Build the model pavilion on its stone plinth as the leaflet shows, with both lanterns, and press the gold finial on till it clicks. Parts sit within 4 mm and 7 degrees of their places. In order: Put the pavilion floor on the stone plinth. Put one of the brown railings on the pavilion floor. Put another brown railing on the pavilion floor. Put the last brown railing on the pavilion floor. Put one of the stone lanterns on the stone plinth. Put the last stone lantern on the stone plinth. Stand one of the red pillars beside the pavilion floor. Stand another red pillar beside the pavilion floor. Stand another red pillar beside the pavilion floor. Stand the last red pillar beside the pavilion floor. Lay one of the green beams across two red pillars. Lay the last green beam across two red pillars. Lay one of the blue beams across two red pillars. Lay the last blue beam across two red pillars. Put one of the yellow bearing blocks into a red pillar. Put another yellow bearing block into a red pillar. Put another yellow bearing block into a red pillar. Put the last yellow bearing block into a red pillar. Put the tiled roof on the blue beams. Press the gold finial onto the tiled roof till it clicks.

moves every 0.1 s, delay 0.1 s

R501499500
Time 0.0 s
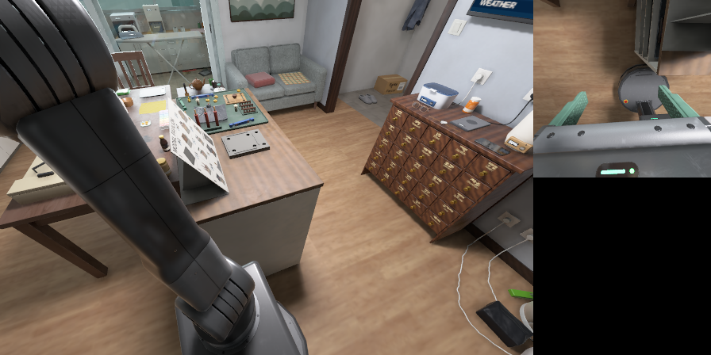C546 R389605349500600500589500545110e453510294

B500499501
B498495502
B496490505
B495485508
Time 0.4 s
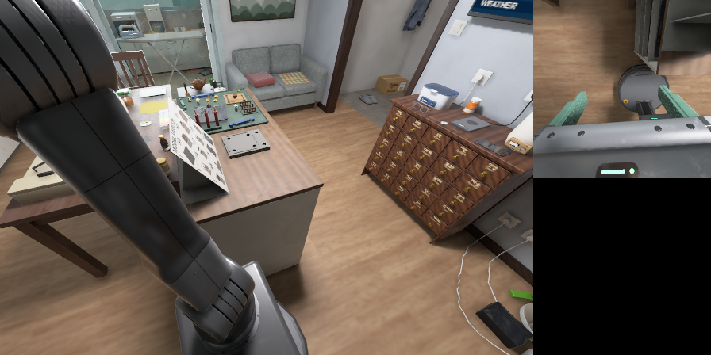C546 R389605349500600500589500545110e454510294

B494480510
B492475512
B490470515
B489465518
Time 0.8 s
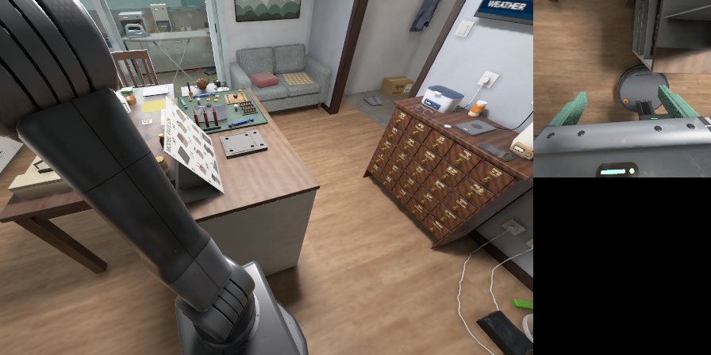C546 R389605349500600500589500545110e454510294

B488461520
B486457522
B485453524
B484449525
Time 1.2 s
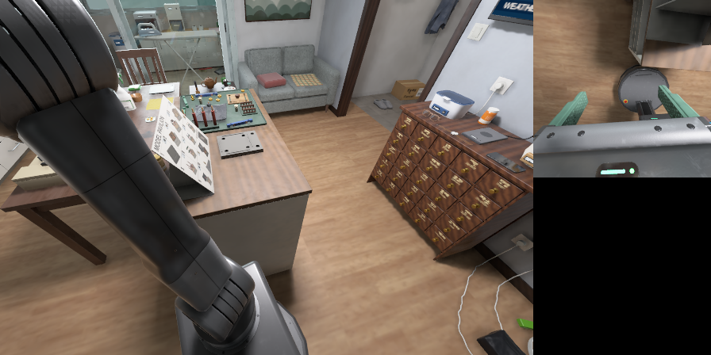C546 R389605349500600500589500545110e453510294

B483446527
B482443529
B482440531
B481437532
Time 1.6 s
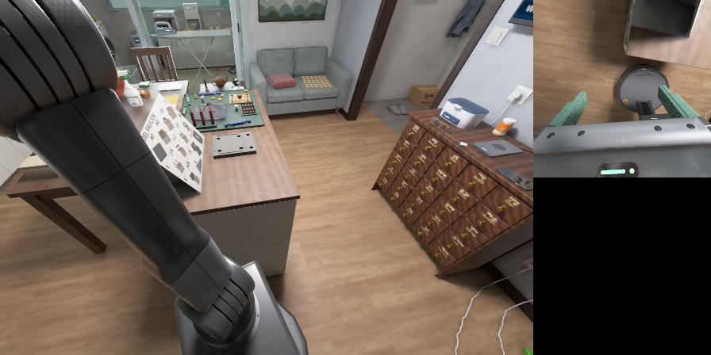C546 R389605349500600500589500545110e453510294

B480434533
B479433534
B479431535
B479430535
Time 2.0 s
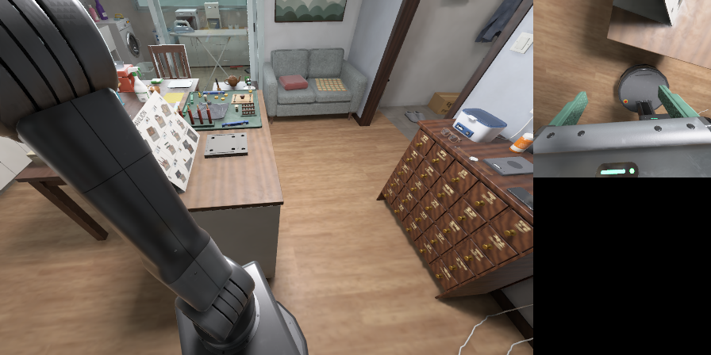C546 R389605349500600500589500545110e453510294

R501500500 B479429535
B478429536
B478428536
B478428536
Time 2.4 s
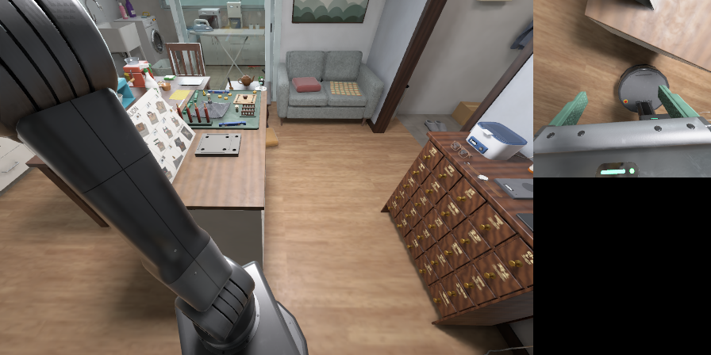C546 R389605349500600500589500545110e453510294

B479429536
B479430536
B479432535
B480433534
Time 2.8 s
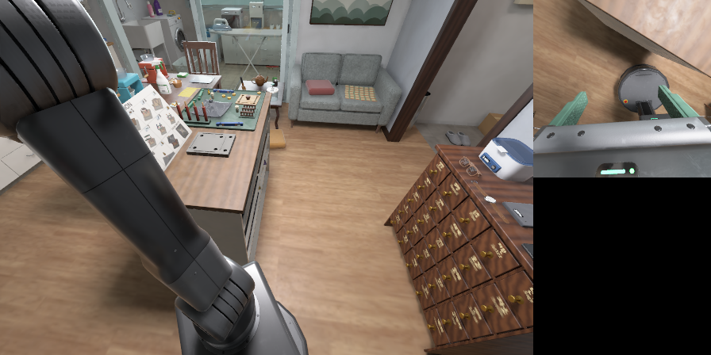C546 R389605349500600500589500545110e453510294

B481435532
B481438531
B481441530
B482443529
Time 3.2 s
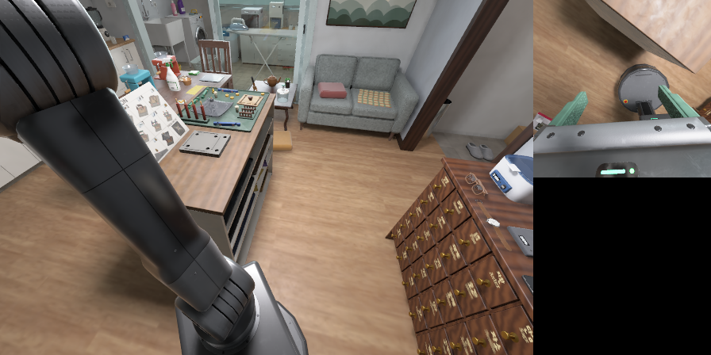C546 R389605349500600500589500545110e453510294

B483446527
B485450525
B486454524
B487458522
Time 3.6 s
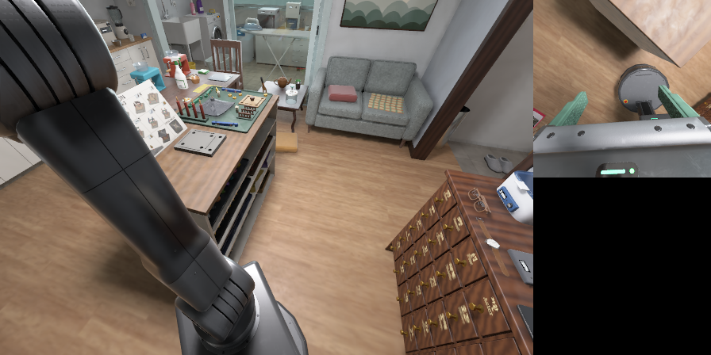C546 R389605349500600500589500545110e453510293

B488462519
B489466517
B490471515
B492476512
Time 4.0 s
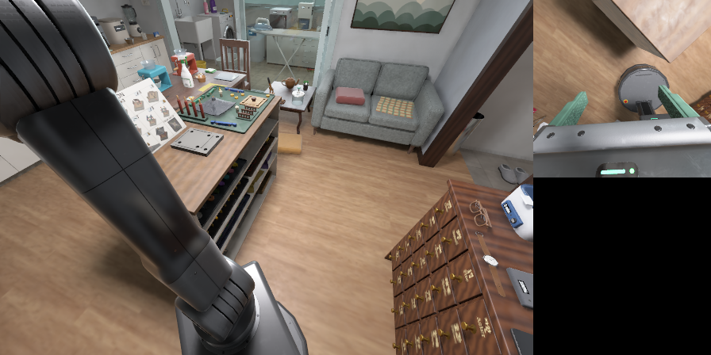C546 R388605349500600500589500545110e453510293

B494481509
B495486507
B497491505
hold
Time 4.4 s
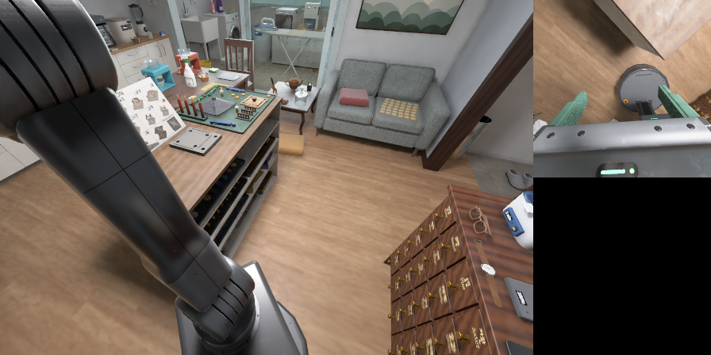C546 R388605349500600500589500545110e453510294

hold
hold
hold
hold
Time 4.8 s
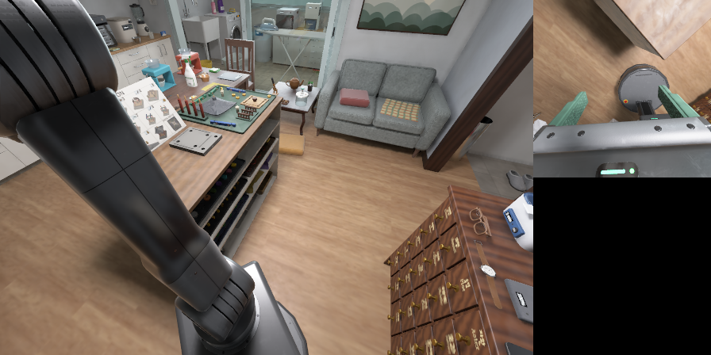C546 R389605349500600500589500545110e453510294

hold
B501497501
B503493503
B505488505
B507484506
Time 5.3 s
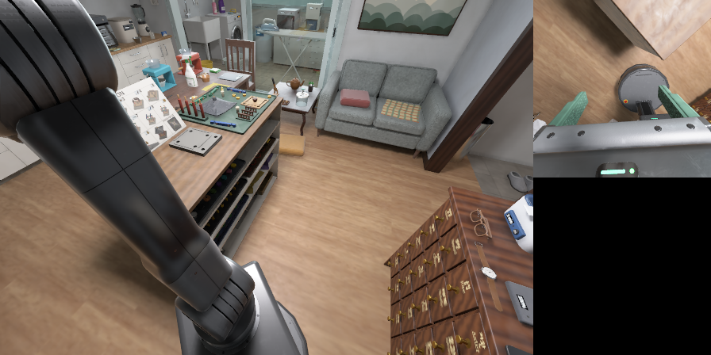C546 R389605349500600500589500545110e453510294

B509480508
B511477510
B512473511
B514469513
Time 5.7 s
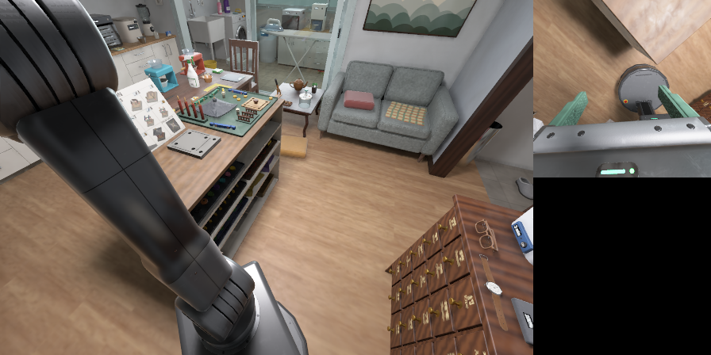C546 R389605349500600500589500545110e453510294

B516465514
B517462516
B519458517
B521455518
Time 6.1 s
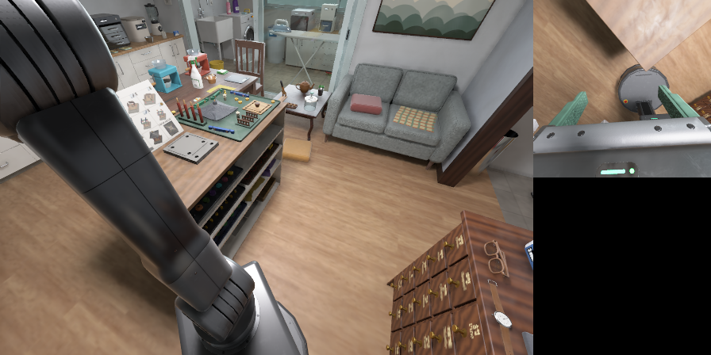C546 R389605349500600500589500545110e453510294

B522452520
B523450521
B525447522
B526444523
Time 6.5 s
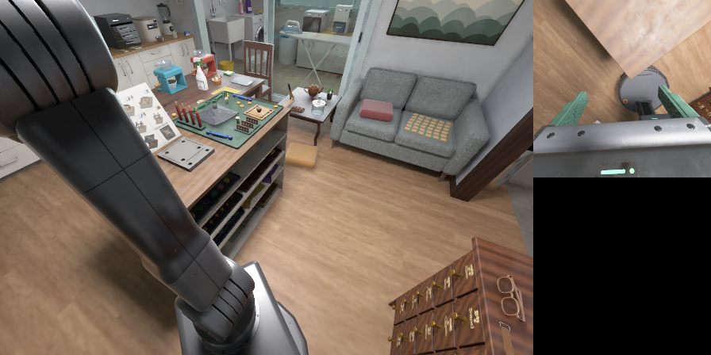C546 R389605349500600500589500545110e453510294

B527441524
B528439525
B529438526
B530437526
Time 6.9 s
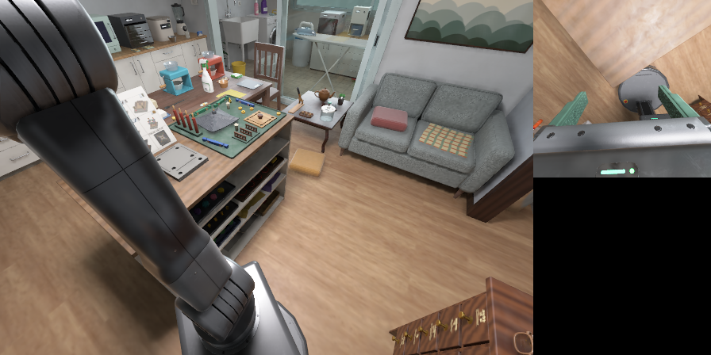C546 R389605349500600500589500545110e453510294

B530435527
B531433527
B531432528
B532432528
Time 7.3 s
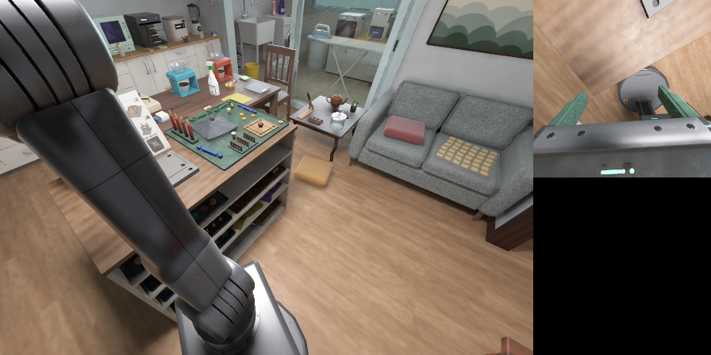C546 R389605349500600500589500545110e453510294

B532432528
B532432528
B532432529
B532432529
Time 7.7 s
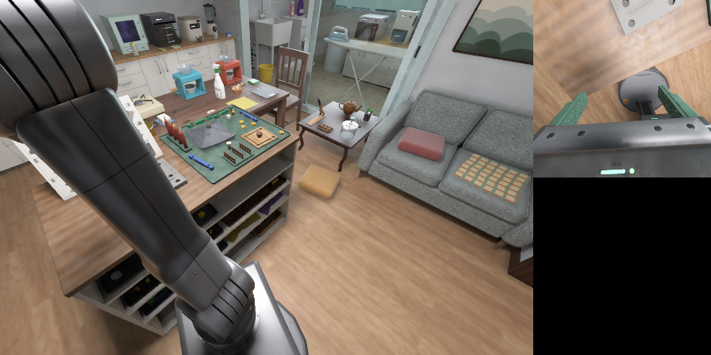C546 R389605349500600500589500545110e453510294

B532432528
B531433527
B531434527
B530436527
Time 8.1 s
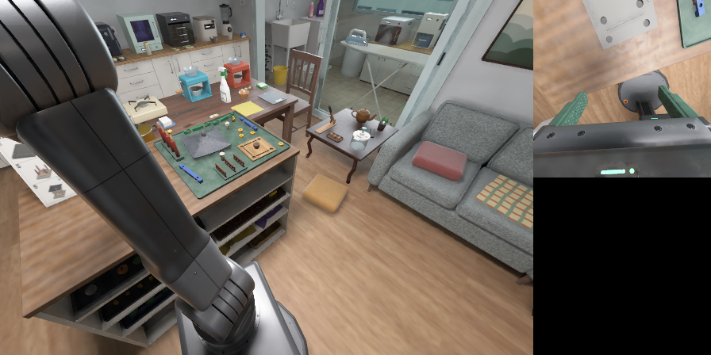C546 R389605349500600500589500545110e453510294

B529437526
B528439525
B528441524
B527443523
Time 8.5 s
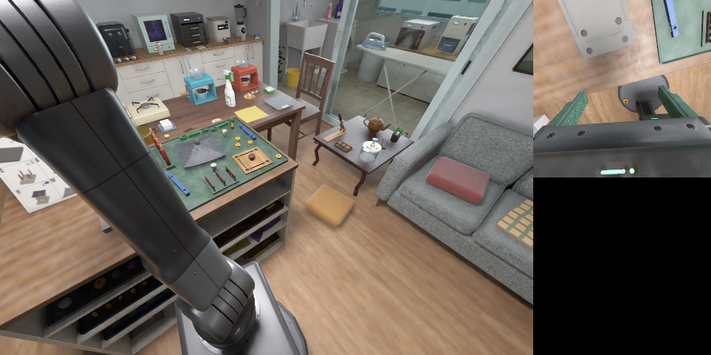C546 R389605349500600500589500545110e453510294

B525445523
B524448522
B522451520
B521454519
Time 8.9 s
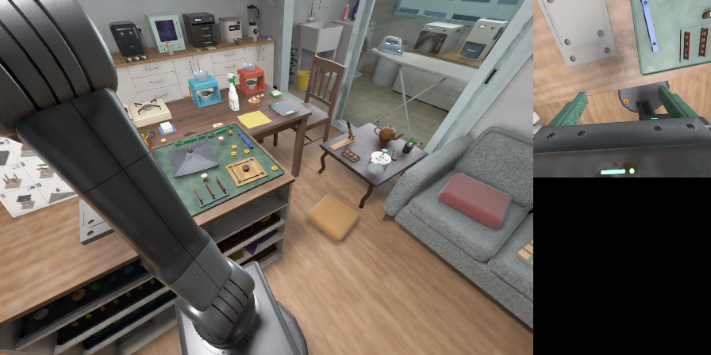C546 R389605349500600500589500545110e453510293

B520457518
B518461516
B516464514
B515467513
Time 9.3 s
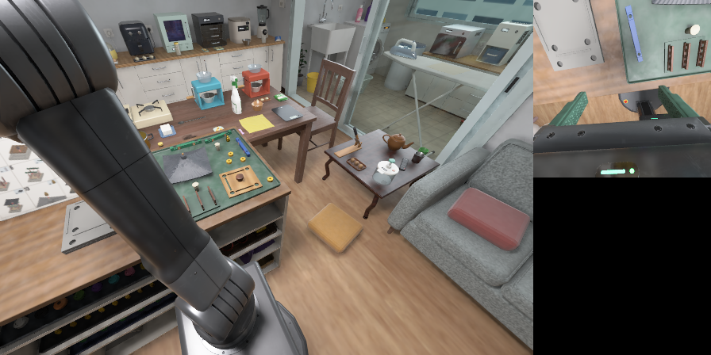C546 R389605349500600500589500545110e453510293

B513471512
B511475511
B509479509
B508483507
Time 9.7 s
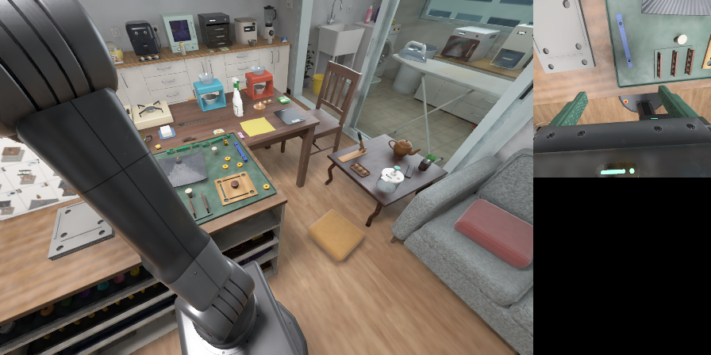C546 R389605349500600500589500545110e453510293

B506487505
B504491503
B502496502
hold
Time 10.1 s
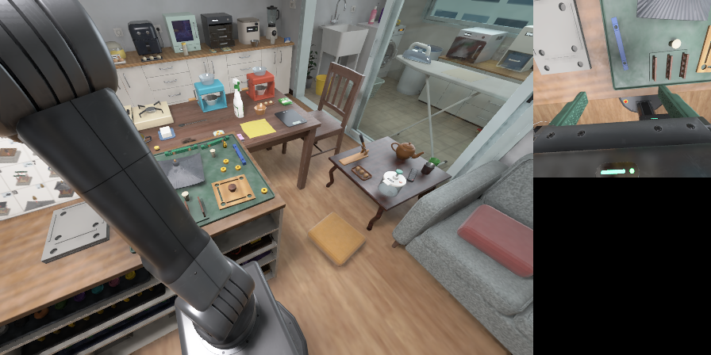C546 R389605349500600500589500545110e453510293

hold
hold
hold
R514506507500499500460
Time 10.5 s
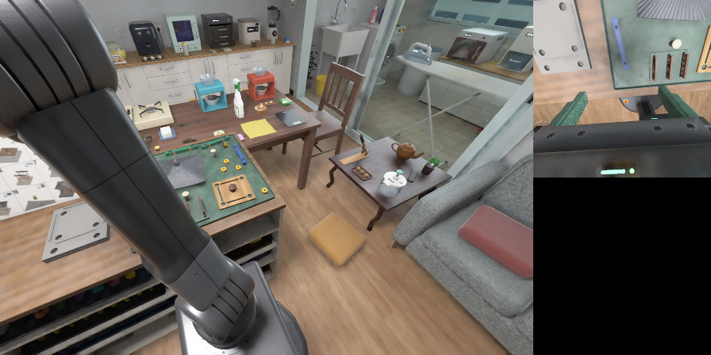C546 R389605349500600500589500545110e453510294

R527513514500498500460
R535517518500498500460
R537517518500497500500
R539519520500497500460
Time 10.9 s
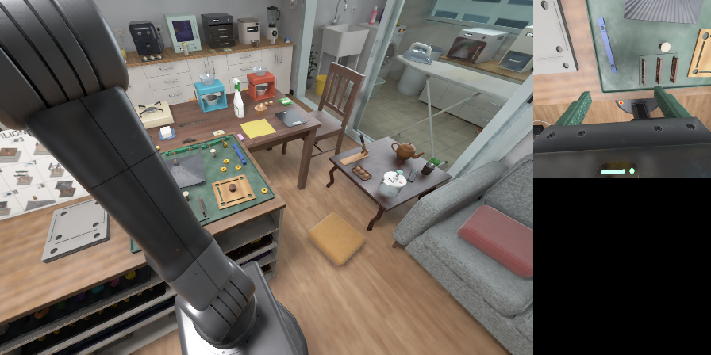C546 R402612356500600499588500548076e456509295

R541520521501497500500
R542521522501497500500
R543521522500497499500
R542521522500497499500
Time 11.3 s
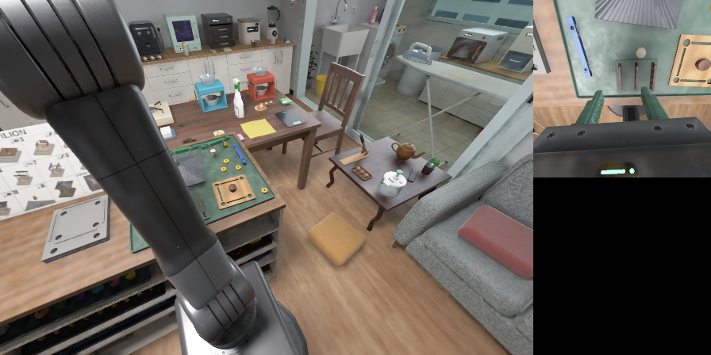C546 R419621366500600499585500552057e458510300

R542521522501497500500
R542521521501497500500
R542522521500497499500
R541522522500497499500
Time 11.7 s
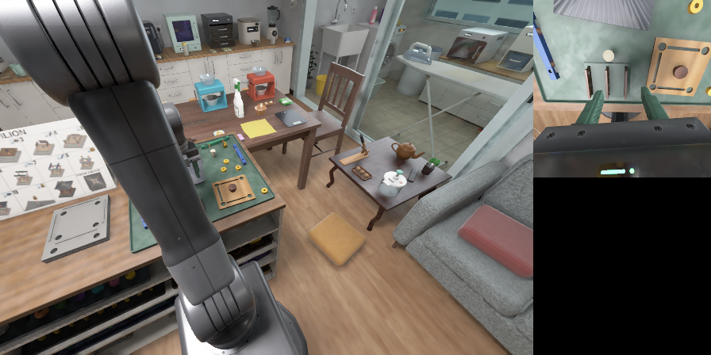C546 R437631375500600499583501556057e459512309

R541522522501497500500
R541522521501497500500
R540521521501497499500
R536520519501498499500
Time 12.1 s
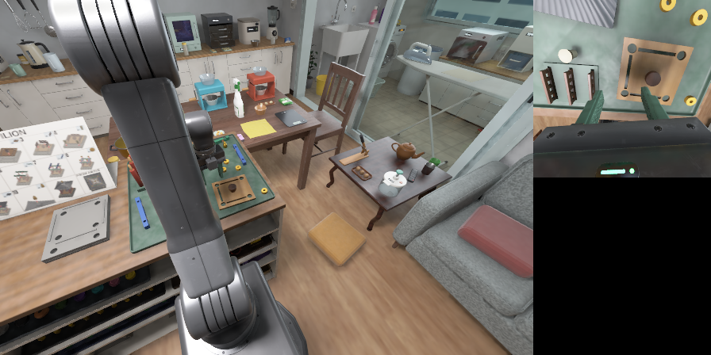C546 R455640385500600500580501560057e461515321

R530518516500498500500
R522514511500498500500
R515510507
R508505503
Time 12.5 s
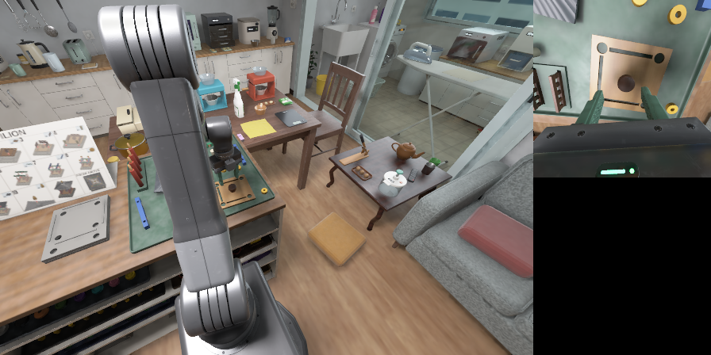C546 R465647390499600499579501562057e464519329

hold
R500500499
hold
hold
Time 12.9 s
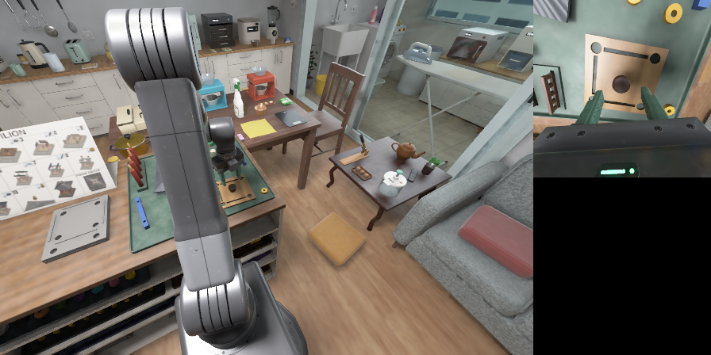C546 R465648391500600500579501561057e464519330

hold
hold
R499498498
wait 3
R500509499
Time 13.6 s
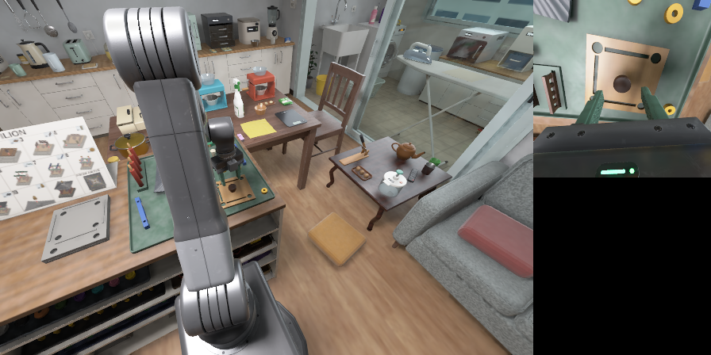C546 R465647391500600500579500561057e464519329

R500520499
R500529500
R500530499
R500520498
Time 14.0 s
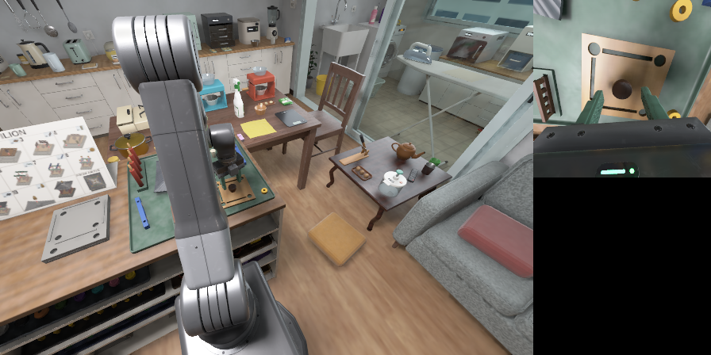C546 R465657391500600499579501561057e462524338

hold
R500499499
hold
hold
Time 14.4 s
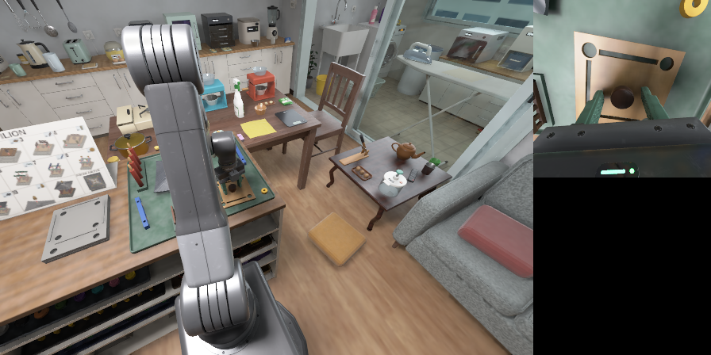C546 R465660391500600500579501561057e462525339

hold
R500499499500500500460
R500499499500500500460
R500499499501500500460
R500500499501500500460
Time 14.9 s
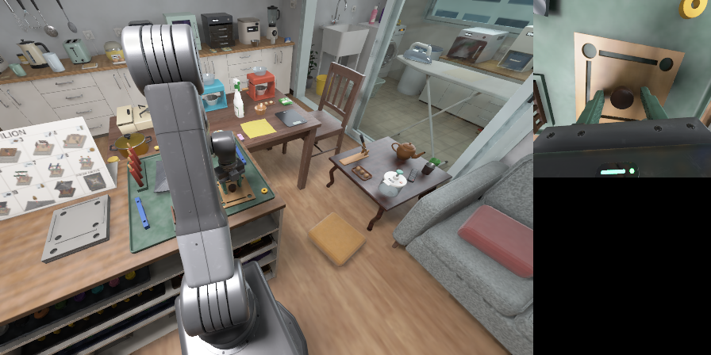C546 R465660391500600500579500561034e462525338

R500500499500500500466
hold
R500496499
R500491499
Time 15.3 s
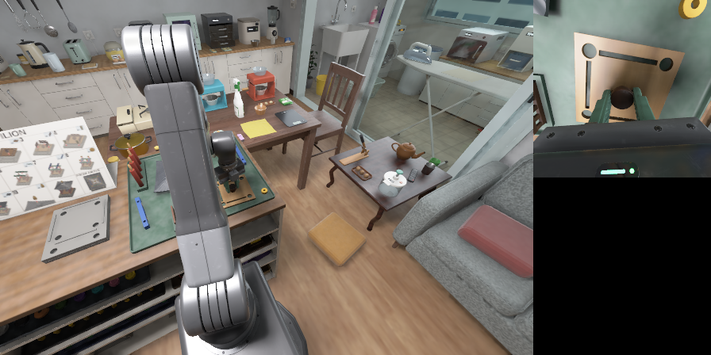C546 R465660391500600500579500561032e462525338

R499482498500502500500
R496472497500506500500
R487466493500509500500
R475465488500512500500
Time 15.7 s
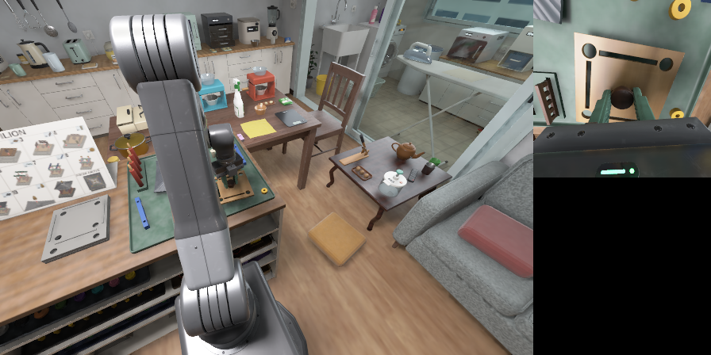C546 R462649389500600500584500555032e462520330

R464469483500514500500
R456476479500515500500
R451485477500515500500
R449491476500515501500
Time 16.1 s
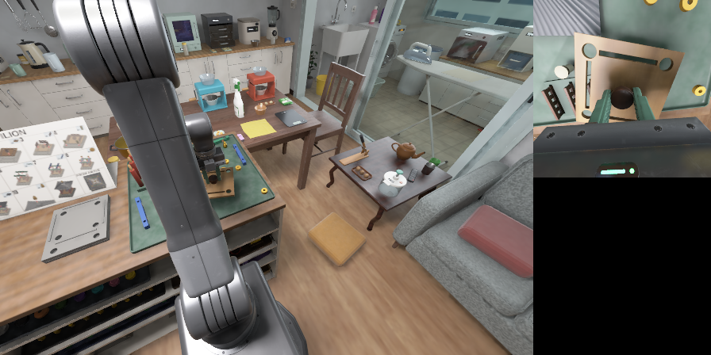C546 R445639381501600500594499535032e458515317

R448495476499516501500
R448498476499516501500
R448501477500515501500
R448503477500515501500
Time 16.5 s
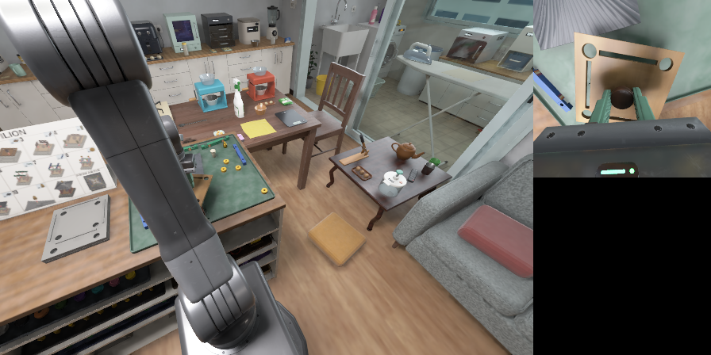C546 R422638371500600500599500512032e451514311

R448504477500516501500
R448504478500516500500
R448504479499515500500
R447504480499515501500
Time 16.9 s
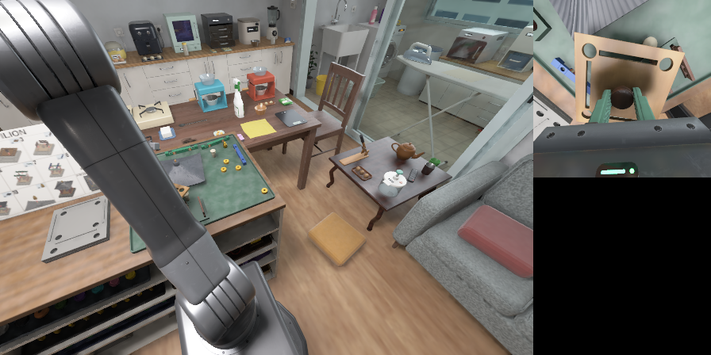C546 R400640361501600500599499489032e440517309

R446504481500515501500
R446504483500515501500
R446504485500516501500
R446504487500516501500
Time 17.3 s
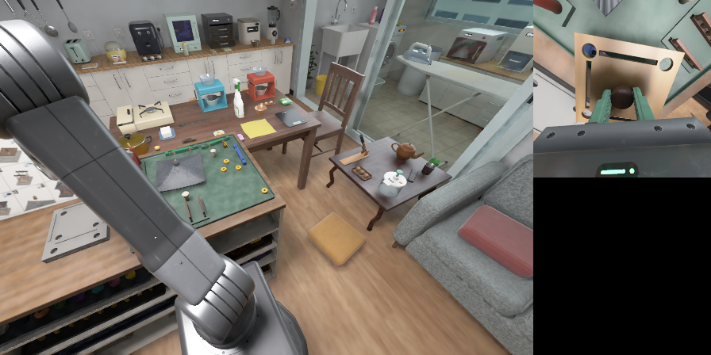C546 R377642354501600500594499466032e428522307

R445504490500515501500
R445503494500515501500
R445504497500515501500
R445504501500515501500
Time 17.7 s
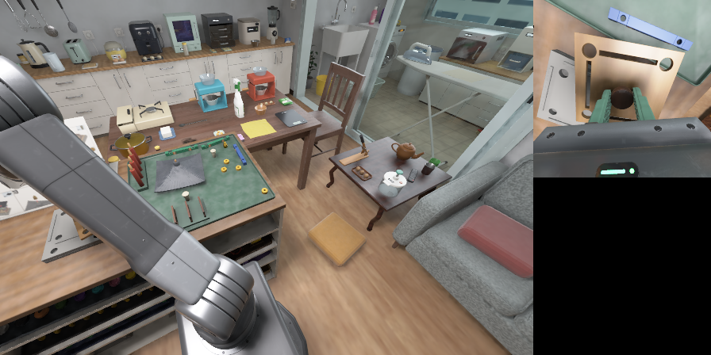C546 R352643350500600500584500445032e414531307

R449506503500514501500
R456509503500513501500
R467512502500511501500
R479515502500508501500
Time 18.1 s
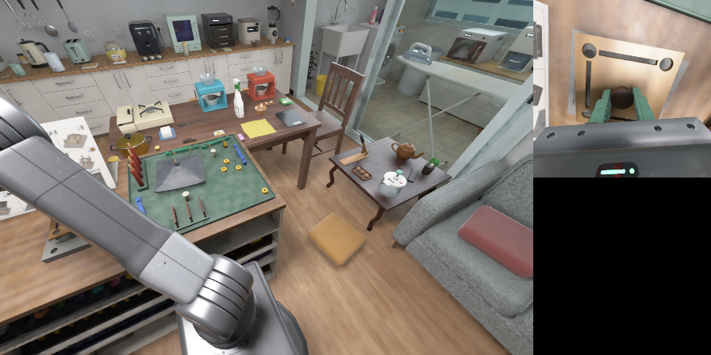C546 R333648351500600500571500430032e402543308

R489513501500505501500
R497508500
R501503499
hold
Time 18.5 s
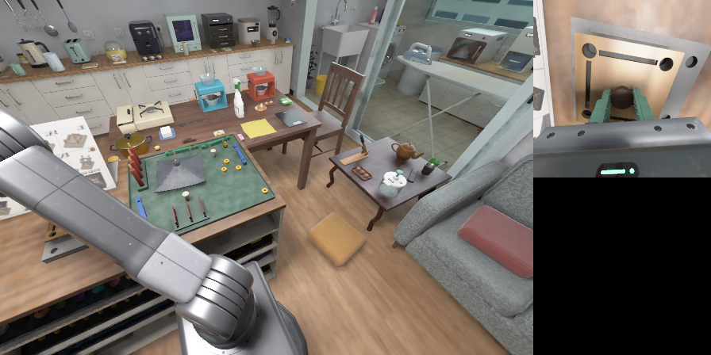C546 R330652352500600500568500427032e398547309

R501499500
hold
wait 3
R502498500
R503498500
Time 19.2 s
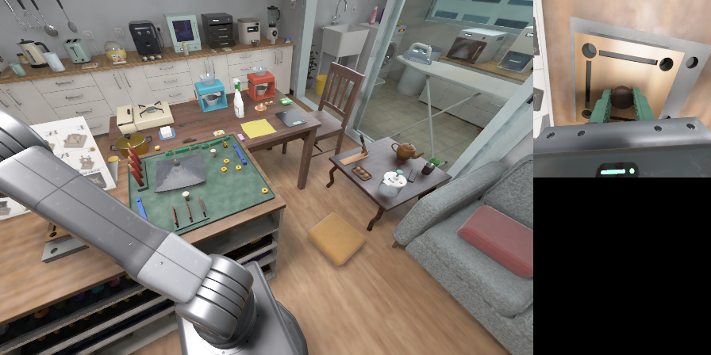C546 R330652352500600500568500427032e398547309

hold
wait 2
R501499500
R501501500
R501502501501501499500
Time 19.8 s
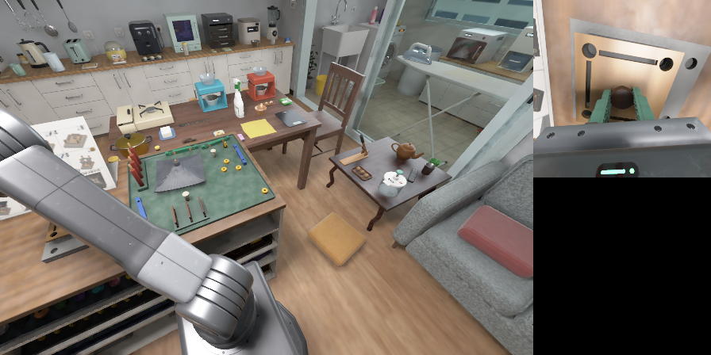C546 R330652352500600500568500427032e398547309

R501502501
R501503500
R502503500
R502504499
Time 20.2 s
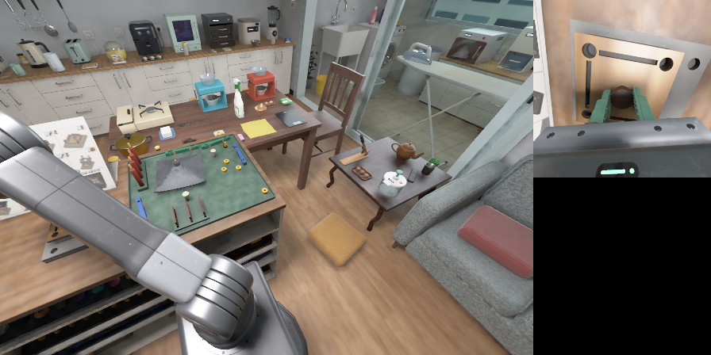C546 R330654352501600500568500426032e398548310

R501504499
hold
R501500500
hold
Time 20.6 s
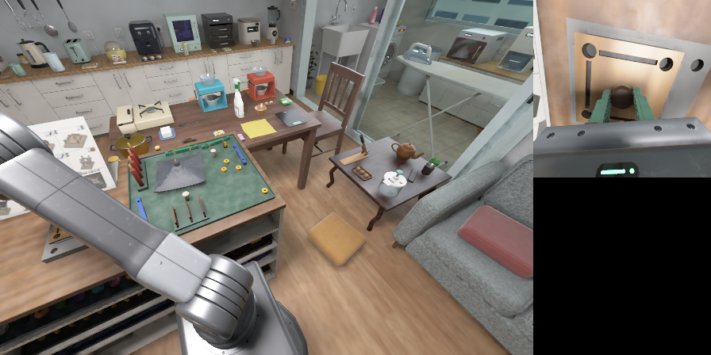C546 R330656352500600500568500426032e397548310

hold
R501499500500500500513
hold
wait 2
R502497499
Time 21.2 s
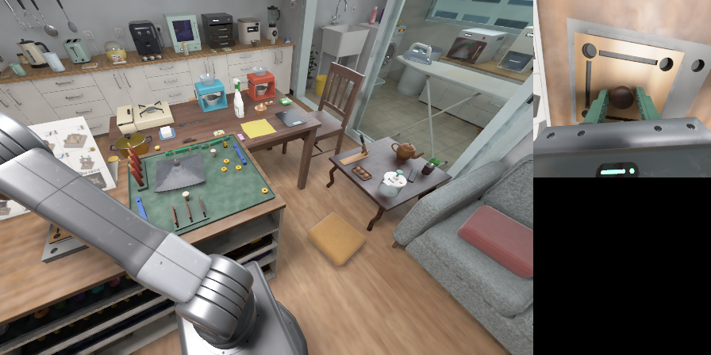C546 R330656352500600500568500426045e397549310

R502490499
R504482500500499500485
R519480502500493500500
R537483504500487500500
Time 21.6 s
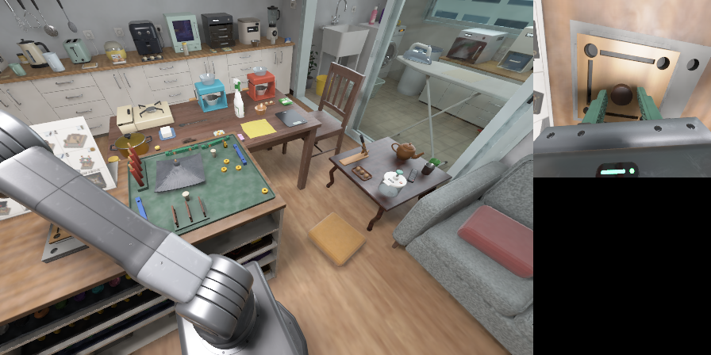C546 R332651353500600500569500428045e401544309

R550488506500483501500
R556492506500481500500
R557495506500481500500
R557496506500481500500
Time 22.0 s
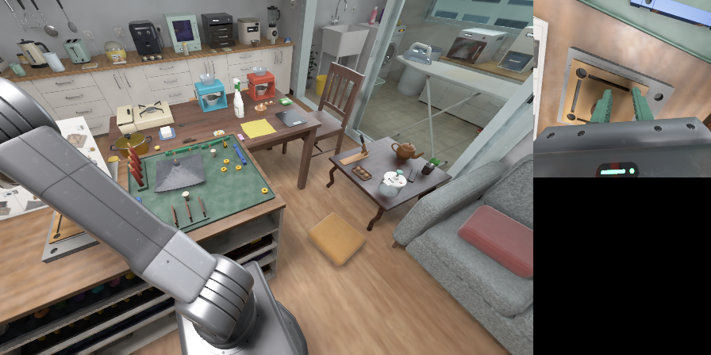C546 R353647355500600501585501448030e414532310

R558497507500481499500
R558498507500481499500
R557499507500481500500
R557499506500481500500
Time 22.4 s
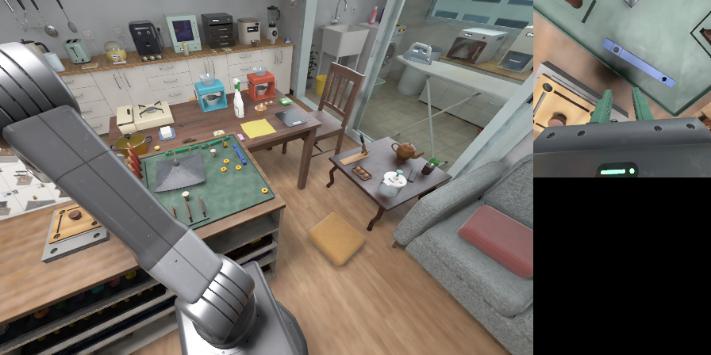C546 R377646359499600500597501474030e427523311

R558498506500481499500
R558499506500481499500
R557500506500481499500
R557500507500481499500
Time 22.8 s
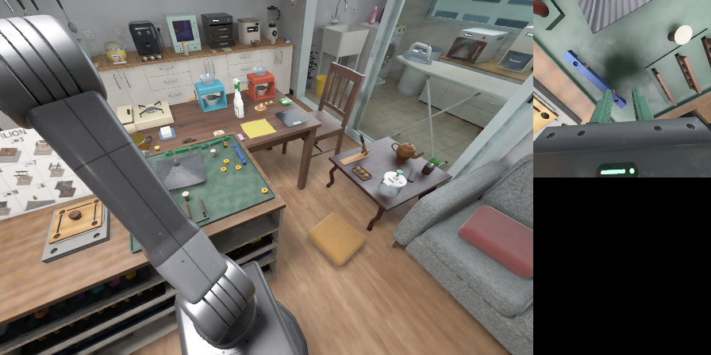C546 R402646362499600500600501503030e440518312

R557500507500481500500
R556501506500481500500
R552502506501482499500
R544503505501485499500
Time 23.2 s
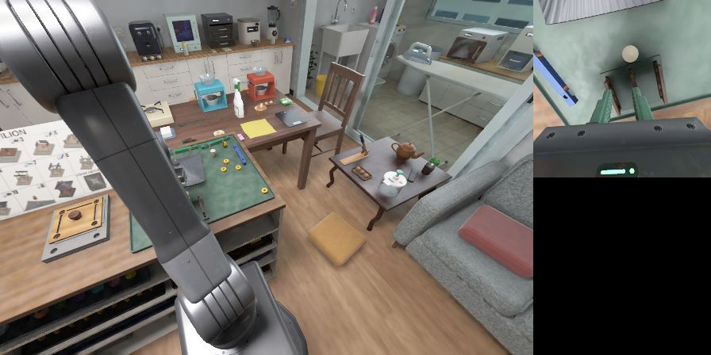C546 R425646365499600499595501531030e450515313

R533504504500488499500
R523505503500492499500
R512503501500496499500
hold
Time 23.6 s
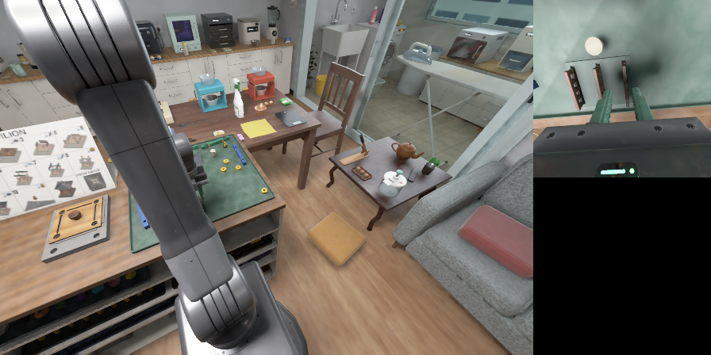C546 R438648367500600500589500545030e454515315

hold
hold
hold
R500500499
R499501499
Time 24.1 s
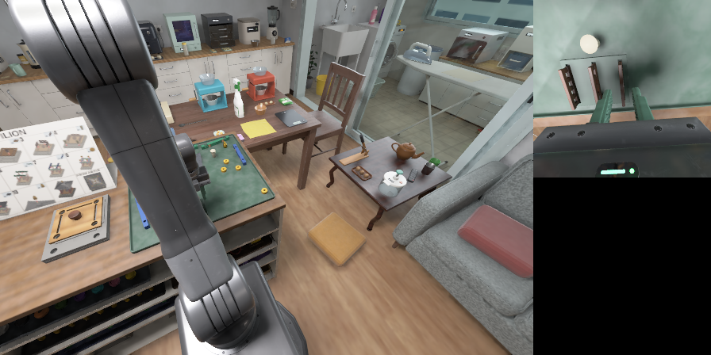C546 R438648367500600500589500546030e454515315

hold
hold
hold
R501509500
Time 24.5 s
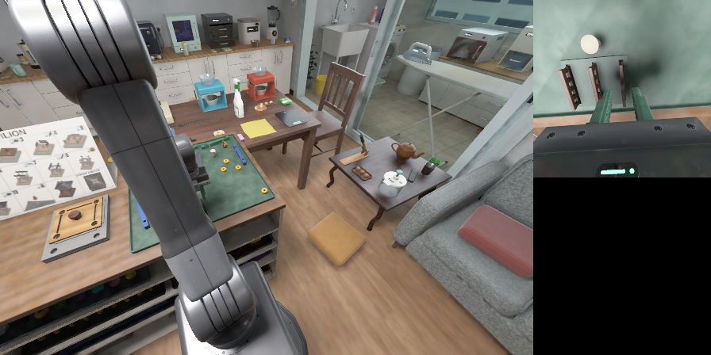C546 R438649367500600500589500546030e453515315

R501519500
R501524500
R501522499
R500513499
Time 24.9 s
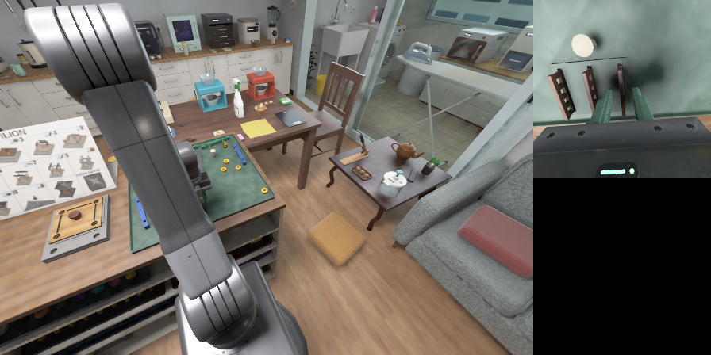C546 R439658367500600499589500546030e449519322

R500504499
hold
hold
R500499500501500500470
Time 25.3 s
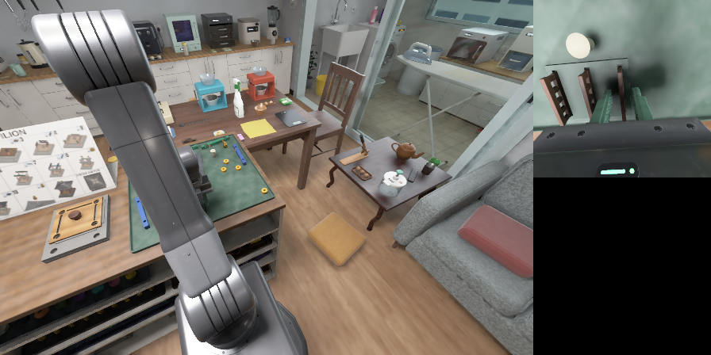C546 R438659367500600500589500546030e448520323

hold
hold
R501500499
hold
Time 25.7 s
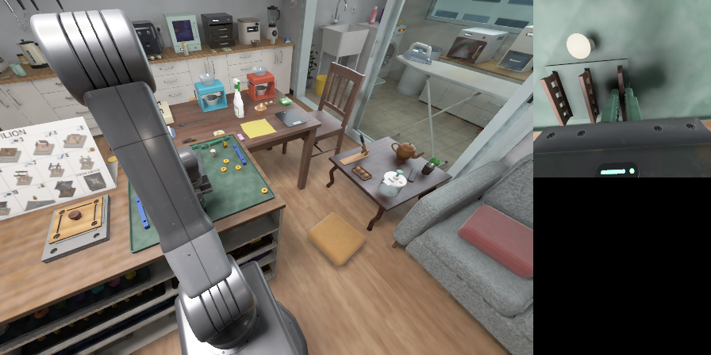C546 R438659367500600500589500546005e448519323

hold
R500498499
R500490499
R500480500
R496470499
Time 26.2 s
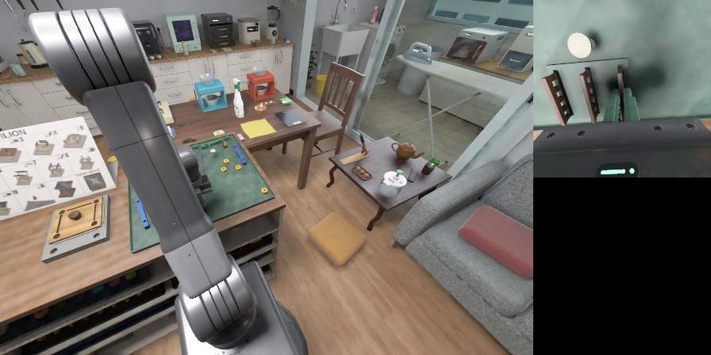C546 R438656367500600500589500546005e450517319

R490464498
R476464497
R462468497
R451477496499499500500
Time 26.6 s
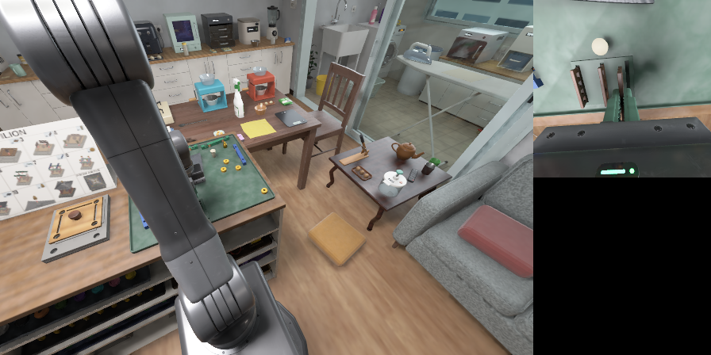C546 R431642366500600501589499546005e453513309

R447486495
R445494496
R444499496
R444502495
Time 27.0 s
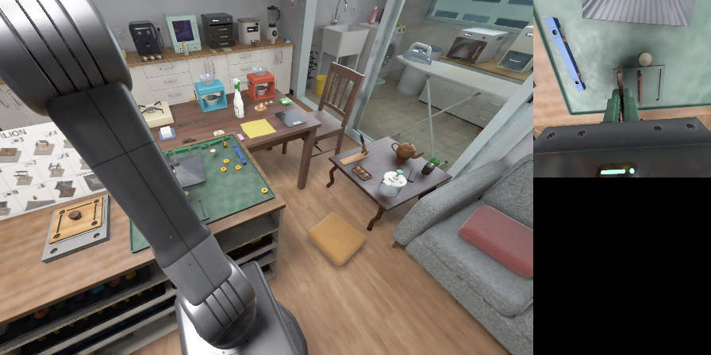C546 R408636365501600500589499546005e444515308

R444504495
R444506495
R445507496
R445508496
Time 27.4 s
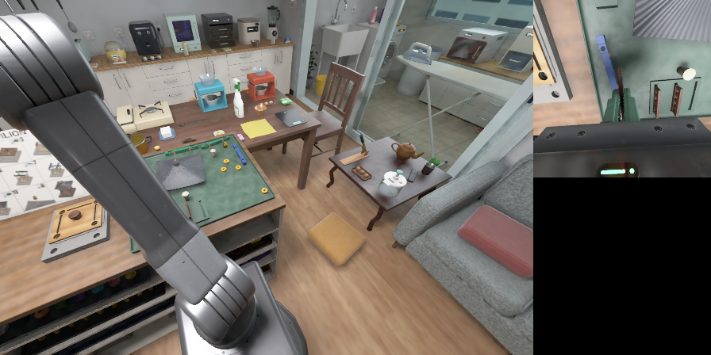C546 R383638362501600500589499547005e430522310

R445508496
R446509495
R448510495
R454512496
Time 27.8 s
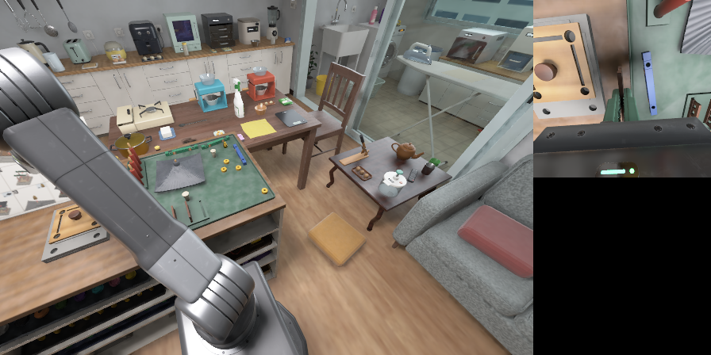C546 R359642360501600500589499546005e415532312

R461512497
R472513498
R482513498
R492510499
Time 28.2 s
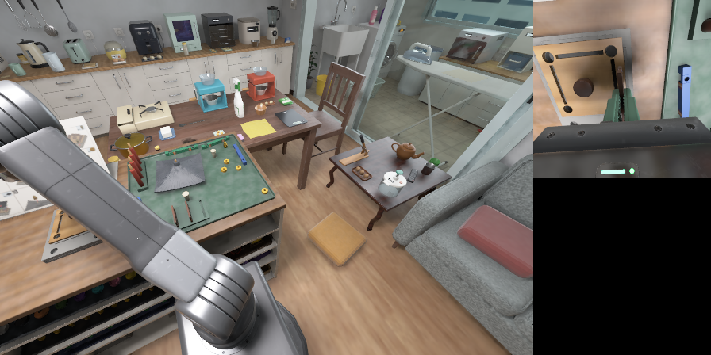C546 R344649359501600500589499546005e406540312

R498505499
R501501500
hold
hold
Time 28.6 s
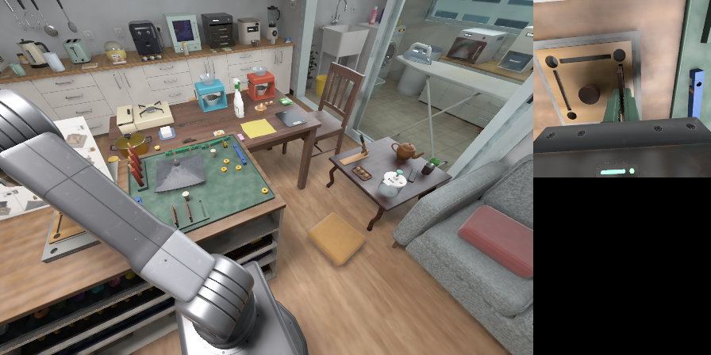C546 R342651359500600500589500546005e405541313

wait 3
R502499499
hold
R502498500
hold
hold
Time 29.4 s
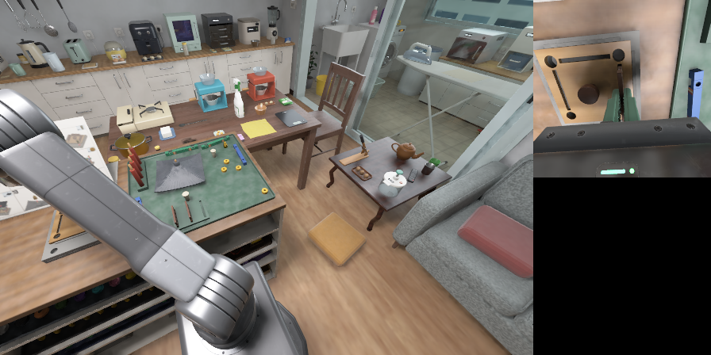C546 R342651359500600500589500547005e405541313

R501500499
R501501499
R501503500
R501503500
R501504500
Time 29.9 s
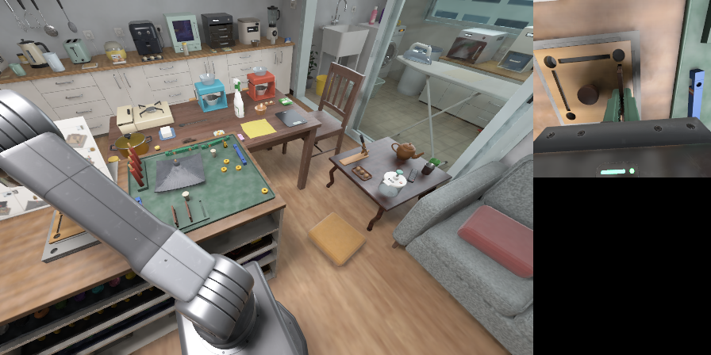C546 R342652359500600500589500547005e404542313

R501504499
R501504499
R501503499
R501503500
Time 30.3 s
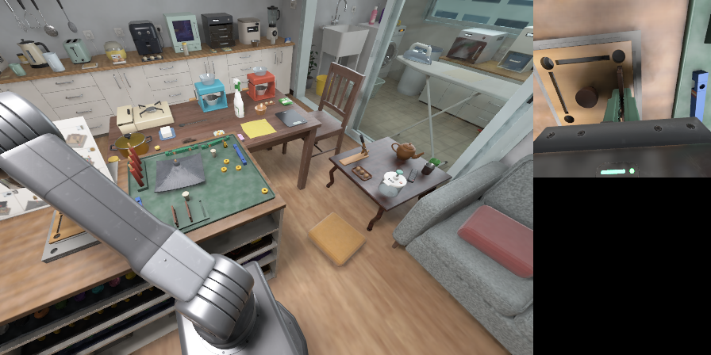C546 R342654359500600500589500546005e404543313

R501502500
hold
R501499499499499500500
hold
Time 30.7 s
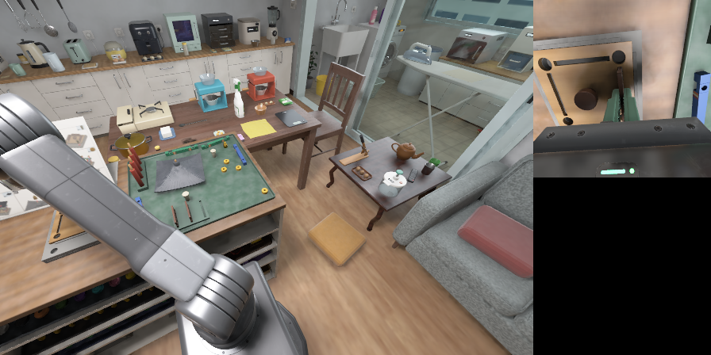C546 R342655359500600500588500547005e403543313

hold
R502500500500500500513
hold
hold
hold
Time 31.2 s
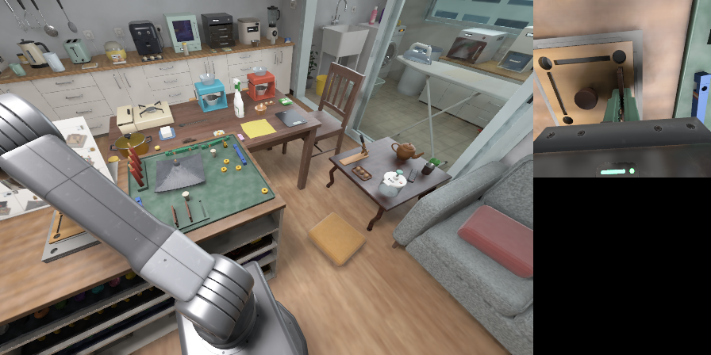C546 R342655359500600499588500547005e403543314

hold
hold
R501497499
R501489499
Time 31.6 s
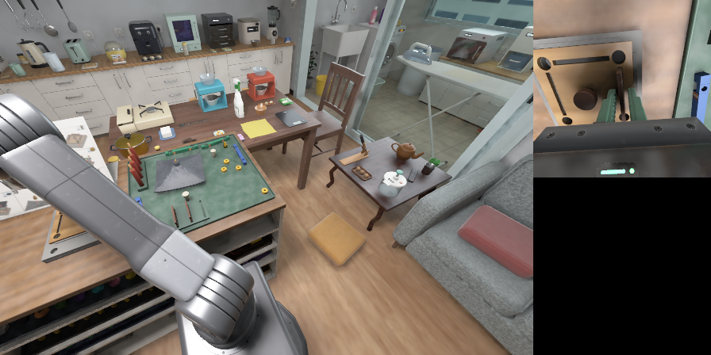C546 R342655359501600499588500547018e403543313

R503481499500500501512
R517479499
R533482498
R544487498501501500500
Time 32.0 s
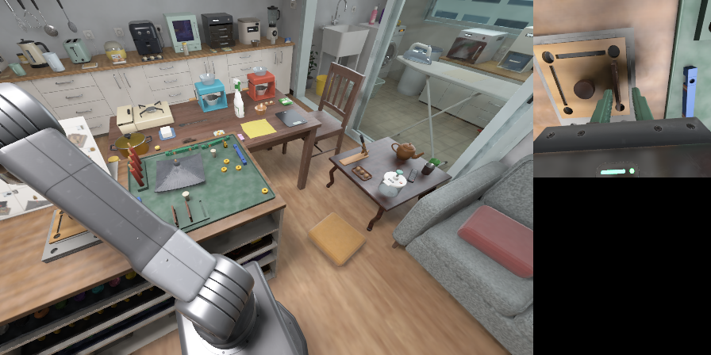C546 R349647359500600499588501547030e410536312

R550493497
R552496497
R552498497
R552499496
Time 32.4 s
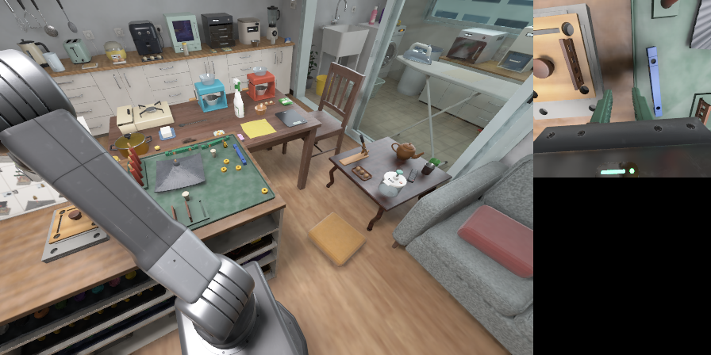C546 R370645358499600500589500547030e423526310

R552499496
R552499497
R552500497
R552501497
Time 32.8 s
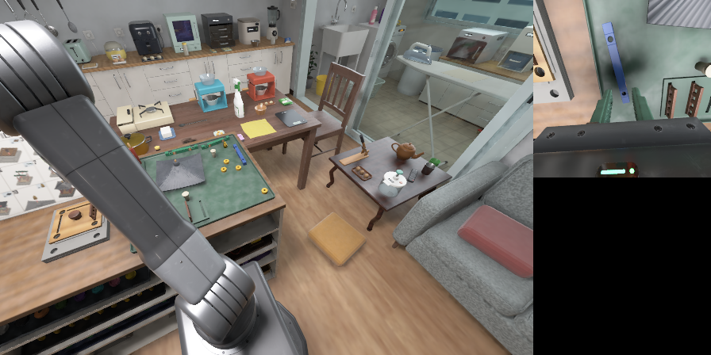C546 R393645357499600500588501547030e435519309

R550502497500501499500
R545503497
R538504497
R528505498
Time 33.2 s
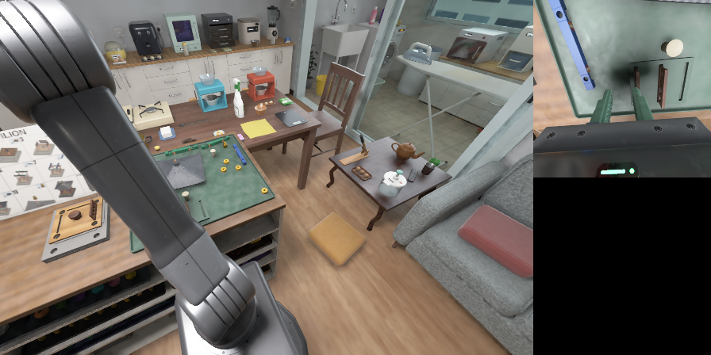C546 R412647356500600500589500546030e443515308

R518505499
R509503499
hold
R501500499
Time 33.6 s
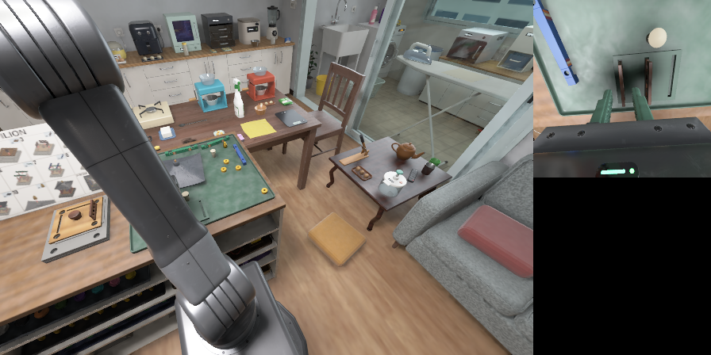C546 R416648356500600500589500546030e445515308

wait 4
R500500500
hold
hold
hold
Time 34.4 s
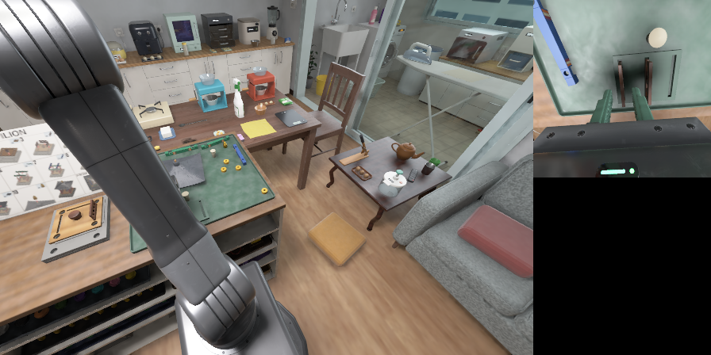C546 R416649356500600500589500546030e445515309

R501509499
R500519499500499500500
R500524500
R500523500
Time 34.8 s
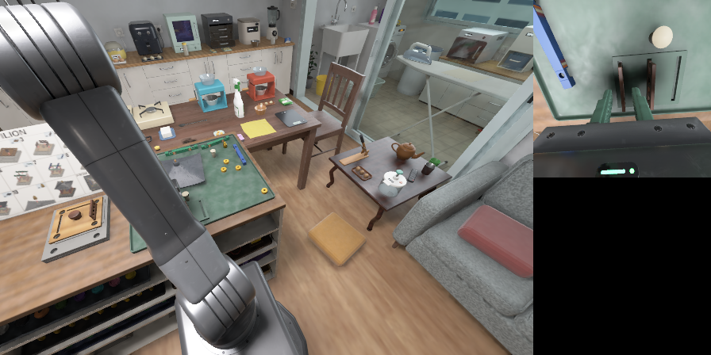C546 R416655356500600500588500547030e440518313

R501514499
R501504499
hold
hold
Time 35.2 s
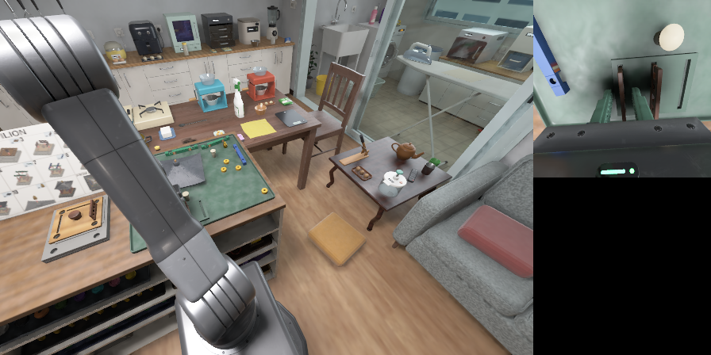C546 R416659356500600500588500547030e437520315

R501500499500500500470
hold
hold
R501499500
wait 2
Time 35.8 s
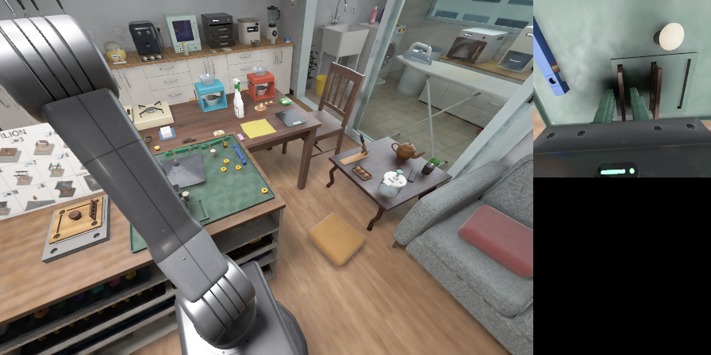C546 R416659356500600500588500547005e438520315

hold
hold
R500498499
R500490499
R499480499
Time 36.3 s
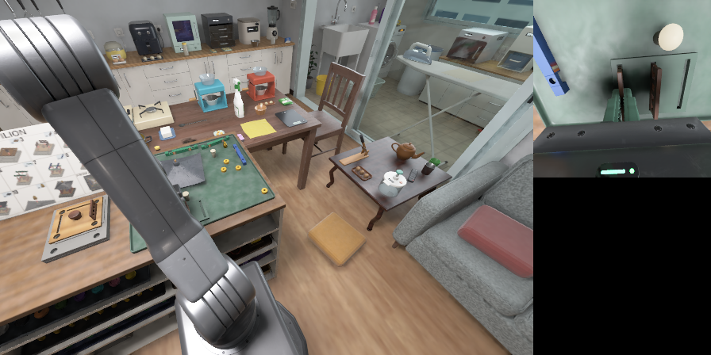C546 R416658355501600500588500547005e439519314

R491473499
R481470498
R466474497
R454479496
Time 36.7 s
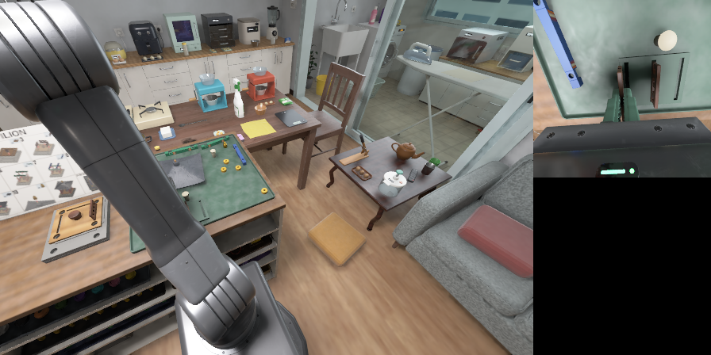C546 R410647355500600500589500547005e442516307

R448485495
R446489494
R445492495500500501500
R445494495
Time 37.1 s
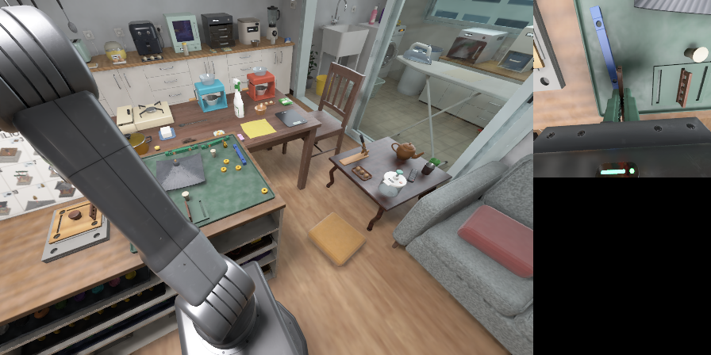C546 R387641353501600500589499547005e433519305

R445495495
R445496495
R445498495
R445499494
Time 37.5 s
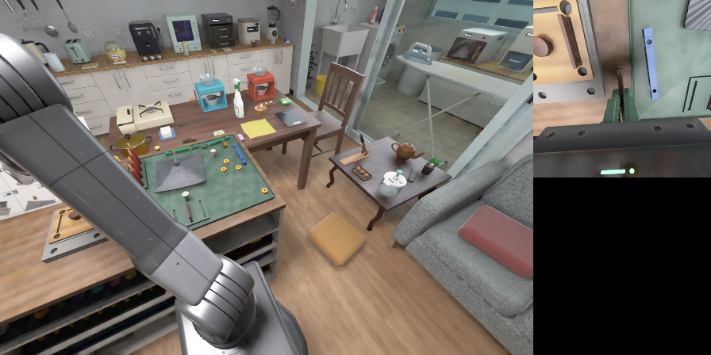C546 R363639350501600500588499547005e420526305

R445500494
R446501495
R447504495
R448507495
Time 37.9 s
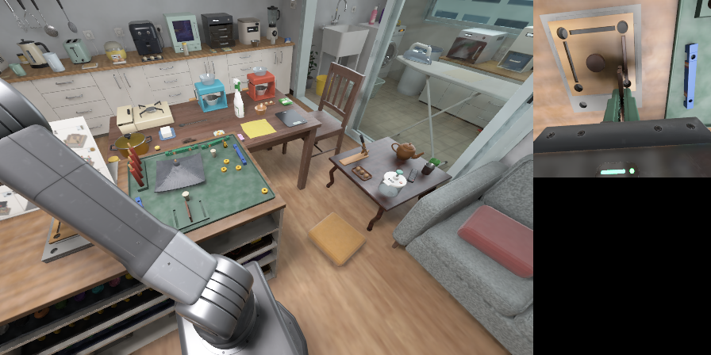C546 R339640348501600500589499547005e406538305

R454511496
R463515496
R476518497
R487518499
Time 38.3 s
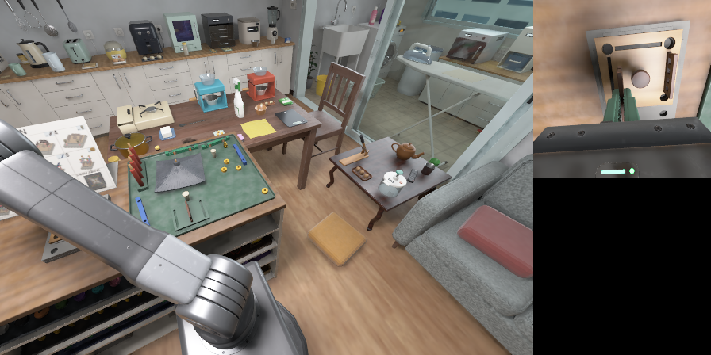C546 R320646346501600500588499547005e394551306

R495512500
R500506499
hold
hold
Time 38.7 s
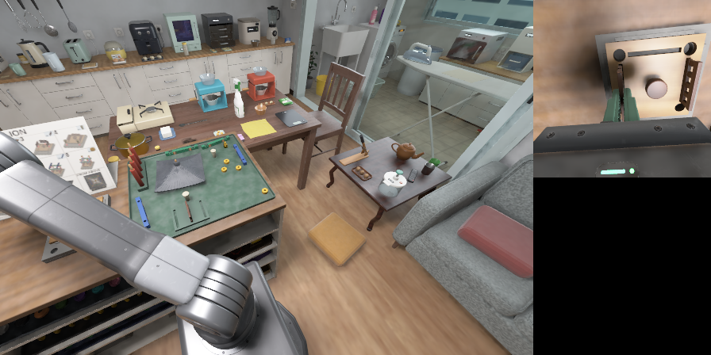C546 R318651346500600500588500547005e392553306

R501499500
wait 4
R502498500
hold
hold
hold
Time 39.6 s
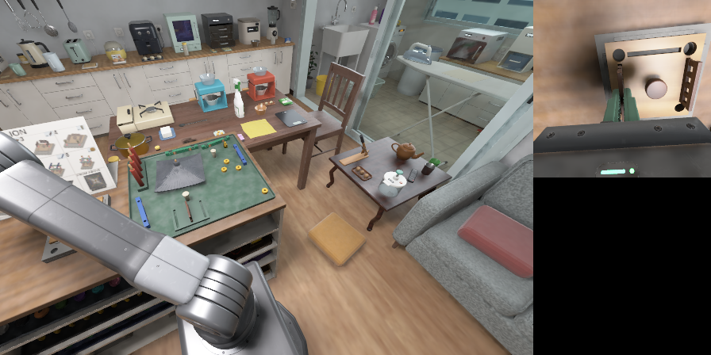C546 R318651346500600500588500547005e392553306

R501500499
R501502499
R501503500
R502503500
R502503500
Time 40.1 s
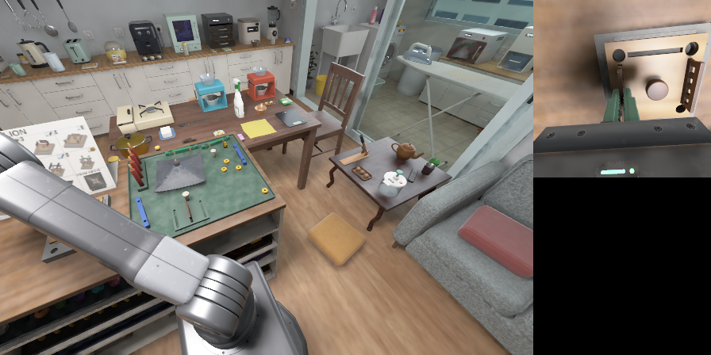C546 R318652346500600500588500547005e392554306

R501504499
R501504499
R501503500
R501502500
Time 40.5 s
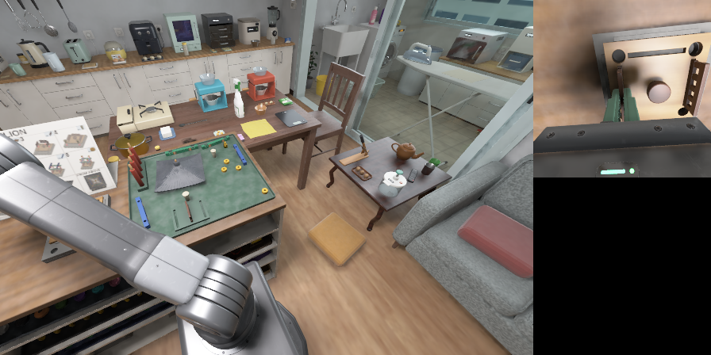C546 R318654346500600500588500547005e391554306

hold
hold
R502499499500500501513
hold
hold
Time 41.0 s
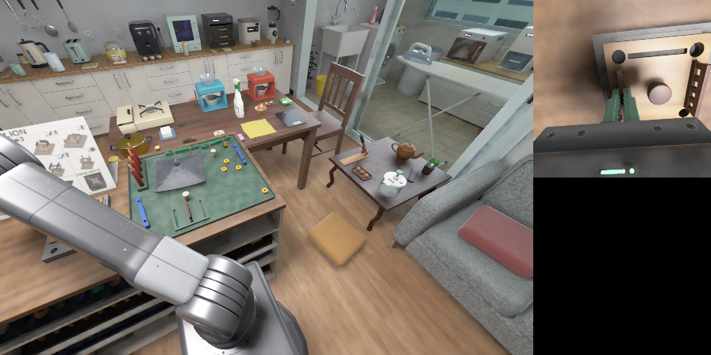C546 R318655346500600500588500547005e392554306

hold
hold
hold
R501497500
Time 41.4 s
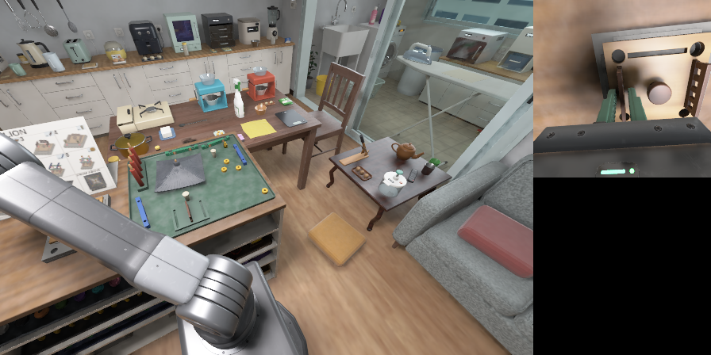C546 R318655346500600500588500547018e392554306

R501489500
R504481500500500500512
R518479502
R534482504
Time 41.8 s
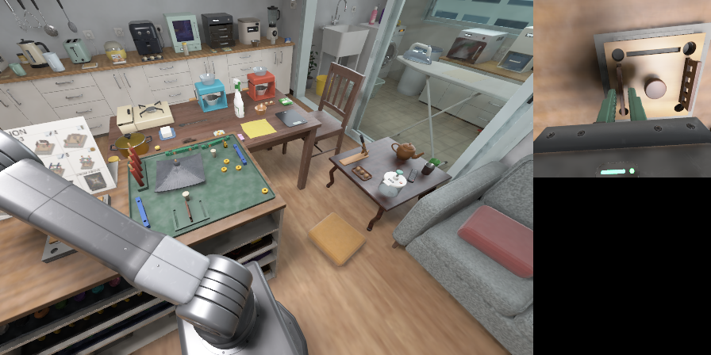C546 R321649346500600500588500547018e395550306

R546486505
R552490506
R553492506
R553494506
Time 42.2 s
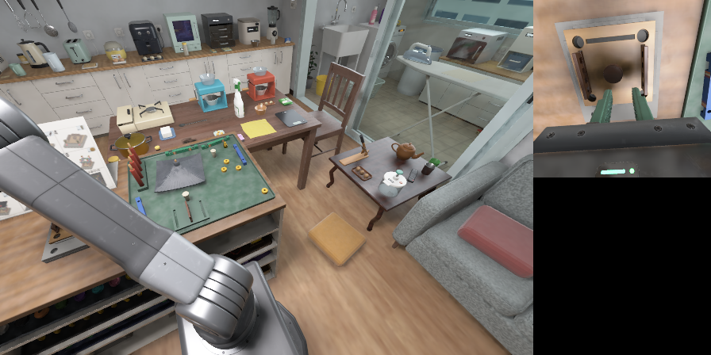C546 R342644349499600500588501547030e408536307

R553495506
R554495507
R554495507
R554496506
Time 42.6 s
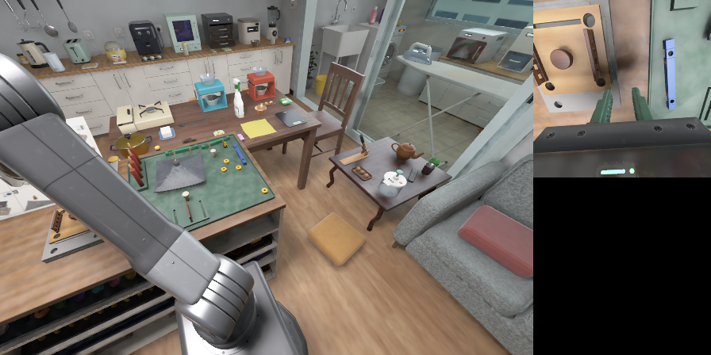C546 R364642353499600500588501547030e421526307

R553497506
R553497506
R554497506
R554498506
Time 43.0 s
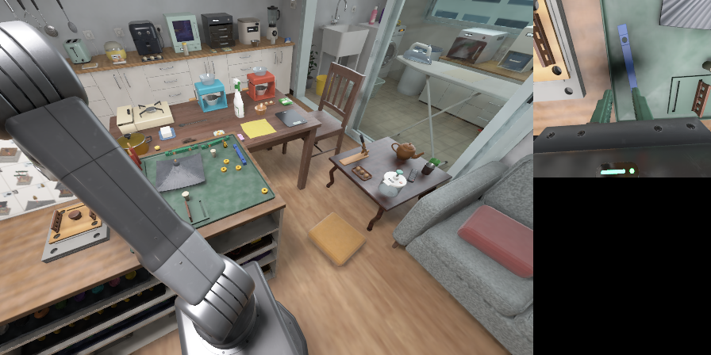C546 R387641356499600500588501547030e434519307

R554499506500501499500
R553500507
R553502507
R552504506
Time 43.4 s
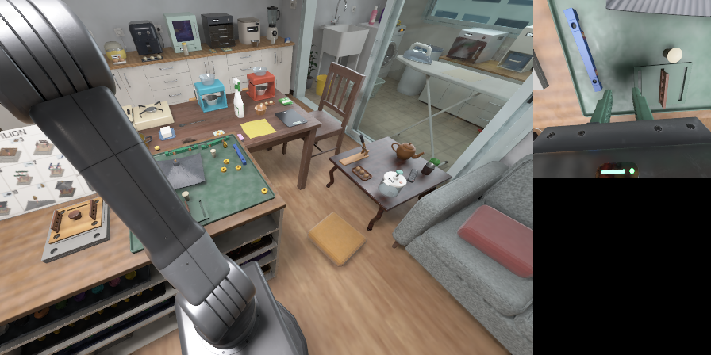C546 R410642359500600499589501546030e445515307

R546507505
R538510504
R526513503
R515513502
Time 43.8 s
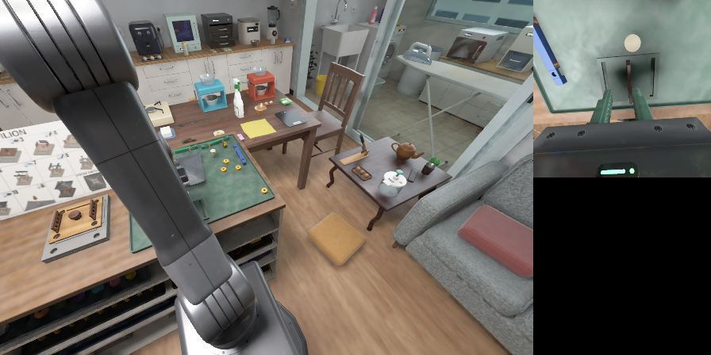C546 R426646361499600500589501546030e450514310

R507508500
hold
hold
hold
hold
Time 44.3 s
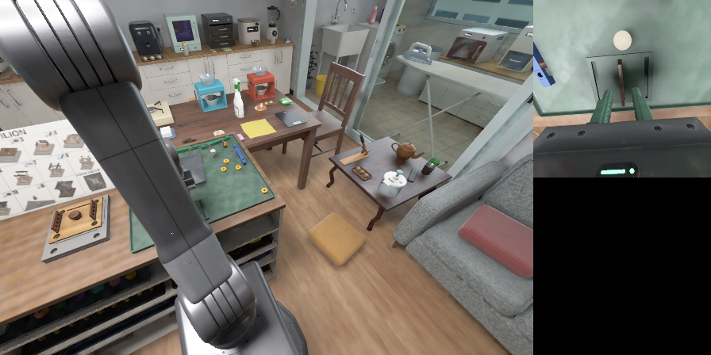C546 R428648361500600500589500546030e449515312

hold
R499500500
hold
R500500499
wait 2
R501509500
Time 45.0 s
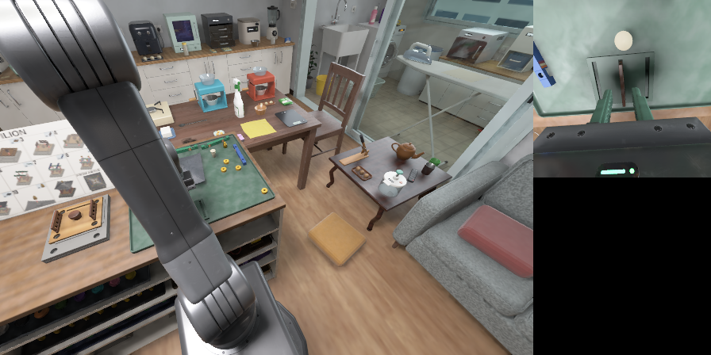C546 R427648361500600500589500546030e449515312

R501519499
R500525499
R500523499
R501514500501499500500
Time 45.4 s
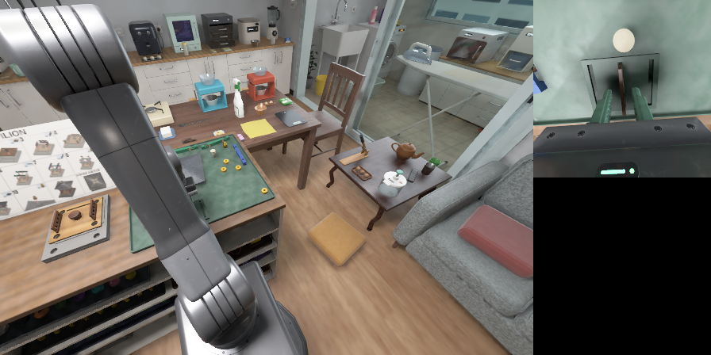C546 R427658361500600499589500546030e443519318

hold
hold
hold
R500499499500500500470
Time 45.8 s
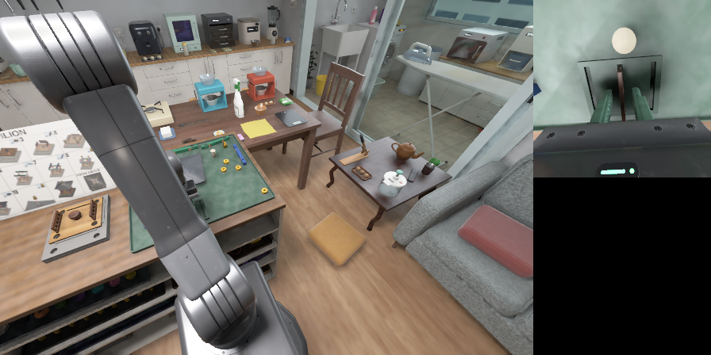C546 R427659361500600500588500547030e443519319

hold
hold
R501500500
hold
hold
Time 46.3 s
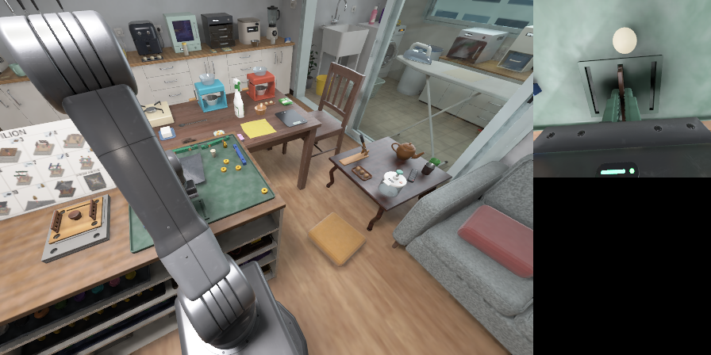C546 R427659361500600500588500547005e443519319

R500498499
R500490499
R499481500
R489475500500495500500
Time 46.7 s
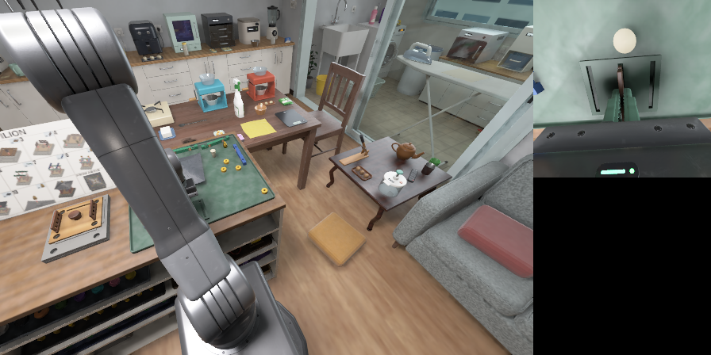C546 R427655361500600500588500547005e445518316

R478474500500490500500
R467474501500486500500
R459474501500484500500
R455473501499483500500
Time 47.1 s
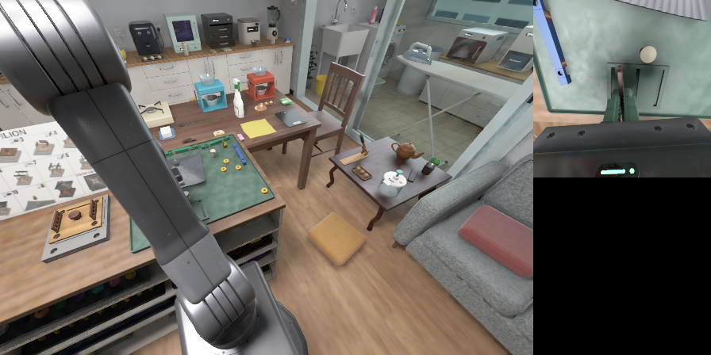C546 R414644362501600501578499563005e445515309

R454474502499482501500
R454475502500482501500
R453475501500483500500
R453476501500483500500
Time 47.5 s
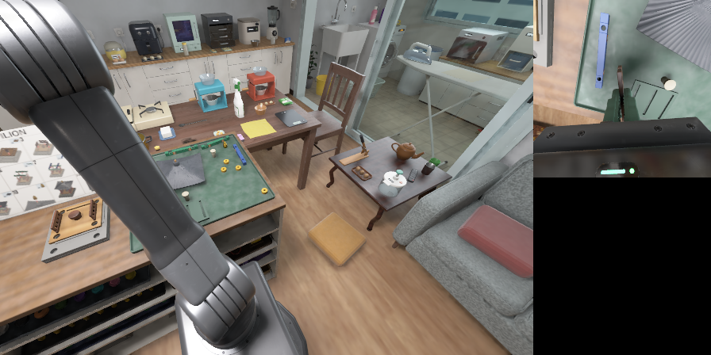C546 R393633362501600500559500581005e440516307

R453477502500482501500
R453476502500482501500
R453477501500483500500
R452479501500483500500
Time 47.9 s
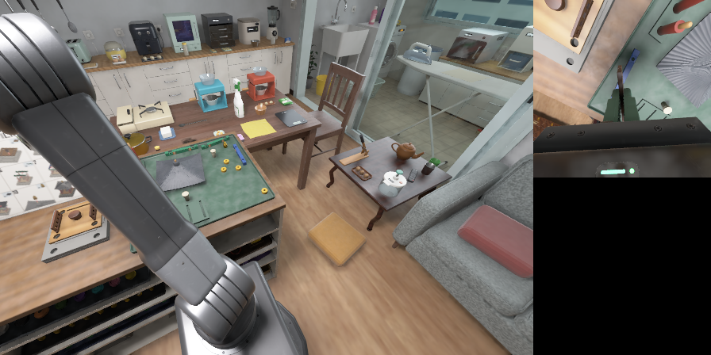C546 R372623363501600500535500594005e432520307

R451481502500483501500
R451485502500483501500
R450490502500482501500
R449498502500482500500
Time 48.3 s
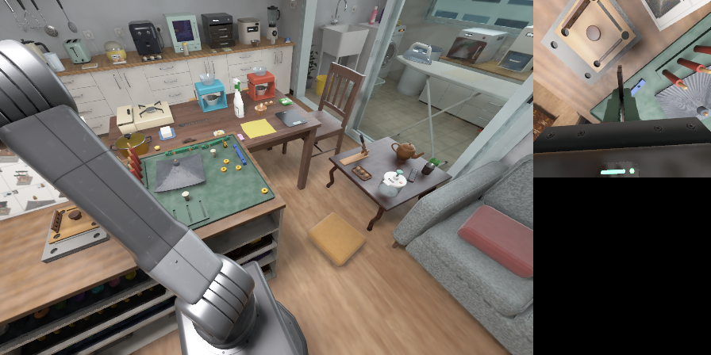C546 R350616364500600500509500600005e420528310

R450506501500483500500
R455519501500483501500
R462530501500482501500
R472540502500483501500
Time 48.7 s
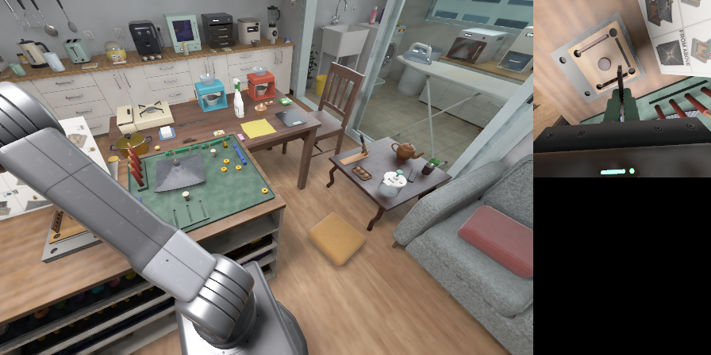C546 R330624364501600500483500598005e404542313

R481545501500484501500
R489543500501485501500
R494539500501486501500
R498533500500489501500
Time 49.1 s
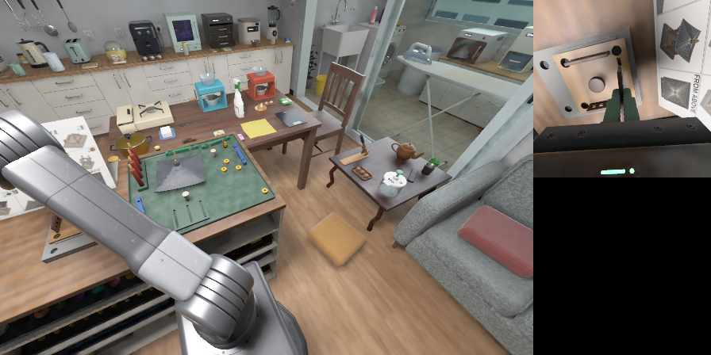C546 R324643364500600500461500592005e396552315

R500526500500492500500
R501516500500495500500
R501507499
hold
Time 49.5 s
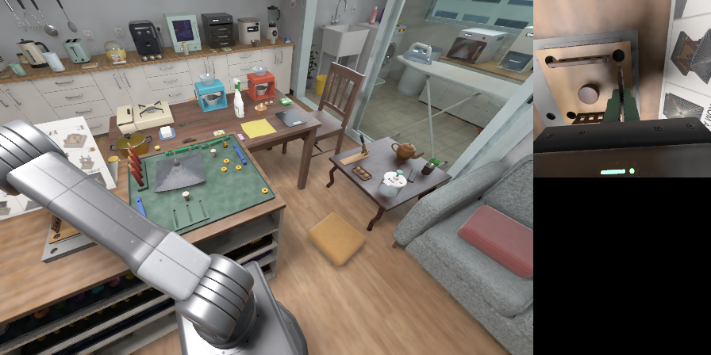C546 R324651364500600500453500588005e394556316

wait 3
R502499500
R503498500
hold
hold
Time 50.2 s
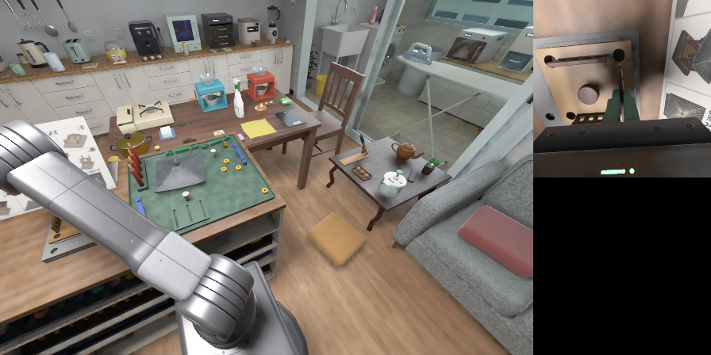C546 R324651365500600500453500588005e394556316

hold
R501500499
R501502499
R501503499500500501500
R501503500
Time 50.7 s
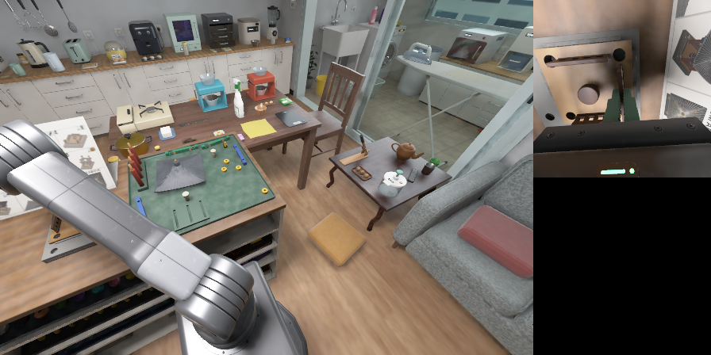C546 R324652364500600500453500588005e394556316

R501503500
R501504499
R501504499
R501503500
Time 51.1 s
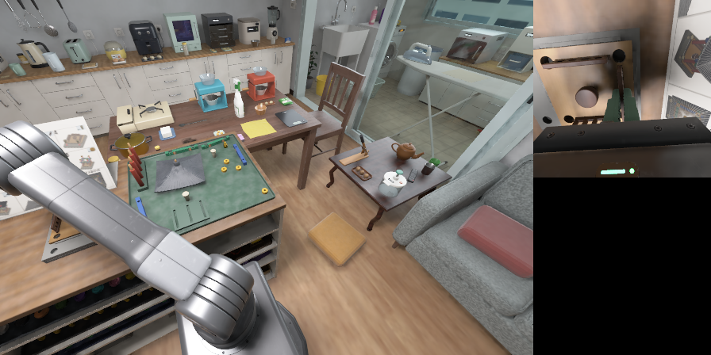C546 R324654364500600500453500588005e394557316

R501502500
hold
hold
R501500500500500500513
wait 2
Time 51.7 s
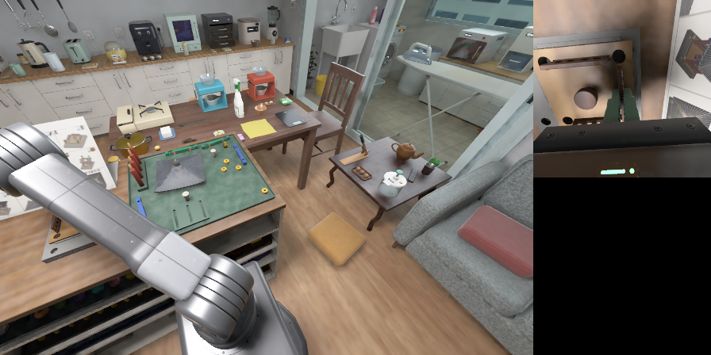C546 R324655365500600500453500588005e393557317

hold
hold
hold
R502493499
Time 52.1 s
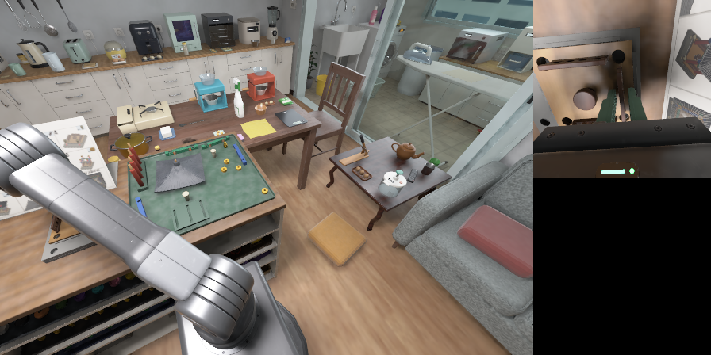C546 R324655365500600500453500588018e393557316

R501484499
R510479500500503500532
R526480503500508500500
R540484505500511500500
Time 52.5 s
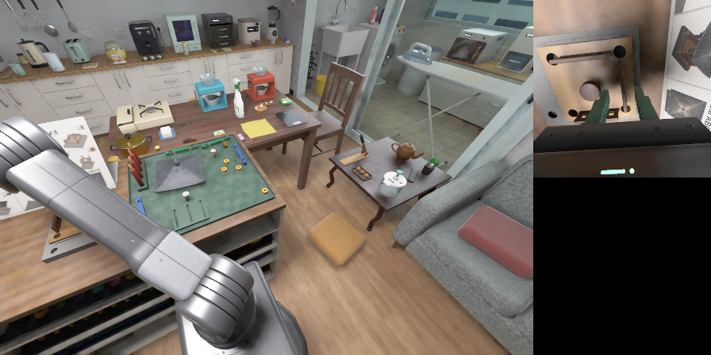C546 R329648365500600500458500591050e398551316

R548489506500513500500
R551493506500515500500
R552495506500515500500
R553496507500514500500
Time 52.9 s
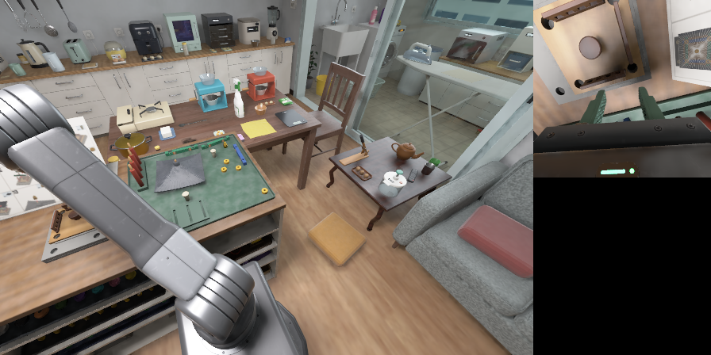C546 R349645368499600500478500598050e410538316

R553497507500514500500
R552497506500515499500
R552497506500515499500
R552498507500514500500
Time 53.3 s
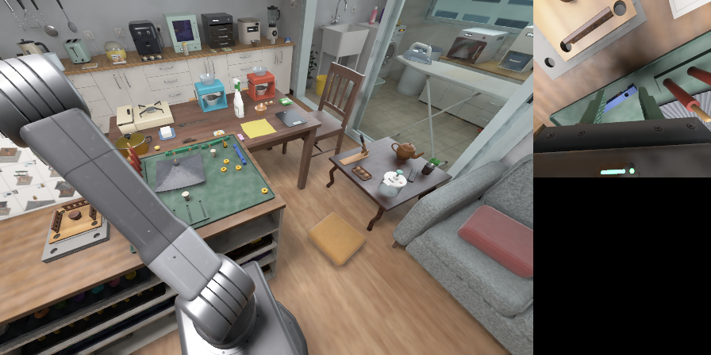C546 R372644371500600500500500600050e422529317

R553498507500514500500
R553498506500514499500
R552499506500514499500
R551500506500515500500
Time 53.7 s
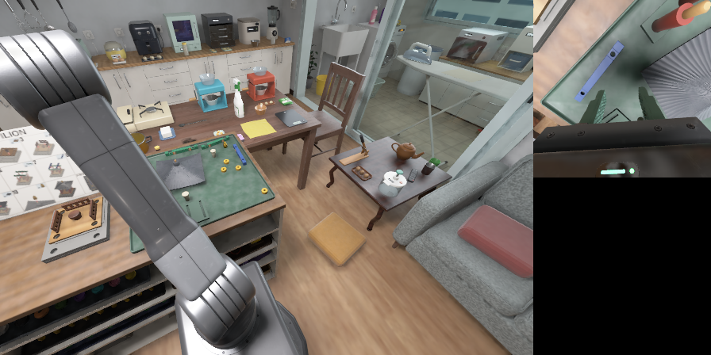C546 R394643375500600500521500598050e434523318

R552500506500515500500
R549500506500513499500
R542501505500511499500
R533503504500509500500
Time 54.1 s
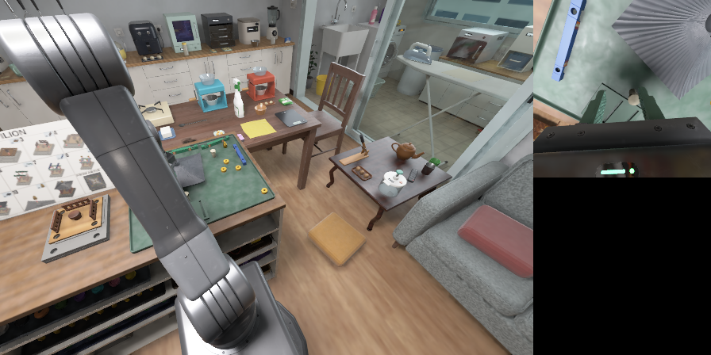C546 R414644378500600500540500592050e443520319

R524505502500507500500
R515504501500505499500
hold
hold
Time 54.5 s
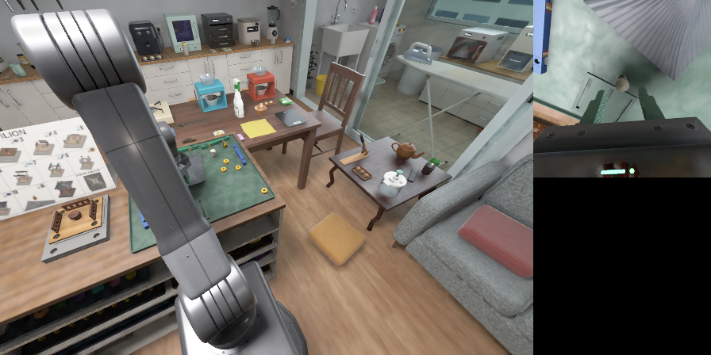C546 R421646379500600500547500588050e445519320

hold
hold
hold
R500500499
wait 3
R500509499
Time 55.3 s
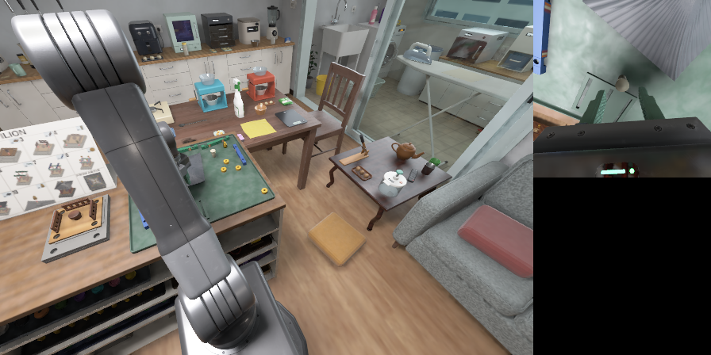C546 R421646379500600500547500588050e445519320

R500519500
R500523500
R501522499
R501518499
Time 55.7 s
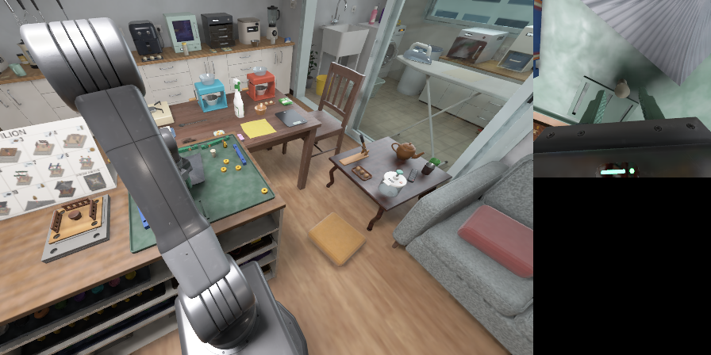C546 R421654379500600500547500588050e441523326

R501514499
R501507499
hold
hold
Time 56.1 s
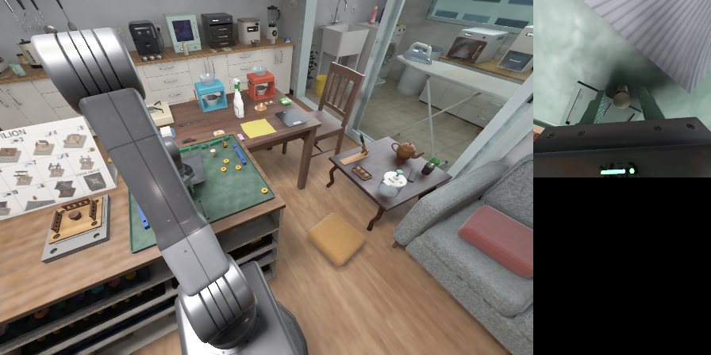C546 R421659379500600500547500588050e439525328

R500499500500500500460
R500499500500500500460
R501499499500500500460
hold
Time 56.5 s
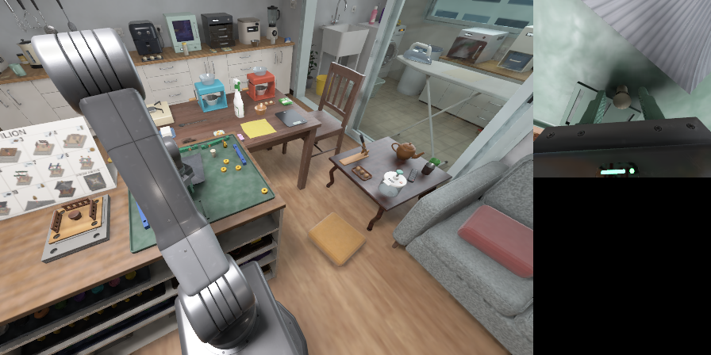C546 R421659379501600500547500588039e439525328

R501499499500500501461
hold
hold
R500495499
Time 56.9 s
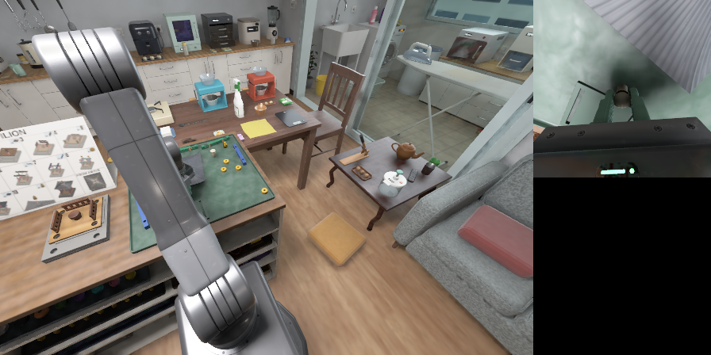C546 R421659379500600500547501588024e440525328

R499490498
R491485493
R481484487
R469486480
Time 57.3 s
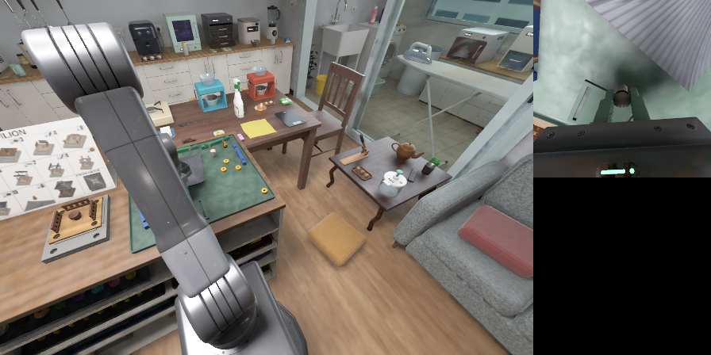C546 R416653376500600500547500588024e440522323

R461489474
R456491471500500500500
R455492469
R454494469
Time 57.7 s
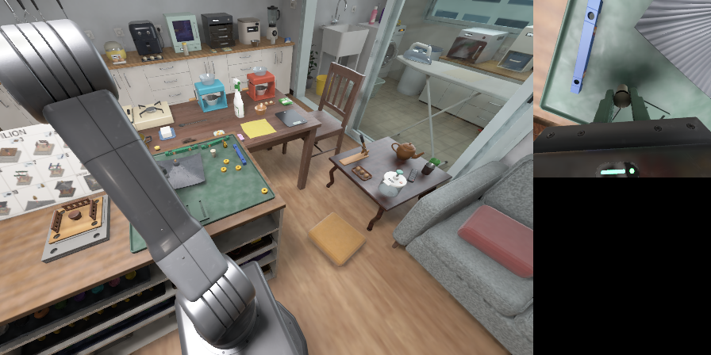C546 R398649364500600500547500588024e434521314

R454495469
R453496469
R453496469
R454497469
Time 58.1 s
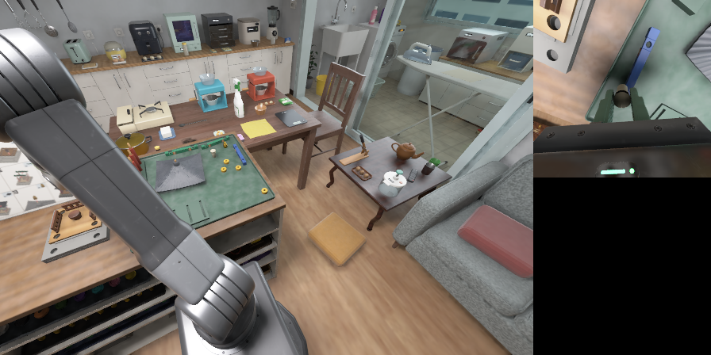C546 R378648351500600500547500588024e426523307

R456499470
R460502473
R466504477499500500500
R475508483
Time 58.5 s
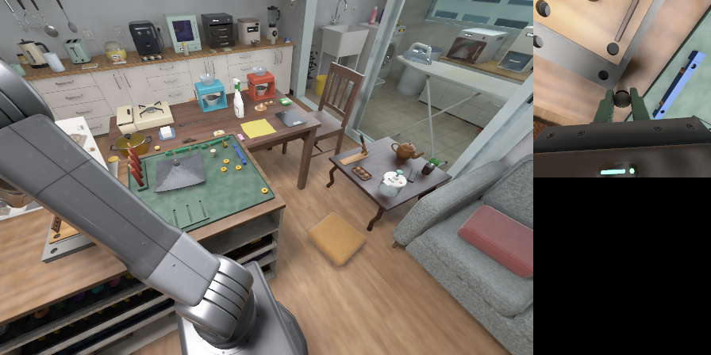C546 R360649339501600500547500588024e417527301

R484511489
R493509495
R499505498
R501501500
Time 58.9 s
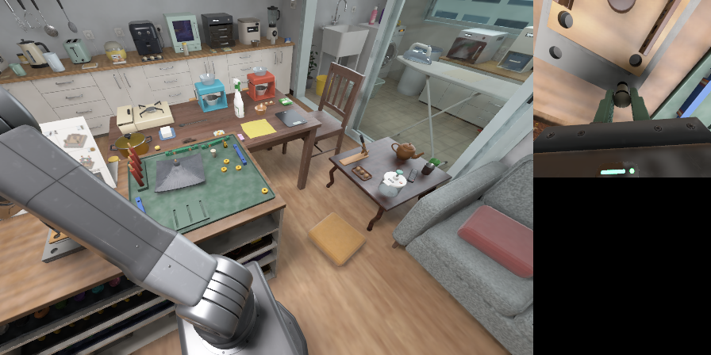C546 R356653336501600499547500588024e413530301

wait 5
R502499500
hold
hold
hold
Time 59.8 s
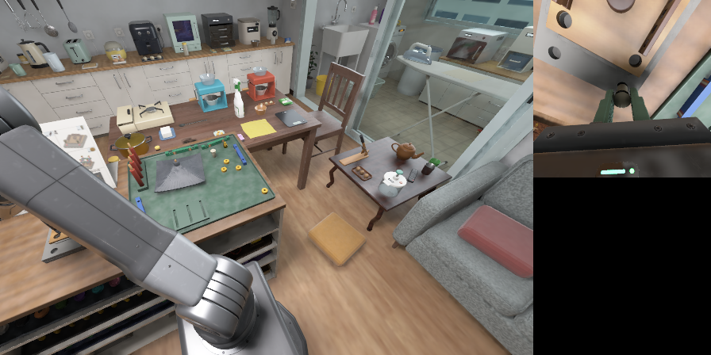C546 R356653336501600499547500588024e413530301

R501500499
R501501499
R501502499
R501503500
R502504500
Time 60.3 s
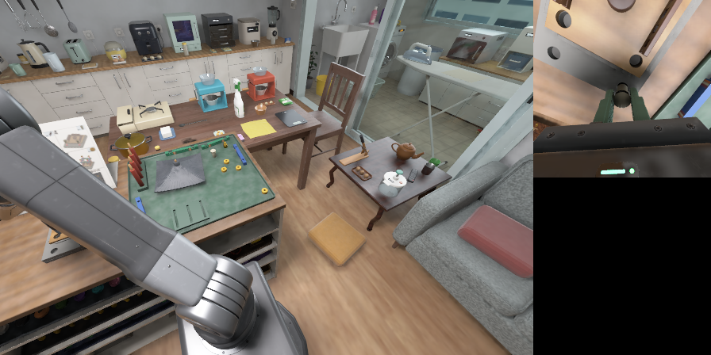C546 R356654336501600499547500588024e412531301

R502504500
R501504499
R501504499
R501503500
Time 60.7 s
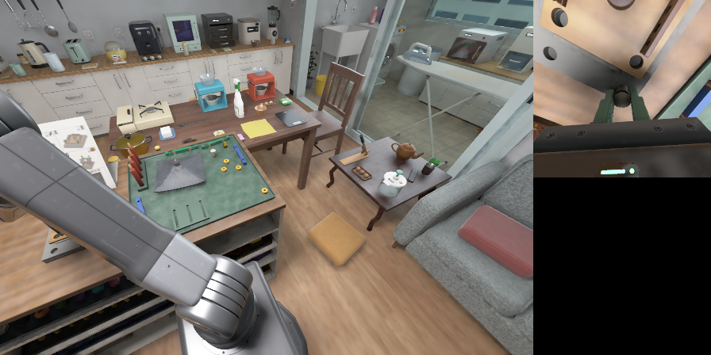C546 R356656336501600499547500588024e411532301

R501503500
R501503500
hold
hold
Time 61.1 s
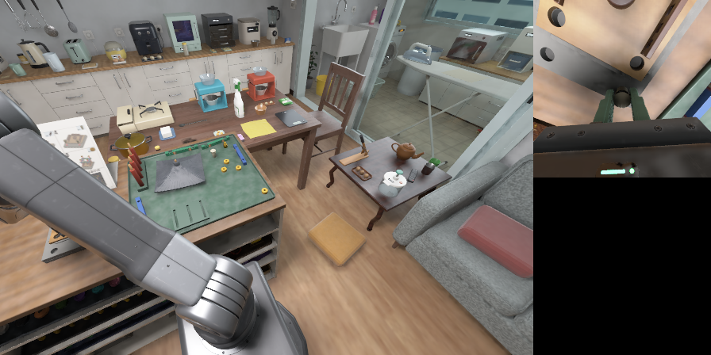C546 R356657336501600499547500588024e410532302

R501500499499500500514
hold
hold
hold
hold
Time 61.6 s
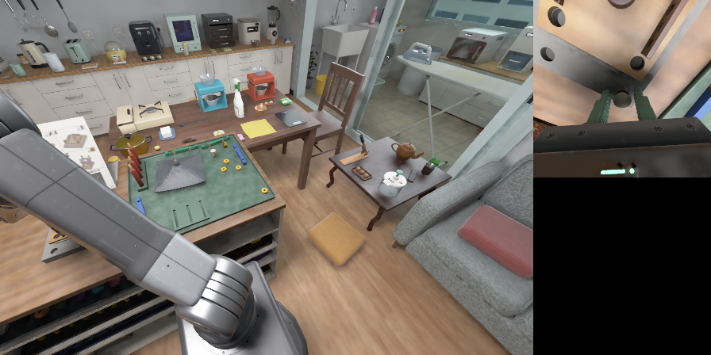C546 R356658336501600498547501588038e410532302

R502499500
R502491500
R501477500
R506468506501500501512
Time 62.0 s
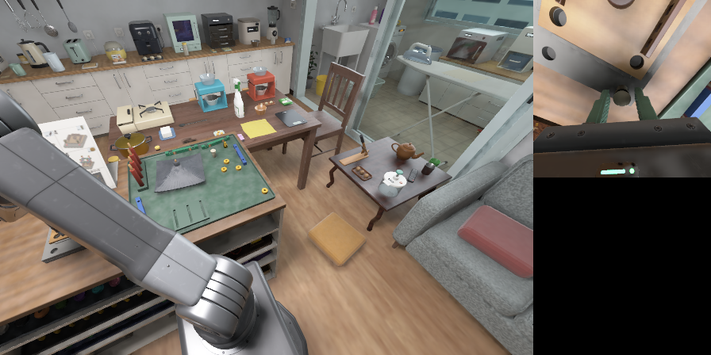C546 R356653336501600498547501588038e413530301

R514466518
R522471530500500500500
R528479538
R532486542
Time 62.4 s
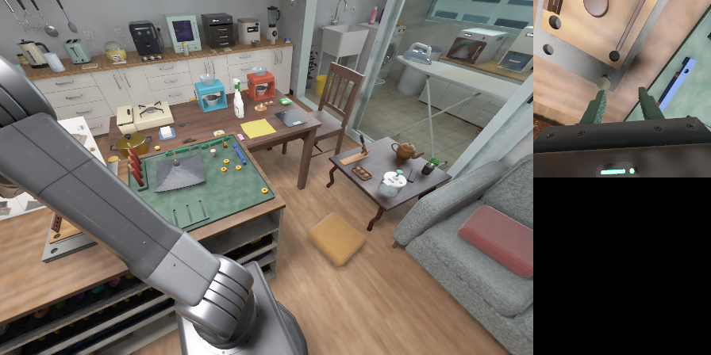C546 R364641348500600499547501588050e422525305

R533490543
R533493543
R532494543
R533495544
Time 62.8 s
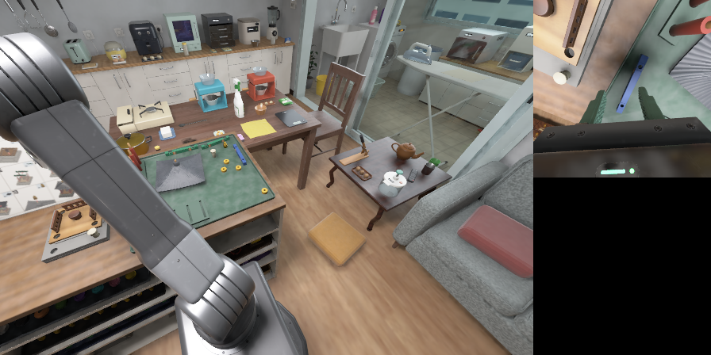C546 R377638367500600499547501588050e428524313

R533497544
R533497543
R533498543501500500500
R533498543
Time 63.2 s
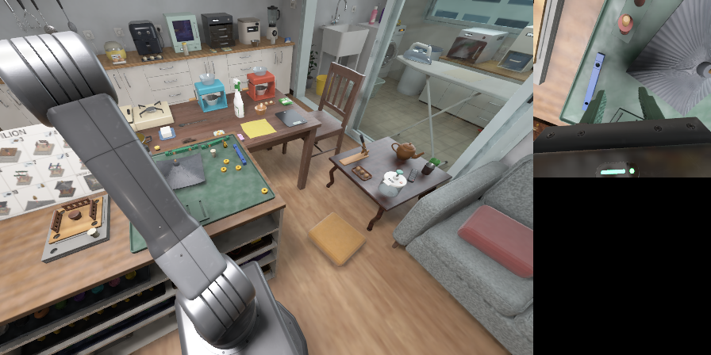C546 R391637386500600499547501588050e433526323

R533499543
R533499544
R533500544
R532500543
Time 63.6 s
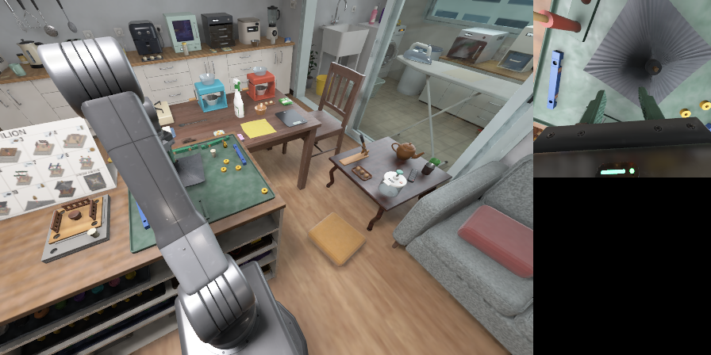C546 R405637405500600499547501588050e437530334

R532501543
R533502543
R533502543
R532503543
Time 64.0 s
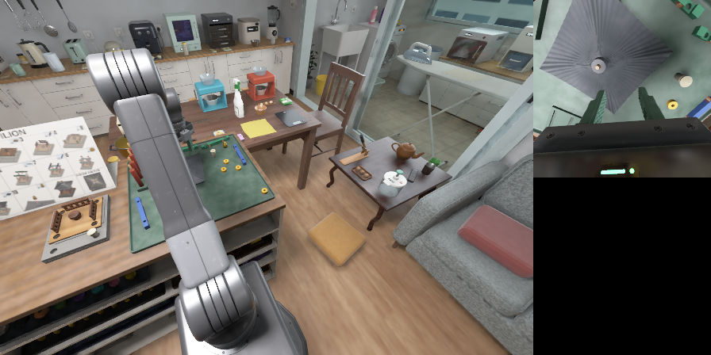C546 R418638424500600499547501588050e442537346

R532505543501500500500
R530508540
R526510534
R520511526
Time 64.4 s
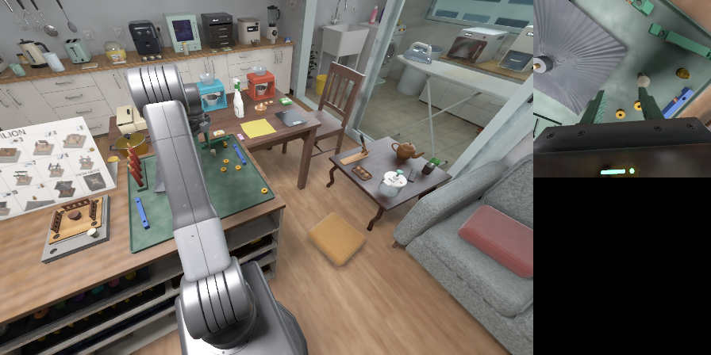C546 R431641442500600499547501588050e446547358

R513513517
R506511508
hold
R501499499
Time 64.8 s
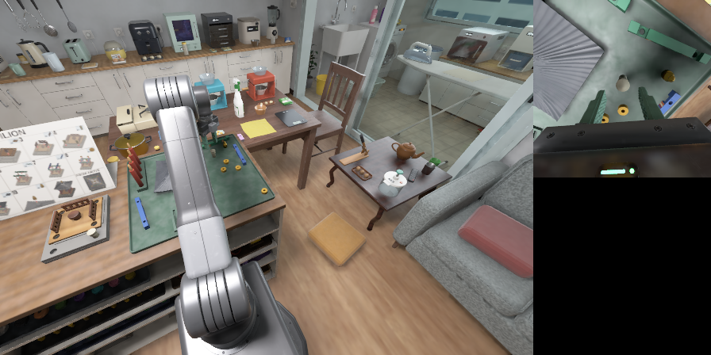C546 R434646447500600499547501588050e447552362

hold
R500499499
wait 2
R498499498
hold
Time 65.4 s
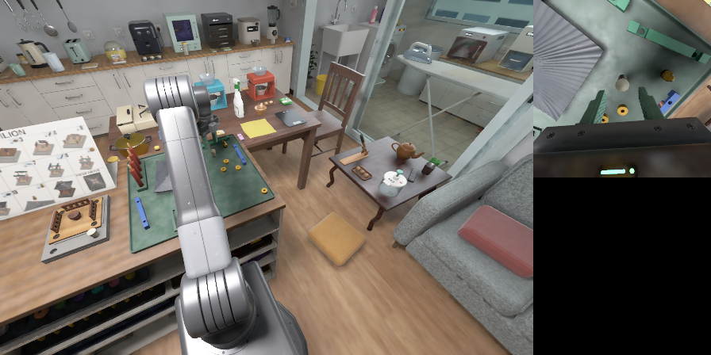C546 R434646447500600500547500588050e447551362

hold
hold
R500509500
R501519500
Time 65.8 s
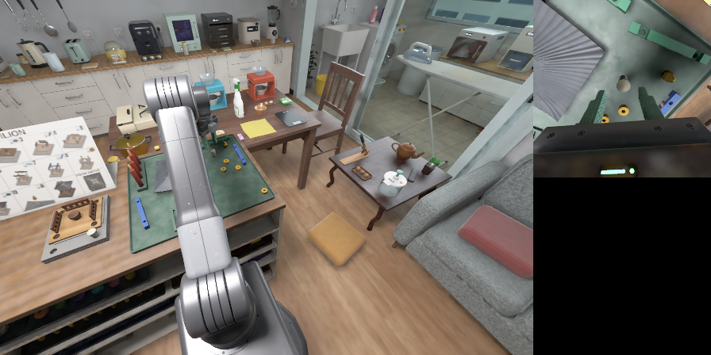C546 R434646447500600500547500588050e447552363

R501524500
R501522499
R500518499
R500513499
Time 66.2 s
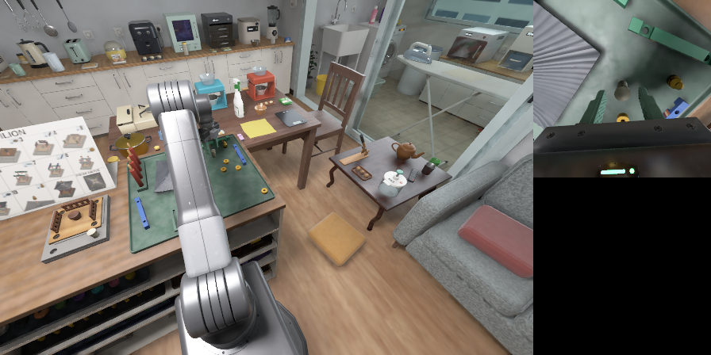C546 R434656447500600499547501588050e446556365

R500507499
hold
hold
hold
hold
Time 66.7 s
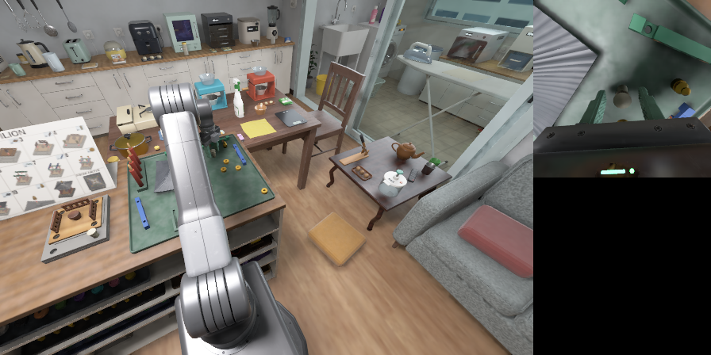C546 R434659447500600500547501588050e446557366

R500499499500500500460
R500499499500500500460
R500499499501500500460
hold
R500499499500500500461
hold
R500497499
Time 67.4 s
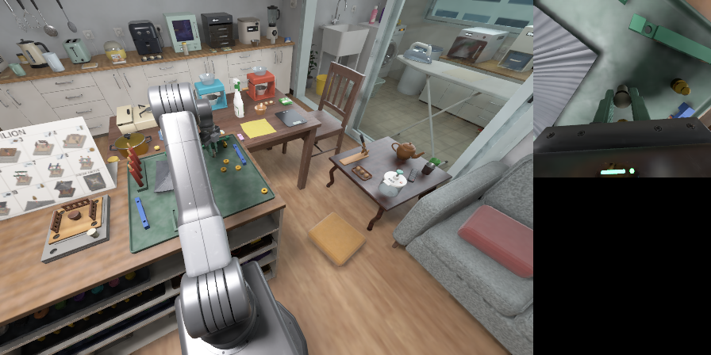C546 R434659447500600500547500588024e446557366

R500492498
R499484496
R498476493
R494471484
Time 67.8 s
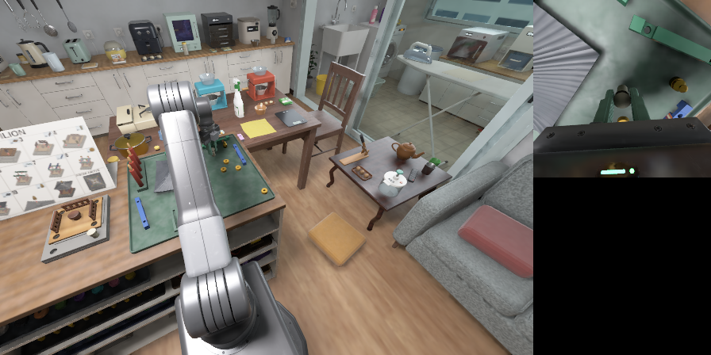C546 R434654446500600500547500588024e446553363

R489472471
R485478459
R482486451
R479493449
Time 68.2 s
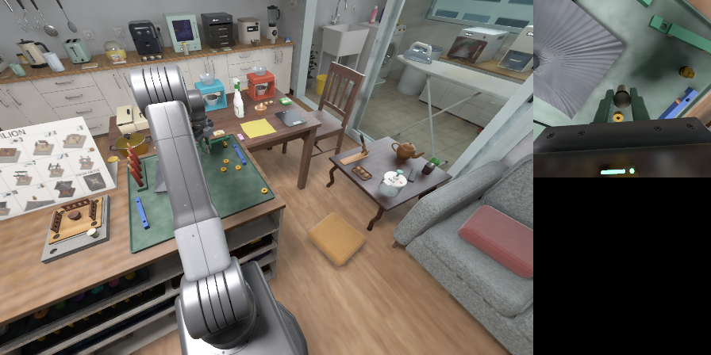C546 R429644433500600500547500588024e445539350

R475497449
R472498451
R469497453
R467497455
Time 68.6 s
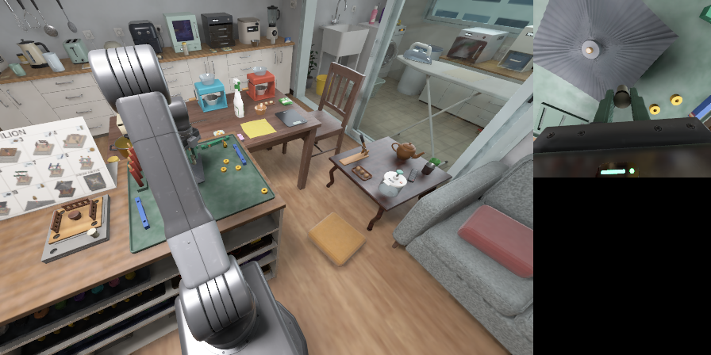C546 R418643412500600500547500588024e441530337

R465498456
R464498457
R463498459
R462497459
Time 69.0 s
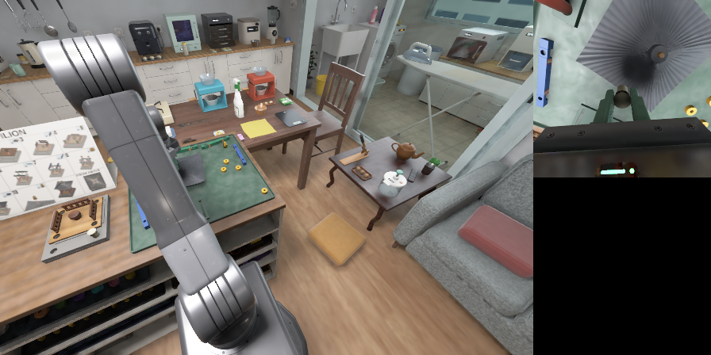C546 R403642393500600500547500588024e436526326

R462497460
R462497460
R461498461
R460498461
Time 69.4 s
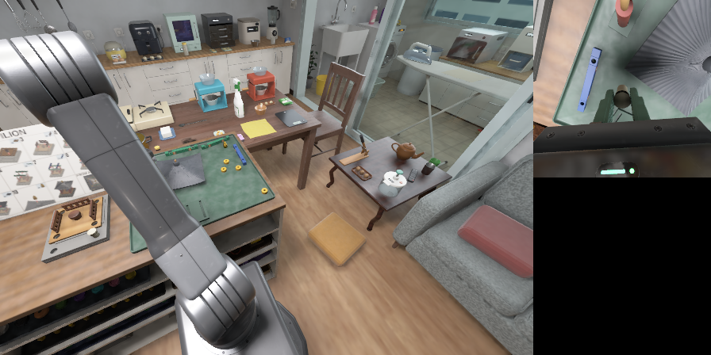C546 R386641375500600500547500588024e429525317

R460498462
R460498462
R460498462
R460499462
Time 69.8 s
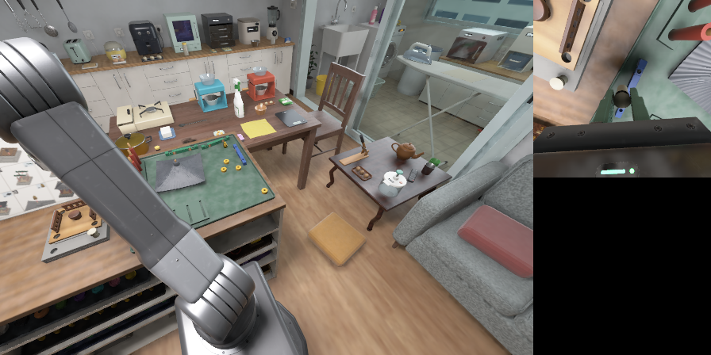C546 R368641359500600500547500588024e422526309

R460500462
R461501462
R461501462
R461504463
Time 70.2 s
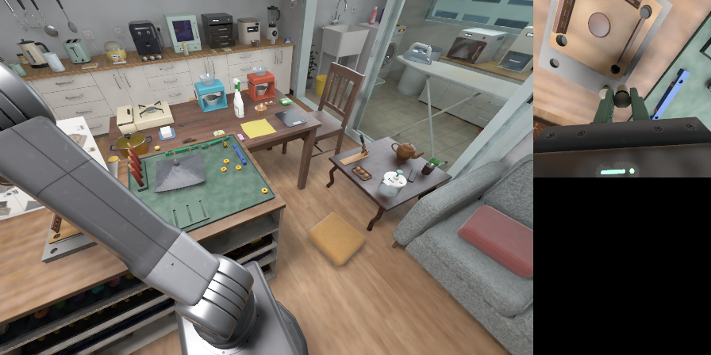C546 R351641342500600500547499588024e414529301

R461507463
R464509466
R469512471
R478515478
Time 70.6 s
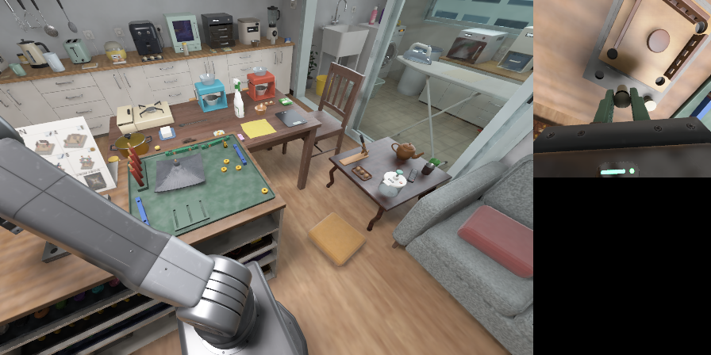C546 R334645327500600500547500588024e404536295

R486518486
R494515493
R498509498
R501503499
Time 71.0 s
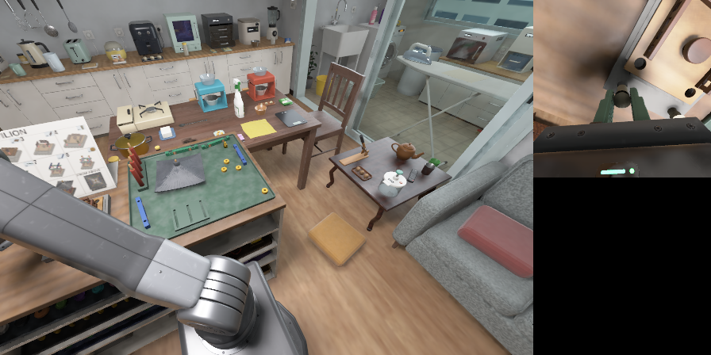C546 R329652322500600500547500588024e400540293

hold
hold
R501499500
hold
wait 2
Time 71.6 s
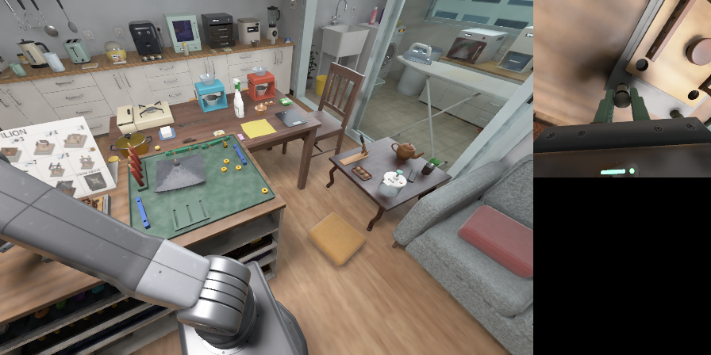C546 R329653322500600500547500588024e399541293

R503499500
hold
hold
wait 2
R502501500499500500500
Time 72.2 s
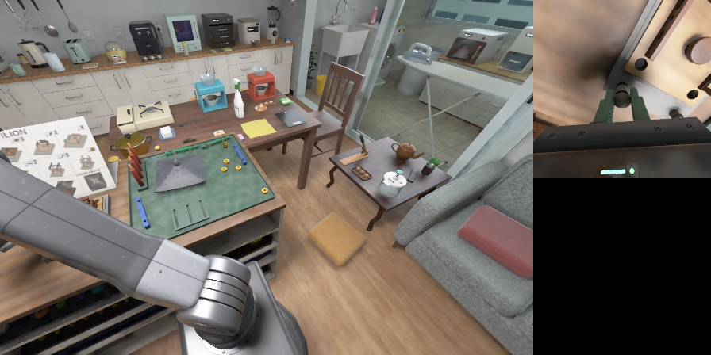C546 R329653322500600500547500588024e400540293

R502503500
R501503500
R501503500
R501503500
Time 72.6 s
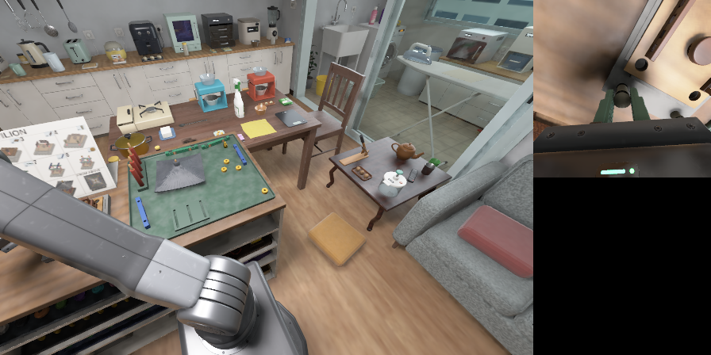C546 R329654322500600499547501588024e399541294

R501504500
R501504499
R502504499
R502503500
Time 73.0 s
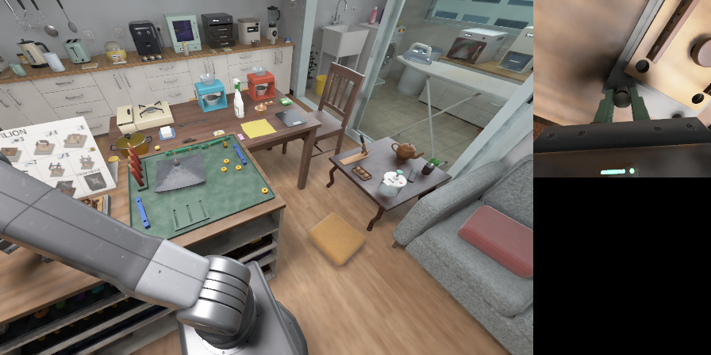C546 R329656322500600499547501588024e398542294

R501503500
hold
hold
R501500499500500500514
hold
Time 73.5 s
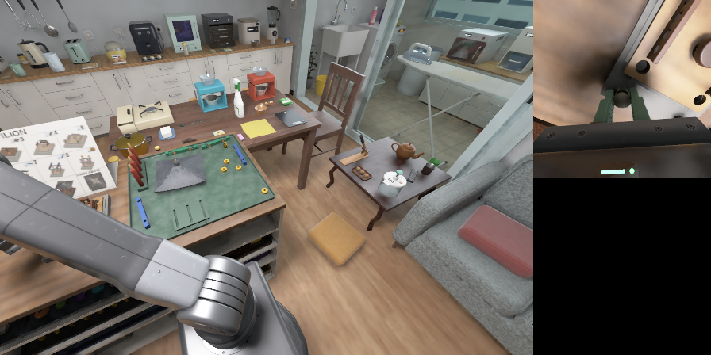C546 R329657322500600499547501588024e398543294

hold
hold
R501497500
R501485500
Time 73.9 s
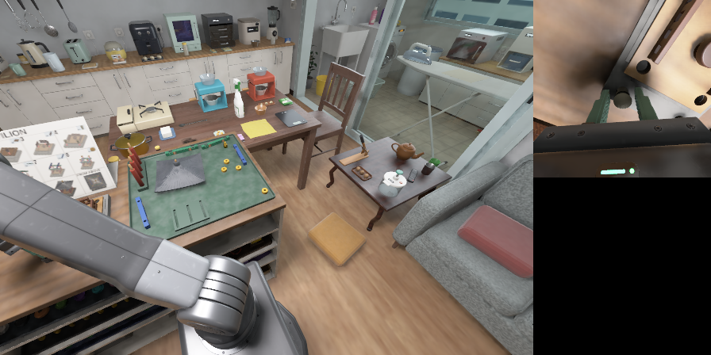C546 R329657322500600499547501588038e398543294

R502473502500500500504
R509468513
R516470526
R521474536
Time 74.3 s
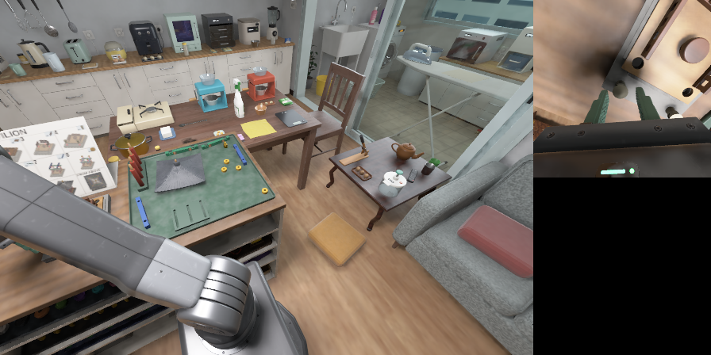C546 R331647326500600499547501588042e404537296

R523478540
R525481542
R525482542
R525482543
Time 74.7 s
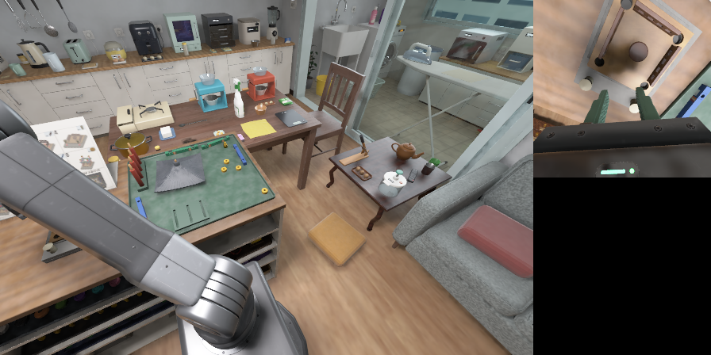C546 R341638343500600499547501588042e411533304

R525483543501500500500
R525484543
R525485543
R525486543
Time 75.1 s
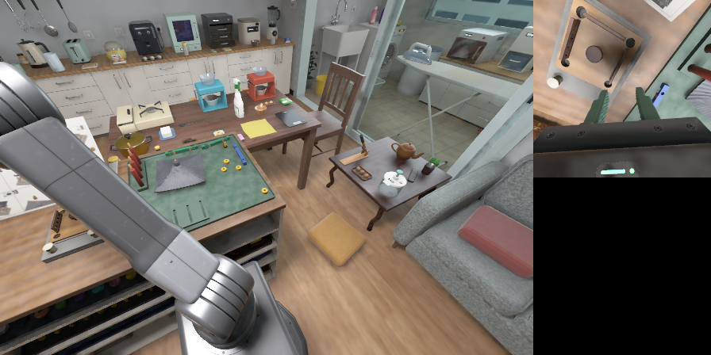C546 R351631362500600499547501588042e417531312

R526486543
R526488544
R525491543
R523496539
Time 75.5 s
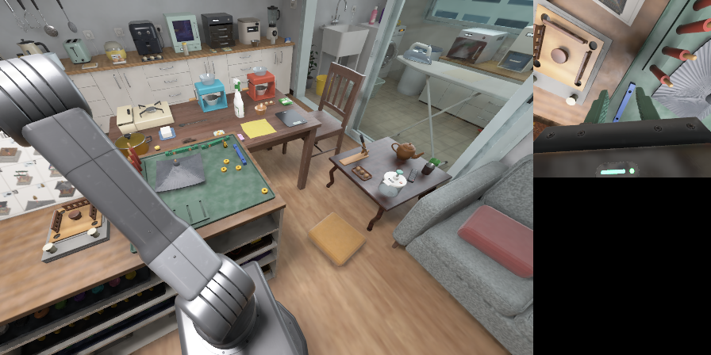C546 R361626382500600499547501588042e421532321

R520500533
R514506523
R508510513
R504508505501500500500
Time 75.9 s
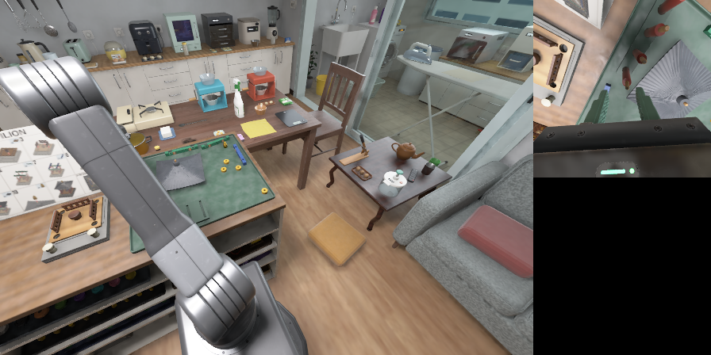C546 R368627394500600499547501588042e422535327

hold
hold
hold
R501502499
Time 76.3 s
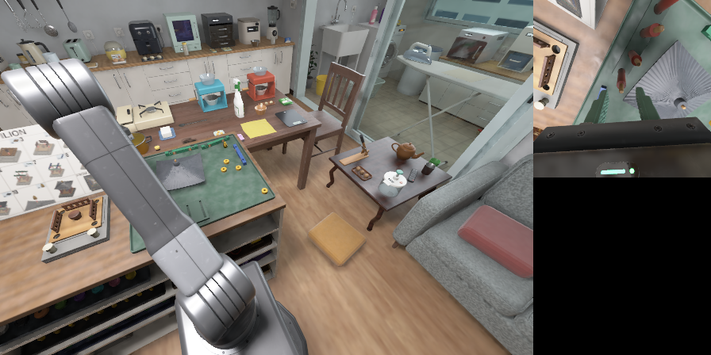C546 R368629395500600500547500588042e422535328

R501507499
R501518499
R500526499
R501530499
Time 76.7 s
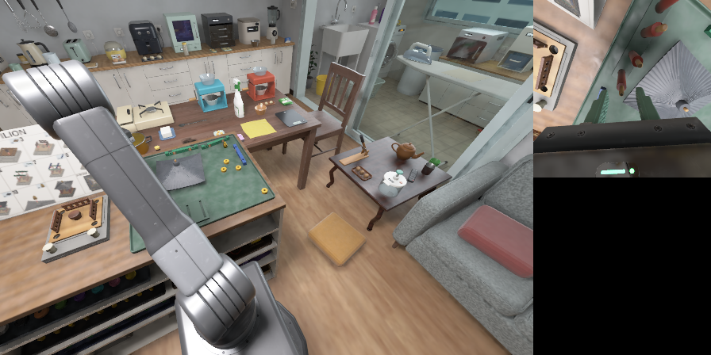C546 R368635395500600500547500588042e420537329

R501529499
R501524499
R501517499
R501509500
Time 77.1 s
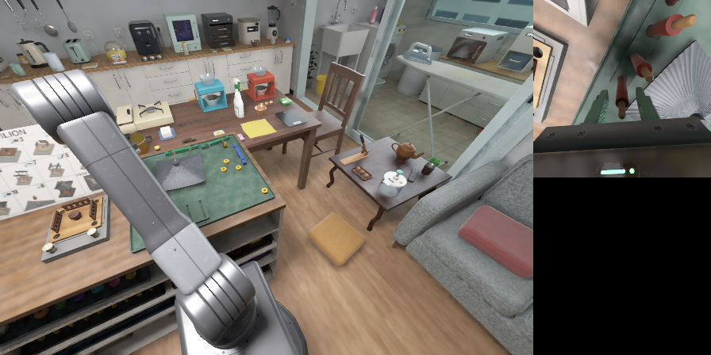C546 R368646395500600500547500588042e417541331

R501502500
hold
hold
R501499499500500500460
R501499499500500500460
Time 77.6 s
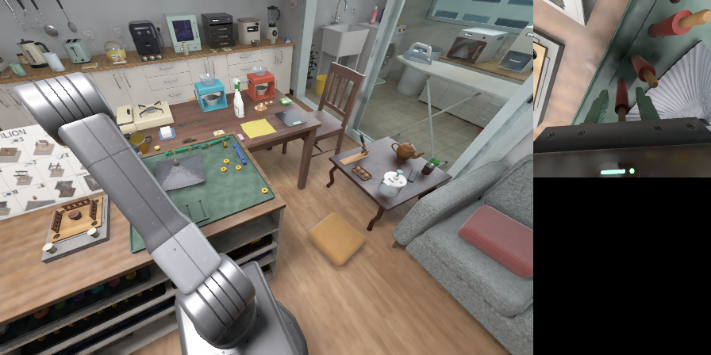C546 R368648395500600500547500588042e417541332

R501499500500500500460
hold
R501499500500500500467
hold
R501499499
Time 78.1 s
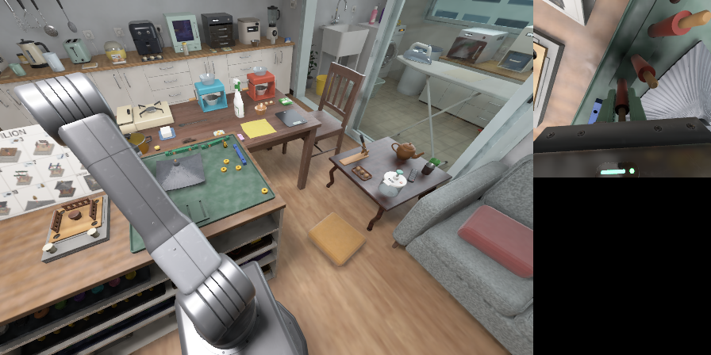C546 R368648395500600500547500588017e417542332

hold
R501496499
R501490500
R501483500
R502477499
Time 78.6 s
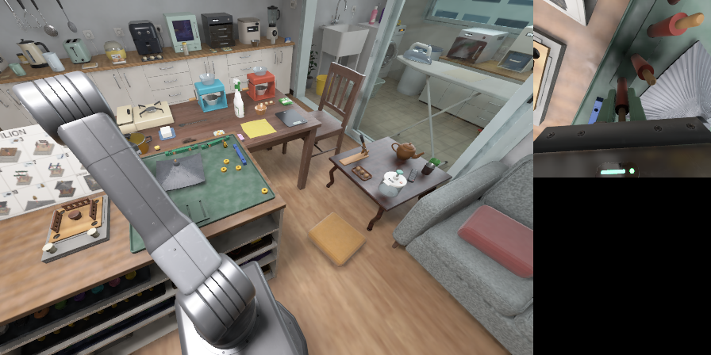C546 R368644395500600500547500588017e418540331

R497475493
R487474483
R478475473
R473479466
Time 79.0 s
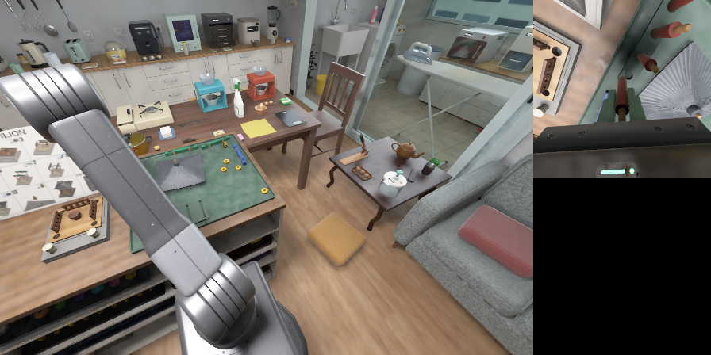C546 R363634388500600500547500588017e418536325

R469483462
R468486461
R467487462
R466487463
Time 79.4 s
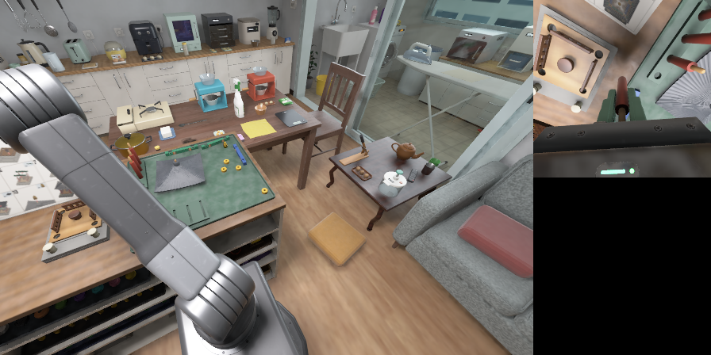C546 R349627372501600500547499588017e414534316

R463486466
R461487470
R458488477
R454488486
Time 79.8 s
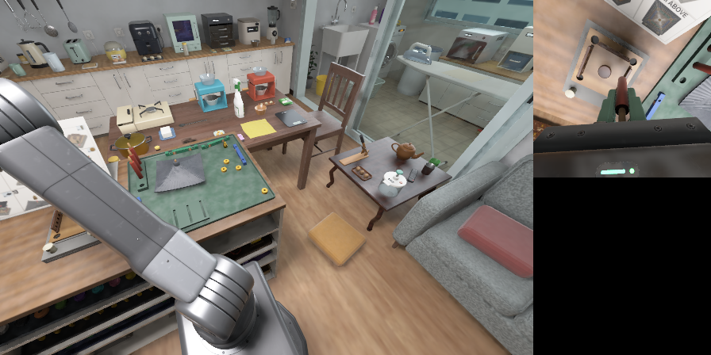C546 R331622359501600500547499588017e406539310

R454498494
R459514499
R470527502
R483533502
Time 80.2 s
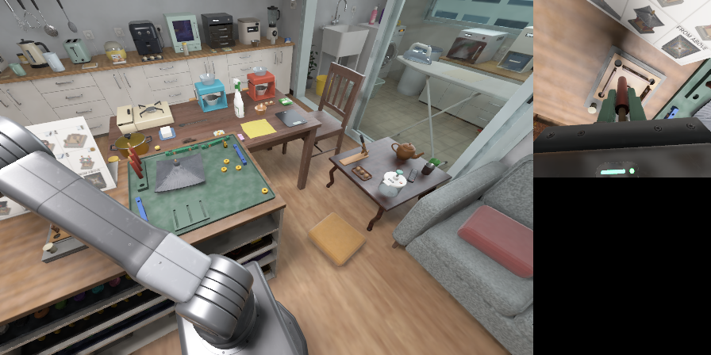C546 R314627358501600500547500588017e393555311

R493531500
R499526499
R501518500
R501510500
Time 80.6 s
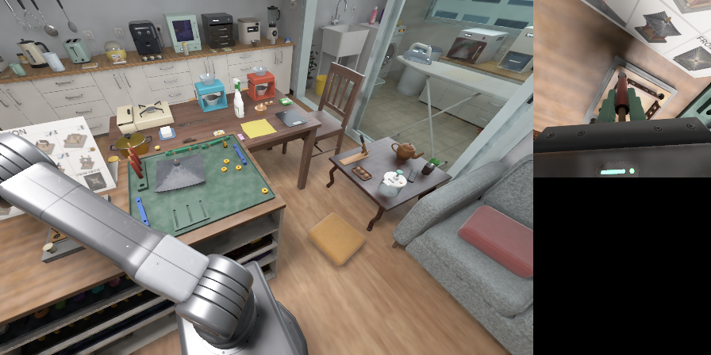C546 R312639358501600500547500588017e390560312

R501503500
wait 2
R502499500
R501501500
R501502499
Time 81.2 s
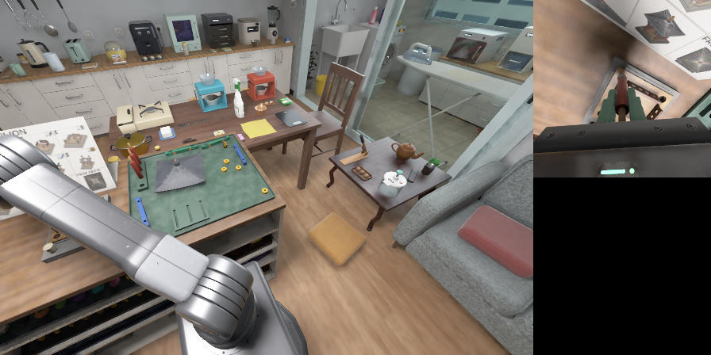C546 R312640358500600500547500588017e390561312

R501504499
R501504499500500501500
R502504500
R502504500
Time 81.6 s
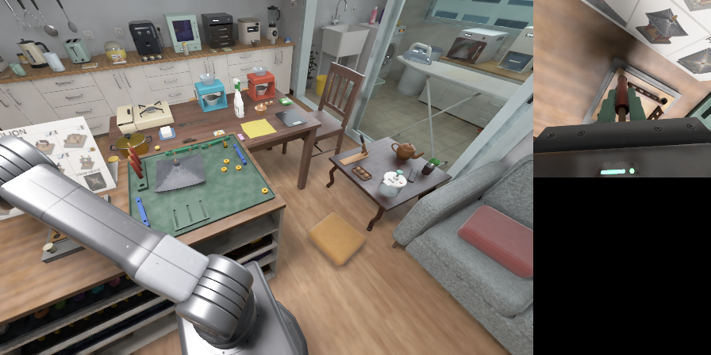C546 R311642358500600500547500588017e389561312

R501505500
R501505499
R502504499
R502505500
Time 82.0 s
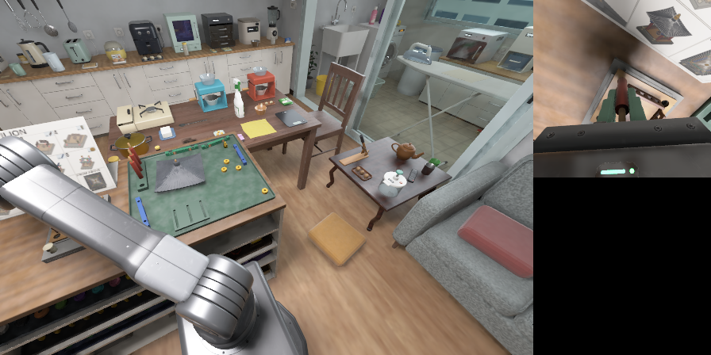C546 R312644358500600500547500588017e389561312

R501505500
R501504499
R501502499
hold
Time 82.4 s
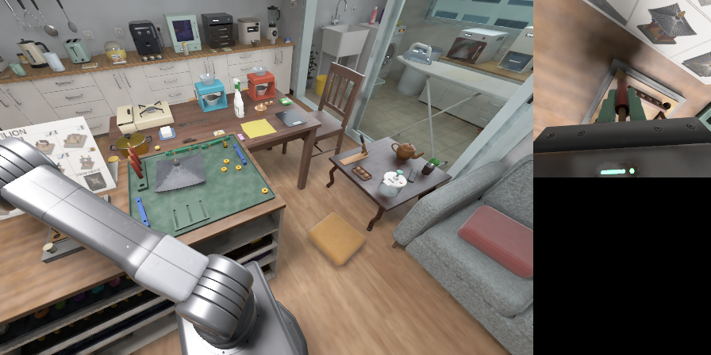C546 R312646358500600500547500588017e389562312

hold
R501500500500500500513
hold
hold
hold
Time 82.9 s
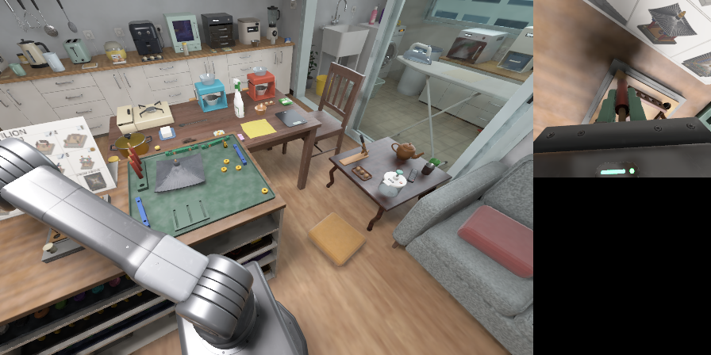C546 R311646358500600500547500588025e388563313

hold
hold
R502493499
R501484499
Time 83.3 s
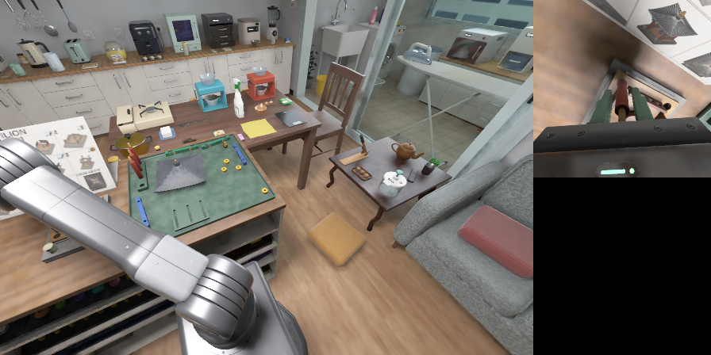C546 R312646358500600500547500588030e389562312

R501474499500500500512
R502466500
R503459500
R505451500
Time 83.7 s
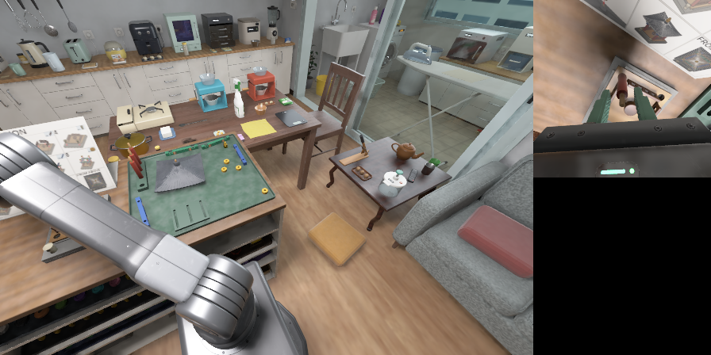C546 R312632358500600500547500588042e391558312

R512450500
R522453500
R534468503
R545488507
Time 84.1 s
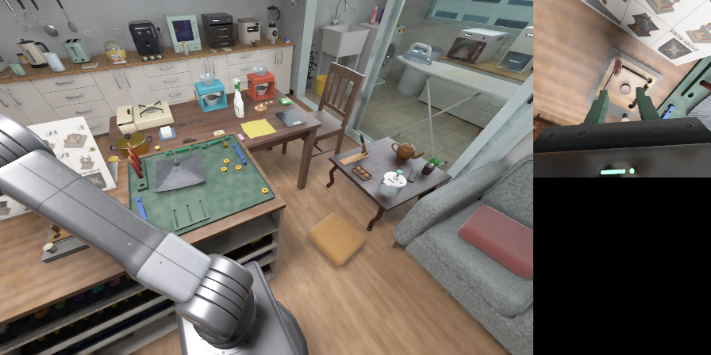C546 R320614359500600500547500588042e399546311

R548502515
R545508525
R540510534
R535510539
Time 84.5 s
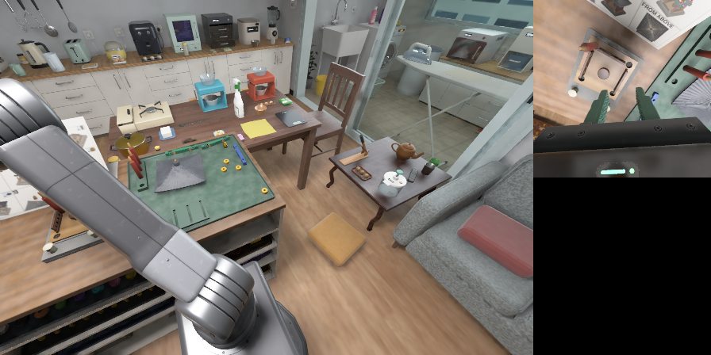C546 R339617369500600500547500588042e410537314

R532510541
R531510542
R529510543
R528511544
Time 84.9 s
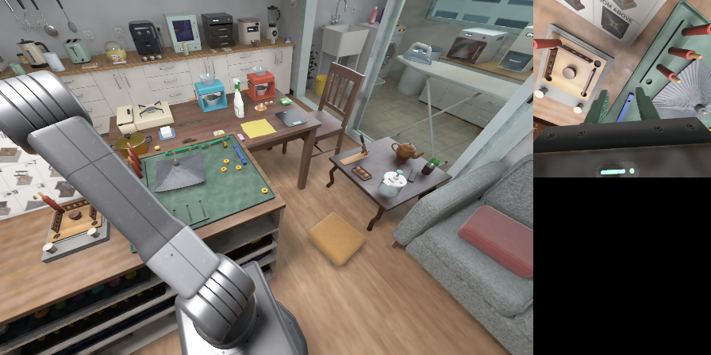C546 R351621388500600500547500588042e414539324

R526511541
R523510535
R519510527
R513510519
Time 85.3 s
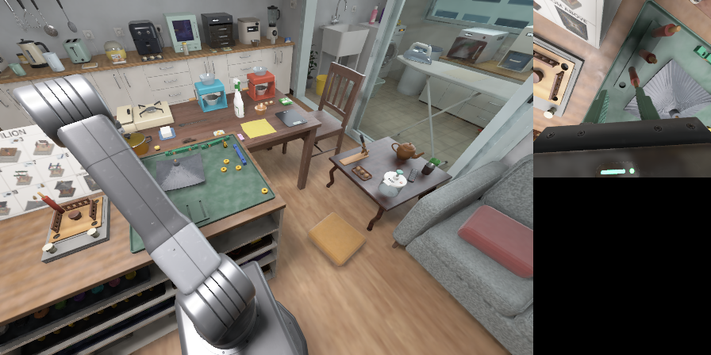C546 R361627403500600500547500588042e416543333

R508508510
R504503503
hold
hold
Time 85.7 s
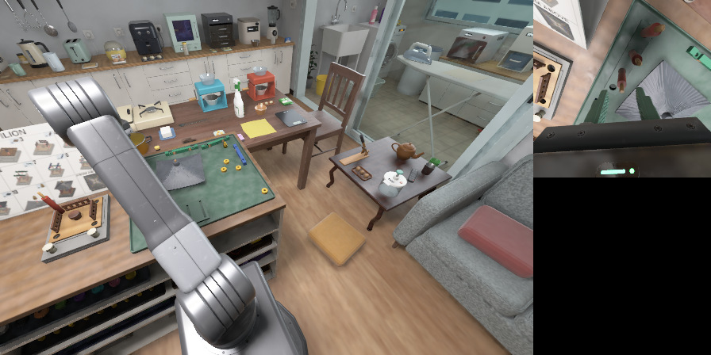C546 R363629406500600500547500588042e416544335

R500502500
R500507500
R501518499
R502527499
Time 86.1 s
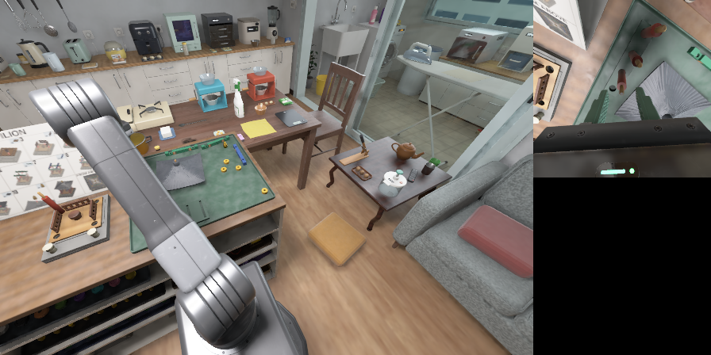C546 R362633406500600500547500588042e416546336

R501530499
R501528500
R501524499
R501518499
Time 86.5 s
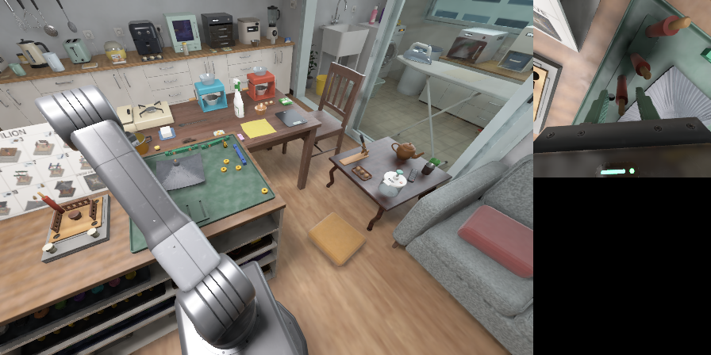C546 R362645406500600500547500588042e413550338

R501509499
hold
hold
R501498500500500500460
R501499500500500500460
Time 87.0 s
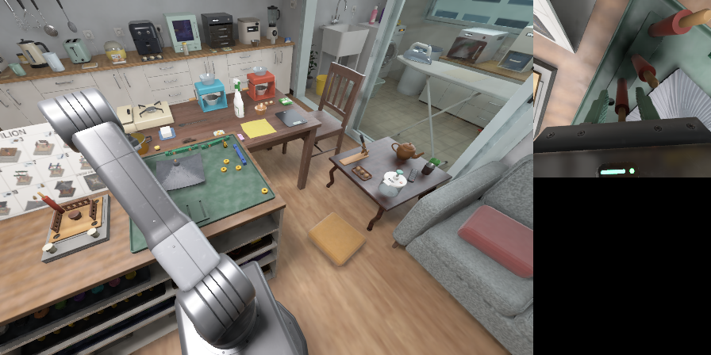C546 R362648406500600500547500588042e413551338

R501499500500500500460
hold
hold
R501499499500500500475
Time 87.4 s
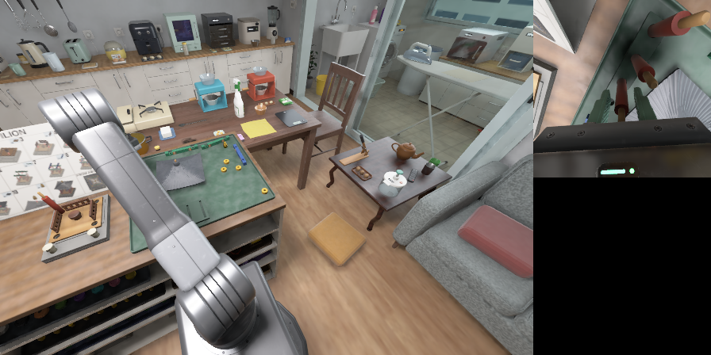C546 R362648407500600500547500588017e413551338

hold
hold
R502498499
R502493499
R501486500
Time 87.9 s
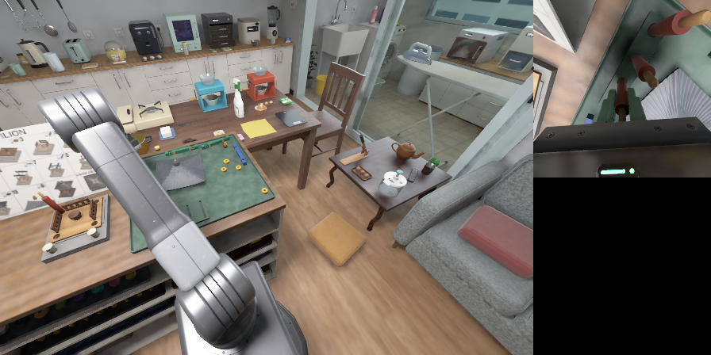C546 R362647406500600500547500588017e413550338

R501480500
R499477497
R491476486
R481478473
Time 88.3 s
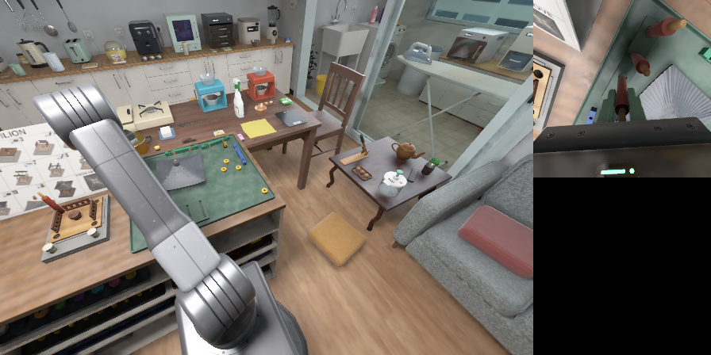C546 R361638404500600500547500588017e414547335

R473484462
R469491457
R468496455
R468498457
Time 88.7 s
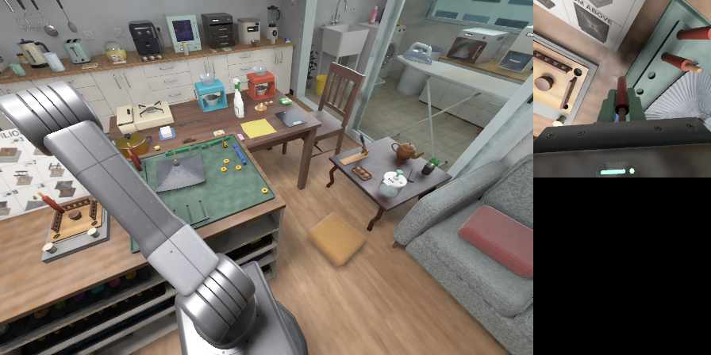C546 R348634387501600500547500588017e410543325

R472502461
R476506467
R484510476
R490513485
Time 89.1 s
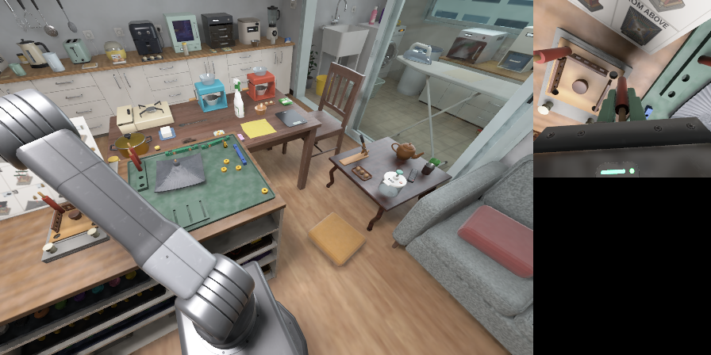C546 R337636373501600500547500588017e405544318

R497511493
R500506498
hold
R501500500
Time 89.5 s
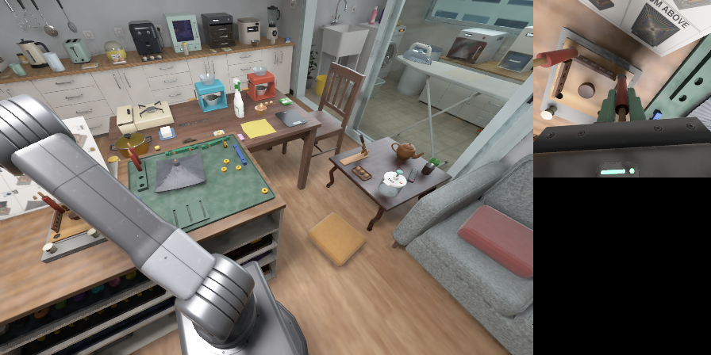C546 R336640371500600500547500588017e403545318

hold
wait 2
R501500499
R501502500
R501504500
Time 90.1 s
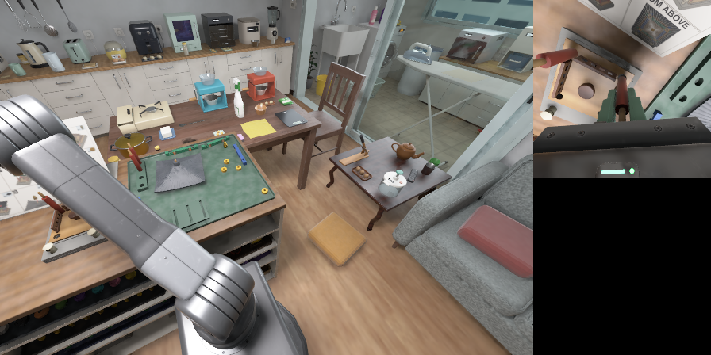C546 R336640371500600500547500588017e403546318

R501504500
R501504499
R501504499
R501504500
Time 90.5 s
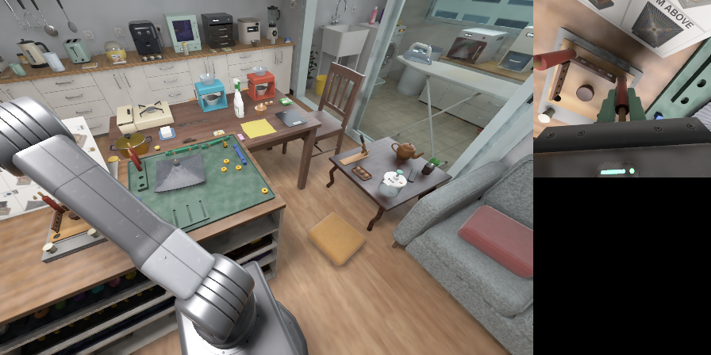C546 R336642371500600500547500588017e402547318

R501504500
R502505500
R502505499
R501505499
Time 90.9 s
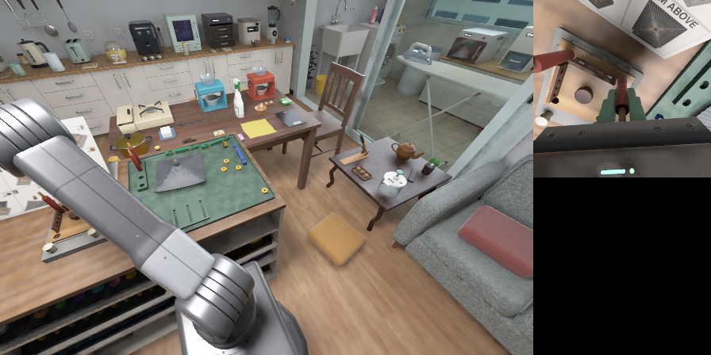C546 R336645371500600500547500588017e402548319

R501504499
hold
R502500500
hold
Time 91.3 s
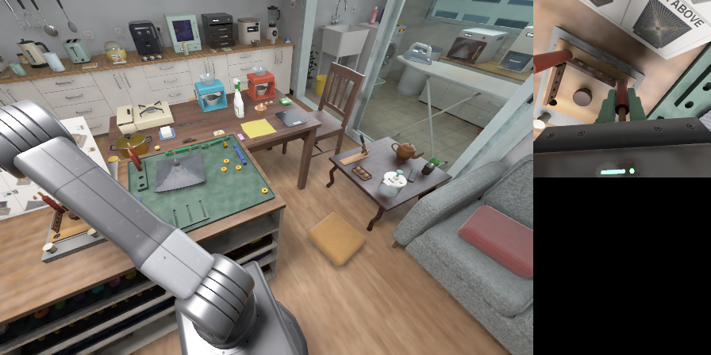C546 R336646371500600500547500588017e401548319

hold
R501500500500500500513
hold
hold
hold
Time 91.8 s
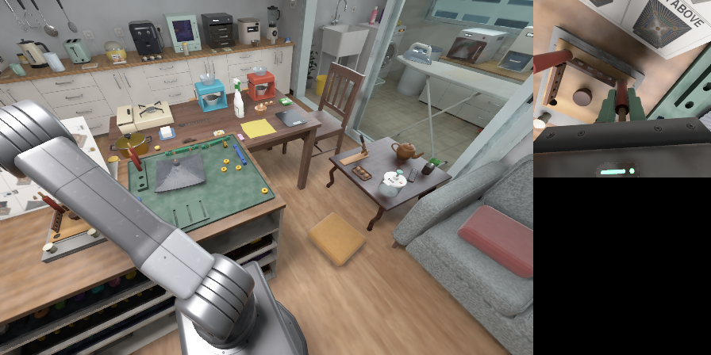C546 R336646371500600499547500588029e401548319

hold
hold
R502494499
R502484499
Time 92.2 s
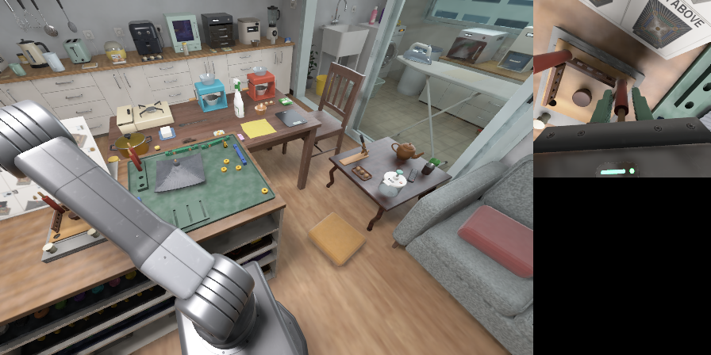C546 R336646371500600500547500588030e402548319

R501474499501500500512
R501466500
R502459500
R504454501
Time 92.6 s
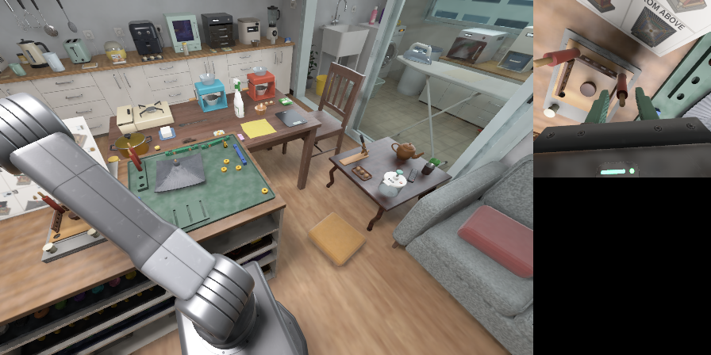C546 R336632371500600500547499588042e405543317

R509451502
R517454504
R527467509
R537487516
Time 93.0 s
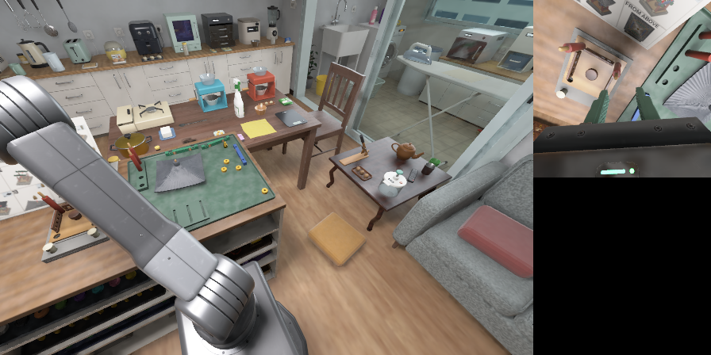C546 R342614373500600501547499588042e413536316

R537503527
R528510537
R518513544
R512513546
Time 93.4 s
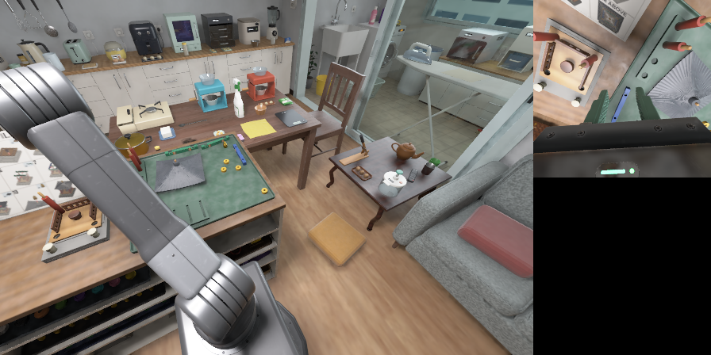C546 R354617388500600500547500588042e416536323

R508513547
R505513547
R504513544
R504513537
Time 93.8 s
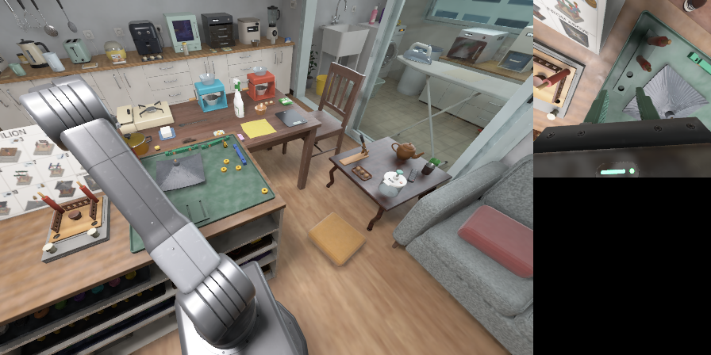C546 R356624408500600500547500588042e413549337

R503512528
R502511519
R502508510
R502503503
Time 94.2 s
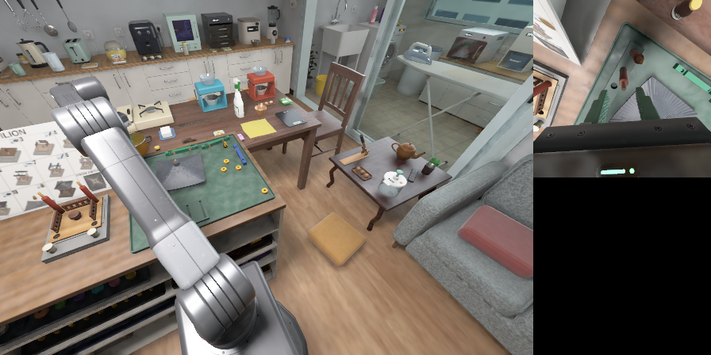C546 R357629418501600500547500588042e411558343

R501499500
hold
hold
R501503499
R501508499
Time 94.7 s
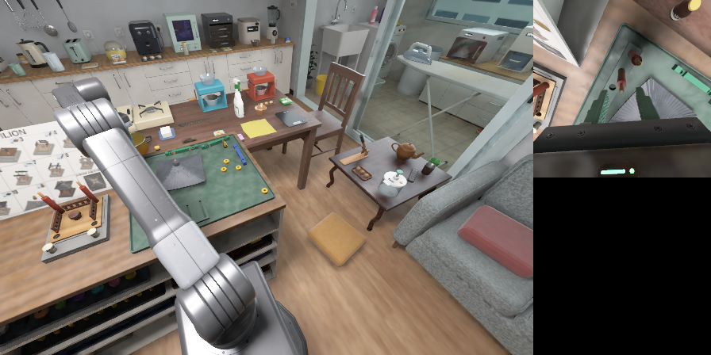C546 R357629418500600500547499588042e411558343

R501517499
R501526500
R501531500
R501529499
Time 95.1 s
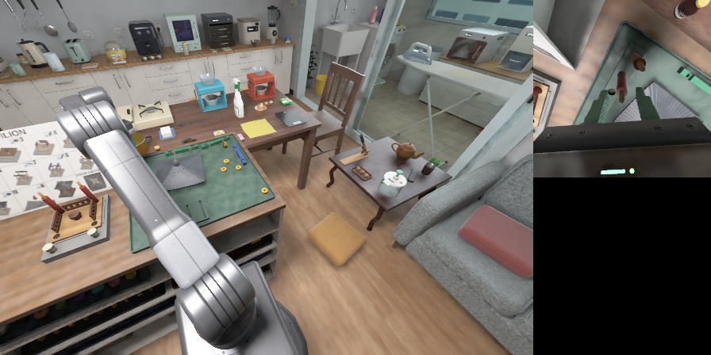C546 R356640418501600500547500588042e409561344

R501523499
R501517499
R501509499
hold
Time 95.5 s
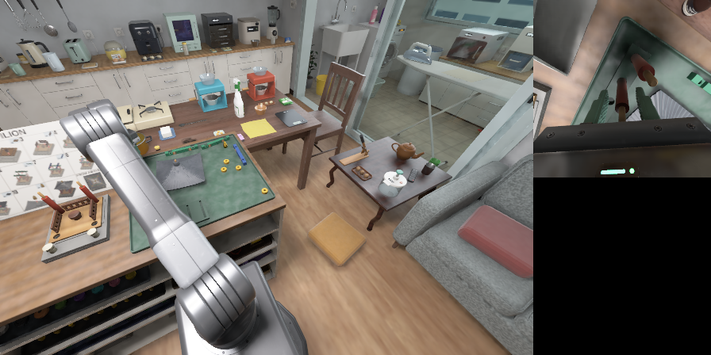C546 R356648418501600500547500588042e408563345

hold
hold
R502499500500500501460
R502499500500500500460
R501499500500500500460
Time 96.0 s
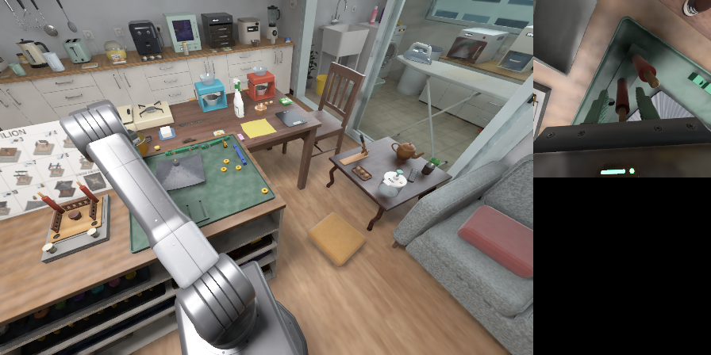C546 R357648418500600500547500588041e409563345

R500499499500500500469
hold
hold
hold
R501493500
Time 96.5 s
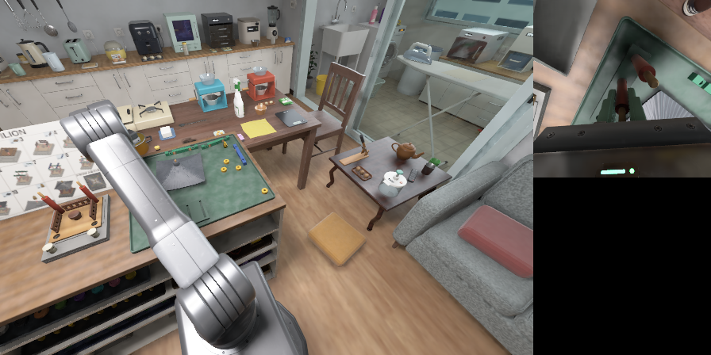C546 R356648418500600500547500588017e408563345

R501486500
R502479499
R501476496
R499475483
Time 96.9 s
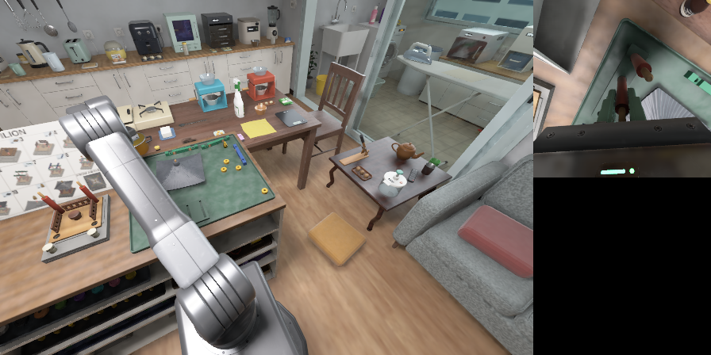C546 R356641418500600500547500588017e410560344

R497475467
R495478454
R494483447
R493486445
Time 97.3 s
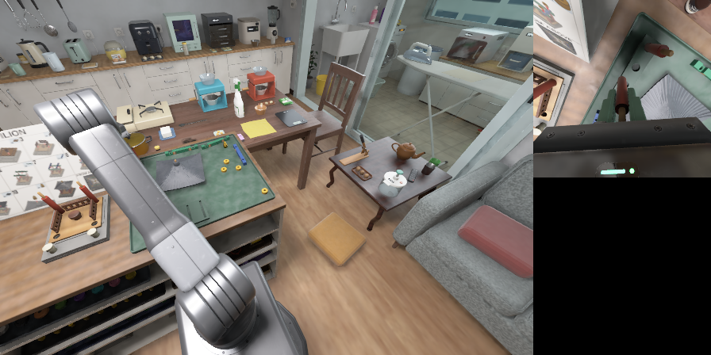C546 R354632403500600501547499588017e412546332

R493487445499500500500
R493488445
R492489445
R489489446
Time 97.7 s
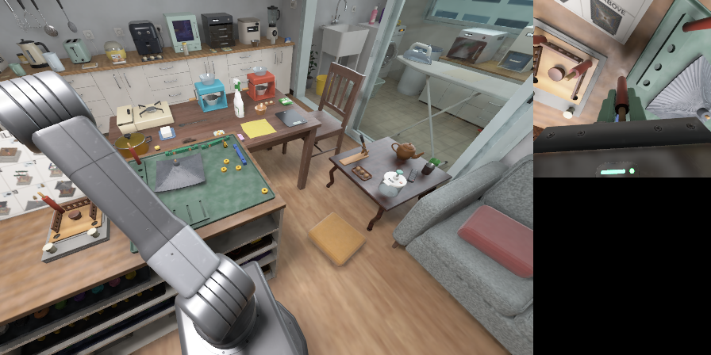C546 R351627379500600500547500588017e415535318

R487489446
R483489447
R479488449
R473489454
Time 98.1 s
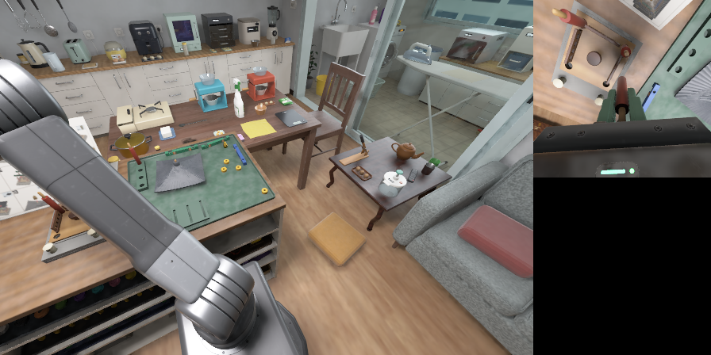C546 R344623356500600500547500588017e415530306

R467492458
R465504463
R467517469
R477529479
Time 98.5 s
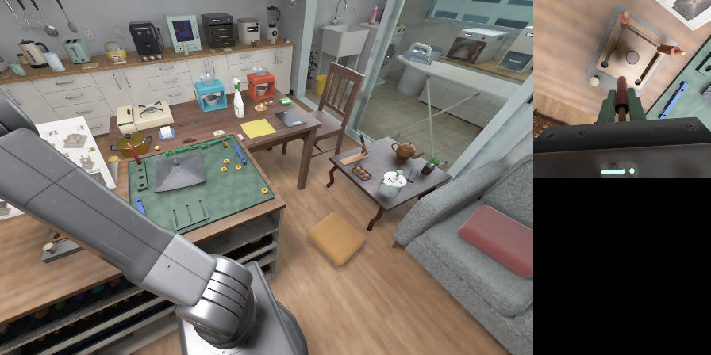C546 R330622339501600500547499588017e407535299

R487534488
R495532495
R499525498
R501515499
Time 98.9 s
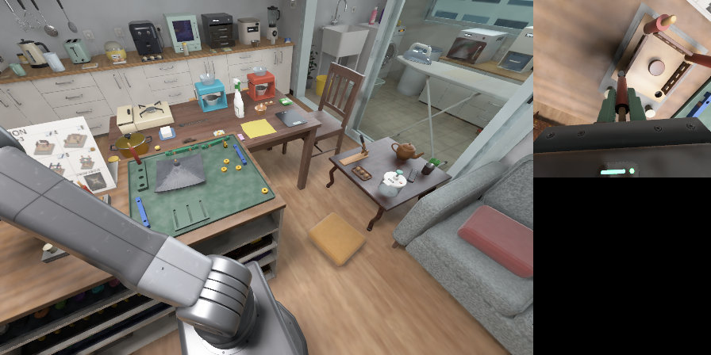C546 R325636334501600500547500588017e401540298

R502507499
hold
hold
R501499500
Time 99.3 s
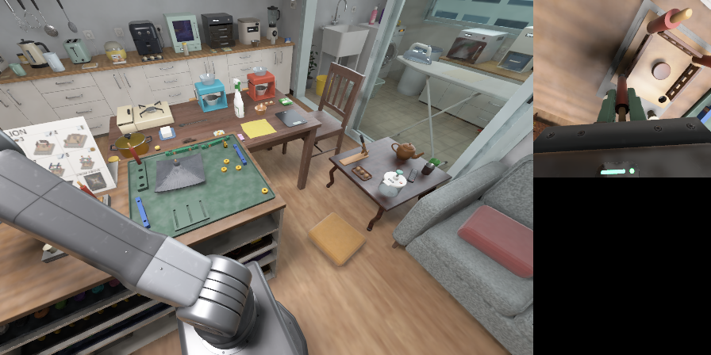C546 R324640334500600500547500588017e401541299

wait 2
R502500500
R502502500
R501503500
R501504499
R501504499
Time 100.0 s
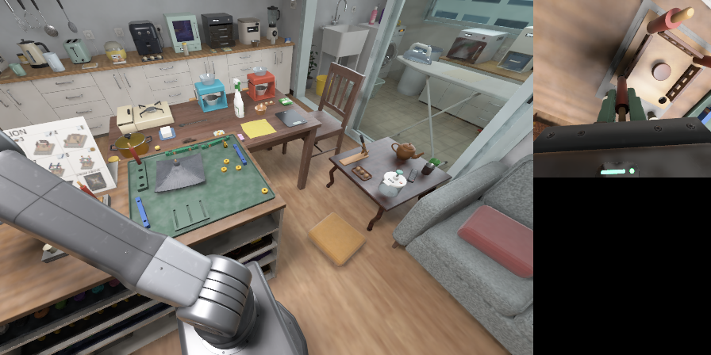C546 R324641334500600500547500588017e400541299

R501505499
R501505500
R502505500
R502504500
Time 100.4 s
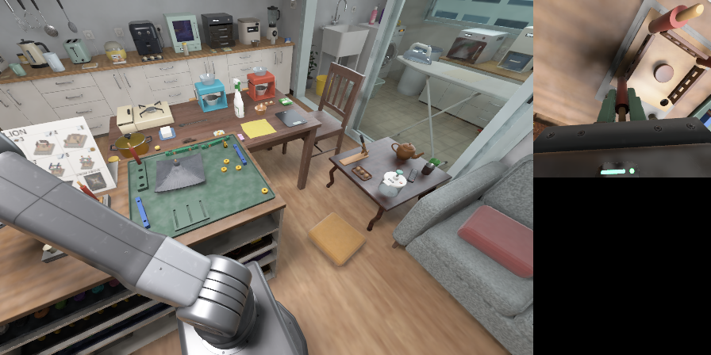C546 R324644334500600500547500588017e399542299

R501504499
R501504499
R501504500
R501502500
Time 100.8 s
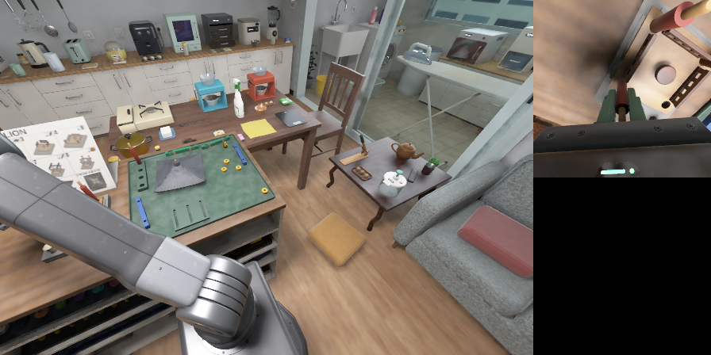C546 R325646334500600500547500588017e398543299

hold
hold
R501500500500500500513
hold
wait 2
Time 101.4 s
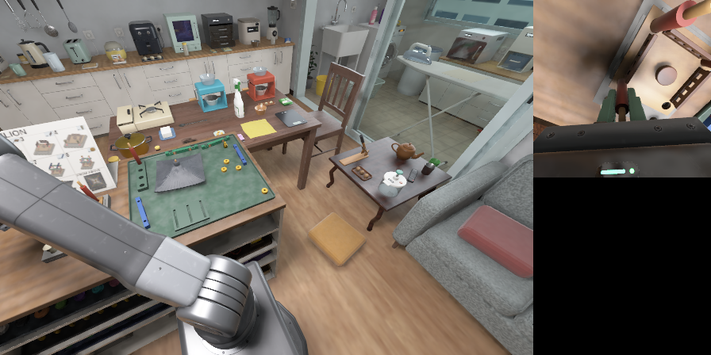C546 R324646334501600500547500588017e398543299

hold
hold
R502493499
R501484499
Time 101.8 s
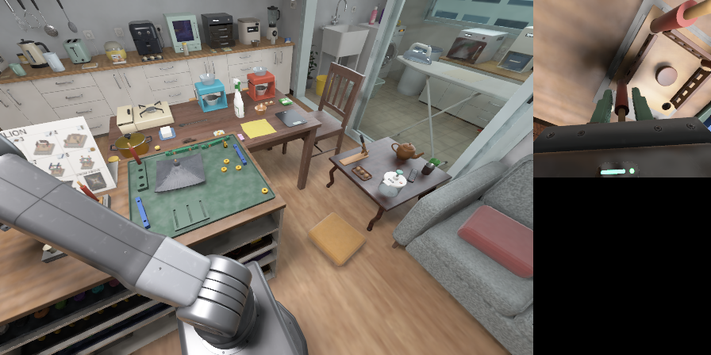C546 R325646334501600500547500588030e399543299

R501474499
R502467500
R500460505501500501512
R497454515501500502500
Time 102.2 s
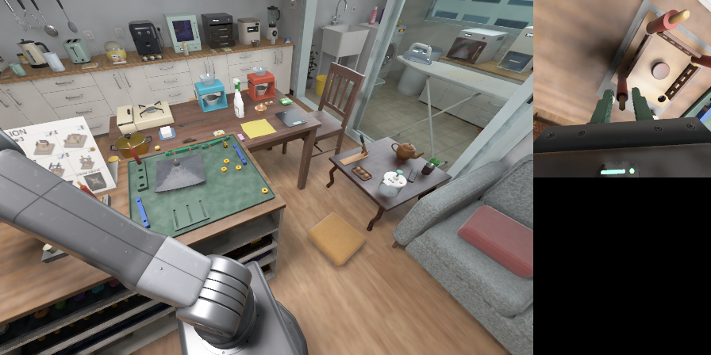C546 R324635334500600500547500588030e403539298

R493460528501500502500
R490475543501500502500
R492490553502500503500
R499496557502500503500
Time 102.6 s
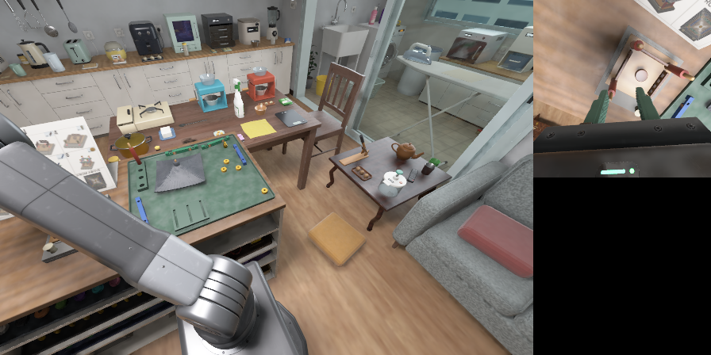C546 R320621349497600502547500588042e402542306

R507497556502500503500
R513498555502500503500
R518498554502500503500
R521498553502500503500
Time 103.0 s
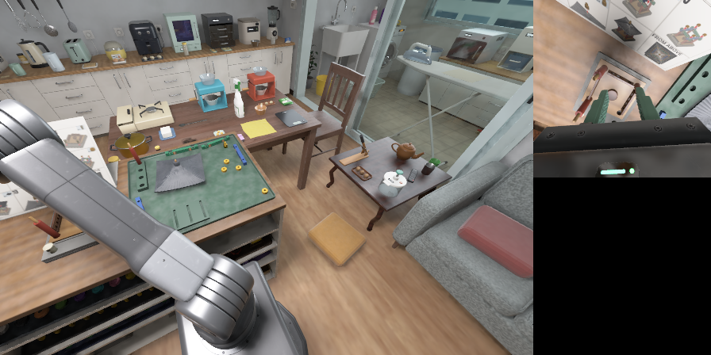C546 R323620373493600504547500588042e402547318

R523498552502500503500
R525499551502500503500
R527499551502500503500
R527499551502500503500
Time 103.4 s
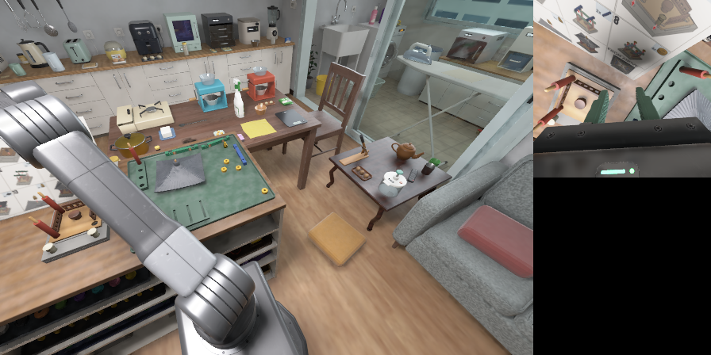C546 R333620396488599506547500588042e406550329

R527500551501500503500
R527503550501500503500
R525506547502500502500
R522510541502500502500
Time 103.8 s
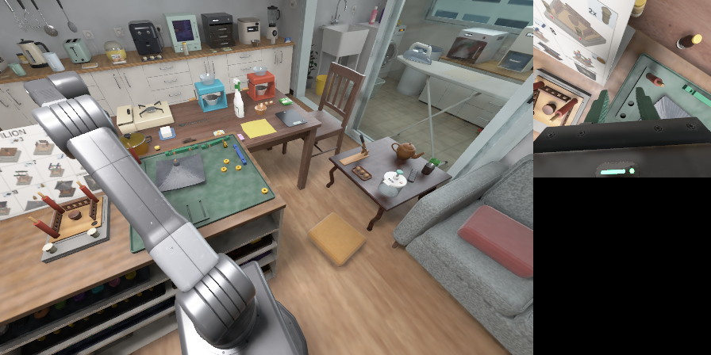C546 R344621418484598508547501588042e410557342

R517514531502500502500
R512516519
R506512508501500501500
R502506502
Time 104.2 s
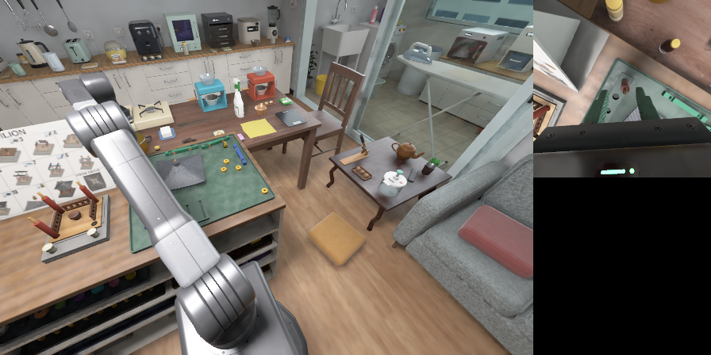C546 R349627430482598510547500588042e412562347

hold
R501499499
hold
R501500499
R501504499
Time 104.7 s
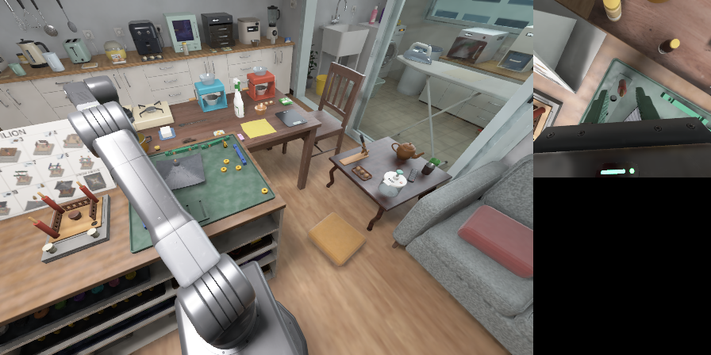C546 R349628430482598510547500588042e412562347

R501512499
R501523499
R501530499
R501531499
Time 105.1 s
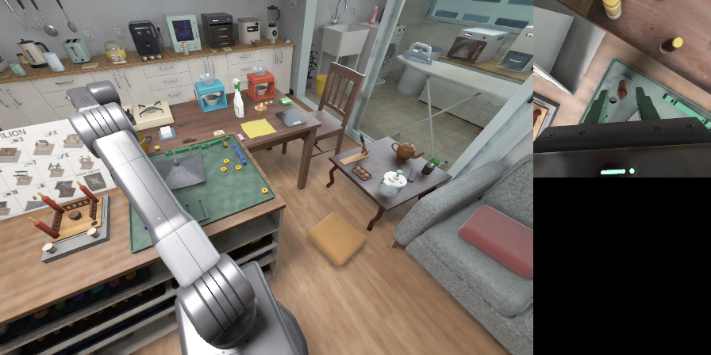C546 R349636430482598510547500588042e411564348

R501526499
R501521499
R501513499
R502505499
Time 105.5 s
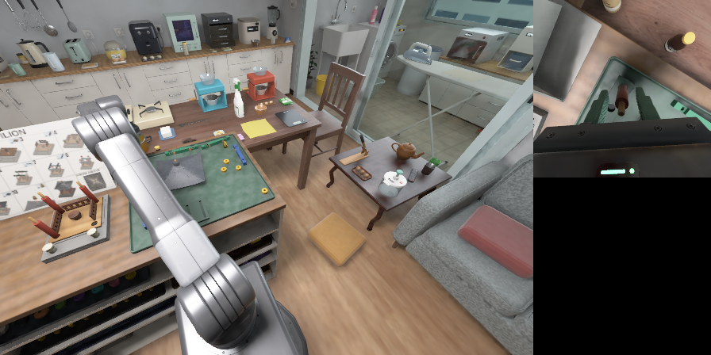C546 R349647430482598510547500588042e410566349

hold
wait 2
R501499499500500500460
R501499499500500500460
R501499499500500500460
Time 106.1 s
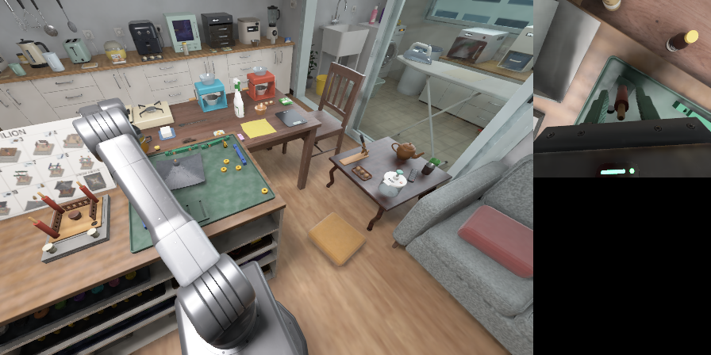C546 R350648430482598510547500588042e410566349

hold
R501499500500500501469
hold
R501495500500500500500
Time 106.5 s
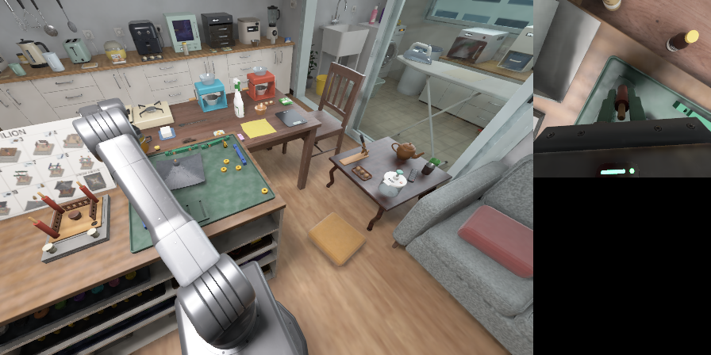C546 R349648430481598510547500588017e410566349

R501489499
R501483499
R501478499
R503476491
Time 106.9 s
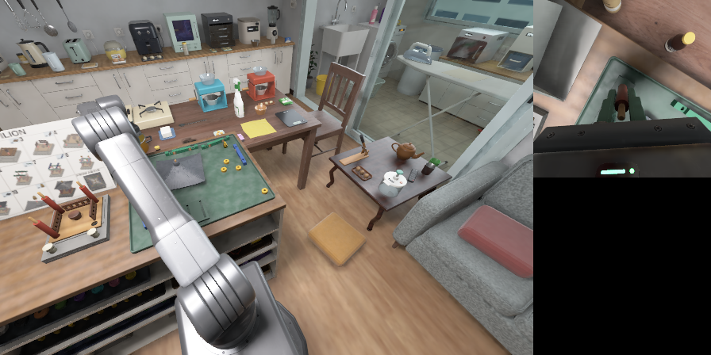C546 R349643430482598510547500588017e411564348

R506475477
R509475463
R511480454
R513485450
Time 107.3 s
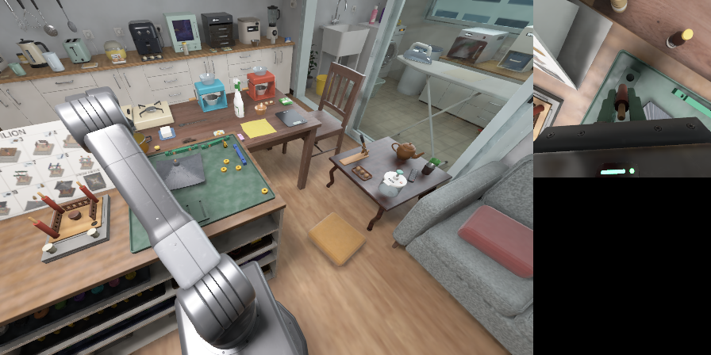C546 R352633419481598510547500588017e416547338

R513487449
R512487449
R511488448
R509489447
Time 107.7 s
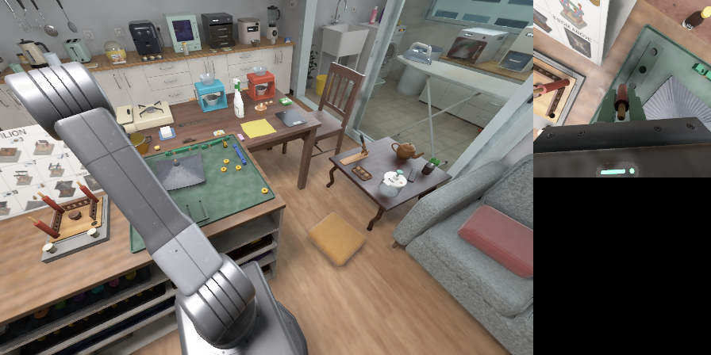C546 R357627397481598510547500588017e423531323

R507489447
R503488448
R499488448
R492489449
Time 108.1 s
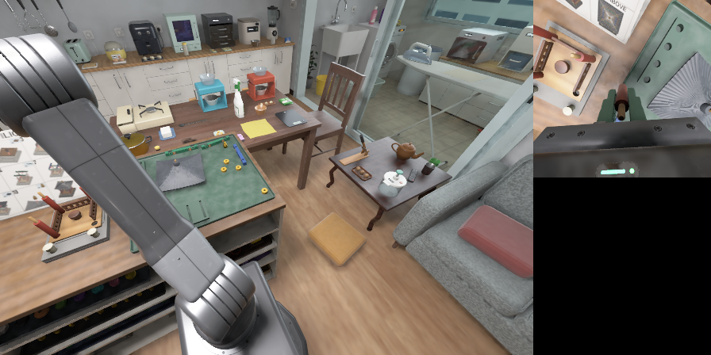C546 R359623374482598510547500588017e430522309

R485491451
R480500455
R479513460
R483526470
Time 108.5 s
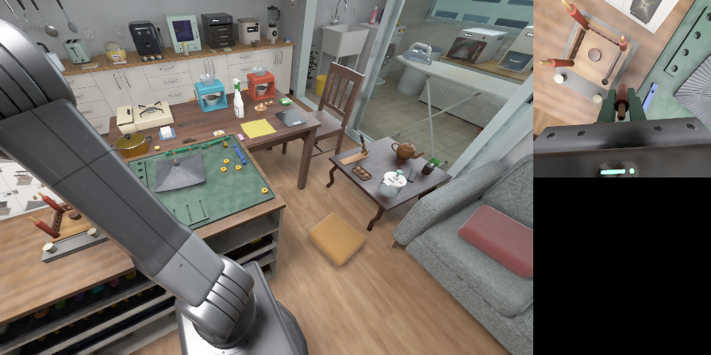C546 R352621354482598510547499588017e428520301

R490533483
R495532492
R499527497
R501519498
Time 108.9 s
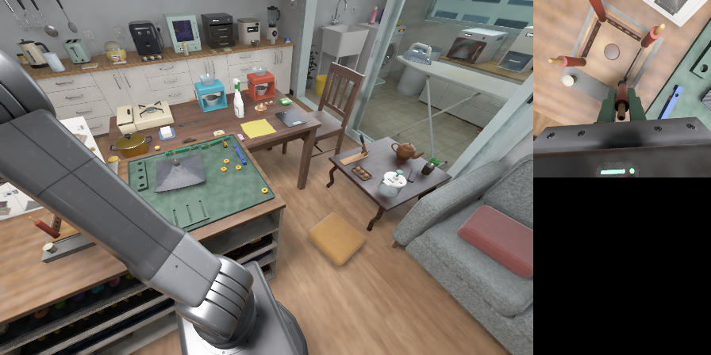C546 R348635347482598510547500588017e421524301

R501510499
hold
R501500500
hold
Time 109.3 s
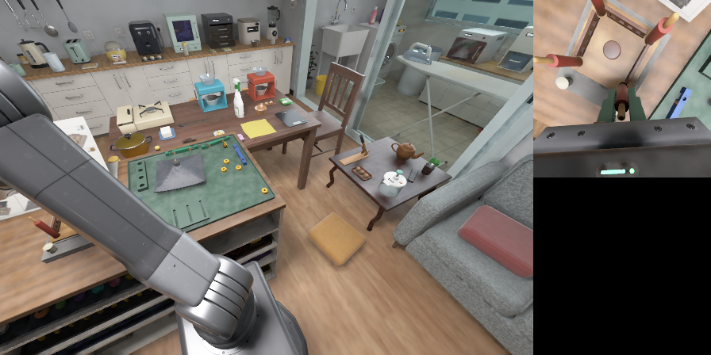C546 R348639347482598510547500588017e420525301

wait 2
R502500499
R502501500
R501502500
R501504500
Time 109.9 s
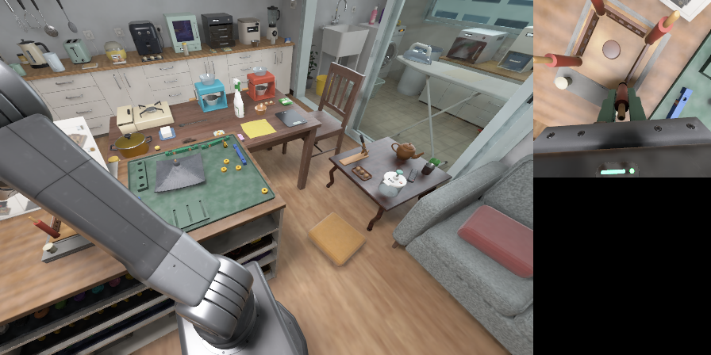C546 R348640347482598510547500588017e420525301

R501505499
R501505499
R501504500
R501504500
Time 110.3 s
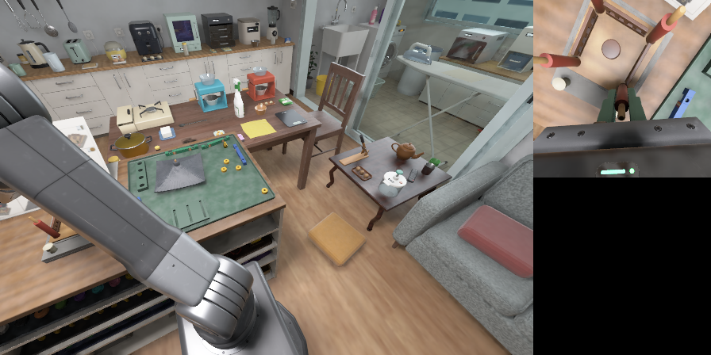C546 R348643347482598510547500588017e418526302

R502505500
R502505499
R501504499
R501504499
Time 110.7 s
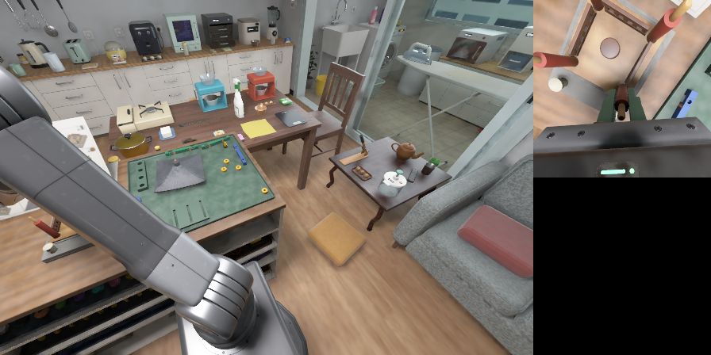C546 R348645347482598510547500588017e417527302

R501503500
hold
hold
hold
R501499499500500500513
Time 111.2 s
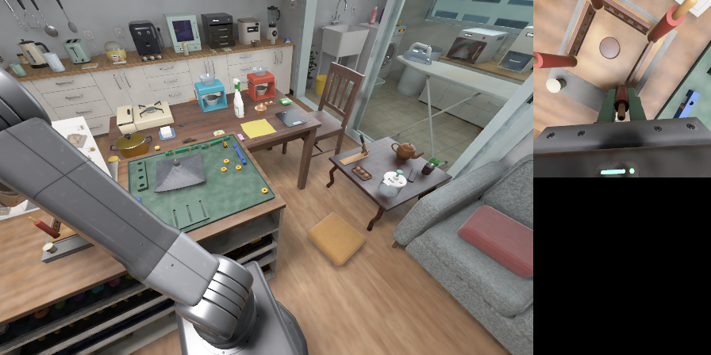C546 R348646347482598510547500588017e417528302

hold
hold
hold
R502498500
R502489500
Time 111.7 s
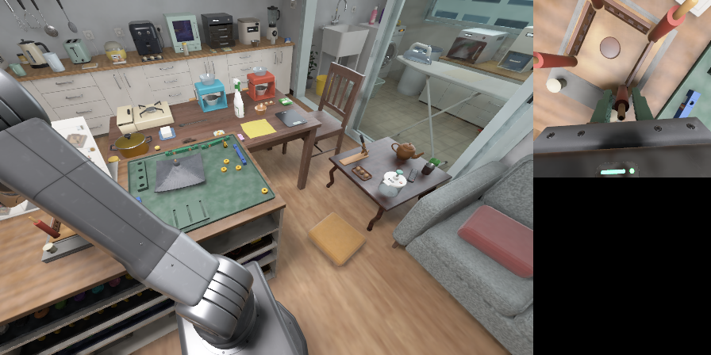C546 R348646347482598510547500588030e417528302

R501479500500500500497
R501469499
R502463500
R505455502499496498500
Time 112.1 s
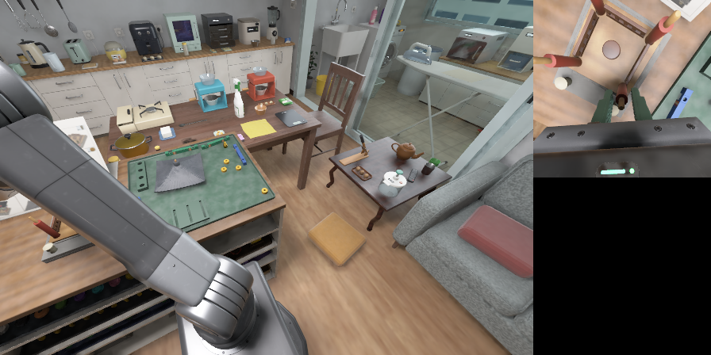C546 R348636347482598510547500588027e423523300

R511450505498492496500
R522456513498490495500
R534468521498489495500
R542486527498489494500
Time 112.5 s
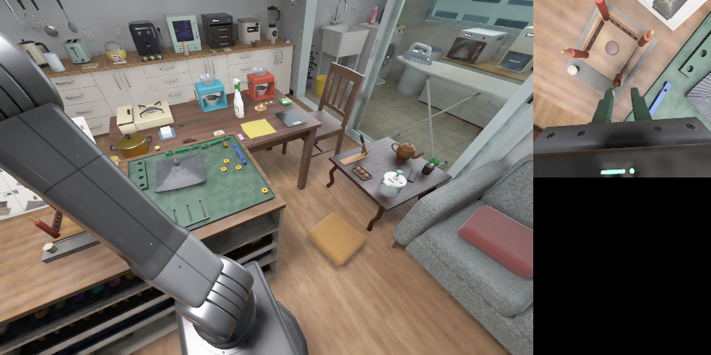C546 R354617351486599506536499593027e432518301

R545500531498489494500
R543509535498490494500
R541513538499490494500
R538514540499490494500
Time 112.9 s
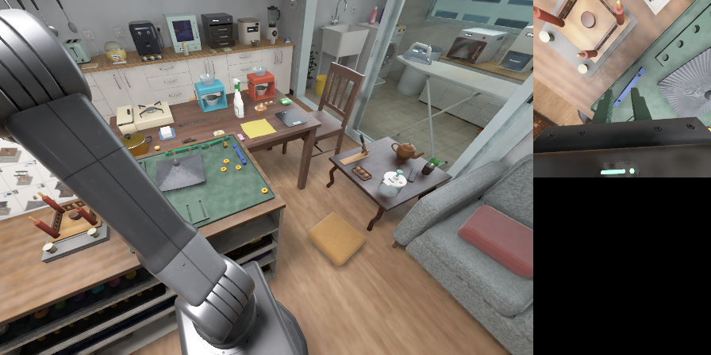C546 R372618366494600501520500598027e435519308

R535514542499490495500
R533514544500490495500
R532513545501489494500
R530513546501489494500
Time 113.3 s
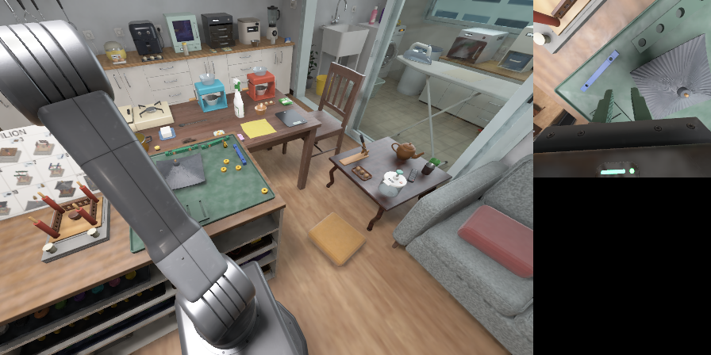C546 R387624384502600499505500600027e434524320

R529513547500490494500
R528514547501490494500
R528514547501490494500
R527513547501490494500
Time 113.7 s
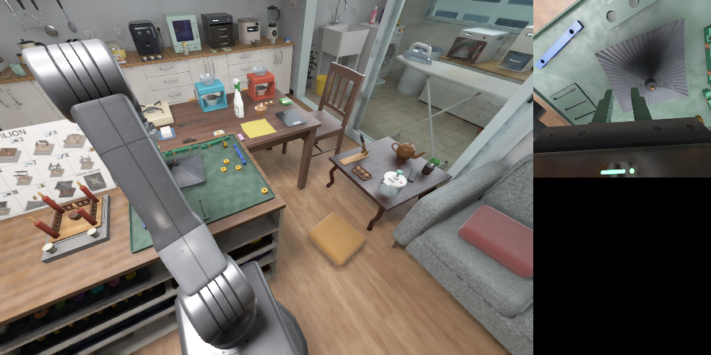C546 R399630405511599501489500599027e432532334

R526513548502489495500
R526513549502489495500
R526513549502490495500
R525513549503490494500
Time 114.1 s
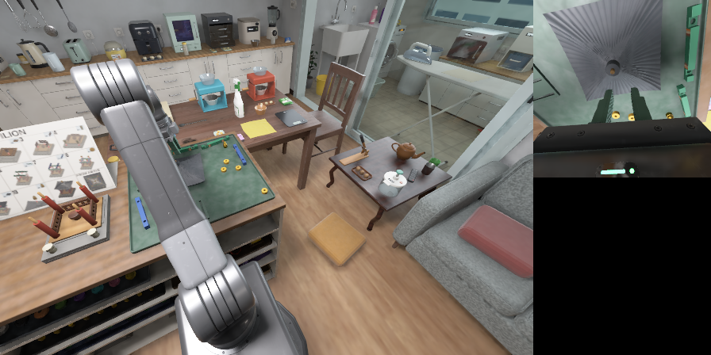C546 R409636427518598504473501596027e432543348

R524513549503489494500
R524514549503489495500
R525514549503490495500
R524514549503490495500
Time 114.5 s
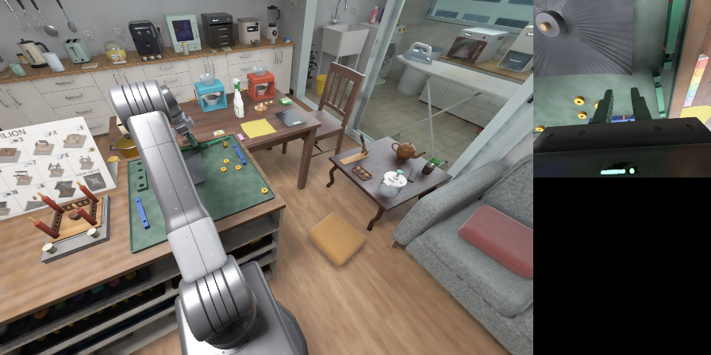C546 R420643448525596511458501591027e433558361

R523514548503490495500
R521514543504490496500
R518513537504491497500
R513511528503494497500
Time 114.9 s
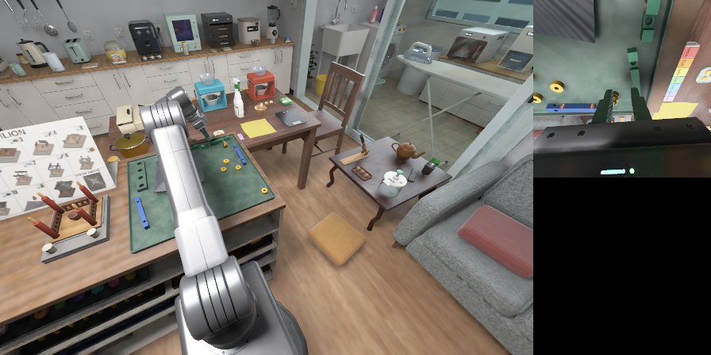C546 R429649468529594518445501584027e436575371

R508509518502496498500
R504505508
R502501502501499500500
hold
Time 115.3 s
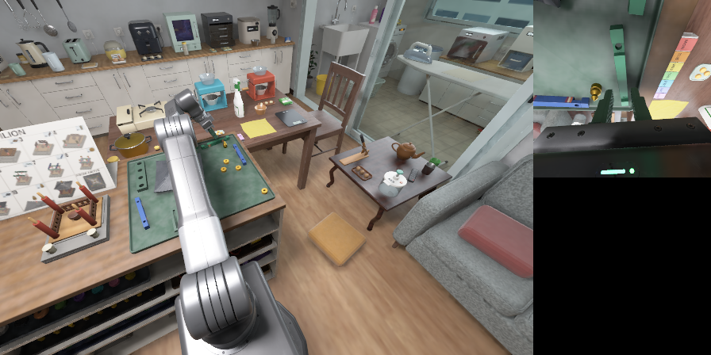C546 R433653475530593521441500581027e436582374

hold
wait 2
R498499498
hold
hold
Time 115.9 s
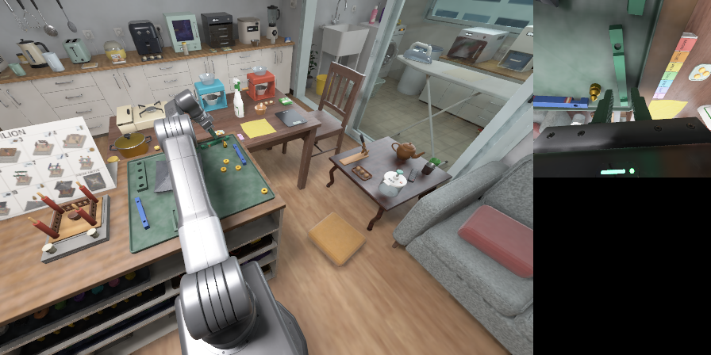C546 R432653475530593522441500581027e436582374

hold
R501508498
R501518498
R500523499
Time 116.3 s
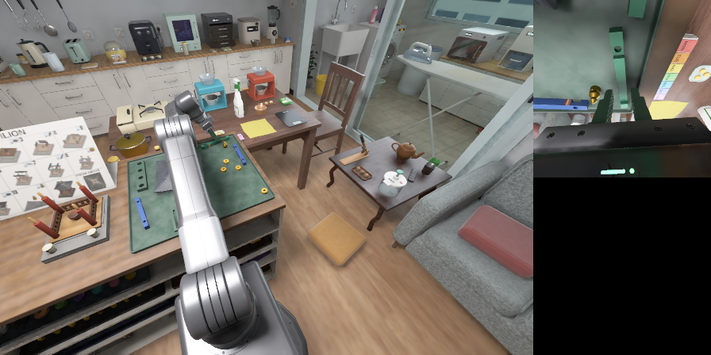C546 R432657475530593522441500581027e436583374

R500520499
R500512499
hold
hold
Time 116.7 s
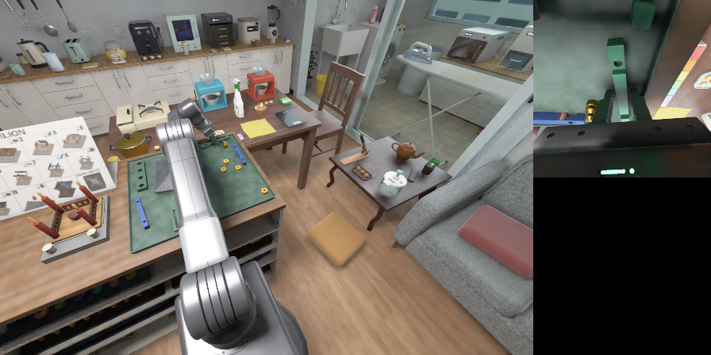C546 R432662475530593522441500581027e435586375

hold
R500499499500500500473
hold
hold
hold
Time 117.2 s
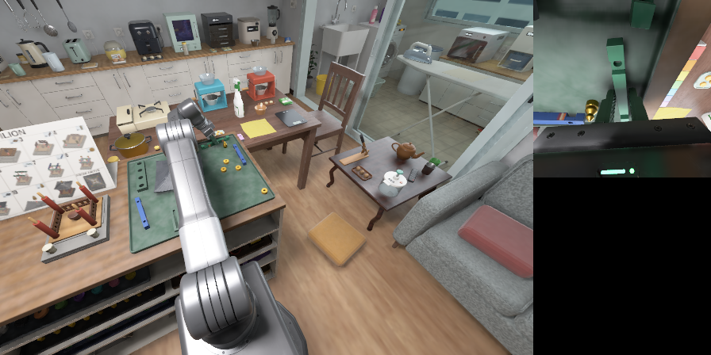C546 R432662475530593522441500581015e435586375

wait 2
R501497499
R501492498
R498485495
R493478490
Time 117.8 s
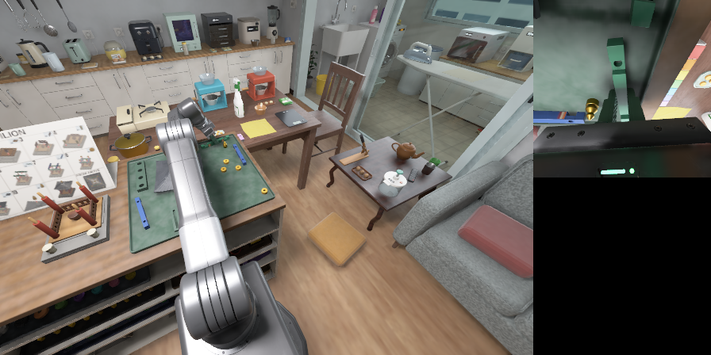C546 R432660475530593522441500581015e436584374

R487475481500501500500
R480475471
R474477463500501500500
R472479459500502500500
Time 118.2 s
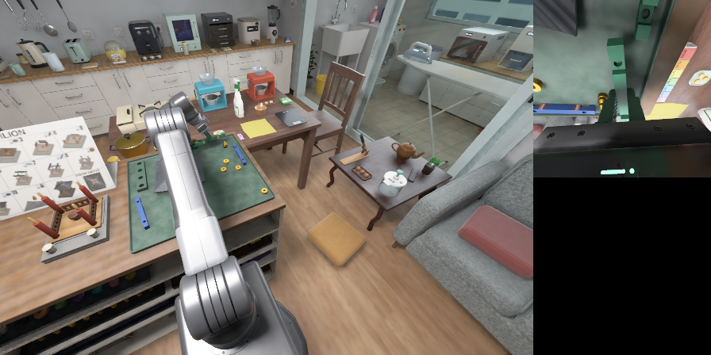C546 R425651466530593522442500581015e432568366

R471482457
R470484457
R469485456499501500500
R469486456499502500500
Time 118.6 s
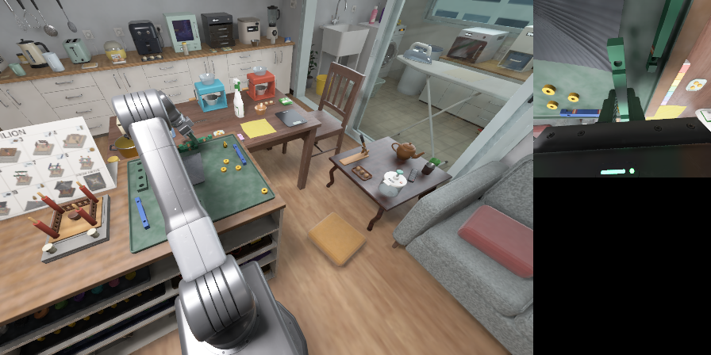C546 R413643447531593522443500582015e427554354

R469487456500502500500
R470488456
R470488456499501500500
R469488456499502500500
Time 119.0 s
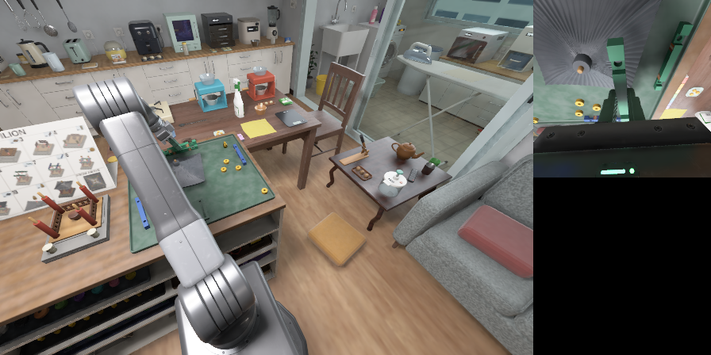C546 R399638428531593521445500583015e422545342

R469489456
R469490456500501500500
R470490456
R470489457499502500500
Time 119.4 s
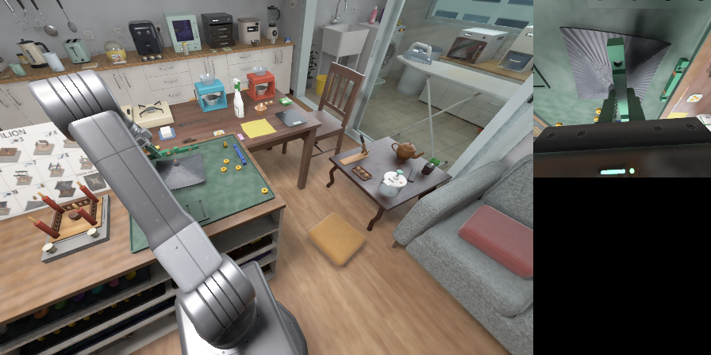C546 R386634409532592520447500585015e418540330

R470490456
R469490456500501501500
R469490456500501501500
R470491456500502500500
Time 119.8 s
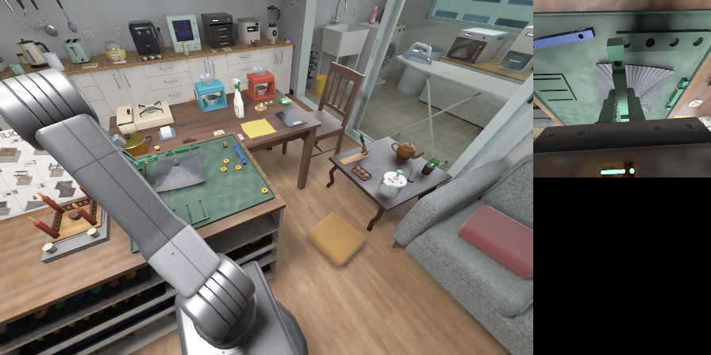C546 R372629390532593520448499586015e414537320

R470492456
R470491456499501500500
R470491456499501501500
R470492456500502501500
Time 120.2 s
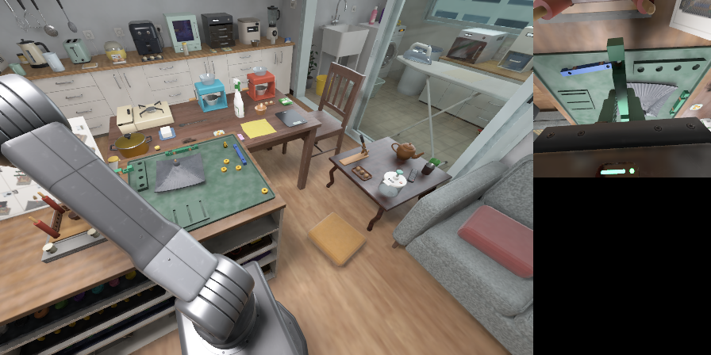C546 R359626371533593519450500587015e409536310

R470493456500502500500
R470494457
R472496460499501500500
R475498464
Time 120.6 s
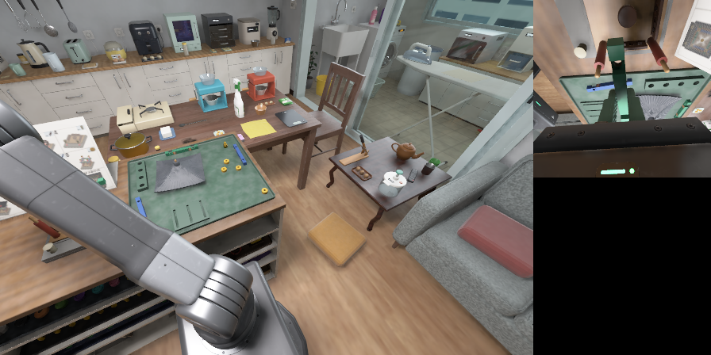C546 R346623353533593518452500588015e403539301

R480500471
R486504478500501500500
R492506486
R497505494
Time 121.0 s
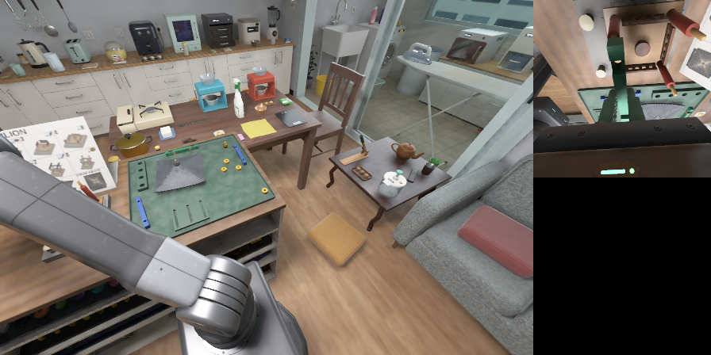C546 R337625341534593518453500588015e399542297

R501503499
R502501500500500501500
hold
hold
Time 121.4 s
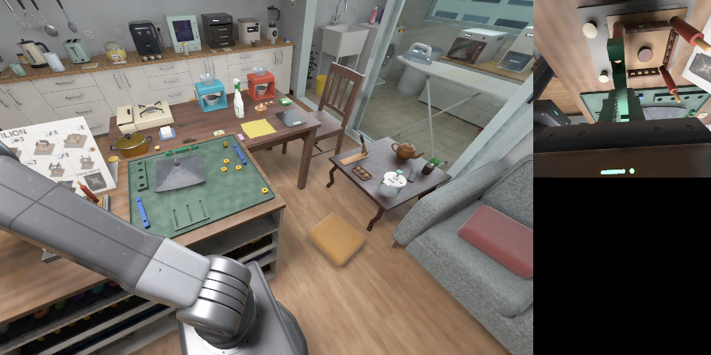C546 R337626340533593518453500588015e399542297

hold
hold
hold
R503499500
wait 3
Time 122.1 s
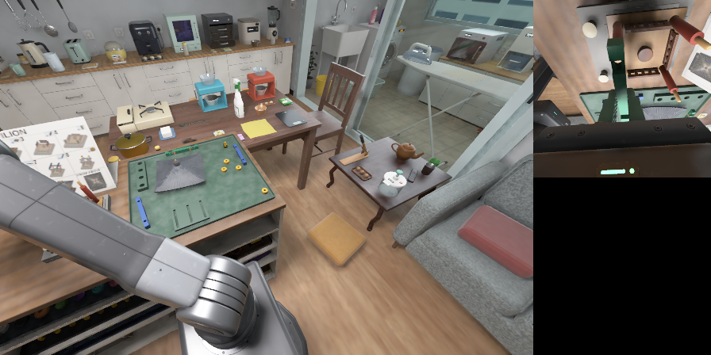C546 R337626341533593518453500588015e399542297

R502500500
R502501500500500499500
R501502500
R501503500
R501504500
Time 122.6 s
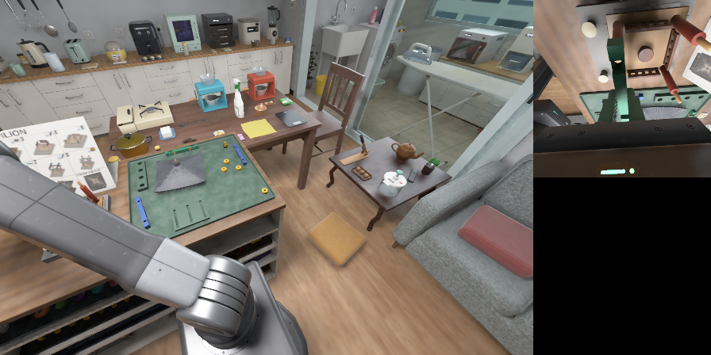C546 R337627341534592518453500588015e398543297

R501504500
R501504500
R502504500
R502504500
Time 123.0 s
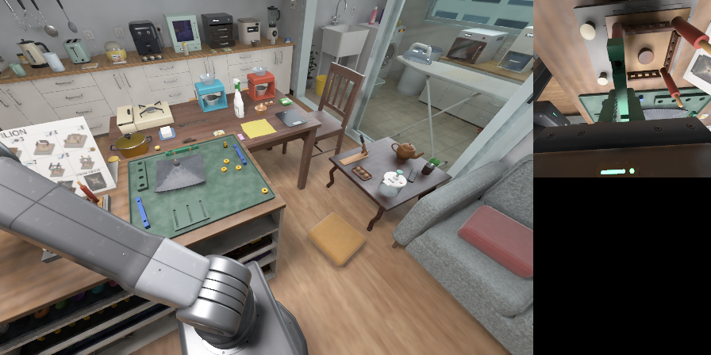C546 R337629341534592518453500588015e398543297

R501504500
R500505500
R501505500
R501504500
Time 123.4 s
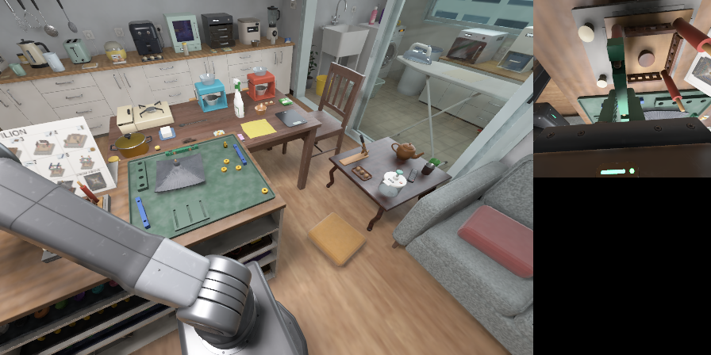C546 R337632341534592518453500588015e397544297

R501504500
R501504500
R502505499
R502503499
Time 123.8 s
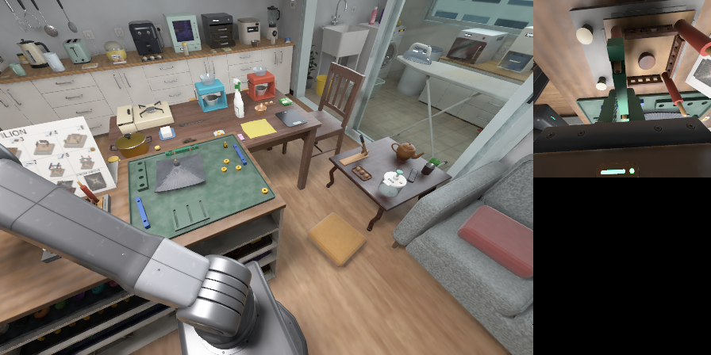C546 R337634341534592518453500588015e396545298

R501501499
R501500500
hold
hold
R502500500500500500513
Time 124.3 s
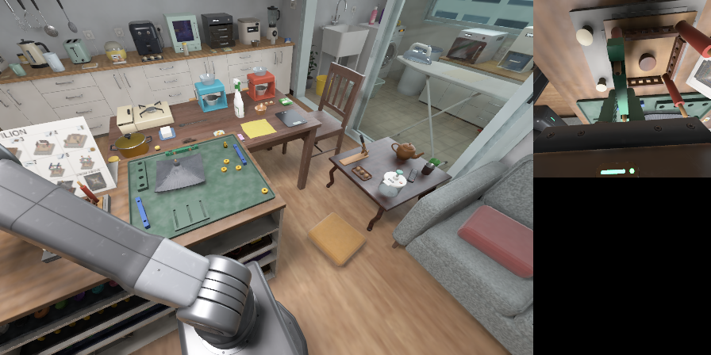C546 R337635341533593517453500588015e396545298

hold
hold
hold
hold
hold
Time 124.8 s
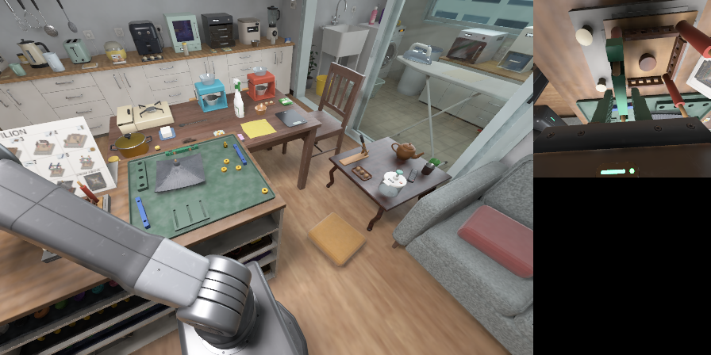C546 R337635341534593517453501588028e396545298

R501494499
R501487499
R505480507500500501512
R511477520500500503500
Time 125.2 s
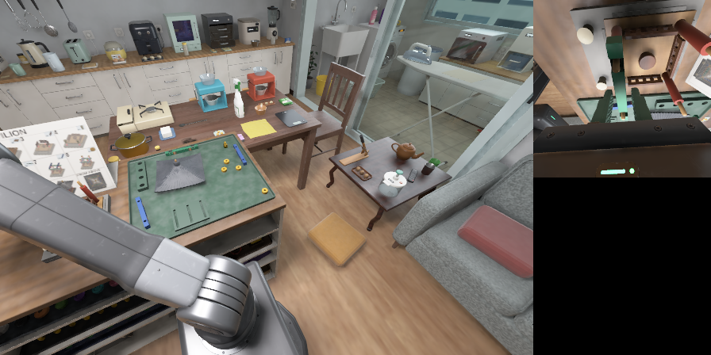C546 R337632341533593517453500588028e398543298

R518481534499500504500
R523490543499500504500
R525499549499501504500
R526505550499501504500
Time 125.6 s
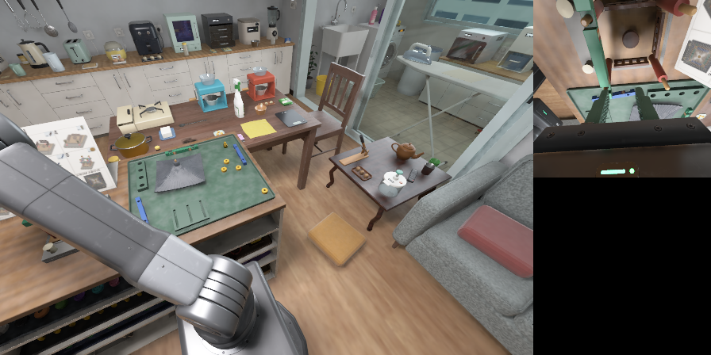C546 R345626357528595516453499588040e404539307

R526507550499500505500
R525508549499500505500
R525509549499500505500
R525511549499500505500
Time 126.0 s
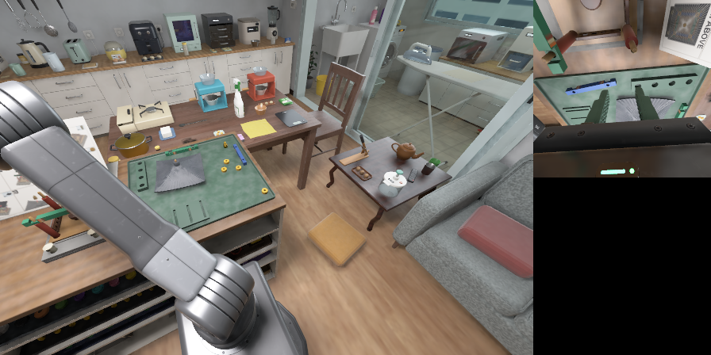C546 R355629379522597513454498589040e409540318

R526511549499501505500
R526512549499501504500
R525512549499500504500
R525513549499500505500
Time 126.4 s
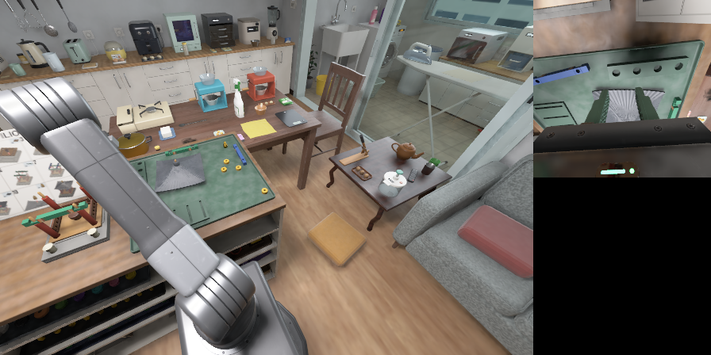C546 R365635401516598511455497589040e413544331

R525512549500501505500
R525513549500501505500
R525513549499500505500
R525513549499500505500
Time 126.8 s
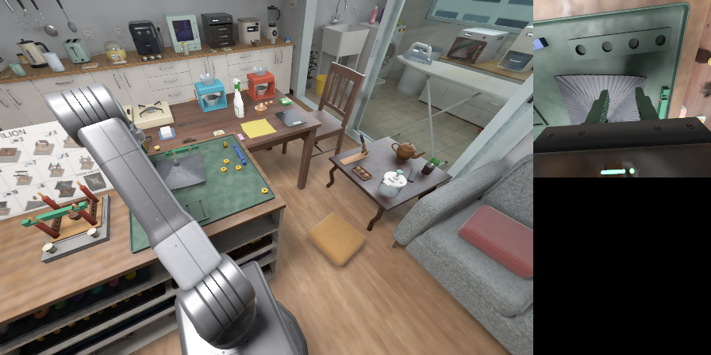C546 R375641422509599509456495590040e418553345

R525514548499501505500
R525514548500501505500
R523514546500501504500
R521513540499500504500
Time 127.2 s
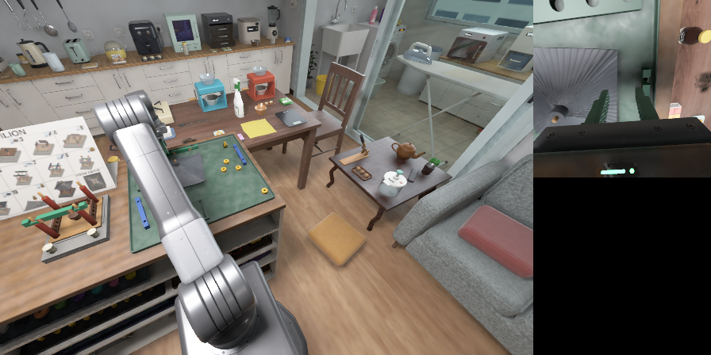C546 R385647444502600507457494590040e422567359

R517513532500500503500
R512511523500501503500
R507507513
hold
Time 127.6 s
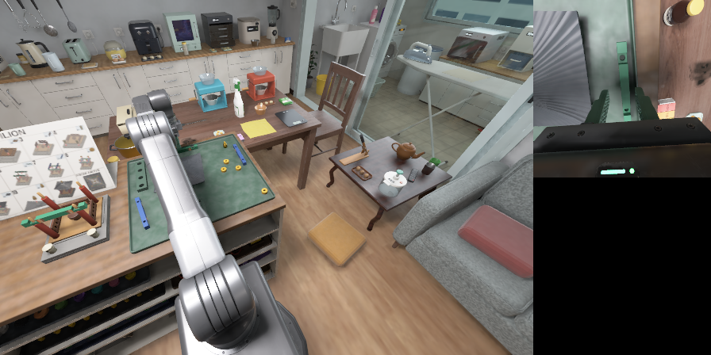C546 R391653456497600506458494591040e425579367

R501499500
R500499499
hold
hold
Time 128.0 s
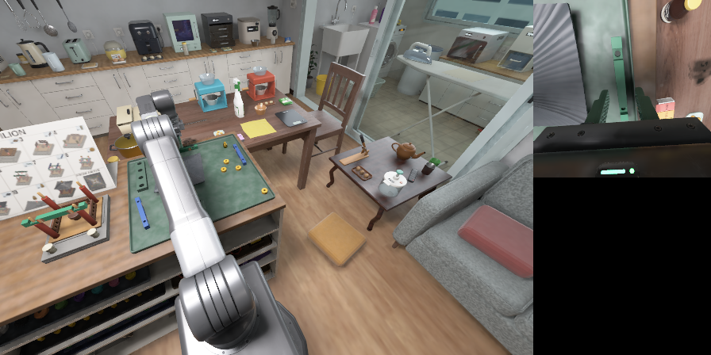C546 R392653457497600506458493591040e425580368

hold
hold
R500499498
R499499498
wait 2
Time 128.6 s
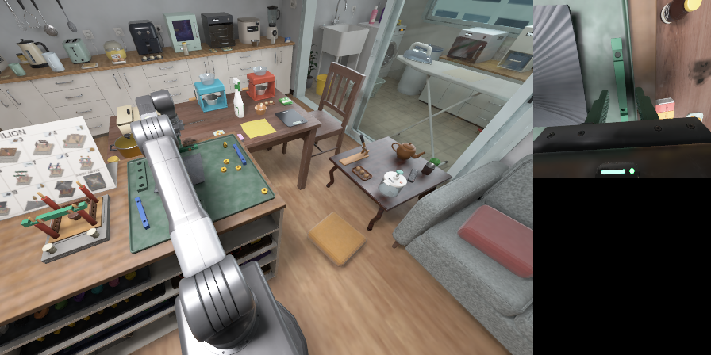C546 R391653457497600506458493591040e425580367

hold
R501509499
R501518499500499500500
R501519499
R501513499
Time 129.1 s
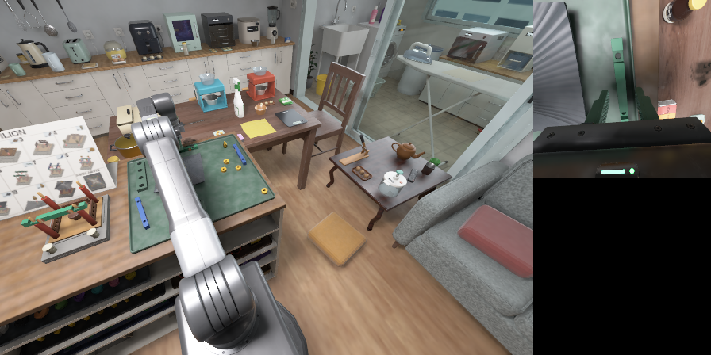C546 R391658457497600506457494590040e425582368

hold
R501501499
hold
hold
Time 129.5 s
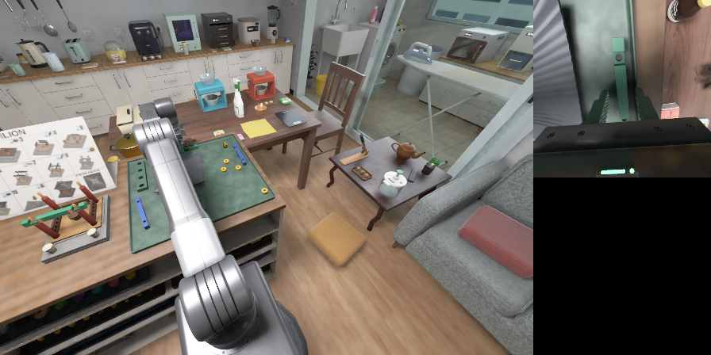C546 R392661457497600506457493590040e425583368

R501499499500500500460
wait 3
R500499498
hold
hold
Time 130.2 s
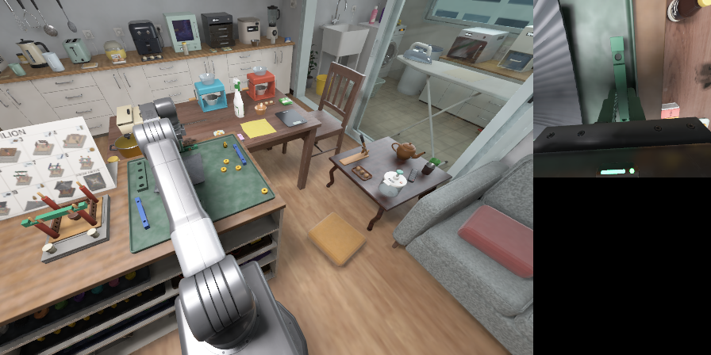C546 R392661457497600506457494590015e425582368

hold
R501496500
R501492499
R499485496
R495477491
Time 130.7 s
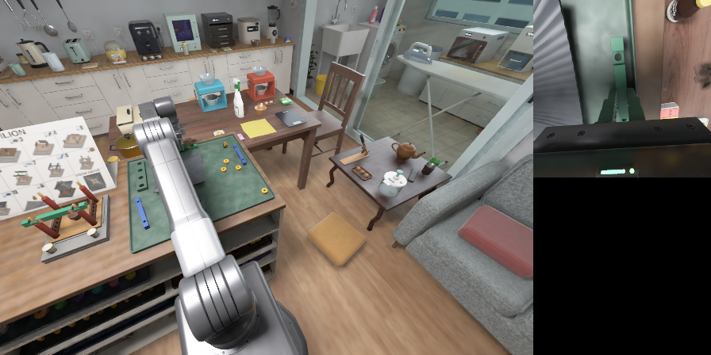C546 R392659457497600506457493590015e425580367

R488472483
R482472474
R476474466
R473475462499499500500
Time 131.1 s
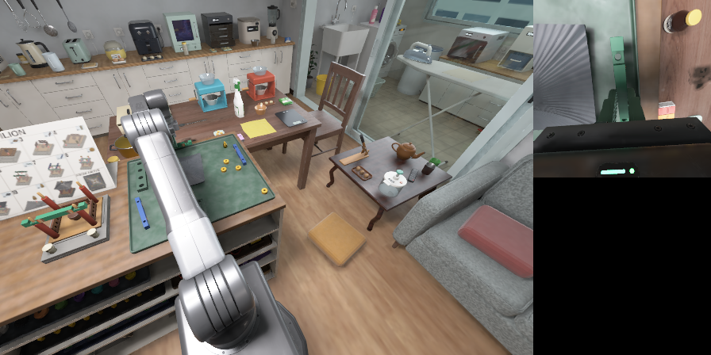C546 R385648448497600506457493590015e422567360

R471478460
R470480458
R469482457500499500500
R470483458
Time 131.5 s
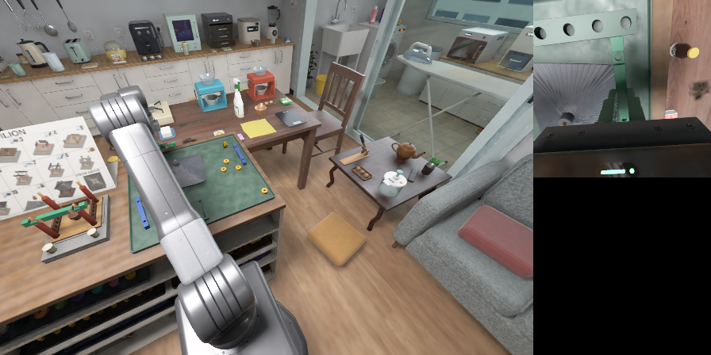C546 R373639431497600506456494590015e418555348

R470484458499499500500
R470484457
R469485457
R469486457
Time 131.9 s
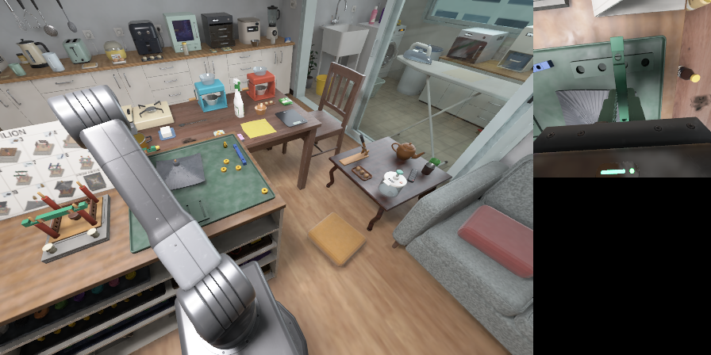C546 R359632413497600505455494589015e414548336

R469486457499499500500
R470487457
R470487457
R470488457499499500500
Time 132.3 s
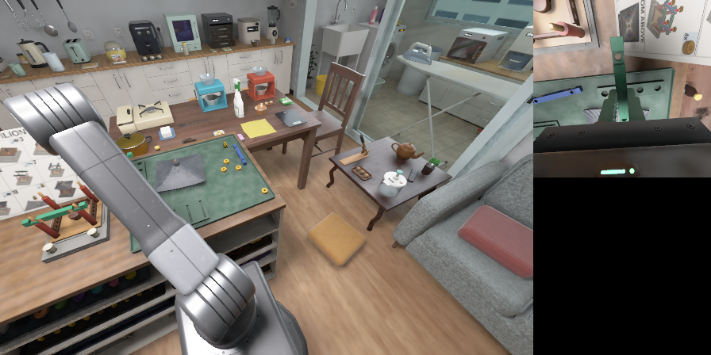C546 R346627394498600505455495589015e409544326

R469488457
R470489458
R472492460
R475494464500499500500
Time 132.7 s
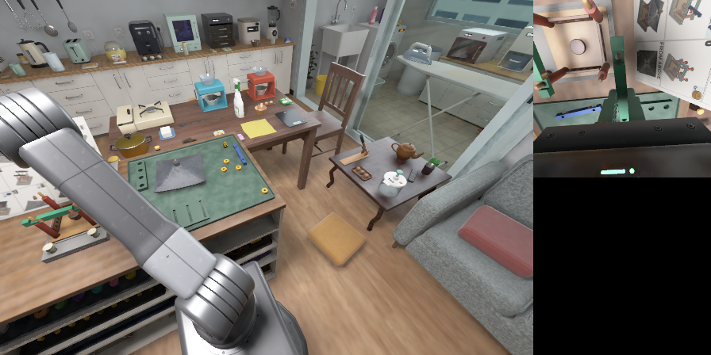C546 R332622376498600504454496589015e405544317

R480498471
R486504479
R492506487499500500500
R497505494
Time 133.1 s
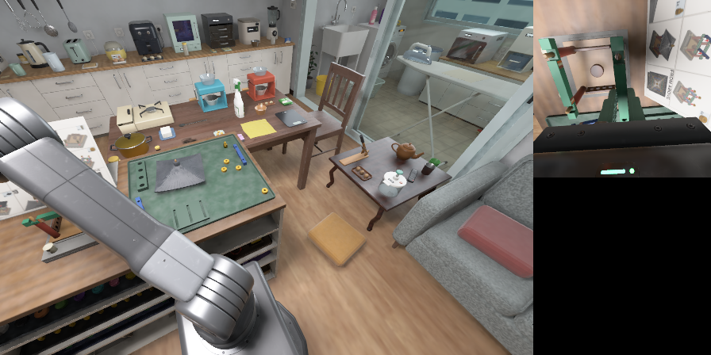C546 R324623365498600504453496588015e401545312

R501503499
R502501500
hold
hold
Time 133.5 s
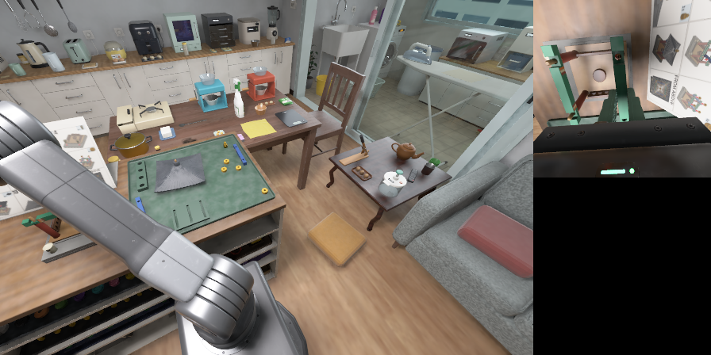C546 R324624364498600503453496588015e401546312

hold
hold
R502498500
hold
R502499500
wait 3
R502500500
R502501500
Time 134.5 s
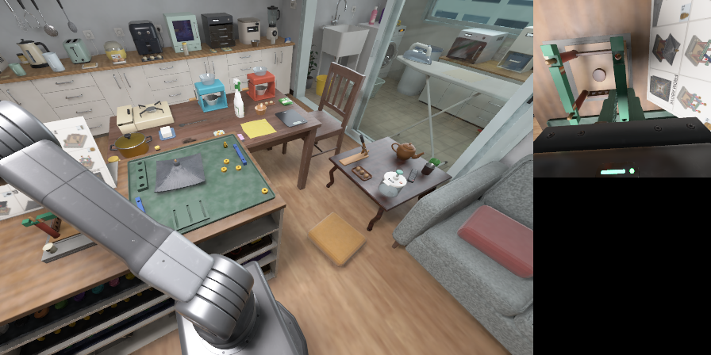C546 R324624364498600503453496588015e401546312

R502503500501501500500
R502504500
R501503500500500500500
R501503500
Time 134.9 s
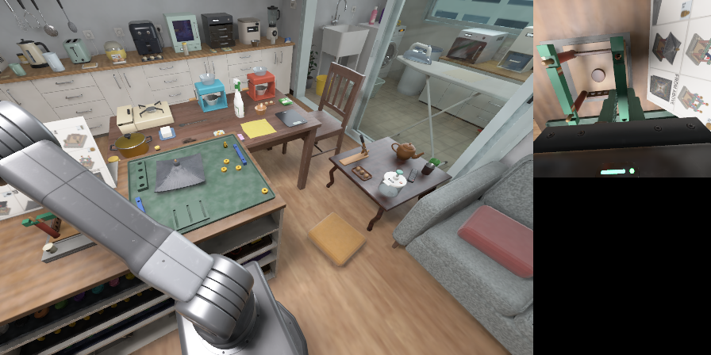C546 R324626365499600504454496589015e400546312

R501504500
R502504500
R501504500
R501504500
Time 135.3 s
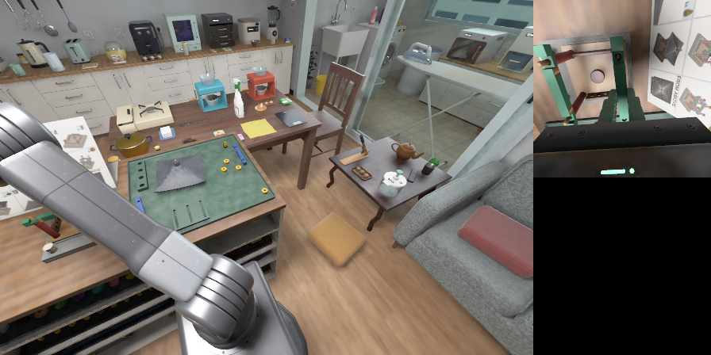C546 R324628365499600504454496589015e400547313

R501505500
R501505500
R501505500
R501504500
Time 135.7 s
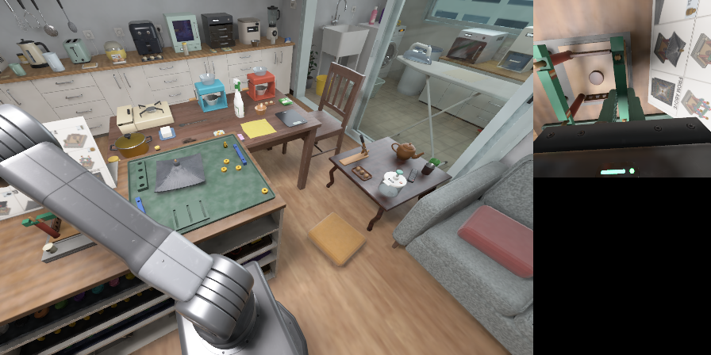C546 R324631365498600504454496589015e399548313

R502504499
R502504499
hold
hold
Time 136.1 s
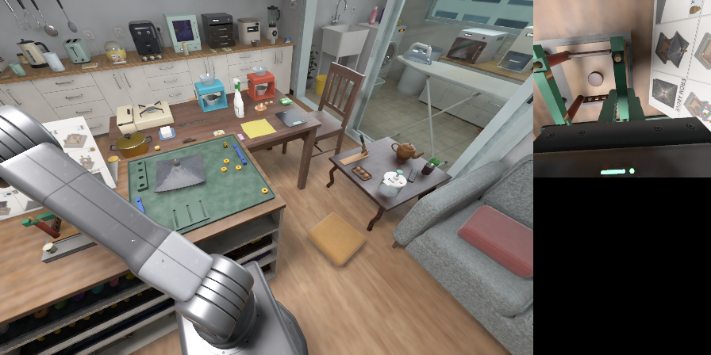C546 R324633365498600504454496589015e399548313

hold
R501499500500500500513
hold
hold
hold
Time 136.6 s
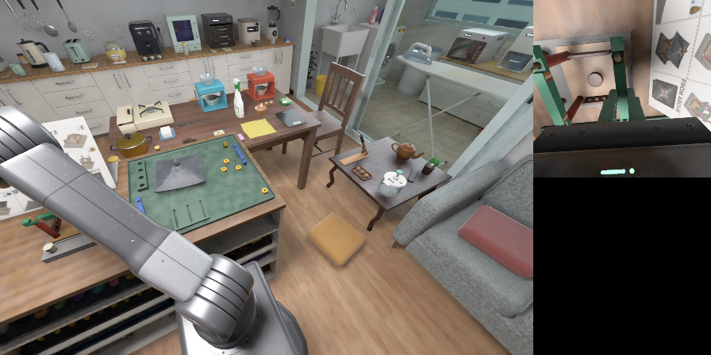C546 R324633365499600504454496589015e399548313

hold
hold
R502497499
R502494499
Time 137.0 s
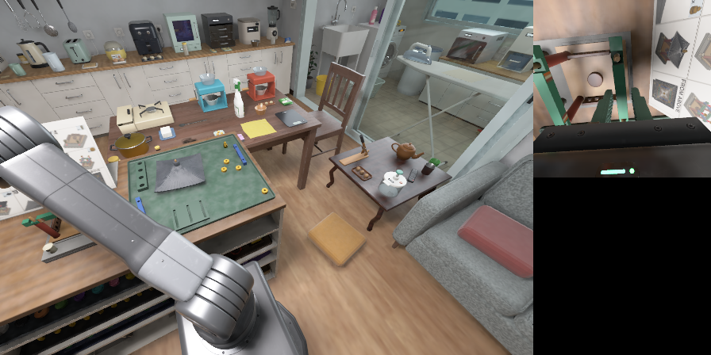C546 R324633365499600504454496589028e399548313

R505487499500504500512
R510479499500511500500
R519478499500516500500
R527484498500517500500
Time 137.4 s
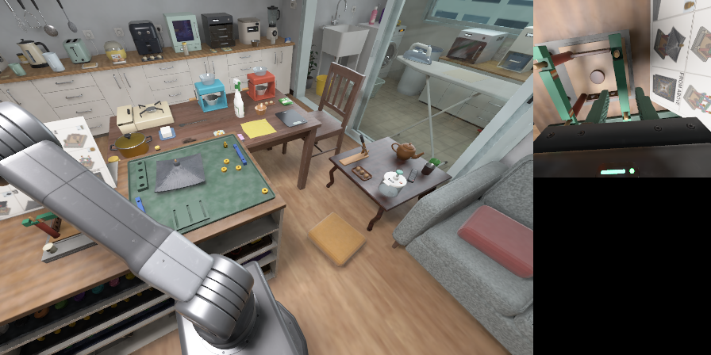C546 R327627365499600504463496593040e403543312

R532492497499518500500
R534497497499518500500
R535501498499518500500
R534504498499518500500
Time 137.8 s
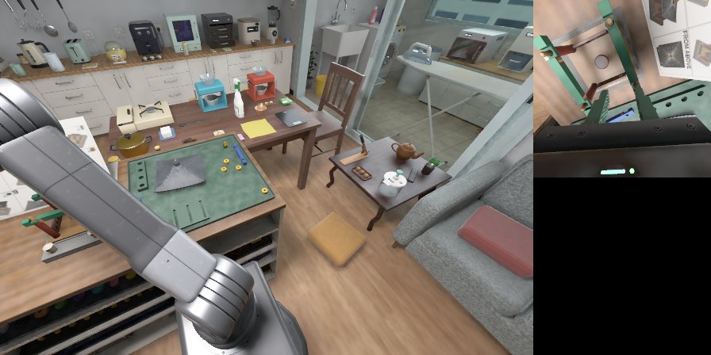C546 R340624364500600503489497599040e412534311

R534506497500518500500
R534507497500517500500
R534508497499517500500
R533509498499518500500
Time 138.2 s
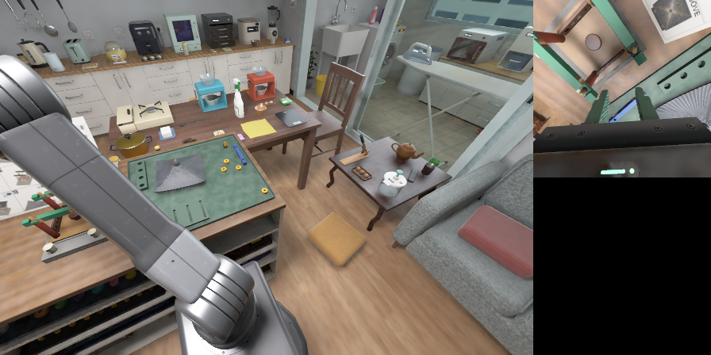C546 R354627363500600502516498599040e420528310

R532510497500518500500
R532512497500518500500
R531514498499518500500
R529516498499518500500
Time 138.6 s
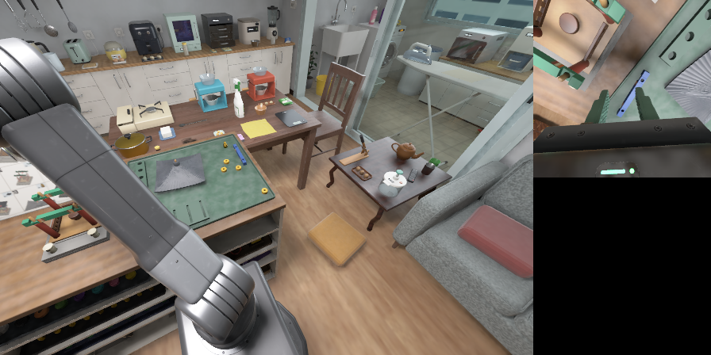C546 R367633363500600502542498591040e426524310

R528518498500517500500
R526521498500517500500
R522524498500518500500
R517527498500518501500
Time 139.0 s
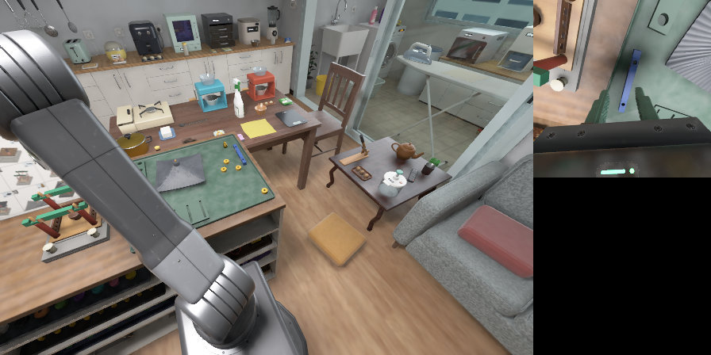C546 R378642362501600501565499576040e428524311

R512526499500516501500
R507523499499513500500
R504516499499509500500
R502507499
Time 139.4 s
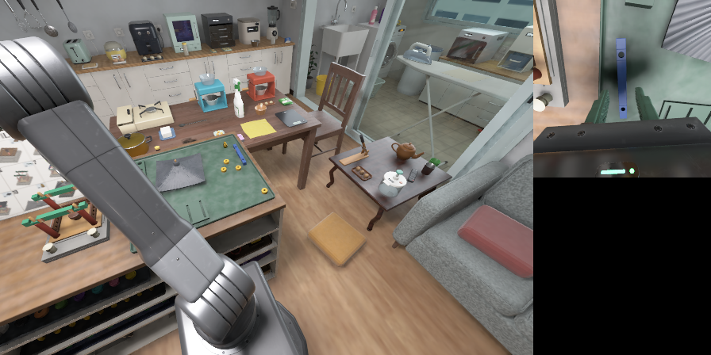C546 R383653362500600500580500560040e425527315

hold
hold
hold
R500509500
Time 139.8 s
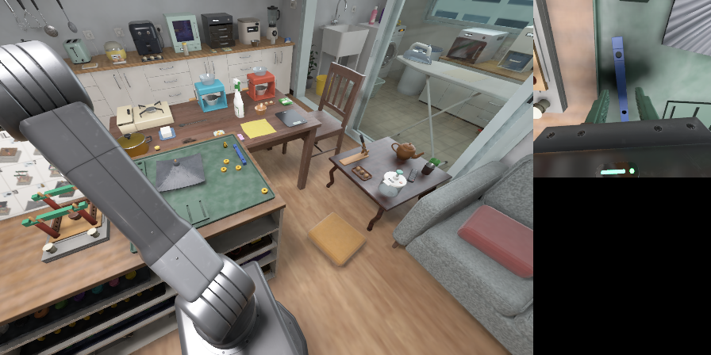C546 R383654362500600500581500558040e424527315

R500518500
R501522500
R501520500
R501512500
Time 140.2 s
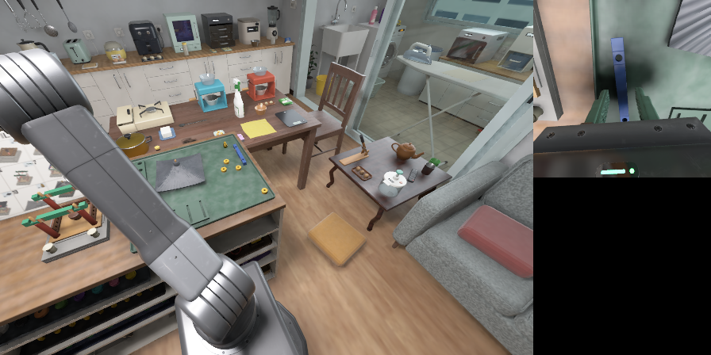C546 R383661362500600500581500559040e420531318

hold
hold
hold
R501499499500501500460
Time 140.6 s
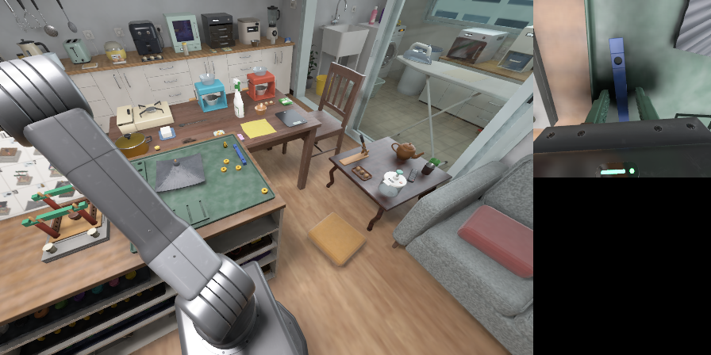C546 R383663362500600500581500559040e419532318

hold
hold
hold
hold
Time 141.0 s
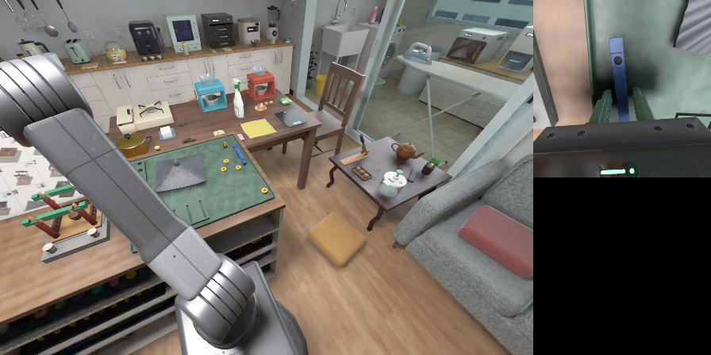C546 R383663362500600500582500558015e419532318

hold
hold
R501494500
R501488500
R501479499
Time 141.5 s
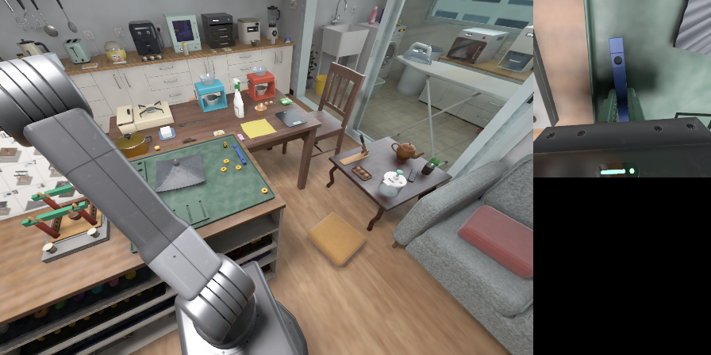C546 R383662362500600500582500558015e421530317

R499472499500501500500
R494463499500502500500
R488458499500503500500
R480457498500503500500
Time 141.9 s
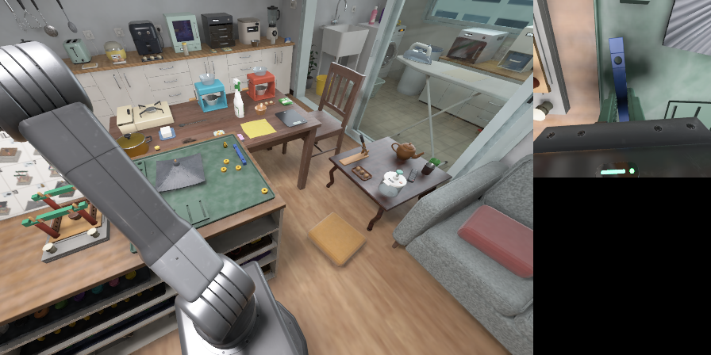C546 R381649362500600500583500556015e426525312

R473458497500503500500
R465463497500503500500
R459469497500503500500
R456475497500503500500
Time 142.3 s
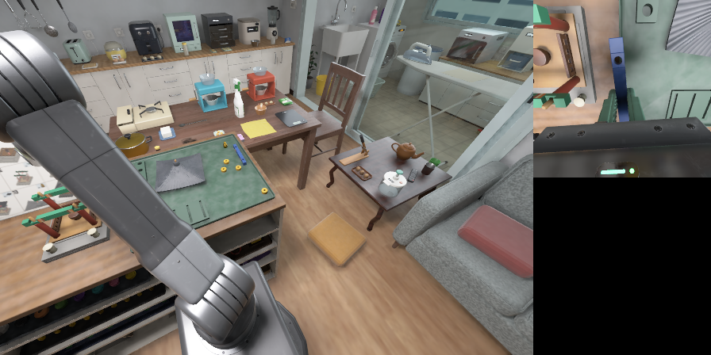C546 R367632361500600500585500552015e425524309

R456479497500503500500
R460485497500503501500
R465491497500503501500
R475499497
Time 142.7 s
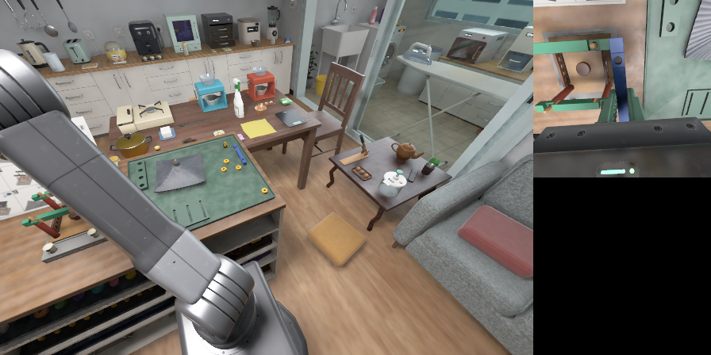C546 R349624359501600500588500548015e416530309

R484506498500501500500
R493507499
R498505500
R502502499500500501500
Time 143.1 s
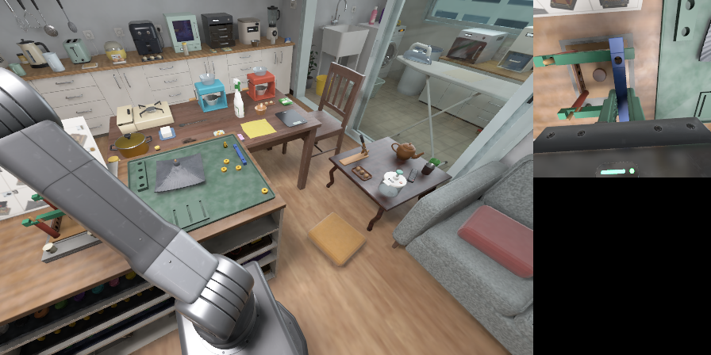C546 R342626359501600500588499547015e412533309

R502500499
hold
R501499500
hold
R502501500
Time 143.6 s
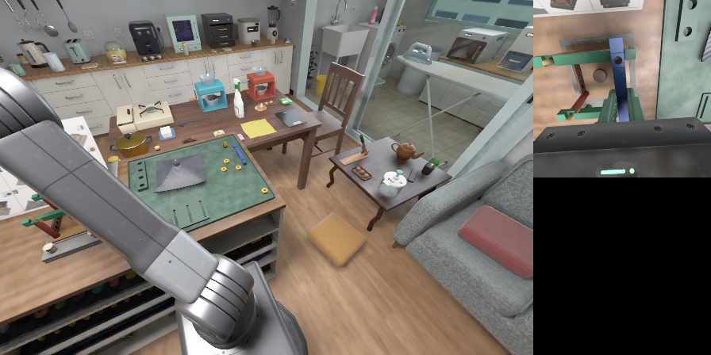C546 R342627359500600500588500547015e413533309

R502504500499500500500
R501505500
R501503500
R501502499
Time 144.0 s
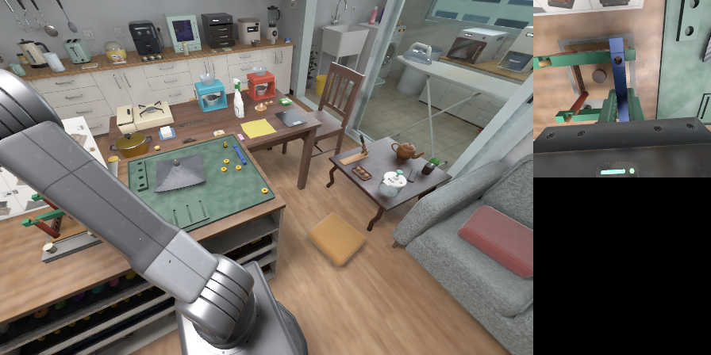C546 R342629359500600499588500547015e412534310

R502502499
R502504500
R501504500
R501504500
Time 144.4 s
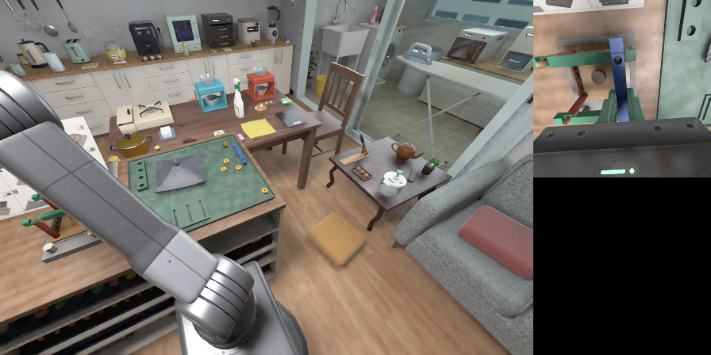C546 R342630359500600499588500547015e411534310

R501504500
R501503500
R501503500
R501503500
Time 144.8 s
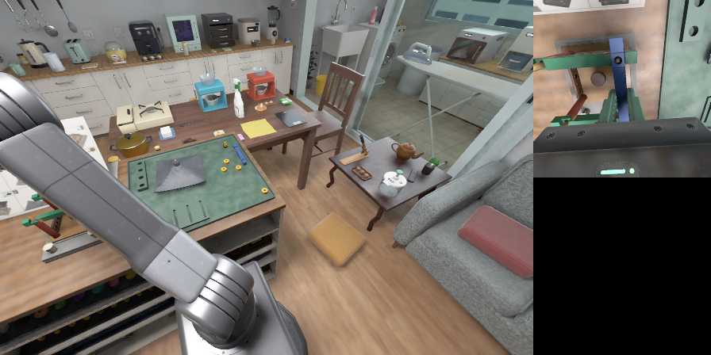C546 R342632359500600499588500547015e411535310

R502504500
R502504499
R502503499
R501503499
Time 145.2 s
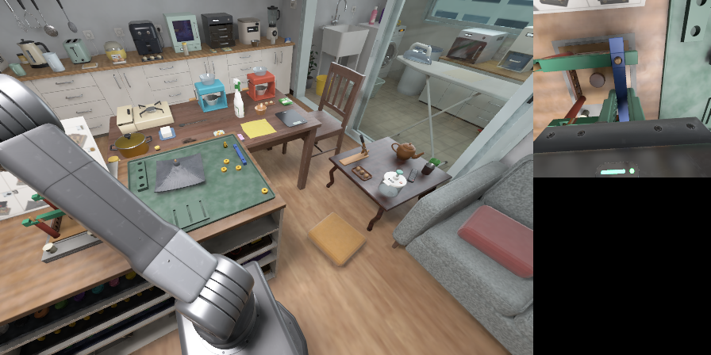C546 R342634359500600499588500547015e410535311

R501503499
hold
hold
hold
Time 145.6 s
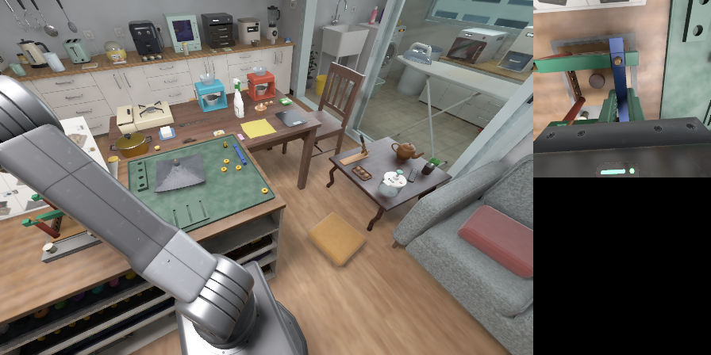C546 R342636359500600499588500547015e410536311

R501499500500500500513
hold
hold
hold
R502498499
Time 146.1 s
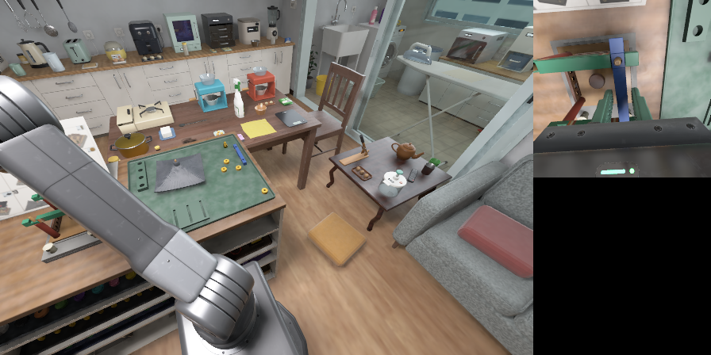C546 R342636359500600499588500547028e410536311

R502492499
R503484501
R512479508
R525478516
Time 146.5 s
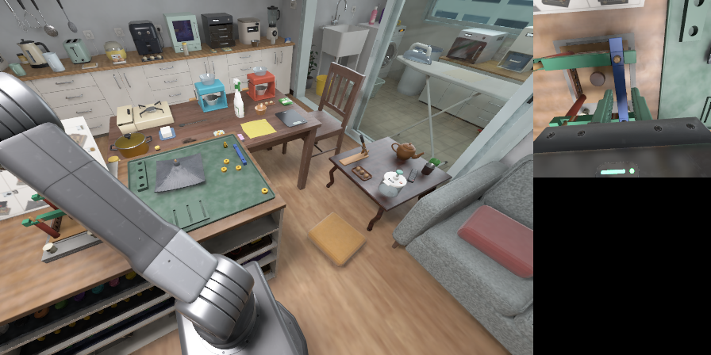C546 R344630360500600499588500547028e413534311

R537484525500501500500
R543493530
R546500533
R547503533
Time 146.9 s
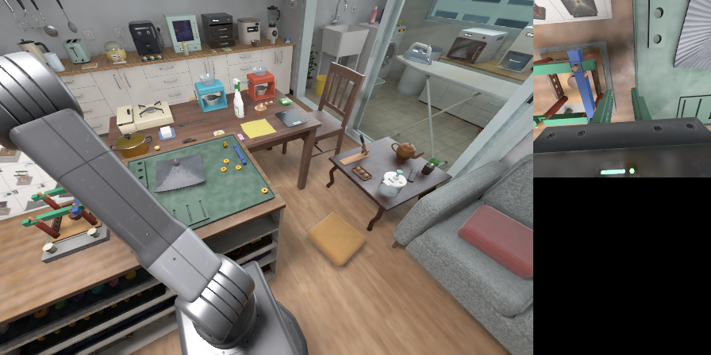C546 R361627373500600499589500546028e422529315

R547505532
R547506532501501500500
R547507532
R547508532
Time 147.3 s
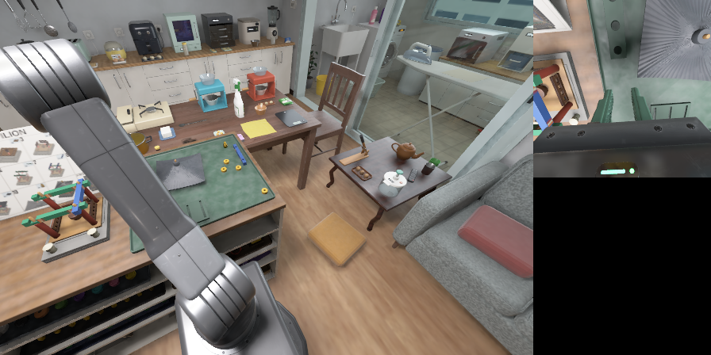C546 R381629387500600499589500545028e430527322

R546509532
R546509532500501499500
R546509532
R546510532
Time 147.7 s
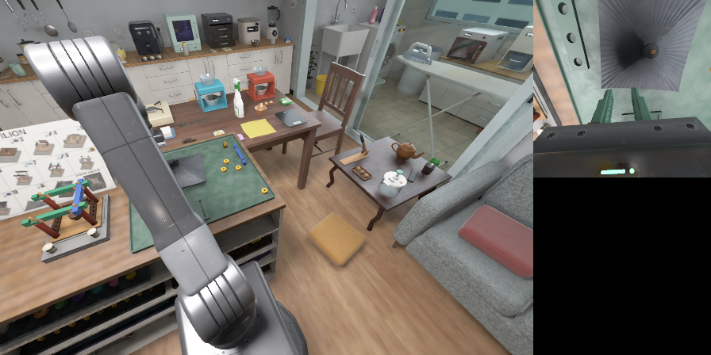C546 R400634402500600499589500545028e436528331

R546511532501501500500
R546511532
R546510531
R545511531
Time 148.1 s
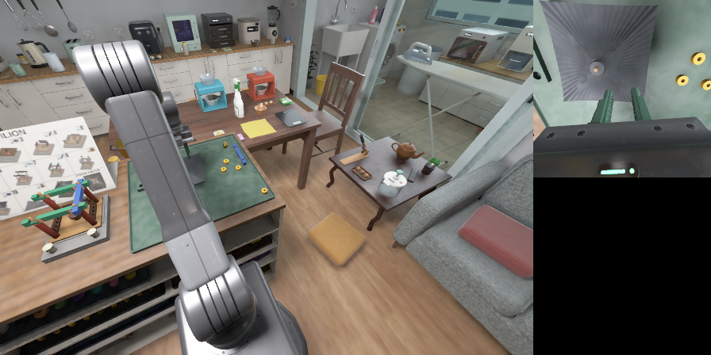C546 R420639416500600499590500544028e443532340

R545511532
R545511532
R545511531501501500500
R545512531
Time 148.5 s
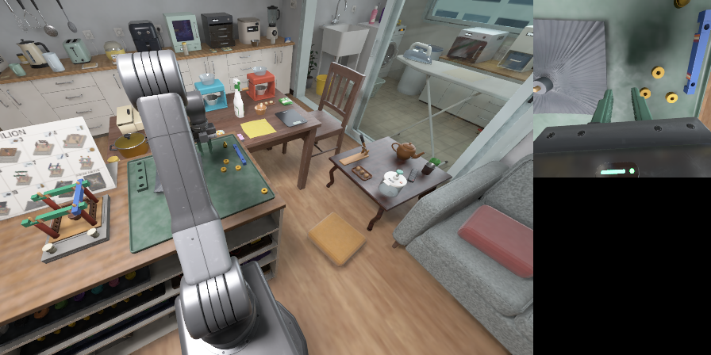C546 R439644430500600500590500543028e451538351

R545512531
R544512531
R540512528500501500500
R535512524
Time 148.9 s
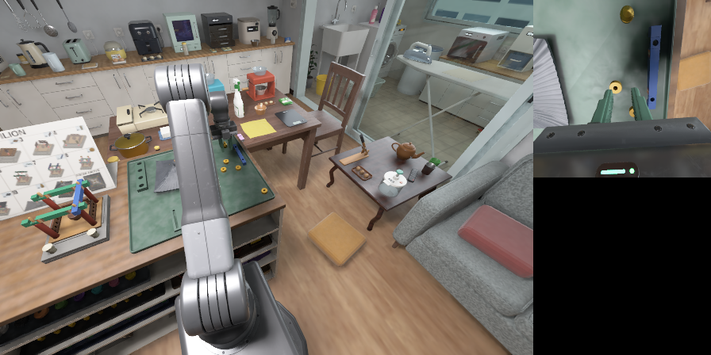C546 R457650444500600499590501543028e459547362

R527510518
R519508512
R509504506
hold
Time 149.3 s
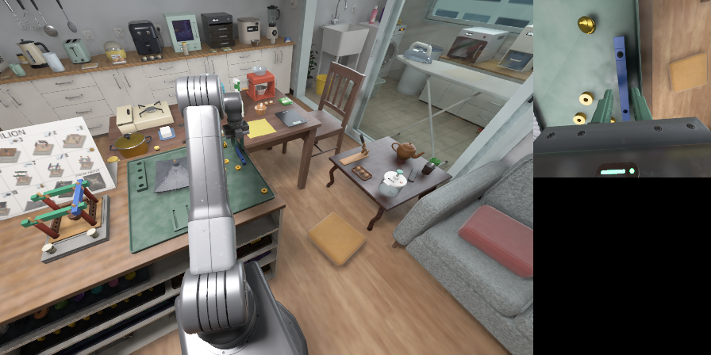C546 R466653450499600499591501542028e463553367

hold
hold
R500500499
R499500499
R498500498
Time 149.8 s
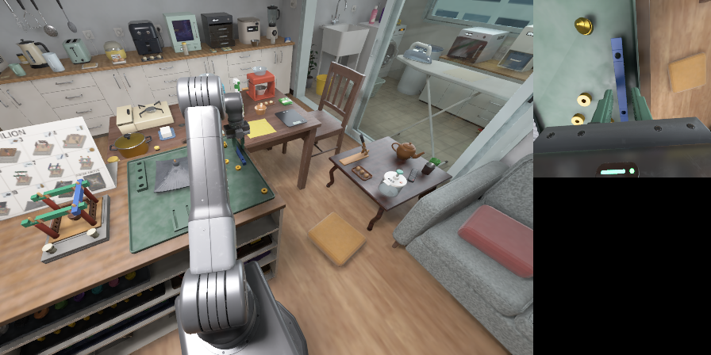C546 R466654450500600500591500542028e463553367

hold
hold
hold
R500509499
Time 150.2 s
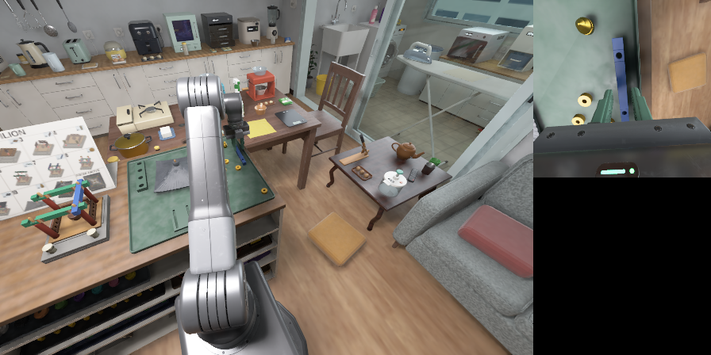C546 R466654450500600500591500542028e463553367

R500519499
R500523499
R500519499
R500511498
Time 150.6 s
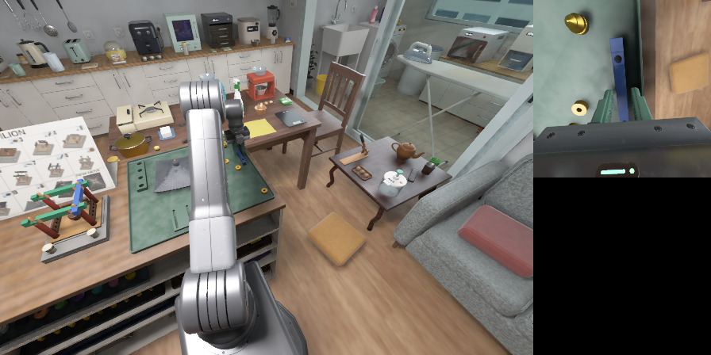C546 R466663450500600500591500542028e462557370

hold
hold
hold
R499499500
hold
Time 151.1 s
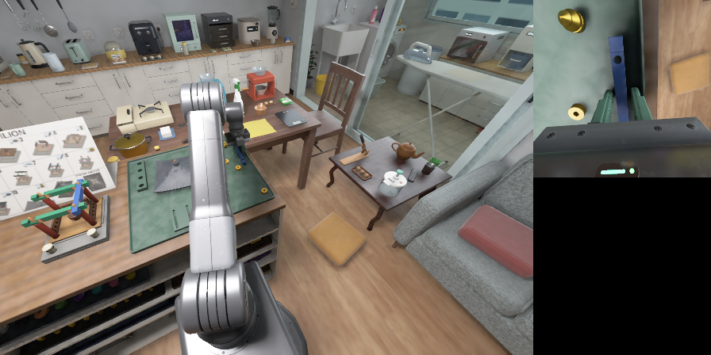C546 R466663450500600500591500542028e462558370

R500499499500500500472
hold
hold
hold
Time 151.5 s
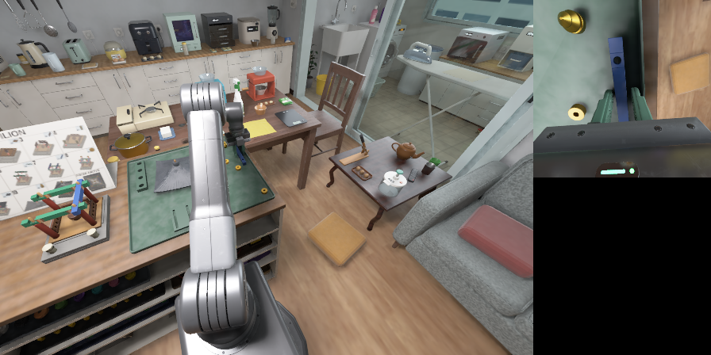C546 R466663450500600500591501542015e462558370

hold
hold
R499497499
R499492499
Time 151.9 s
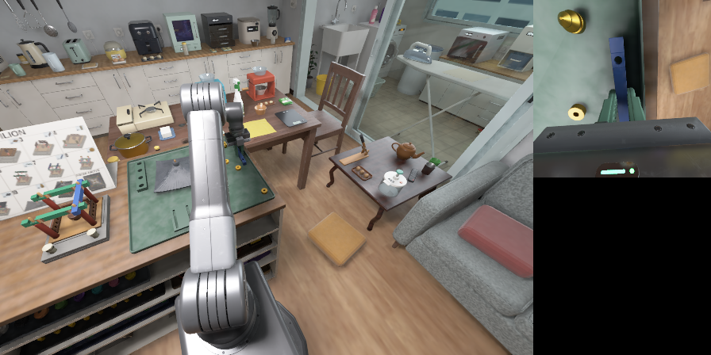C546 R466663450500600500591501542015e462558370

R496485496
R490478491
R480475485
R470475478
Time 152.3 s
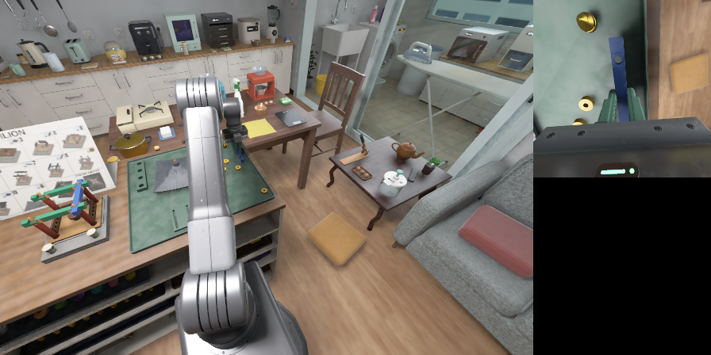C546 R461655447500600500591500542015e460551366

R462477473
R458478470500499500500
R456480469
R456482469
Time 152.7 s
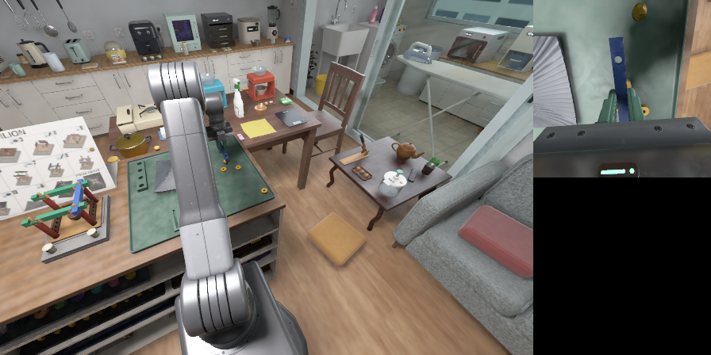C546 R444646435500600500590500543015e453541355

R456484468
R455485468
R455486468
R455487468500499500500
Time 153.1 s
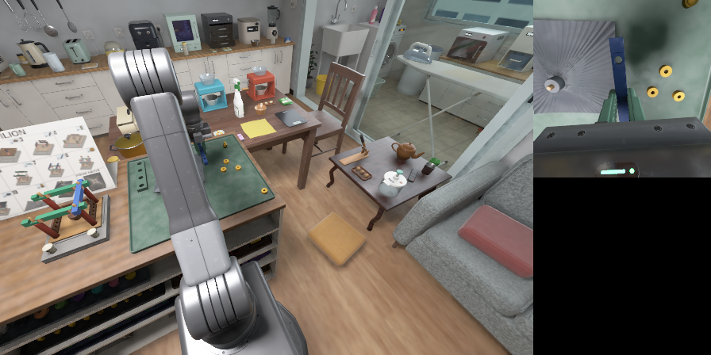C546 R425640421500600500590500543015e445534344

R455487468
R455487468
R456487468
R456488468499499500500
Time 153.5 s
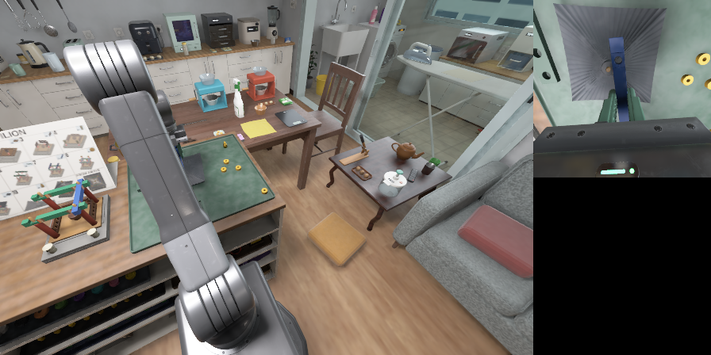C546 R406635408500600500590499544015e438529334

R455488468
R455489468
R455489468
R455489468
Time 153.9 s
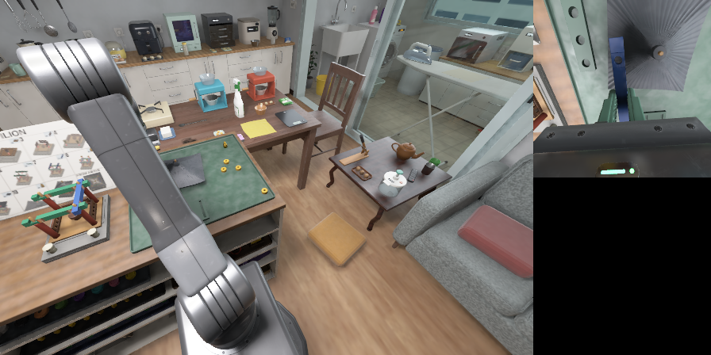C546 R386630394501600500590499545015e431528325

R455489468500499501500
R455489468
R456490468
R456491468
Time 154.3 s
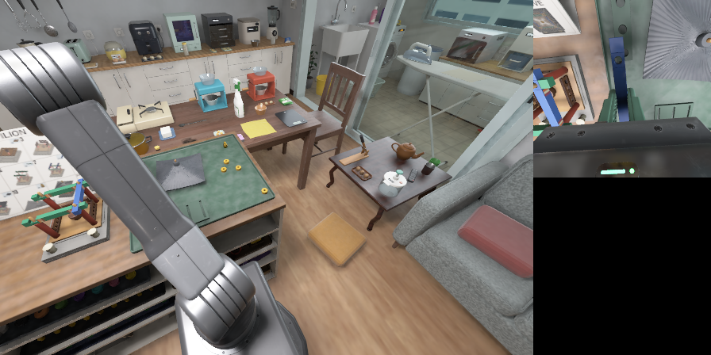C546 R366625380500600500589500545015e424528318

R456492468
R455492467
R455492467500499500500
R456493468
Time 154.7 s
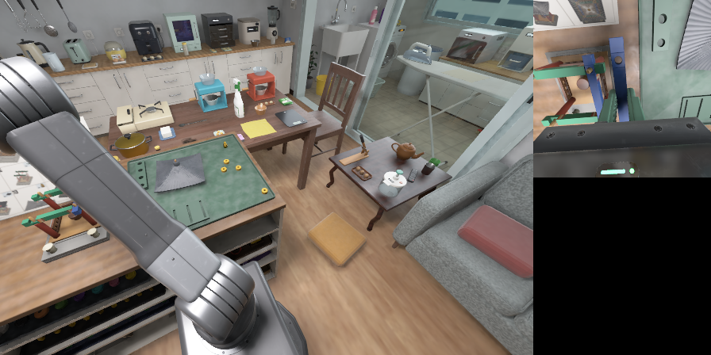C546 R346622366501600500589499546015e415532312

R456495469
R456497468
R459500470499499501500
R464503474
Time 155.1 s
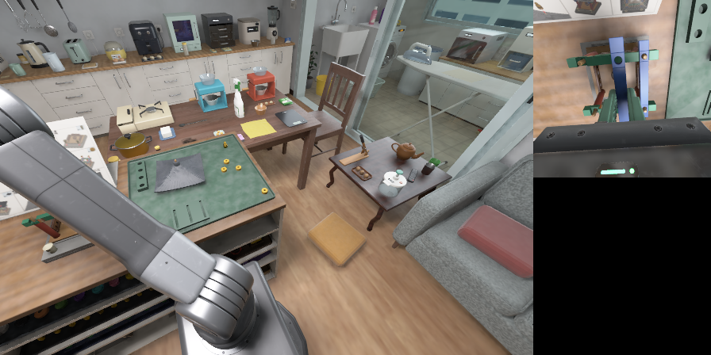C546 R327621352501600500589499547015e405539307

R472508480
R481512485
R490512491
R497507497
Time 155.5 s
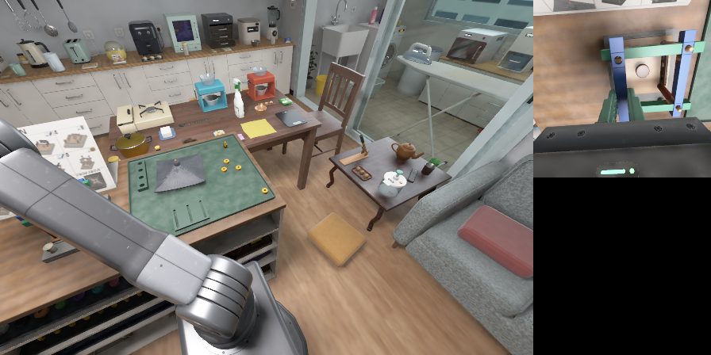C546 R318626346500600500588500547015e398545304

R501503499
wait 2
R501499500
hold
R502500500
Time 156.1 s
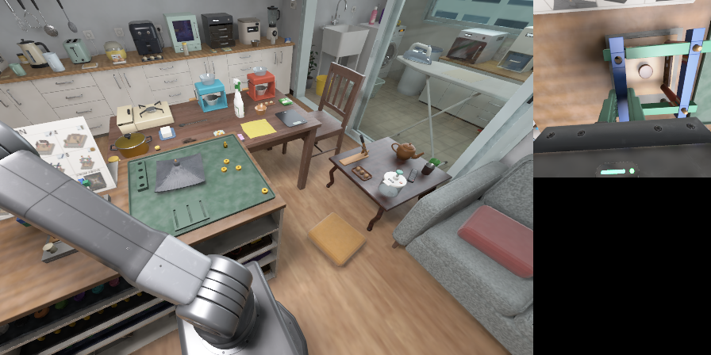C546 R318627346500600500588500547015e398546304

R502502501
R502503502
R502504501
R502503500
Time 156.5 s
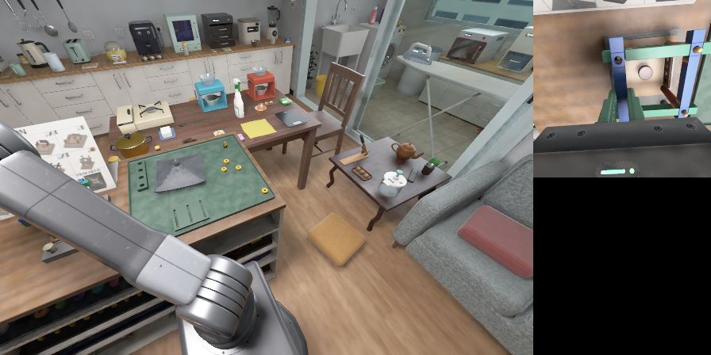C546 R318629346500600500588500547015e397546305

R502502499
R501503499
R501504499
R501504500
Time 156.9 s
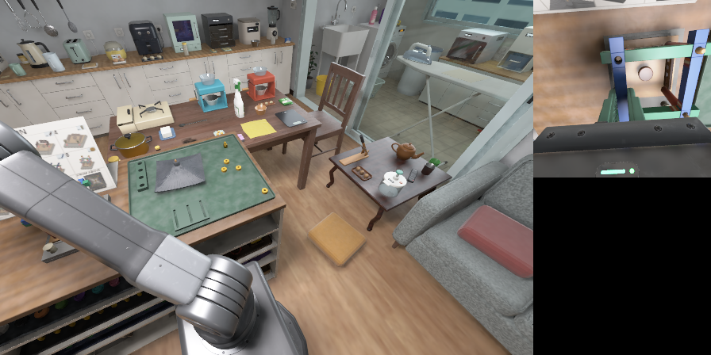C546 R318631346500600500588500547015e397547305

R501504500
R501503500
R501503500
R501503500
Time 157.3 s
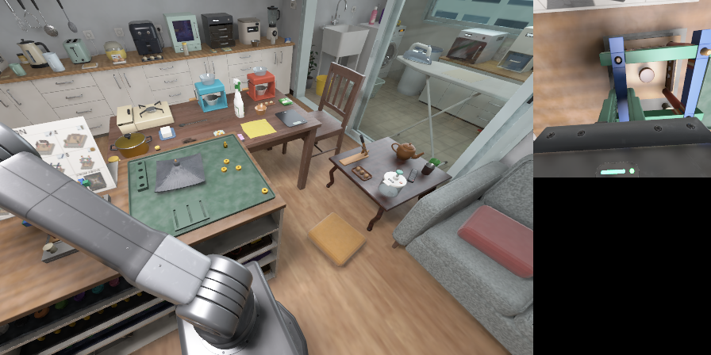C546 R318632346500600500588500547015e397547305

R502503500
R502503499
R502503499
R501503499
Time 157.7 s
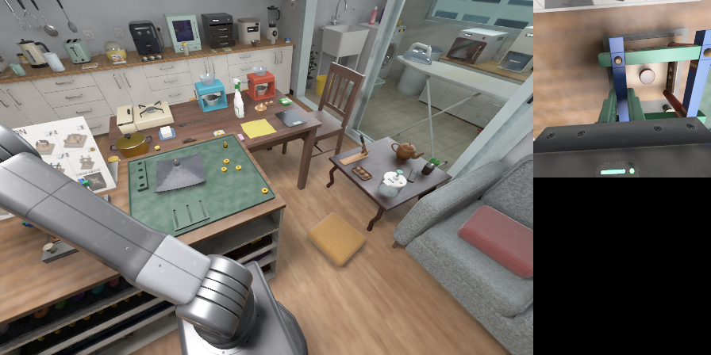C546 R318634346500600500588500547015e396548305

R501503499
R501502499
hold
hold
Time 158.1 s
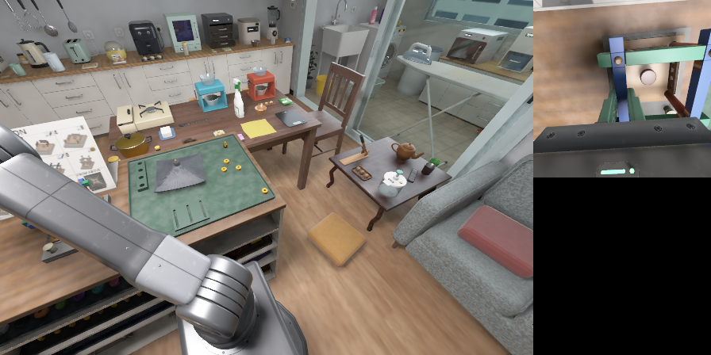C546 R318636346500600500588500547015e396548305

hold
R502499500
R503499500
hold
R502499500
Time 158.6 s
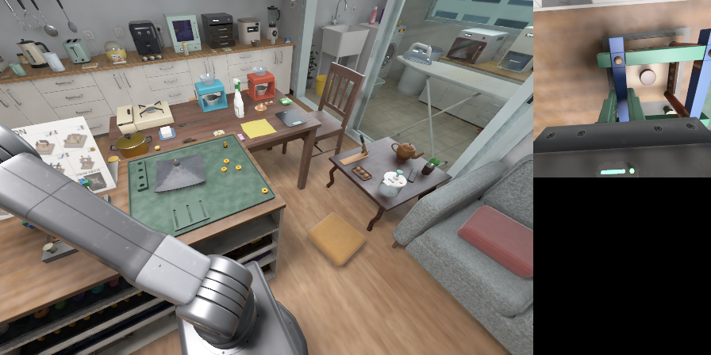C546 R318636346500600500588500547015e396548305

hold
hold
R502499499500500500513
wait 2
R501499500
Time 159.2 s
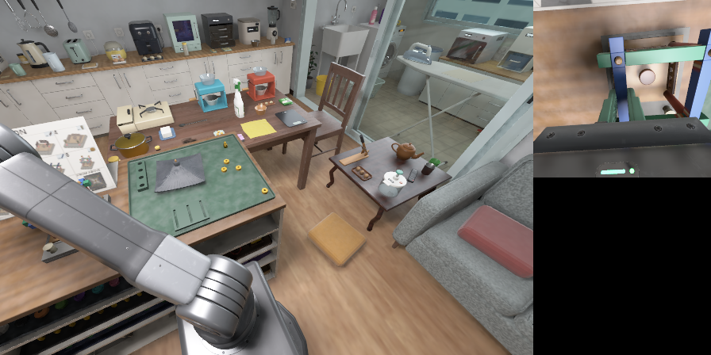C546 R318636346500600500588500547027e396547305

hold
hold
R501497499
R501491499
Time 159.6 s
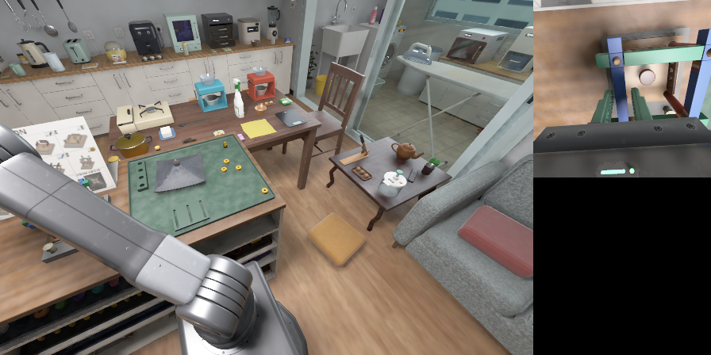C546 R318636346500600500588500547028e396548305

R504483501500500500522
R515478507
R528476515
R540483522
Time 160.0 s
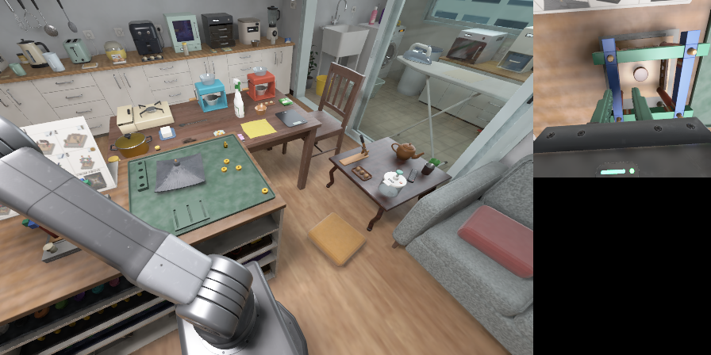C546 R324627350500600500588500547049e402542306

R548492525500499500500
R551498527
R551501527500499500500
R551504527
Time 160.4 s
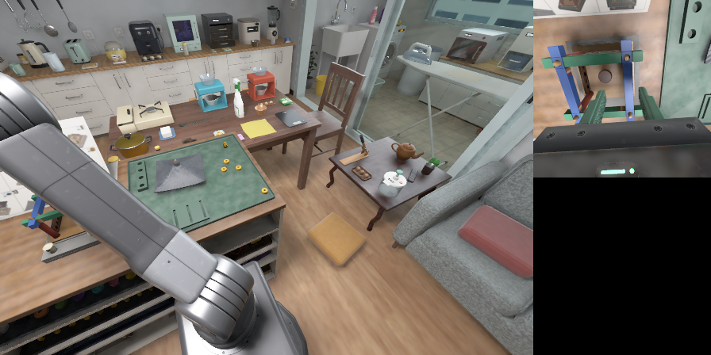C546 R344626361500600499588501548050e414532310

R551505527
R550505528501499500500
R550506528
R550507527500499499500
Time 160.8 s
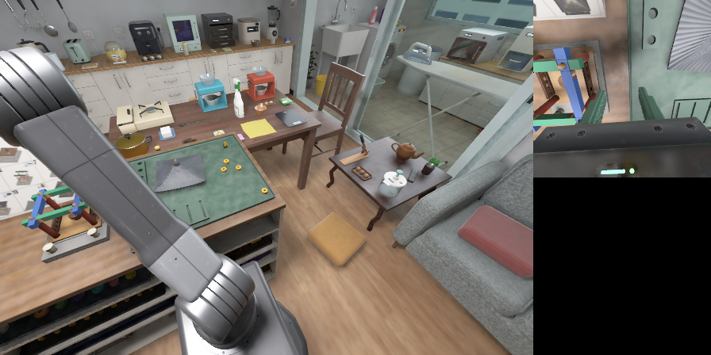C546 R366629374499600500587501549050e424527315

R550507527
R550508527
R551509527501499500500
R550509527
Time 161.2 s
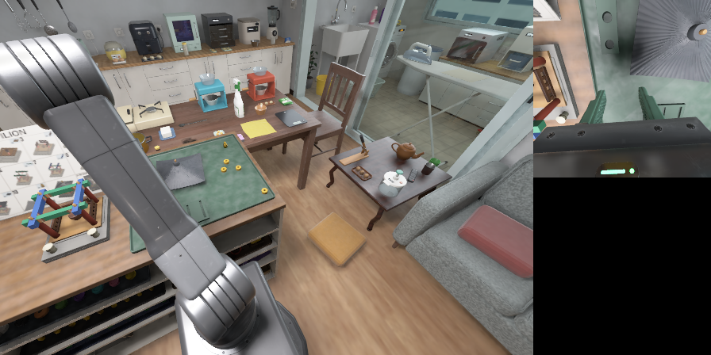C546 R387633386500600500587500550050e432525321

R550509526
R550510526
R549510527500499500500
R549511527
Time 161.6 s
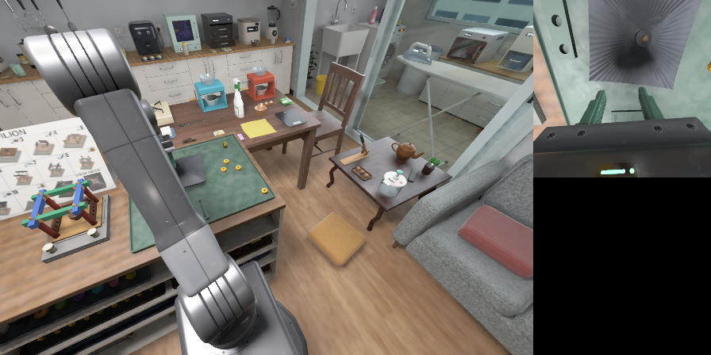C546 R408637398499600500586501551050e440526329

R549511527
R549512526501499499500
R549513526
R549514526
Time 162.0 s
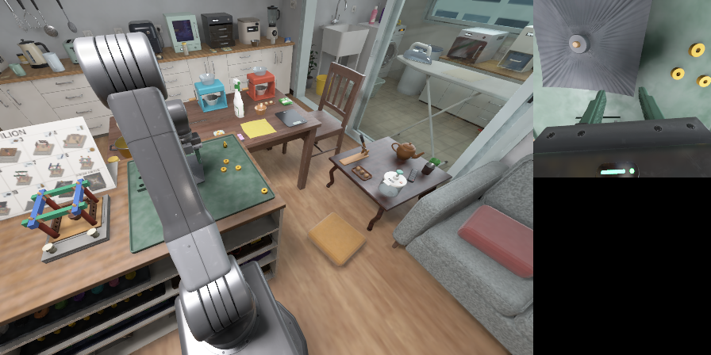C546 R429643410500600500585500552050e447528338

R547515525
R542517523500499500500
R536518519
R525517513
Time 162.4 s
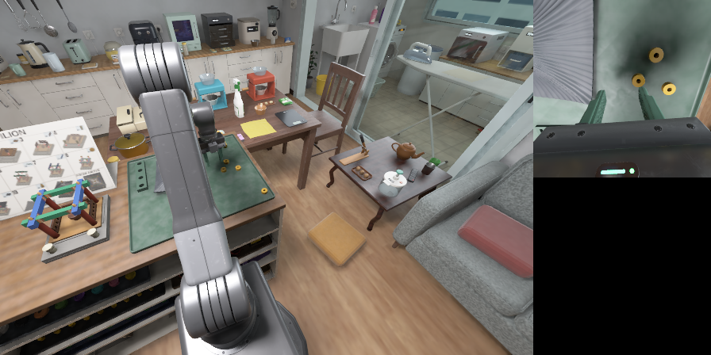C546 R447651420499600499585501553050e454534348

R515515507
R506509503
hold
hold
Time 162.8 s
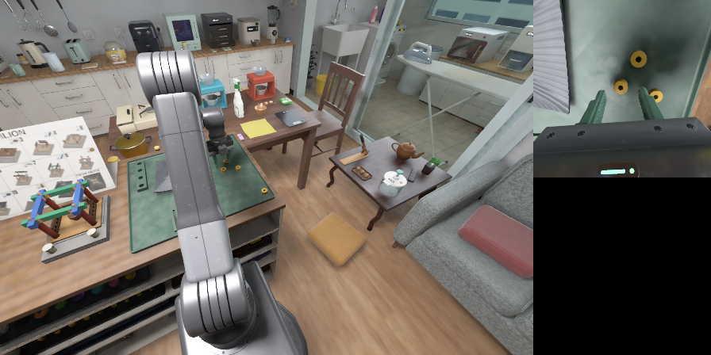C546 R451655423500600500585500553050e455537352

hold
hold
hold
R499499498
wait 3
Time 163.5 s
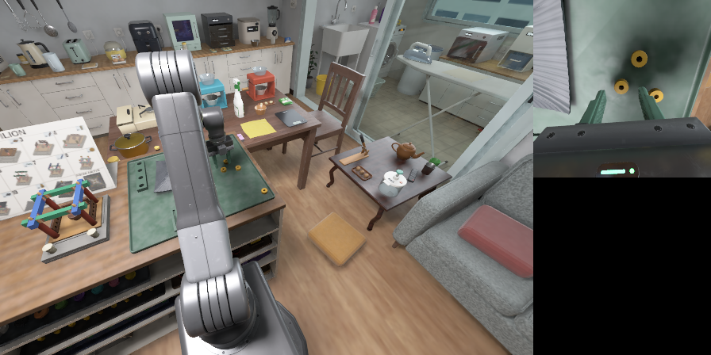C546 R451655423500600500585500553050e455537351

R500509499
R499518499
R499520499
R500516499
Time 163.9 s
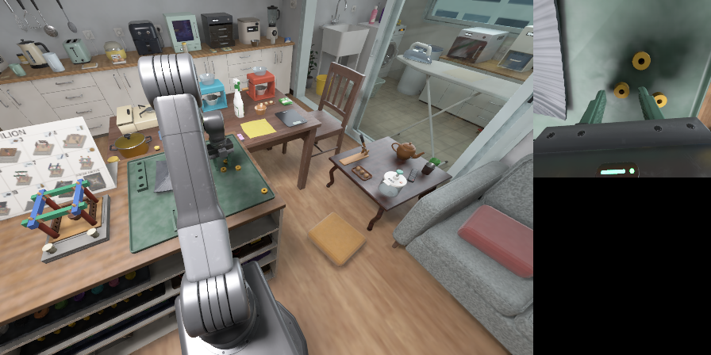C546 R450661423500600500585500553050e454540354

R501509498
hold
hold
hold
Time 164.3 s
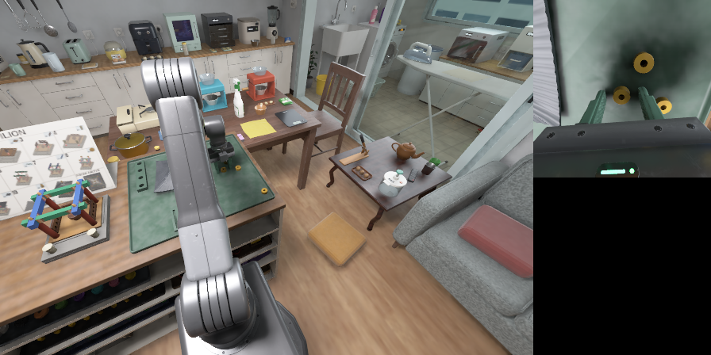C546 R451663422500600500585500553050e454541355

R499499500500500500460
R499499500500500500460
R500499499500500500460
hold
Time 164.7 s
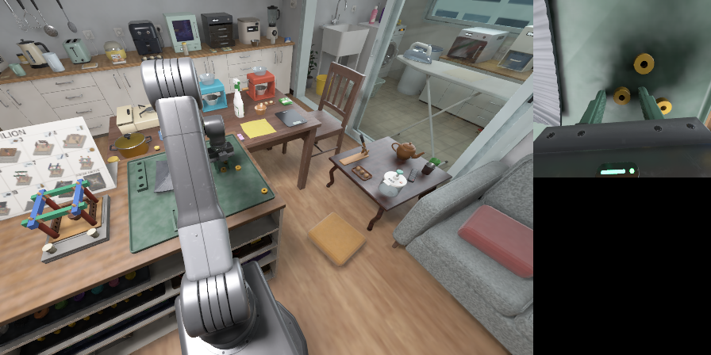C546 R450663423500600500585500553048e454541355

R500499499501500500460
R500499499501500500474
hold
R500495499
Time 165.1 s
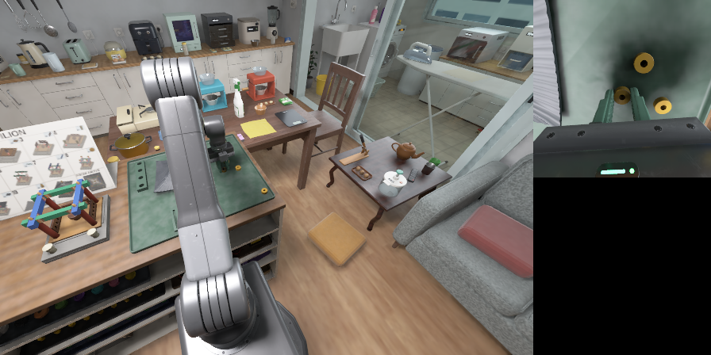C546 R450663422500600500585500553025e454541355

R498489498
R490485495
R480483490
R469481485
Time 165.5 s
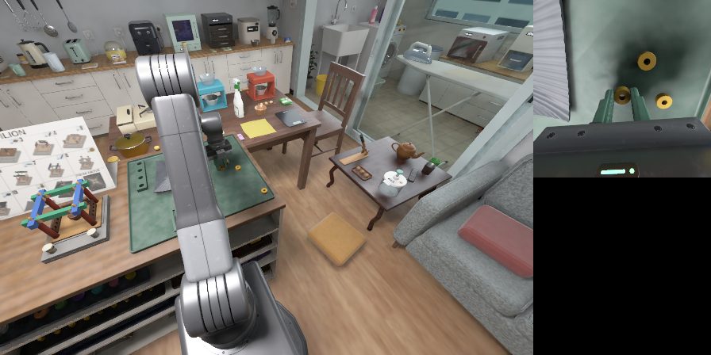C546 R446658420500600500585500553025e452537351

R461481481
R456482479
R454482478499500500500
R453482478
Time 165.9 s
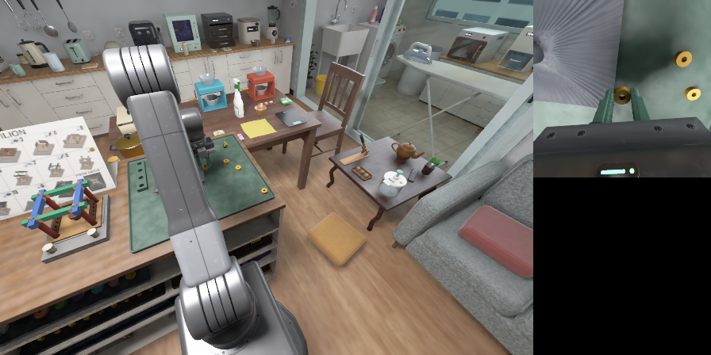C546 R428650412500600500585500553025e445532342

R453483478
R453483478
R453484477
R452484477
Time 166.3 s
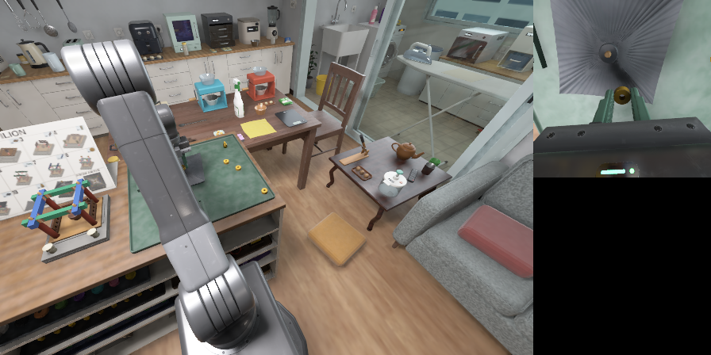C546 R408643402500600500585500553025e437530334

R452484478
R453484478
R453485478
R453485478
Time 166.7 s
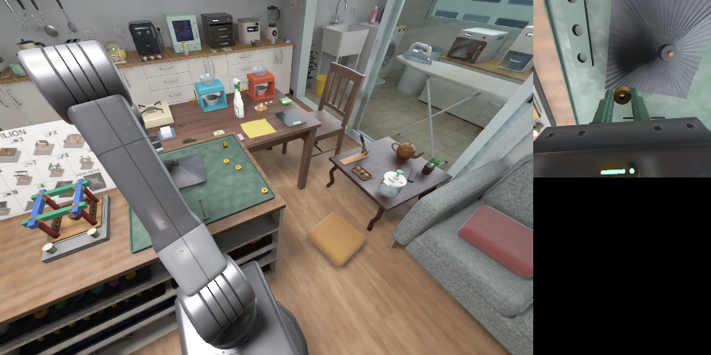C546 R387636393501600500585500553025e430529327

R452485478
R452485477
R453485477
R453486478
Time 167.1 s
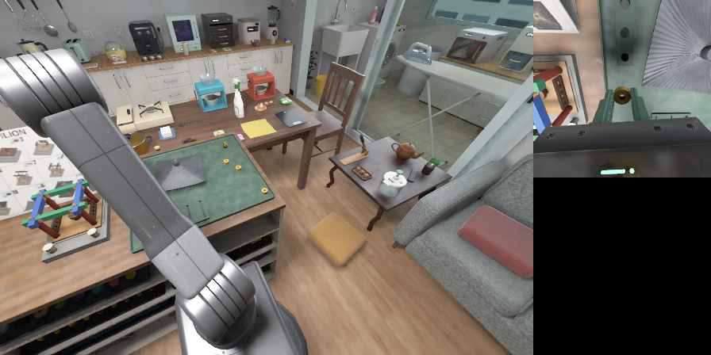C546 R366630383501600500585499553025e422531321

R453487478
R453487477
R453488477
R453489478
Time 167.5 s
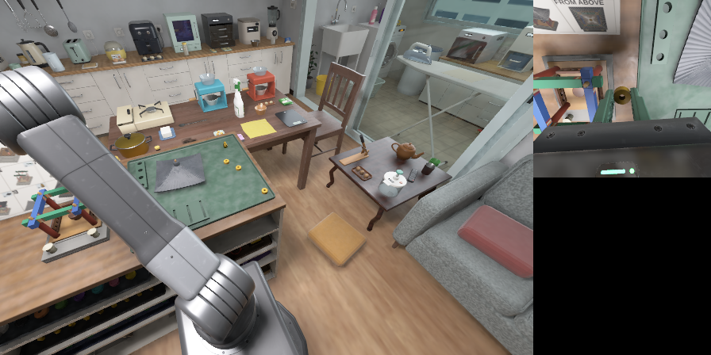C546 R345625373501600500585499553025e412536317

R452490478
R452492478
R454494478
R459498480
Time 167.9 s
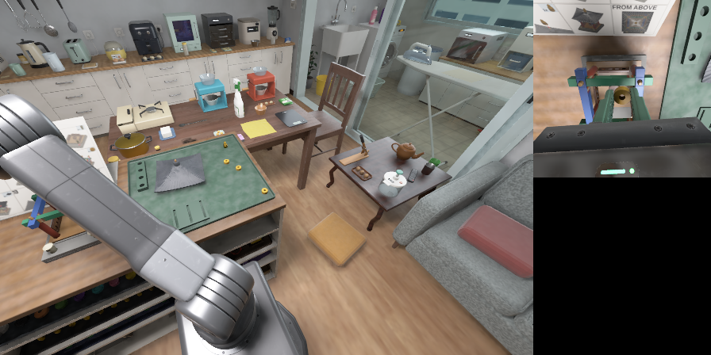C546 R324622364501600500585499553025e400547313

R465503483
R476509488
R486512492
R494509496
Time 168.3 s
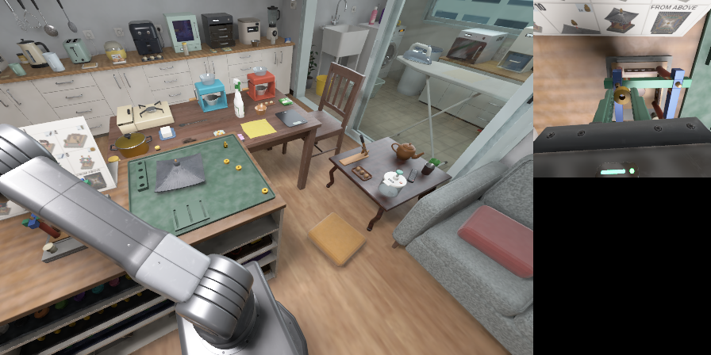C546 R312625358501600500585500553025e392556311

R499506498
R501502500
hold
hold
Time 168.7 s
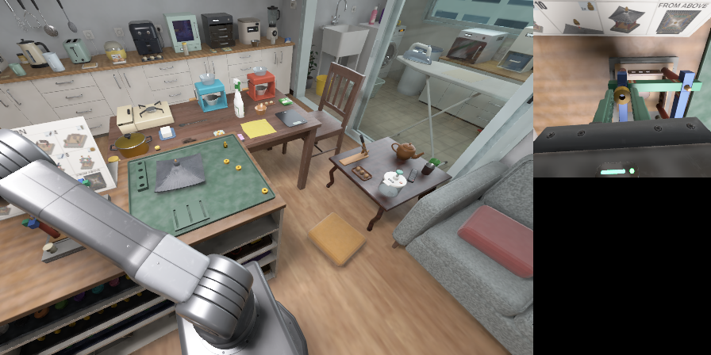C546 R311627358500600500585500553025e391557311

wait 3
R503498500
R504498500
hold
hold
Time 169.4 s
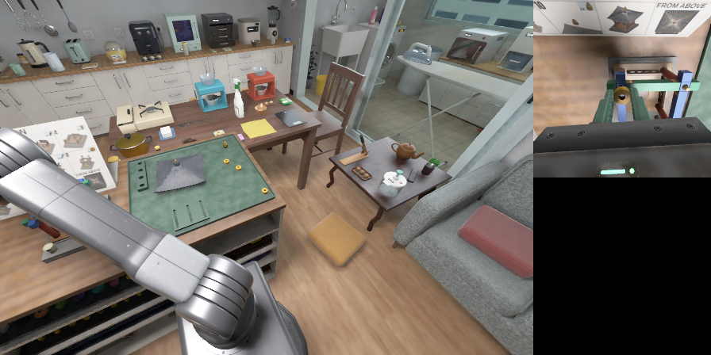C546 R312627358500600500585500553025e392557311

hold
R501500499
R500502500
R499504500
R500504500
R501504499
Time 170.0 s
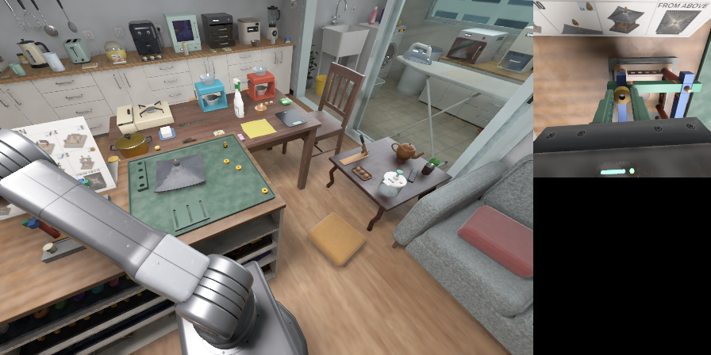C546 R312628358500600500585500553025e391558312

R502504499
R501504499
R501504500
R502504500
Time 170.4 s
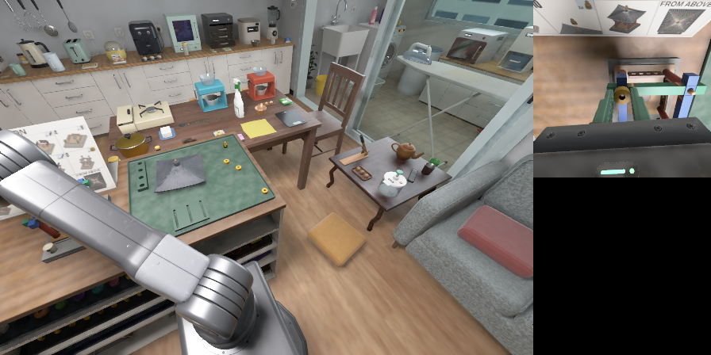C546 R311630358500600500585500553025e391558312

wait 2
R501500499
hold
R501500499500500500513
hold
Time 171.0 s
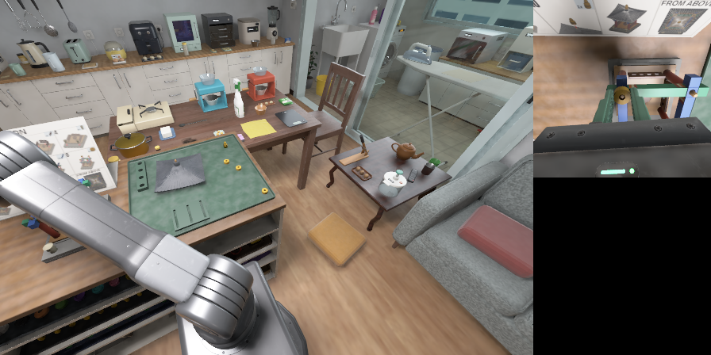C546 R311631358500600500585500553025e391558312

hold
hold
hold
hold
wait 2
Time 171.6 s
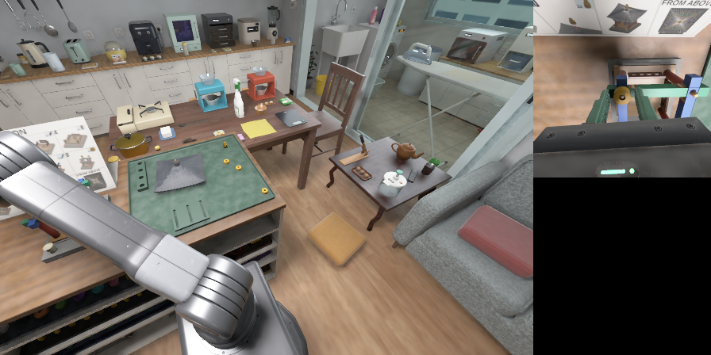C546 R311632358500600500585500553038e391558312

R502496500500500500512
R502491500
R507485502
R517480508
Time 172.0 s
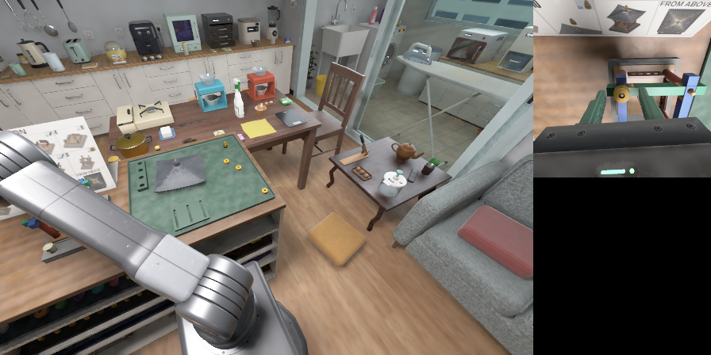C546 R313629358501600500585500553050e392557312

R530480516
R542487522
R549494525
R550499526
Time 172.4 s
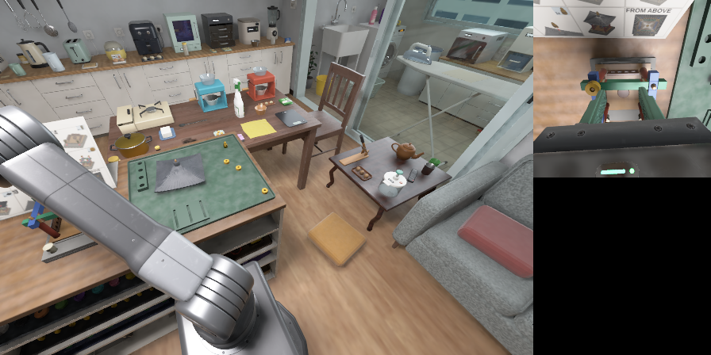C546 R328623367500600500585500553050e402545315

R550502526
R550504526500500500500
R550505526
R550506526
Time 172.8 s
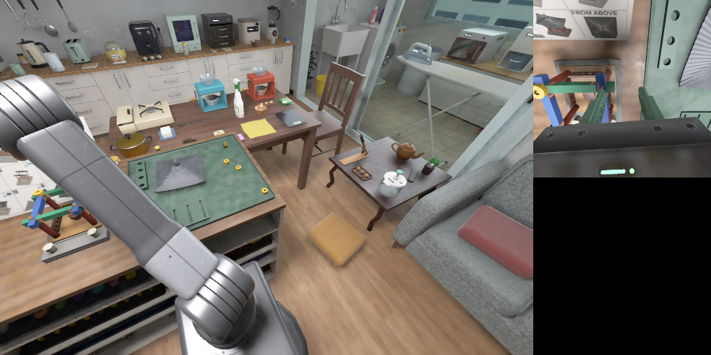C546 R349625379500600500585500553050e414536320

R550507526
R550507526
R549508526
R549508526
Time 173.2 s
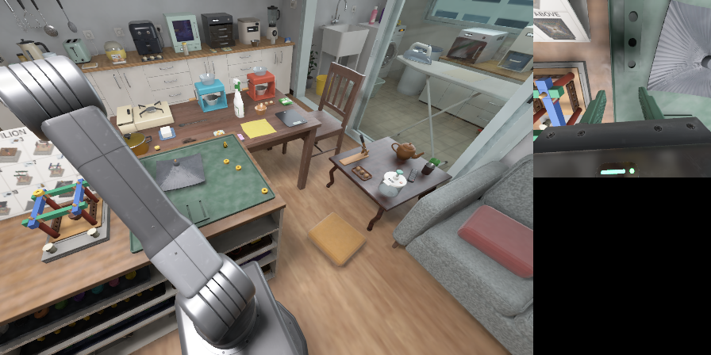C546 R370629391500600499585500553050e423532325

R549509526
R550509525
R550509525
R549509526
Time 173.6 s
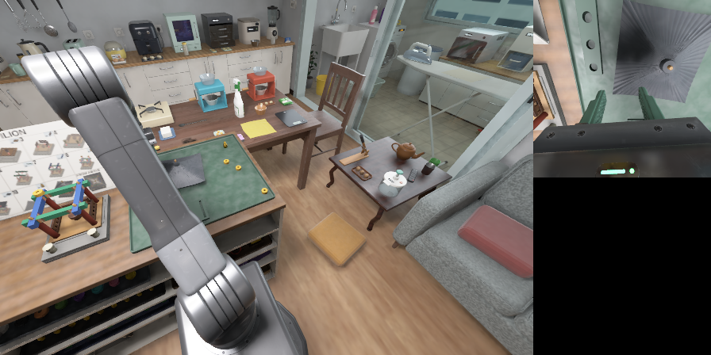C546 R391633403500600499585500553050e432531331

R548510526
R548511526
R549511525
R549511525
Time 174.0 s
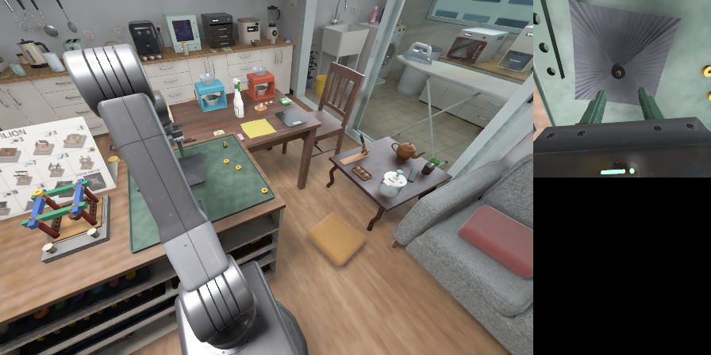C546 R412638414500600499585501553050e440532339

R548512525
R548513525
R548514525
R547515525
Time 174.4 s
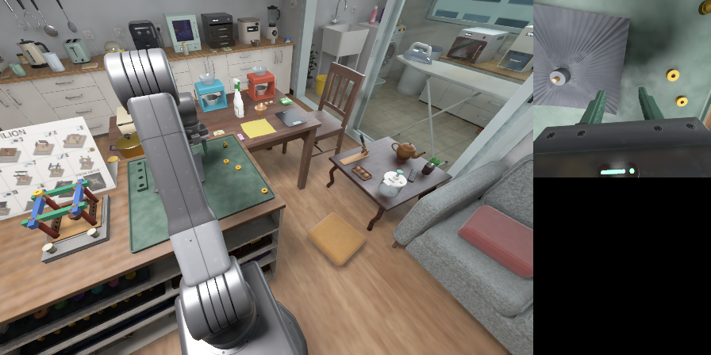C546 R432644426500600499585501553050e448536348

R544516523
R539518520
R531517516
R520516510
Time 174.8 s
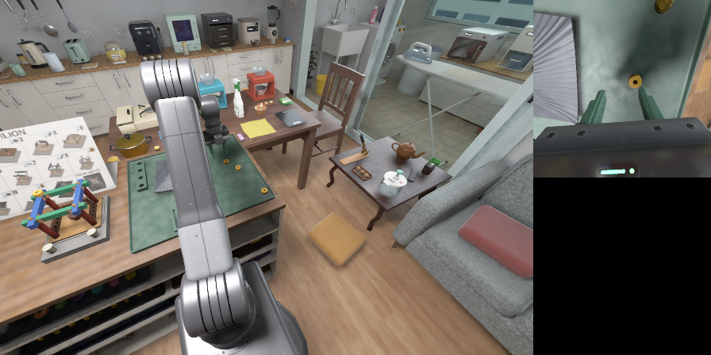C546 R449652435500600499585501553050e454543357

R511512505
R504506501
hold
hold
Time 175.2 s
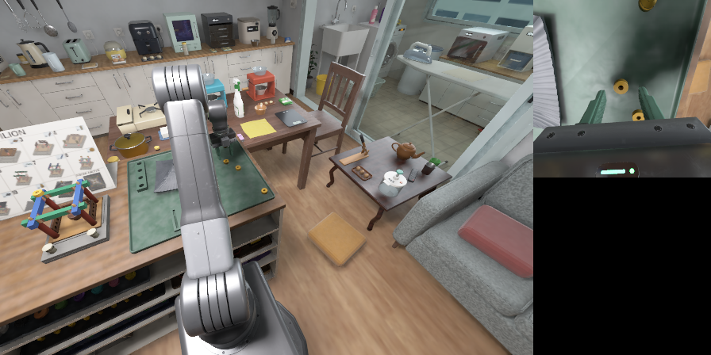C546 R452655437500600500585500553050e455545359

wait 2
R499499499
R498499498
hold
R499499499
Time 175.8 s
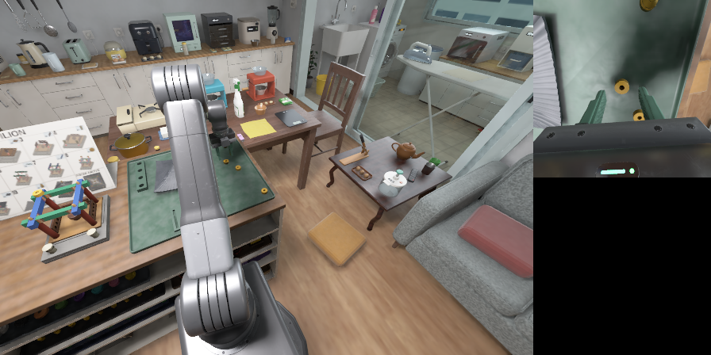C546 R451655437500600500585500553050e455545359

hold
hold
R500509498
R500518498
R500520499
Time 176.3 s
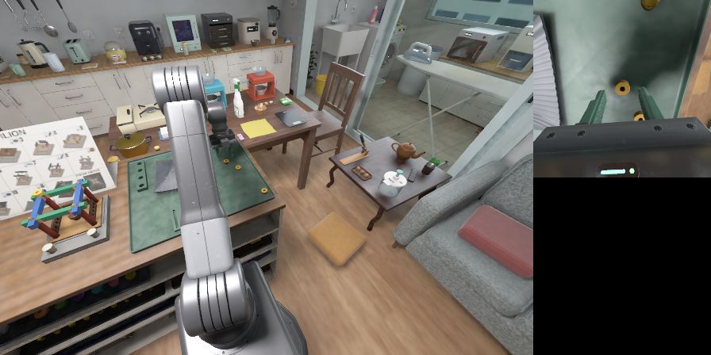C546 R451659436500600499585500553050e455547361

R500515499
R500508499
R500502499
hold
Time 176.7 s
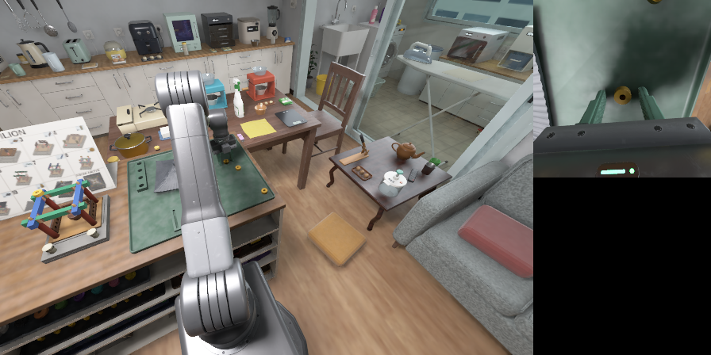C546 R451664436500600500585500553050e454549362

hold
R500499499501500500460
R499499499501500500460
R499499499500500500460
hold
R500499499500500500461
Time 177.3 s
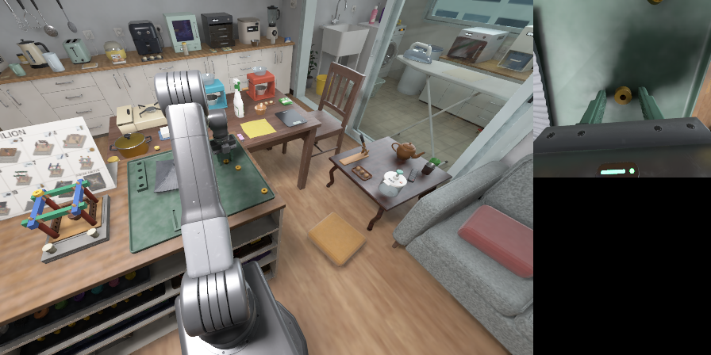C546 R451664436500600500585500553028e454549362

hold
R500496499
R500492499
R497485497
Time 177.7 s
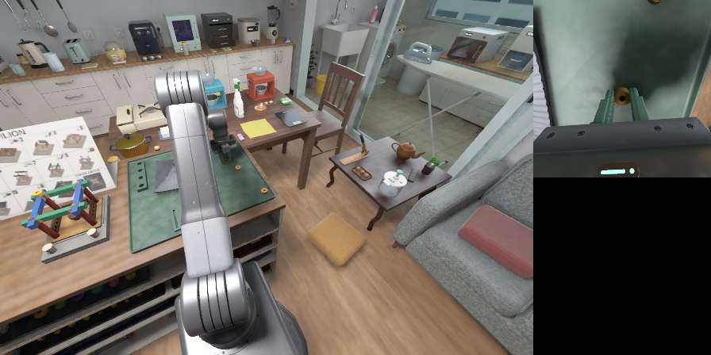C546 R451663436500600500585500553023e454548362

R491478494
R481473488
R470472483
R462475478
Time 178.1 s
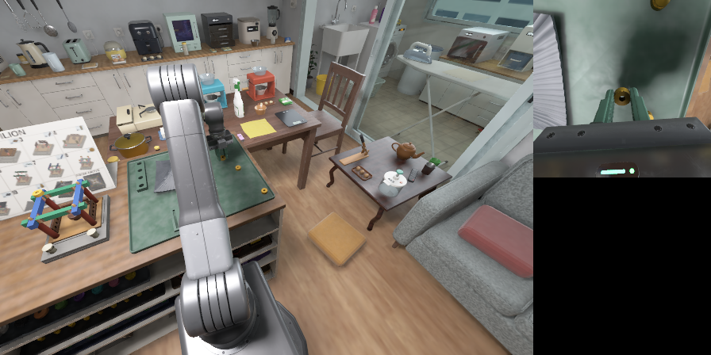C546 R445653433500600500585500553023e451541355

R456478475
R454480473
R453481473
R453483473
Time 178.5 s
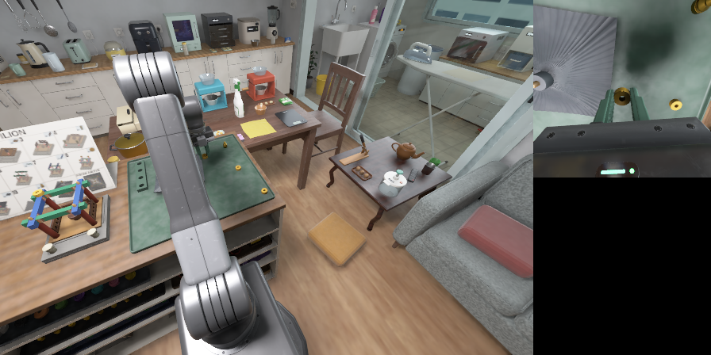C546 R426644422500600500585499553023e444535345

R453485473
R453485473
R453486472
R453486472
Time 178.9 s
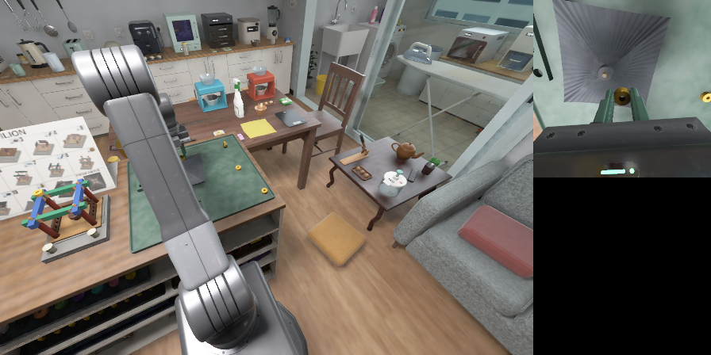C546 R406638411501600500585499553023e436532336

R452487473
R453487473
R453488473
R453488473
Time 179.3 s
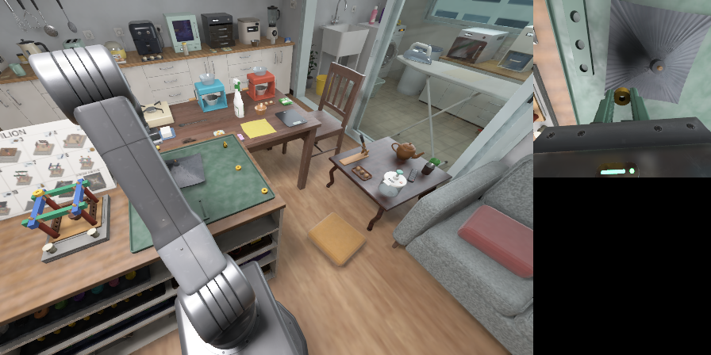C546 R385632399501600500585499553023e428531328

R452489472
R452489472
R453490473
R453491473
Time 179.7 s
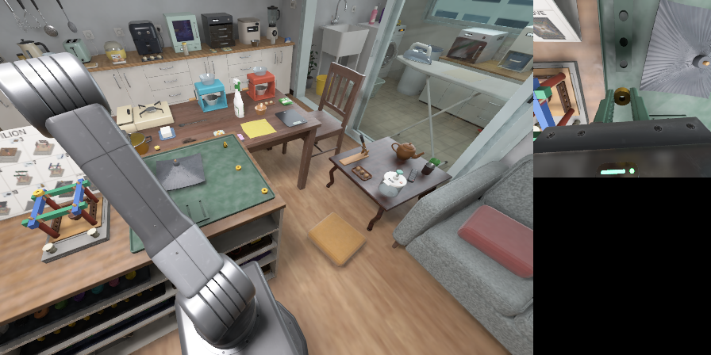C546 R364628387501600500585499553023e420533322

R453491473
R456493474
R462496477
R469499482
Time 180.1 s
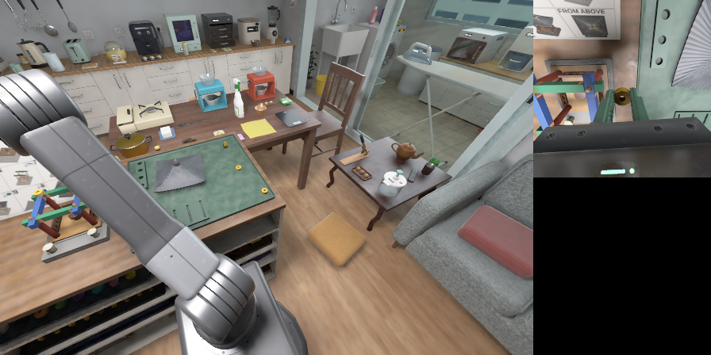C546 R344625376501600500585499553023e410538317

R477503487
R486506492
R495505496
R500502498
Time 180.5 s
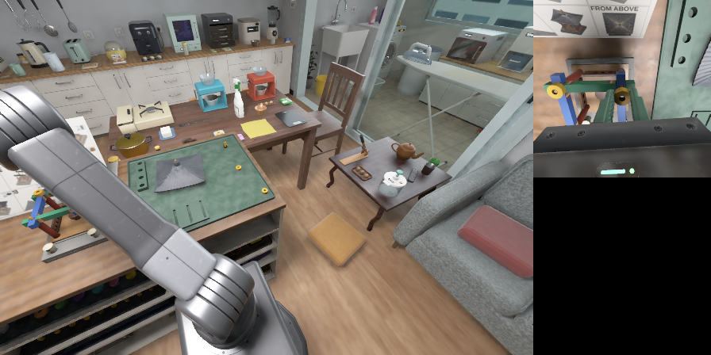C546 R335627371501600500585500553023e406542316

R502501499
hold
hold
hold
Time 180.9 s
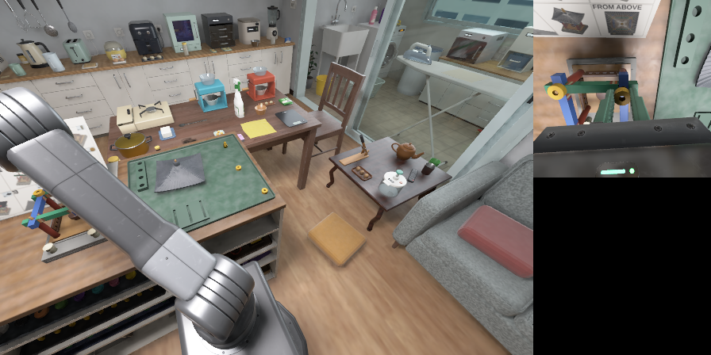C546 R335627370500600500585500553023e406542316

hold
hold
R503498501
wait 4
R501501499499500500500
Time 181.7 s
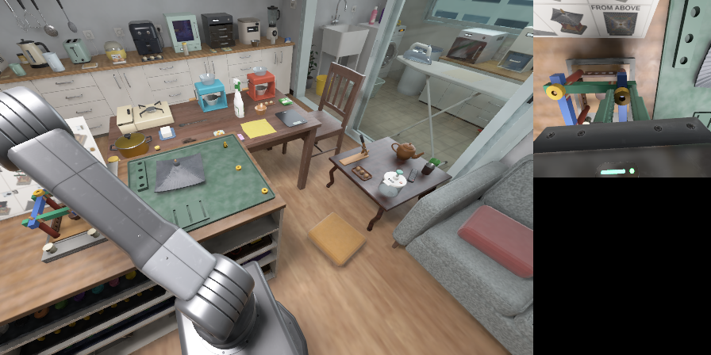C546 R336627371500600500585500553023e406542316

R501502500
R501504500
R501504499
R501505499
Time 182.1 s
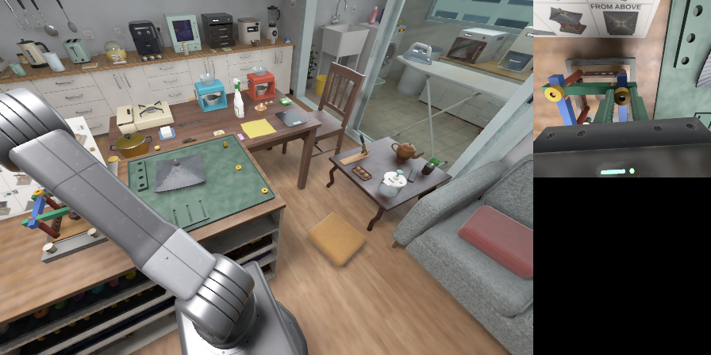C546 R336629371500600499585500553023e406543317

R502504500
R502504500
R501504499
R501503499
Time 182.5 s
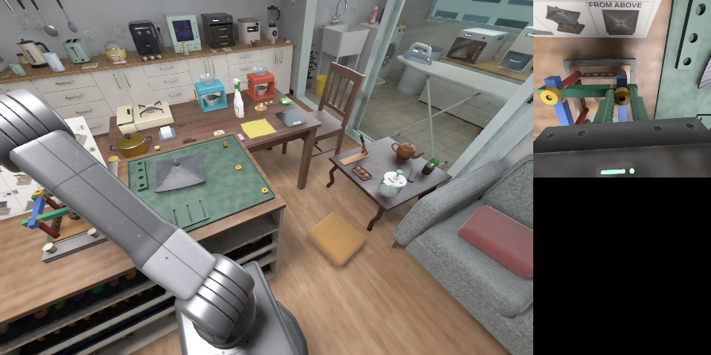C546 R336631371500600499585500553023e405543317

hold
hold
R502499500500500500515
hold
hold
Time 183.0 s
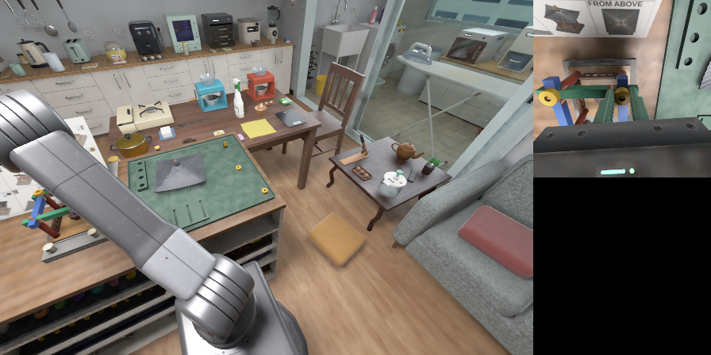C546 R336632371501600499585500553031e405543317

R501499499
R501498499500500500512
R501493499
R503488500
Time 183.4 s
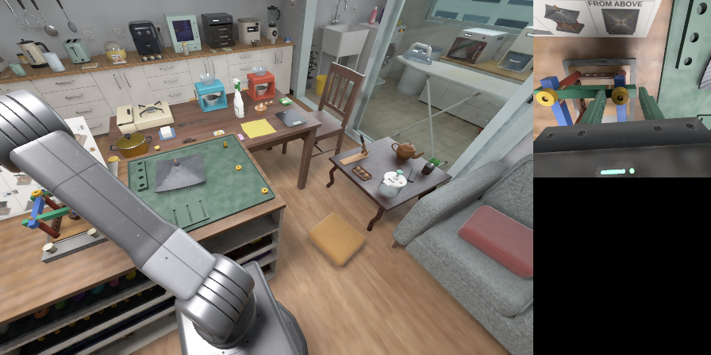C546 R336631371501600499585500553050e405543317

R513482504
R525480510
R538485515
R547494518
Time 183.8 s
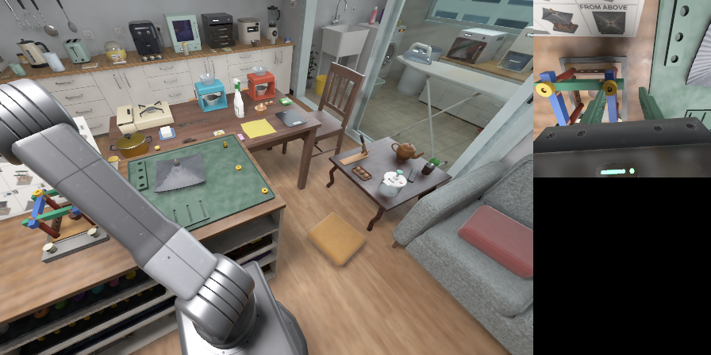C546 R345624375500600499585500553050e412537318

R550501519
R550505519
R550507519501500500500
R550508519
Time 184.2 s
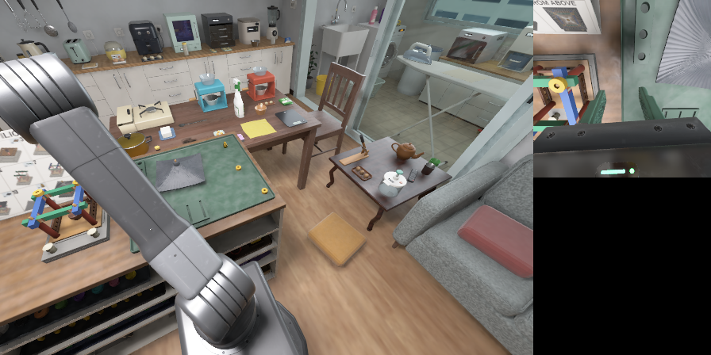C546 R366626384500600499585500553050e423530321

R550509519
R550509520
R550510519
R549511519
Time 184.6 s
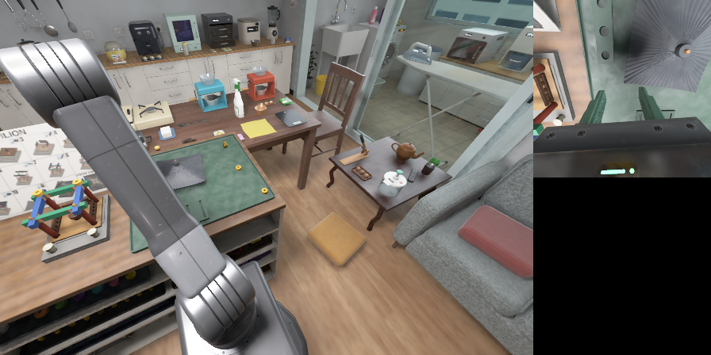C546 R387630392500600499585500553050e432527325

R549512519
R549512519
R549512518
R549512518
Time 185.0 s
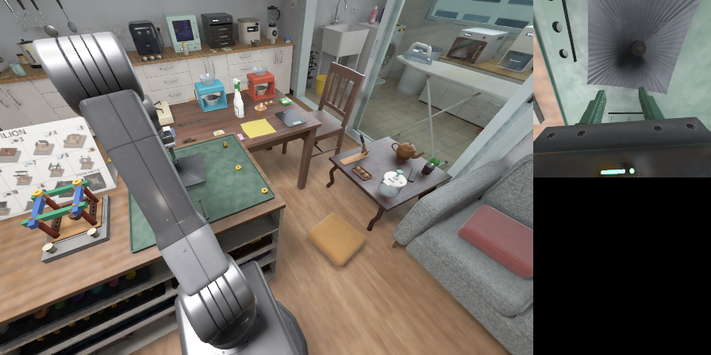C546 R408636401500600499585500553050e440526330

R549513519
R549513519
R548513518
R548512518
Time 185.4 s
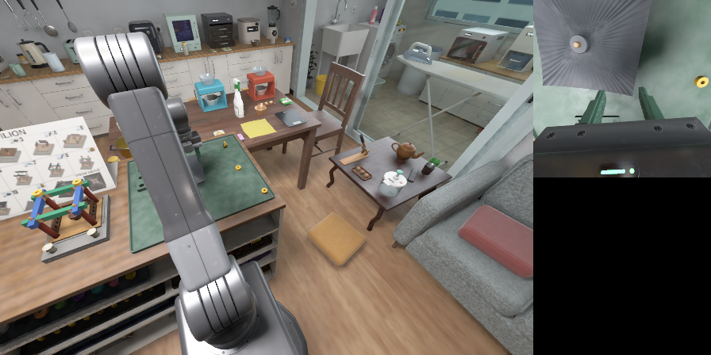C546 R429642410500600499585500553050e447528338

R548513519
R548514519
R547514518501500500500
R546513517
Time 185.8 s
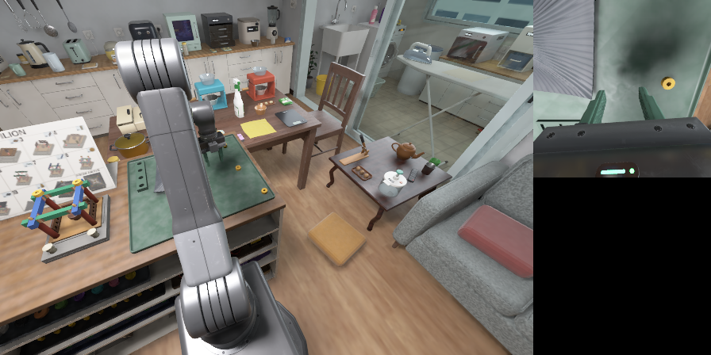C546 R449648418500600500585500553050e456532346

R542513516
R536513514
R527511510
R518508506
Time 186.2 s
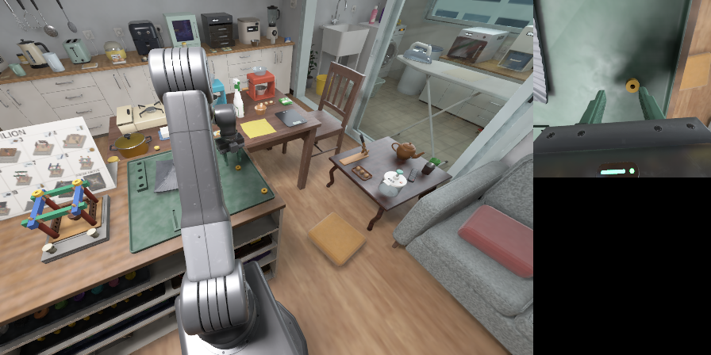C546 R465654425500600500585501553050e462536353

R508504503
R502501500
hold
hold
hold
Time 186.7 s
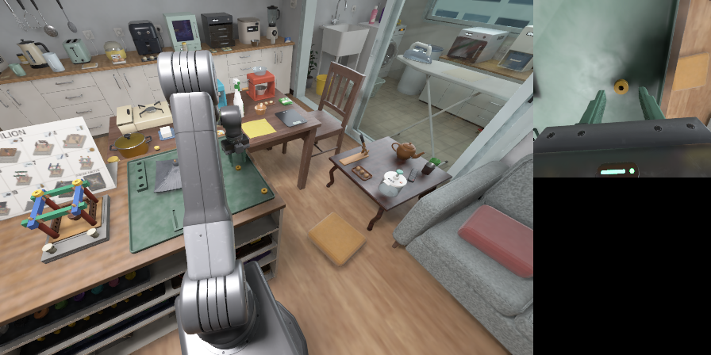C546 R467655426500600500585500553050e463537354

hold
R499499498
R498499498
hold
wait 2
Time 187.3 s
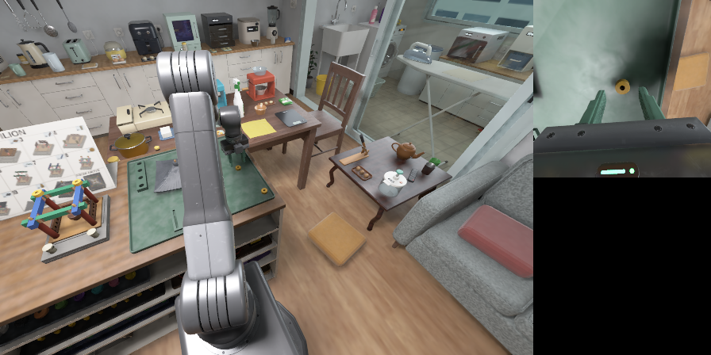C546 R467655425500600500585500553050e463537354

R500509499
R500518499
R500520499
R500515499
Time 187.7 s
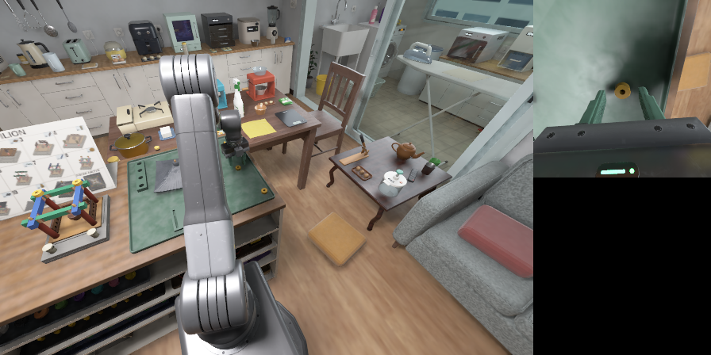C546 R467661425500600500585500553050e463540357

R500508498
hold
hold
hold
R500499499500500500460
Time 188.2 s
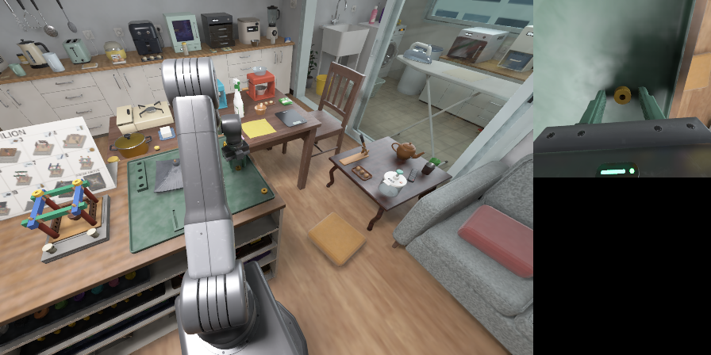C546 R467663425500600500585500553050e462541358

R500499499500500500460
R500499499500500500460
hold
R499499499500500500460
hold
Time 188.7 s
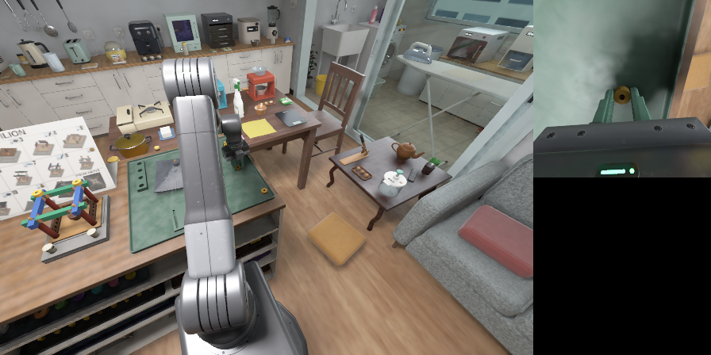C546 R467663425500600500585500553025e462541358

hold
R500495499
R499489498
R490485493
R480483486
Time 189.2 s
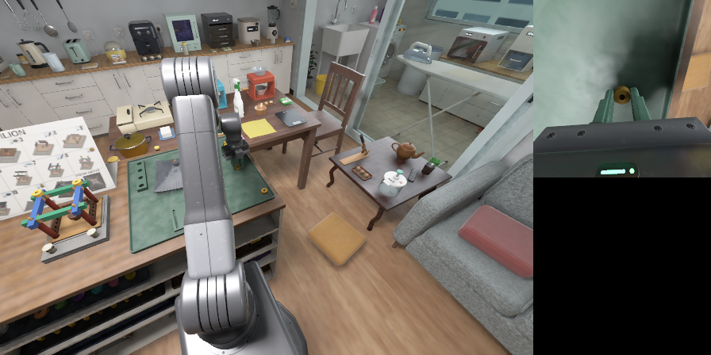C546 R466661425500600500585500553025e462539355

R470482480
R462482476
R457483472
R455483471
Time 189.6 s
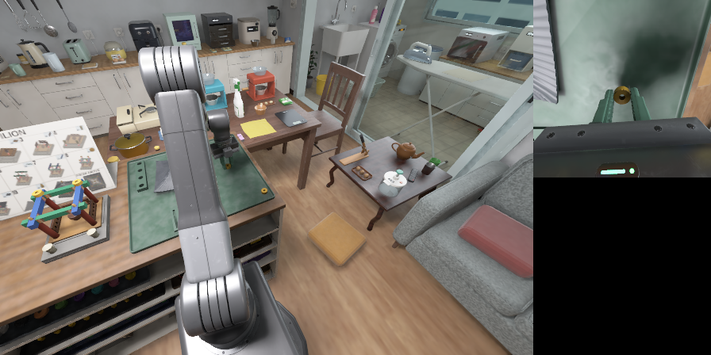C546 R452653416500600500585500553025e455532346

R455483470
R455484470
R455484471
R454485471
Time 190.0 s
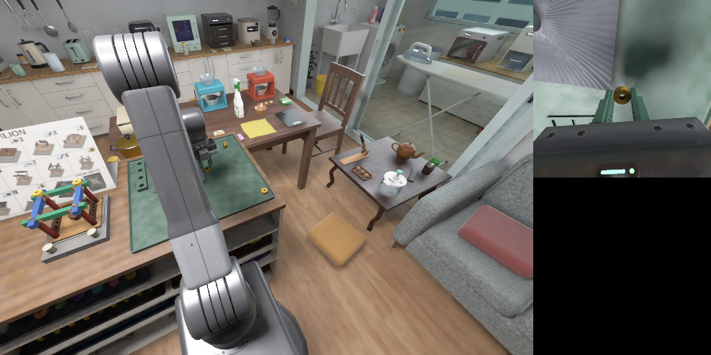C546 R433646404500600500585500553025e448526334

R454485470
R455485470
R455485470
R455486471
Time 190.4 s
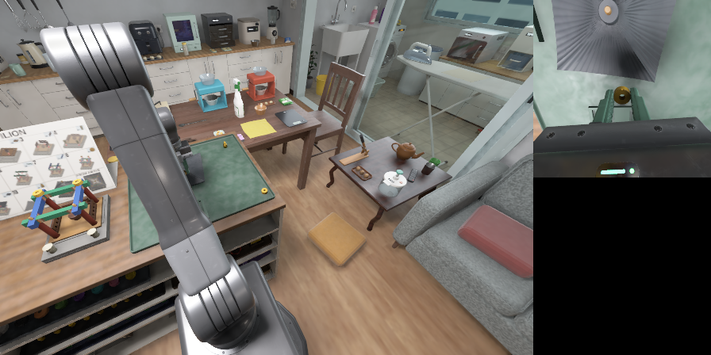C546 R413640391500600500585500553025e441522324

R455486471
R455486471
R454486470
R454486470
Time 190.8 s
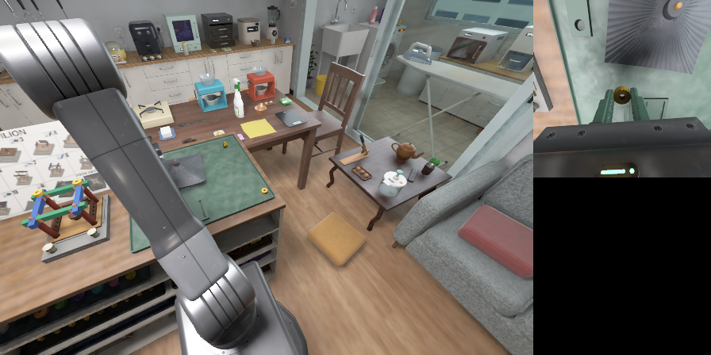C546 R393634378500600500585500553025e436521316

R455486471
R455487471
R455488470
R455488470
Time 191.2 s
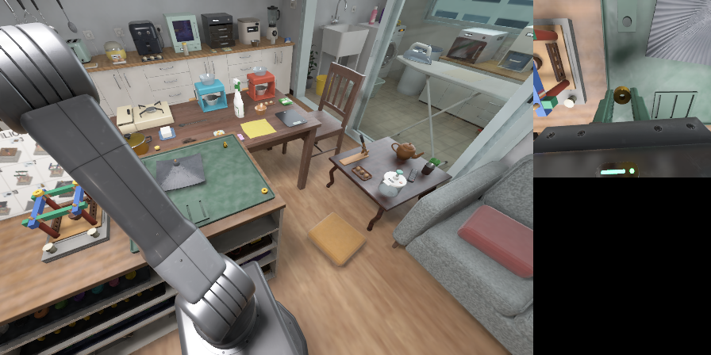C546 R373629365501600500585499553025e429522309

R455488470
R455489470
R455490470
R455491471
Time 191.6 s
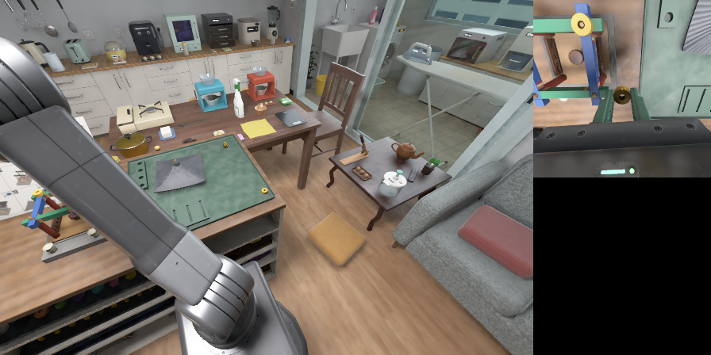C546 R353624352501600500585499553025e420526304

R455493471
R456495471
R460499474
R466503478
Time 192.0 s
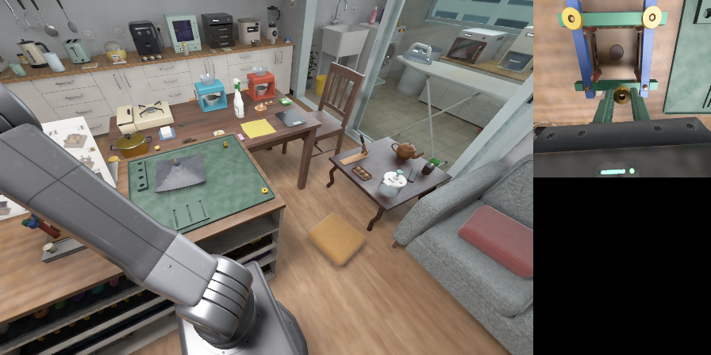C546 R334622340501600500585499553025e410532299

R476509484
R486512489
R494510495
R499505498
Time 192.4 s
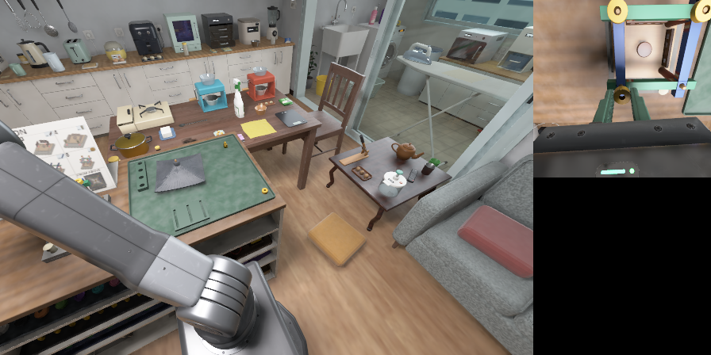C546 R324626334500600500585500553025e404537298

hold
R502500500
hold
hold
hold
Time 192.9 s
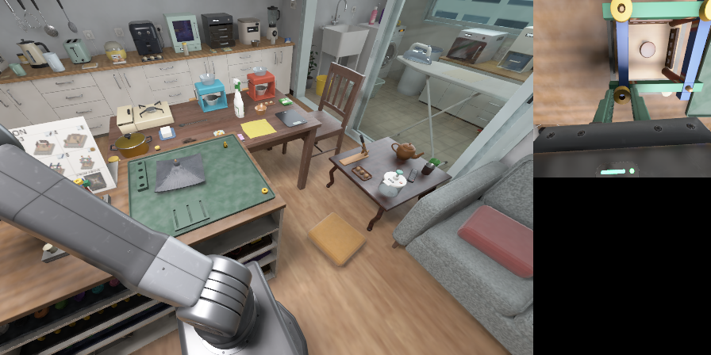C546 R324627334500600500585500553025e404537298

hold
R502499499
R503499500
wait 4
R502501500
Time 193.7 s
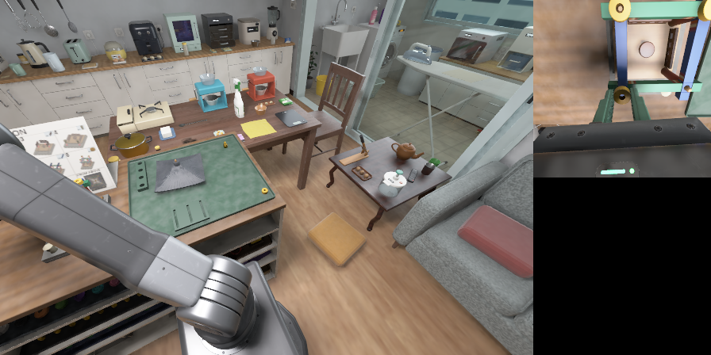C546 R324627334500600500585500553025e404537298

R502503500501500500500
R502504500
R501504499
R501504499
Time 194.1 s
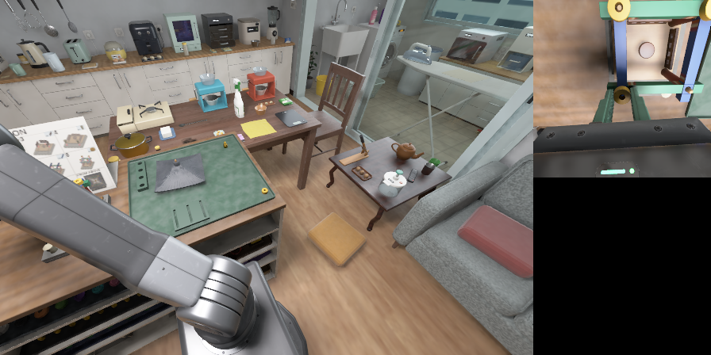C546 R324629334500600501585499553025e404537298

R501505499
R501505500
R502503500
R502501500
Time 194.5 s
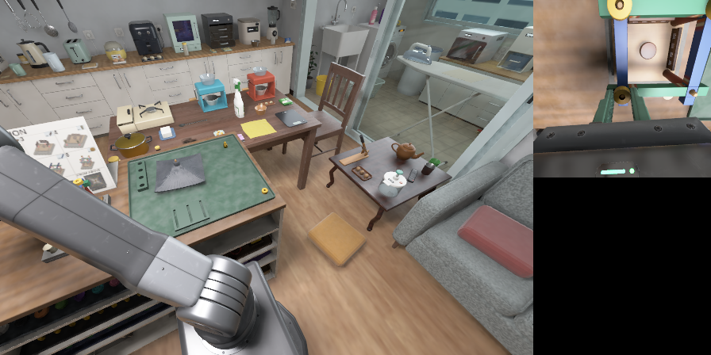C546 R324631334500600501585499553025e403538298

hold
hold
R501500499500500500513
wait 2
R502500500
hold
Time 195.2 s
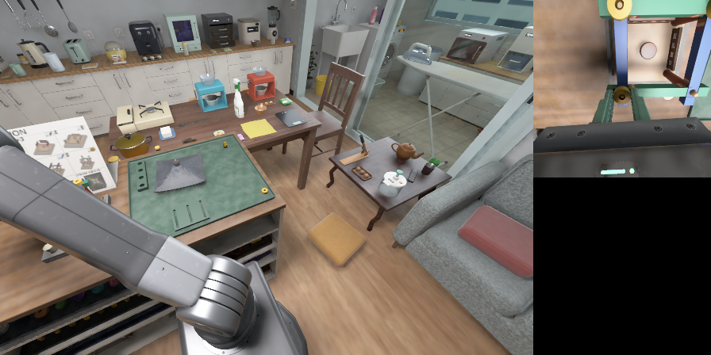C546 R324632334500600501585500553038e403538298

hold
R501496499500500500504
R501491499
R507485501500498501500
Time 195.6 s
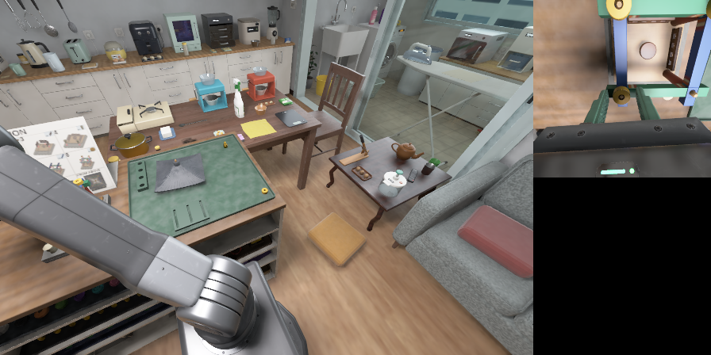C546 R324631334500600501585499553042e403538298

R520481506500495501500
R534482510500492500500
R544489513500490500500
R551496515500490500500
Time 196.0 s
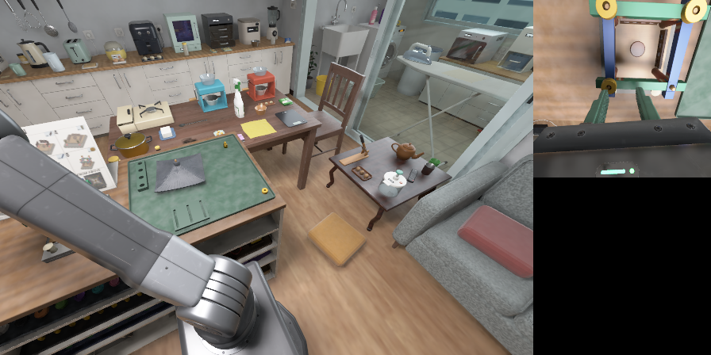C546 R334624337500600501580500560042e413529298

R553500516500490500500
R553502516500489499500
R553504516500489499500
R553506516500489500500
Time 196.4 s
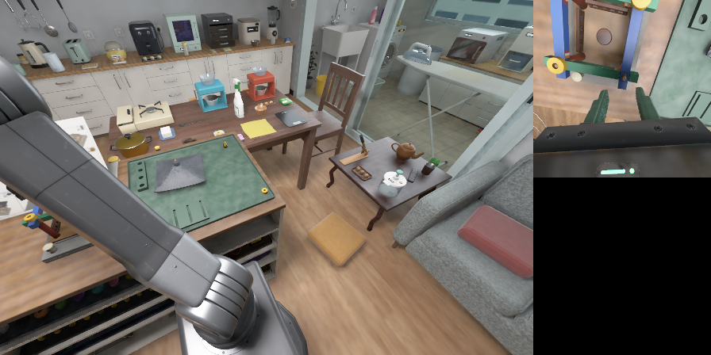C546 R356625344500600500569500572042e427521300

R553506515500489500500
R553506515500489499500
R553507516501489499500
R553508516501489500500
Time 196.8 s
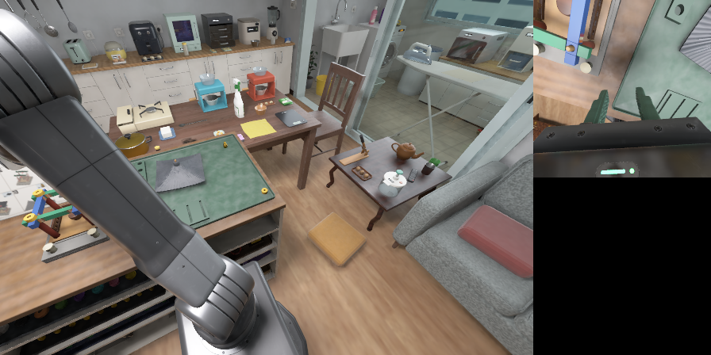C546 R379628351500600500556500583042e438516302

R552509516500490500500
R552509516500490499500
R552509516500489499500
R552509515500489500500
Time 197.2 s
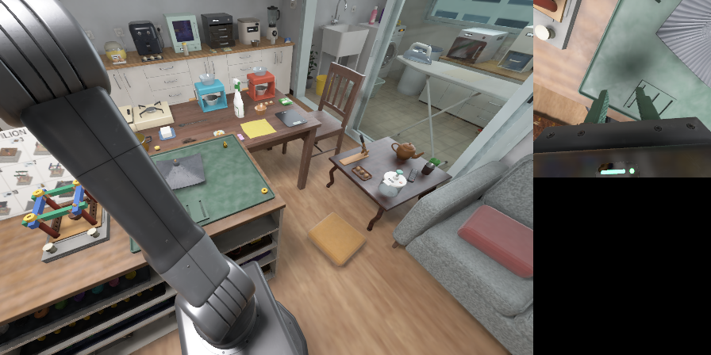C546 R401632359500600500542500591042e447513304

R552510515501489500500
R552510516501489499500
R552510516500489499500
R552510516500489499500
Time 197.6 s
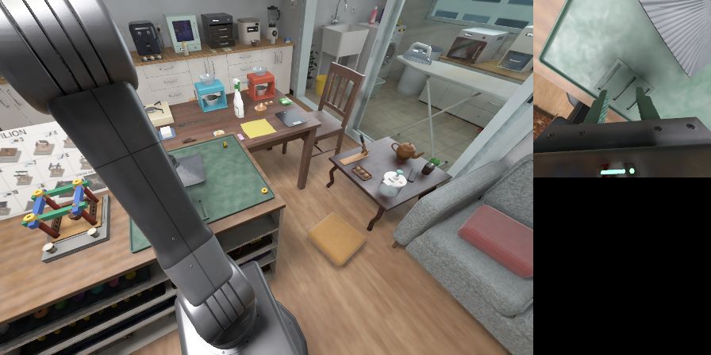C546 R423636366499600500526500597042e454513308

R552510515501490499500
R551510516501490500500
R551511516500489500500
R552511516500489499500
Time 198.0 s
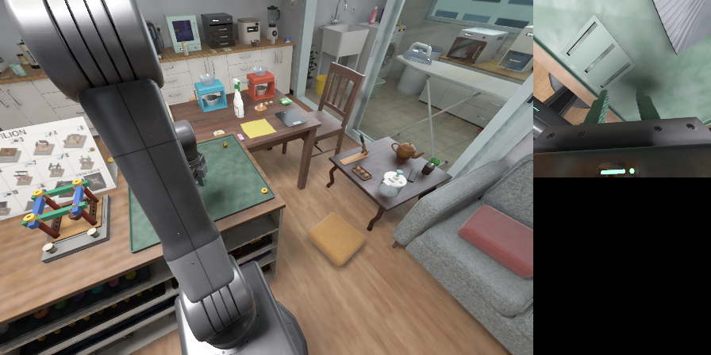C546 R445641373499600500511500599042e460513314

R552511516501489499500
R551511516501489499500
R551511516500489499500
R551511516500489499500
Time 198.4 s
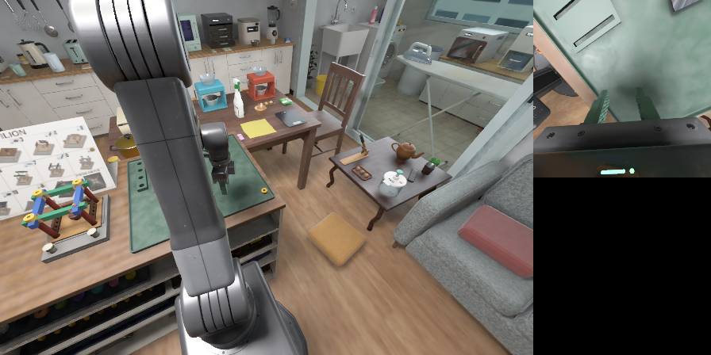C546 R467646380499600500494500600042e467516323

R551511517501489499500
R549512516501490499500
R544512514500491499500
R535510511500492499500
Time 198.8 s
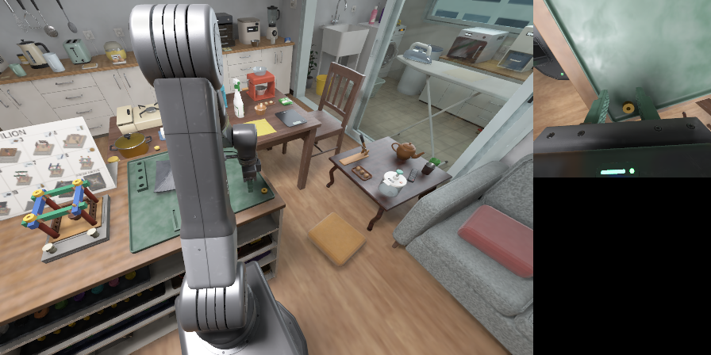C546 R489651387499600500478500598042e476520333

R525509508501494499500
R515506505501497499500
R507503501
hold
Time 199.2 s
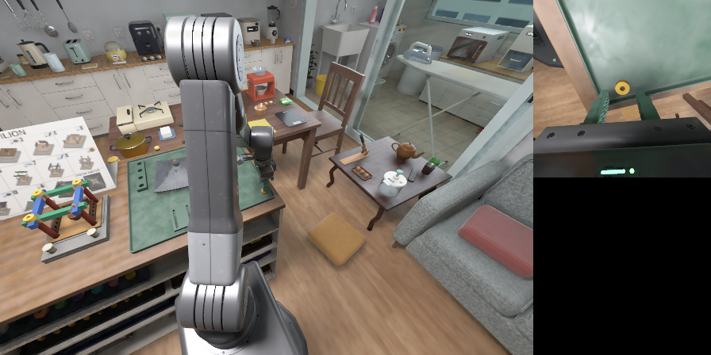C546 R498655390500600500471500596042e479523337

R499499499500500500500
hold
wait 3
R498500499
hold
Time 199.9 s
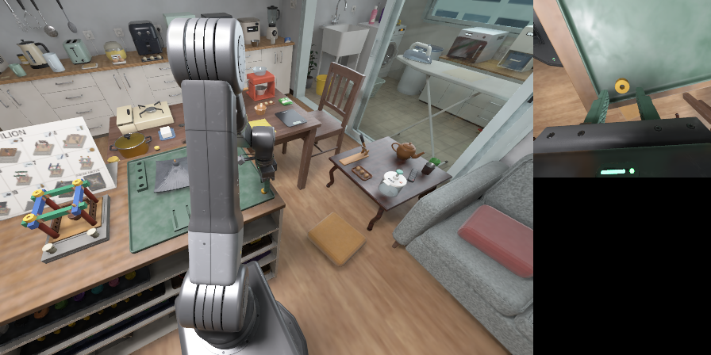C546 R498655390500600500471500596042e479523337

hold
R499499499
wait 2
R500507498
R500516498
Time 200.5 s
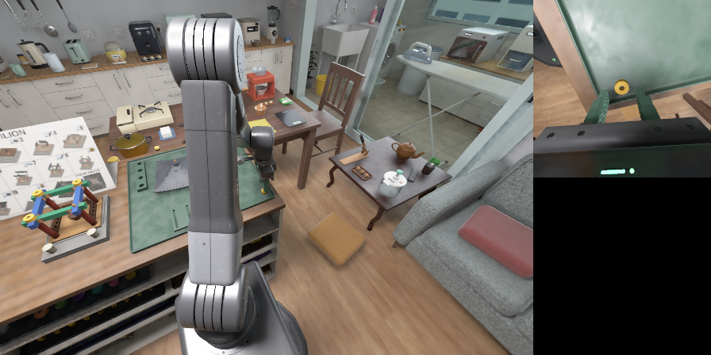C546 R498656390500600500471500596042e479523338

R500519499
R499516499
R499510499
hold
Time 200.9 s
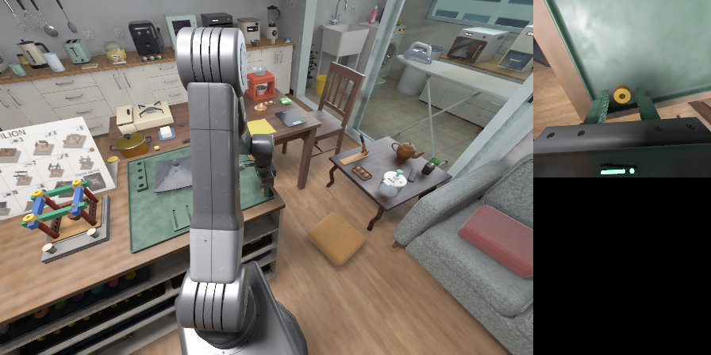C546 R498663390500600500471500596042e479527343

hold
hold
R500499498500500500460
R500499498500500500460
R500499499500500500460
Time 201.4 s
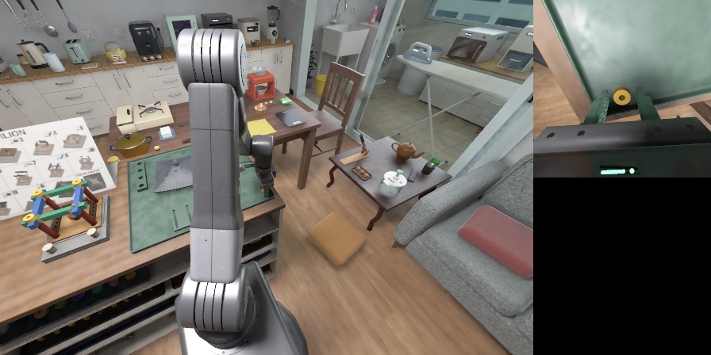C546 R498663390500600500471500596042e479527343

hold
hold
R499500499500500500490
R499498499500500500490
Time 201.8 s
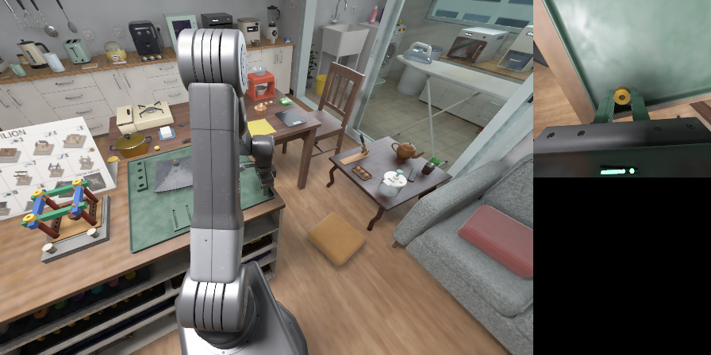C546 R498663390500600500471500596023e479527343

R500493499500500500490
R496488498
R486485495
R474483491
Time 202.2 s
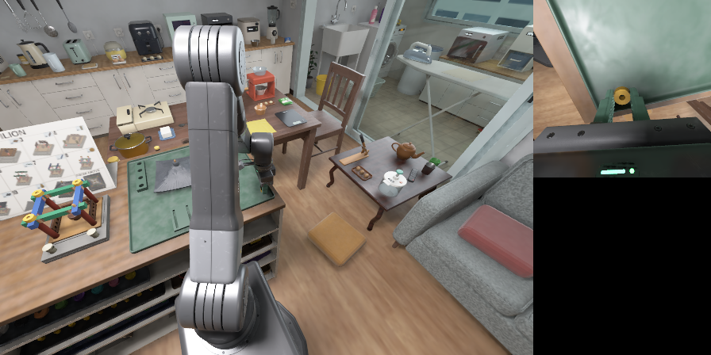C546 R495659389500600500471500596023e478524340

R463483488
R456483487
R452484486
R450484485
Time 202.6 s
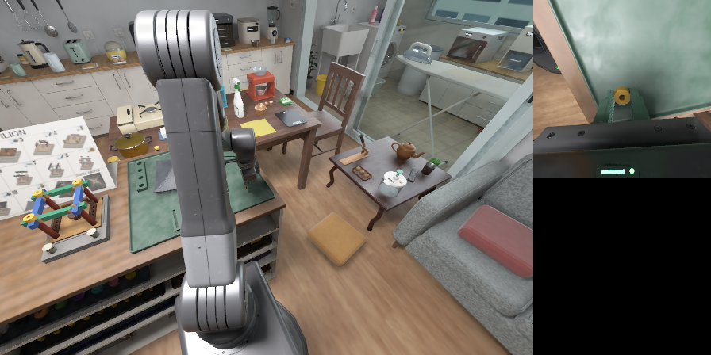C546 R478652384500600500471500596023e469519330

R449485485
R448485484
R448486485
R448486485
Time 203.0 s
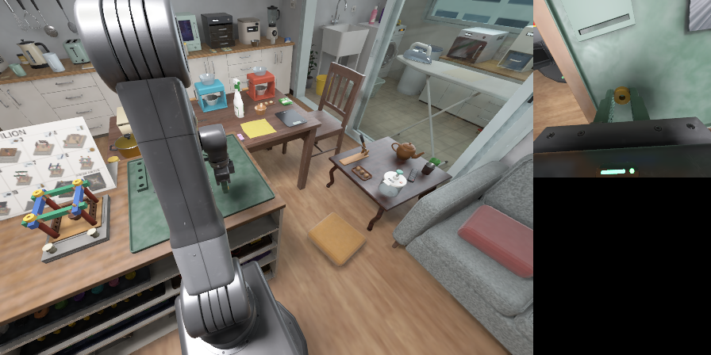C546 R455646378501600500471500596023e461515320

R448486485
R449487485
R449487485
R448487485
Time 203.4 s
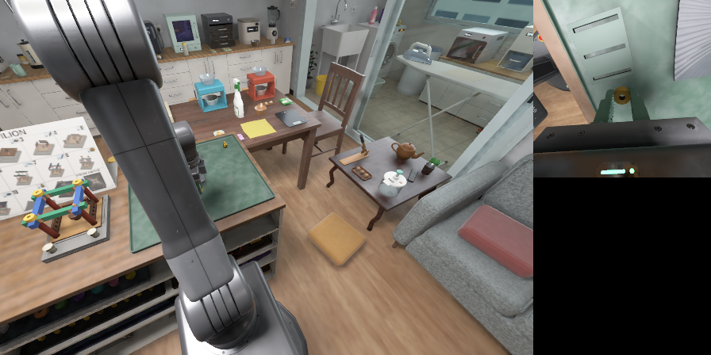C546 R433640371501600500471500596023e454514312

R448487485
R448487486
R448488486
R448488485
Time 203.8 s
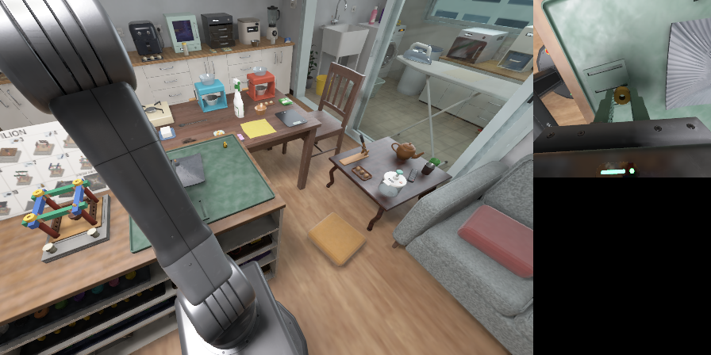C546 R411635365500600500471500596023e448514307

R448488485
R449488485
R449489486
R449489486
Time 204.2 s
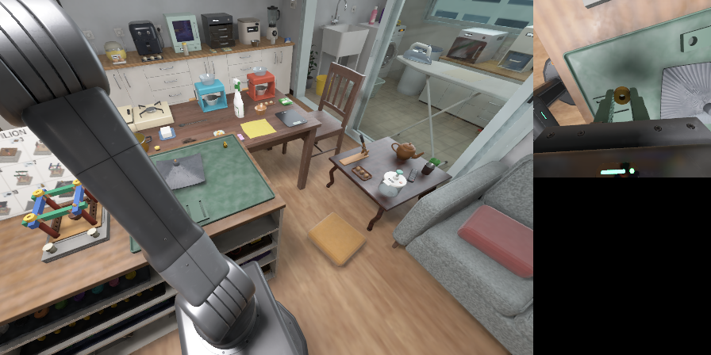C546 R389630358500600500471500596023e440516305

R449489485
R449490485
R449491485
R452492486
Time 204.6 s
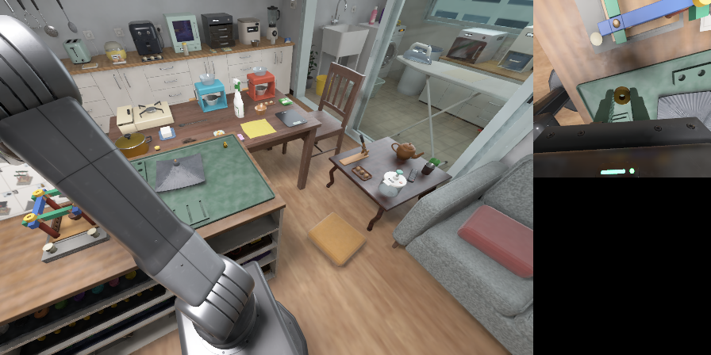C546 R366626352500600500471500596023e429520303

R458495487
R465498490
R473502492
R483504495
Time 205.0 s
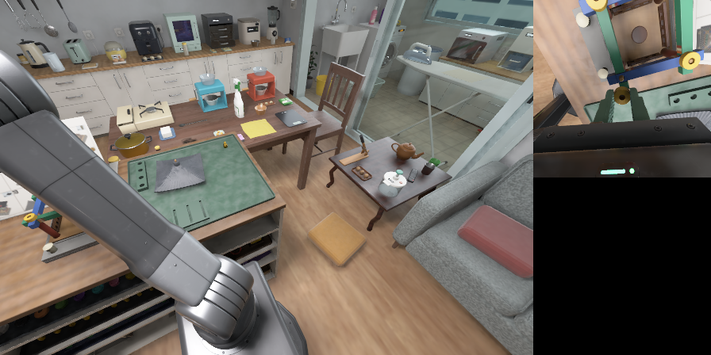C546 R350625347500600500471500596023e420525302

R493505497
R499503499
hold
R502500500
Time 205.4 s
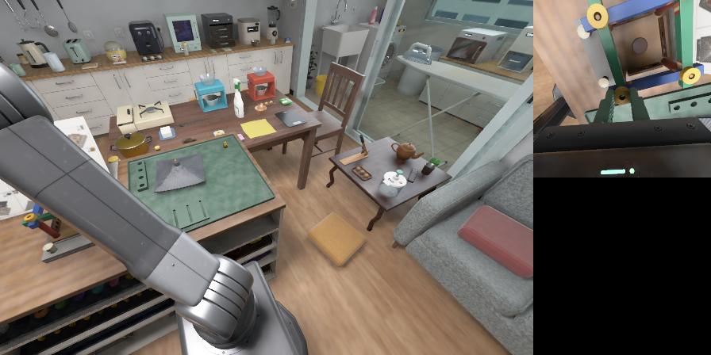C546 R348627346500600500471500596023e418527302

hold
hold
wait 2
R503499500
hold
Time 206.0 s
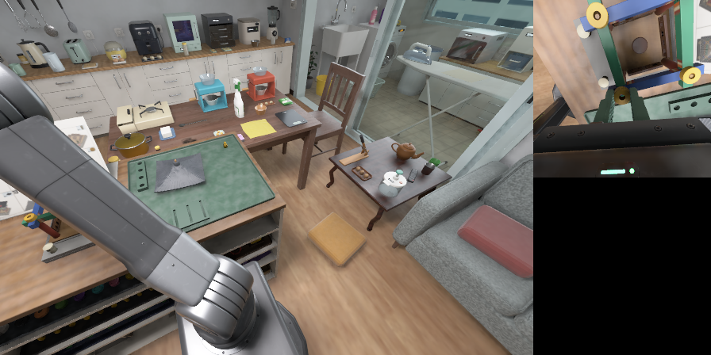C546 R348627346500600500471500596023e418527302

hold
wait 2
R502501499
R502503499501500500500
R501504499
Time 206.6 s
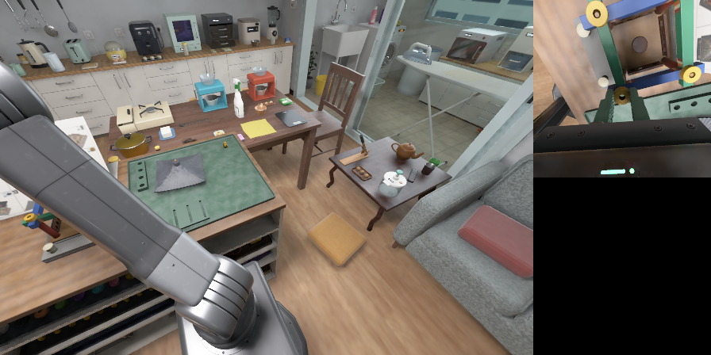C546 R348628346500600500471500596023e418527302

R501504499
R501504500
R502504500
R502504499
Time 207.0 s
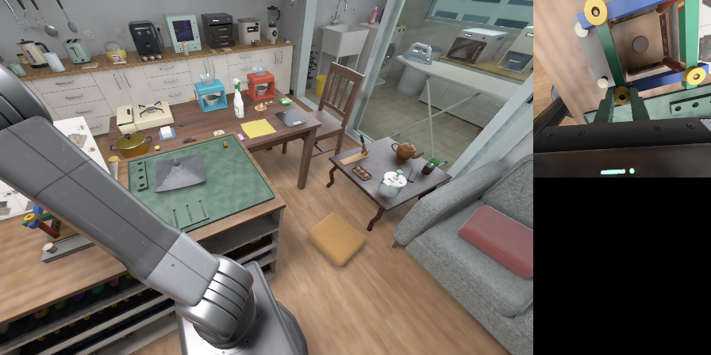C546 R348630346500600500471500596023e417527303

R501504499
hold
hold
R502500500500500500515
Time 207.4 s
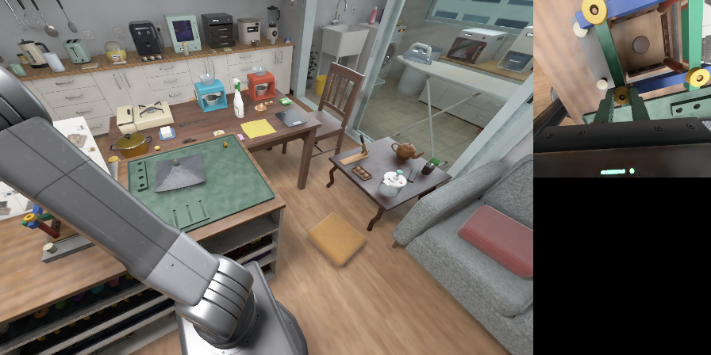C546 R348631346500600500471500596023e417528303

hold
hold
hold
R501500499500500500511
R501495499
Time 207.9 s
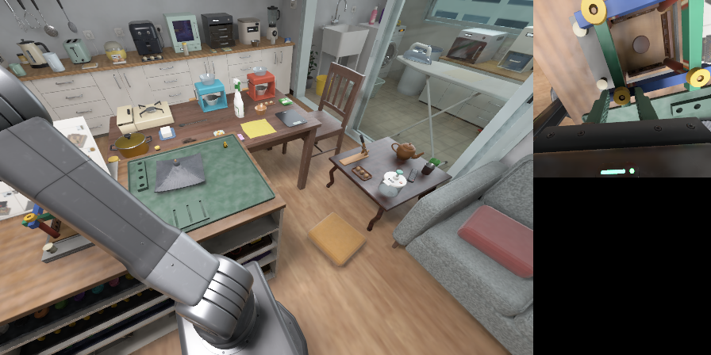C546 R348632346500600500471500596048e417528303

R502489500
R508486508
R517487520500502500500
R526492531500504500500
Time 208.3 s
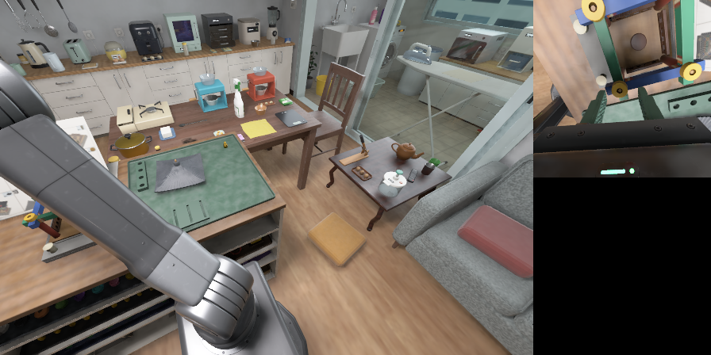C546 R352627351500600500472500596048e420526304

R531496538500504500500
R533500541500503500500
R534502541500504500500
R534503541500504500500
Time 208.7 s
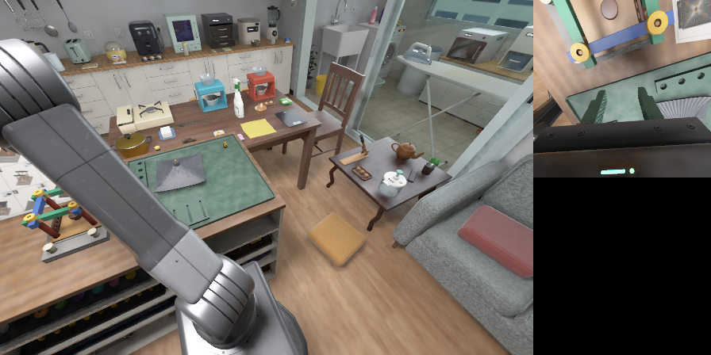C546 R365627368500600500478500597048e425525312

R534504541500504500500
R534505541501504500500
R534505540501504500500
R534505540500504500500
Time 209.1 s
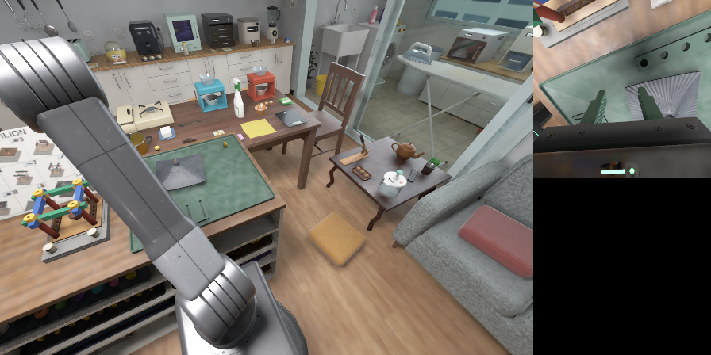C546 R379629386500600500484500599048e429527321

R534505541500504500500
R533506541501504500500
R533506540501504500500
R530507537500503499500
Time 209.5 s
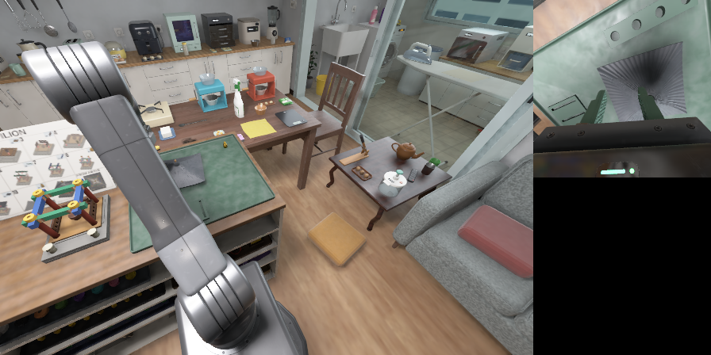C546 R393632404500600500490500599048e433531332

R527507532500503499500
R520507524
R514507516501502500500
R508505509
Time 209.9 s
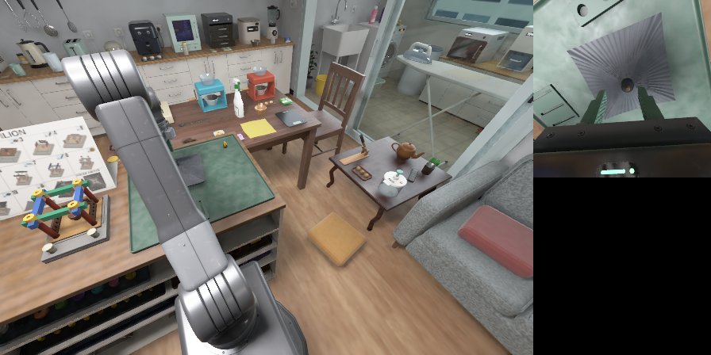C546 R401635415500600500493500600048e435535339

hold
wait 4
R500499499
hold
R500500499
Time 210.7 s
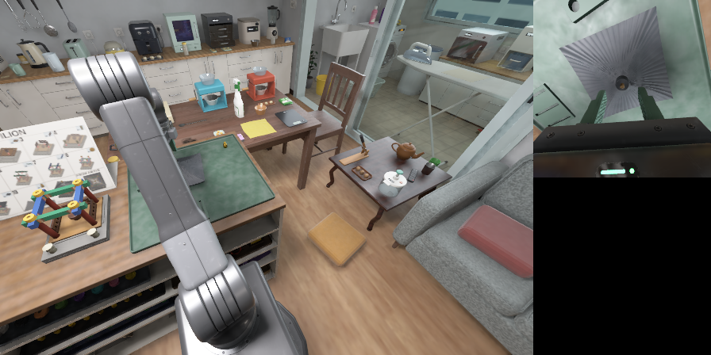C546 R402636416500600500493500600048e435535340

hold
hold
R501508499
R501519499
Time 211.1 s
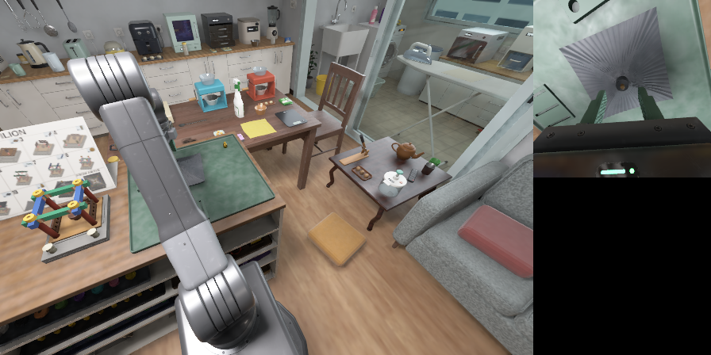C546 R402637416500600500493500600048e434536341

R501528499
R500530500
R501520499
R501506499
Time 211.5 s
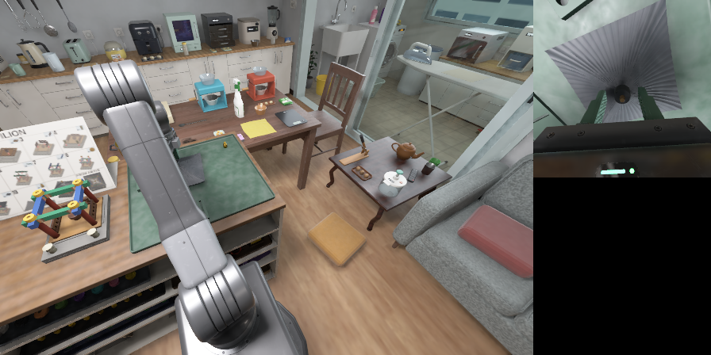C546 R402649416501600500493500600048e432540344

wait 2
R500499499500500500460
R500499499500500500460
R501499499500500500460
hold
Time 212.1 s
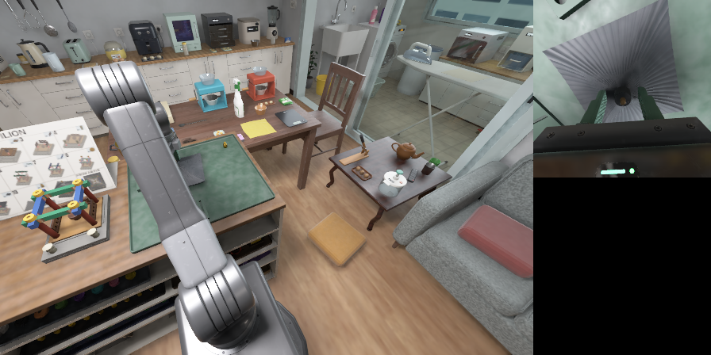C546 R402649416500600500493500600038e432540344

R501500500500500500473
hold
R500499500
R500494499
R500487499
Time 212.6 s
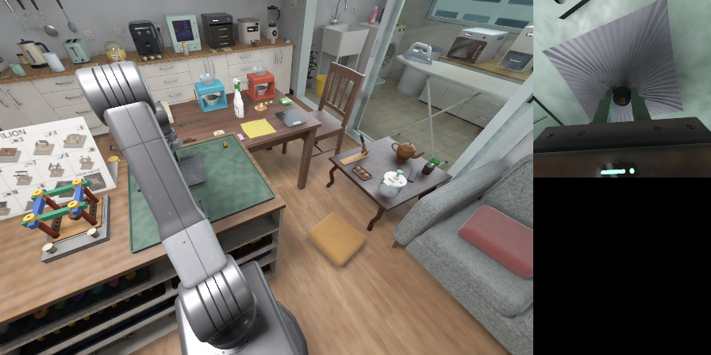C546 R402649416501600500493500600025e432540344

R499475497500499501500
R496466495
R489460489500498500500
R481459483
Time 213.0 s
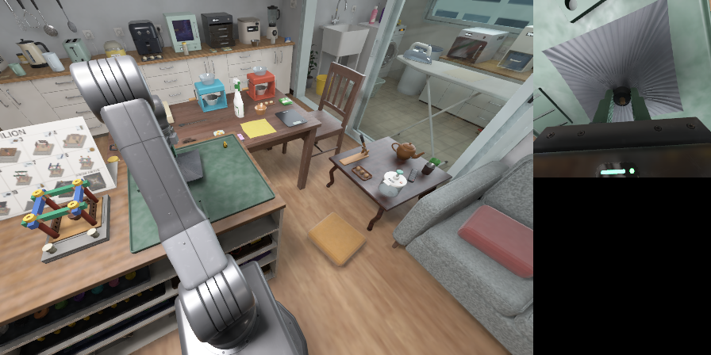C546 R400638415500600500492500600025e434535338

R474461476500498500500
R469465472500498500500
R465470469500498500500
R463474467500498500500
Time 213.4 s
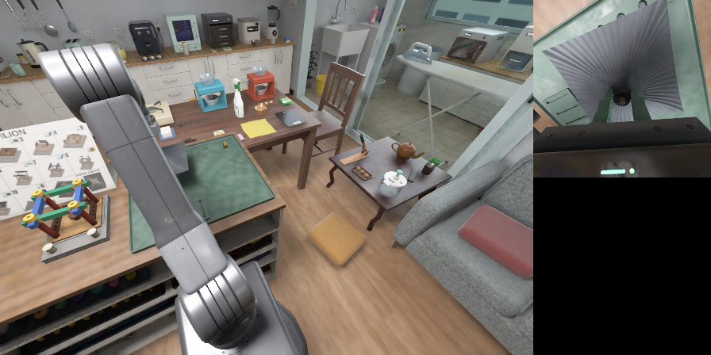C546 R388622404501600500489500599025e432529329

R463477466500497500500
R462480466
R462482465500498501500
R461483465500498501500
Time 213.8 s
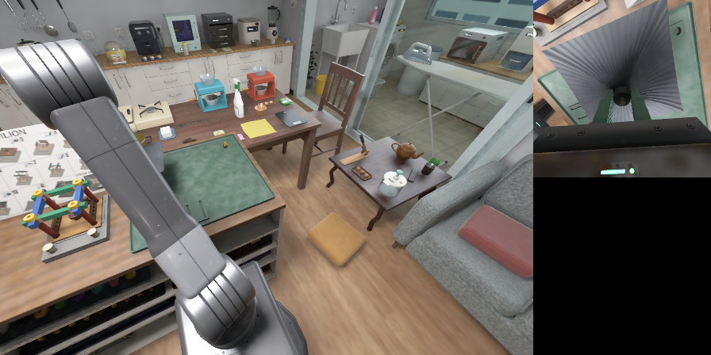C546 R372613390501600500486500599025e427527320

R461484464500498500500
R461486464500498500500
R461488464500497501500
R461489465
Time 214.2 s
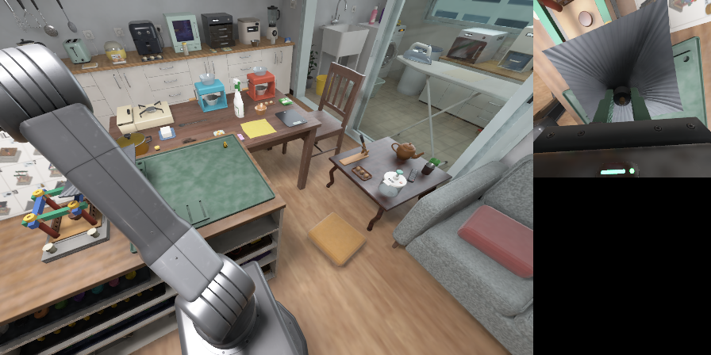C546 R355607374501600500483500599025e421528313

R461492465500498500500
R462495465500498500500
R466500468500498501500
R472506474500498501500
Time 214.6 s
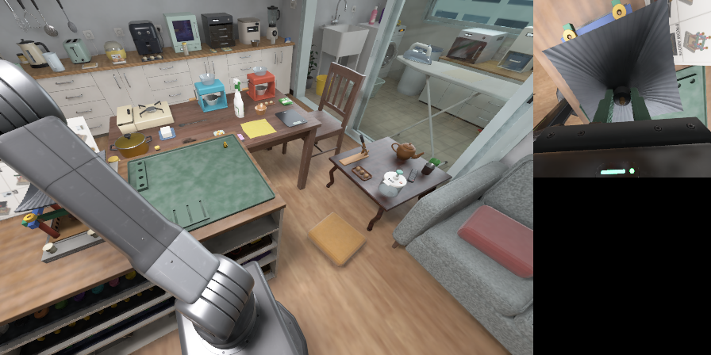C546 R338605359501600500480500598025e413532307

R481511483
R490515490500499500500
R497511496
R501505498
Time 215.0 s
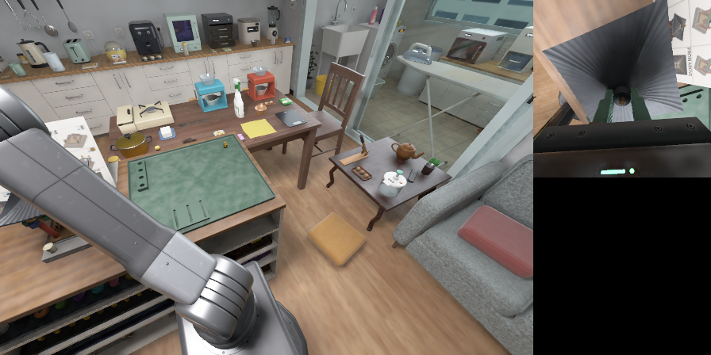C546 R330611352501600500478500598025e408535305

hold
R502499499
hold
hold
hold
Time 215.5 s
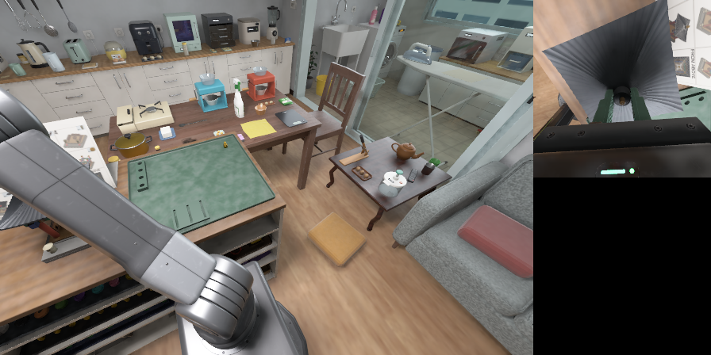C546 R330612352501600500478500598025e408535305

hold
R502498500
hold
R502497500
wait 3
R502499500
R501501499
R501502499
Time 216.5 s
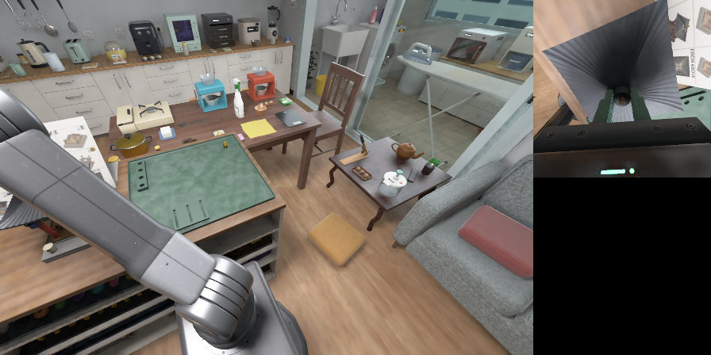C546 R330612352500600500478500598025e408535305

R501503499
R502503500
R502504500
R501502500
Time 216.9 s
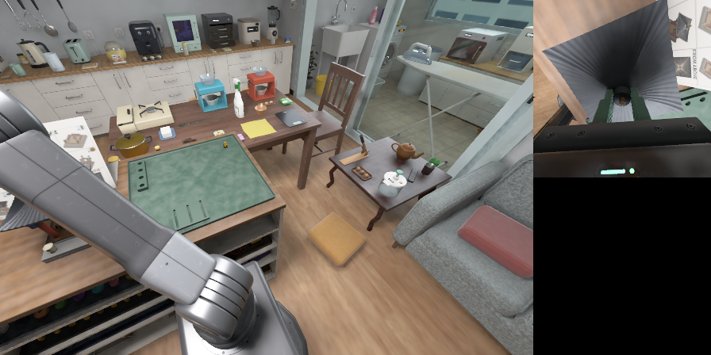C546 R330614352501600500478500598025e408536306

R501500499
hold
hold
hold
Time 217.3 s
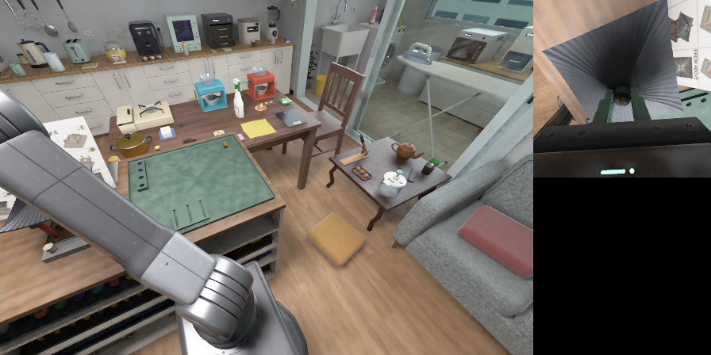C546 R330615352501600500478500598025e408536306

R501500500500500500511
hold
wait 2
R502494499
R502483499
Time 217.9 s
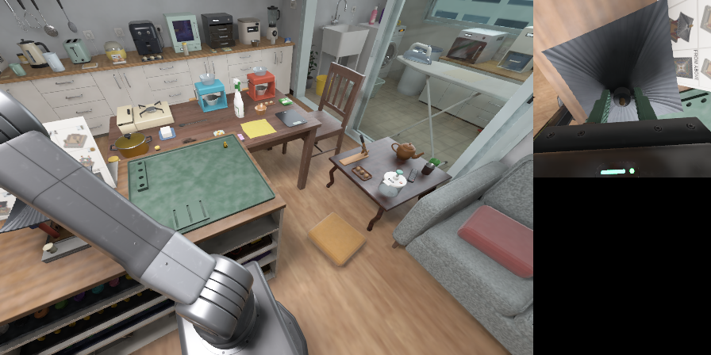C546 R330615352501600500478500598036e408536306

R507476505500501500510
R519476517
R531484528500501500500
R538494535500502501500
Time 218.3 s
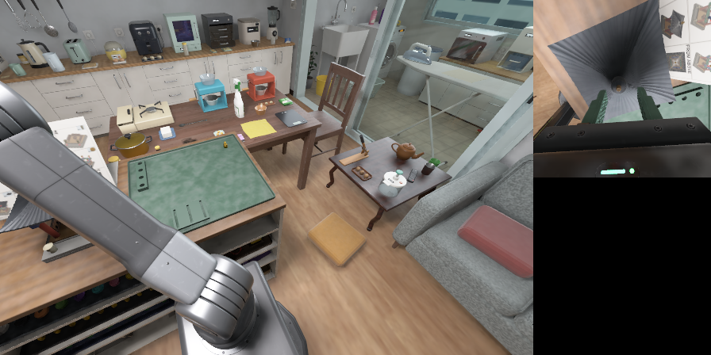C546 R335606357501600500479500598046e413532308

R541503538
R541507539500502500500
R541509538
R541510538500502499500
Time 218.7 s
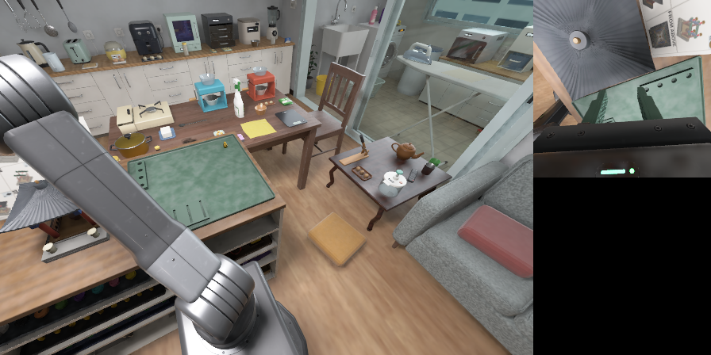C546 R351608374500600500482500598046e421529315

R541511538
R540513538500502500500
R540513537
R541514537501502500500
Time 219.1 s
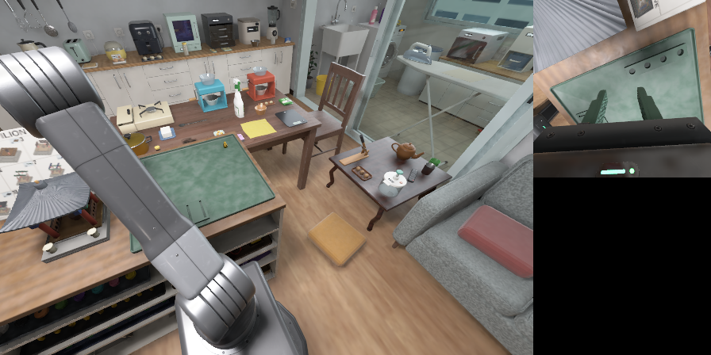C546 R368614391500600499484501599046e426530324

R540514537501502500500
R540515538500502500500
R540515538500502500500
R540515537501502500500
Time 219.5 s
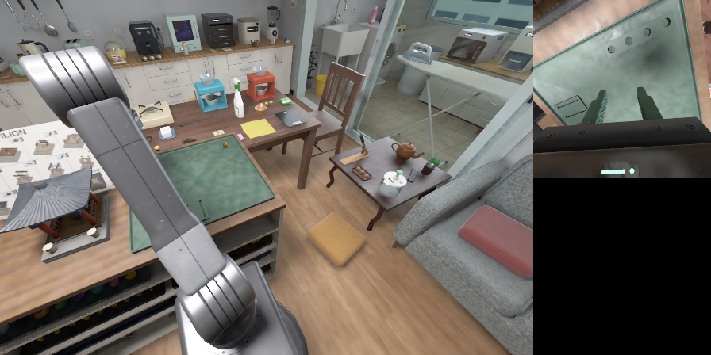C546 R385621408500600499487501599046e431533334

R539515537
R539516537500502500500
R539516537500502500500
R540515537501502500500
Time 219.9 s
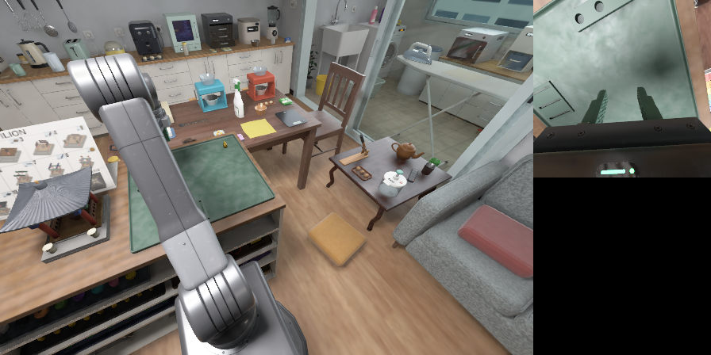C546 R402628424500600499490501599046e436539345

R539515537501502499500
R539516536
R539517536500502500500
R539516537
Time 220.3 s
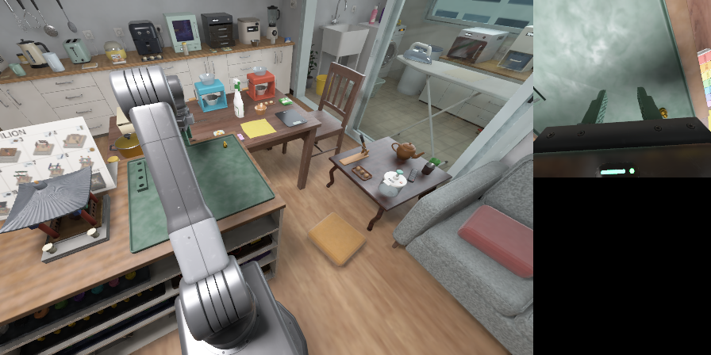C546 R418635440500600499492501600046e442548357

R539517537501502500500
R538517536501502500500
R536517534
R533516531500501500500
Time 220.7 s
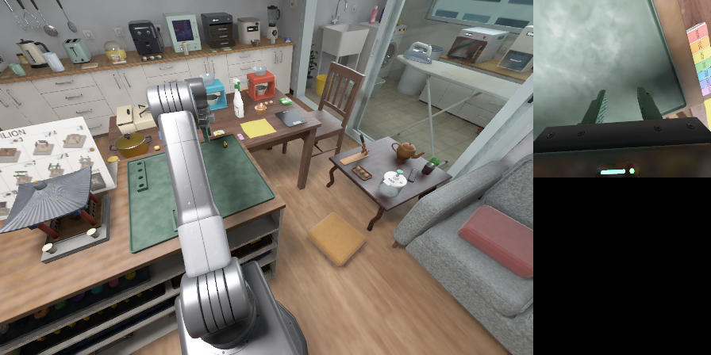C546 R435642457500600500495500600046e448562369

R527514525500502500500
R519512518
R512508510
R505503503
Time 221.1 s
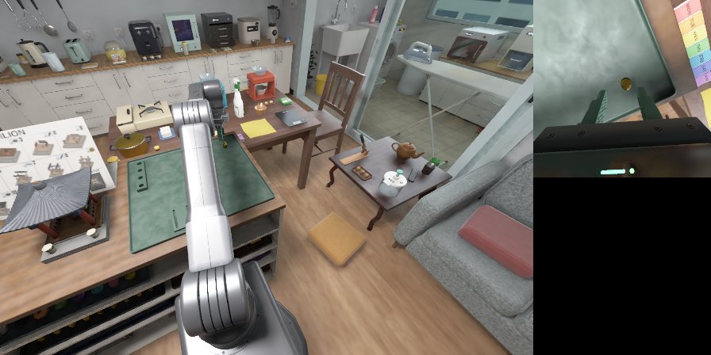C546 R445649467500600499496501600046e452574376

hold
R499499499
hold
hold
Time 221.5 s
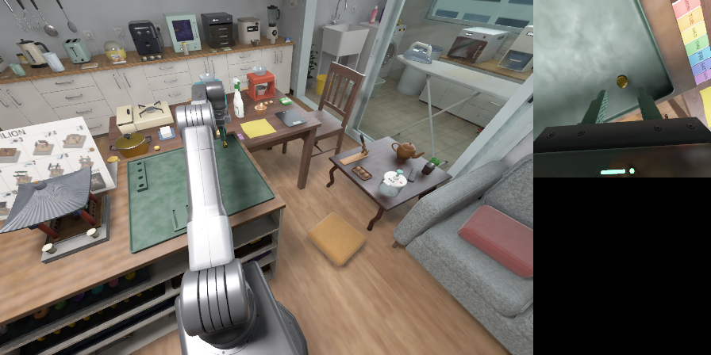C546 R446649468500600499496501600046e452575377

hold
hold
R498499498
hold
hold
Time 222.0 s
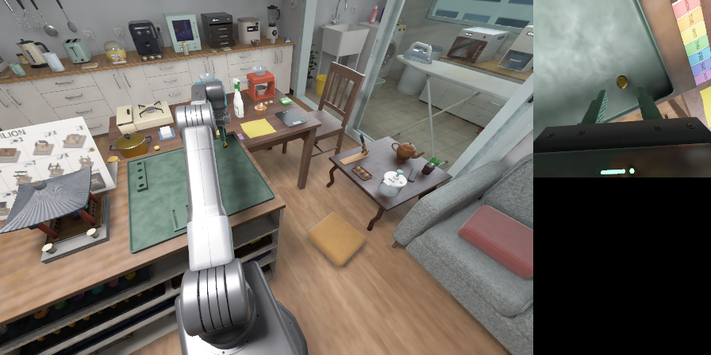C546 R445649468500600499496501600046e452575377

R500499498
hold
hold
R500505499
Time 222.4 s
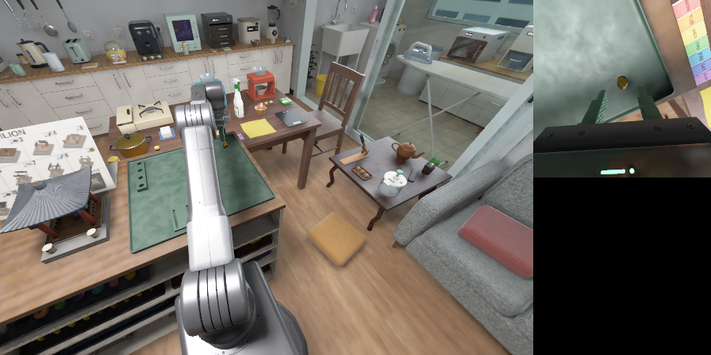C546 R445649468500600499496501600046e452574376

R500515498
R500523498
R499525499
R500523499
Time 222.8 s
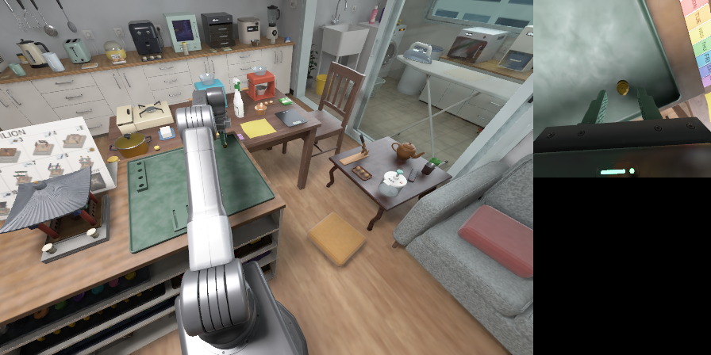C546 R445658467500600499496501600046e451577378

R500518499
R500510499501500500500
hold
hold
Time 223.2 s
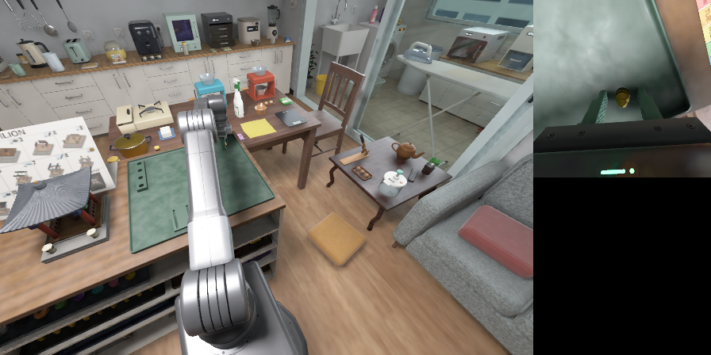C546 R445664468500600500496500600046e451579378

R500499499500500500460
R500499499500500500460
R500499498500500500460
R500499498500500500460
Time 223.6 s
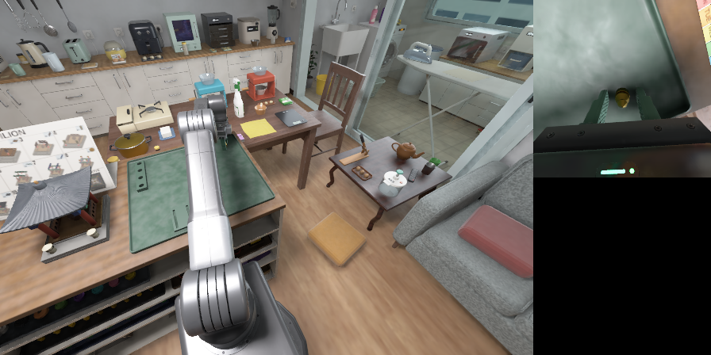C546 R445663467500600500496500600021e451579378

R500499499500500500490
R500499499500500500490
R500499499500500500490
R500495499
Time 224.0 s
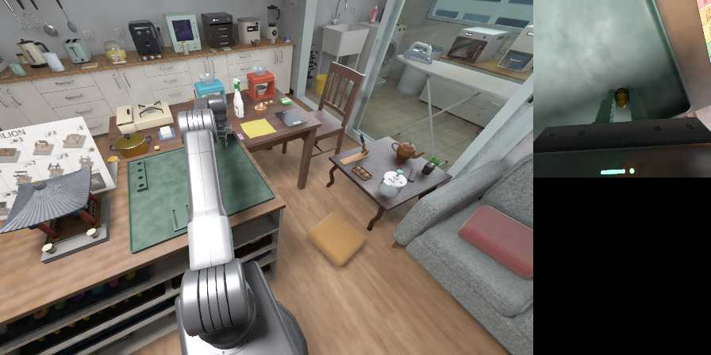C546 R445663468500600500496500600020e451580378

R499490498
R494485493
R487482486
R478479478
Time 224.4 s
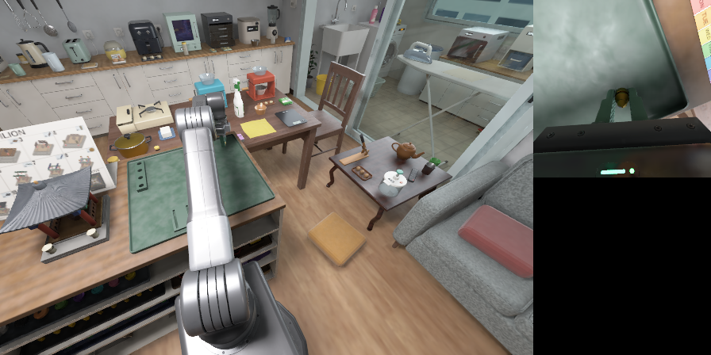C546 R442658465500600500496500600020e450574376

R471478471
R467478466
R465479464
R464479463
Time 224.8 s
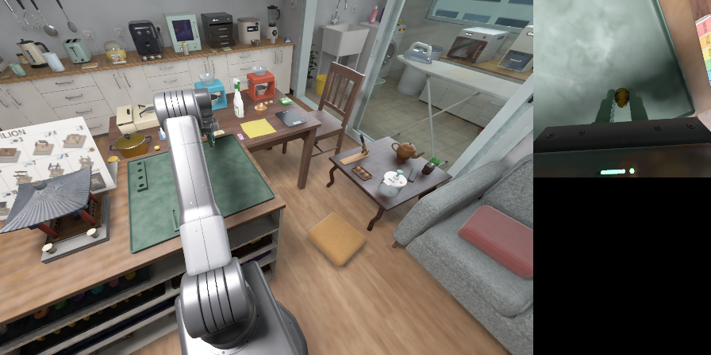C546 R429649452500600500496500600020e444558366

R463479463
R463479463
R463480463
R464481463
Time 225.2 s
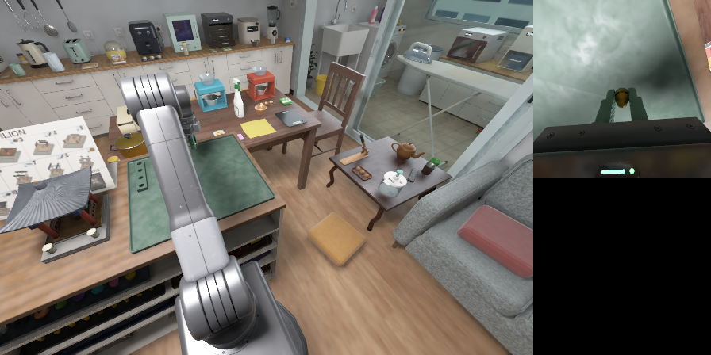C546 R413641436500600500496500600020e438546353

R464481463
R463481463
R463481463
R464481463
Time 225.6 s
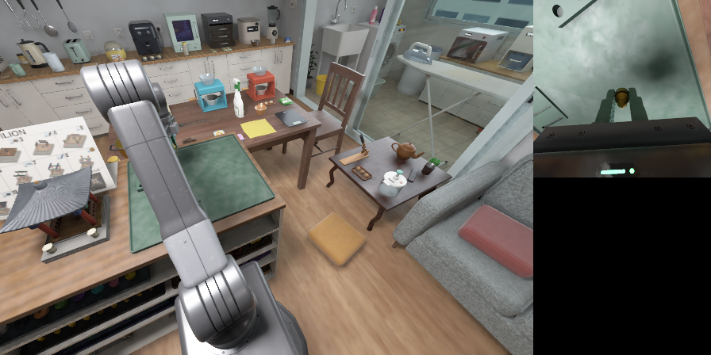C546 R397633420500600500496500600020e433538342

R464481463
R464481463
R463481463
R463482463
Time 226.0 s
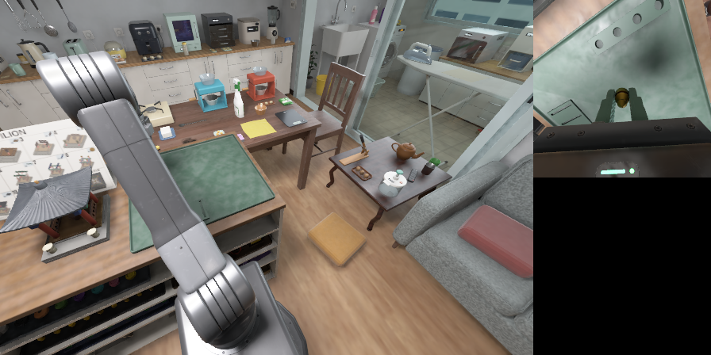C546 R381625404500600500496500600020e428533331

R464482463
R464482463
R464482463
R464483463
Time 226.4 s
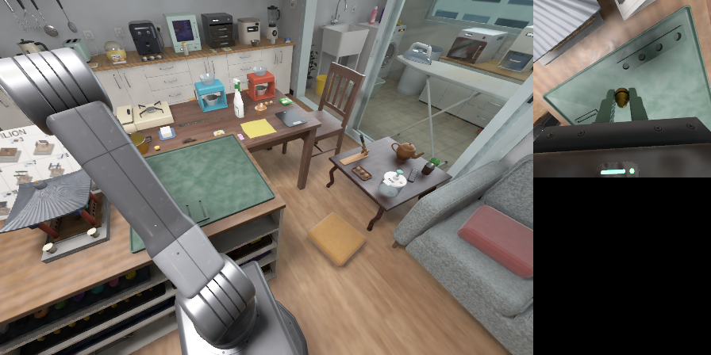C546 R365617388500600500496500600020e424530321

R463483463
R463483463
R464483463
R464484463
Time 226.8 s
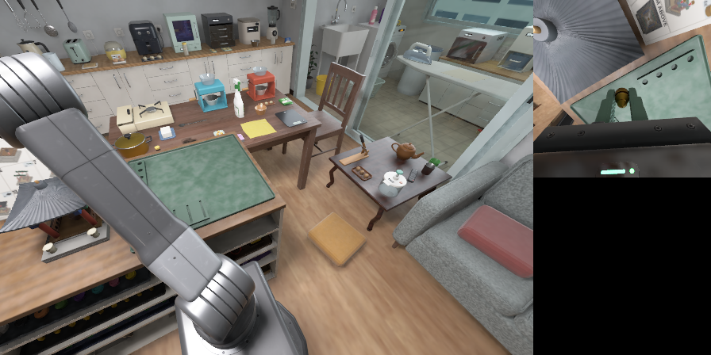C546 R349610372500600500496500600020e418530313

R465486463
R467488466
R471490470
R477495476
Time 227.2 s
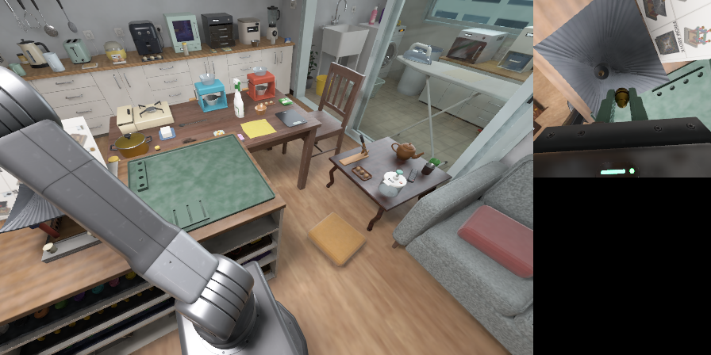C546 R335605357500600500496500600020e412533307

R484501481
R491504489
R497503496
R501502499
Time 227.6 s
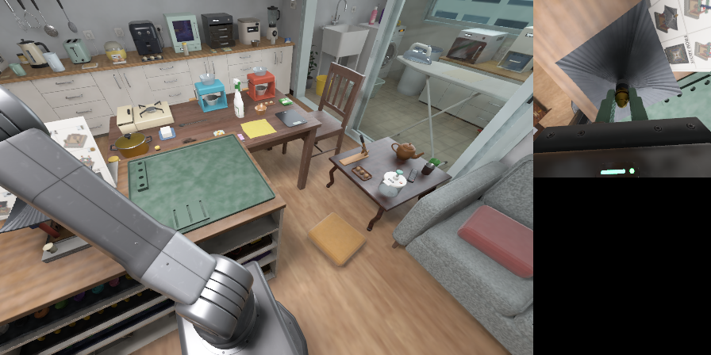C546 R330606352500600500496500600020e409535305

hold
hold
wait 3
R503499500
hold
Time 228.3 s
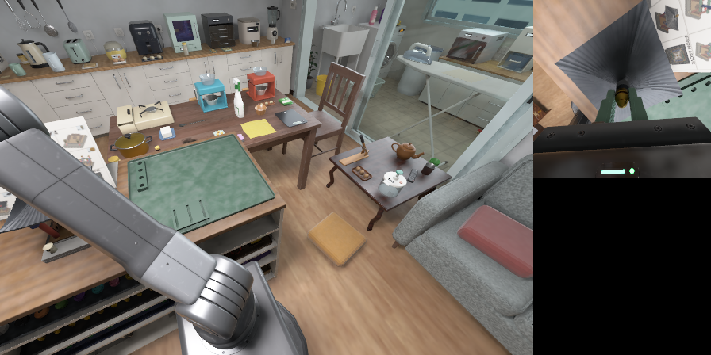C546 R330607352500600500496500600020e409535305

hold
R502499500
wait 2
R502501500
R502503500
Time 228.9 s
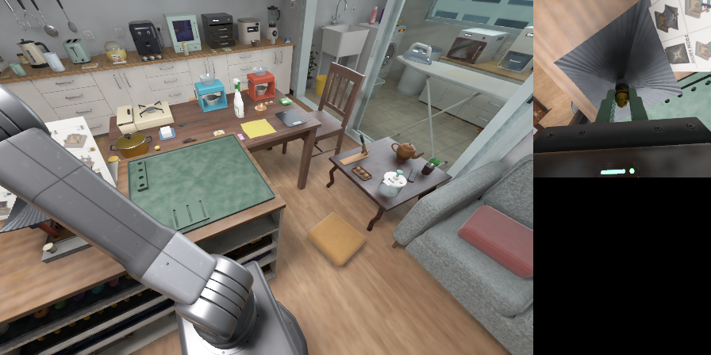C546 R330607352500600500496500600020e409534305

R502504500
R501503499
R501503499
R501504499
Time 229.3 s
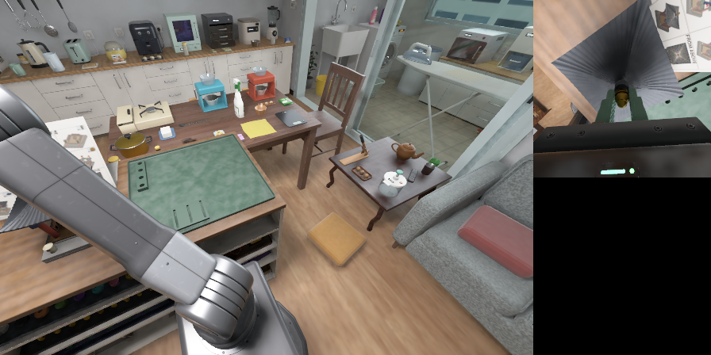C546 R330609352500600500496500600020e409535305

R502505500
R502504500
hold
hold
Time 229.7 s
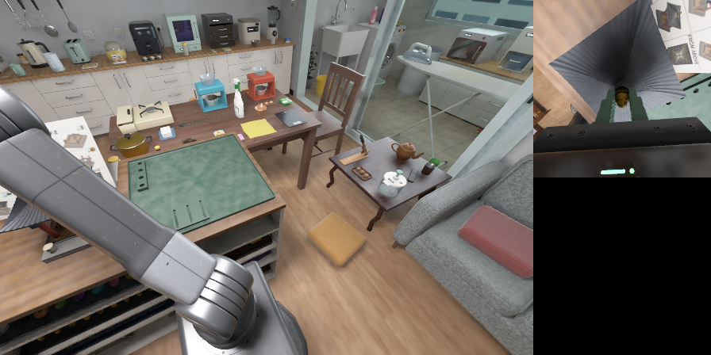C546 R330611352500600500496500600020e409535306

R501503499
R501505499
R501507499
R501509499
hold
R502509500
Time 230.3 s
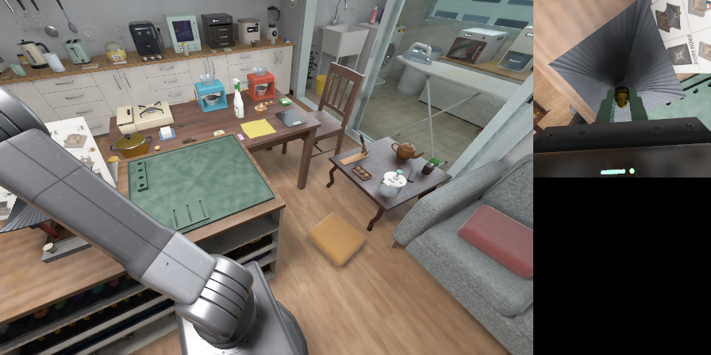C546 R330611353499600500496500600020e408535306

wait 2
R502504499
R502501499500500499535
R501500500
hold
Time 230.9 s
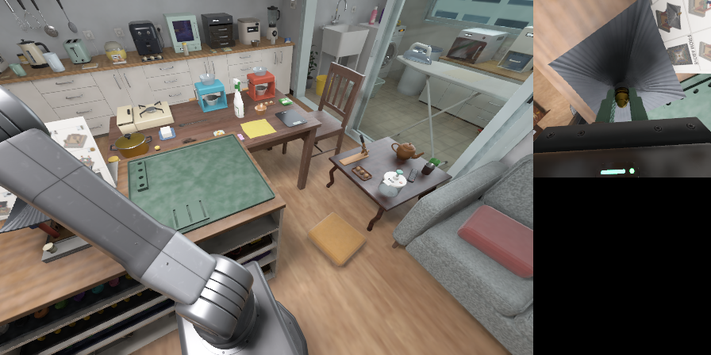C546 R330611352500600500496500600020e409535306

R502500499
hold
R502498499
R502496500
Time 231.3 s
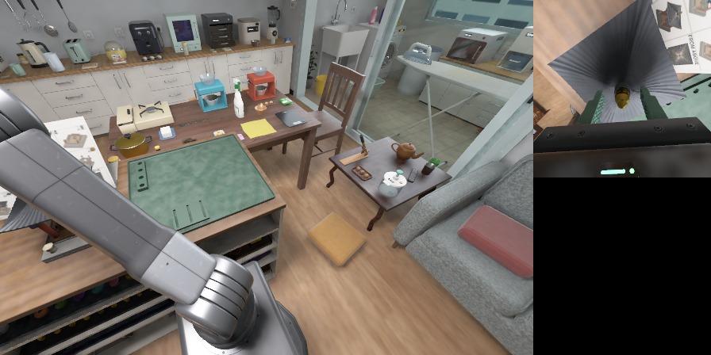C546 R330611352500600500496500600055e409535305

R501482500
R503466498
R512458493
R522458488
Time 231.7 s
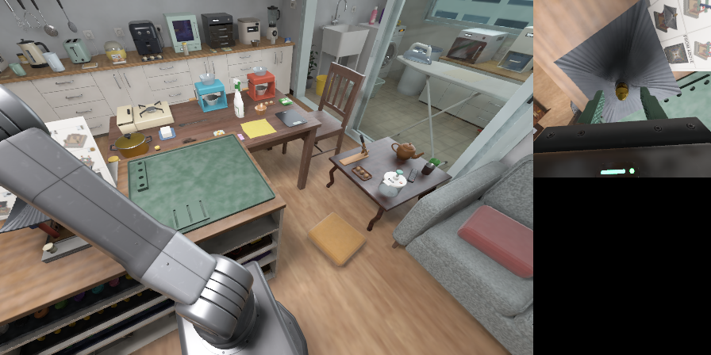C546 R331602352500600500496500600055e412532304

R530462483
R534466480
R535469480
R533472482
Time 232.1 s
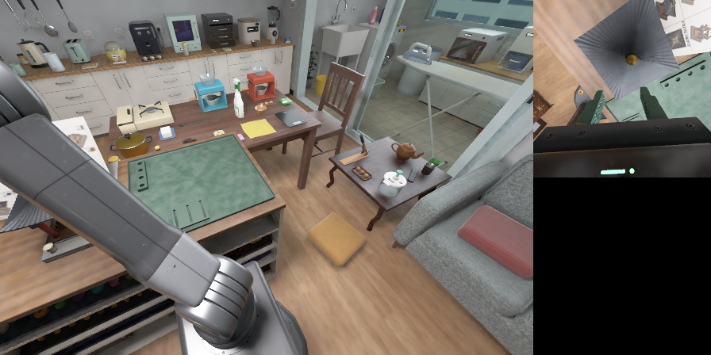C546 R343586345500600500496500600055e426521298

R528477485
R521483488
R512491493
hold
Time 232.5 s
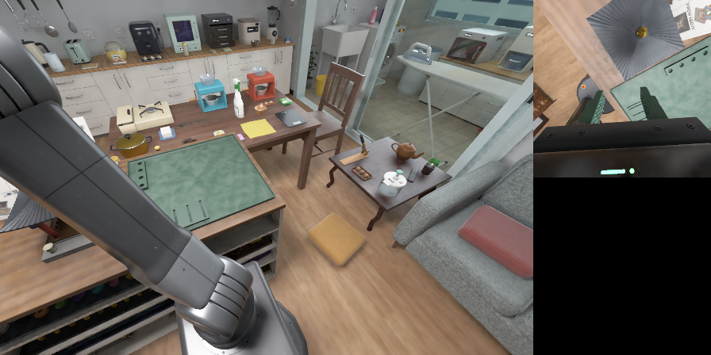C546 R354577339500600500496500600055e435516294

hold
hold
hold
hold
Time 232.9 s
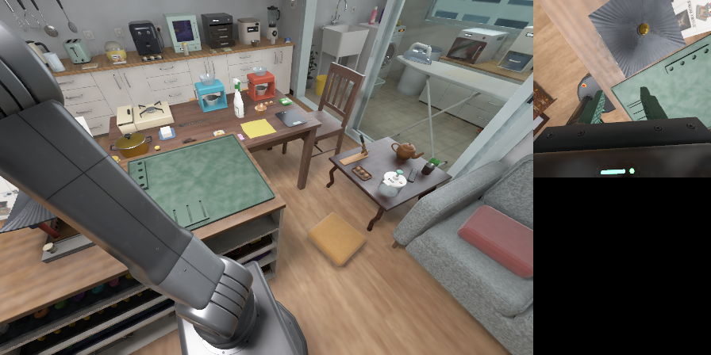C546 R354577339500600500496500600055e435516294

hold
hold
hold
hold
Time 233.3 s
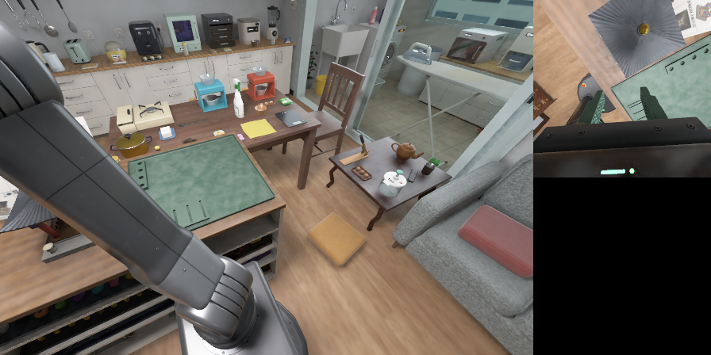C546 R354577339500600500496500600055e435516294

hold
hold
hold
hold
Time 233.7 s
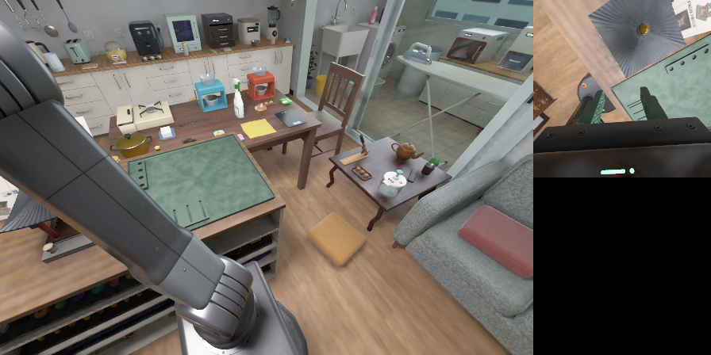C546 R354577339500600500496500600055e435516294

done
